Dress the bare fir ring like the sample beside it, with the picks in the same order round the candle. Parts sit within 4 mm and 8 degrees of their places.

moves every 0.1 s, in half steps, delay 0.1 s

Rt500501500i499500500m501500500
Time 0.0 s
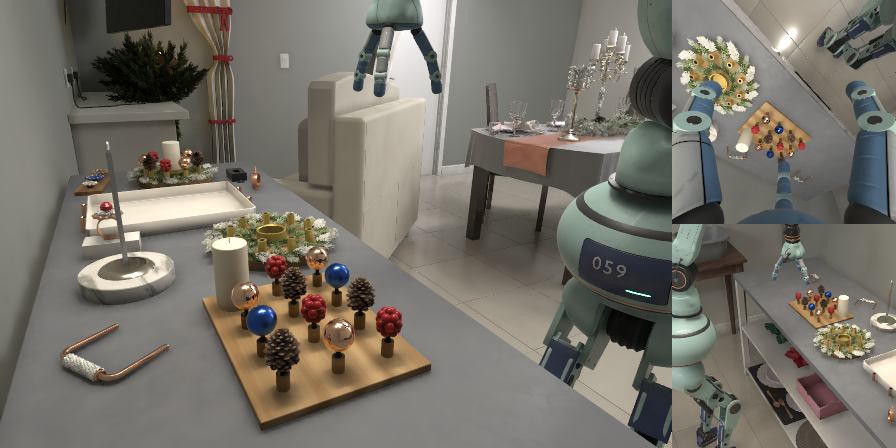C520 R525509449500600500565500424142t500418647i571541647m429541647e607423438

R499500488500502502500t500512500i490494500m510494500
R499502468500506504500
R499506440499516506500t500511499i491495499m509495499
R497510411499526508500t500507499i491495499m509495499
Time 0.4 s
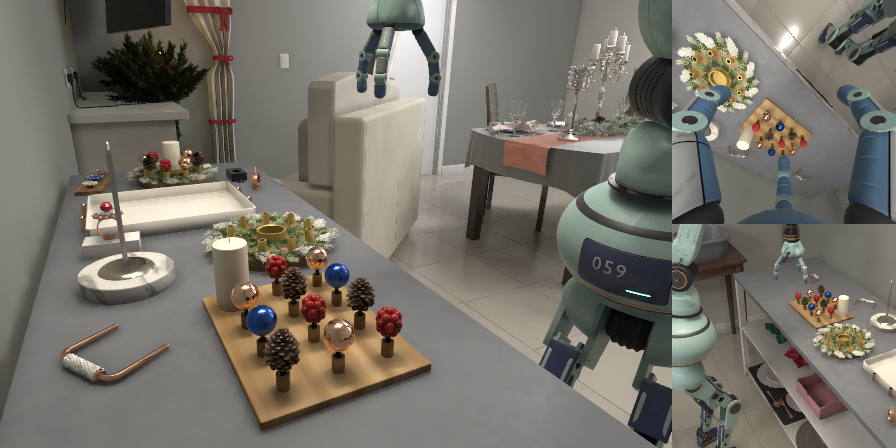C520 R525510445498600500563501422126t500429647i562535647m439535647e608422437

R496518401499532512500t500506500i490495500m510495500
R496524405497534512500t500505500i490494500m510494500
R497528411495536512500t500506500i489494500m511494500
R497530417493536511500t500507500i490494500m510494500
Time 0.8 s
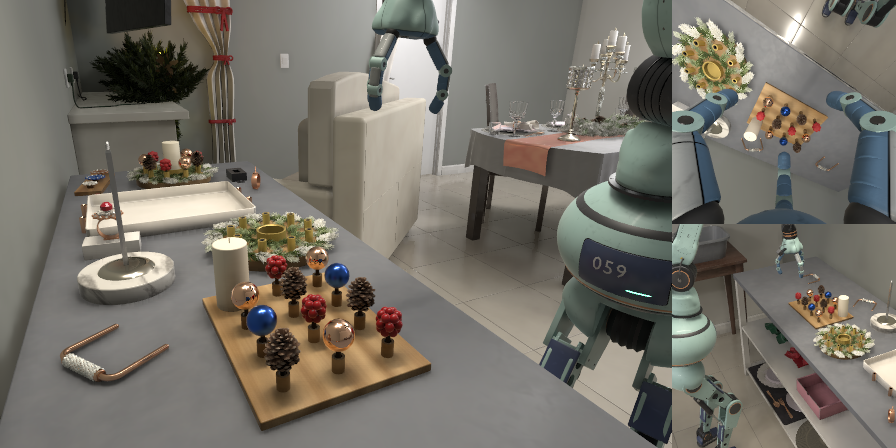C520 R524514424490600501541505409105t500436647i551530647m449530647e611422432

R497534419491534511500t500508500i490494500m510494500
R497540421491534511500t500508500i490494500m510494500
R497546421491536513500t500508500i490494500m510494500
R499550422489536513500t500509500i496497500m504497500
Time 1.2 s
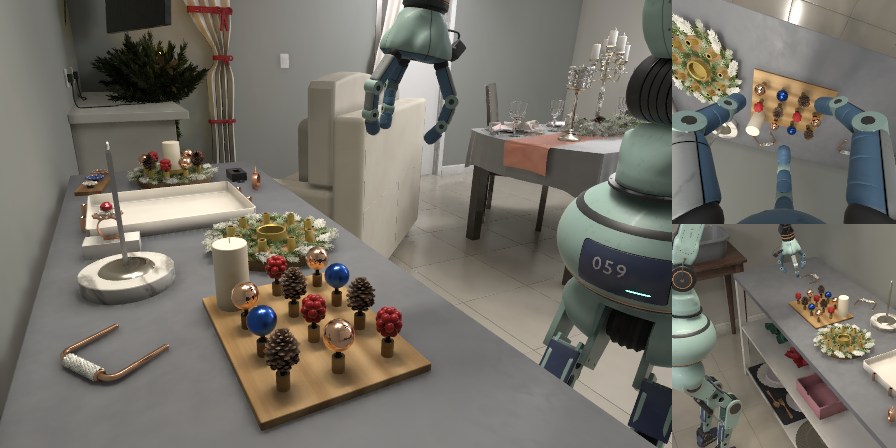C520 R523522406482598499516502401081t500446646i539523647m461523647e610423428

R499554420487534511500t500509500i496497500m504497500
R497560419487532509500t500512500i497498500m503498500
R497568417487532509500t500503500i495497499m505497499
R497572417485530509500t500511498i482490495m518490495
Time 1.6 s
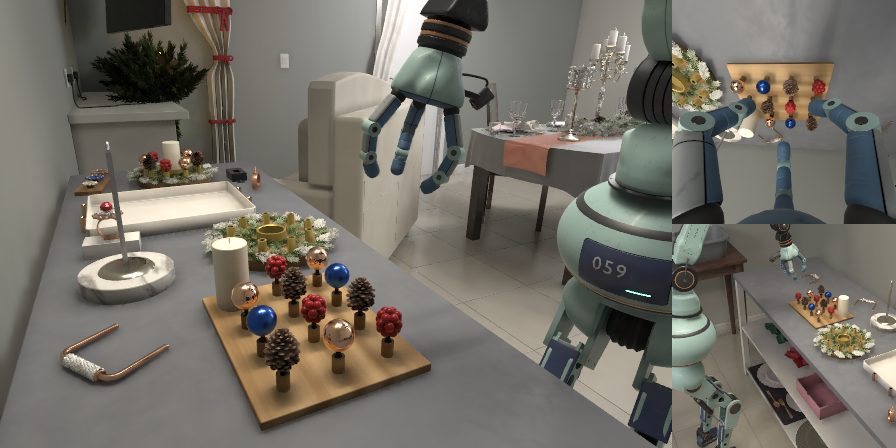C520 R522535389473596497490494401064t500458647i534519647m466519647e606426422

R497574419487524509500t500504499i495497499m505497499
R496572427489520507500t500513497i488493496m512493496
R497560442492514503500t500499501i509505502m491505502
R499542462494508501500
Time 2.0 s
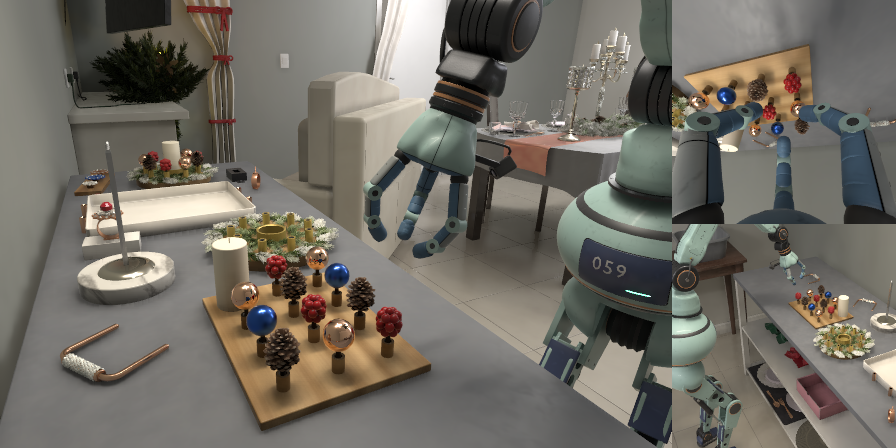C520 R521550372467594495473485405041t500467645i523513644m477513644e598433412

R500524478496504502500i510506503m490506503
R501508492498502502500
R500500500
hold
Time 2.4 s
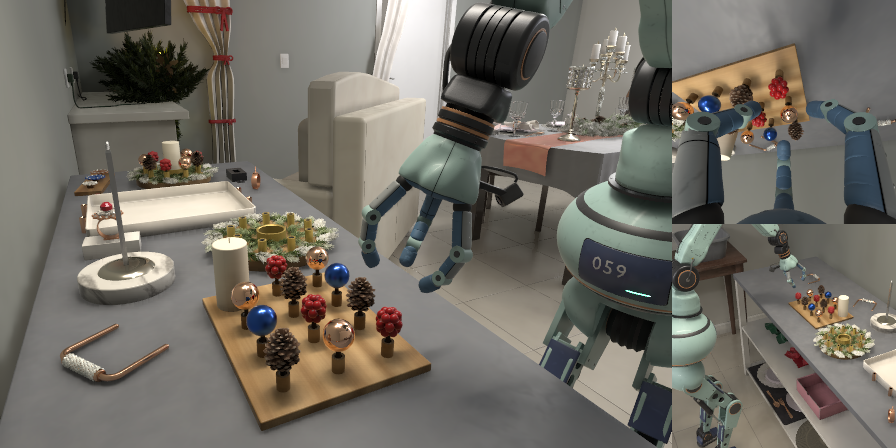C520 R521555368466594494471483406059t500462646i532519647m468518647e595437407

hold
hold
R492520505t500505500i496498500m504498500
R483544509
R483566509i496498500m504498500
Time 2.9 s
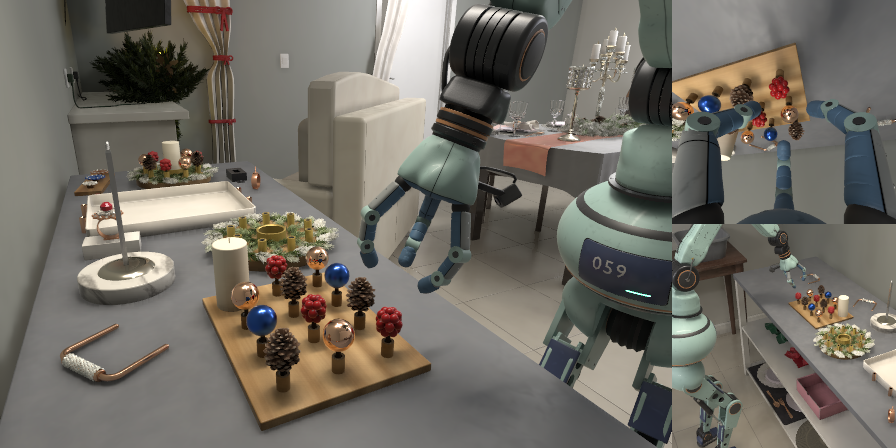C520 R521556368466594493471483406058t500463646i532518647m468518647e594438407

R490576505t500504500i496498500m504498500
R498566502t500504500i496498500m504498500
R500544500t500504500i496498500m504498500
R500522500t500504500i496497500m504497500
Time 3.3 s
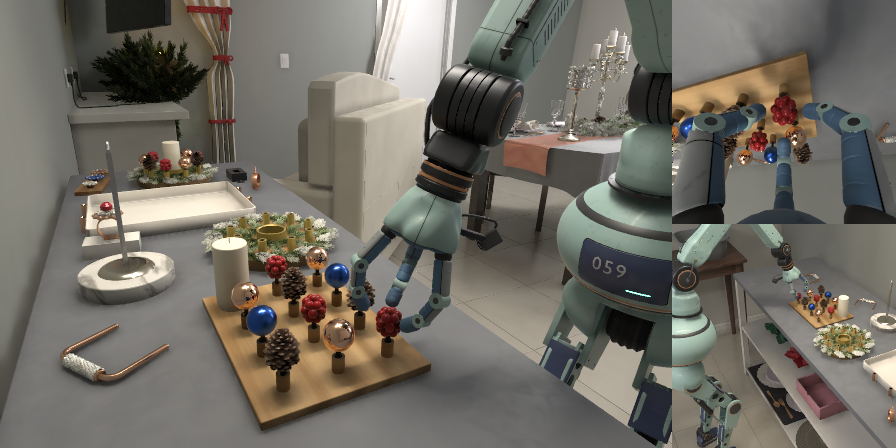C520 R518571369466594494471483406047t500469646i527516647m473516647e586445404

Rt500504500i496497500m504497500
Rt500504500i496497500m504497500
Rt500504500i496498500m504498500
Rt500504500i496498500m505498500
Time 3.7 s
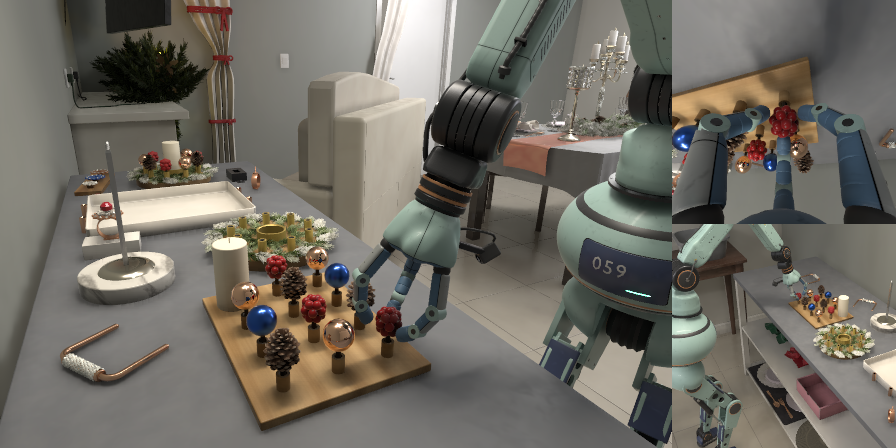C520 R518574369466594494471483406036t500474646i523513647m477513647e585447403

Rt500504500i495498500m505498500
Rt500501500i497498499m503499499
Rt500505498i492495496m508495496
Rt500509496i487492493m513492493
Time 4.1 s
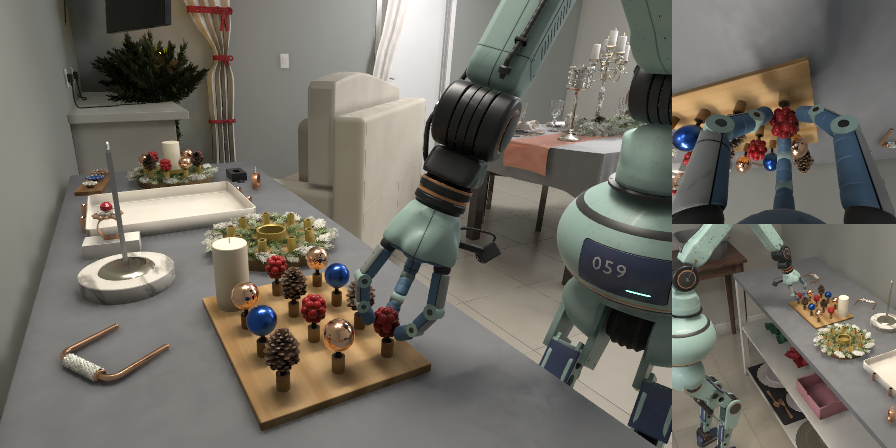C520 R518573369466594493471483406031t500476647i521512647m479512647e585447403

Rt500511495i486492493m514492493
R500496500i487493494m513493494
R500480500t500510496
R500460502
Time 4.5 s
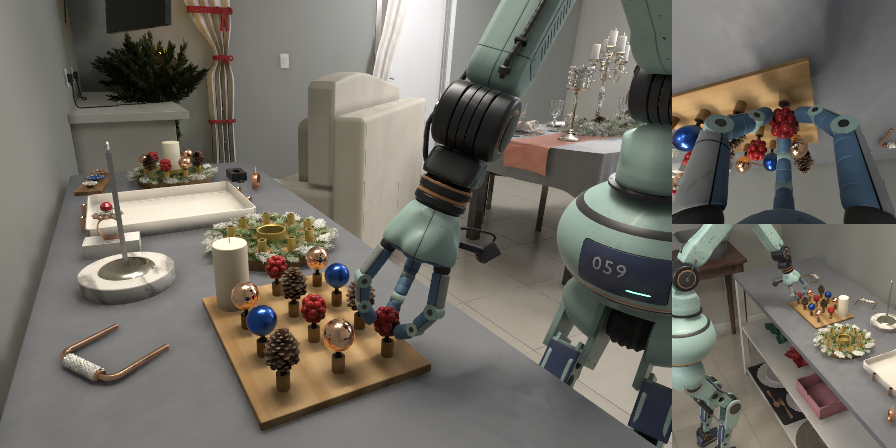C520 R518573369466594494471483406029t500477646i520511646m480511646e585447403

R498436506
R491422513
R473424534500502500500
R455436556500504500500
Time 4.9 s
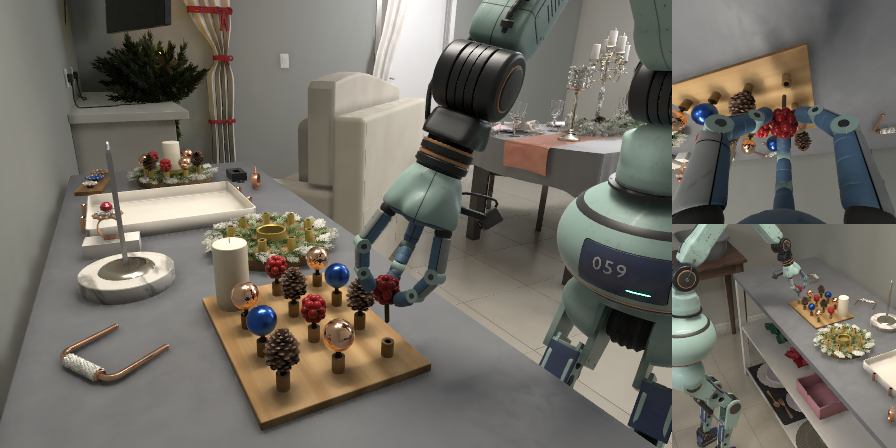C520 R517561371466594493471483406029t500477646i520511646m480511646e590440407

R444462572500506500500
R437480581500506500500
R437494583502506500500
R437498583502508500500
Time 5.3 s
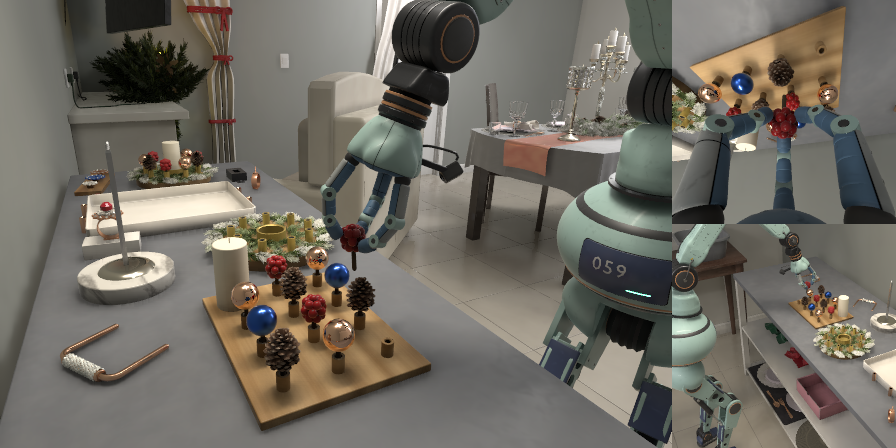C520 R506551385466594494468483407029t500477646i520511646m480511646e589438415

R437500583500508500500
R435500585500510500500
R437500583500510502500
R437500583502508502500
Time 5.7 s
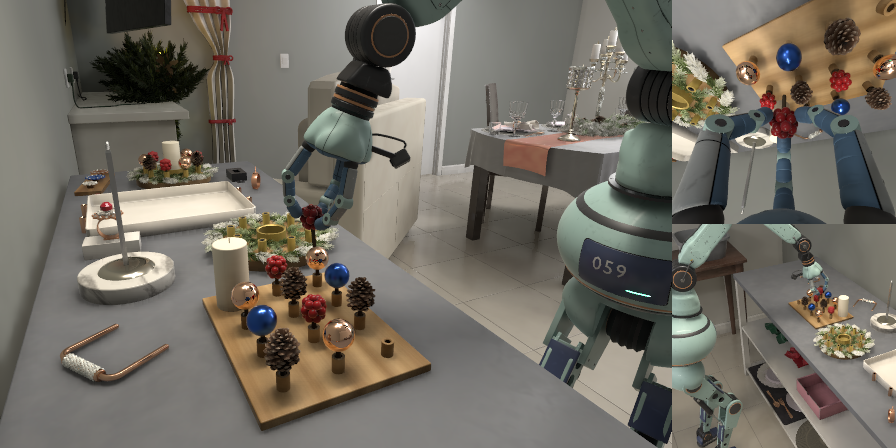C520 R492551403467594496462483409029t500477646i520511646m480511646e582442422

R437500583502508500500
R437502581500510500500
R437500583500510502500
R437500583500508502500
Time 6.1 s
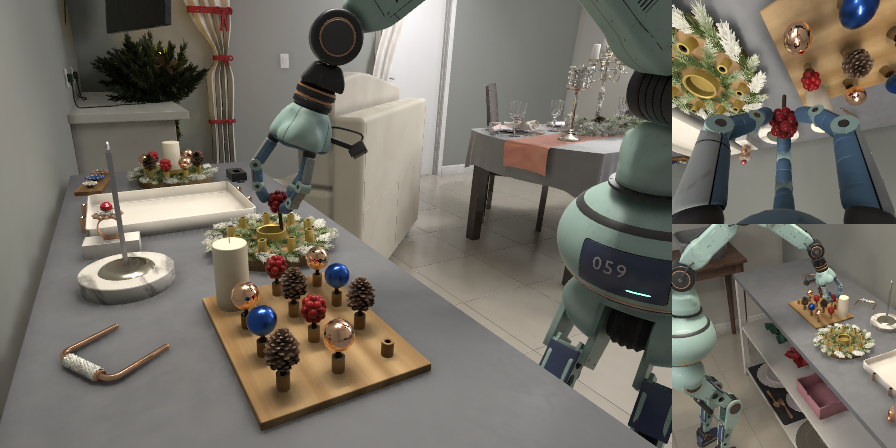C520 R478551422466594499456483412029t500477646i520511646m480511646e573448429

R437500583502508500500
R437502583502508500500
R435504583500508502500
R437508581500508502500
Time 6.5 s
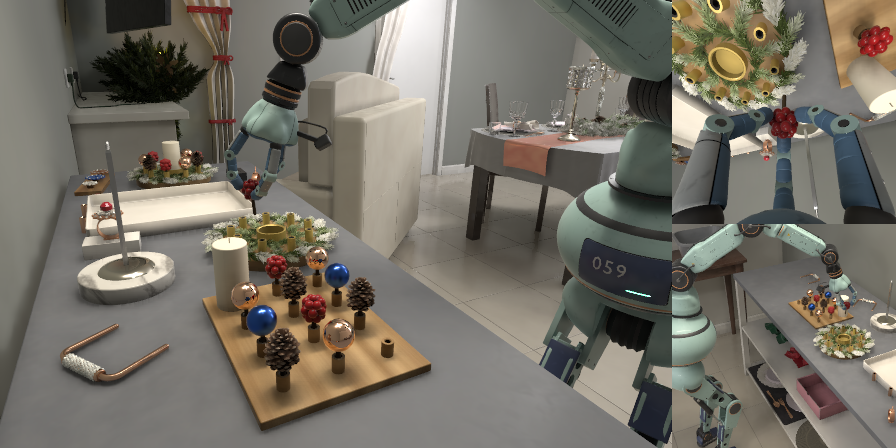C520 R464551440467594501450484415029t500477646i520511646m480511646e565458437

R442518575
R448526566500504502500
R466526545
R482524525
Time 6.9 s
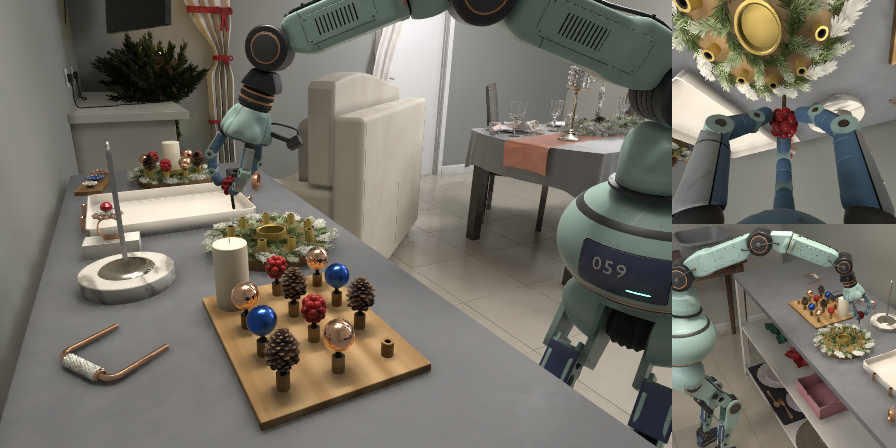C520 R451555456466594502447483417029t500477646i520511646m480511646e556475447

R491514509
hold
hold
hold
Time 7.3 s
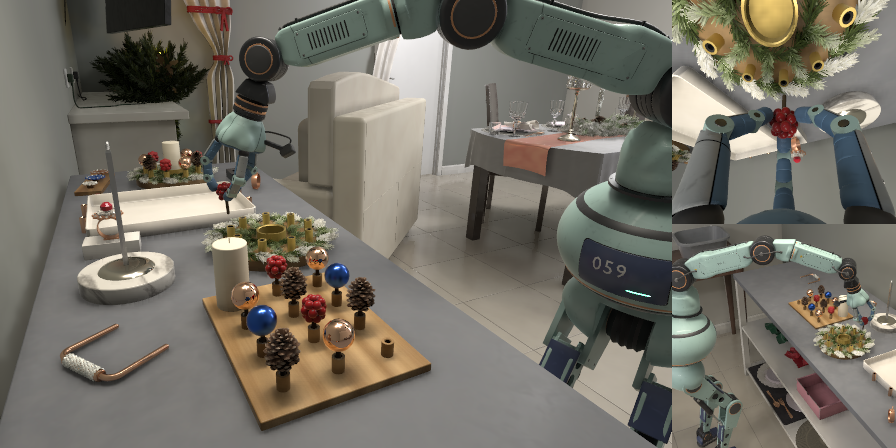C520 R448558460466594502447483417029t500477646i520511646m480511646e554481449

R502502498502502500500
R502506498504502502500
R504508498504500504500
R506510499504498504500
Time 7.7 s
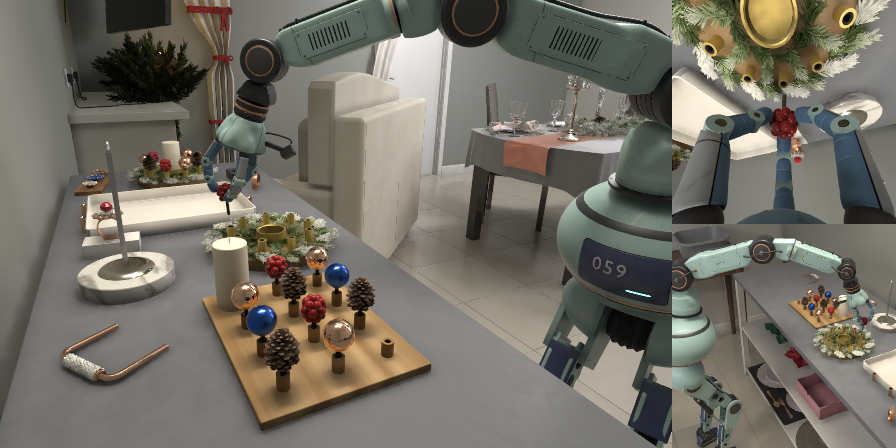C520 R449559459465594504446483417029t500477646i520511646m480511646e555480448

R504510498504500504500
R502510498
R502510498502500502500
R502512500m512492494
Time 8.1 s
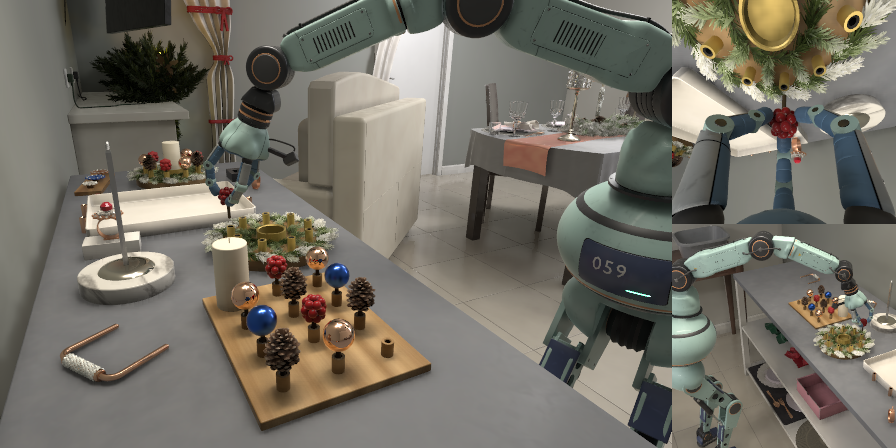C520 R449561459462592506447484417029t500477646i520511646m480511646e555477447

R502510500502500502500
R502510500
R500510500
R500512500
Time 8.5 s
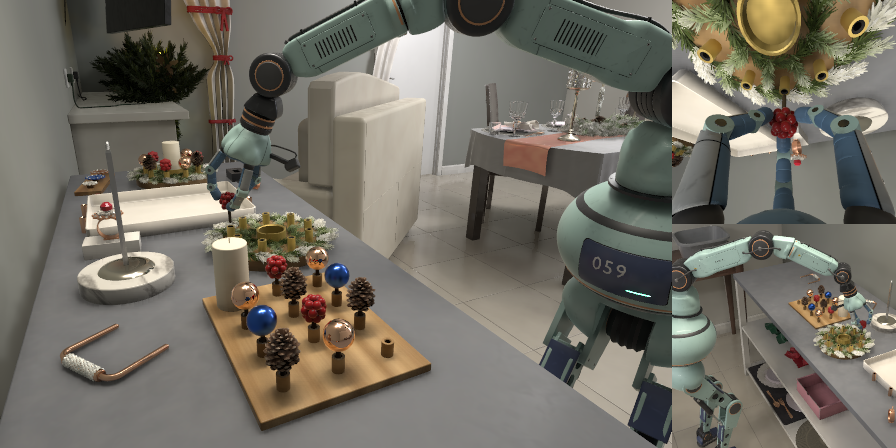C520 R450563459461592507447484417029t500477646i520511646m480511646e556477446

R500512500
R500510500
R500510500
R500510500
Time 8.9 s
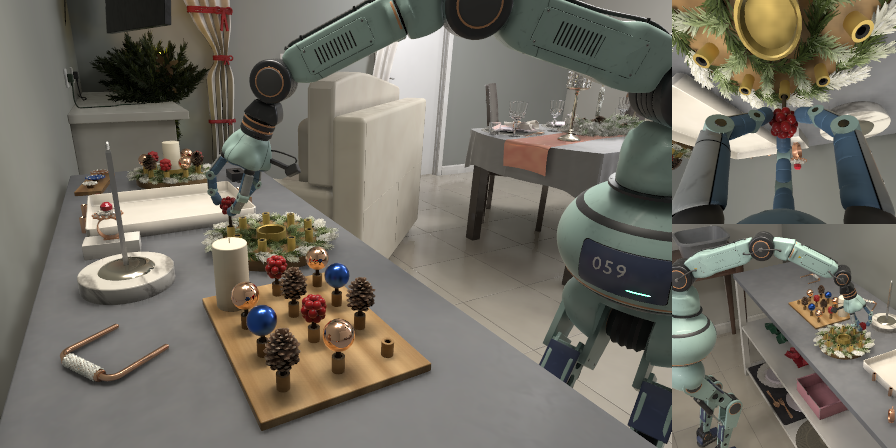C520 R450566459461592507447484417029t500477646i520511646m480511646e555478446

R500510500
R500510500
R500510498
R500512498
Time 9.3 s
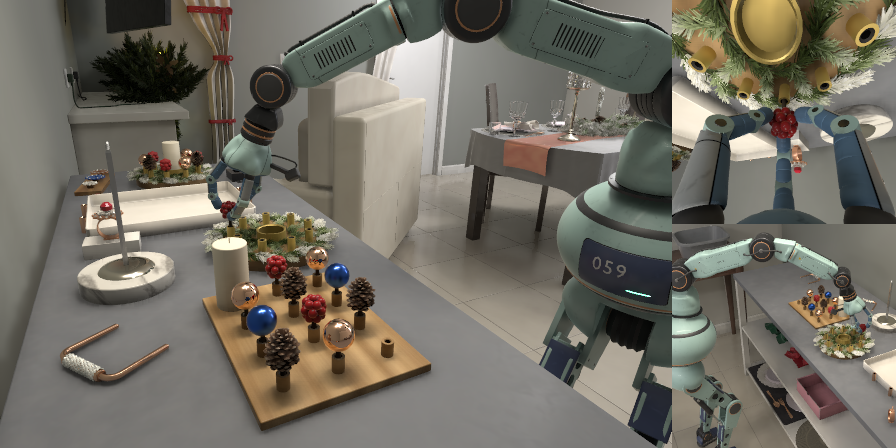C520 R450568459461592507447484417029t500477646i520511646m480511646e555479446

R500512500
R500512500
R500510500
R500510500
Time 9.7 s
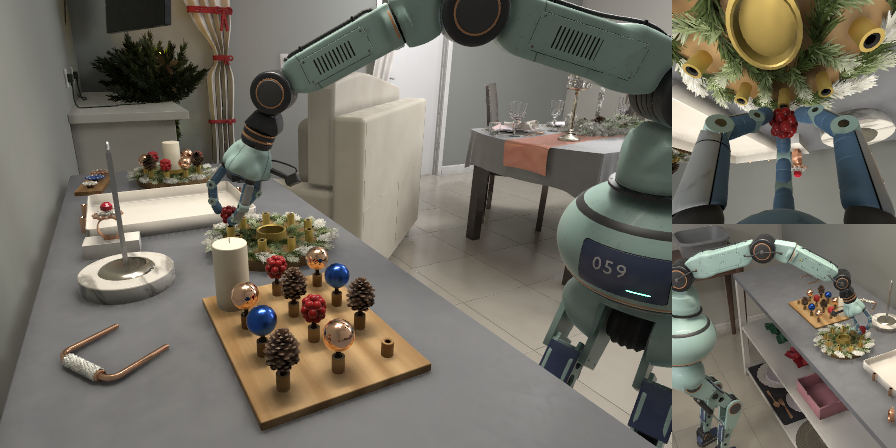C520 R450570459461592507447484417029t500477646i520511646m480511646e554480446

R500508500
R500500500
Ri488492494
hold
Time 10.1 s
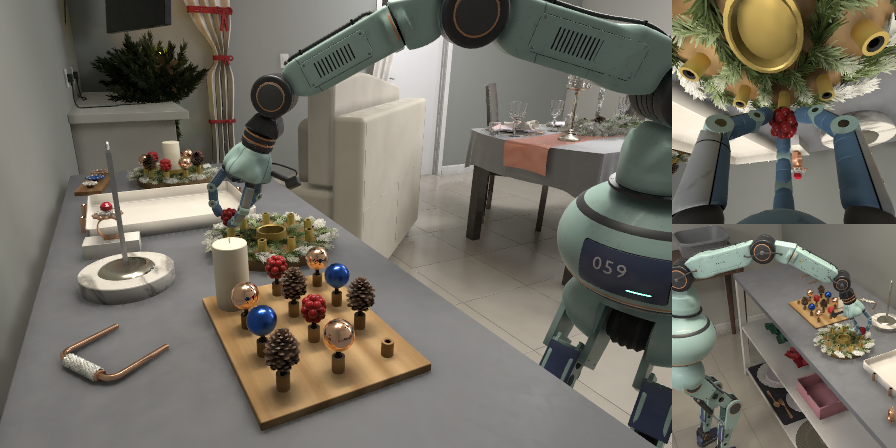C520 R450571459461592507447484417029t500477646i519511646m480511646e554481446

hold
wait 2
Ri489492494m512493494
Rt500505499i495496498m506497498
Rt500499500i500501500m499500500
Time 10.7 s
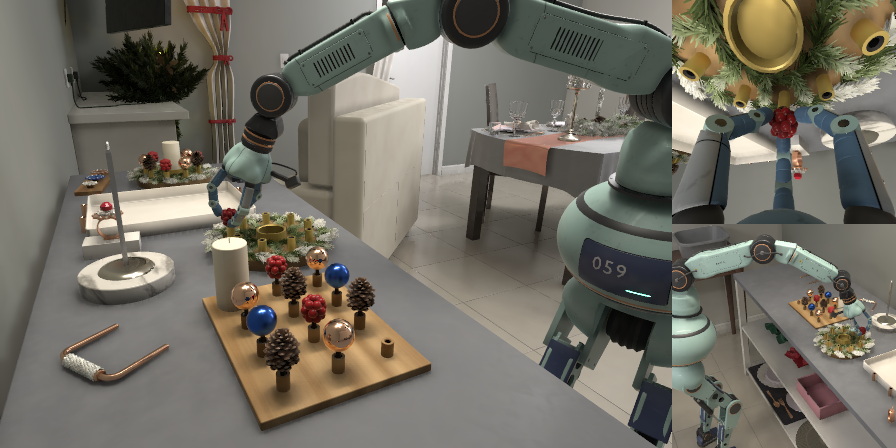C520 R450571459461592507447484417029t500477646i520511646m480511646e554481446

Rt500498500i502501500m498501500
Rt500496500i504502500m496502500
Rt500488500i511506500m490506500
Rt500486500i512507500m487508500
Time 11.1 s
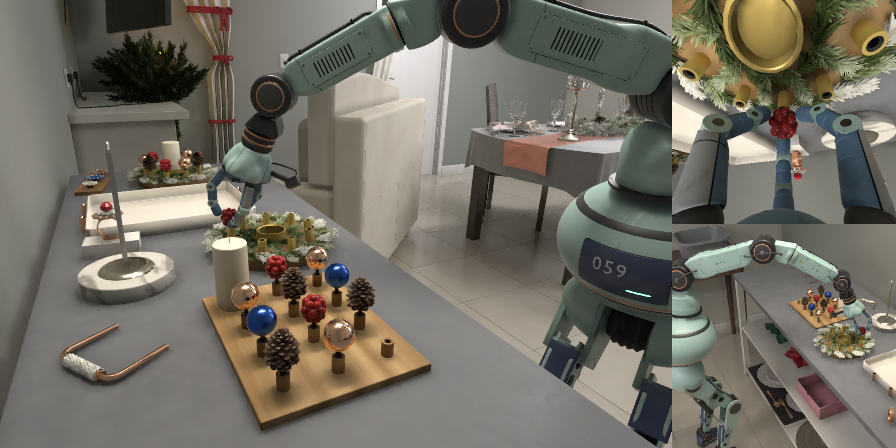C520 R450571459461592507447484417036t500474647i522512646m477512646e554481446

Rt500490500i509506500m491506500
Rt500496500
hold
hold
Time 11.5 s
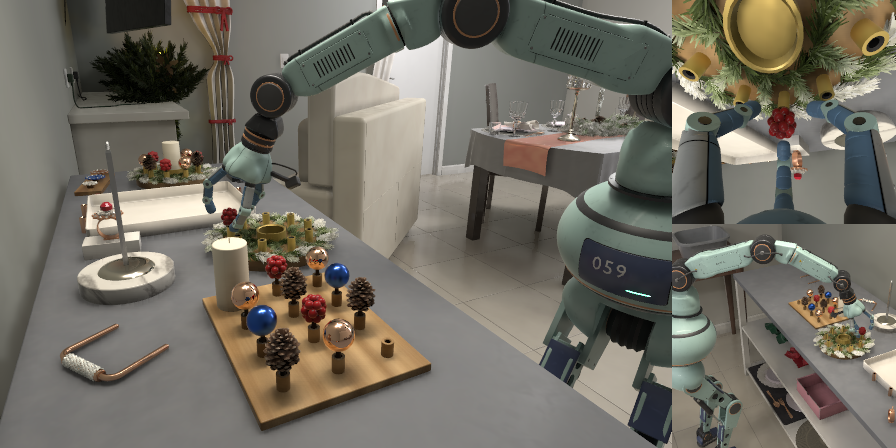C520 R450571459461592507447484417060t500462647i533519646m467519647e554481446

R500486500
R500464500
R511444487500498500500
R527434466
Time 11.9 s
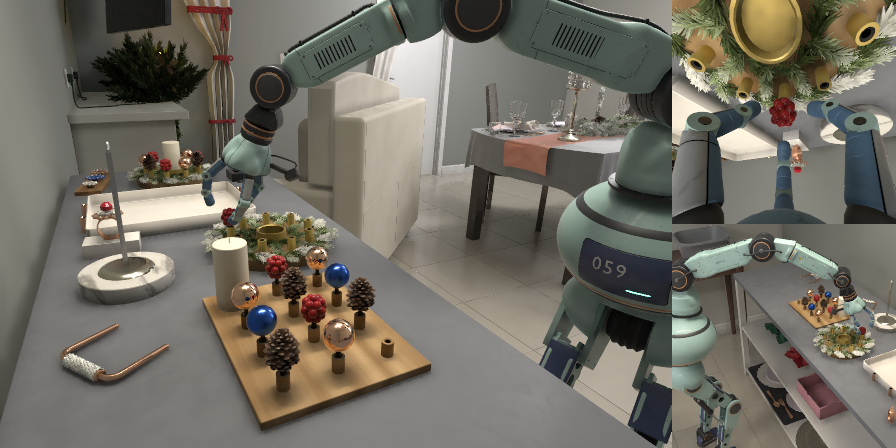C520 R450566459461592507447484417060t500462647i533519646m467519647e555479446

R545442444502494498500
R558466427502492496500
R567486415502490496500
R570496412502488496500
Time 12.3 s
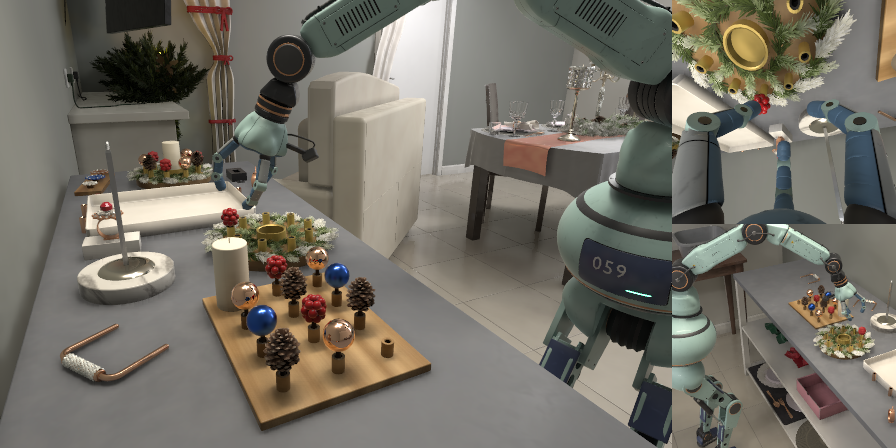C520 R461556446461592506451485414060t500462647i533519646m467519647e562463440

R569498413500486496500
R572500412500484496500
R572500412502484496500
R567500413502484496500
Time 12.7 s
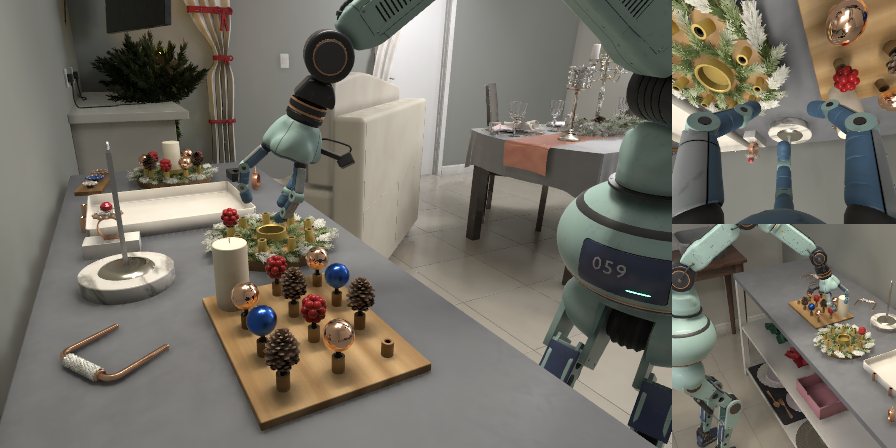C520 R476556426463593503461487409060t500462647i533519646m467519647e571451431

R569500413502484496500
R571500414502484496500
R569500413500486496500
R570500412500486496500
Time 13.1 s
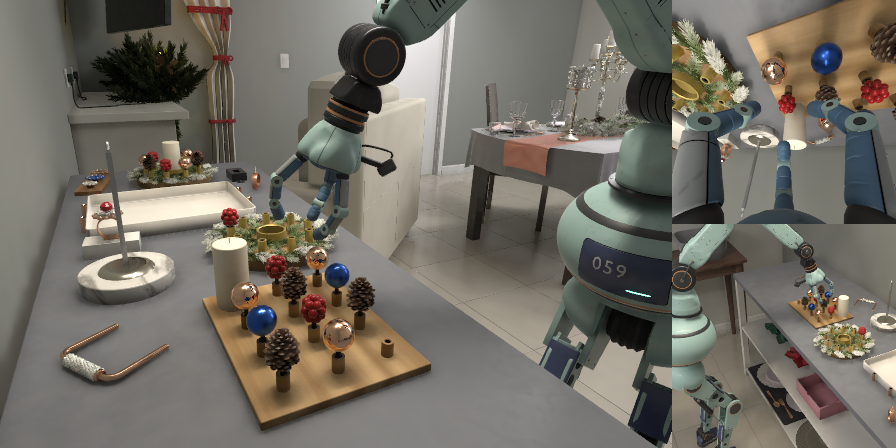C520 R492556407464593501471490405060t500462647i533519646m467519647e580443423

R567500413502488498500
R563500419502490498500
R552502434500492498500
R536500453
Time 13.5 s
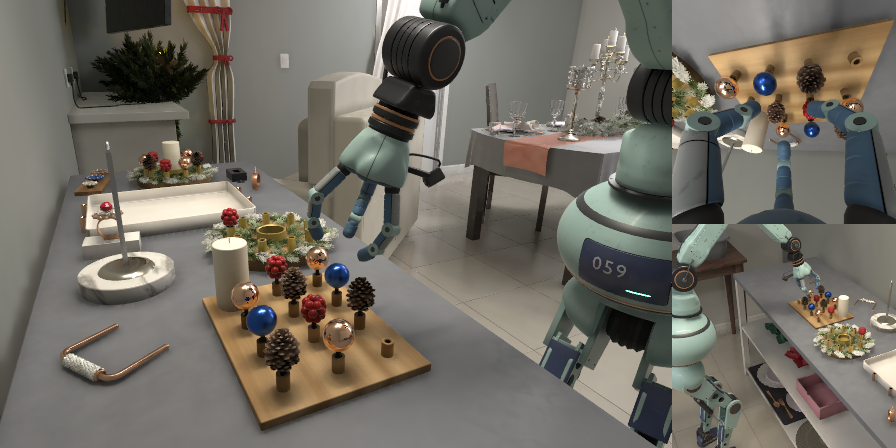C520 R506556389465594499480492402060t500462647i533519646m467519647e587439415

R520500476500498498500
hold
hold
R500500500
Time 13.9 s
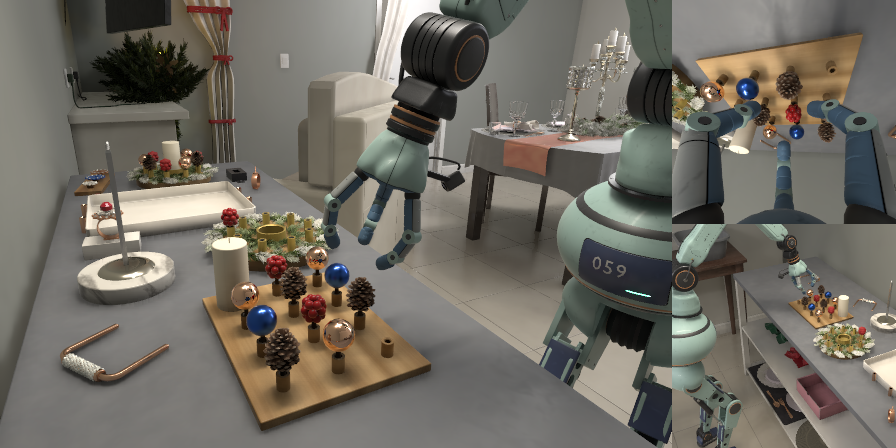C520 R510556385466594499481492402060t500462647i533519646m467519647e590438413

hold
R500506500t500505500i496497500m504498500
R500522500498500500500
R500542500t500505500m504498500
R500564500t500505500i496498500m504498500
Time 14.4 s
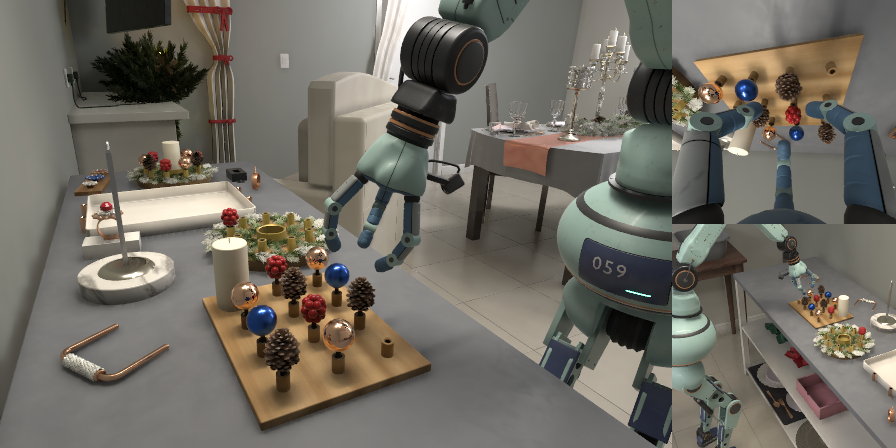C520 R510558385466594498481491402054t500465647i530517646m469518647e589439412

R502570500t500505500i496498500m504498500
R502560500t500505500i496498500m504498500
R500536500t500505500i496498500m504498500
R500518500t500505500i496498500m504498500
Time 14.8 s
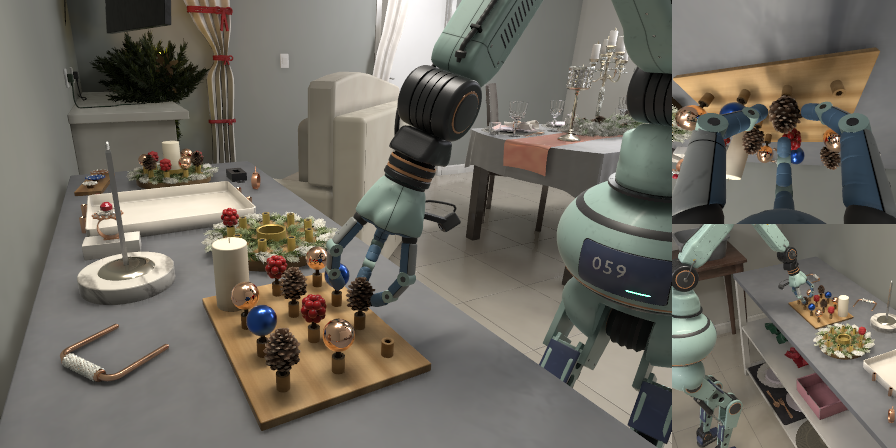C520 R510571385466594498481491402044t500471647i526515646m473515646e583446409

Rt500505500i496498500m504497500
Rt500505500i496498500m504497500
Rt500505500i496498500m504497500
Rt500503499i496498499m504498499
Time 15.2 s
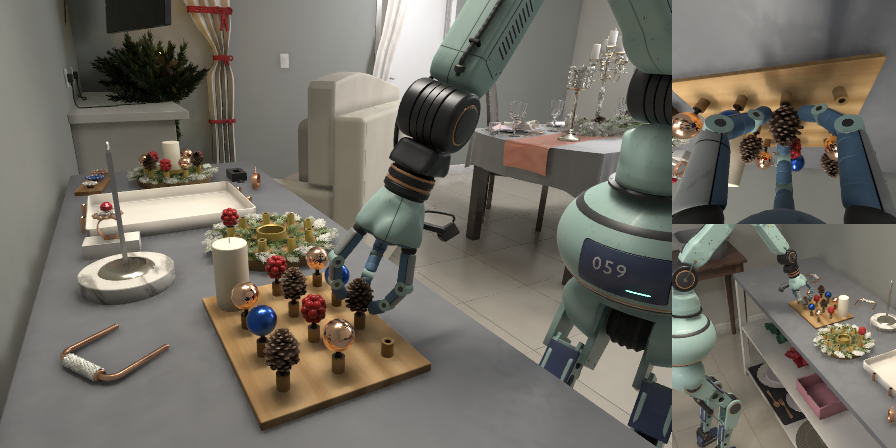C520 R510573385466594498481491402035t500476647i523513647m477513647e581447409

Rt500506497i491494496m509495496
Rt500510495i486491493m514492493
hold
Rm513493494
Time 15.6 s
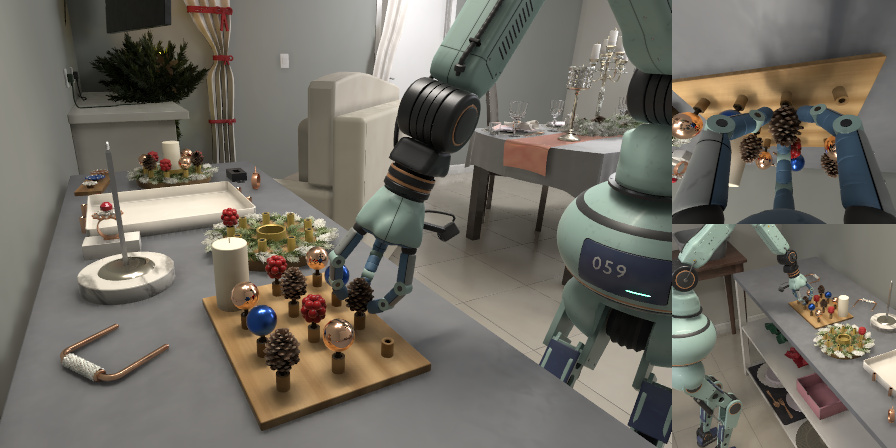C520 R510573385466594498481491402032t500478646i522512646m478512646e581447409

Ri487493494
R500496500
R500478500
R500458502
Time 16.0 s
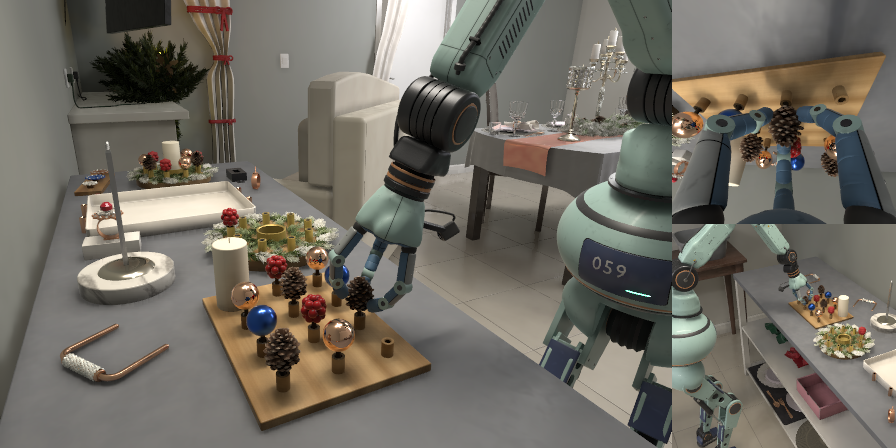C520 R510573385466594498481491402032t500478646i521513646m478512646e582447409

R495434510
R486422521
R470428544500502500500
R456444569500504500500
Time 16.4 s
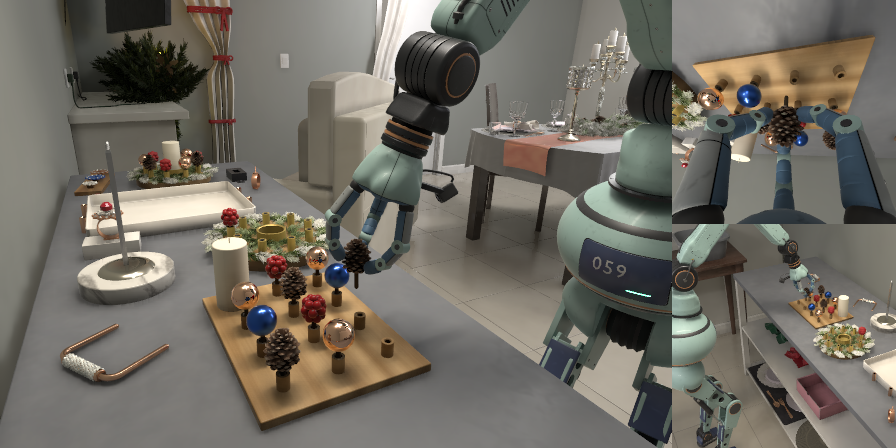C520 R508558388466594498481491402032t500478646i521513646m478512646e587440413

R445468582500504500500
R443488588500506500500
R442498590500506500500
R442500590500506502500
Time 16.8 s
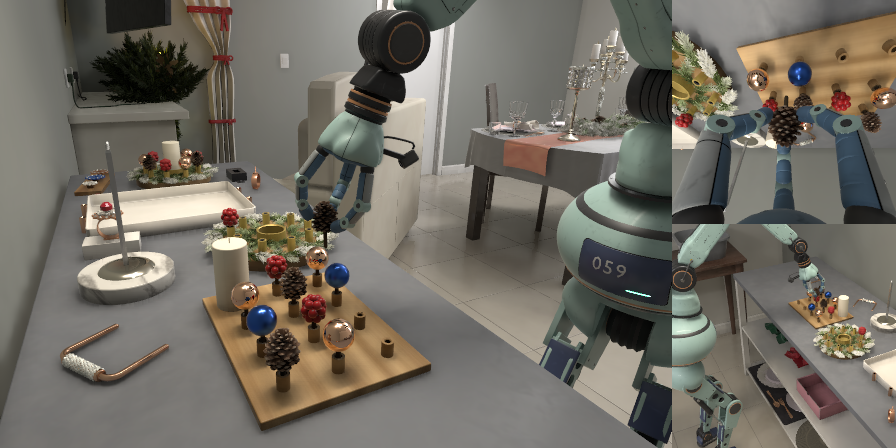C520 R496552406466594499477491403032t500478646i521513646m478512646e585439421

R442500589502508502500
R442500589502508500500
R442500588500508500500i487492494m513494494
R440500589500508500500
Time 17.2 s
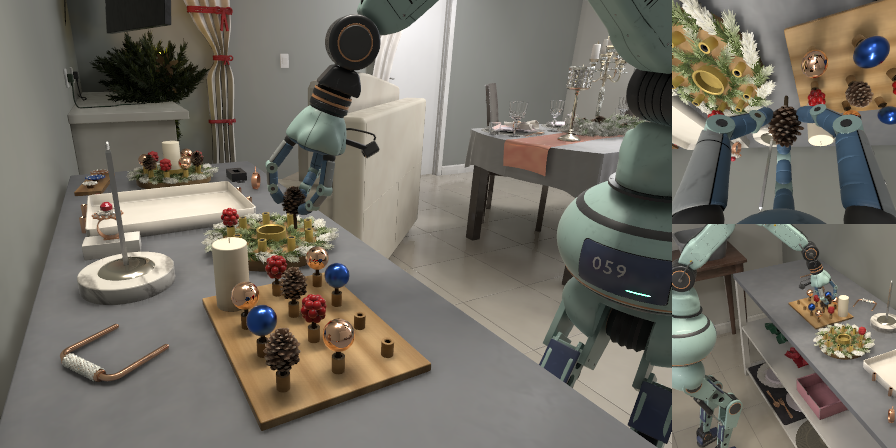C520 R484552426466594501472491404032t500478646i521513646m478512646e578444429

R442500589502508502500
R442500589502508502500
R442500589500508500500
R442502589500508500500
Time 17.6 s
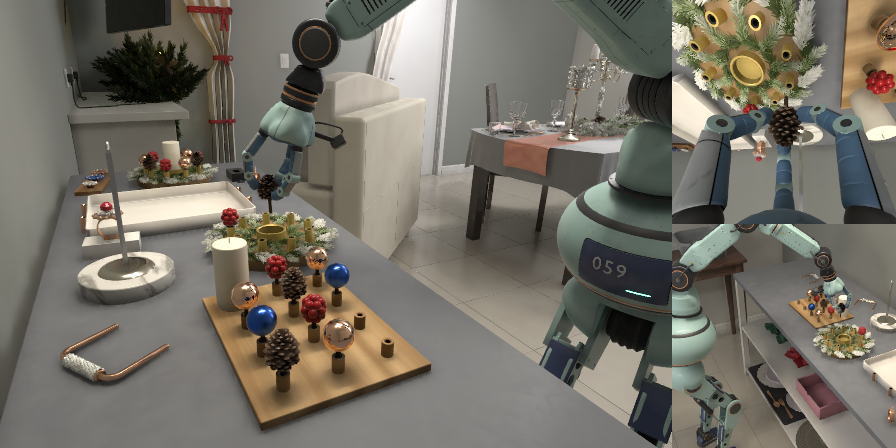C520 R471552445466594503466491406032t500478646i521512646m479512646e570452438

R442508589502506502500
R442516588502506502500
R449528580
R456536569500504502500
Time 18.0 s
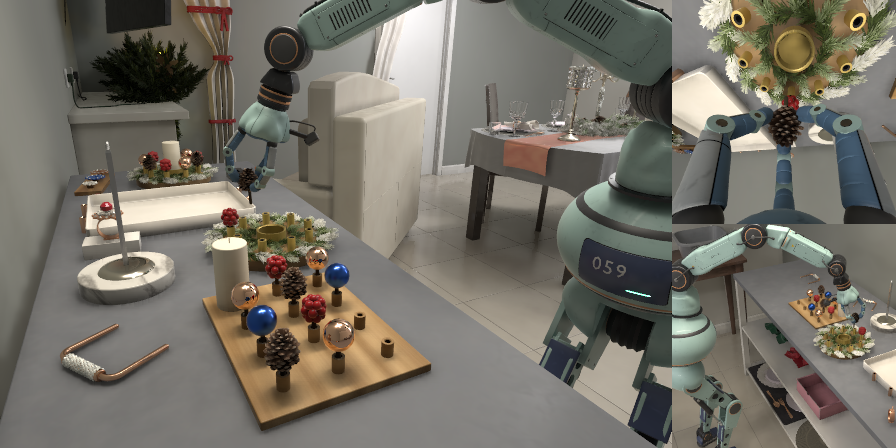C520 R458555464467594505462491408032t500478646i521512646m479512646e561465448

R472534542
R486528521
R493516507
hold
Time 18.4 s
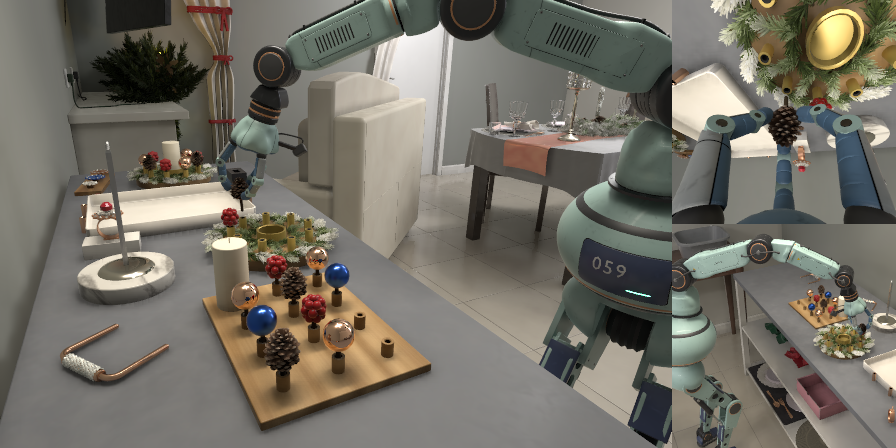C520 R453562473466594505461491408032t500478646i521512646m479512646e556478454

hold
hold
R502502500498500500500
R506506501496500502500
R506510502496500504500
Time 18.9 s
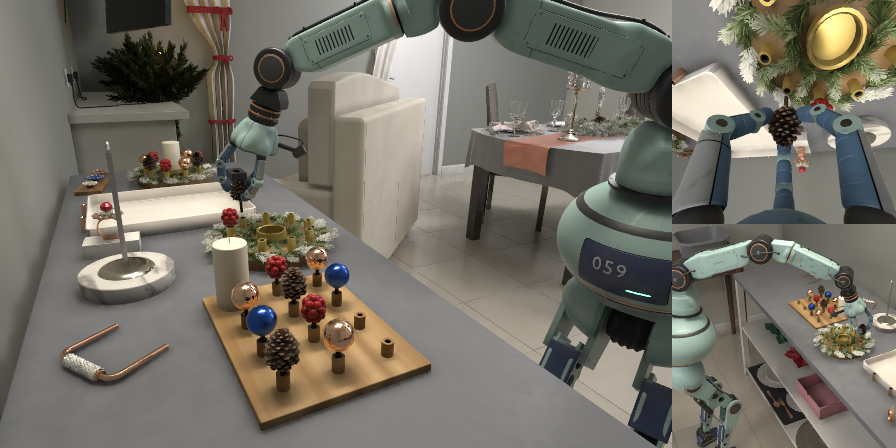C520 R453562473466594505461490408032t500478646i521512646m479512646e556478454

R502510500
R500512500
R500512500
R500512500m513495495
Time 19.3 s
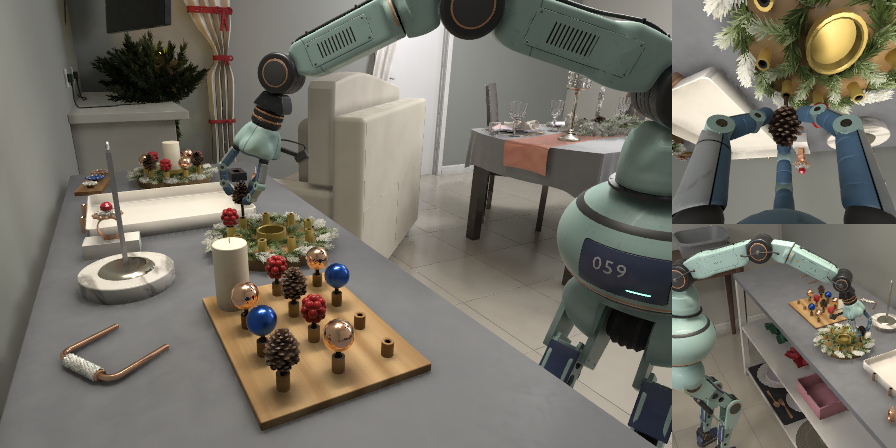C520 R453564473464593503461488409032t500478646i521512646m479512646e556478455

R500512500
R500512500
R500512500t500508497i489493495m511495496
R500512498t500506498i491495496m508496497
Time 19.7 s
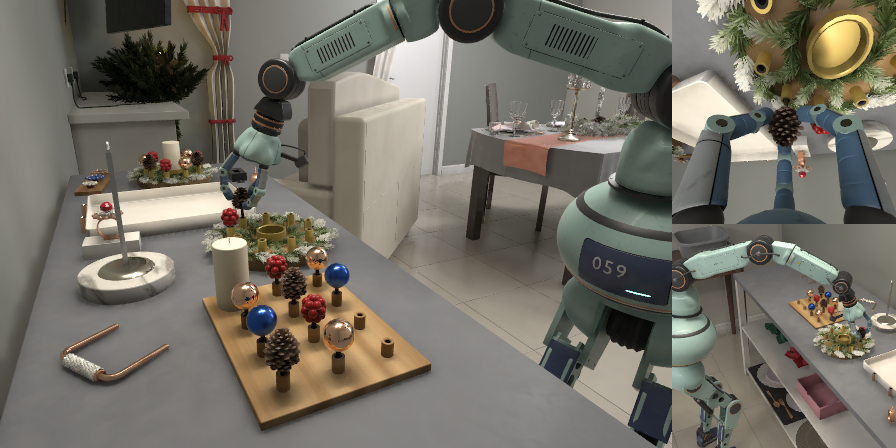C520 R453567473464593503461488409031t500478646i521512646m479513646e556479455

R500512498
R500512500
R500512500
R500510500
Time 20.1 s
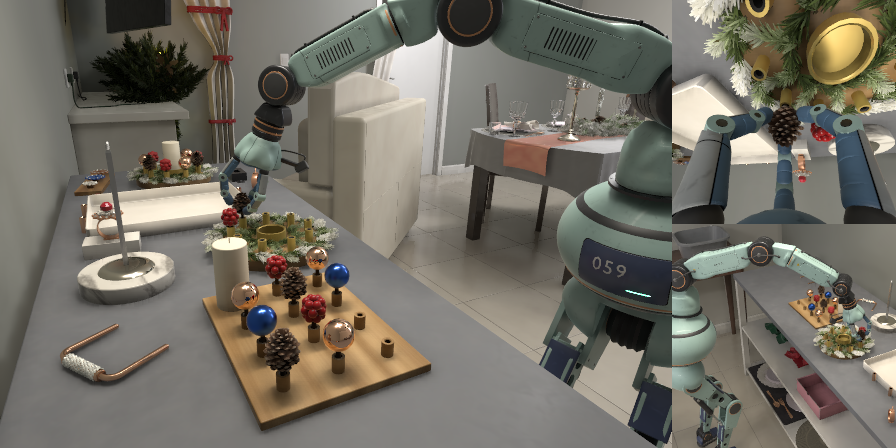C520 R453570473464593503461488409032t500478646i521513646m479513646e555480455

R500510500
R500508500
hold
R500504500t500508497i490494496m510495497
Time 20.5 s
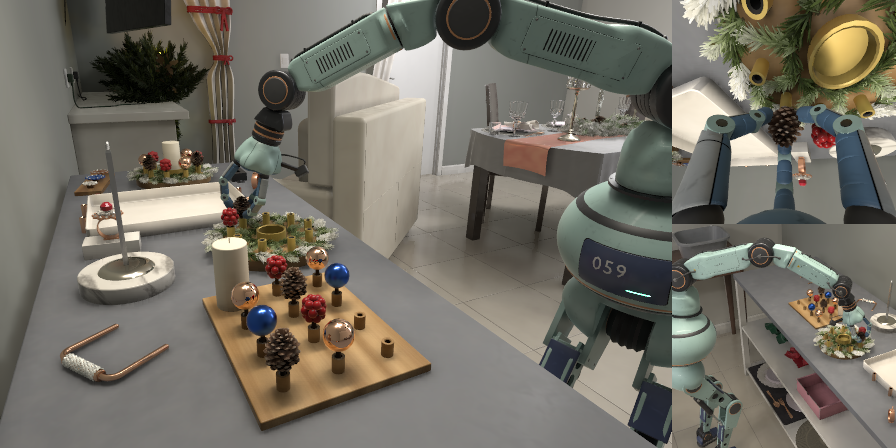C520 R453571473464593503461488409032t500478646i521513646m479513646e555481455

Rt500509496i489493495m511494495
R500500500t500510496i488492494m512493495
hold
hold
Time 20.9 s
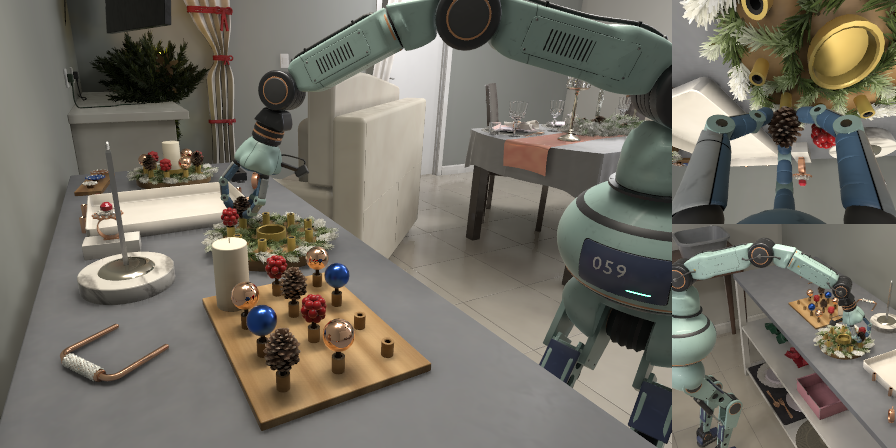C520 R453571473464593503461488409031t500478646i521513646m479513646e555481455

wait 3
Rt500509496
Rt500504498i494496498m506496498
Rt500499500i501500500m499500500
Rt500498500i502501500m498501500
Rt500496500i504502500m496503500
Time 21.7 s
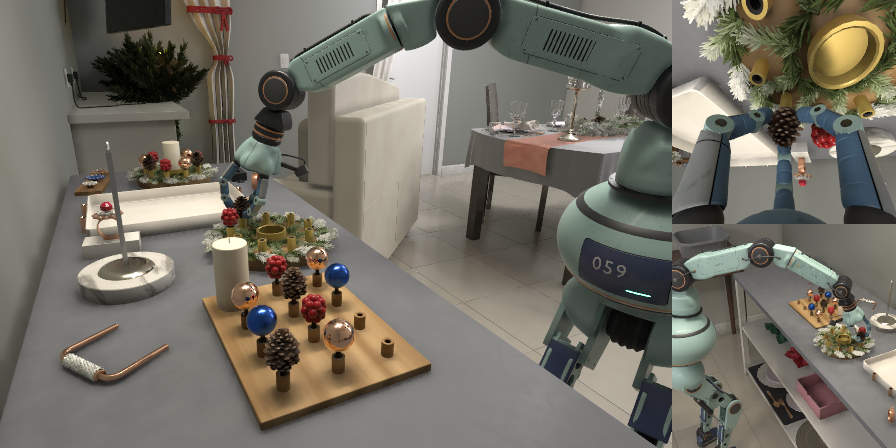C520 R453571473464593503461488409033t500477646i521513646m478513646e555481455

Rt500487500i511506500m490506500
Rt500486500i511506500m489506500
Rt500490500i508504500m493504500
Rm497501500
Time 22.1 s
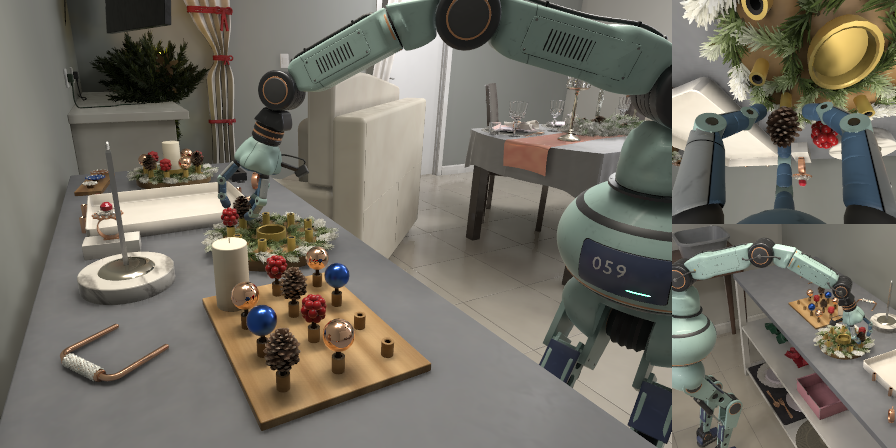C520 R453571473464593503461488409052t500466646i529517646m470518646e555481455

hold
hold
R500486500
R500466500
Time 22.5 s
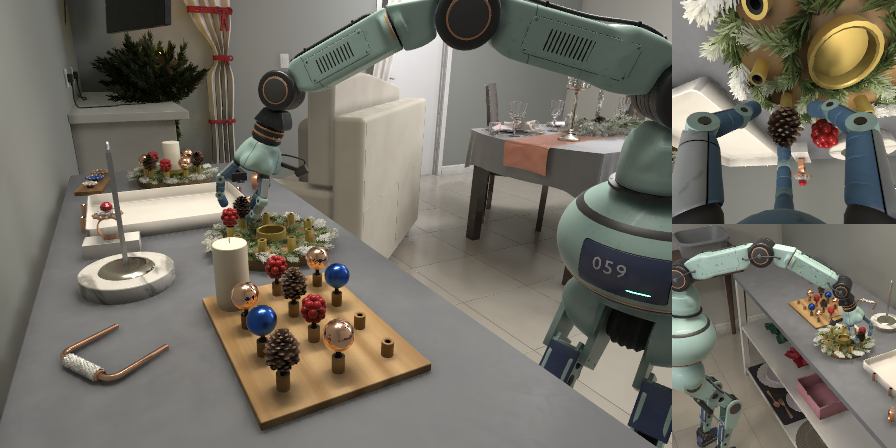C520 R453571473464593503461488409059t500462646i533519646m467519646e555481455

R509446487
R523432466498498498500
R541440443498494498500
R555466424498490498500
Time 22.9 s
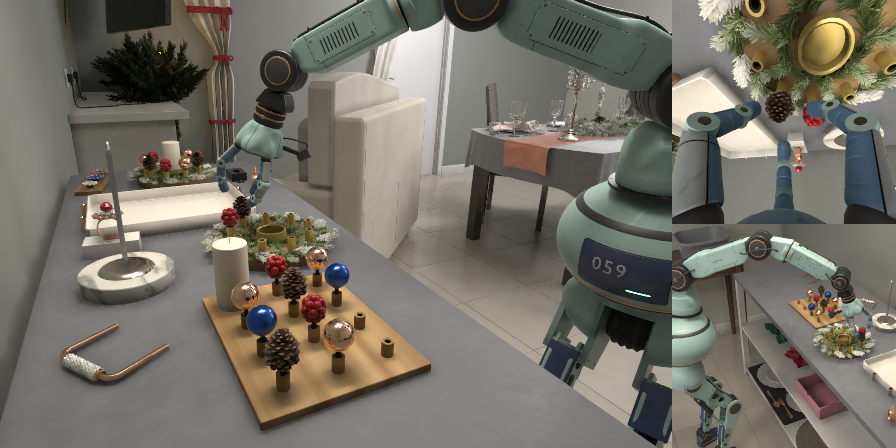C520 R455561469465593502462488409059t500462646i533519646m467519646e558472453

R561486415496488496500
R564494409496488496500
R561500413496486496500
R564500411497486494500
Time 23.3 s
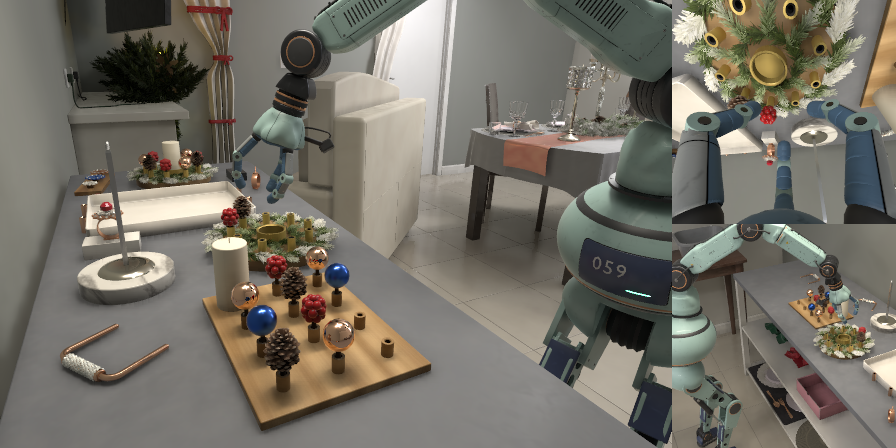C520 R469556452466594498469486406060t500462646i533519646m467519646e566456444

R562500411499486494500
R564500407498486496500
R561500413496488496500
R559500419496490496500
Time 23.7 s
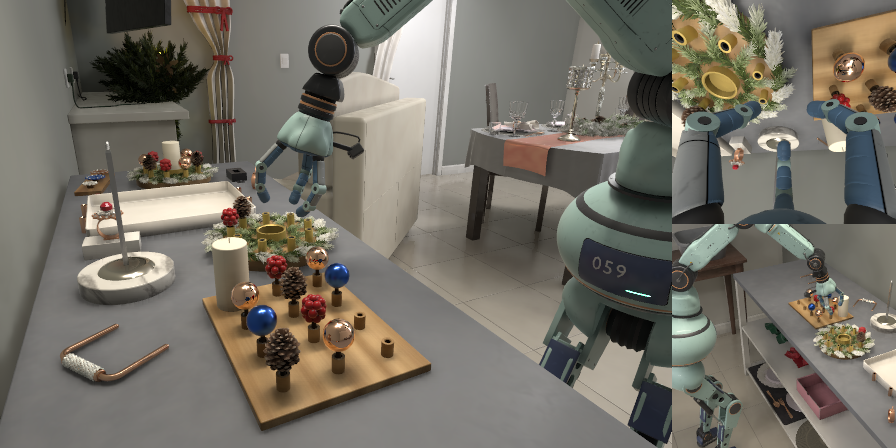C520 R483556432469595493479486403060t500462646i533519646m467519646e574447435

R548500434498492496500
R532500453
R516500473500498498500
hold
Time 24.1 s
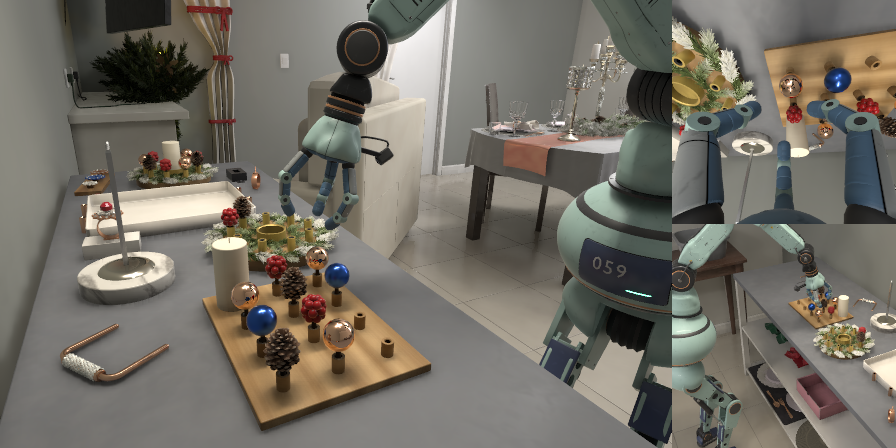C520 R493556417472595490484485402060t500462646i533519646m467519646e579442429

hold
hold
hold
hold
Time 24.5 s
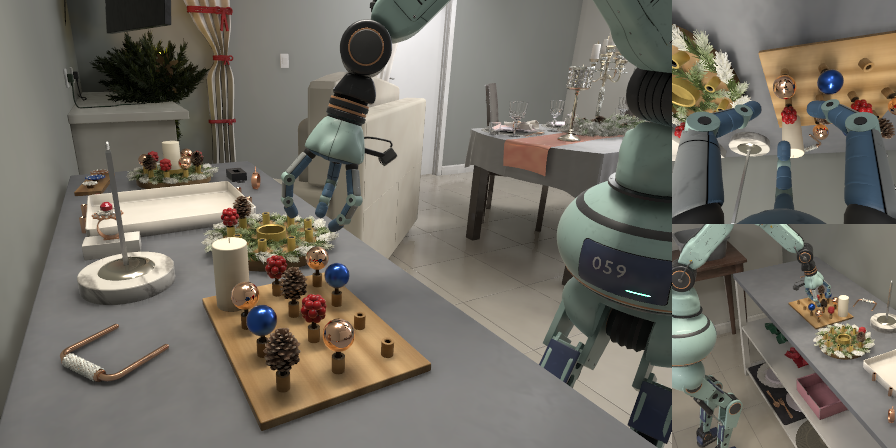C520 R494556416472596490484485402060t500462646i533519646m467519646e579442428

R500520500t500504500i496498500m504498500
R500542500498498500500
R500562500t500504500m504498500
R500570500t500504500i497498500m504498500
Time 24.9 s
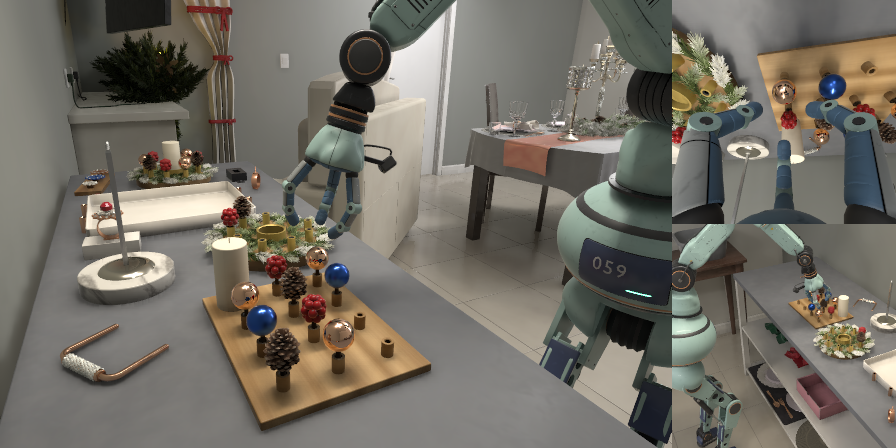C520 R494560416473596489485485402054t500465646i531518646m470518646e577444428

R500560500t500504500i497498500m504498500
R500540500t500504500i497498500m504498500
R500518500t500504500i497498500m504498500
Rt500504500i497498500m504498500
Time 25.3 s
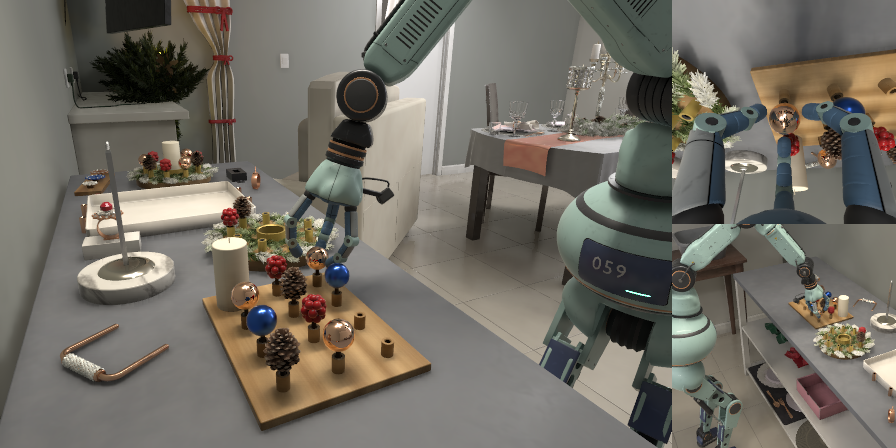C520 R494573416473596489485485402045t500470646i527516646m474515646e572451428

Rt500504500i497498500m504498500
Rt500504500i497498500m504497500
Rt500504500i497498500
Rt500504500i497498500m504497500
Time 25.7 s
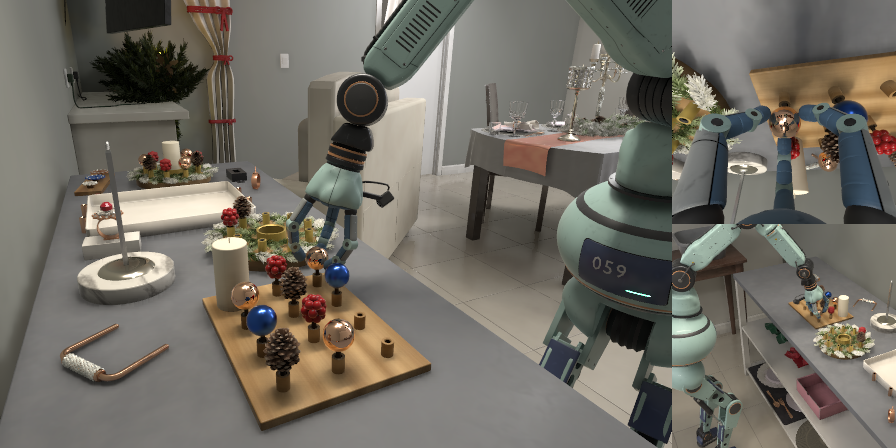C520 R494573416473596489485485402036t500475646i524514646m478513646e571451428

Rt500502500i501501500m501499500
Rt500503499i496498499m505497498
Rt500507497i490495496m510494495
Ri490494496
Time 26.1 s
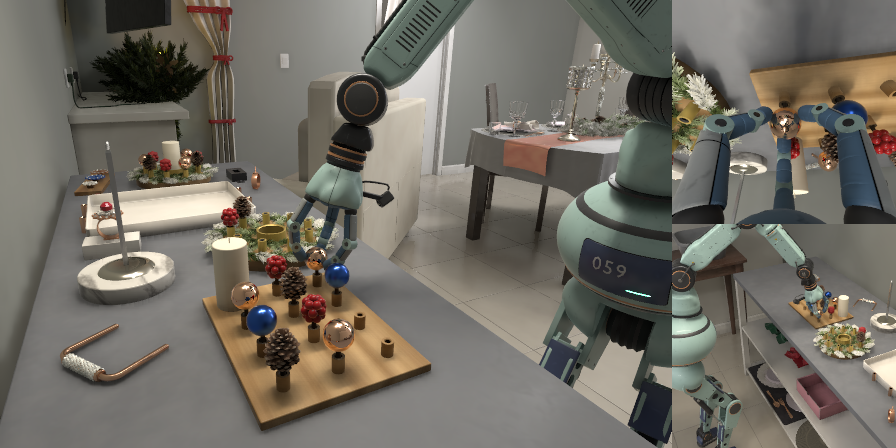C520 R494573416473596489485485402033t500476647i523513646m479512647e571451428

Rm509495496
R500490500
R500472500
R496452504m509495496
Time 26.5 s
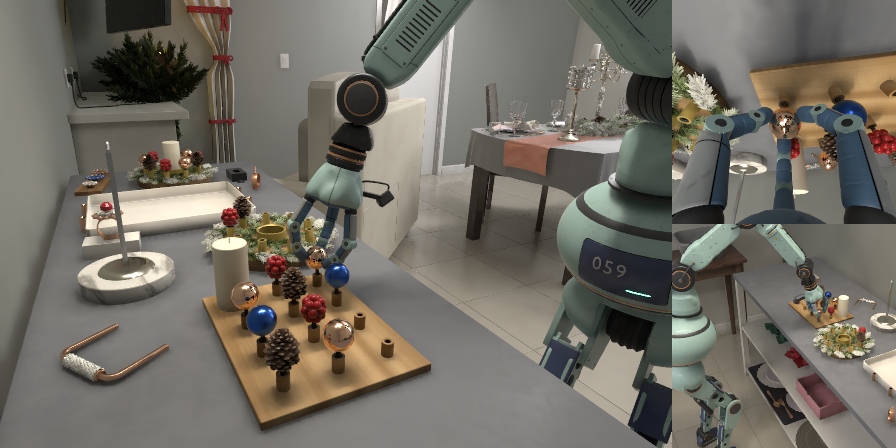C520 R494573416473596489485485402031t500477646i522512646m480511646e572451428

R485438513500504500500
R463444529500508500500t500507497i491495496m510495496
R440462549500514500500i490495496
R425482562500520500500
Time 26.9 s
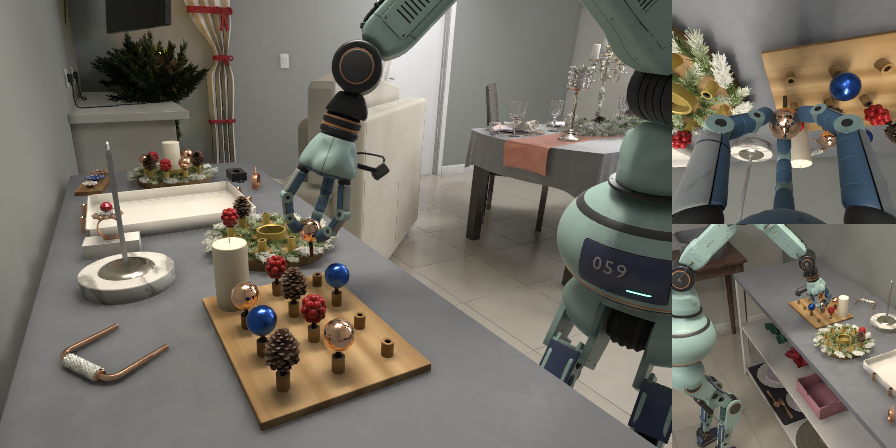C520 R490561419472595490482484403031t500477646i522512646m480511646e575446430

R420494566500524500500i490494496m511494495
R420500564500526500500t500508497i489494496
R420502564502526500500m512493495
R425504562502524502500i488493495m513493494
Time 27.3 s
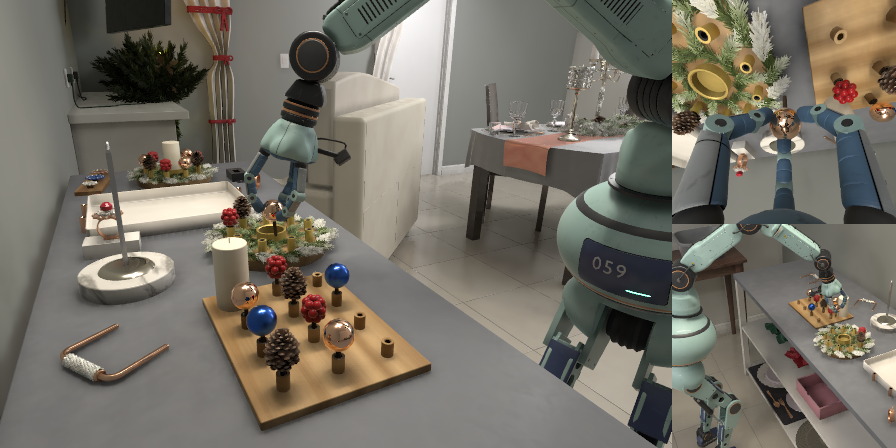C520 R473558433471596495466485407031t500478646i522512646m480512646e567456436

R427508558500520502500
R442512547500514502500
R459516531500508502500m512493494
R479512516500504502500
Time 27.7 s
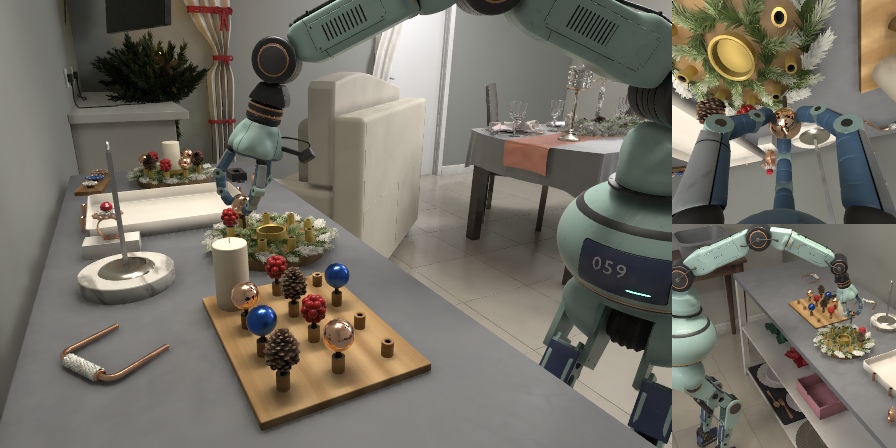C520 R458560445471596499452485413030t500478646i522512646m481511646e558471441

hold
hold
hold
hold
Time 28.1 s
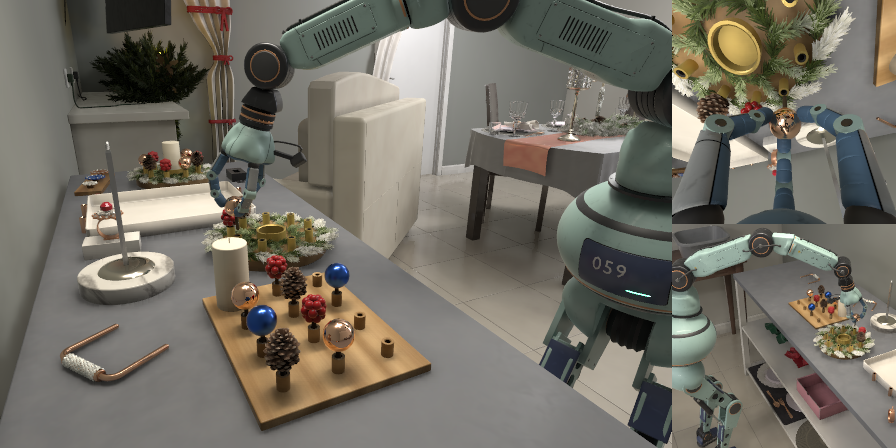C520 R455562447471596500451485414030t500478646i522512646m481511646e556475443

hold
R500504500500500504500
R502508502501500506500
R502510502
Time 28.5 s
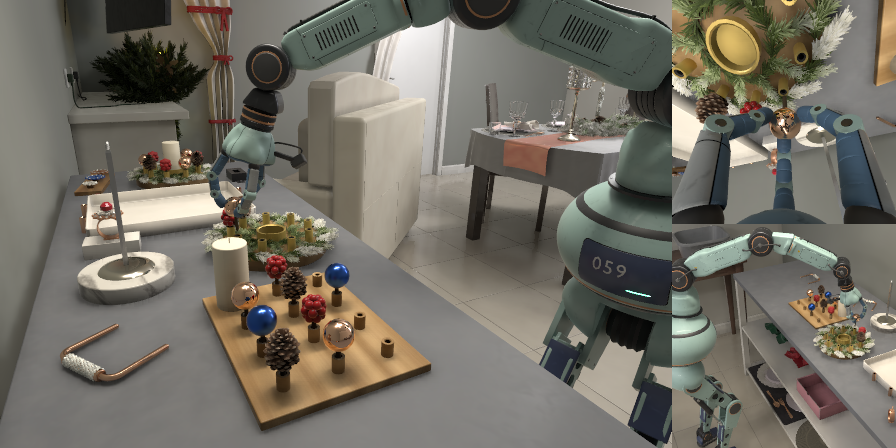C520 R455562447469595500451484414030t500478646i522512646m481511646e556474443

R500512500
R500514500
R500512500
R500510500
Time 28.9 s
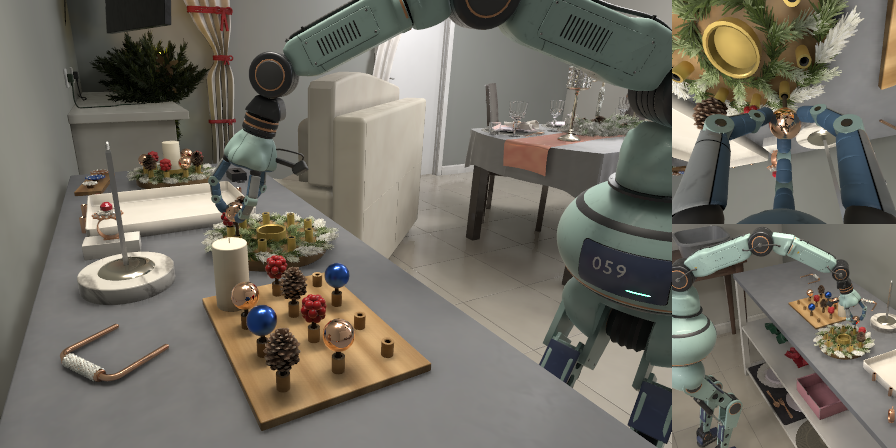C520 R455565448468595500451484414030t500478646i522512646m481511646e556474442

R500512500
R500512500
R500512500
R500510500
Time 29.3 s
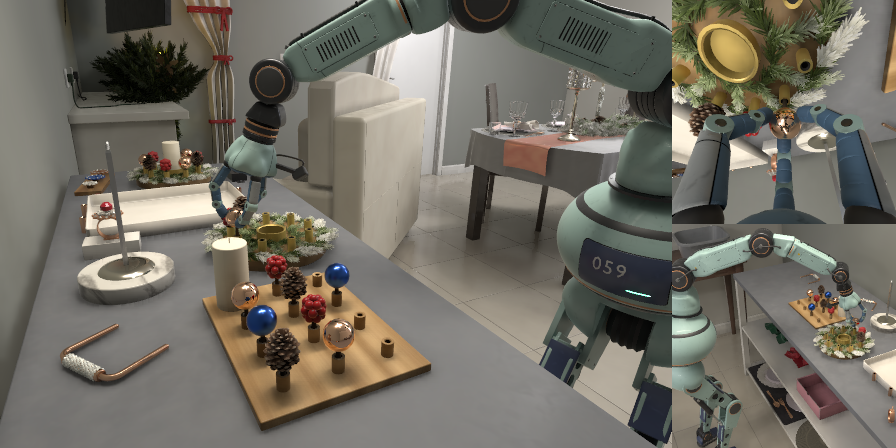C520 R455568448468595500451484414030t500478646i522512646m481511646e556476442

R500510500
R500512500
R500512500
R500512500
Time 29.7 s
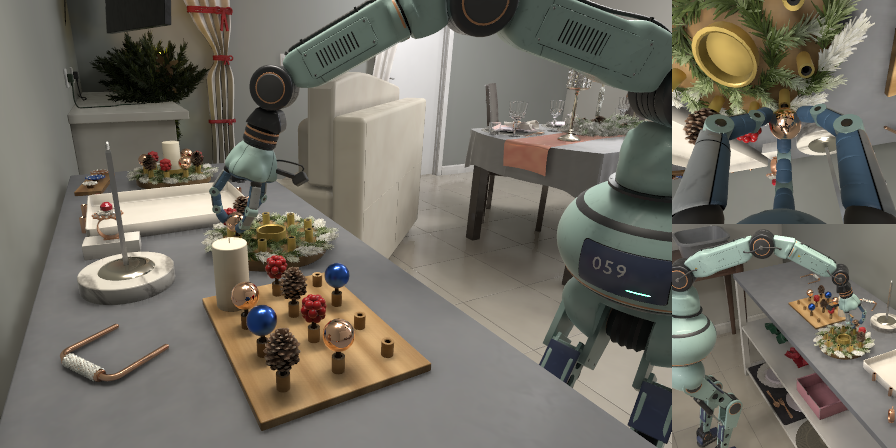C520 R455570447468595500451484414030t500478646i522512646m481511646e555477442

R500510500
R500506500
R500500500
hold
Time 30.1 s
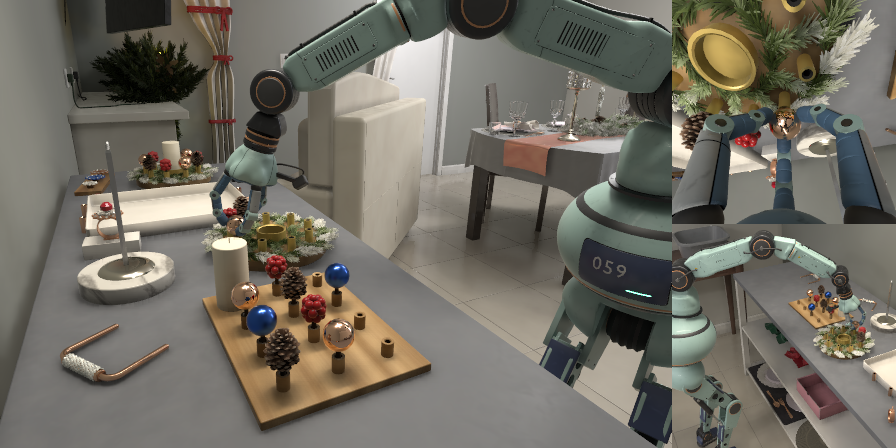C520 R455571447468595500451484414030t500478646i522512646m481511646e555478442

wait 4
Rt500507497i490495496m509495496
Rt500502499i497498499m503498499
Rt500499500i501500500m499501500
Rt500497500i503502500m497502500
Rt500495500i504503500m496503500
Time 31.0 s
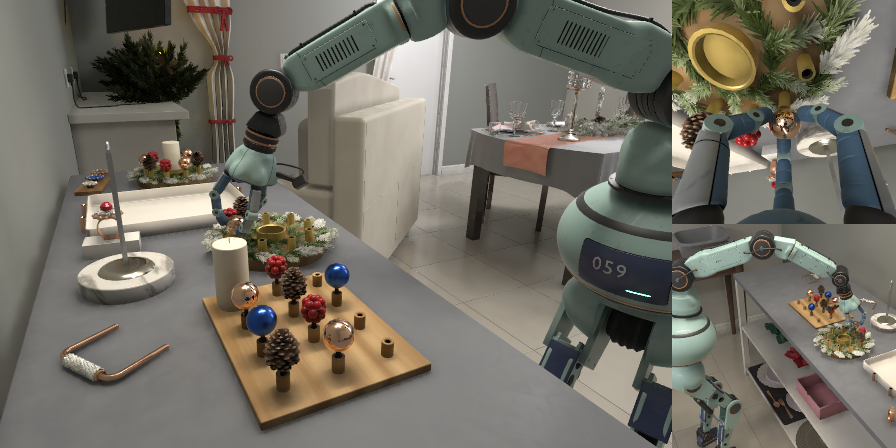C520 R455571447468595500451484414033t500476646i523513646m479512646e555478442

Rt500485500i512507500m487507500
Rt500487501i509505501m489506501
Rt500491500
Rt500498500
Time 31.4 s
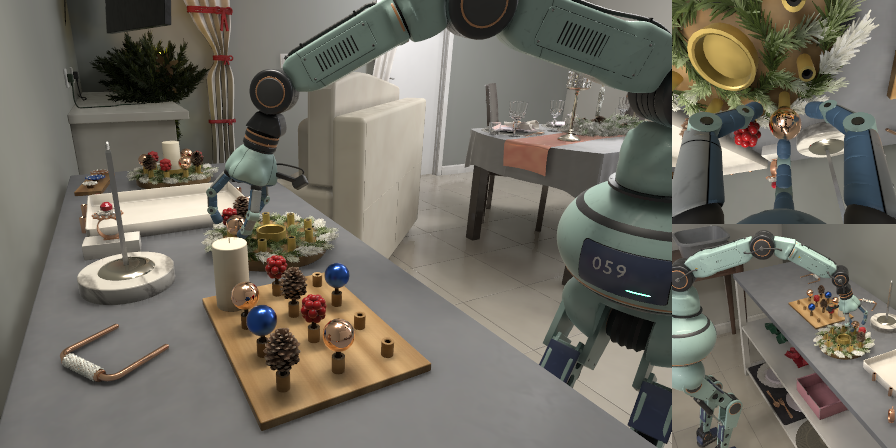C520 R455571447468595500451484414057t500463646i532518646m469518646e555478442

hold
R500496500
R500480500
R502462498
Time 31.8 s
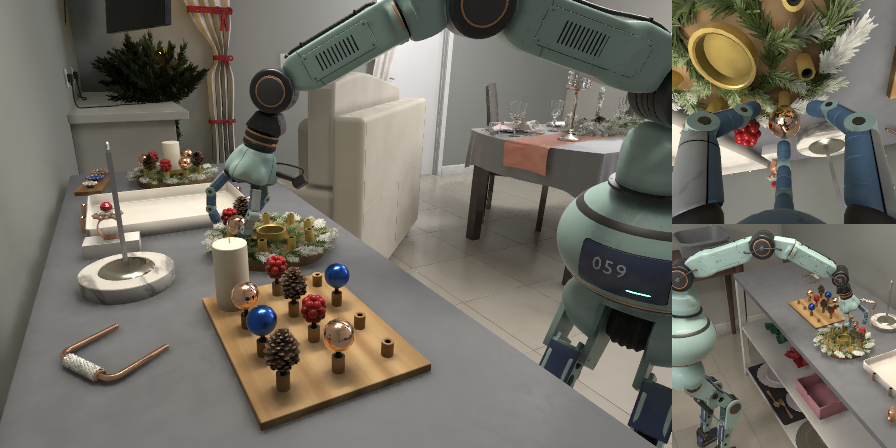C520 R455571447468595500451484414059t500462646i533519647m467519647e555478442

R509444483
R519436463498496500500
R533448437500492498500
R545468417500488498500
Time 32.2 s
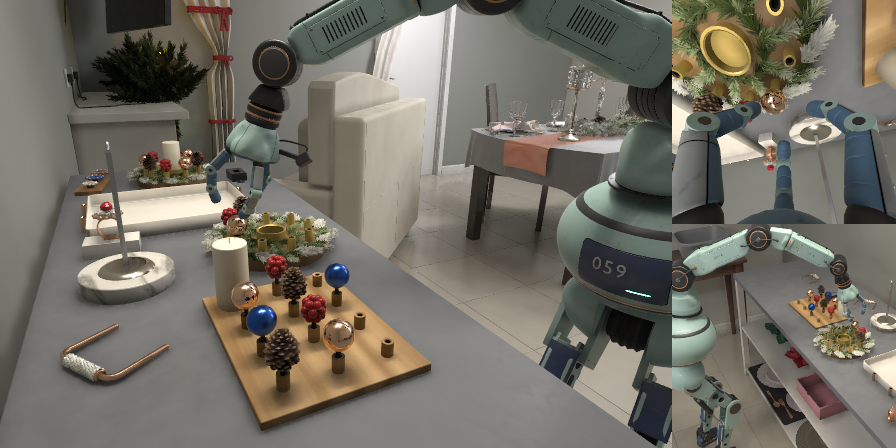C520 R458559442468595499453483413059t500462646i533518647m467519647e559470440

R550488410500486498500
R550498410500484498500
R548500410500482498500
R550500408500480498500
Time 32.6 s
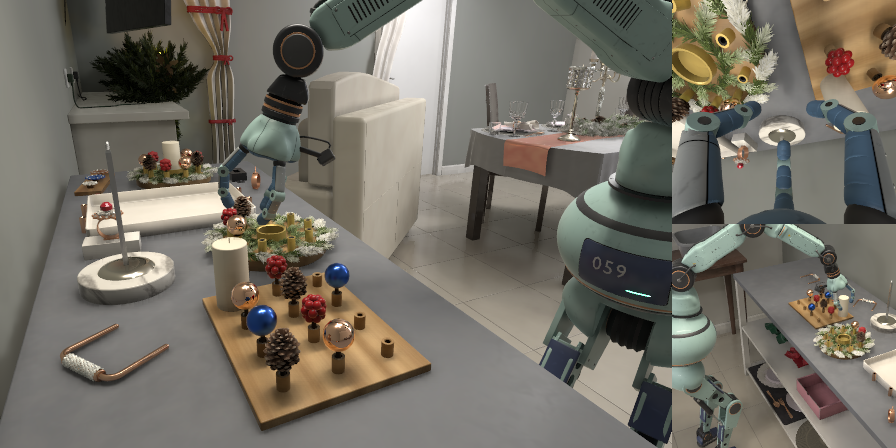C520 R469556423469595496463484409059t500462646i533519647m467519647e565459432

R550500408500480498500
R550500410498480498500
R548500410498480498500
R550500408500480498500
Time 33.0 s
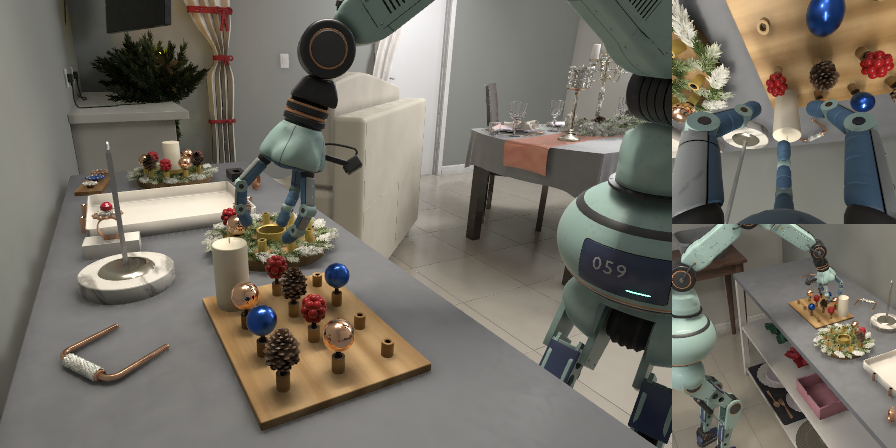C520 R480556402470595492477484404059t500462646i533519647m467519647e571453423

R550500408500480500500
R550500408500480498500
R548500410500482498500
R548500410500484498500
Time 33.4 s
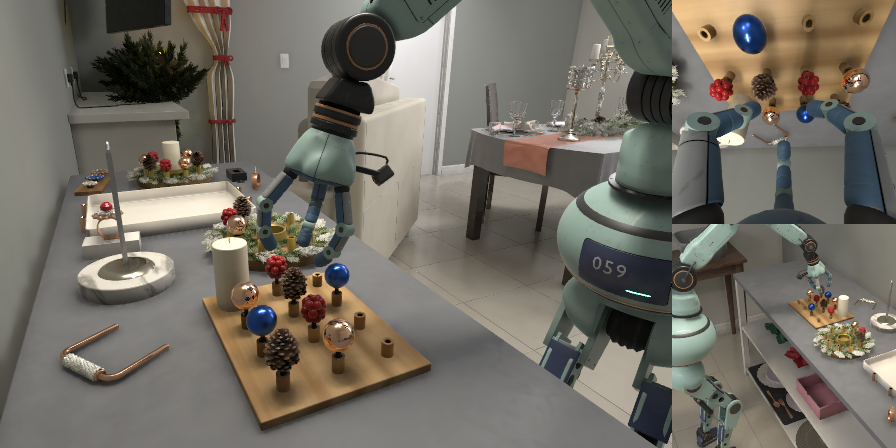C520 R491556382473595488491485402059t500462646i533519647m467519647e577449415

R547500416500486498500
R543500421498488500500
R531500444498492500500
R519500463
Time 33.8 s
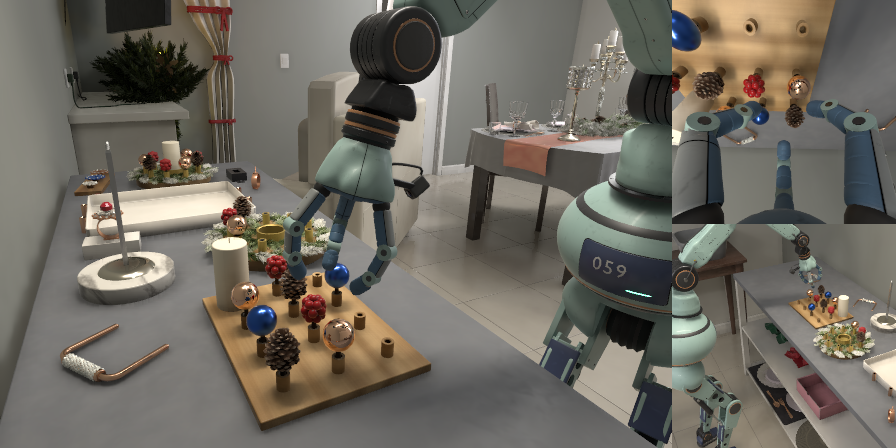C520 R501556365474595485501485401059t500462646i533519647m467519647e581448408

R507500483
R502500494
hold
hold
R500518502500498500500t500504500i495498500m505497500
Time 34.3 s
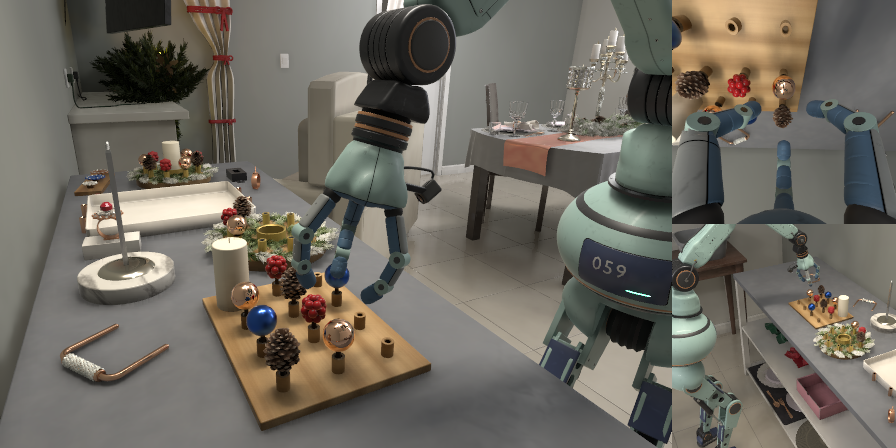C520 R503556361475596485501485401059t500462646i533519647m467519647e582448406

R500540502
R500562500t500504501i495498500
R500570500502500500500t500504501i495497500m505497500
R500560500t500505500i496497500m505497500
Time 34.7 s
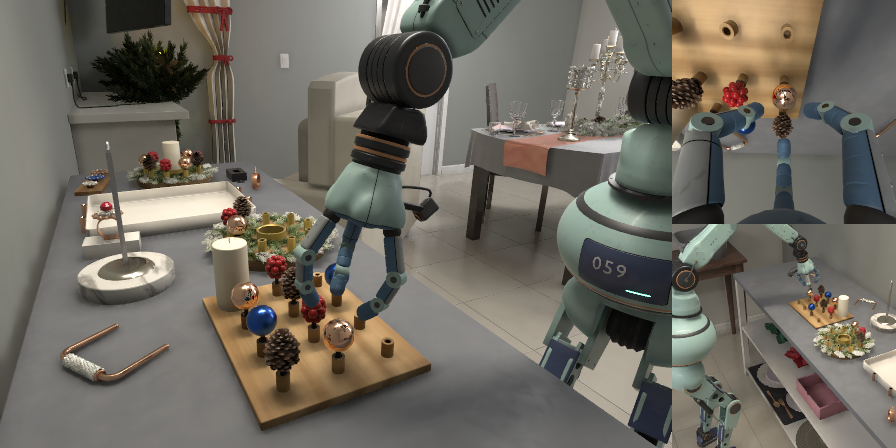C520 R503564361475596485502485401051t500466646i529517647m471516647e580452404

R500538500t500506500i496497500m505497500
R500518500t500506500i495497500m505497500
Rt500506500i495497500m505497500
R500500500t500506500i495497500m505497500
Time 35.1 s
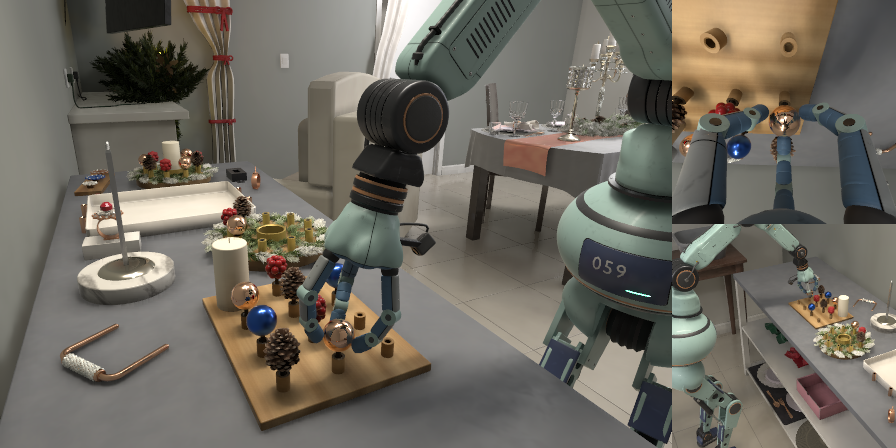C520 R503573361475596486502486401039t500472647i524514647m477513647e576457402

Rt500506500i495497500m505497500
Rt500503498i496498498m504498498
Rt500507496i491495495m510495495
Rt500510495i486492493m515491492
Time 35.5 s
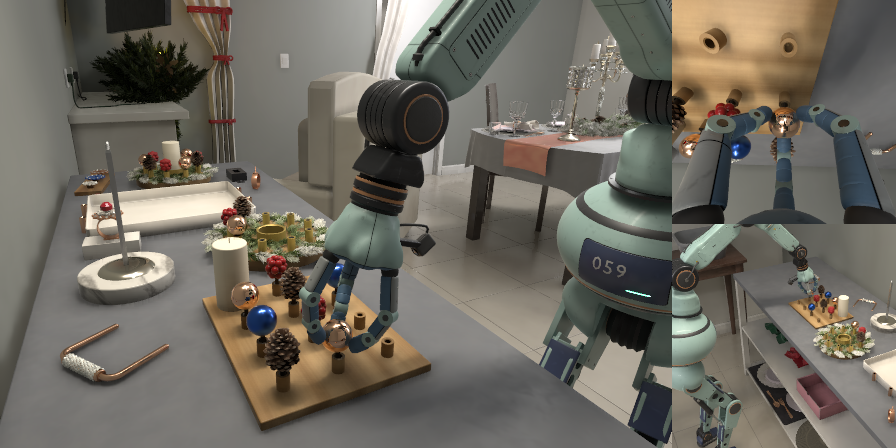C520 R503573361475596486502486401032t500476648i521512648m479512648e576457402

Rt500511495i486492493
hold
hold
R500480500t500510496
R500456502
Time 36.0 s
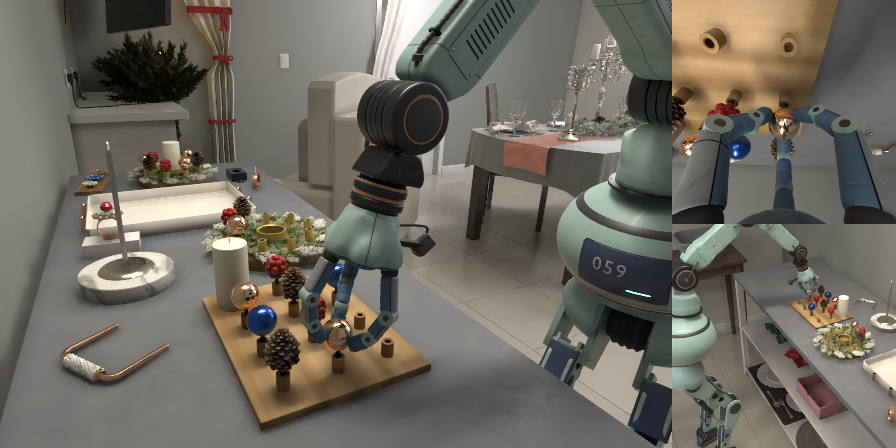C520 R503573361475596486502486401030t500477646i520512646m480511646e576457402

R497432514
R489420531500502500500
R481434563500508500500
R473458588500512500500
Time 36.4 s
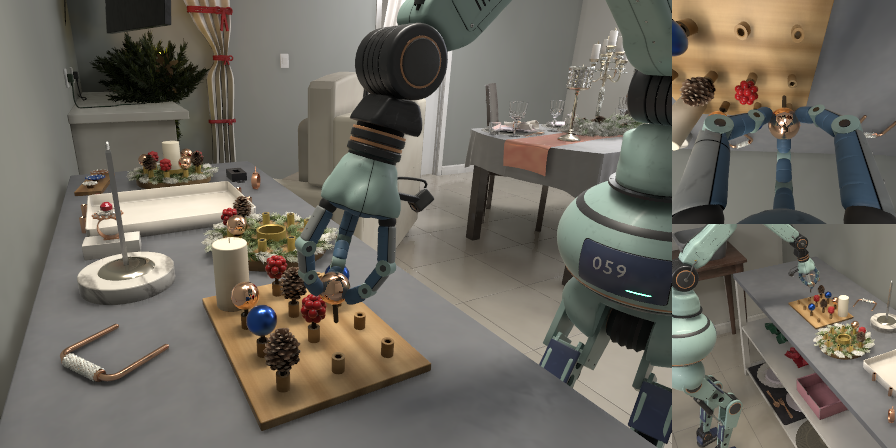C520 R501558366474596486501486401030t500477646i520512646m480511646e580450406

R468480600500514500500
R465494605500516500500
R465500603500518500500
R465500607500520500500
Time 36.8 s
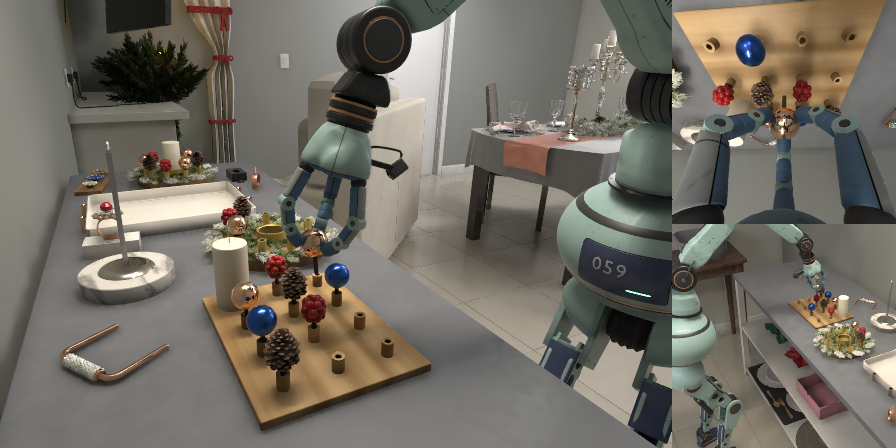C520 R494554388473595488490485402030t500477646i520512646m480511646e580445416

R467500606502522500500
R465500607502522500500
R465500603500522500500
R467500604500524500500
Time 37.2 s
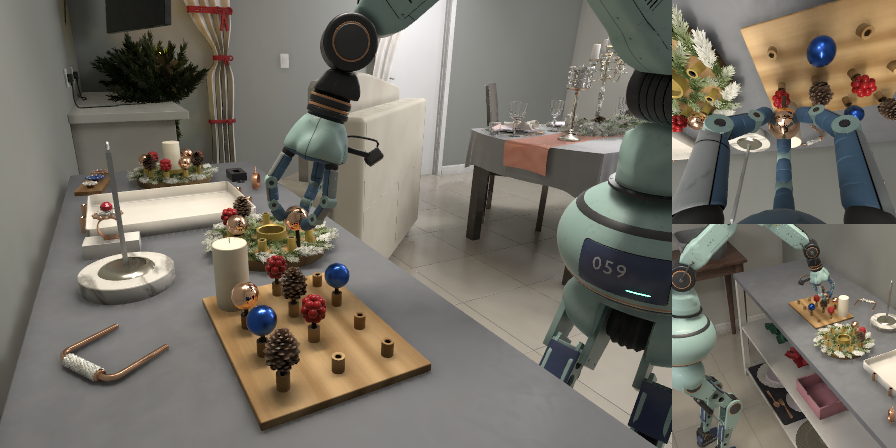C520 R486554412472596493474485405030t500477646i520512646m480511646e576446425

R467500606502524500500
R467500604502524500500
R465500607500524500500
R465500607500522500500
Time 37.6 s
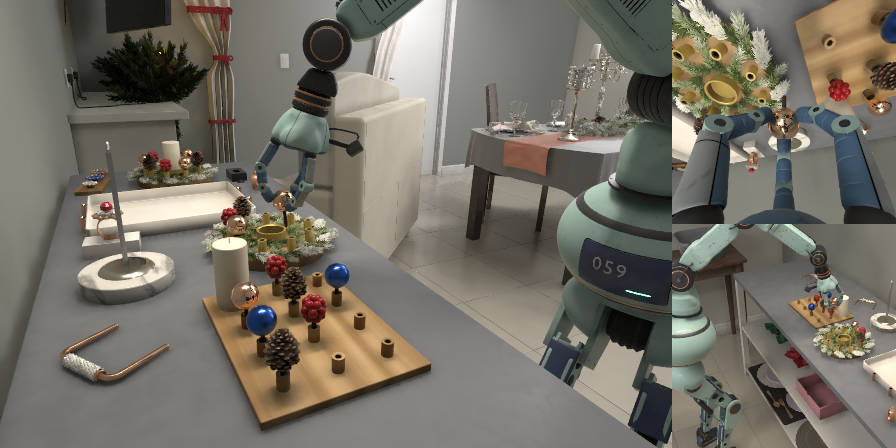C520 R479554435471596498457485411030t500477646i520512646m480511646e572449434

R465502605502520500500
R465500605502520502500
R467502604500518502500
R467508606500518500500
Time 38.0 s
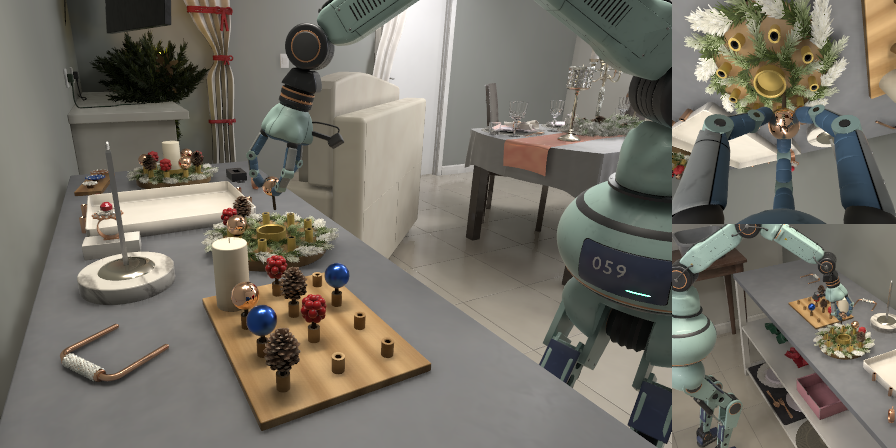C520 R471554458471596503444485418030t500477646i520512646m480511646e567455444

R468518596502514500500
R471528588502512500500
R481530563
R489528533500504502500
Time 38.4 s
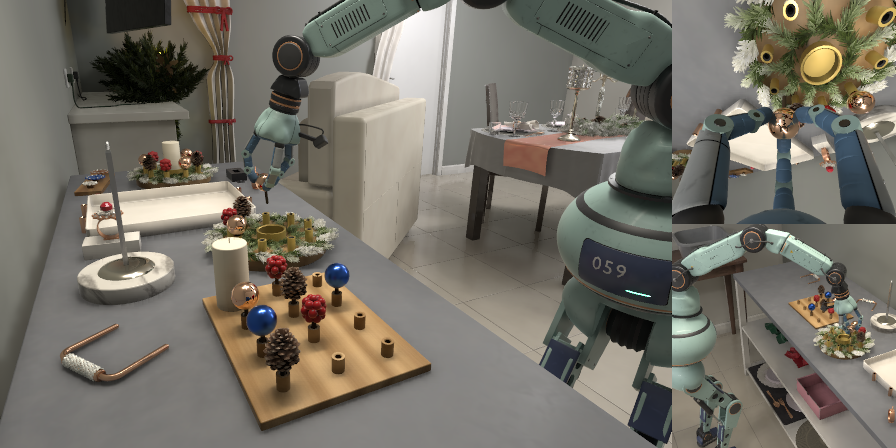C520 R464559478472596506436486424030t500477646i520512646m480511646e561466454

R497516512
R500504502
hold
Rm515492493
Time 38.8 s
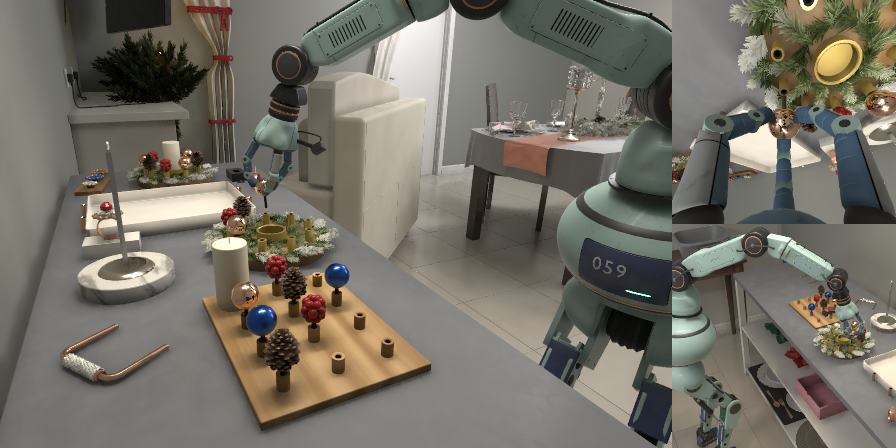C520 R464562481471596506435485425030t500477646i520512646m480511646e560470457

R500500500502500500500
R500504498504500504500
R502510498503500508500
R502512498503500506500
R502512500
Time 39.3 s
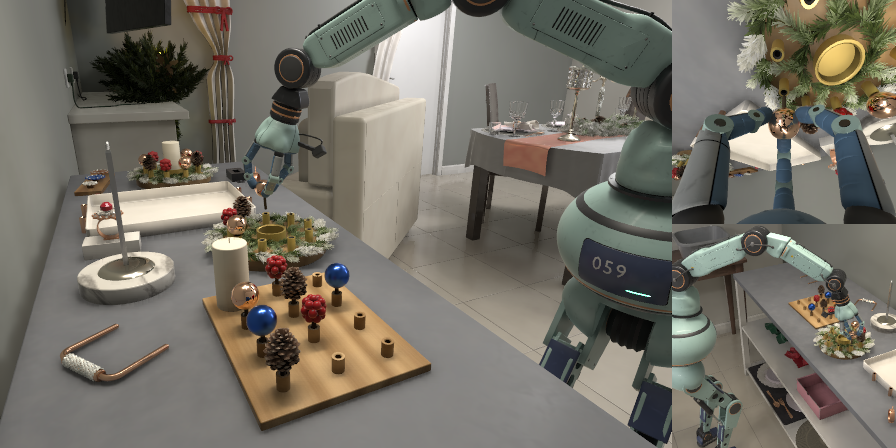C520 R464563481468595508436485425030t500477646i520512646m480512646e560468456

R500512500
R500512500
R500510500
R500510500
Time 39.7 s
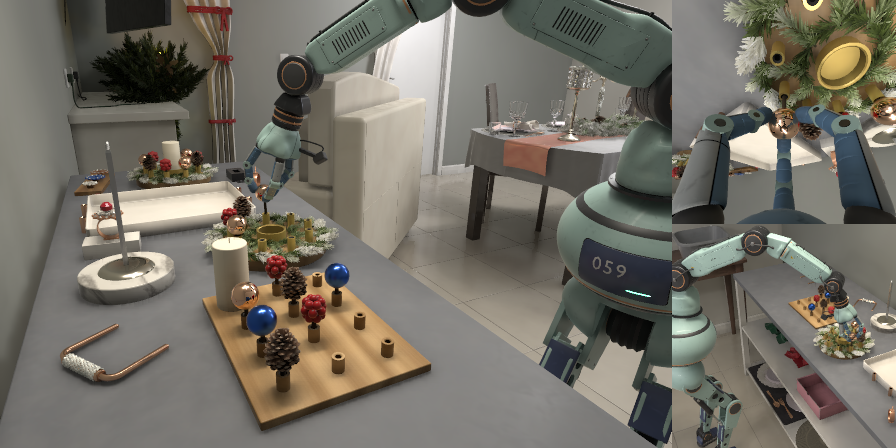C520 R464565481467594509436485425030t500477646i520512646m480512646e560469456

R500512500
R500512500
R500512500
R500512500
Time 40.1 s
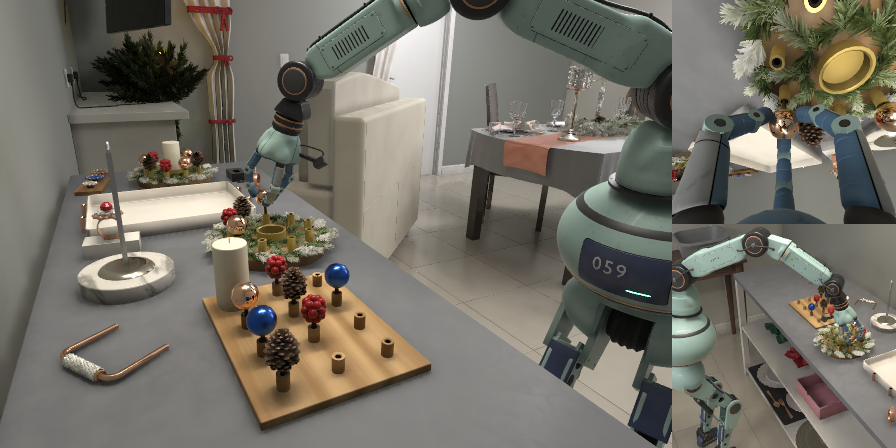C520 R464568481467594509436485425030t500477646i520512646m480512646e559470456

R500512500
R500512500
R500510500
R500510500
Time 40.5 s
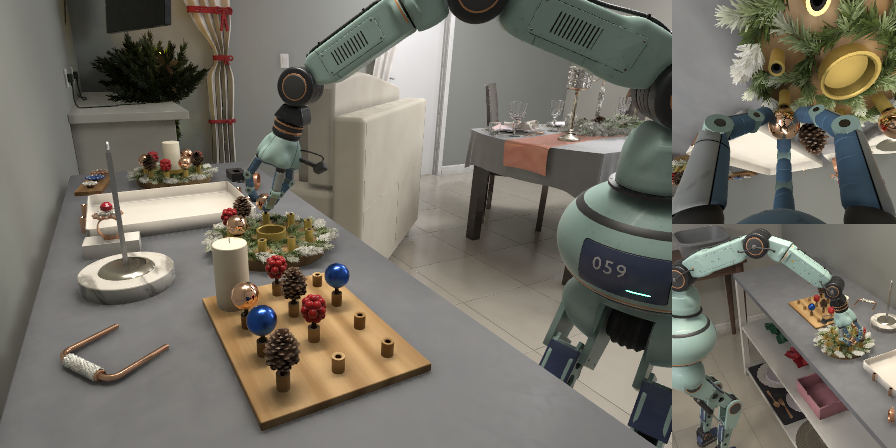C520 R464570481467594508436485425030t500477646i520512646m480512646e559471456

hold
R500500500
hold
hold
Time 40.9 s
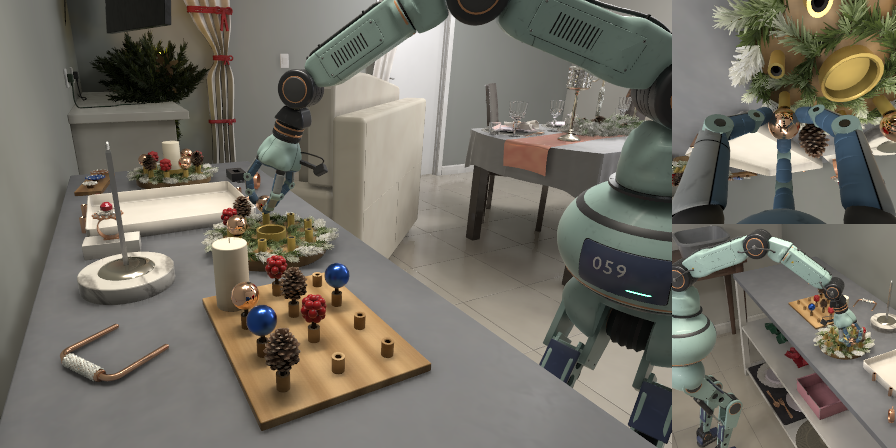C520 R464571481467594509436485425030t500477646i520512646m480512646e559472456

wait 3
Rt500507498i489494496m513493494
Rt500503499i496498499m505497498
Rt500499500i501500500m499500500
Rt500497500i502502500m497502500
Rt500495500i504502500m496503500
Rt500486500i512507500m487508500
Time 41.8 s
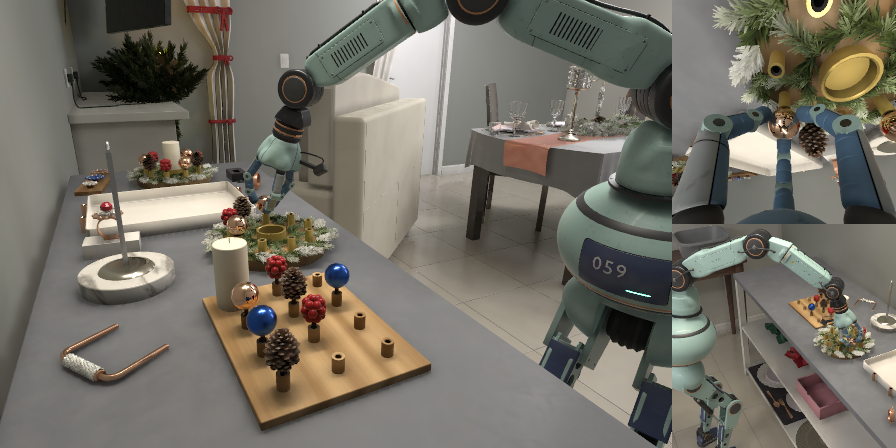C520 R464571481467594509436485425034t500475646i522512646m478512647e559472456

Rt500488500i511506500m489506500
Rt500492500
Ri503502500m497501500
hold
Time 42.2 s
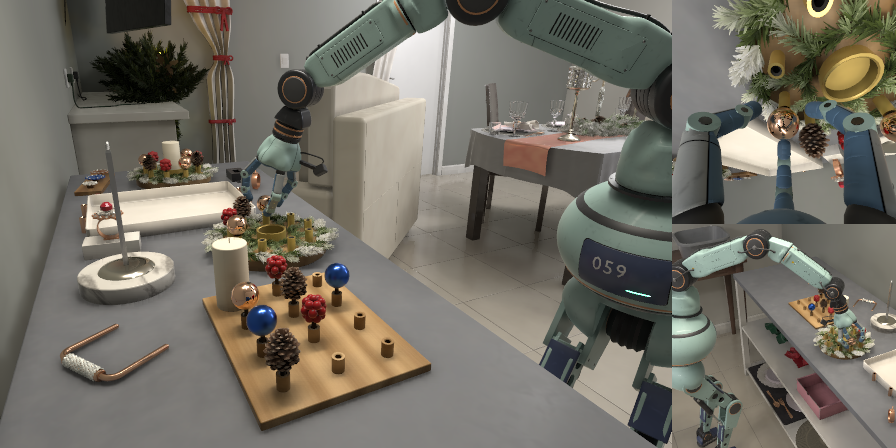C520 R464571481467594509436485425058t500462646i532518646m468519647e559472456

R500498500
R500482498
R500460496
R506442480500496500500
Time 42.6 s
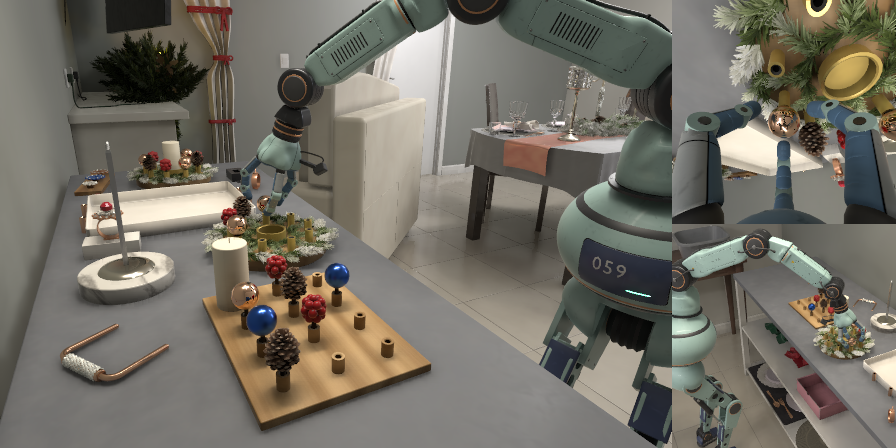C520 R464570481467594508436485425060t500462646i533519646m467519647e559471456

R512434457500492500500
R518446429500488498500
R524468408502482498500
R525486396502476498500
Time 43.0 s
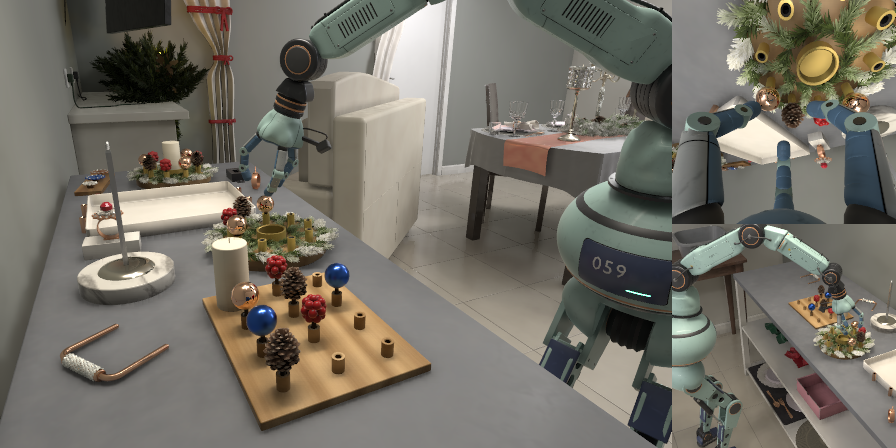C520 R466557472467594507440485421060t500462646i533519646m467519647e563461451

R527496396500474496500
R527500396502470496500
R527502398502468498500
R525500398502468498500
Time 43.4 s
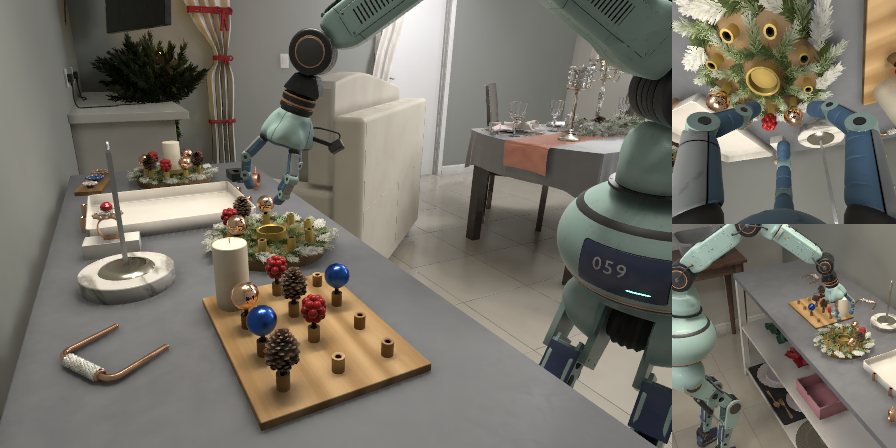C520 R472556449468595502457487411060t500462646i533519646m467519647e568454441

R525500394502468496500
R527500396502468496500
R527500396502468498500
R525500396502472498500
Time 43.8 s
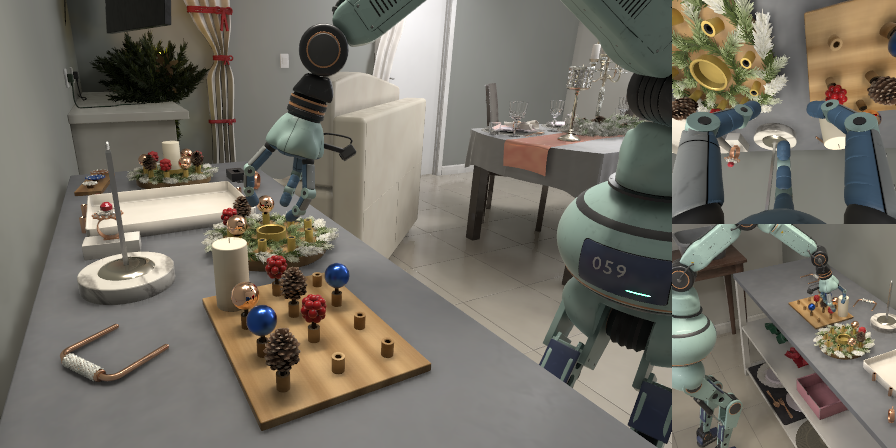C520 R478556426469595497479490403060t500462646i533519646m467519647e571451431

R527502398502474498500
R524500400500476498500
R522498409500482498500
R518500431500488500500
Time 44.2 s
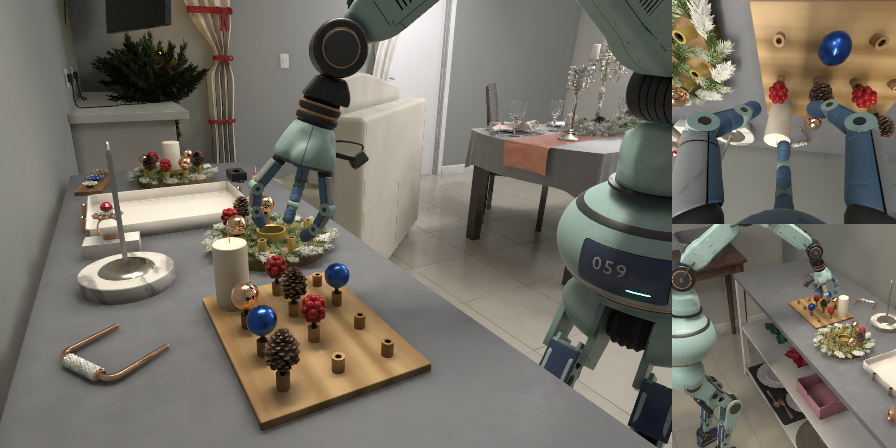C520 R484556403471596492499492400060t500462646i533519646m467519647e574450422

R512500455500492500500
R506500478
hold
hold
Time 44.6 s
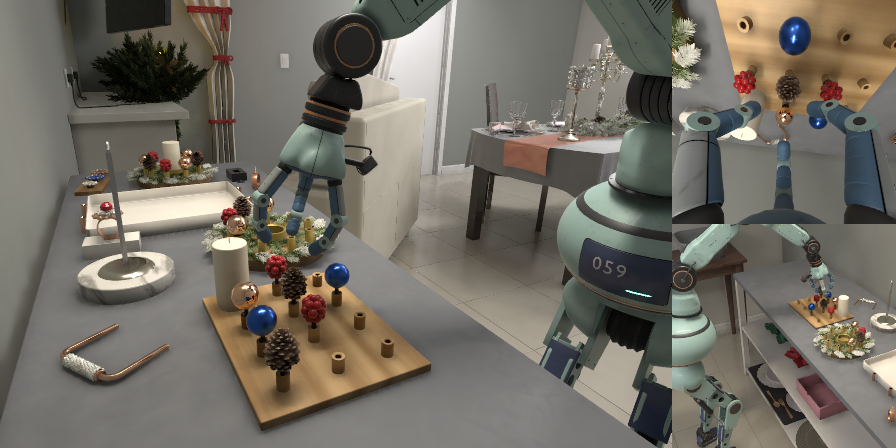C520 R487556392472596491506493400060t500462646i533519646m467519647e575450418

hold
R500520500t500505500i496498500m505498500
R500542500
R498562500500500502500i496497500m505498500
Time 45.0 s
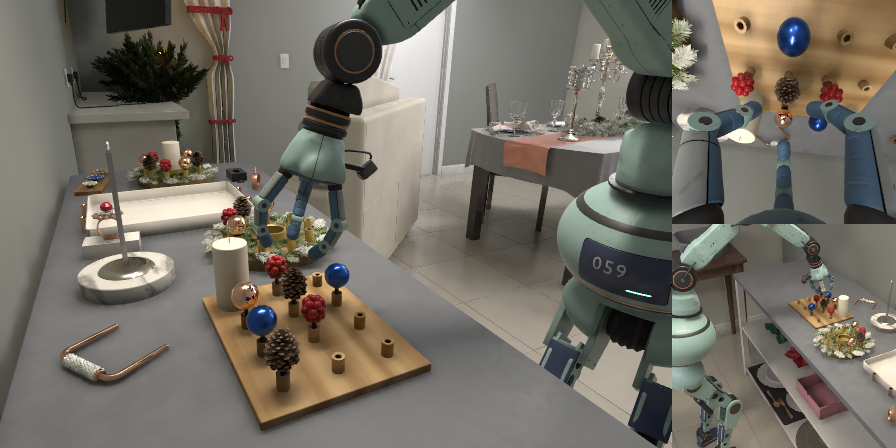C520 R487559392472596491506492400056t500464646i531518646m469518647e575450418

R498570500t500505500i496497500m505497500
R500558500i496497500m505497500
R500540500t500504500i496498500m505497500
R500520500t500504500i496498500m505497500
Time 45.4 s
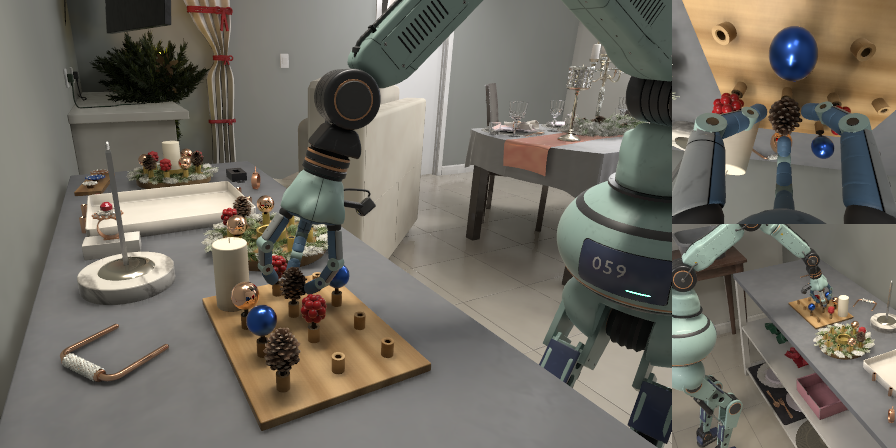C520 R487572392472595491506492400044t500470646i526515646m475515647e570457416

Rt500504500i496498500m505497500
Rt500504500i496498500m505497500
Rt500504500i496498500m505497500
Rt500504500i496498500m505497500
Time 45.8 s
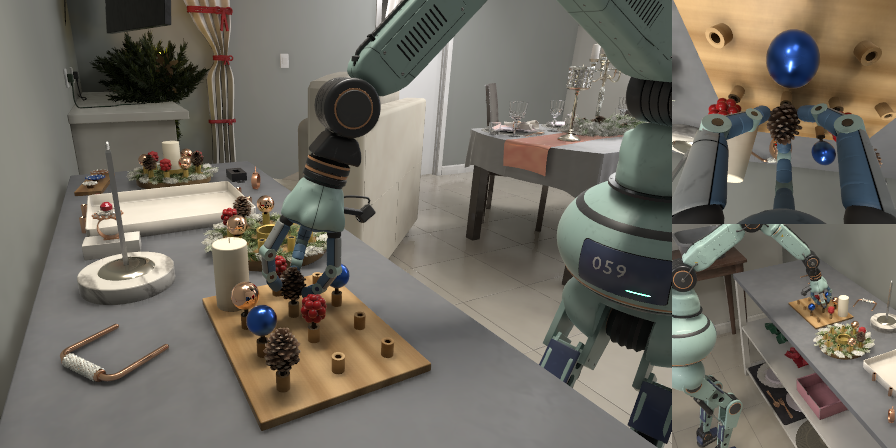C520 R487573392471595491506492400034t500475647i522513647m480512647e569458416

Rt500502499i497498499m504498498
Rt500506497i492495496m509495495
Rt500510495i487492493m514492492
Ri486492493
Ri487493494
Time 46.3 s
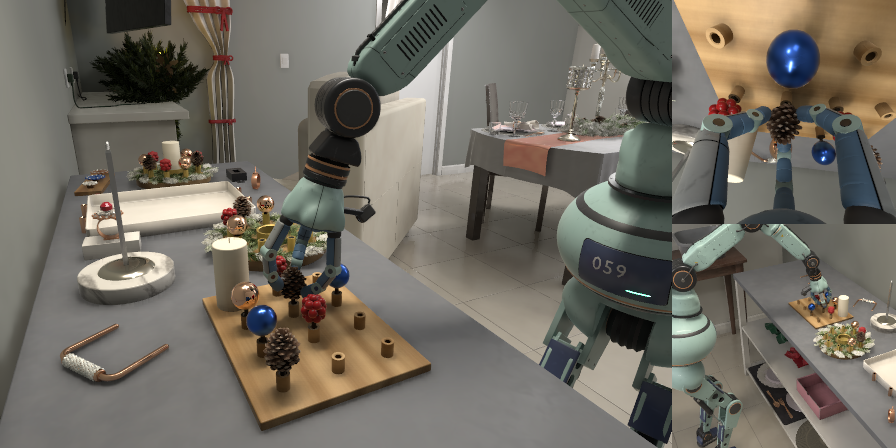C520 R487573392471595491506492400031t500476646i521512646m481511646e569458416

R500496500
R500478500
R500456504
R495434516
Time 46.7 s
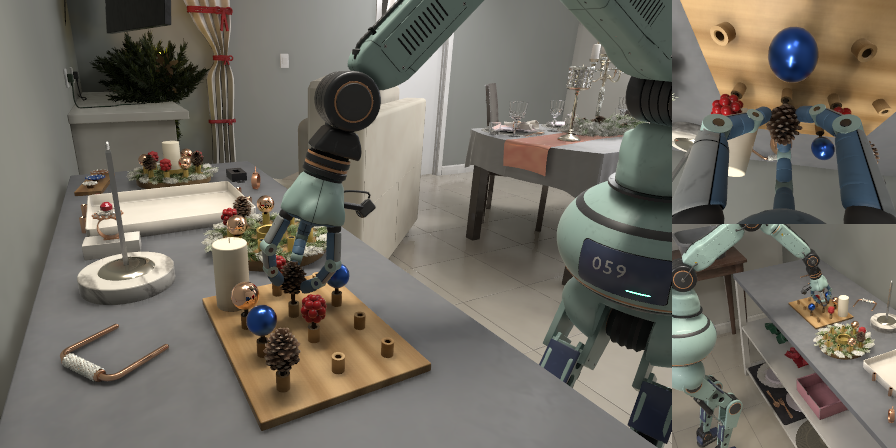C520 R487570392472595491506492400030t500476646i521512646m481511646e570457416

R489422531500504500500
R477434560500510500500
R467458586500514498500
R462480599500518498500
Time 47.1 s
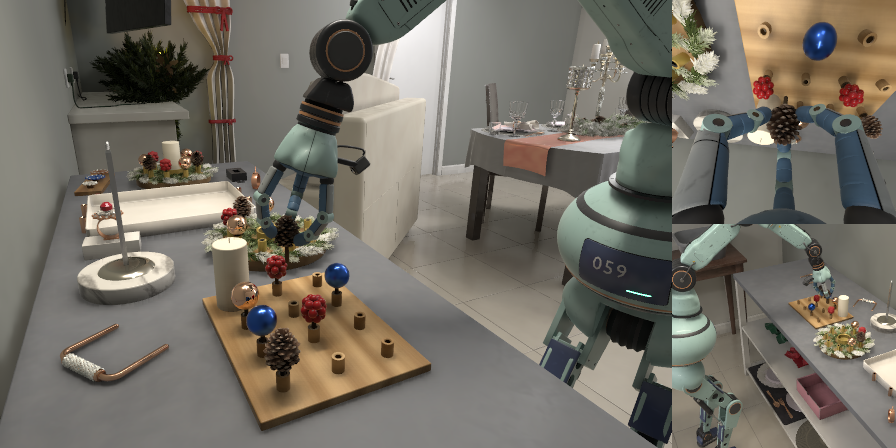C520 R483556402471595492501492400030t500476646i521512646m481511646e574450421

R459494605500522500500
R459504607500522500500
R461508603500522500500
R462518599502520502500
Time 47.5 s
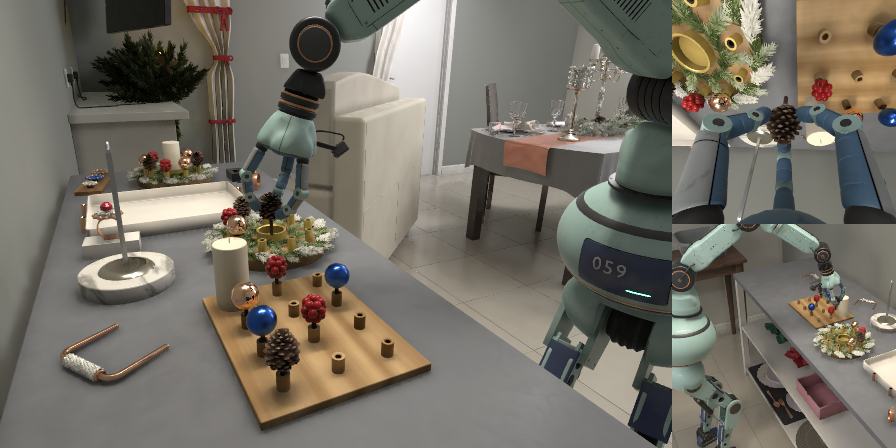C520 R474555425471596496486492401030t500476646i521512646m481511646e570453430

R467526588502514502500
R477530560500508500500
R487528533500504500500
R495516512
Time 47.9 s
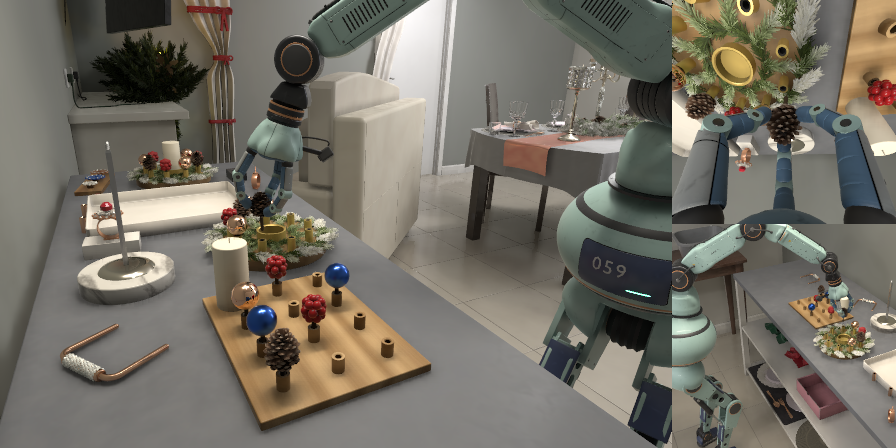C520 R468560441471596499476492403030t500476646i521512646m481511646e564460438

R500506502
hold
hold
R500500500
R502502500500502502500
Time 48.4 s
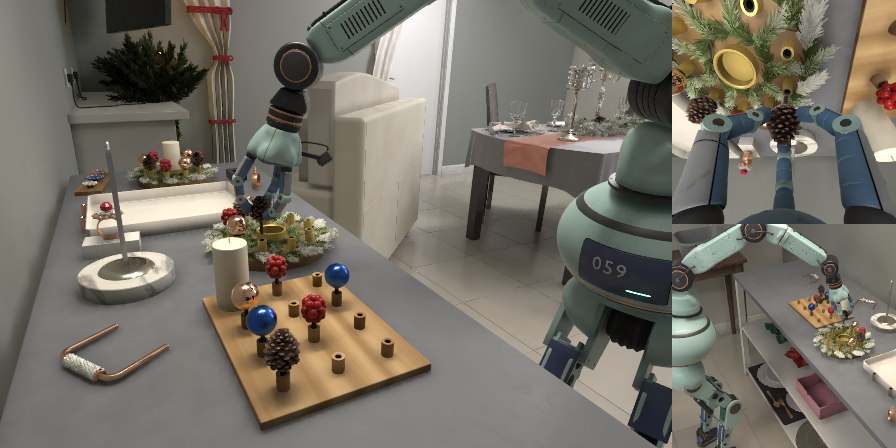C520 R468562442470596499476492403030t500476646i521512646m481511646e563461439

R502504500498502504500
R502506500498500504500
R502506500
R500508500498500502500
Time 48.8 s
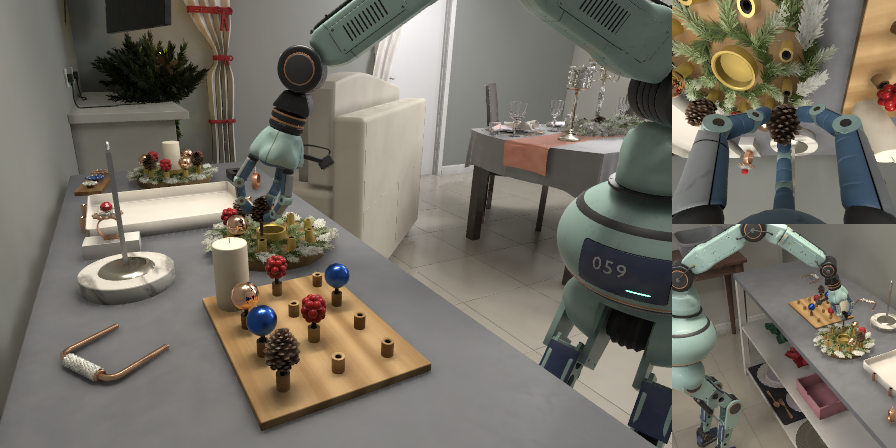C520 R468563442468595499476490403030t500476646i521512646m481511646e563461439

R500510500
R500512500
R500512500
R500512500
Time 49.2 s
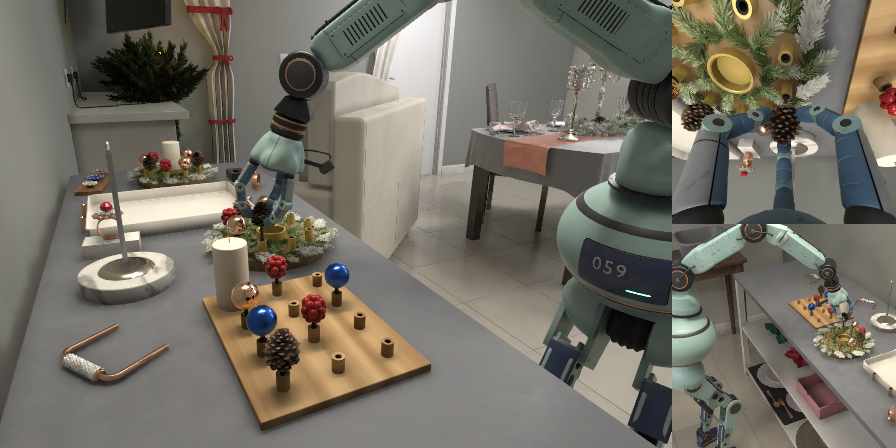C520 R468565442468595498476489404030t500476646i521512646m481511646e563461439

R500512500
R500512500
R500512500
R500510500i486493494m512492494
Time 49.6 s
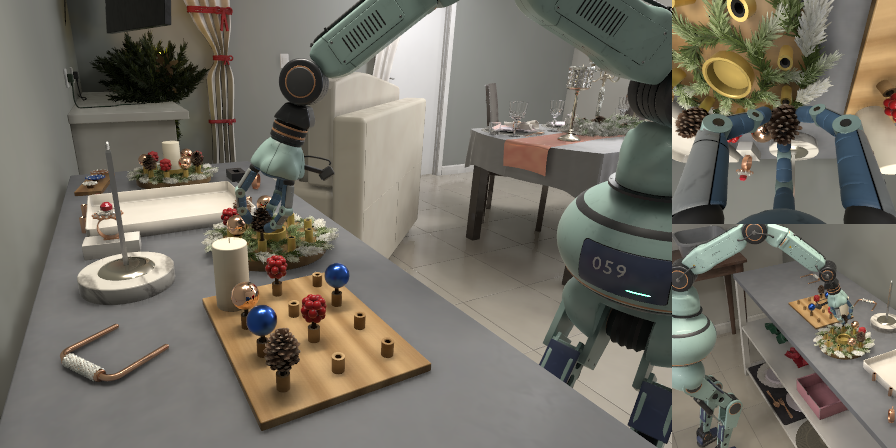C520 R468568442468595498476489404030t500476646i521512646m481511646e562463439

R500510500
R500512500
R500512500
R500512500
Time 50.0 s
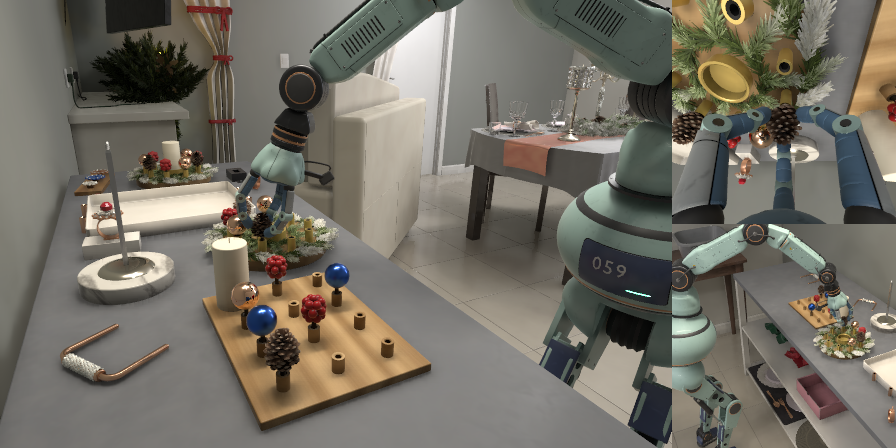C520 R468570442468595498476489404030t500476646i521512646m481510646e561464439

R500510500
R500506500
R500500500
hold
hold
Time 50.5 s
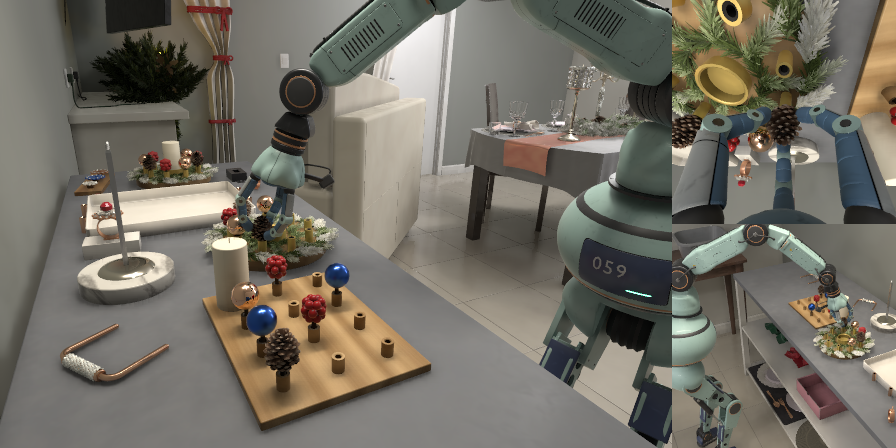C520 R468571442468595498476489404030t500476646i520512646m481510646e561465439

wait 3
Rt500505498i493496497m508496497
Rt500501500i499500500m501500500
Rt500498500i502501500m498501500
Rt500496500i503502500m497502500
Rt500490500i508504500m490506500
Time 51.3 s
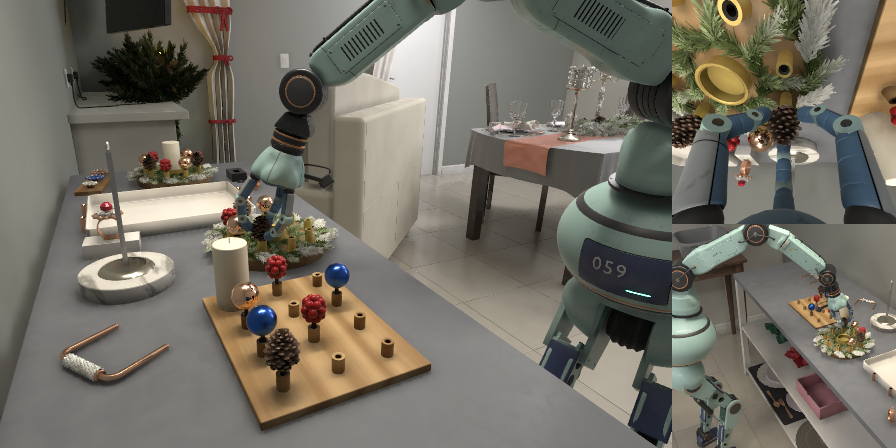C520 R468571442468595498476489404033t500475646i521513646m479511647e561465439

Rt500487500i511506500m487508499
Rt500491501m490506500
hold
hold
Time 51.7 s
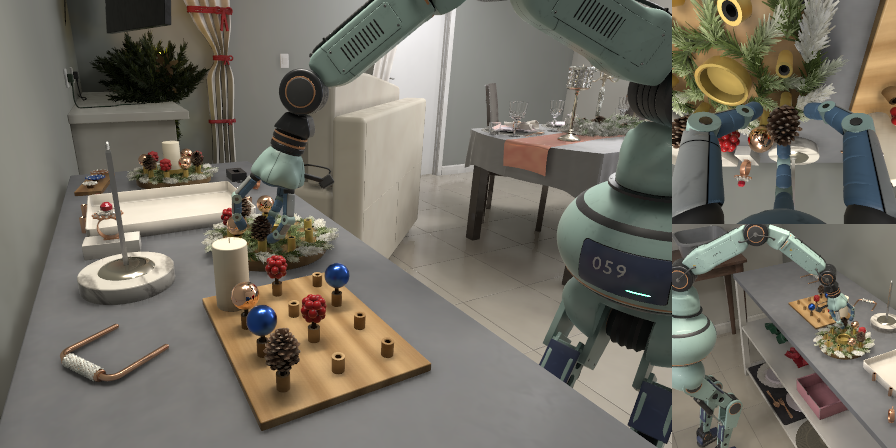C520 R468571442468595498476489404056t500463646i531518646m469518646e561465439

hold
R500490500
R500470500
R505450488
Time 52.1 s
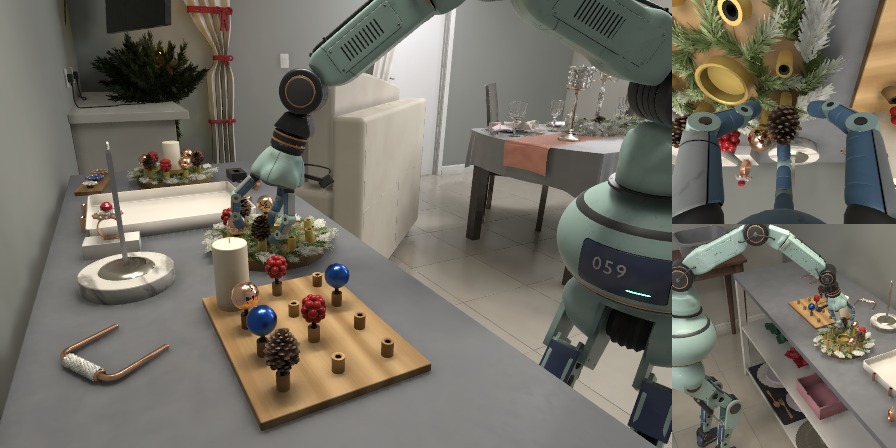C520 R468570442468595498476489404060t500462647i533519646m467519647e561464439

R515436465
R525442440498502498500
R533462416496502498500
R538484403494502498500
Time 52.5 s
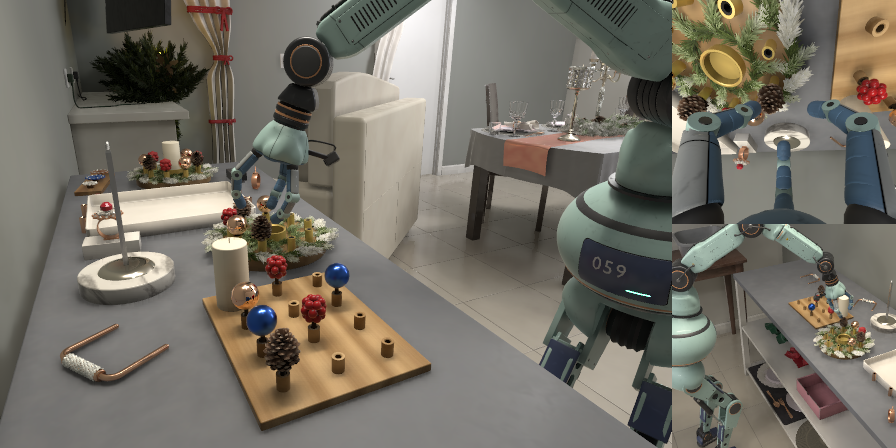C520 R471558435468595497475489404060t500462647i533519646m467519647e567456436

R541494397492504497500
R543500397492504497500
R543500399492504495500
R541500399492504495500
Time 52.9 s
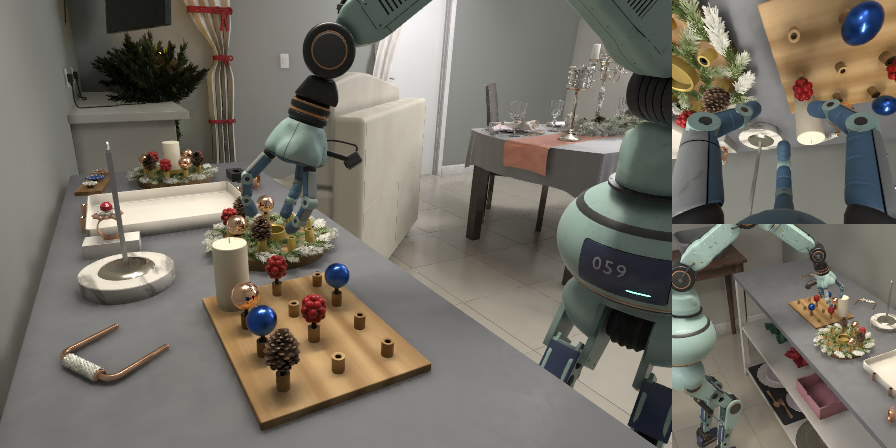C520 R480556413469595494473485405060t500462647i533519646m467519647e572450426

R541500399492504495500
R541500399494504496500
R538500403494504496500
R533500418
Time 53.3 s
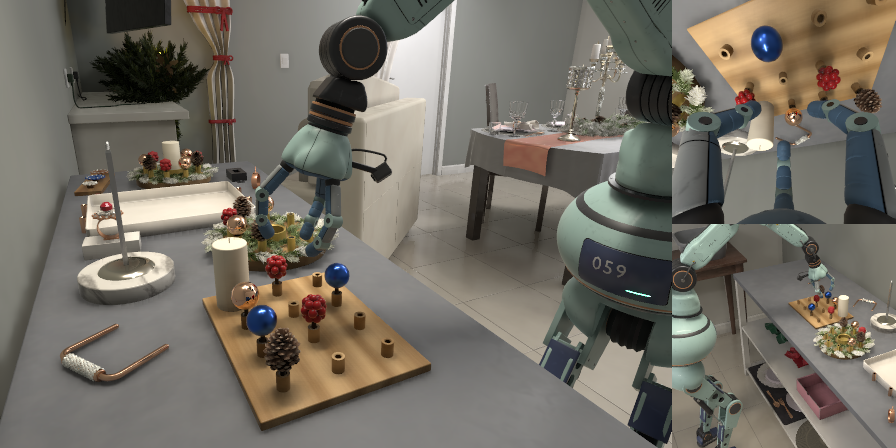C520 R489556390472595490469481407060t500462647i533519646m467519647e576448417

R523500444
R515500465498500500500
hold
R500500498
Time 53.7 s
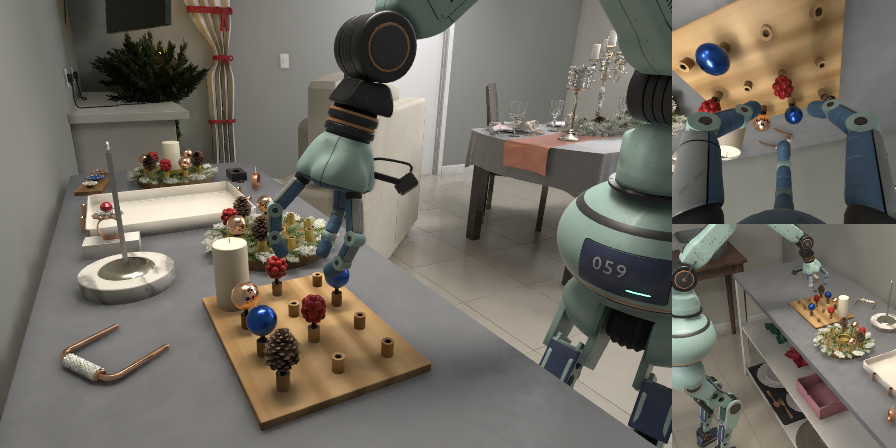C520 R495556377473596489467480408060t500462647i533519646m467519647e579448412

hold
hold
R498520502498500500500t500505500i497498500m504498500
R498542502
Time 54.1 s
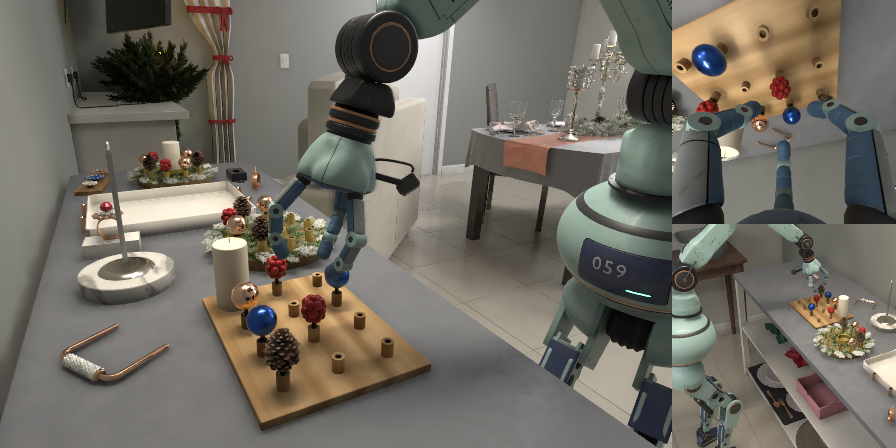C520 R495556377473596489468480408060t500462647i533519646m467519647e579448412

R498564502t500505500i497498500m504498500
R498570500t500505500i497498500m504498500
R500562500t500505500i497498500m504498500
R500540500500502500500t500505500i497498500m504498500
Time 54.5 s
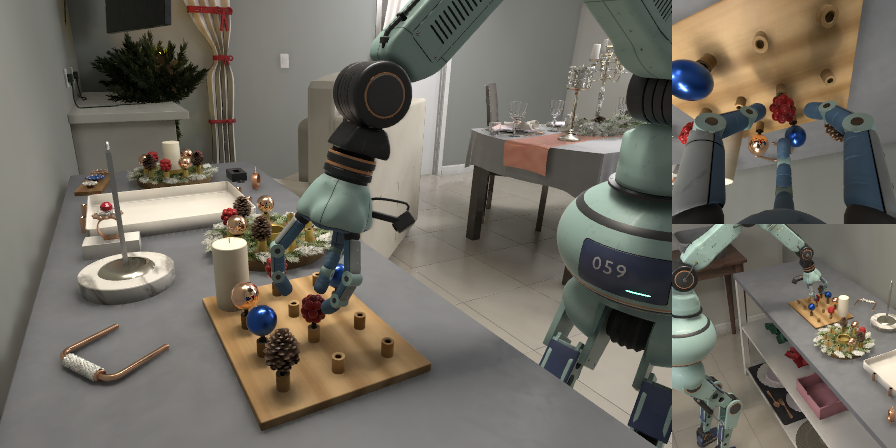C520 R495570377473596488467479408049t500469647i529517646m472516646e574455410

R502520502t500505500i497498500m504498500
Rt500505500i497498500m504498500
Rt500505500i497498501m504498500
Rt500505500i497498501m504498500
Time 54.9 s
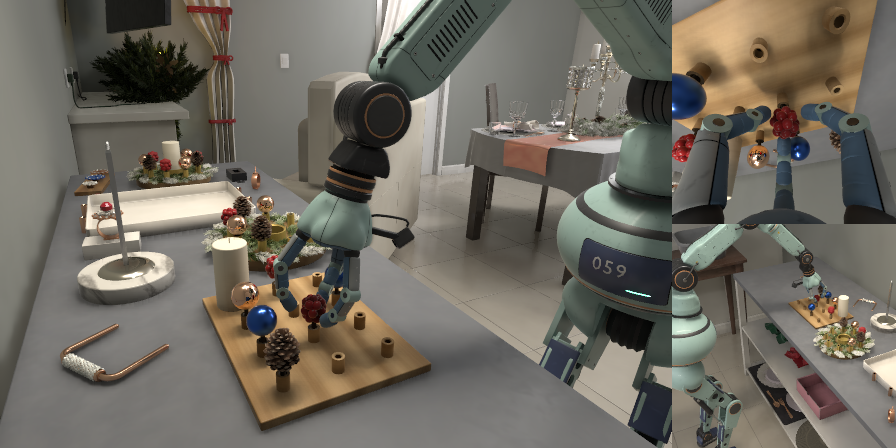C520 R495574377473596488467479408039t500475647i526515646m476514646e573457409

Rt500505500i496498500m504497500
Rt500505500i495497500m504497500
Rt500501499i498499499m501499499
Rt500505497i493496497m506497497
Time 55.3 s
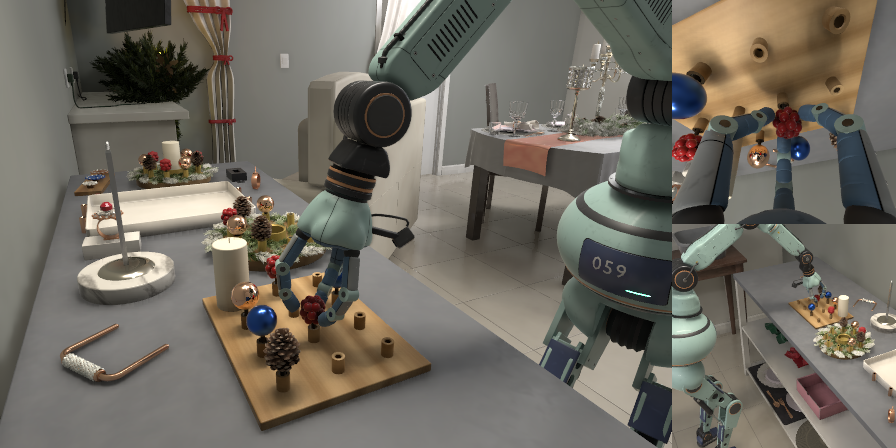C520 R495574377473596488467479408032t500479647i524514647m479512647e573457409

Rt500509496i488493495m511494495
Rt500511495i486492493m514492493
R500496500i486492494
R500480500m513493494
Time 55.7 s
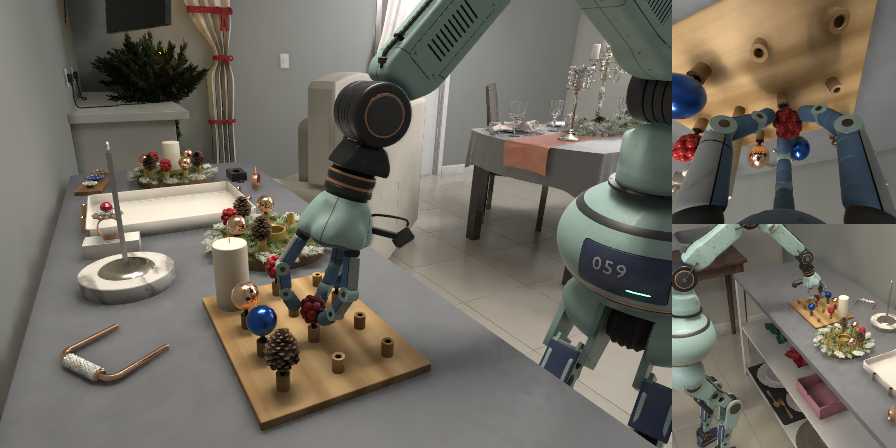C520 R495574377473596488467479408030t500480646i523513646m480511646e573457409

R500460502
R496442520500502500500
R492436544500506500500
R488452571500514498500
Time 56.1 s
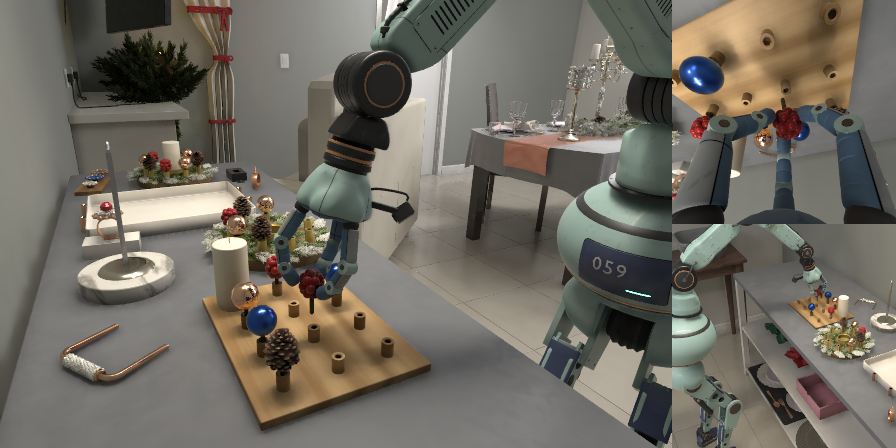C520 R494564380473595489466479408030t500480646i523513646m480511646e575453411

R484474595500522498500
R483490609500526500500
R483500607500530500500
R483500609500534500500
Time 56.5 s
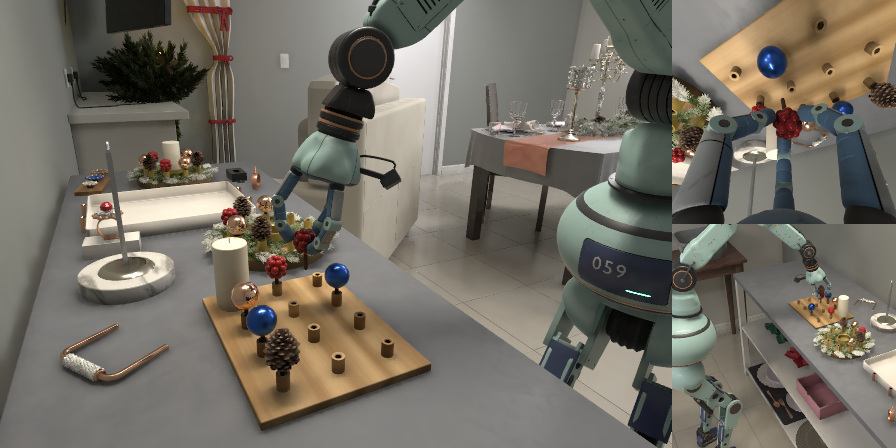C520 R490559401471596493451479416030t500480646i523513646m480511646e577447420

R483500607500534500500
R481500607502534500500
R481500609502538500500
R483500607500538500500
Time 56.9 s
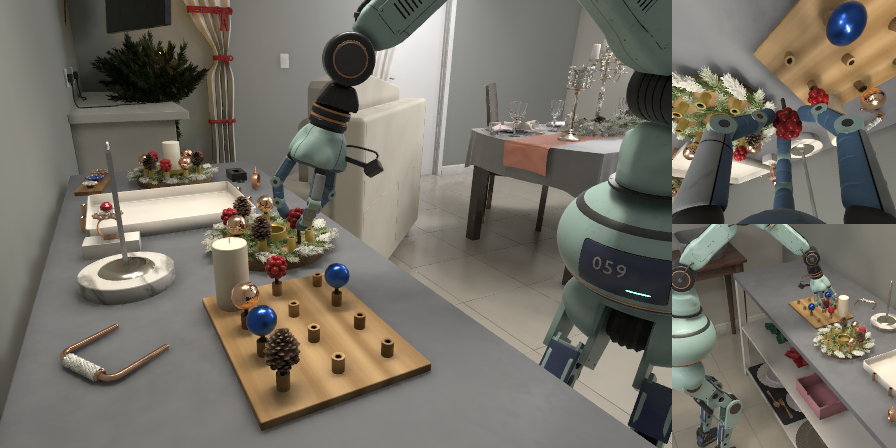C520 R486559425471596500430479431030t500480646i523513646m480511646e575447428

R483500609500538500500
R483500609502536500500
R481500609502534500500
R481500607500532500500
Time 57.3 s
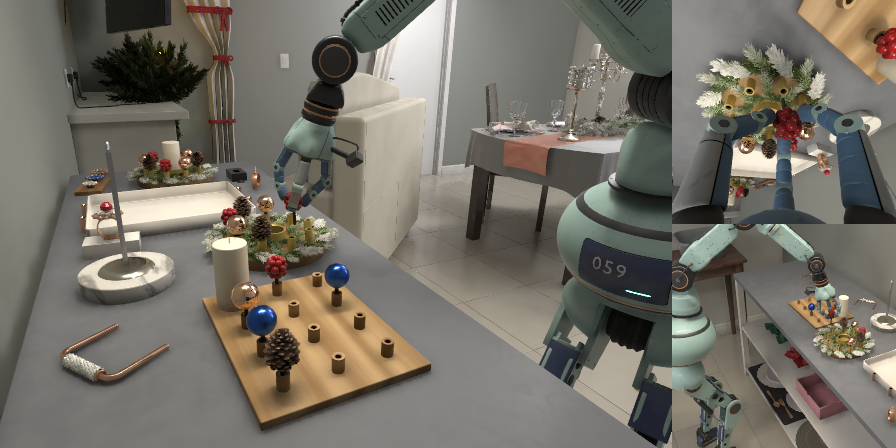C520 R482559449472596508414479454030t500480646i523513646m480511646e572449437

R483502605500528500500
R483506603502526500500
R484510591502520500500
R488514567502512500500
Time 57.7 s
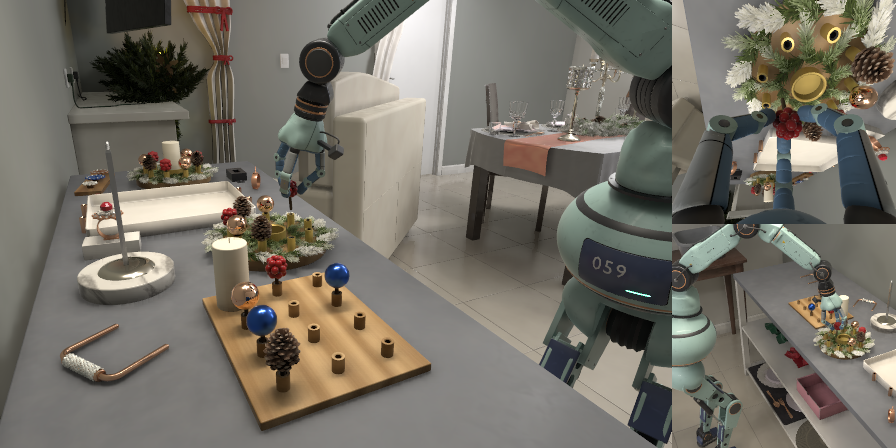C520 R479560472475596514406479472030t500480646i523513646m480511646e568454447

R492516544502508502500
R497510518
hold
R500500500500500500500
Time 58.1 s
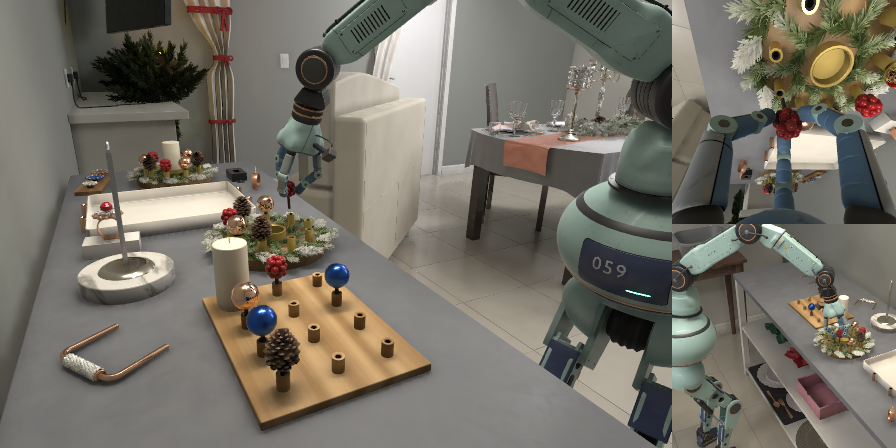C520 R477562480475596516405479477030t500480646i523513646m480511646e565458452

hold
hold
R504502502498500500500
R506506504496500502500
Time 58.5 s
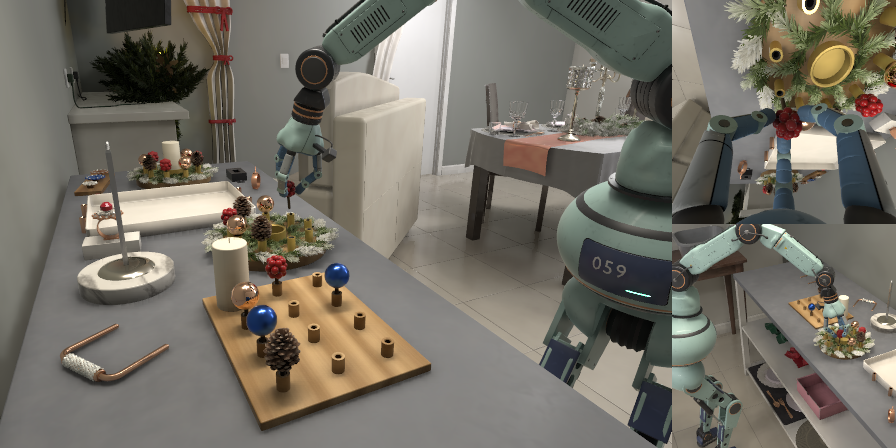C520 R477562480475596515405479477030t500480646i523513646m480511646e565458452

R506508504494500501500i486492494m513494494
R504508502
R502510500
R500510500
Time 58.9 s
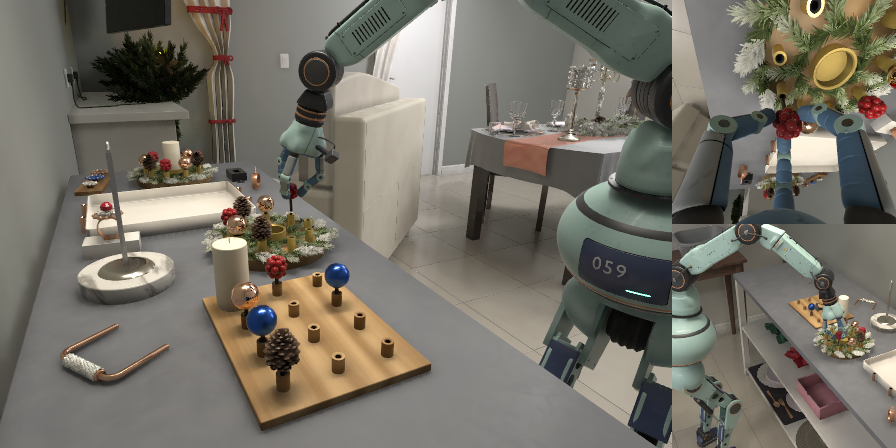C520 R478564481474596512405478478030t500480646i523513646m480511646e566458453

R500510500
R500510500
R500510500
R500512500
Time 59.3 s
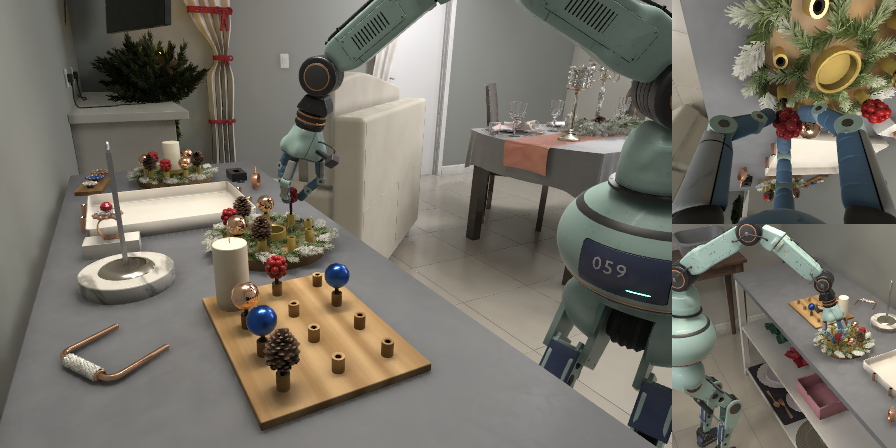C520 R478566481474596512405478478029t500480646i523513646m480511646e565459453

R500512500
R500512500
R500510500
R500510500
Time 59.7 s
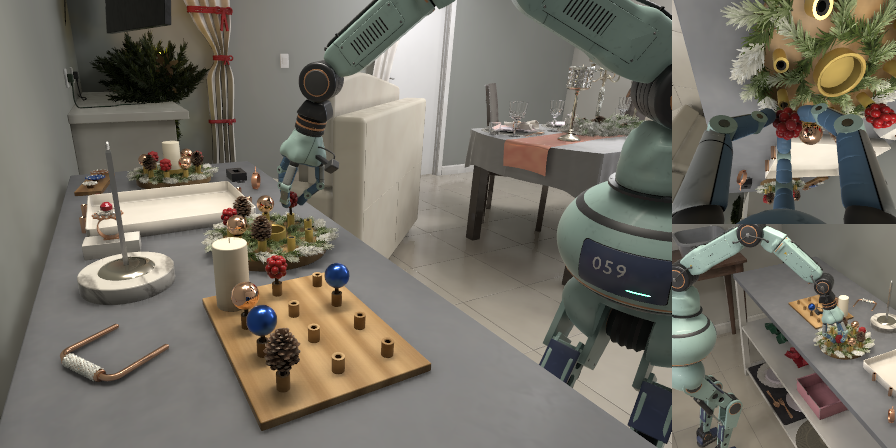C520 R478569481474596512405478478029t500480646i523513646m481511646e564461454

R500510500
R500510500
R500510500
R500510500
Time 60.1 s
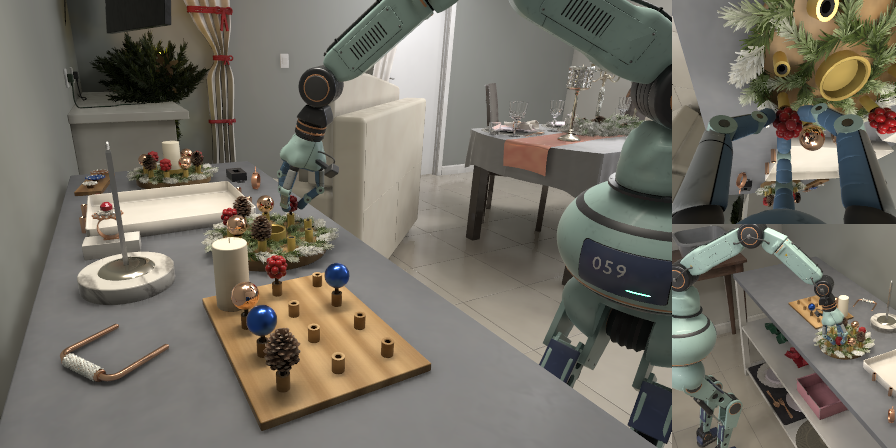C520 R478571481474596512405478478029t500480646i523513646m481511646e563462454

R500508500
hold
R500500500
hold
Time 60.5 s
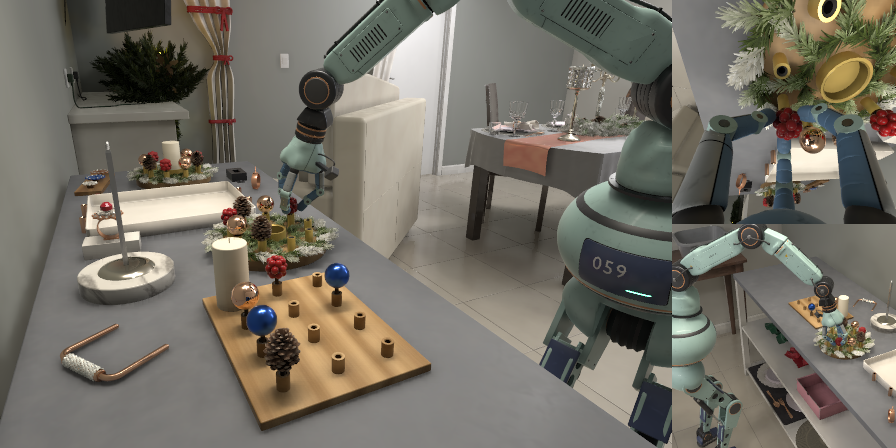C520 R478572480474596512405477478029t500481646i523513646m481511646e563462454

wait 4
Rt500505498i493496497m507497497
Rt500499500i499500500m501500500
Rt500498500i502501500m498501500
Rt500496500i503502500m496502500
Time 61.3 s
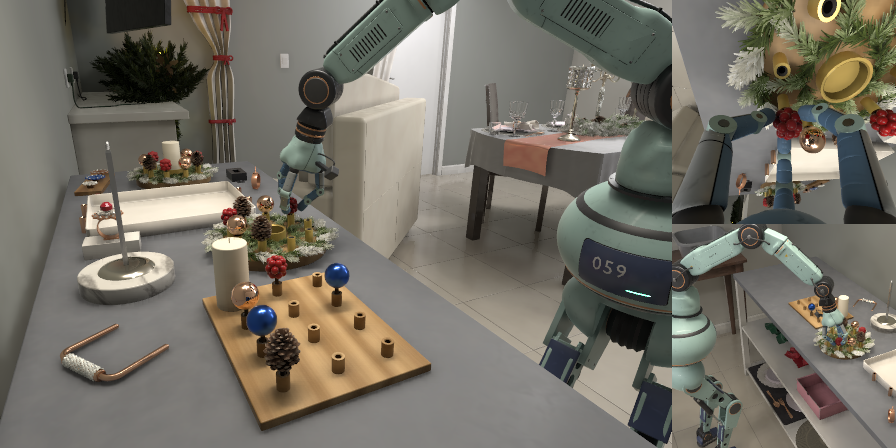C520 R478572480474596512405478478032t500479646i524514647m480512646e563462454

Rt500487500i509505500m491505500
Rt500484500i512507500m487507500
Ri507504500m491505501
Ri502501500
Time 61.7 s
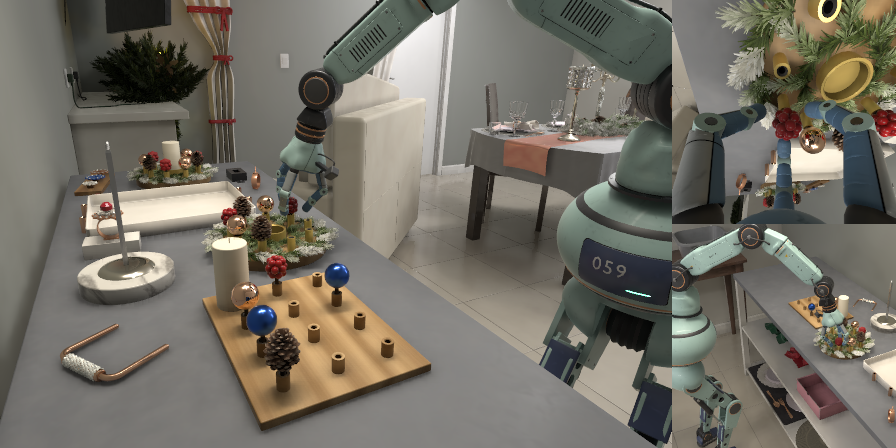C520 R478572480474596512405478478055t500466646i533519647m470517646e563462454

hold
Rt500499501
R500490500
R500470500
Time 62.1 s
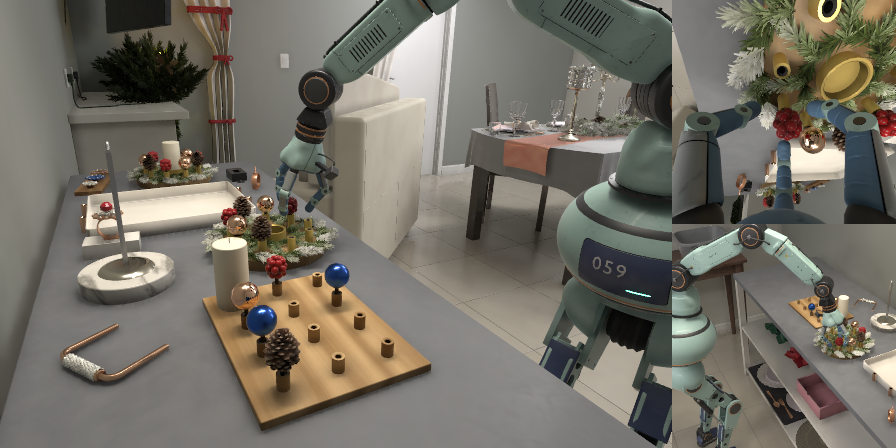C520 R478572480475596512405478478060t500462646i533519647m467519647e563462454

R501450488500498500500
R501436470500494500500
R501440444500488500500
R501460418500480500500
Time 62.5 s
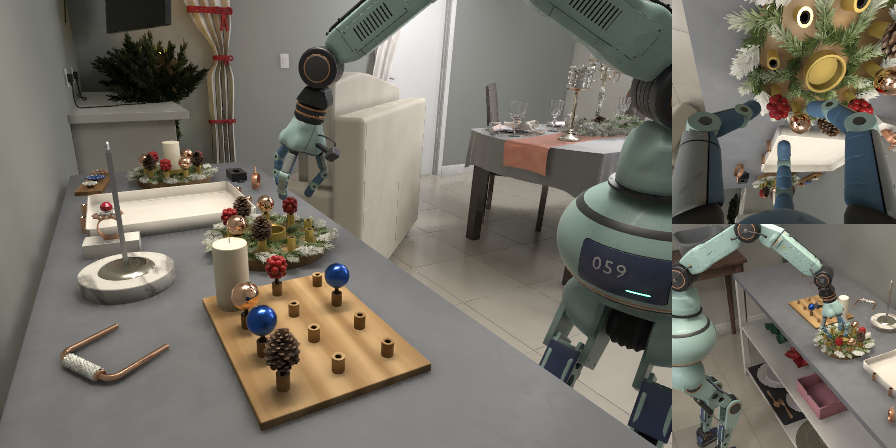C520 R478560476474596512406477475060t500462647i533519647m467519647e566457452

R500480402502472500500
R501492398502468500500
R500498404502466500500
R502502406500464498500
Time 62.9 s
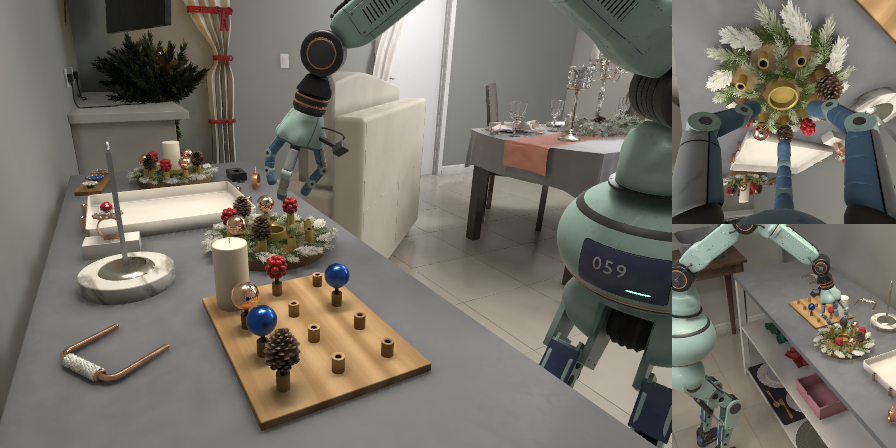C520 R478556455471596507414478455060t500462647i533519647m467519647e570451443

R500500410500464498500
R500500408502464500500
R500500404502466502500
R500500402500466500500
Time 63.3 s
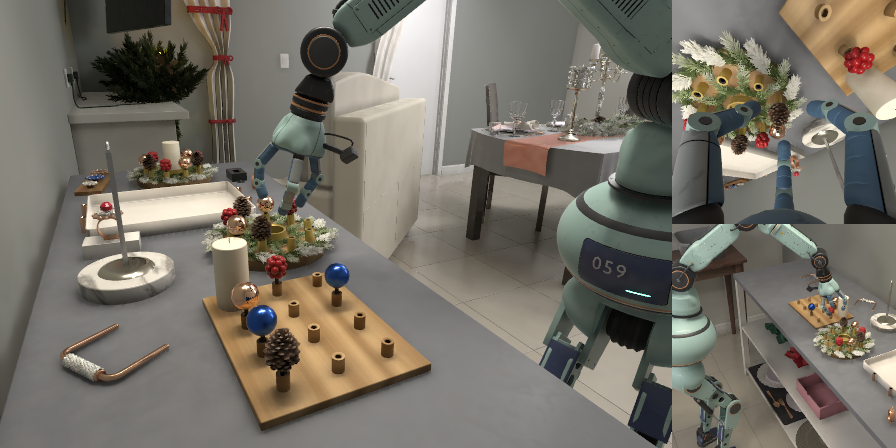C520 R479556432470596500431479431060t500462647i533519647m467519647e571451433

R500500404500468500500
R500500408500472500500
R501500422500480500500
R501500444500488500500
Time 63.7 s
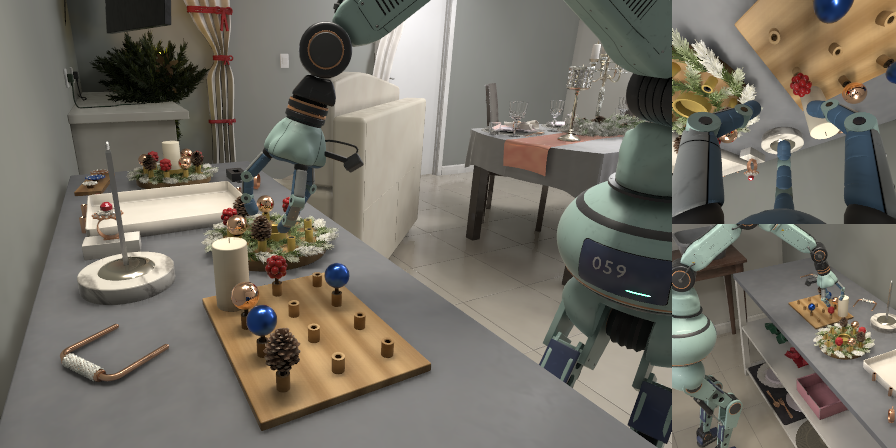C520 R479556414471596495445479419060t500462647i533519647m467519647e571452427

R501500470
R501500490
hold
hold
R498520500500498500500t500506500i496498500m505497500
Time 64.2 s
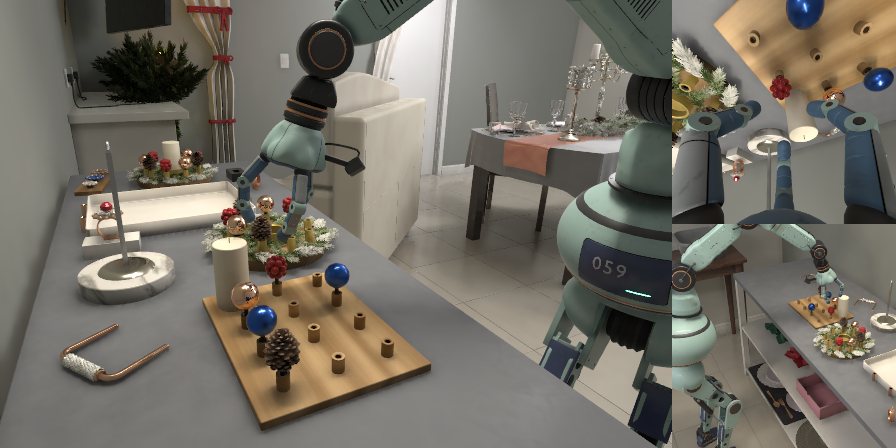C520 R479556408471596494448479417060t500462647i533519647m467519647e571453424

R498542500
R498562500t500506500i496498500
R498568500t500506500i496498500m505497500
R500560500t500506500i496497500m505497500
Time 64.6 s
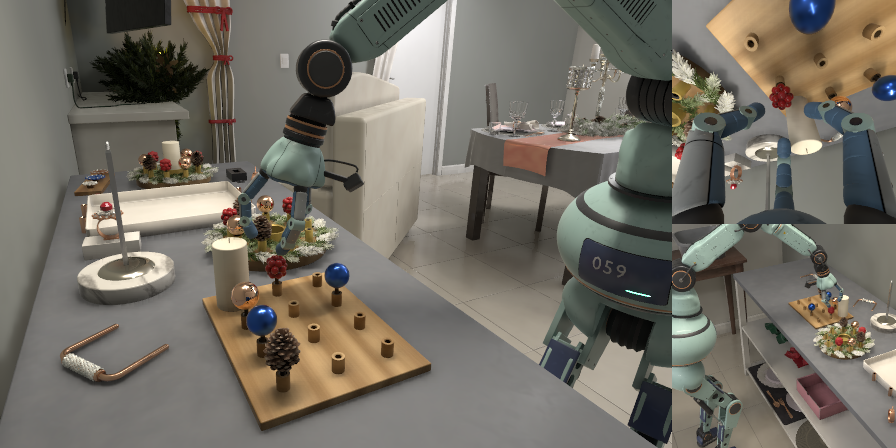C520 R478564408471596494449479416050t500467647i529517647m472516647e568457424

R502540500t500506500i496497500
R502520500t500506500i496497500m505497500
Rt500506500i496498500m505497500
Rt500506500i495498500
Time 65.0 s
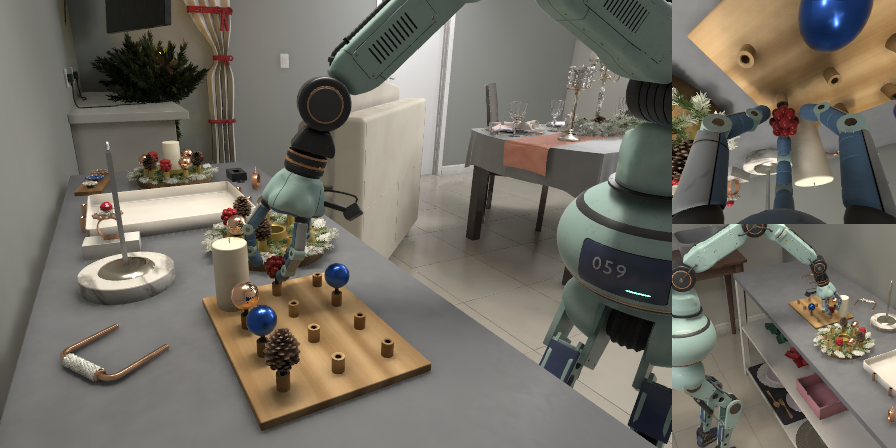C520 R479574408471596494449479416038t500474647i525514647m477514647e565461423

Rt500506500i495498500m505497500
Rt500503499i497498499m504498499
Rt500506496i492495496m509495495
Rt500510494i487492493m514492492
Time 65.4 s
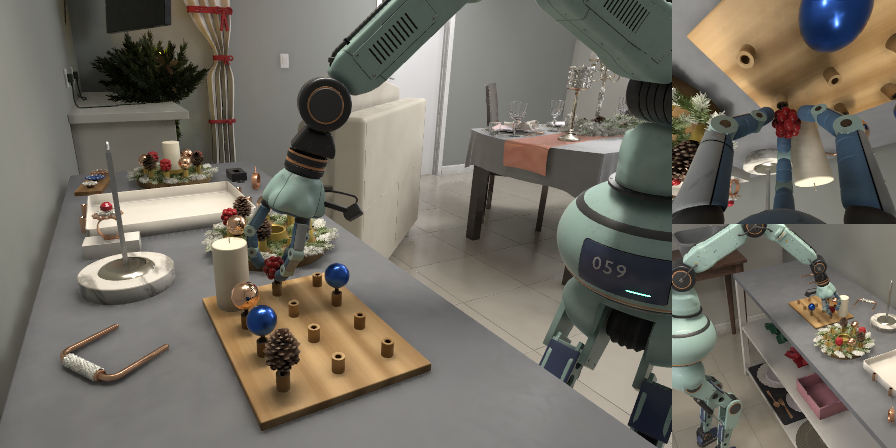C520 R479574408471596494449479416032t500479648i523514647m479512648e565461423

Rt500511494i486492493m514492492
Rt500511496m513492494
Rt500510496m513493494
R500496500
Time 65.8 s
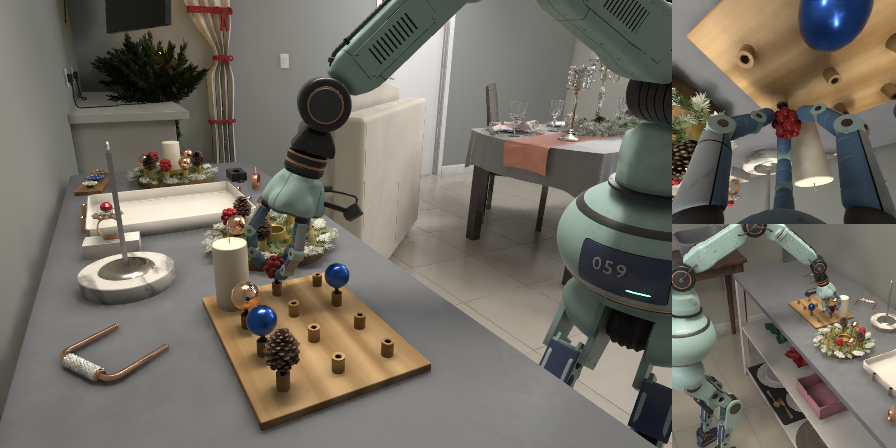C520 R479574408471596494449479416030t500479646i522512646m480511646e565461423

R500482500
R500462502
R501444516500504500500
R501436534500508500500
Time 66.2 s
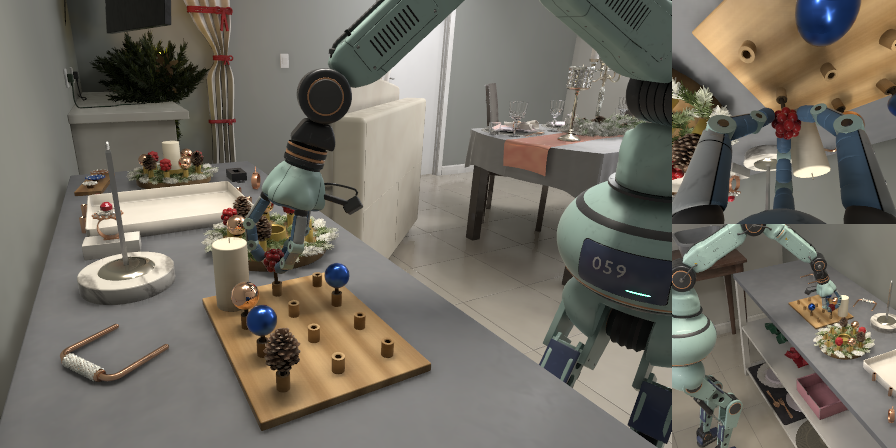C520 R479570408471596494449479416030t500479646i522512646m480511646e566459423

R505452563500516500500
R505472587500526500500
R506488597500532500500
R506498593500534500500
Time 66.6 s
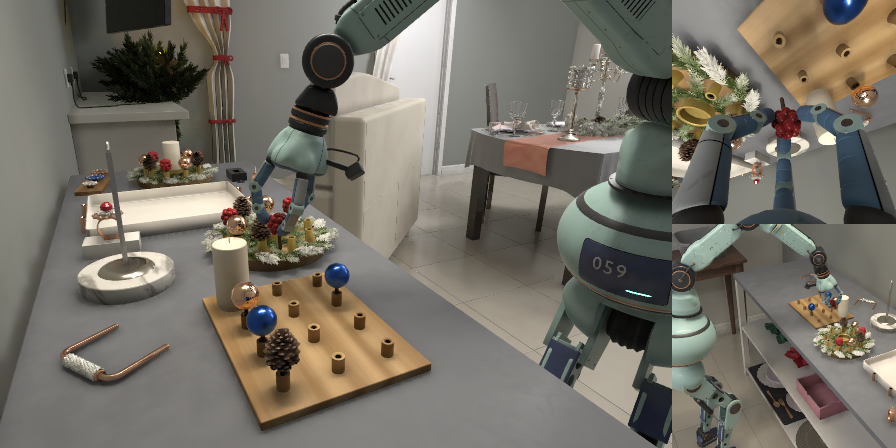C520 R479559421470595497439479423030t500479646i522512646m480511646e570452429

R504506591500532500500
R505510585500526500500
R505514561500518500500
R503516536502510500500
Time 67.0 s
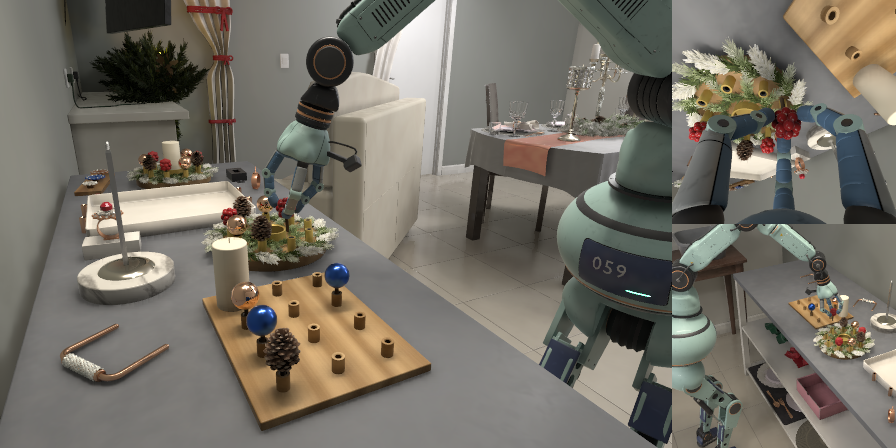C520 R480560441470595503423478439030t500479646i522512646m480511646e570451436

R501510516
hold
hold
hold
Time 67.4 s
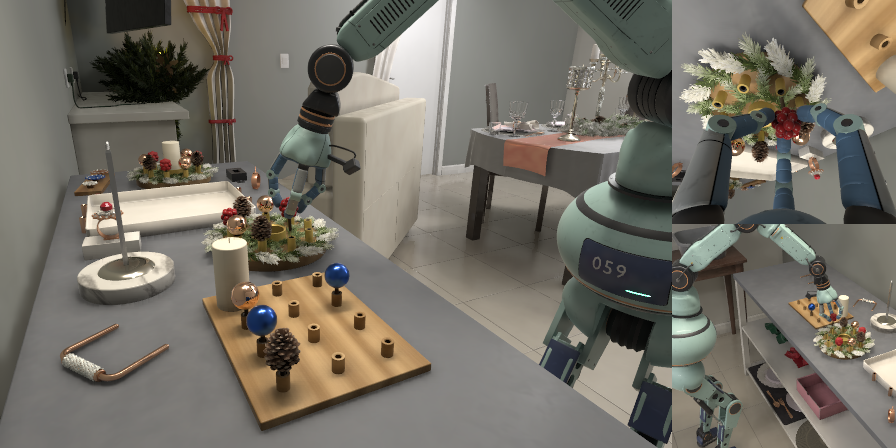C520 R481562446470595506421479443030t500479646i522512646m480511646e570452438

R500502500498500500500
R504504500496500502500
R504506502496500504500
R504506500
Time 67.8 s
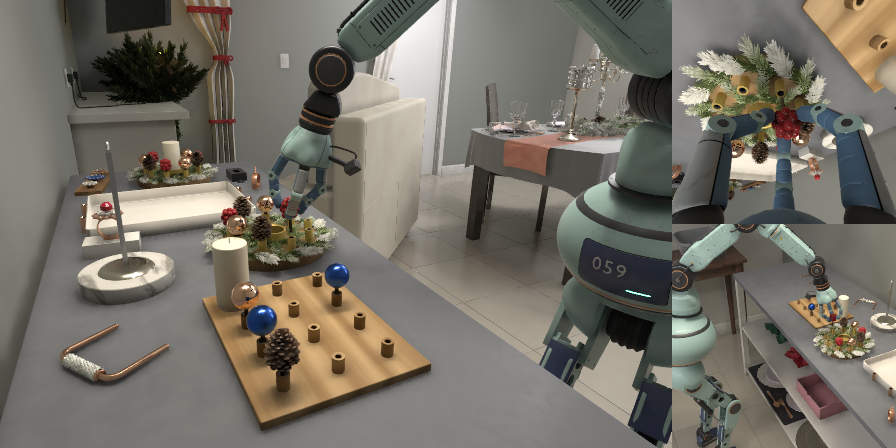C520 R481563446470595504421477443030t500479646i522512646m480511646e570451438

R502508500498500502500m514494494
R500510500
R500510500
R500512500
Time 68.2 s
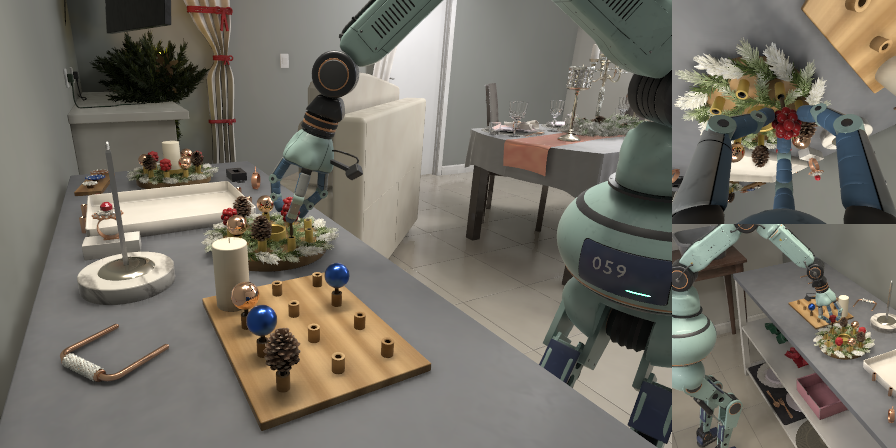C520 R481564446469595502421475444030t500479646i522512646m481511646e570452439

R500512500
R500512500
R500510500
R500510500
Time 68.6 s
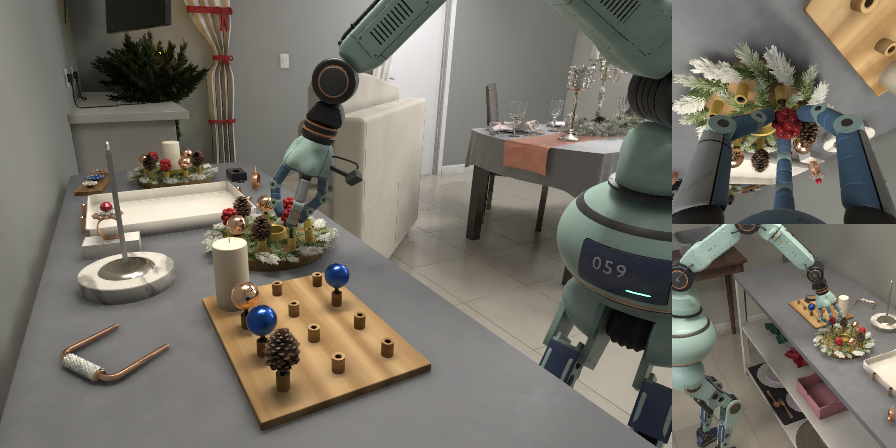C520 R481567446469595503421475444030t500479646i522512646m481512646e569453439

R500512500
R500512498
R500512498
R500512500
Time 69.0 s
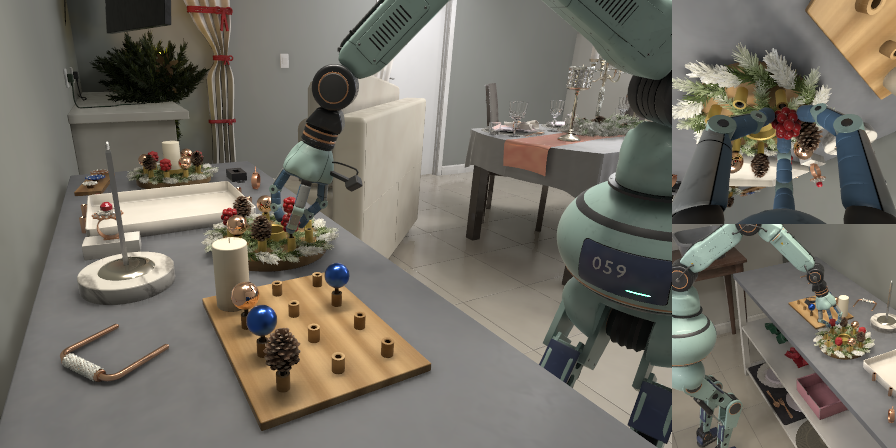C520 R481569446468595503421475444030t500479646i522512646m481512646e568454439

R500512500
R500512500
R500508498
R500500500
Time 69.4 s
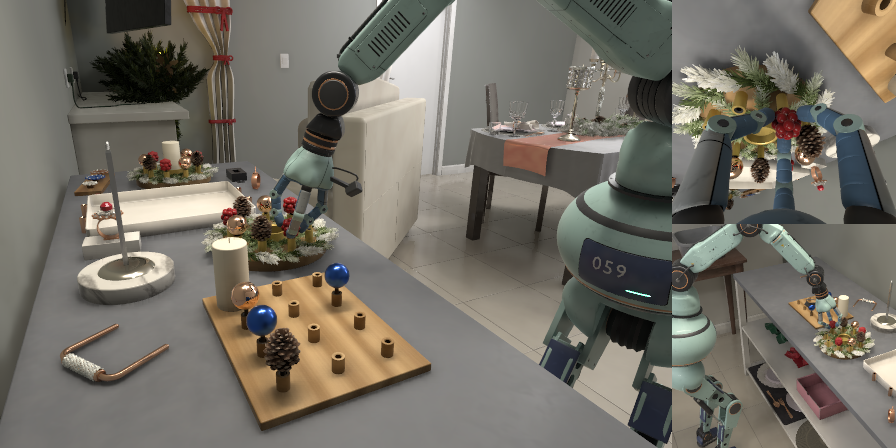C520 R481572446468595503421475444030t500479646i522512646m481512646e567456439

hold
hold
Ri485492493
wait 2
Ri486493494m513494495
R500500498t500504499i493497498m506497498
Rt500499500i501500500m499500500
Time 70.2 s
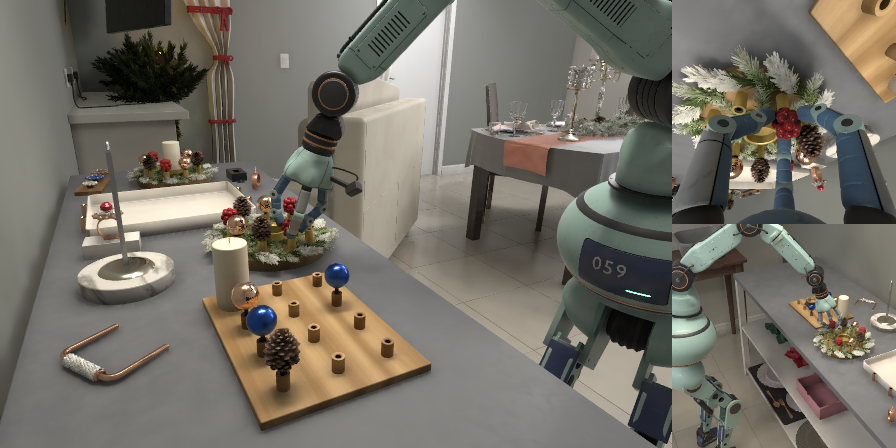C520 R481572446468595503421475444030t500479646i522512646m480512646e567455439

Rt500498500i502501500m498501500
Rt500496500i504502500m497502500
Rt500487500i510506500m490506500
Rt500483500i510506500m488508500
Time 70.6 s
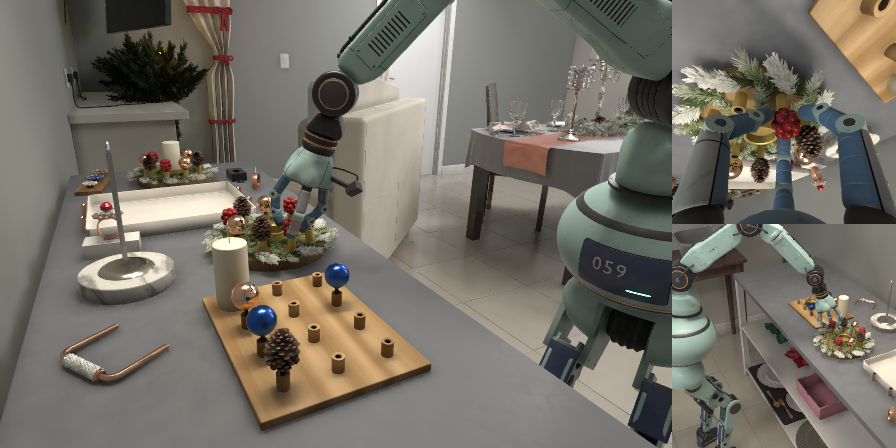C520 R481572446469595503421475444036t500476646i525514646m477513646e567455439

Rt500488500i506504500m491506500
Rt500495500
hold
hold
R500486500
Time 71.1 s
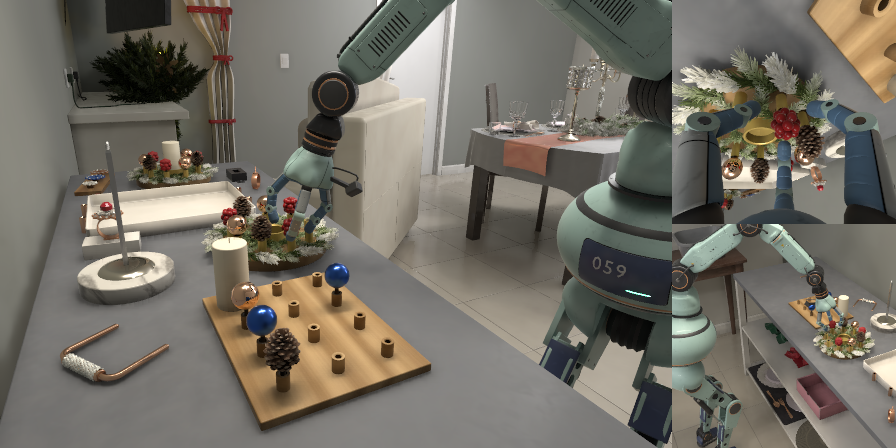C520 R481572446469595503421475444060t500462647i533519646m467519646e567455439

R500466500
R501444484500496500500
R503432460502492500500
R504440430502486498500
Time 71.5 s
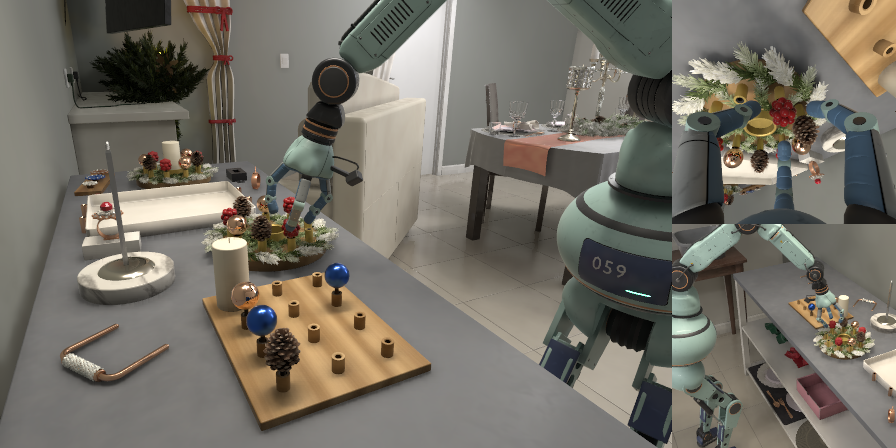C520 R481565445468595502422475443060t500462647i533519646m467519646e569452438

R506466408502480498500
R505484392504472498500
R505494390504466498500
R505498390504464500500
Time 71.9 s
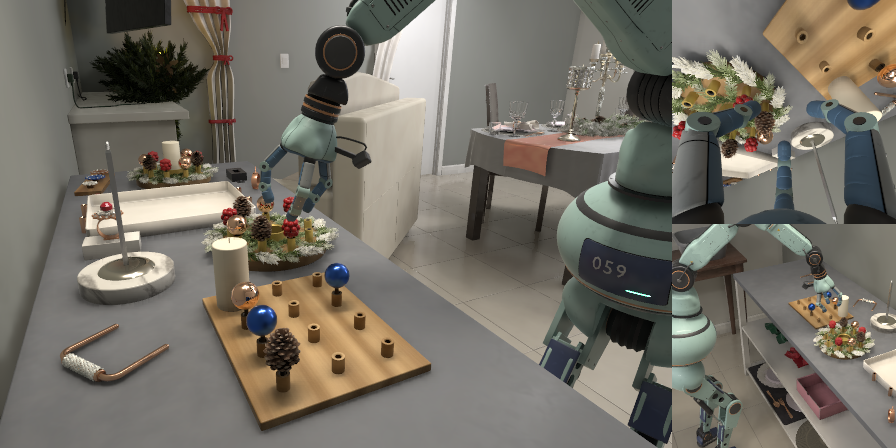C520 R483556423469595499433478429060t500462647i533519646m467519646e574448428

R505502392504462500500
R505502398504462500500
R505500396504462500500
R507500394504462500500
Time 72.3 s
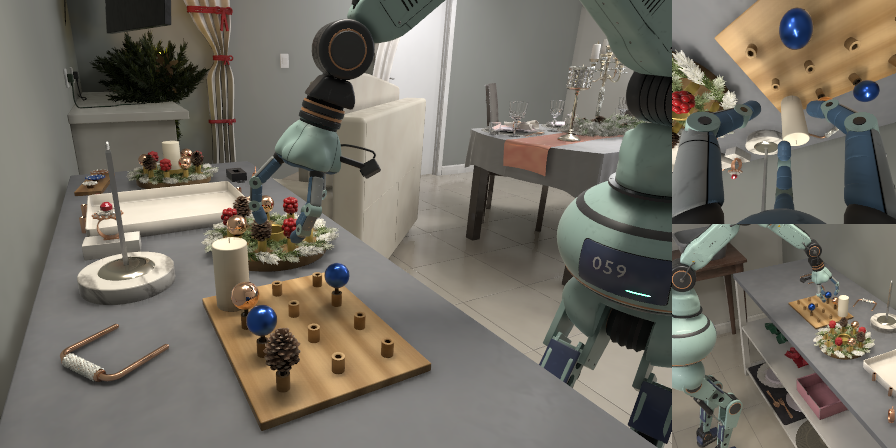C520 R484556402470595495453480414060t500462647i533519646m467519646e574449421

R507500396504462500500
R505500394502464500500
R505500390502466500500
R505500392502470500500
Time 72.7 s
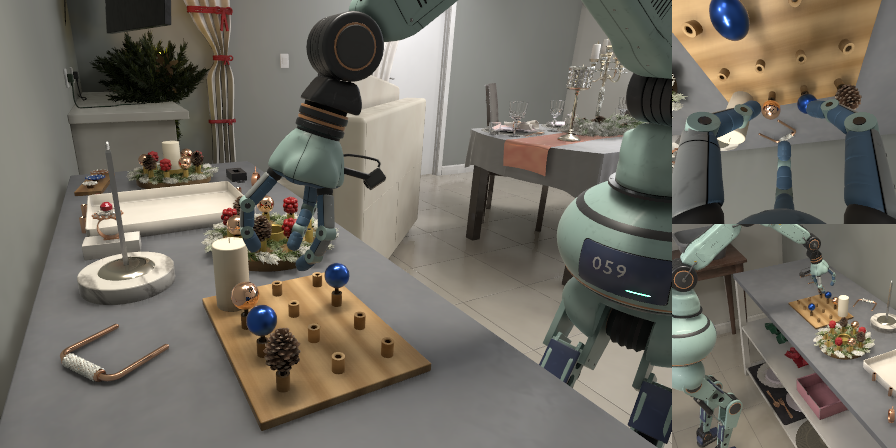C520 R486556379472595490479483404060t500462647i533519646m467519646e574454412

R504500400502474500500
R505500418502480500500
R503500444500488502500
R501500466500494502500
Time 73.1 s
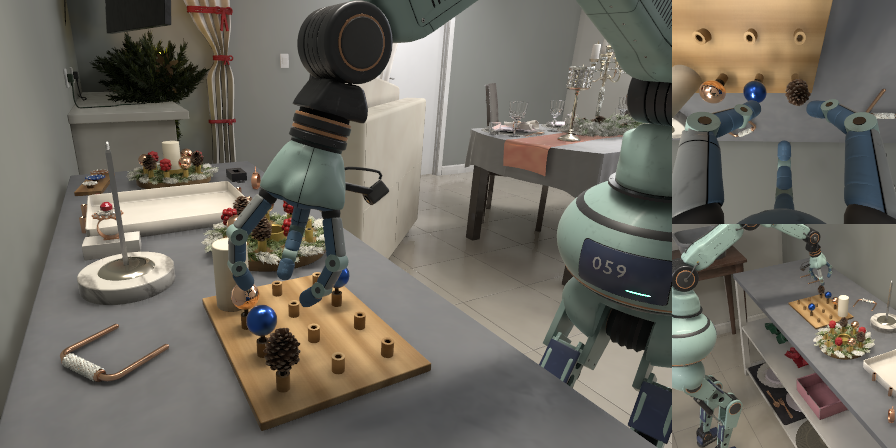C520 R487556357474596487499486401060t500462647i533519646m467519646e573461403

hold
R500500498
hold
Rt500501500i499500500m501499500
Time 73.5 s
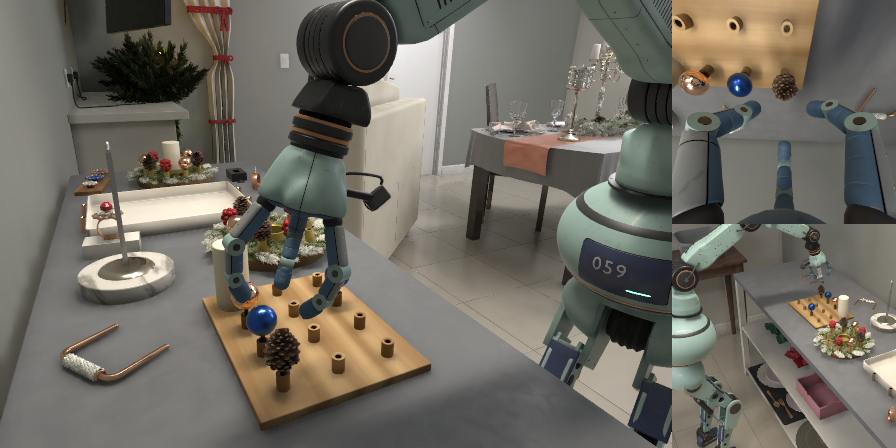C520 R487556353474596486501486401060t500462647i533519646m467519646e573463401

R500512500t500505500i496498500m504497500
R500532502498500500500
R500554502t500505500i496498500m504497500
R502570500t500505500i496498500m504498500
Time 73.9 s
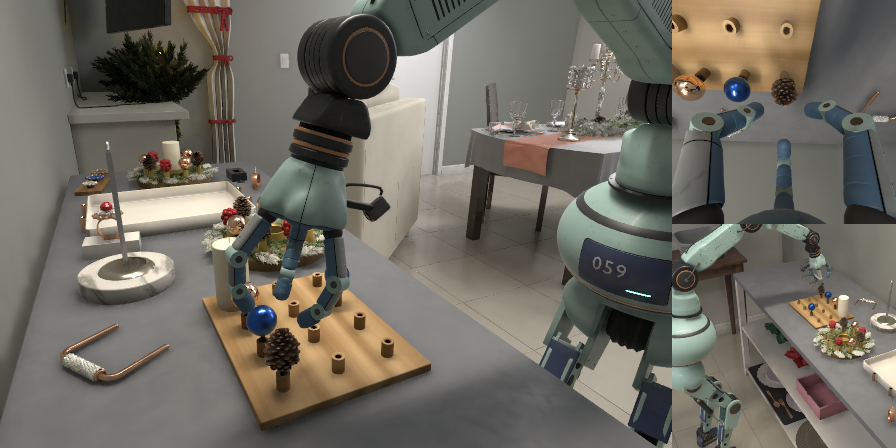C520 R487560353474595485501485401052t500466647i530517646m470517646e573464401

R502564500t500505500i496498500m504498500
R500548500t500505500i496498500m504498500
R500526500t500505500i496498500m504498500
R500510500t500505500i496497500m504498500
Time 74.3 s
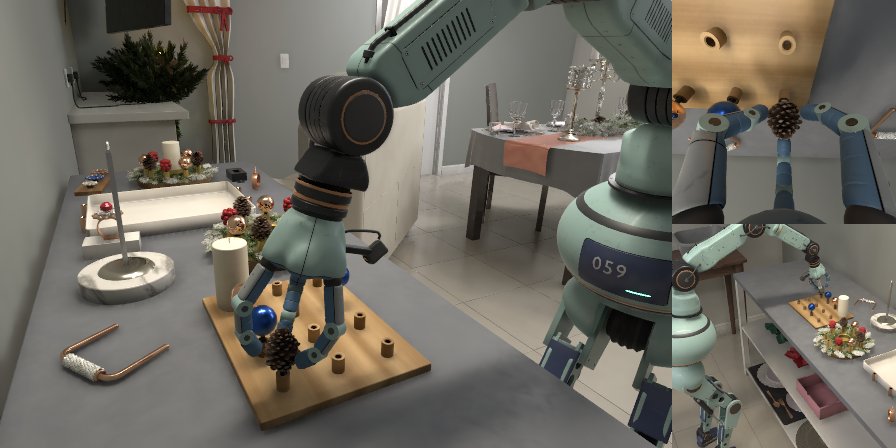C520 R487573353474595485501485401042t500472647i525515646m475515646e570470399

R500500500t500505500i496497500m504498500
Rt500505500i496497500m504498500
Rt500505500i496498500m504498500
Rt500502499i497498499m503498499
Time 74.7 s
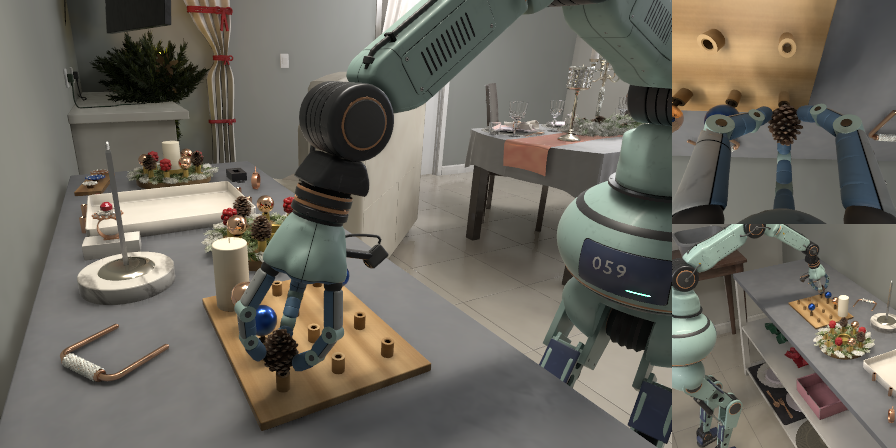C520 R487573353474595485501485401033t500477647i522513647m478513647e569471399

Rt500506497i491495496m508495496
Rt500510495i486492493m513492493
Rt500511495
hold
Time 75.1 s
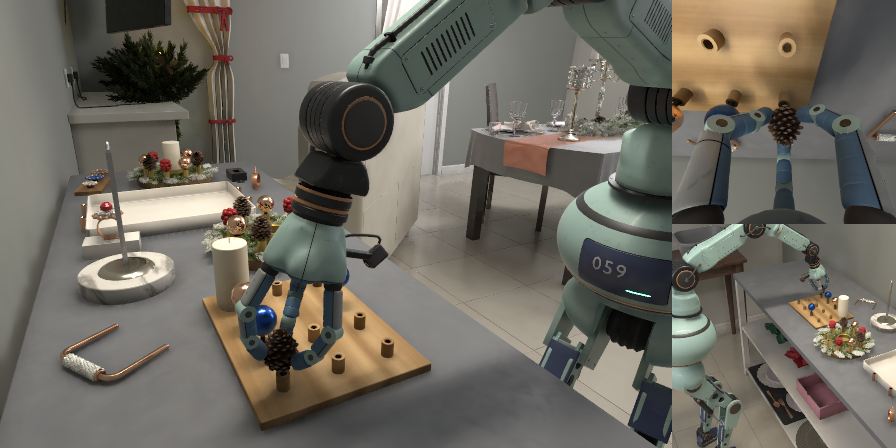C520 R487573353474595485501485401031t500478646i521512646m479512646e569471399

Rt500510496
R500488500
R500468500
R499446506
R500428518
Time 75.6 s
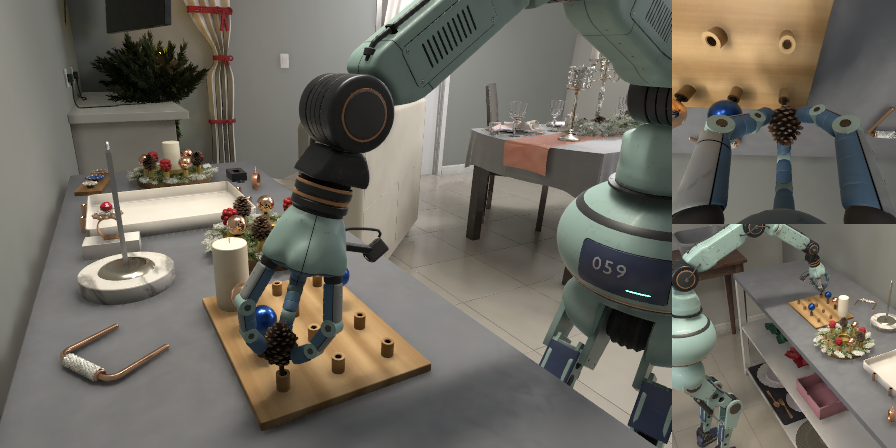C520 R487568353474595485501485401030t500478646i521512646m479512646e571467400

R500428542500504498500
R502446574500506498500
R500468594500508500500
R499486604500512500500
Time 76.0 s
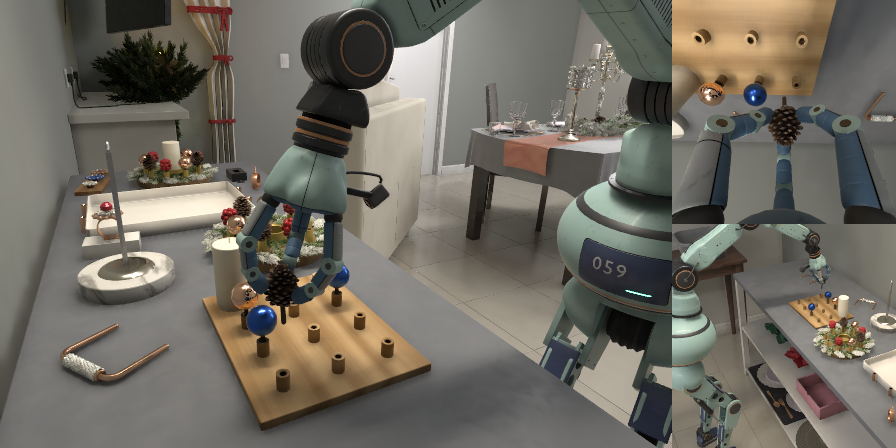C520 R487556362474596486499485401030t500478646i521512646m479512646e574458406

R501496606500514500500
R499500604500514500500
R499500604502514498500
R501500604502516498500
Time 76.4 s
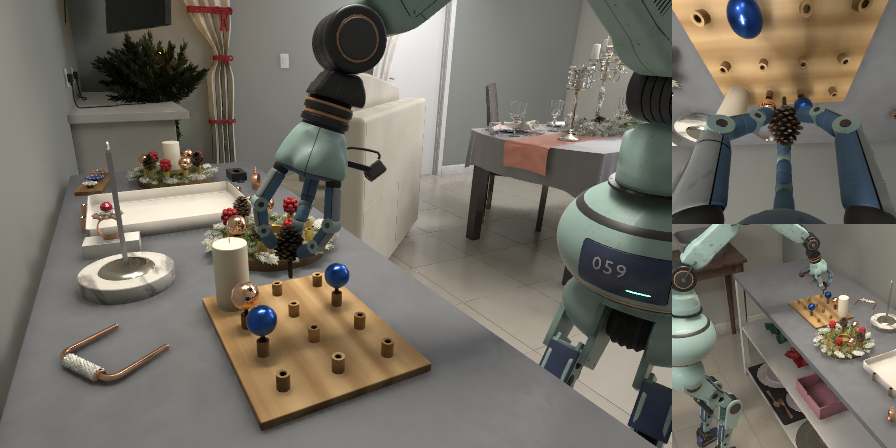C520 R487554385472595488490484402030t500478646i521512646m479512646e576450416

R501500604500516500500
R501500602500516500500
R501500606502518500500
R501500606502518500500
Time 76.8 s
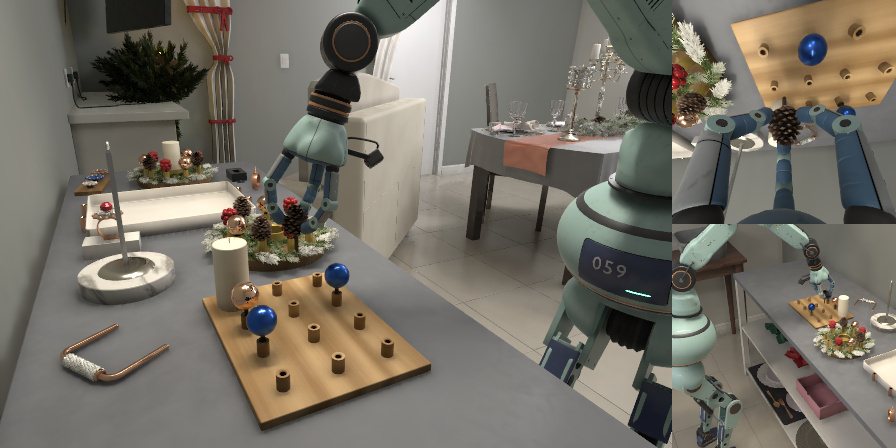C520 R487554408471595491478484404030t500478646i521512646m479512646e576446425

R501500604500516500500
R501500606500516500500
R499500602502516500500
R499500604502516498500
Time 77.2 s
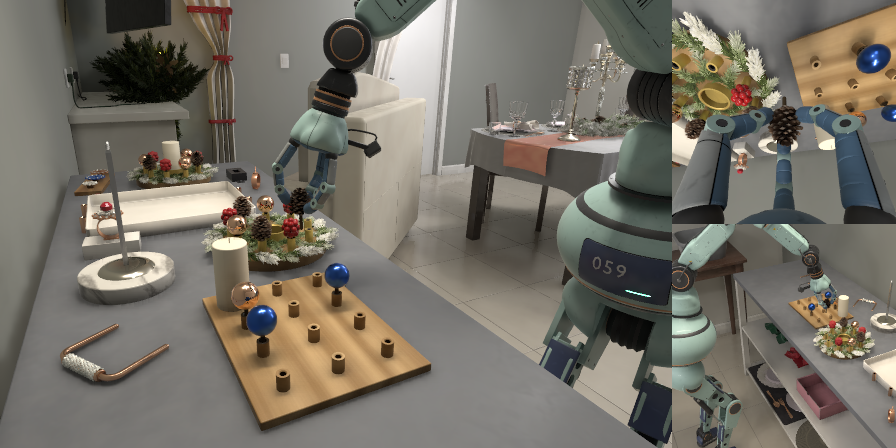C520 R487554432470595494466484407030t500478646i521512646m479512646e577444434

R501504604500514498500i488491494m513494495
R501508604500512500500
R500514598502510500500
R500522592502510500500
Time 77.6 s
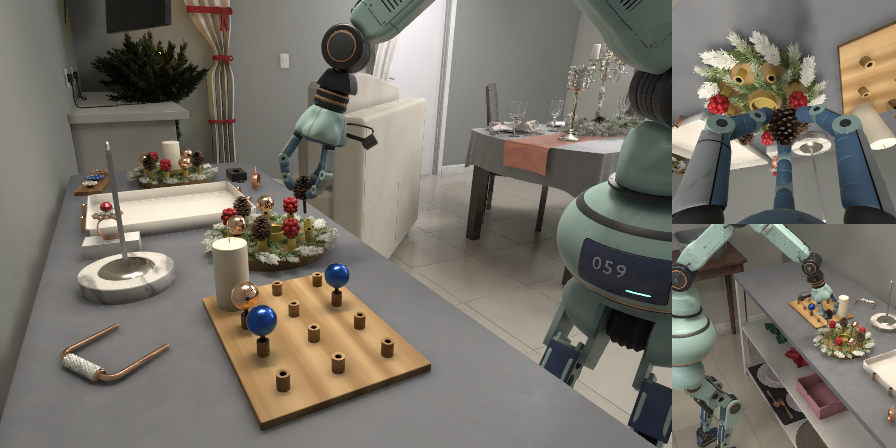C520 R487555455471596498456484411030t500478646i521512646m480512646e575445444

R500528568
R500530542500504500500
R500520518
hold
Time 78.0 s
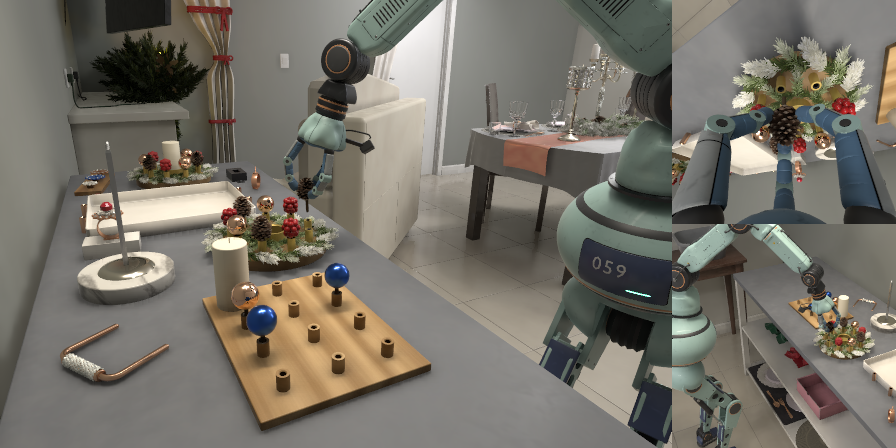C520 R487560470471596499452485414030t500478646i521511646m480513646e572449451

hold
hold
R500502498502500502500i487493494m512493495
R502508498499500506500
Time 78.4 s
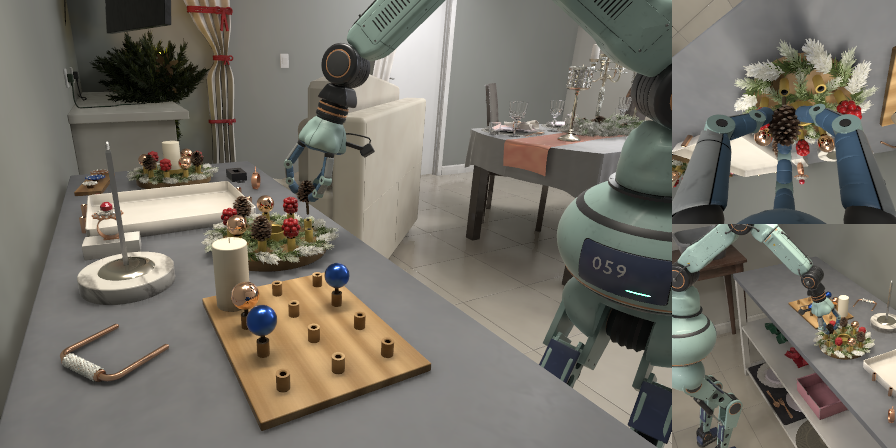C520 R487562471471596500452485414030t500478646i521511646m480513646e572449451

R504510498499500506500
R502512500
R500512500
R500512500
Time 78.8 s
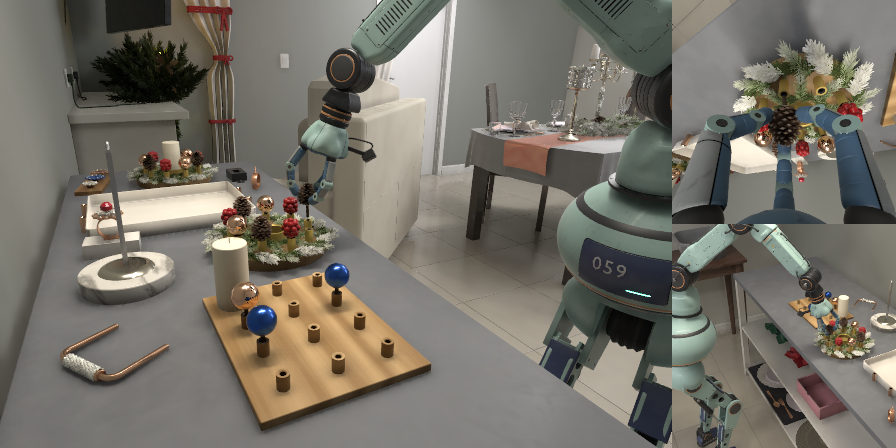C520 R488564470467595500452483414030t500478646i521512646m479512646e572449451

R500510500
R500512500
R500512500
R500512500
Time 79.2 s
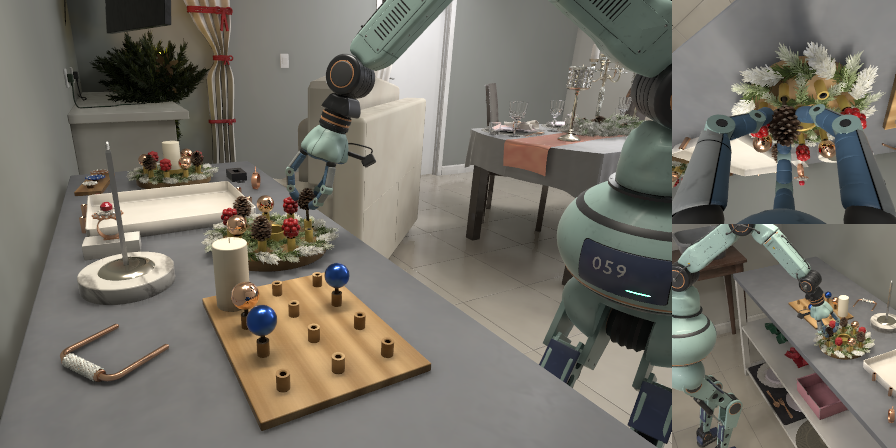C520 R488566470467595500452483414030t500478646i521512646m479512646e571450451

R500512500
R500512500
R500510500
R500510500
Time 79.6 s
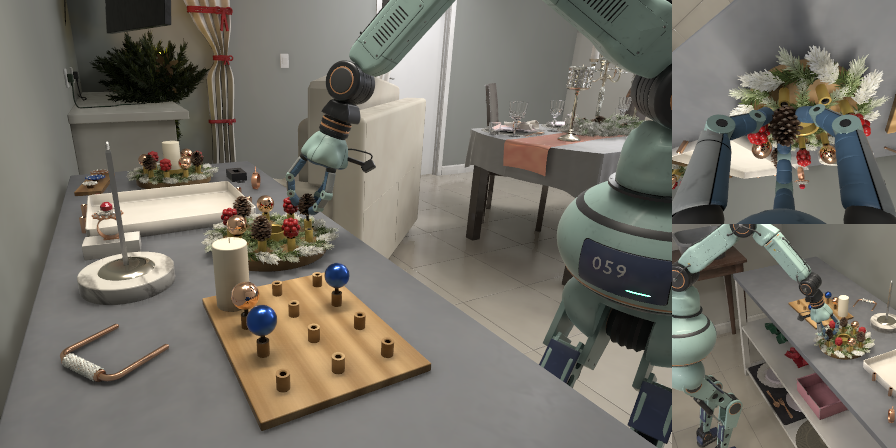C520 R487569470467595500452483414030t500478646i521512646m479512646e570452452

R500512500
R500512500
R500510500
R500500500
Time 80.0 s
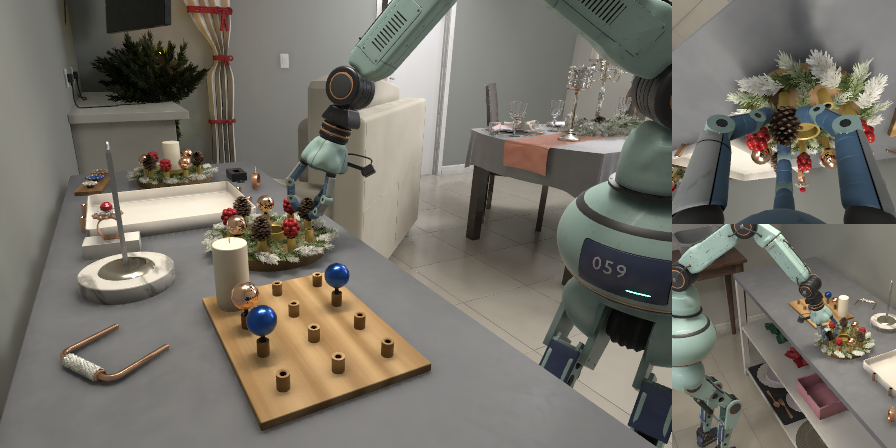C520 R487571470467595500452483414030t500478646i521512646m479512646e569453452

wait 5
Rt500509496m512493495
Rt500504498i494496498m506497498
Rt500499500i501500500m500501500
Rt500498500i502501500m498501500
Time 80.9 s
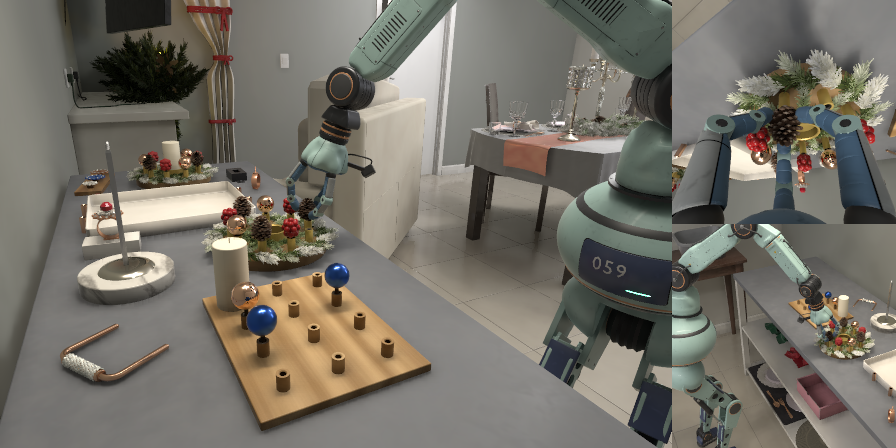C520 R488571470467595500452483414031t500478646i521512646m479512646e569453452

Rt500496500i504502500m496502500
Rt500487500i510506500m490506500
Rt500486500i511507500m489506500
Rt500490500i508505500m492505500
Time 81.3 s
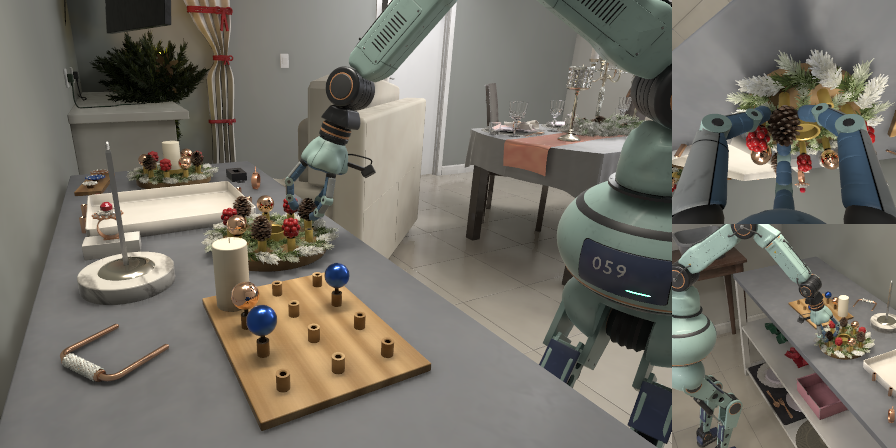C520 R488571470467595500452483414041t500472646i525514646m475514646e569453452

hold
hold
hold
R500488500
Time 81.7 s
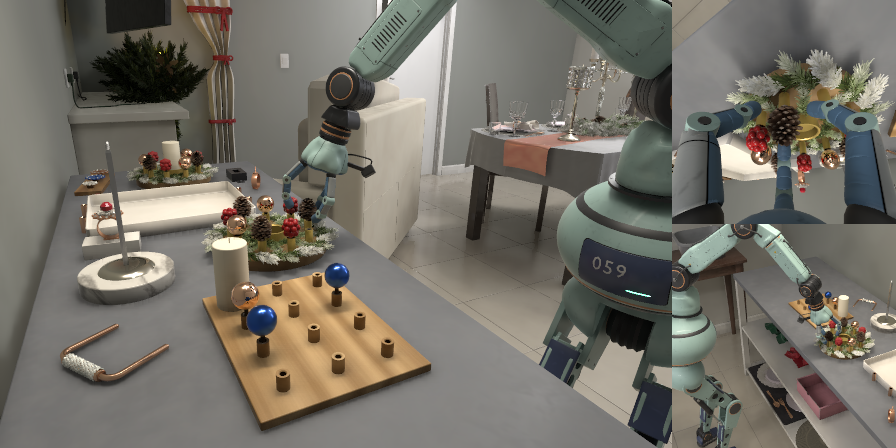C520 R487571470467595500452483414060t500462646i533519646m467519646e569453452

R500468500
R499450488
R495436467500498500500
R487442439500494500500
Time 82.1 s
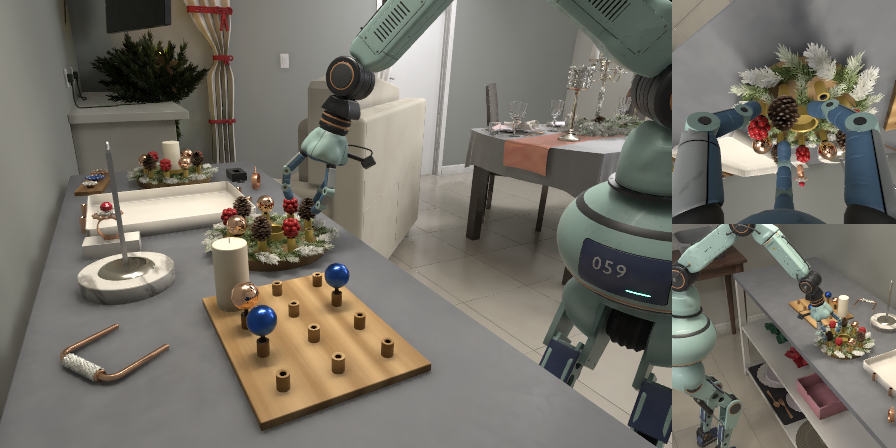C520 R487565470467595500452483414060t500462646i533519646m467519646e572450451

R483464414500492500500
R480484404500490498500
R478494398498490498500
R479500396498488498500
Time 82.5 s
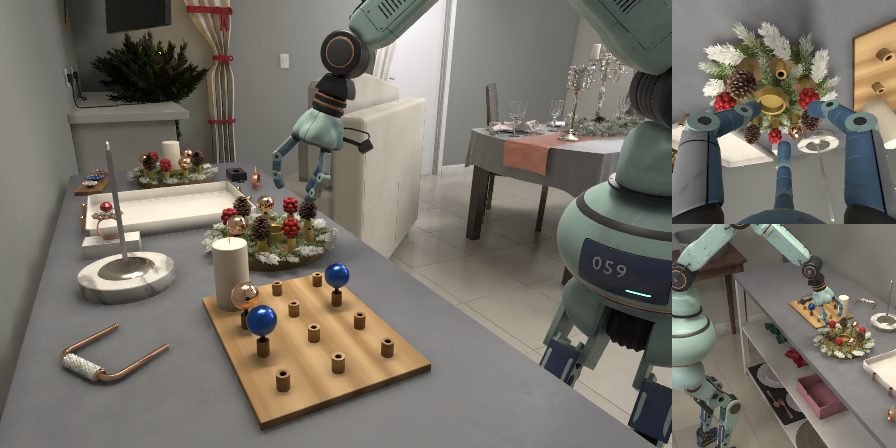C520 R484556453468595498457484411060t500462646i533519646m467519646e574446443

R479500396500486500500
R480500398500486500500
R481500396500486500500
R479500396500486498500
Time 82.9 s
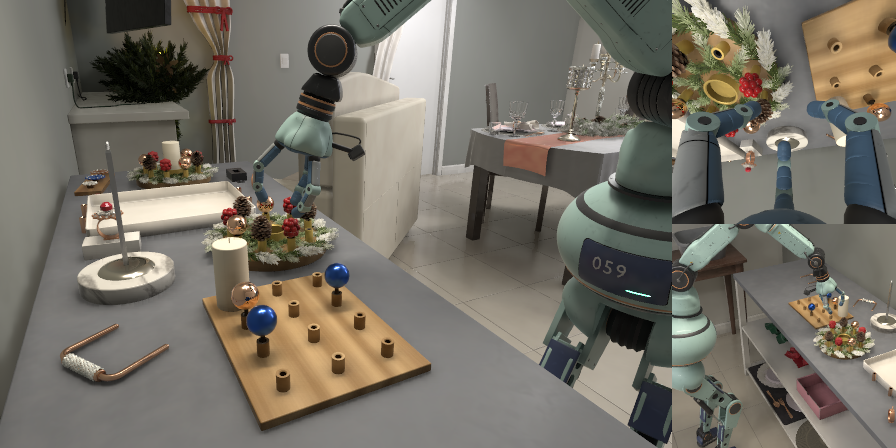C520 R480556430469595495466484407060t500462646i533519646m467519646e572449434

R478500398498486498500
R478500398498486500500
R481500396500486500500
R480500402500488500500
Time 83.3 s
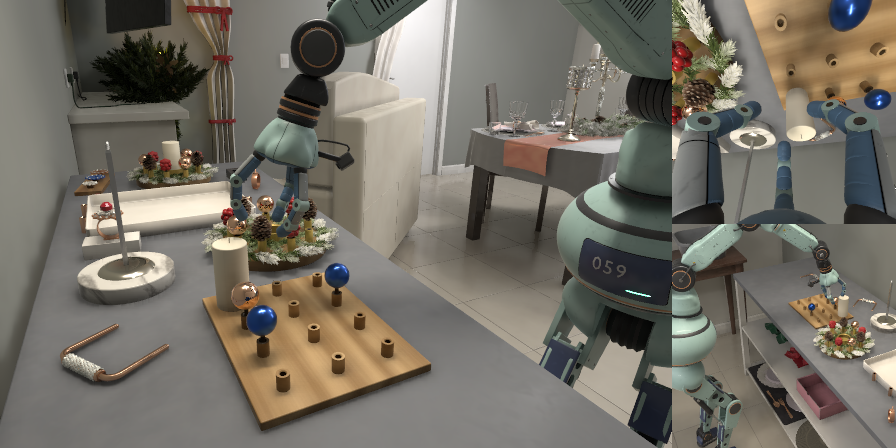C520 R475556407471595492475485404060t500462646i533519646m467519646e569455424

R482500406500492500500
R486502427500494500500
R490500447
R494500473498498500500
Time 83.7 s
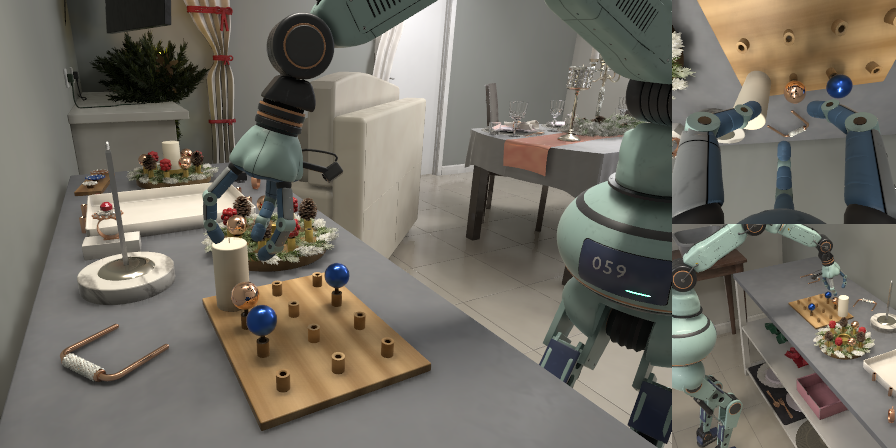C520 R472556388472596491482486403060t500462646i533519646m467519646e566463416

hold
hold
R500498500
hold
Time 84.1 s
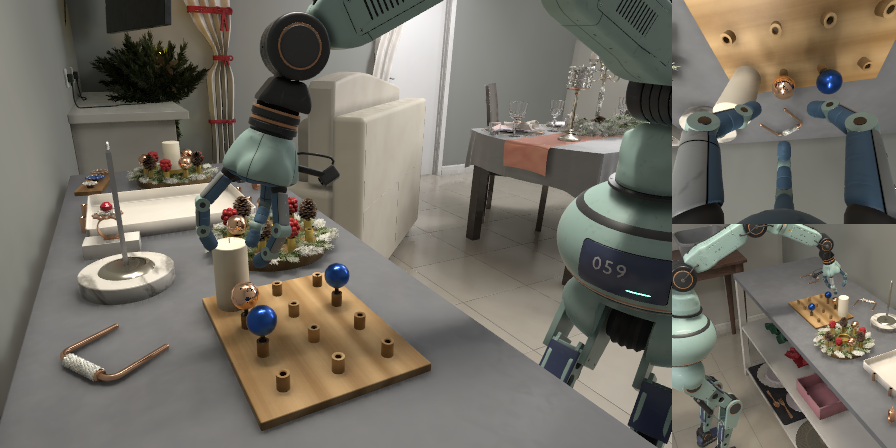C520 R471556384472596490483485403060t500462646i533519646m467519646e566464415

hold
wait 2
R498518500t500504500i496498500m504498500
R498542502
R500562502502500502500t500504500i496498500m504498500
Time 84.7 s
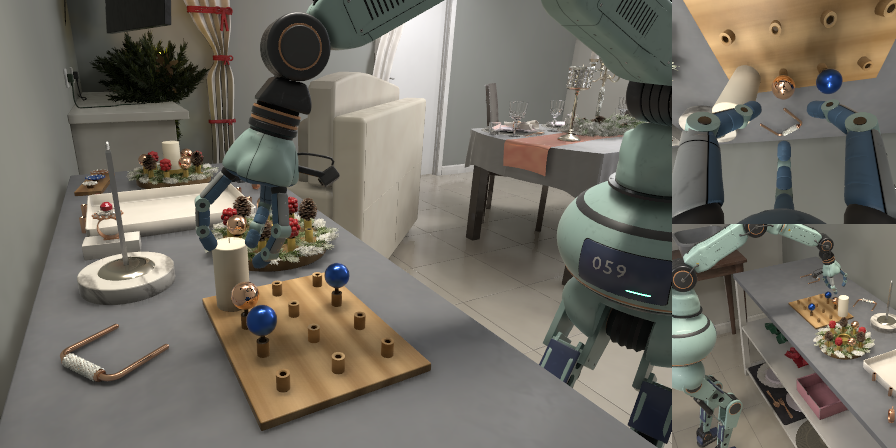C520 R471557384472596490483485403059t500463646i532519646m467519646e565465414

R500570502t500504500i496498500m504497500
R500558500500500500500t500504500i496498500
R500542500t500504500i497498500m504498500
R500522500t500504500i497498500m504498500
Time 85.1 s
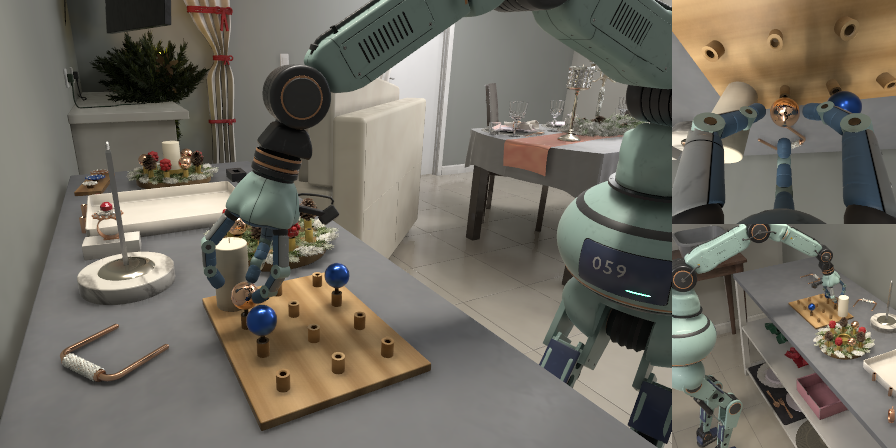C520 R471571384472595491483485403047t500469646i527516646m472516646e563471413

Rt500504500i497498500m504498500
Rt500504500i497498500m504498500
Rt500504500i497498500m503498500
Rt500504500i497498500m504498500
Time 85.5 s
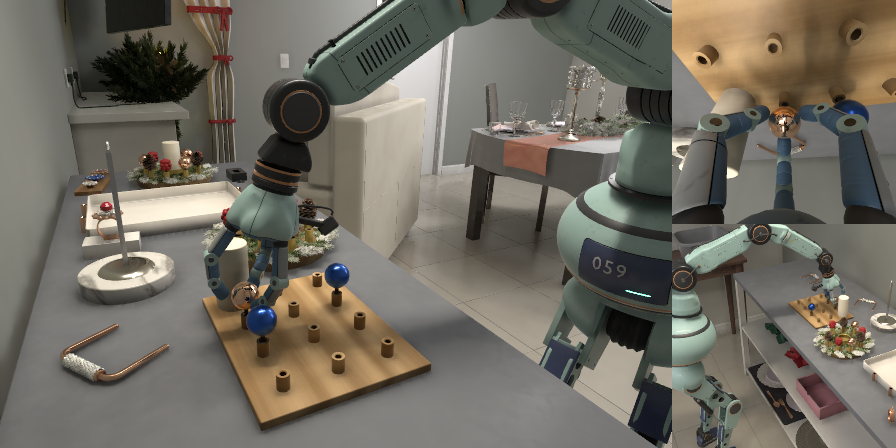C520 R471573384472595491483485403038t500473646i524514646m476514646e562473413

Rt500504500i497498500m503498500
Rt500504500i499499500m504498500
Rt500502499i497498499m503498499
Rt500506497i491495496m508495496
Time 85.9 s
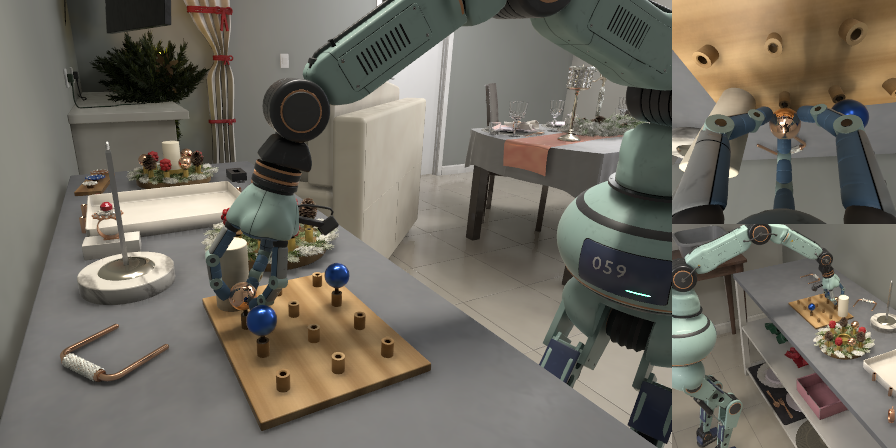C520 R471573384472595491483485403033t500477647i522513647m479513647e562473413

Rt500509495i486492493m513492493
Rt500510496
hold
Rt500509497i488493495
hold
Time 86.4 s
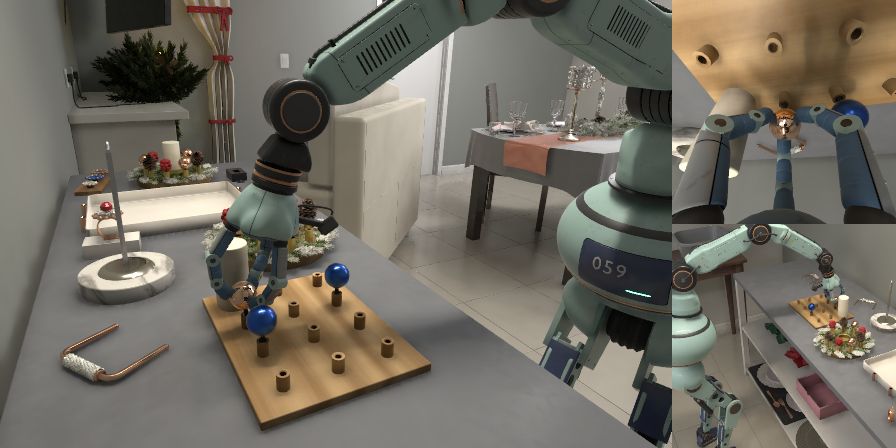C520 R471573384472595491483485403030t500478646i521512646m480512646e562473413

hold
R500482500
R500458502
R502432504
R505416510500502500500
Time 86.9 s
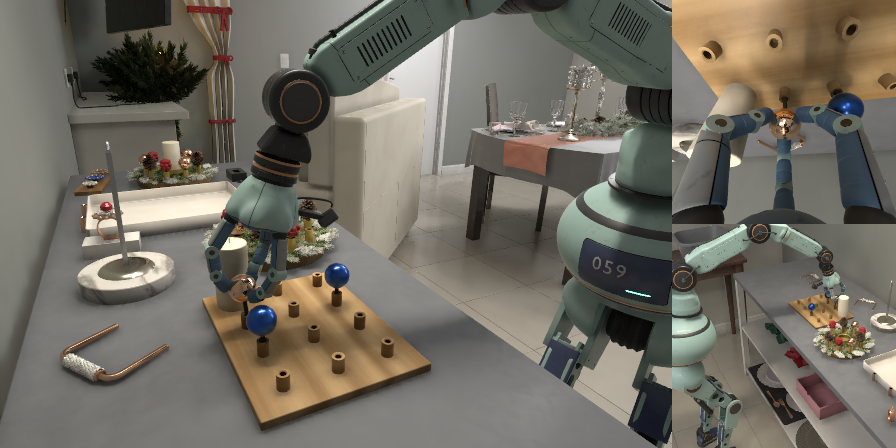C520 R471569384472595491483485403030t500478646i521512646m480512646e563471414

R507412531500504500500
R513420555500508500500
R520450578500516498500
R522480594500522498500
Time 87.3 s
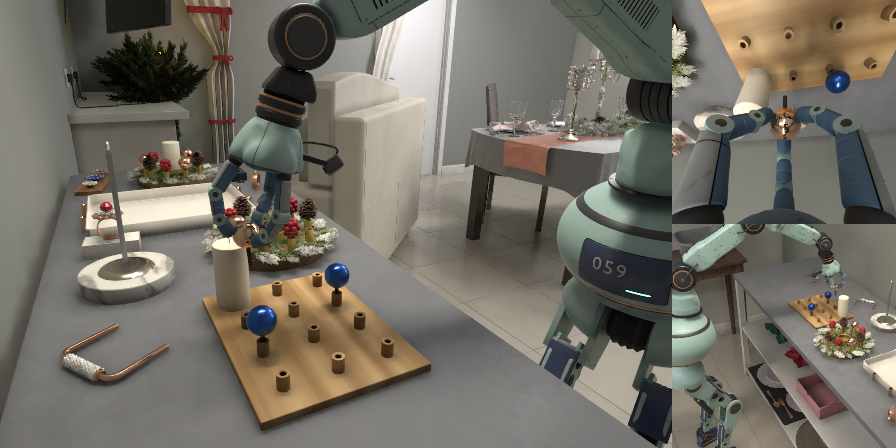C520 R473551391471595491479485403030t500478646i521512646m480512646e568458418

R524494600500524500500
R526498602500526500500
R526500602502528500500
R527502605502532498500
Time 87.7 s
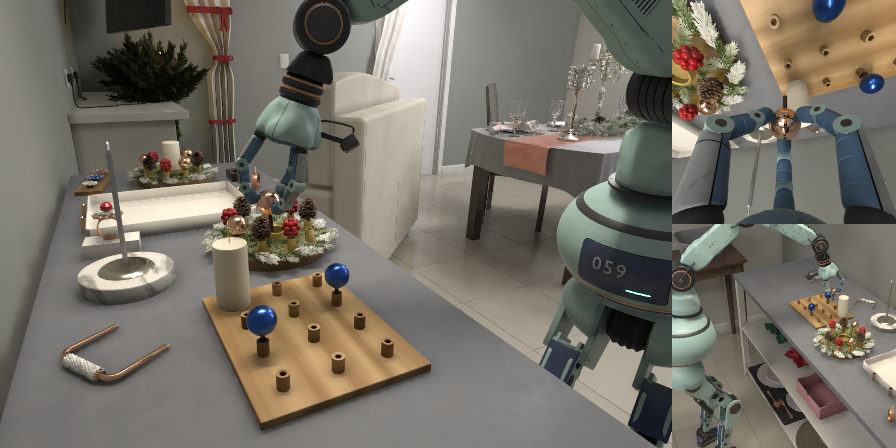C520 R478548412470595496463484408030t500478646i521512646m480512646e573449426

R526502600500530498500
R524502600500528500500
R524512600502526500500
R524524598502524500500
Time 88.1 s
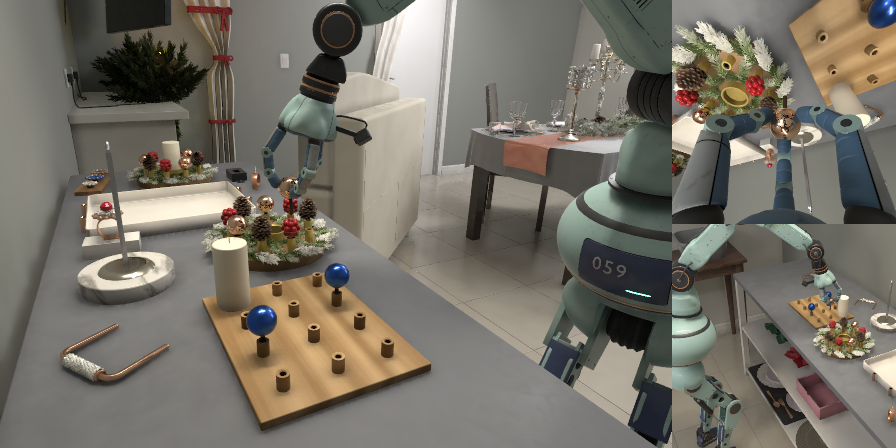C520 R483549435470595503443485419030t500478646i521512646m480512646e576444434

R521540586500518498500
R518552570500512498500
R510550543
R504536518502502500500
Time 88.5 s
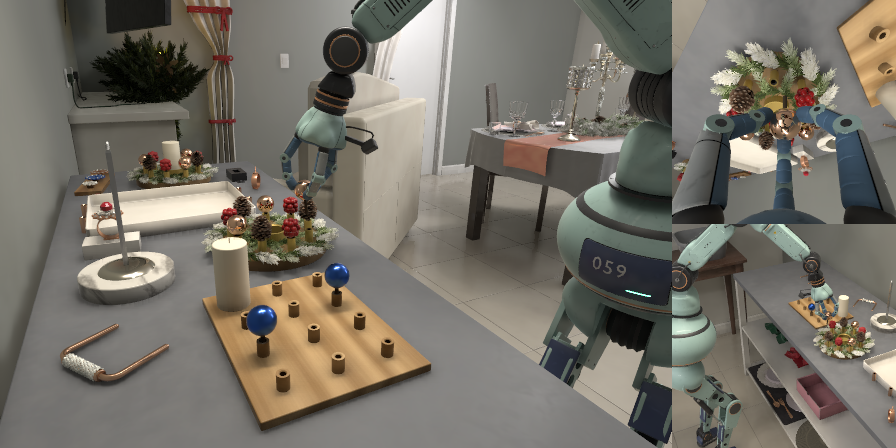C520 R488557454471596507432485428030t500478646i521512646m480512646e575445441

R502518504
R502506500
hold
hold
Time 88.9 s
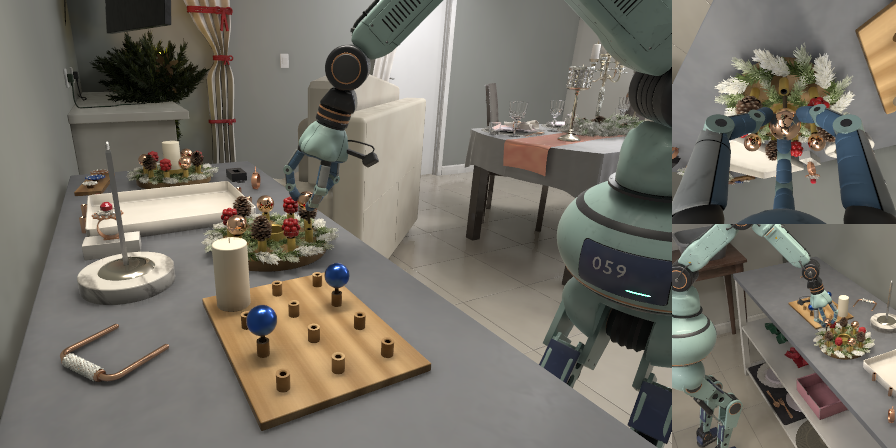C520 R488562457471595508432486428030t500478646i521512646m480512646e573447442

R500500500500500502500
R502504500501500506500
R504508500501500510500
R504512500501500508500
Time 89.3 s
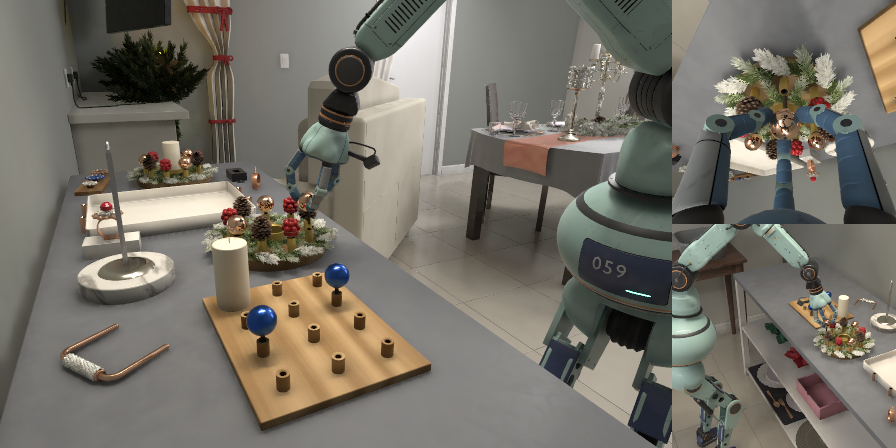C520 R489562457468594509432484428030t500478646i521512646m480512646e573447442

R502512500
R500512500
R500512500
R500512500
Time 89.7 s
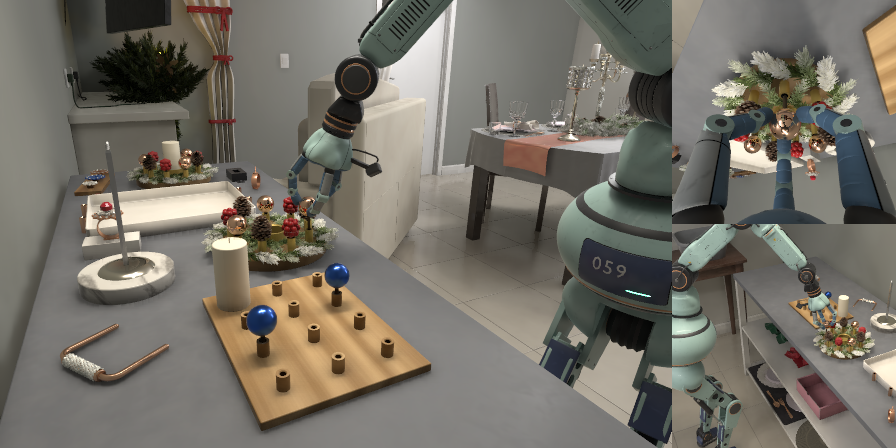C520 R489565457466594509433482428030t500478646i521512646m480512646e573447442

R500510500
R500510500
R500512500
R500512500
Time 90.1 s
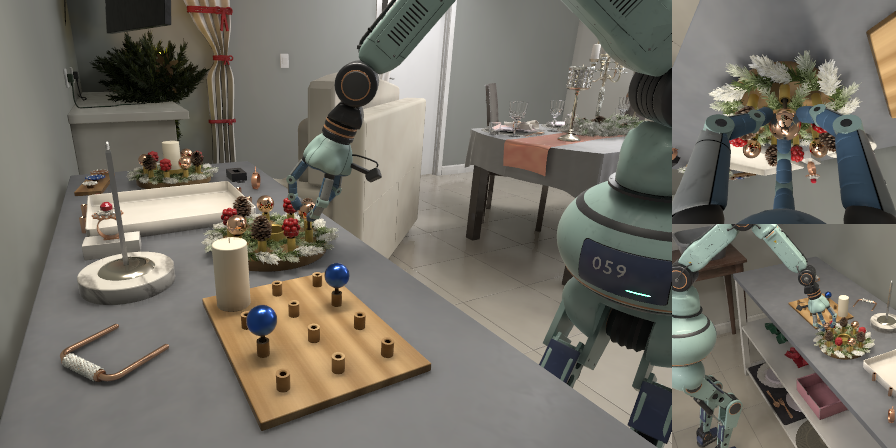C520 R489567457466594509433482428030t500478646i521512646m480512646e572448442

R500512500
R500512500t500509496i487494495m512494495
R500512500
R500510500
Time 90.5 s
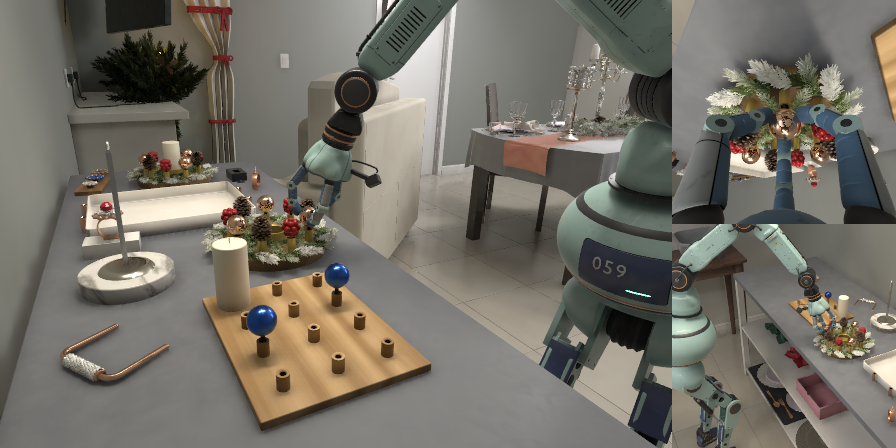C520 R489570457466594509433482428030t500478646i521512646m480512646e571450442

R500510500
hold
R500500500
hold
hold
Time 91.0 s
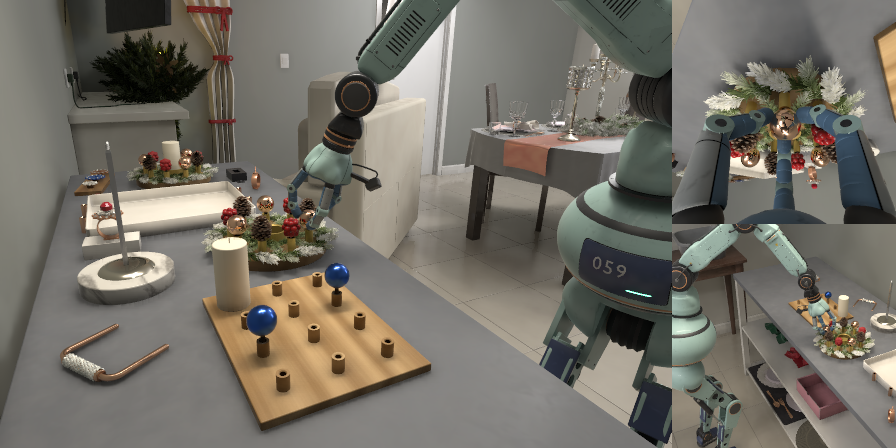C520 R489571457466594509433482428030t500478645i521513646m480512646e570451442

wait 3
Rt500507497i489494495m511494495
Rt500503499i496498498m505498498
Rt500499500i501500500m499500500
Rt500497500i502501500m498501500
Rt500495500i504502500m496502500
Rt500484500i513507500m487507500
Rt500479500i518510500m481511500
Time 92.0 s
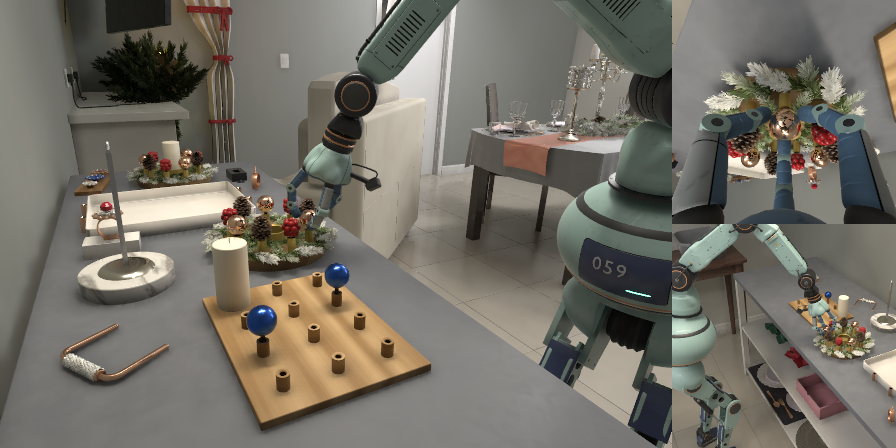C520 R489571457466594509433482428037t500474646i524514646m477514646e570451442

Rt500482501i515508501m485509501
Rm491505500
hold
R500498498
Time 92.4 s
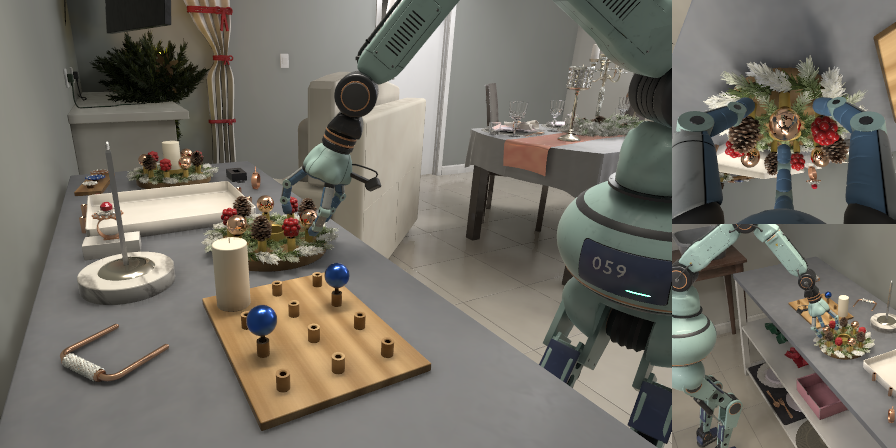C520 R489571457466594509433482428075t500454647i540523647m461523647e570451442

R500484498
R500462500
R497436494
R492418479500498500500
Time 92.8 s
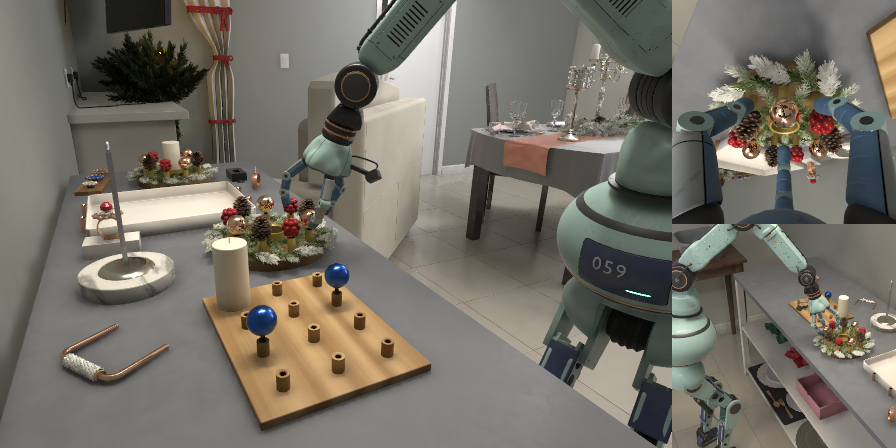C520 R489566457466594509433482428076t500454647i540523647m460523647e572448442

R480422454500492498500
R468440431500486498500
R457462414498480498500
R456484406498474496500
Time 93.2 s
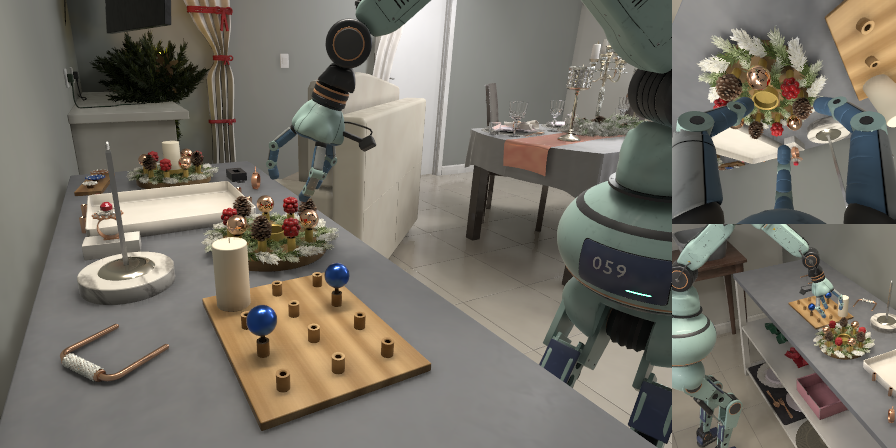C520 R484550445466594506438483423076t500454647i540523647m460523647e577443438

R456496406500472496500
R454500402500470496500
R454500402498470498500
R454502404498472498500
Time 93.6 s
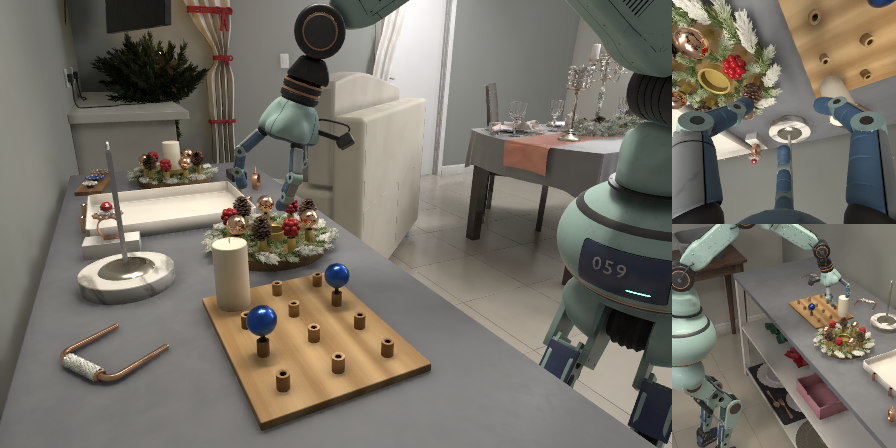C520 R474549424469595500455485412076t500454647i540523647m460523647e572450431

R458500408500476498500
R459500414500480498500
R468500431498486500500
R478502454498492500500
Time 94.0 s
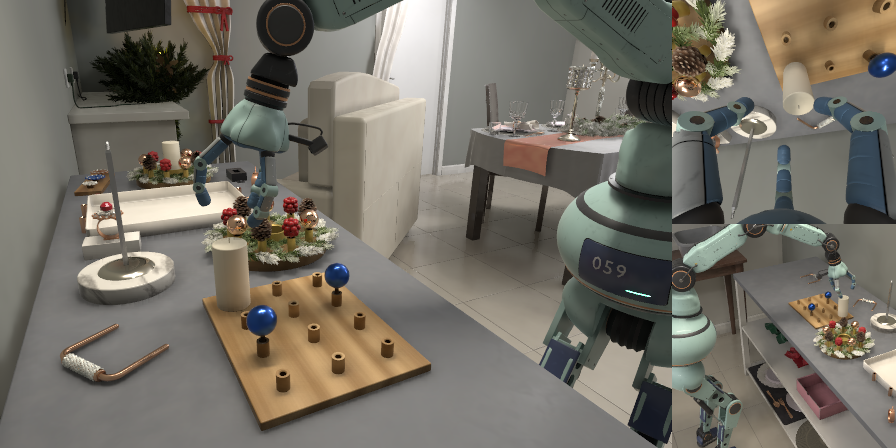C520 R465549404471596495471486405076t500454647i540523647m460523647e565461424

R490500477
R497500494500498500500
hold
hold
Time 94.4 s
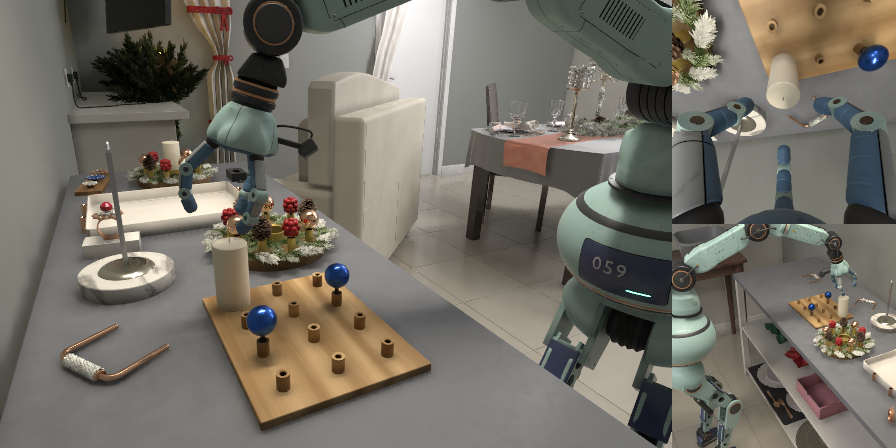C520 R463549399472596493473486405076t500454647i540523647m460523647e563467421

R500520502500500502500t500504500i497498500m503498500
R500542502t500505500i496498500m504498500
R498560502t500505500i495497500m504498500
R498570502t500505500i495497500m504498500
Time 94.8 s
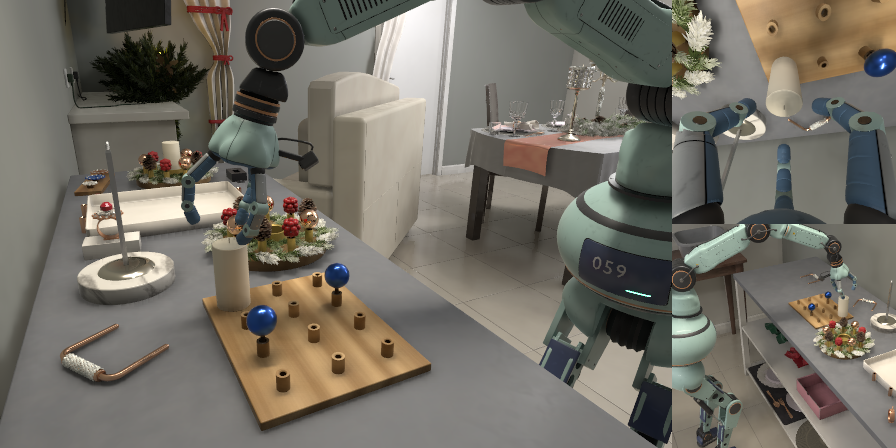C520 R463555400471595493474485405070t500457647i538522647m462522647e562468421

R500562500t500505500i495497500m504498500
R502542500t500505500i495497500m504497500
R500518500t500505500i495497500m504497500
Rt500506500i495497500m504497500
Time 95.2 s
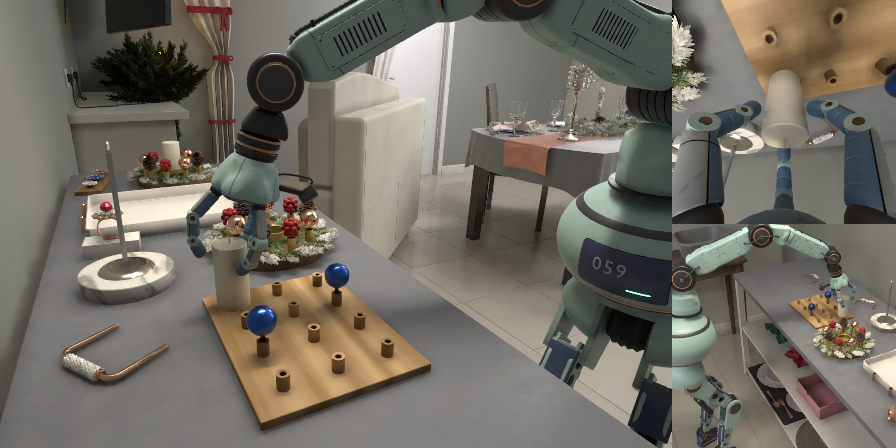C520 R463567400471596493473485405059t500463647i532518647m466519647e559473421

R500500500t500506500i495497500m504498500
Rt500505500i498499500m505498500
Rt500501500m505498500
Ri500500499m504498500
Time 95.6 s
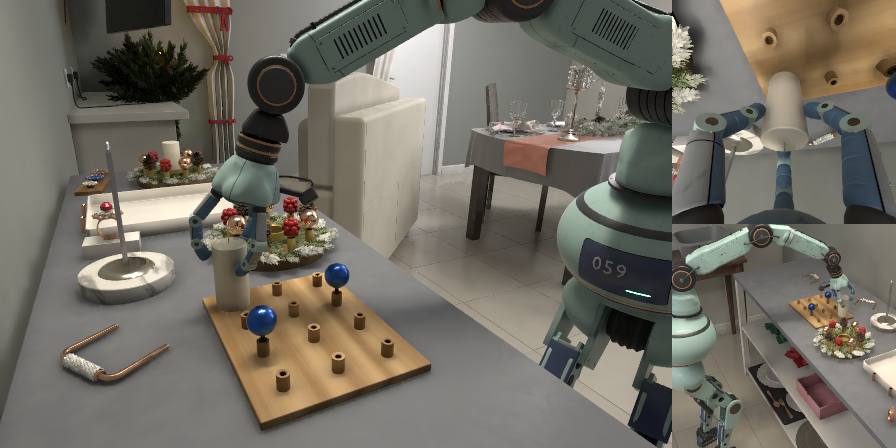C520 R463567400471596493474485405050t500468647i529517647m471517647e559474421

Rm504497500
Rm504497500
Rt500508497i490494497m507496497
Rt500515495i482489494m515492494
Rt500520492i476486489m521488489
Rt500519493i477486490
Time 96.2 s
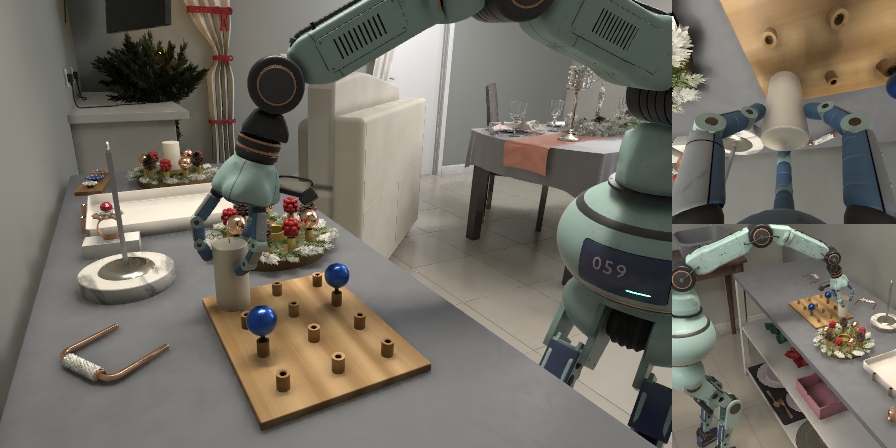C520 R463567400471596493474485405046t500469646i528517646m475514646e559474421

hold
hold
R500482500m519489491
R500460500
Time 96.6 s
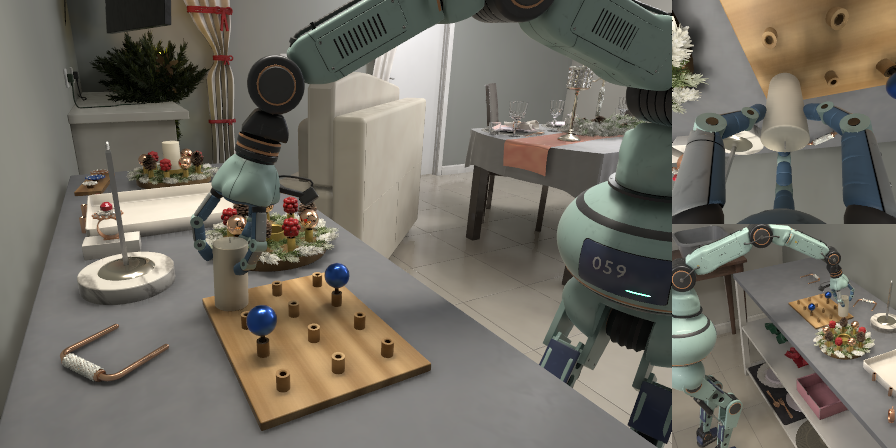C520 R463567400471596493474485405044t500470646i528517646m476514646e559474421

R500434502
R501414506
R503404516500502500500
R503408530500504500500
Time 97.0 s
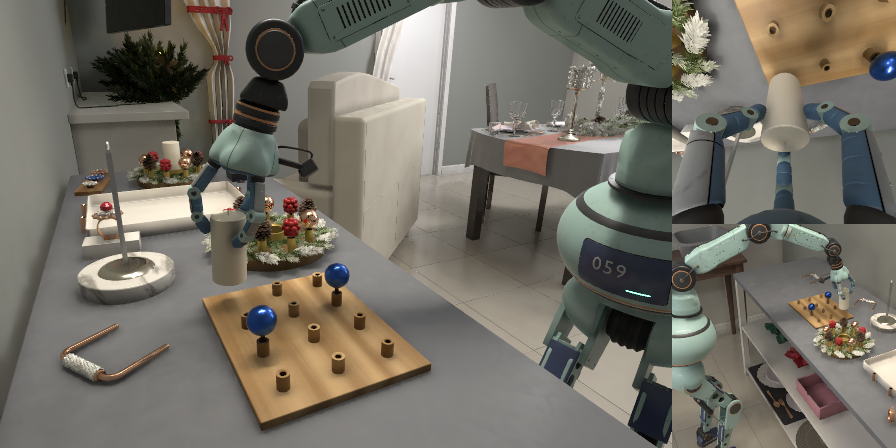C520 R463554400471595493474485405044t500470646i528517646m476514646e562467422

R506424553500506500500
R508444575500510500500
R510472591500514500500
R512492597500518500500
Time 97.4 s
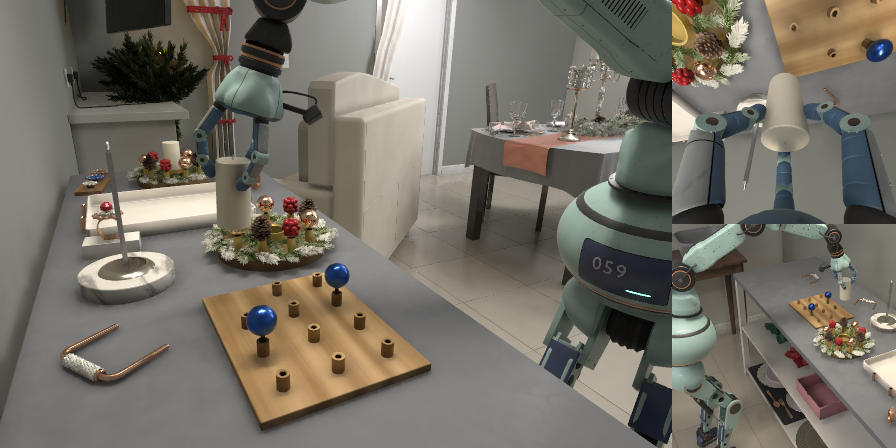C520 R464537412470595495469485406044t500470646i528517646m476514646e566458427

R511500603500520500500
R510502601500520498500i478485490
R511510603500520498500
R512520599500518500500
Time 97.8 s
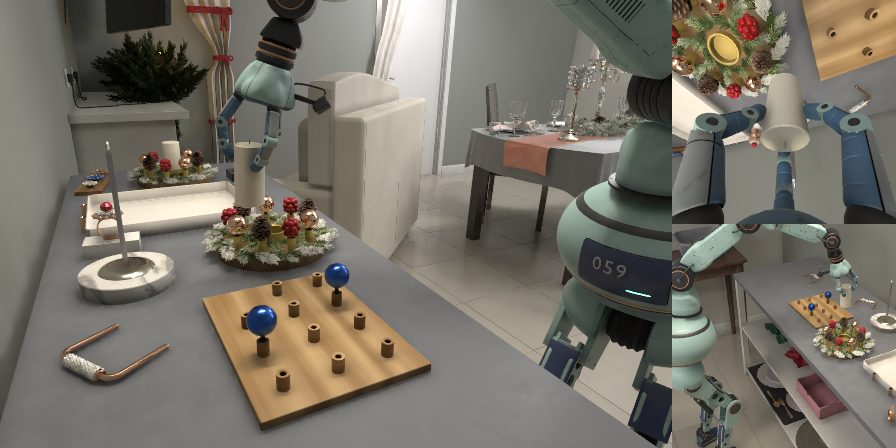C520 R466537434470595498456485412044t500470646i528516646m476514646e568453436

R510534593502516500500
R509546585502514500500
R506560569500510500500
R506568553500506500500
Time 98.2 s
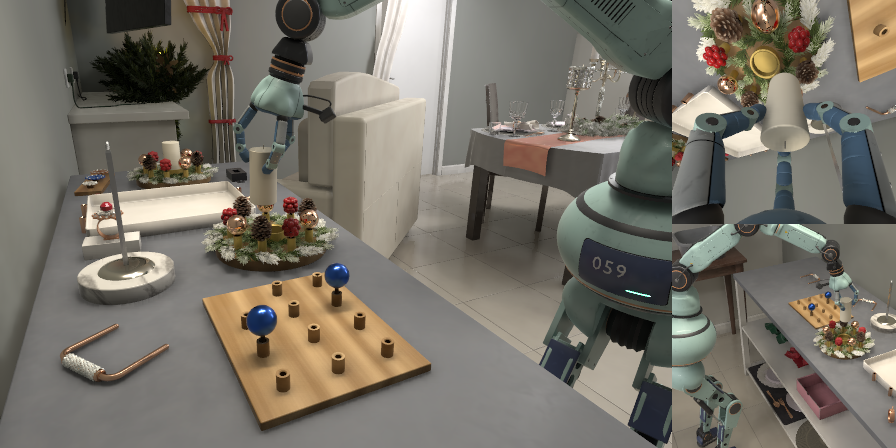C520 R468544454470595502445485418044t500469646i528516646m476514646e568454444

R504554528
R503538510
R502518502
hold
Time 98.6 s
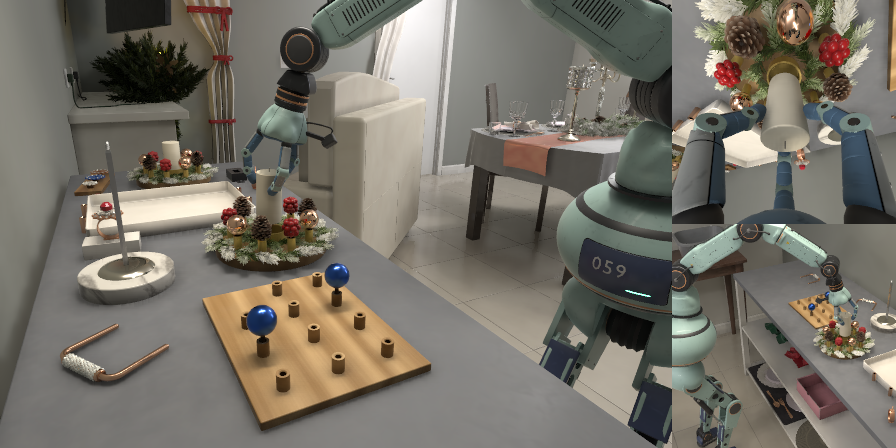C520 R469556462470595503443485419044t500469646i528516646m476514646e565458447

hold
R500500500
R500502500500500496500
R498504500501500492500
R498508500499500492500
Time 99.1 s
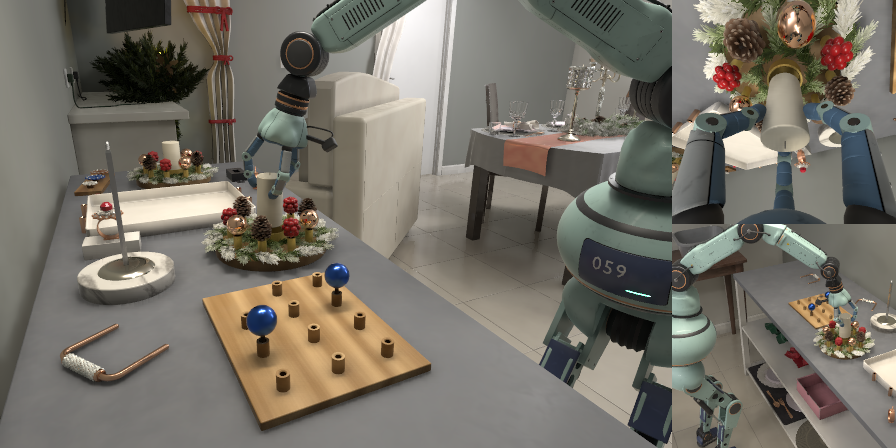C520 R469557462471596503443486419044t500469646i528516646m476514646e564459447

R498508500
R500508502500500498500
R502508500
R500510500
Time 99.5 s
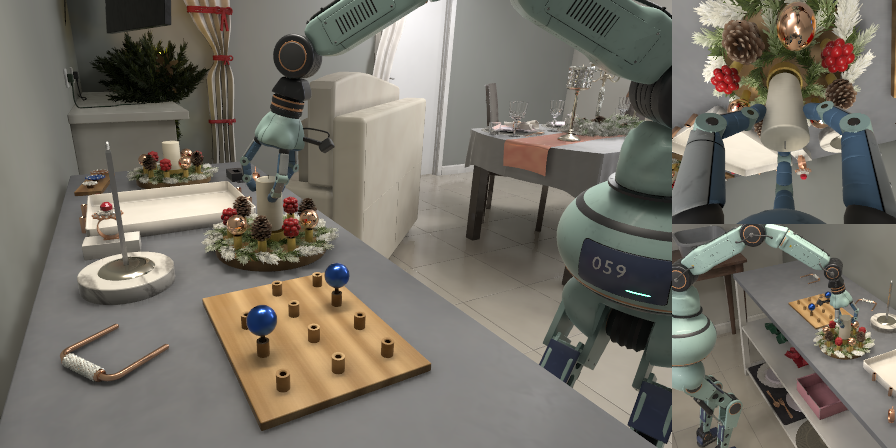C520 R469559462475597503443488419044t500469646i528516646m476514646e562462448

R500510500
R500510500
R500508500
R500508500
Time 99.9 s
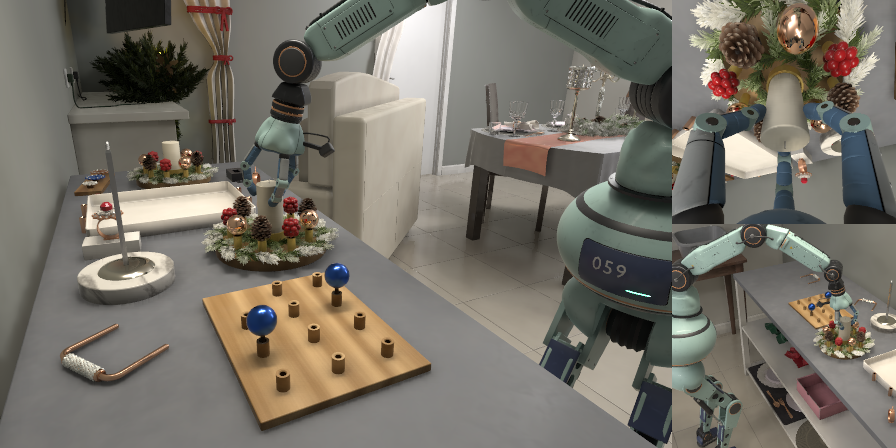C520 R469561462475597503442488419044t500469646i528516646m476514646e562463448

R500508500
R500510500
R500510500i479484490m519488491
R502508500
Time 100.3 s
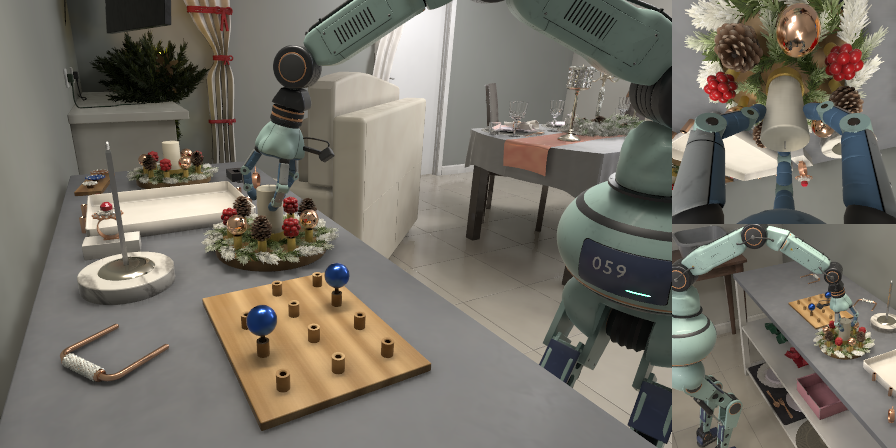C520 R469563462475597503442488419044t500469646i528516646m476514646e561465448

R502508500
R500498500
hold
hold
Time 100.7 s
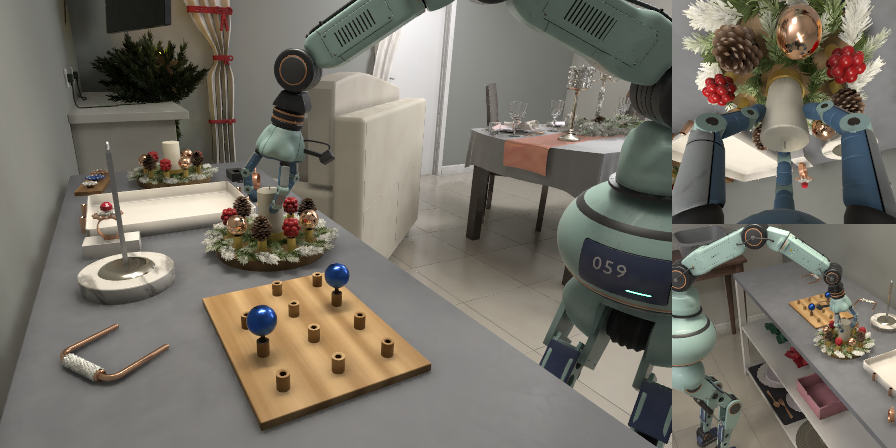C520 R469564462475597503443488419044t500469646i528516646m476514646e561465448

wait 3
R500500500t500513496i484489494m513491495
Rt500504499i495497499m504497499
Rt500499500i501501500m499501500
Rt500497500i503502500m497502500
Rt500495500i504502500m495503500
Rt500485500i513508500m484509500
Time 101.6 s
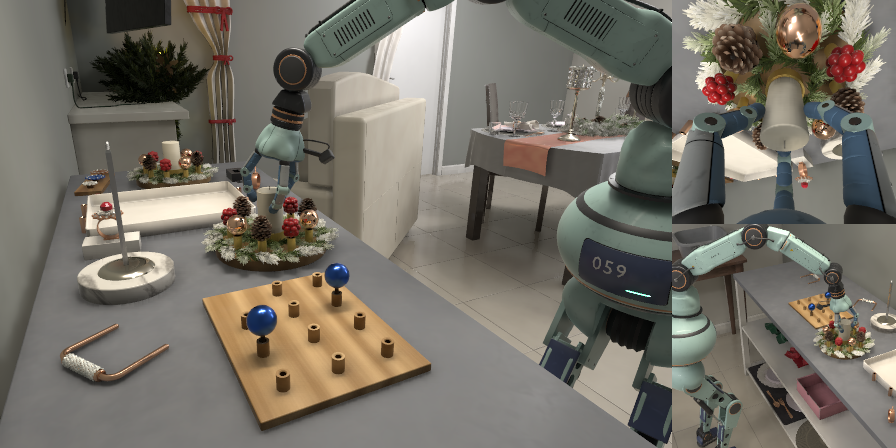C520 R469564462475597503443488419049t500467647i530517647m474515646e561465448

Rt500487500i510506500m486508501
Rt500491500
Ri502501500m496502500
hold
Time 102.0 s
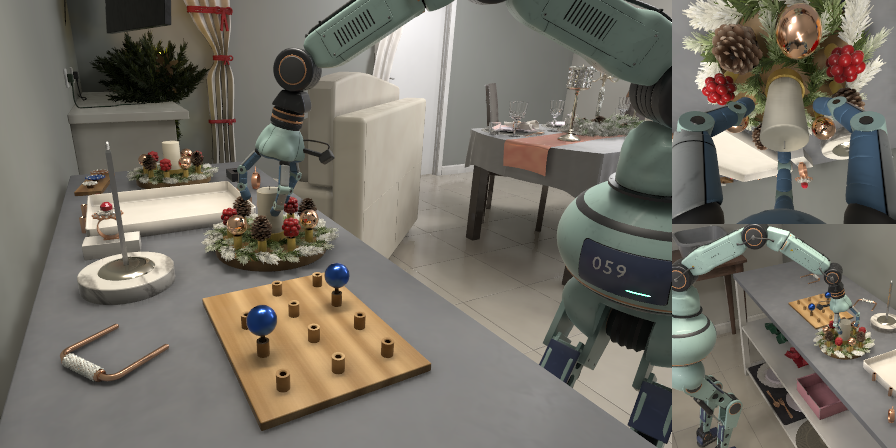C520 R469564462475597503443488419076t500454647i540523647m461523647e561465448

R500496500
R500478500
R500458500
R502436500
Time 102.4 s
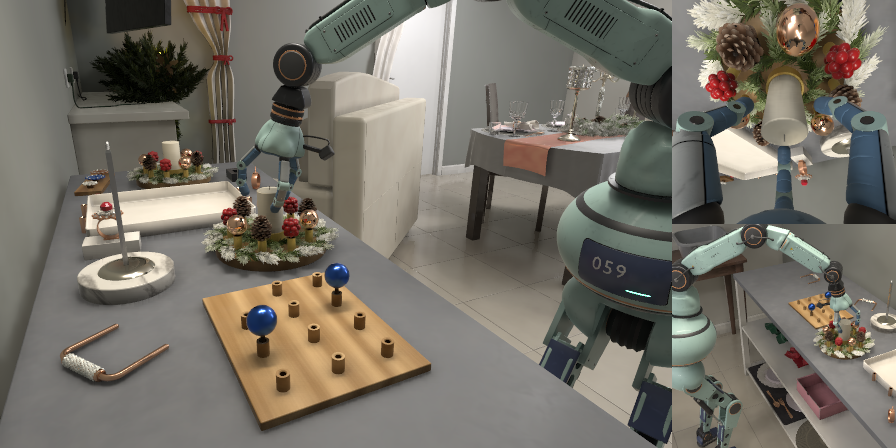C520 R469561462475597503443488419077t500453647i540523647m460523646e562464448

R508420499
R526412496
R551416494
R577438490
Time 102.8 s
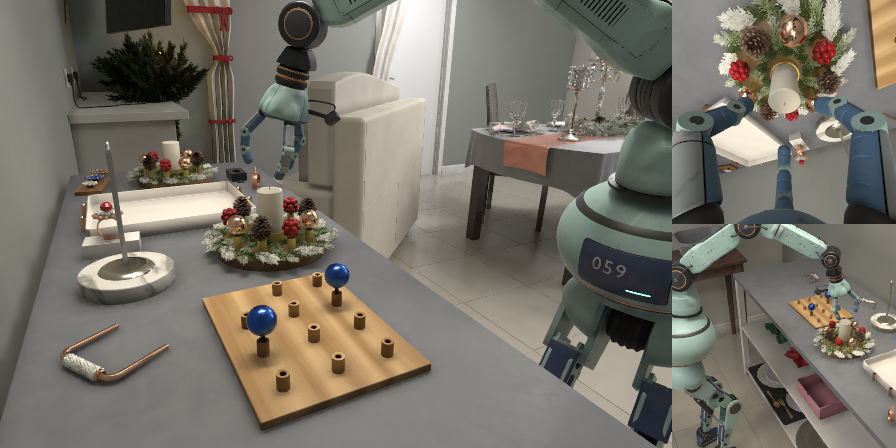C520 R473544462475597503443488419077t500453647i540523647m460523646e567455447

R593464488
R599484488
R593496490
R571500492
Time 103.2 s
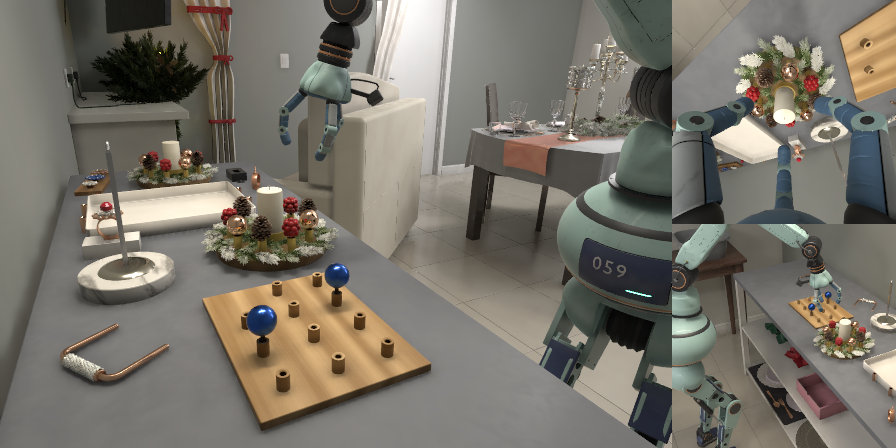C520 R493537459474597503443487419077t500453647i540523647m460523646e583438444

R545500494
R520502498
R504502498
hold
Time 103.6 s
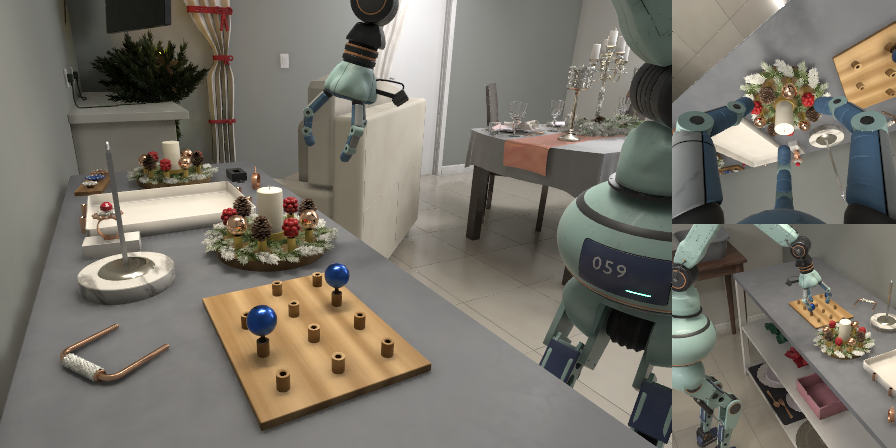C520 R501537458475597503443488419077t500453647i540523647m460523646e590432442

hold
hold
hold
hold
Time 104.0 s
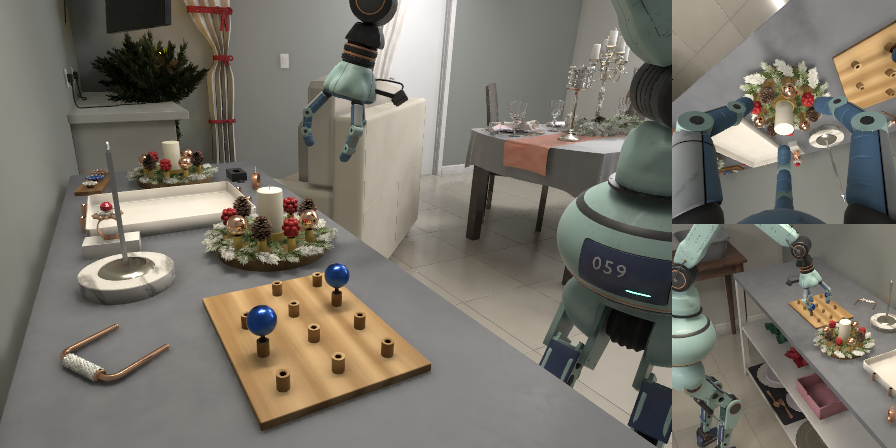C520 R501537458475597503443488419077t500453647i540523647m460523646e590432442

hold
hold
hold
hold
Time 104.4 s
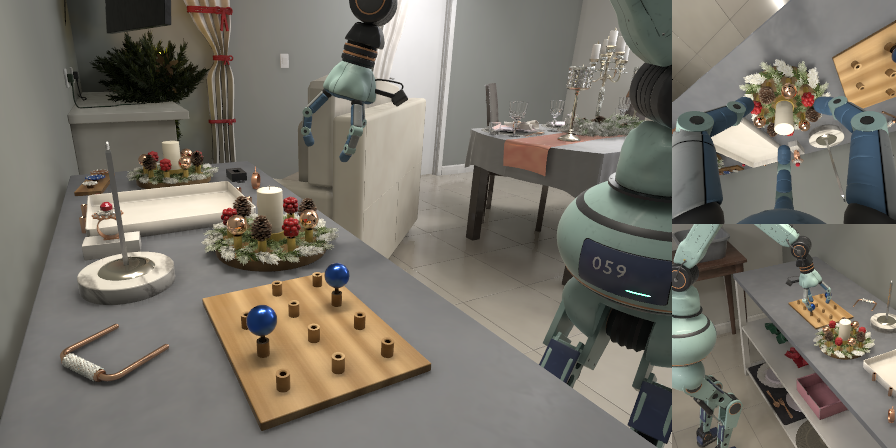C520 R501537458475597503443488419077t500453647i540523647m460523646e590432442

done
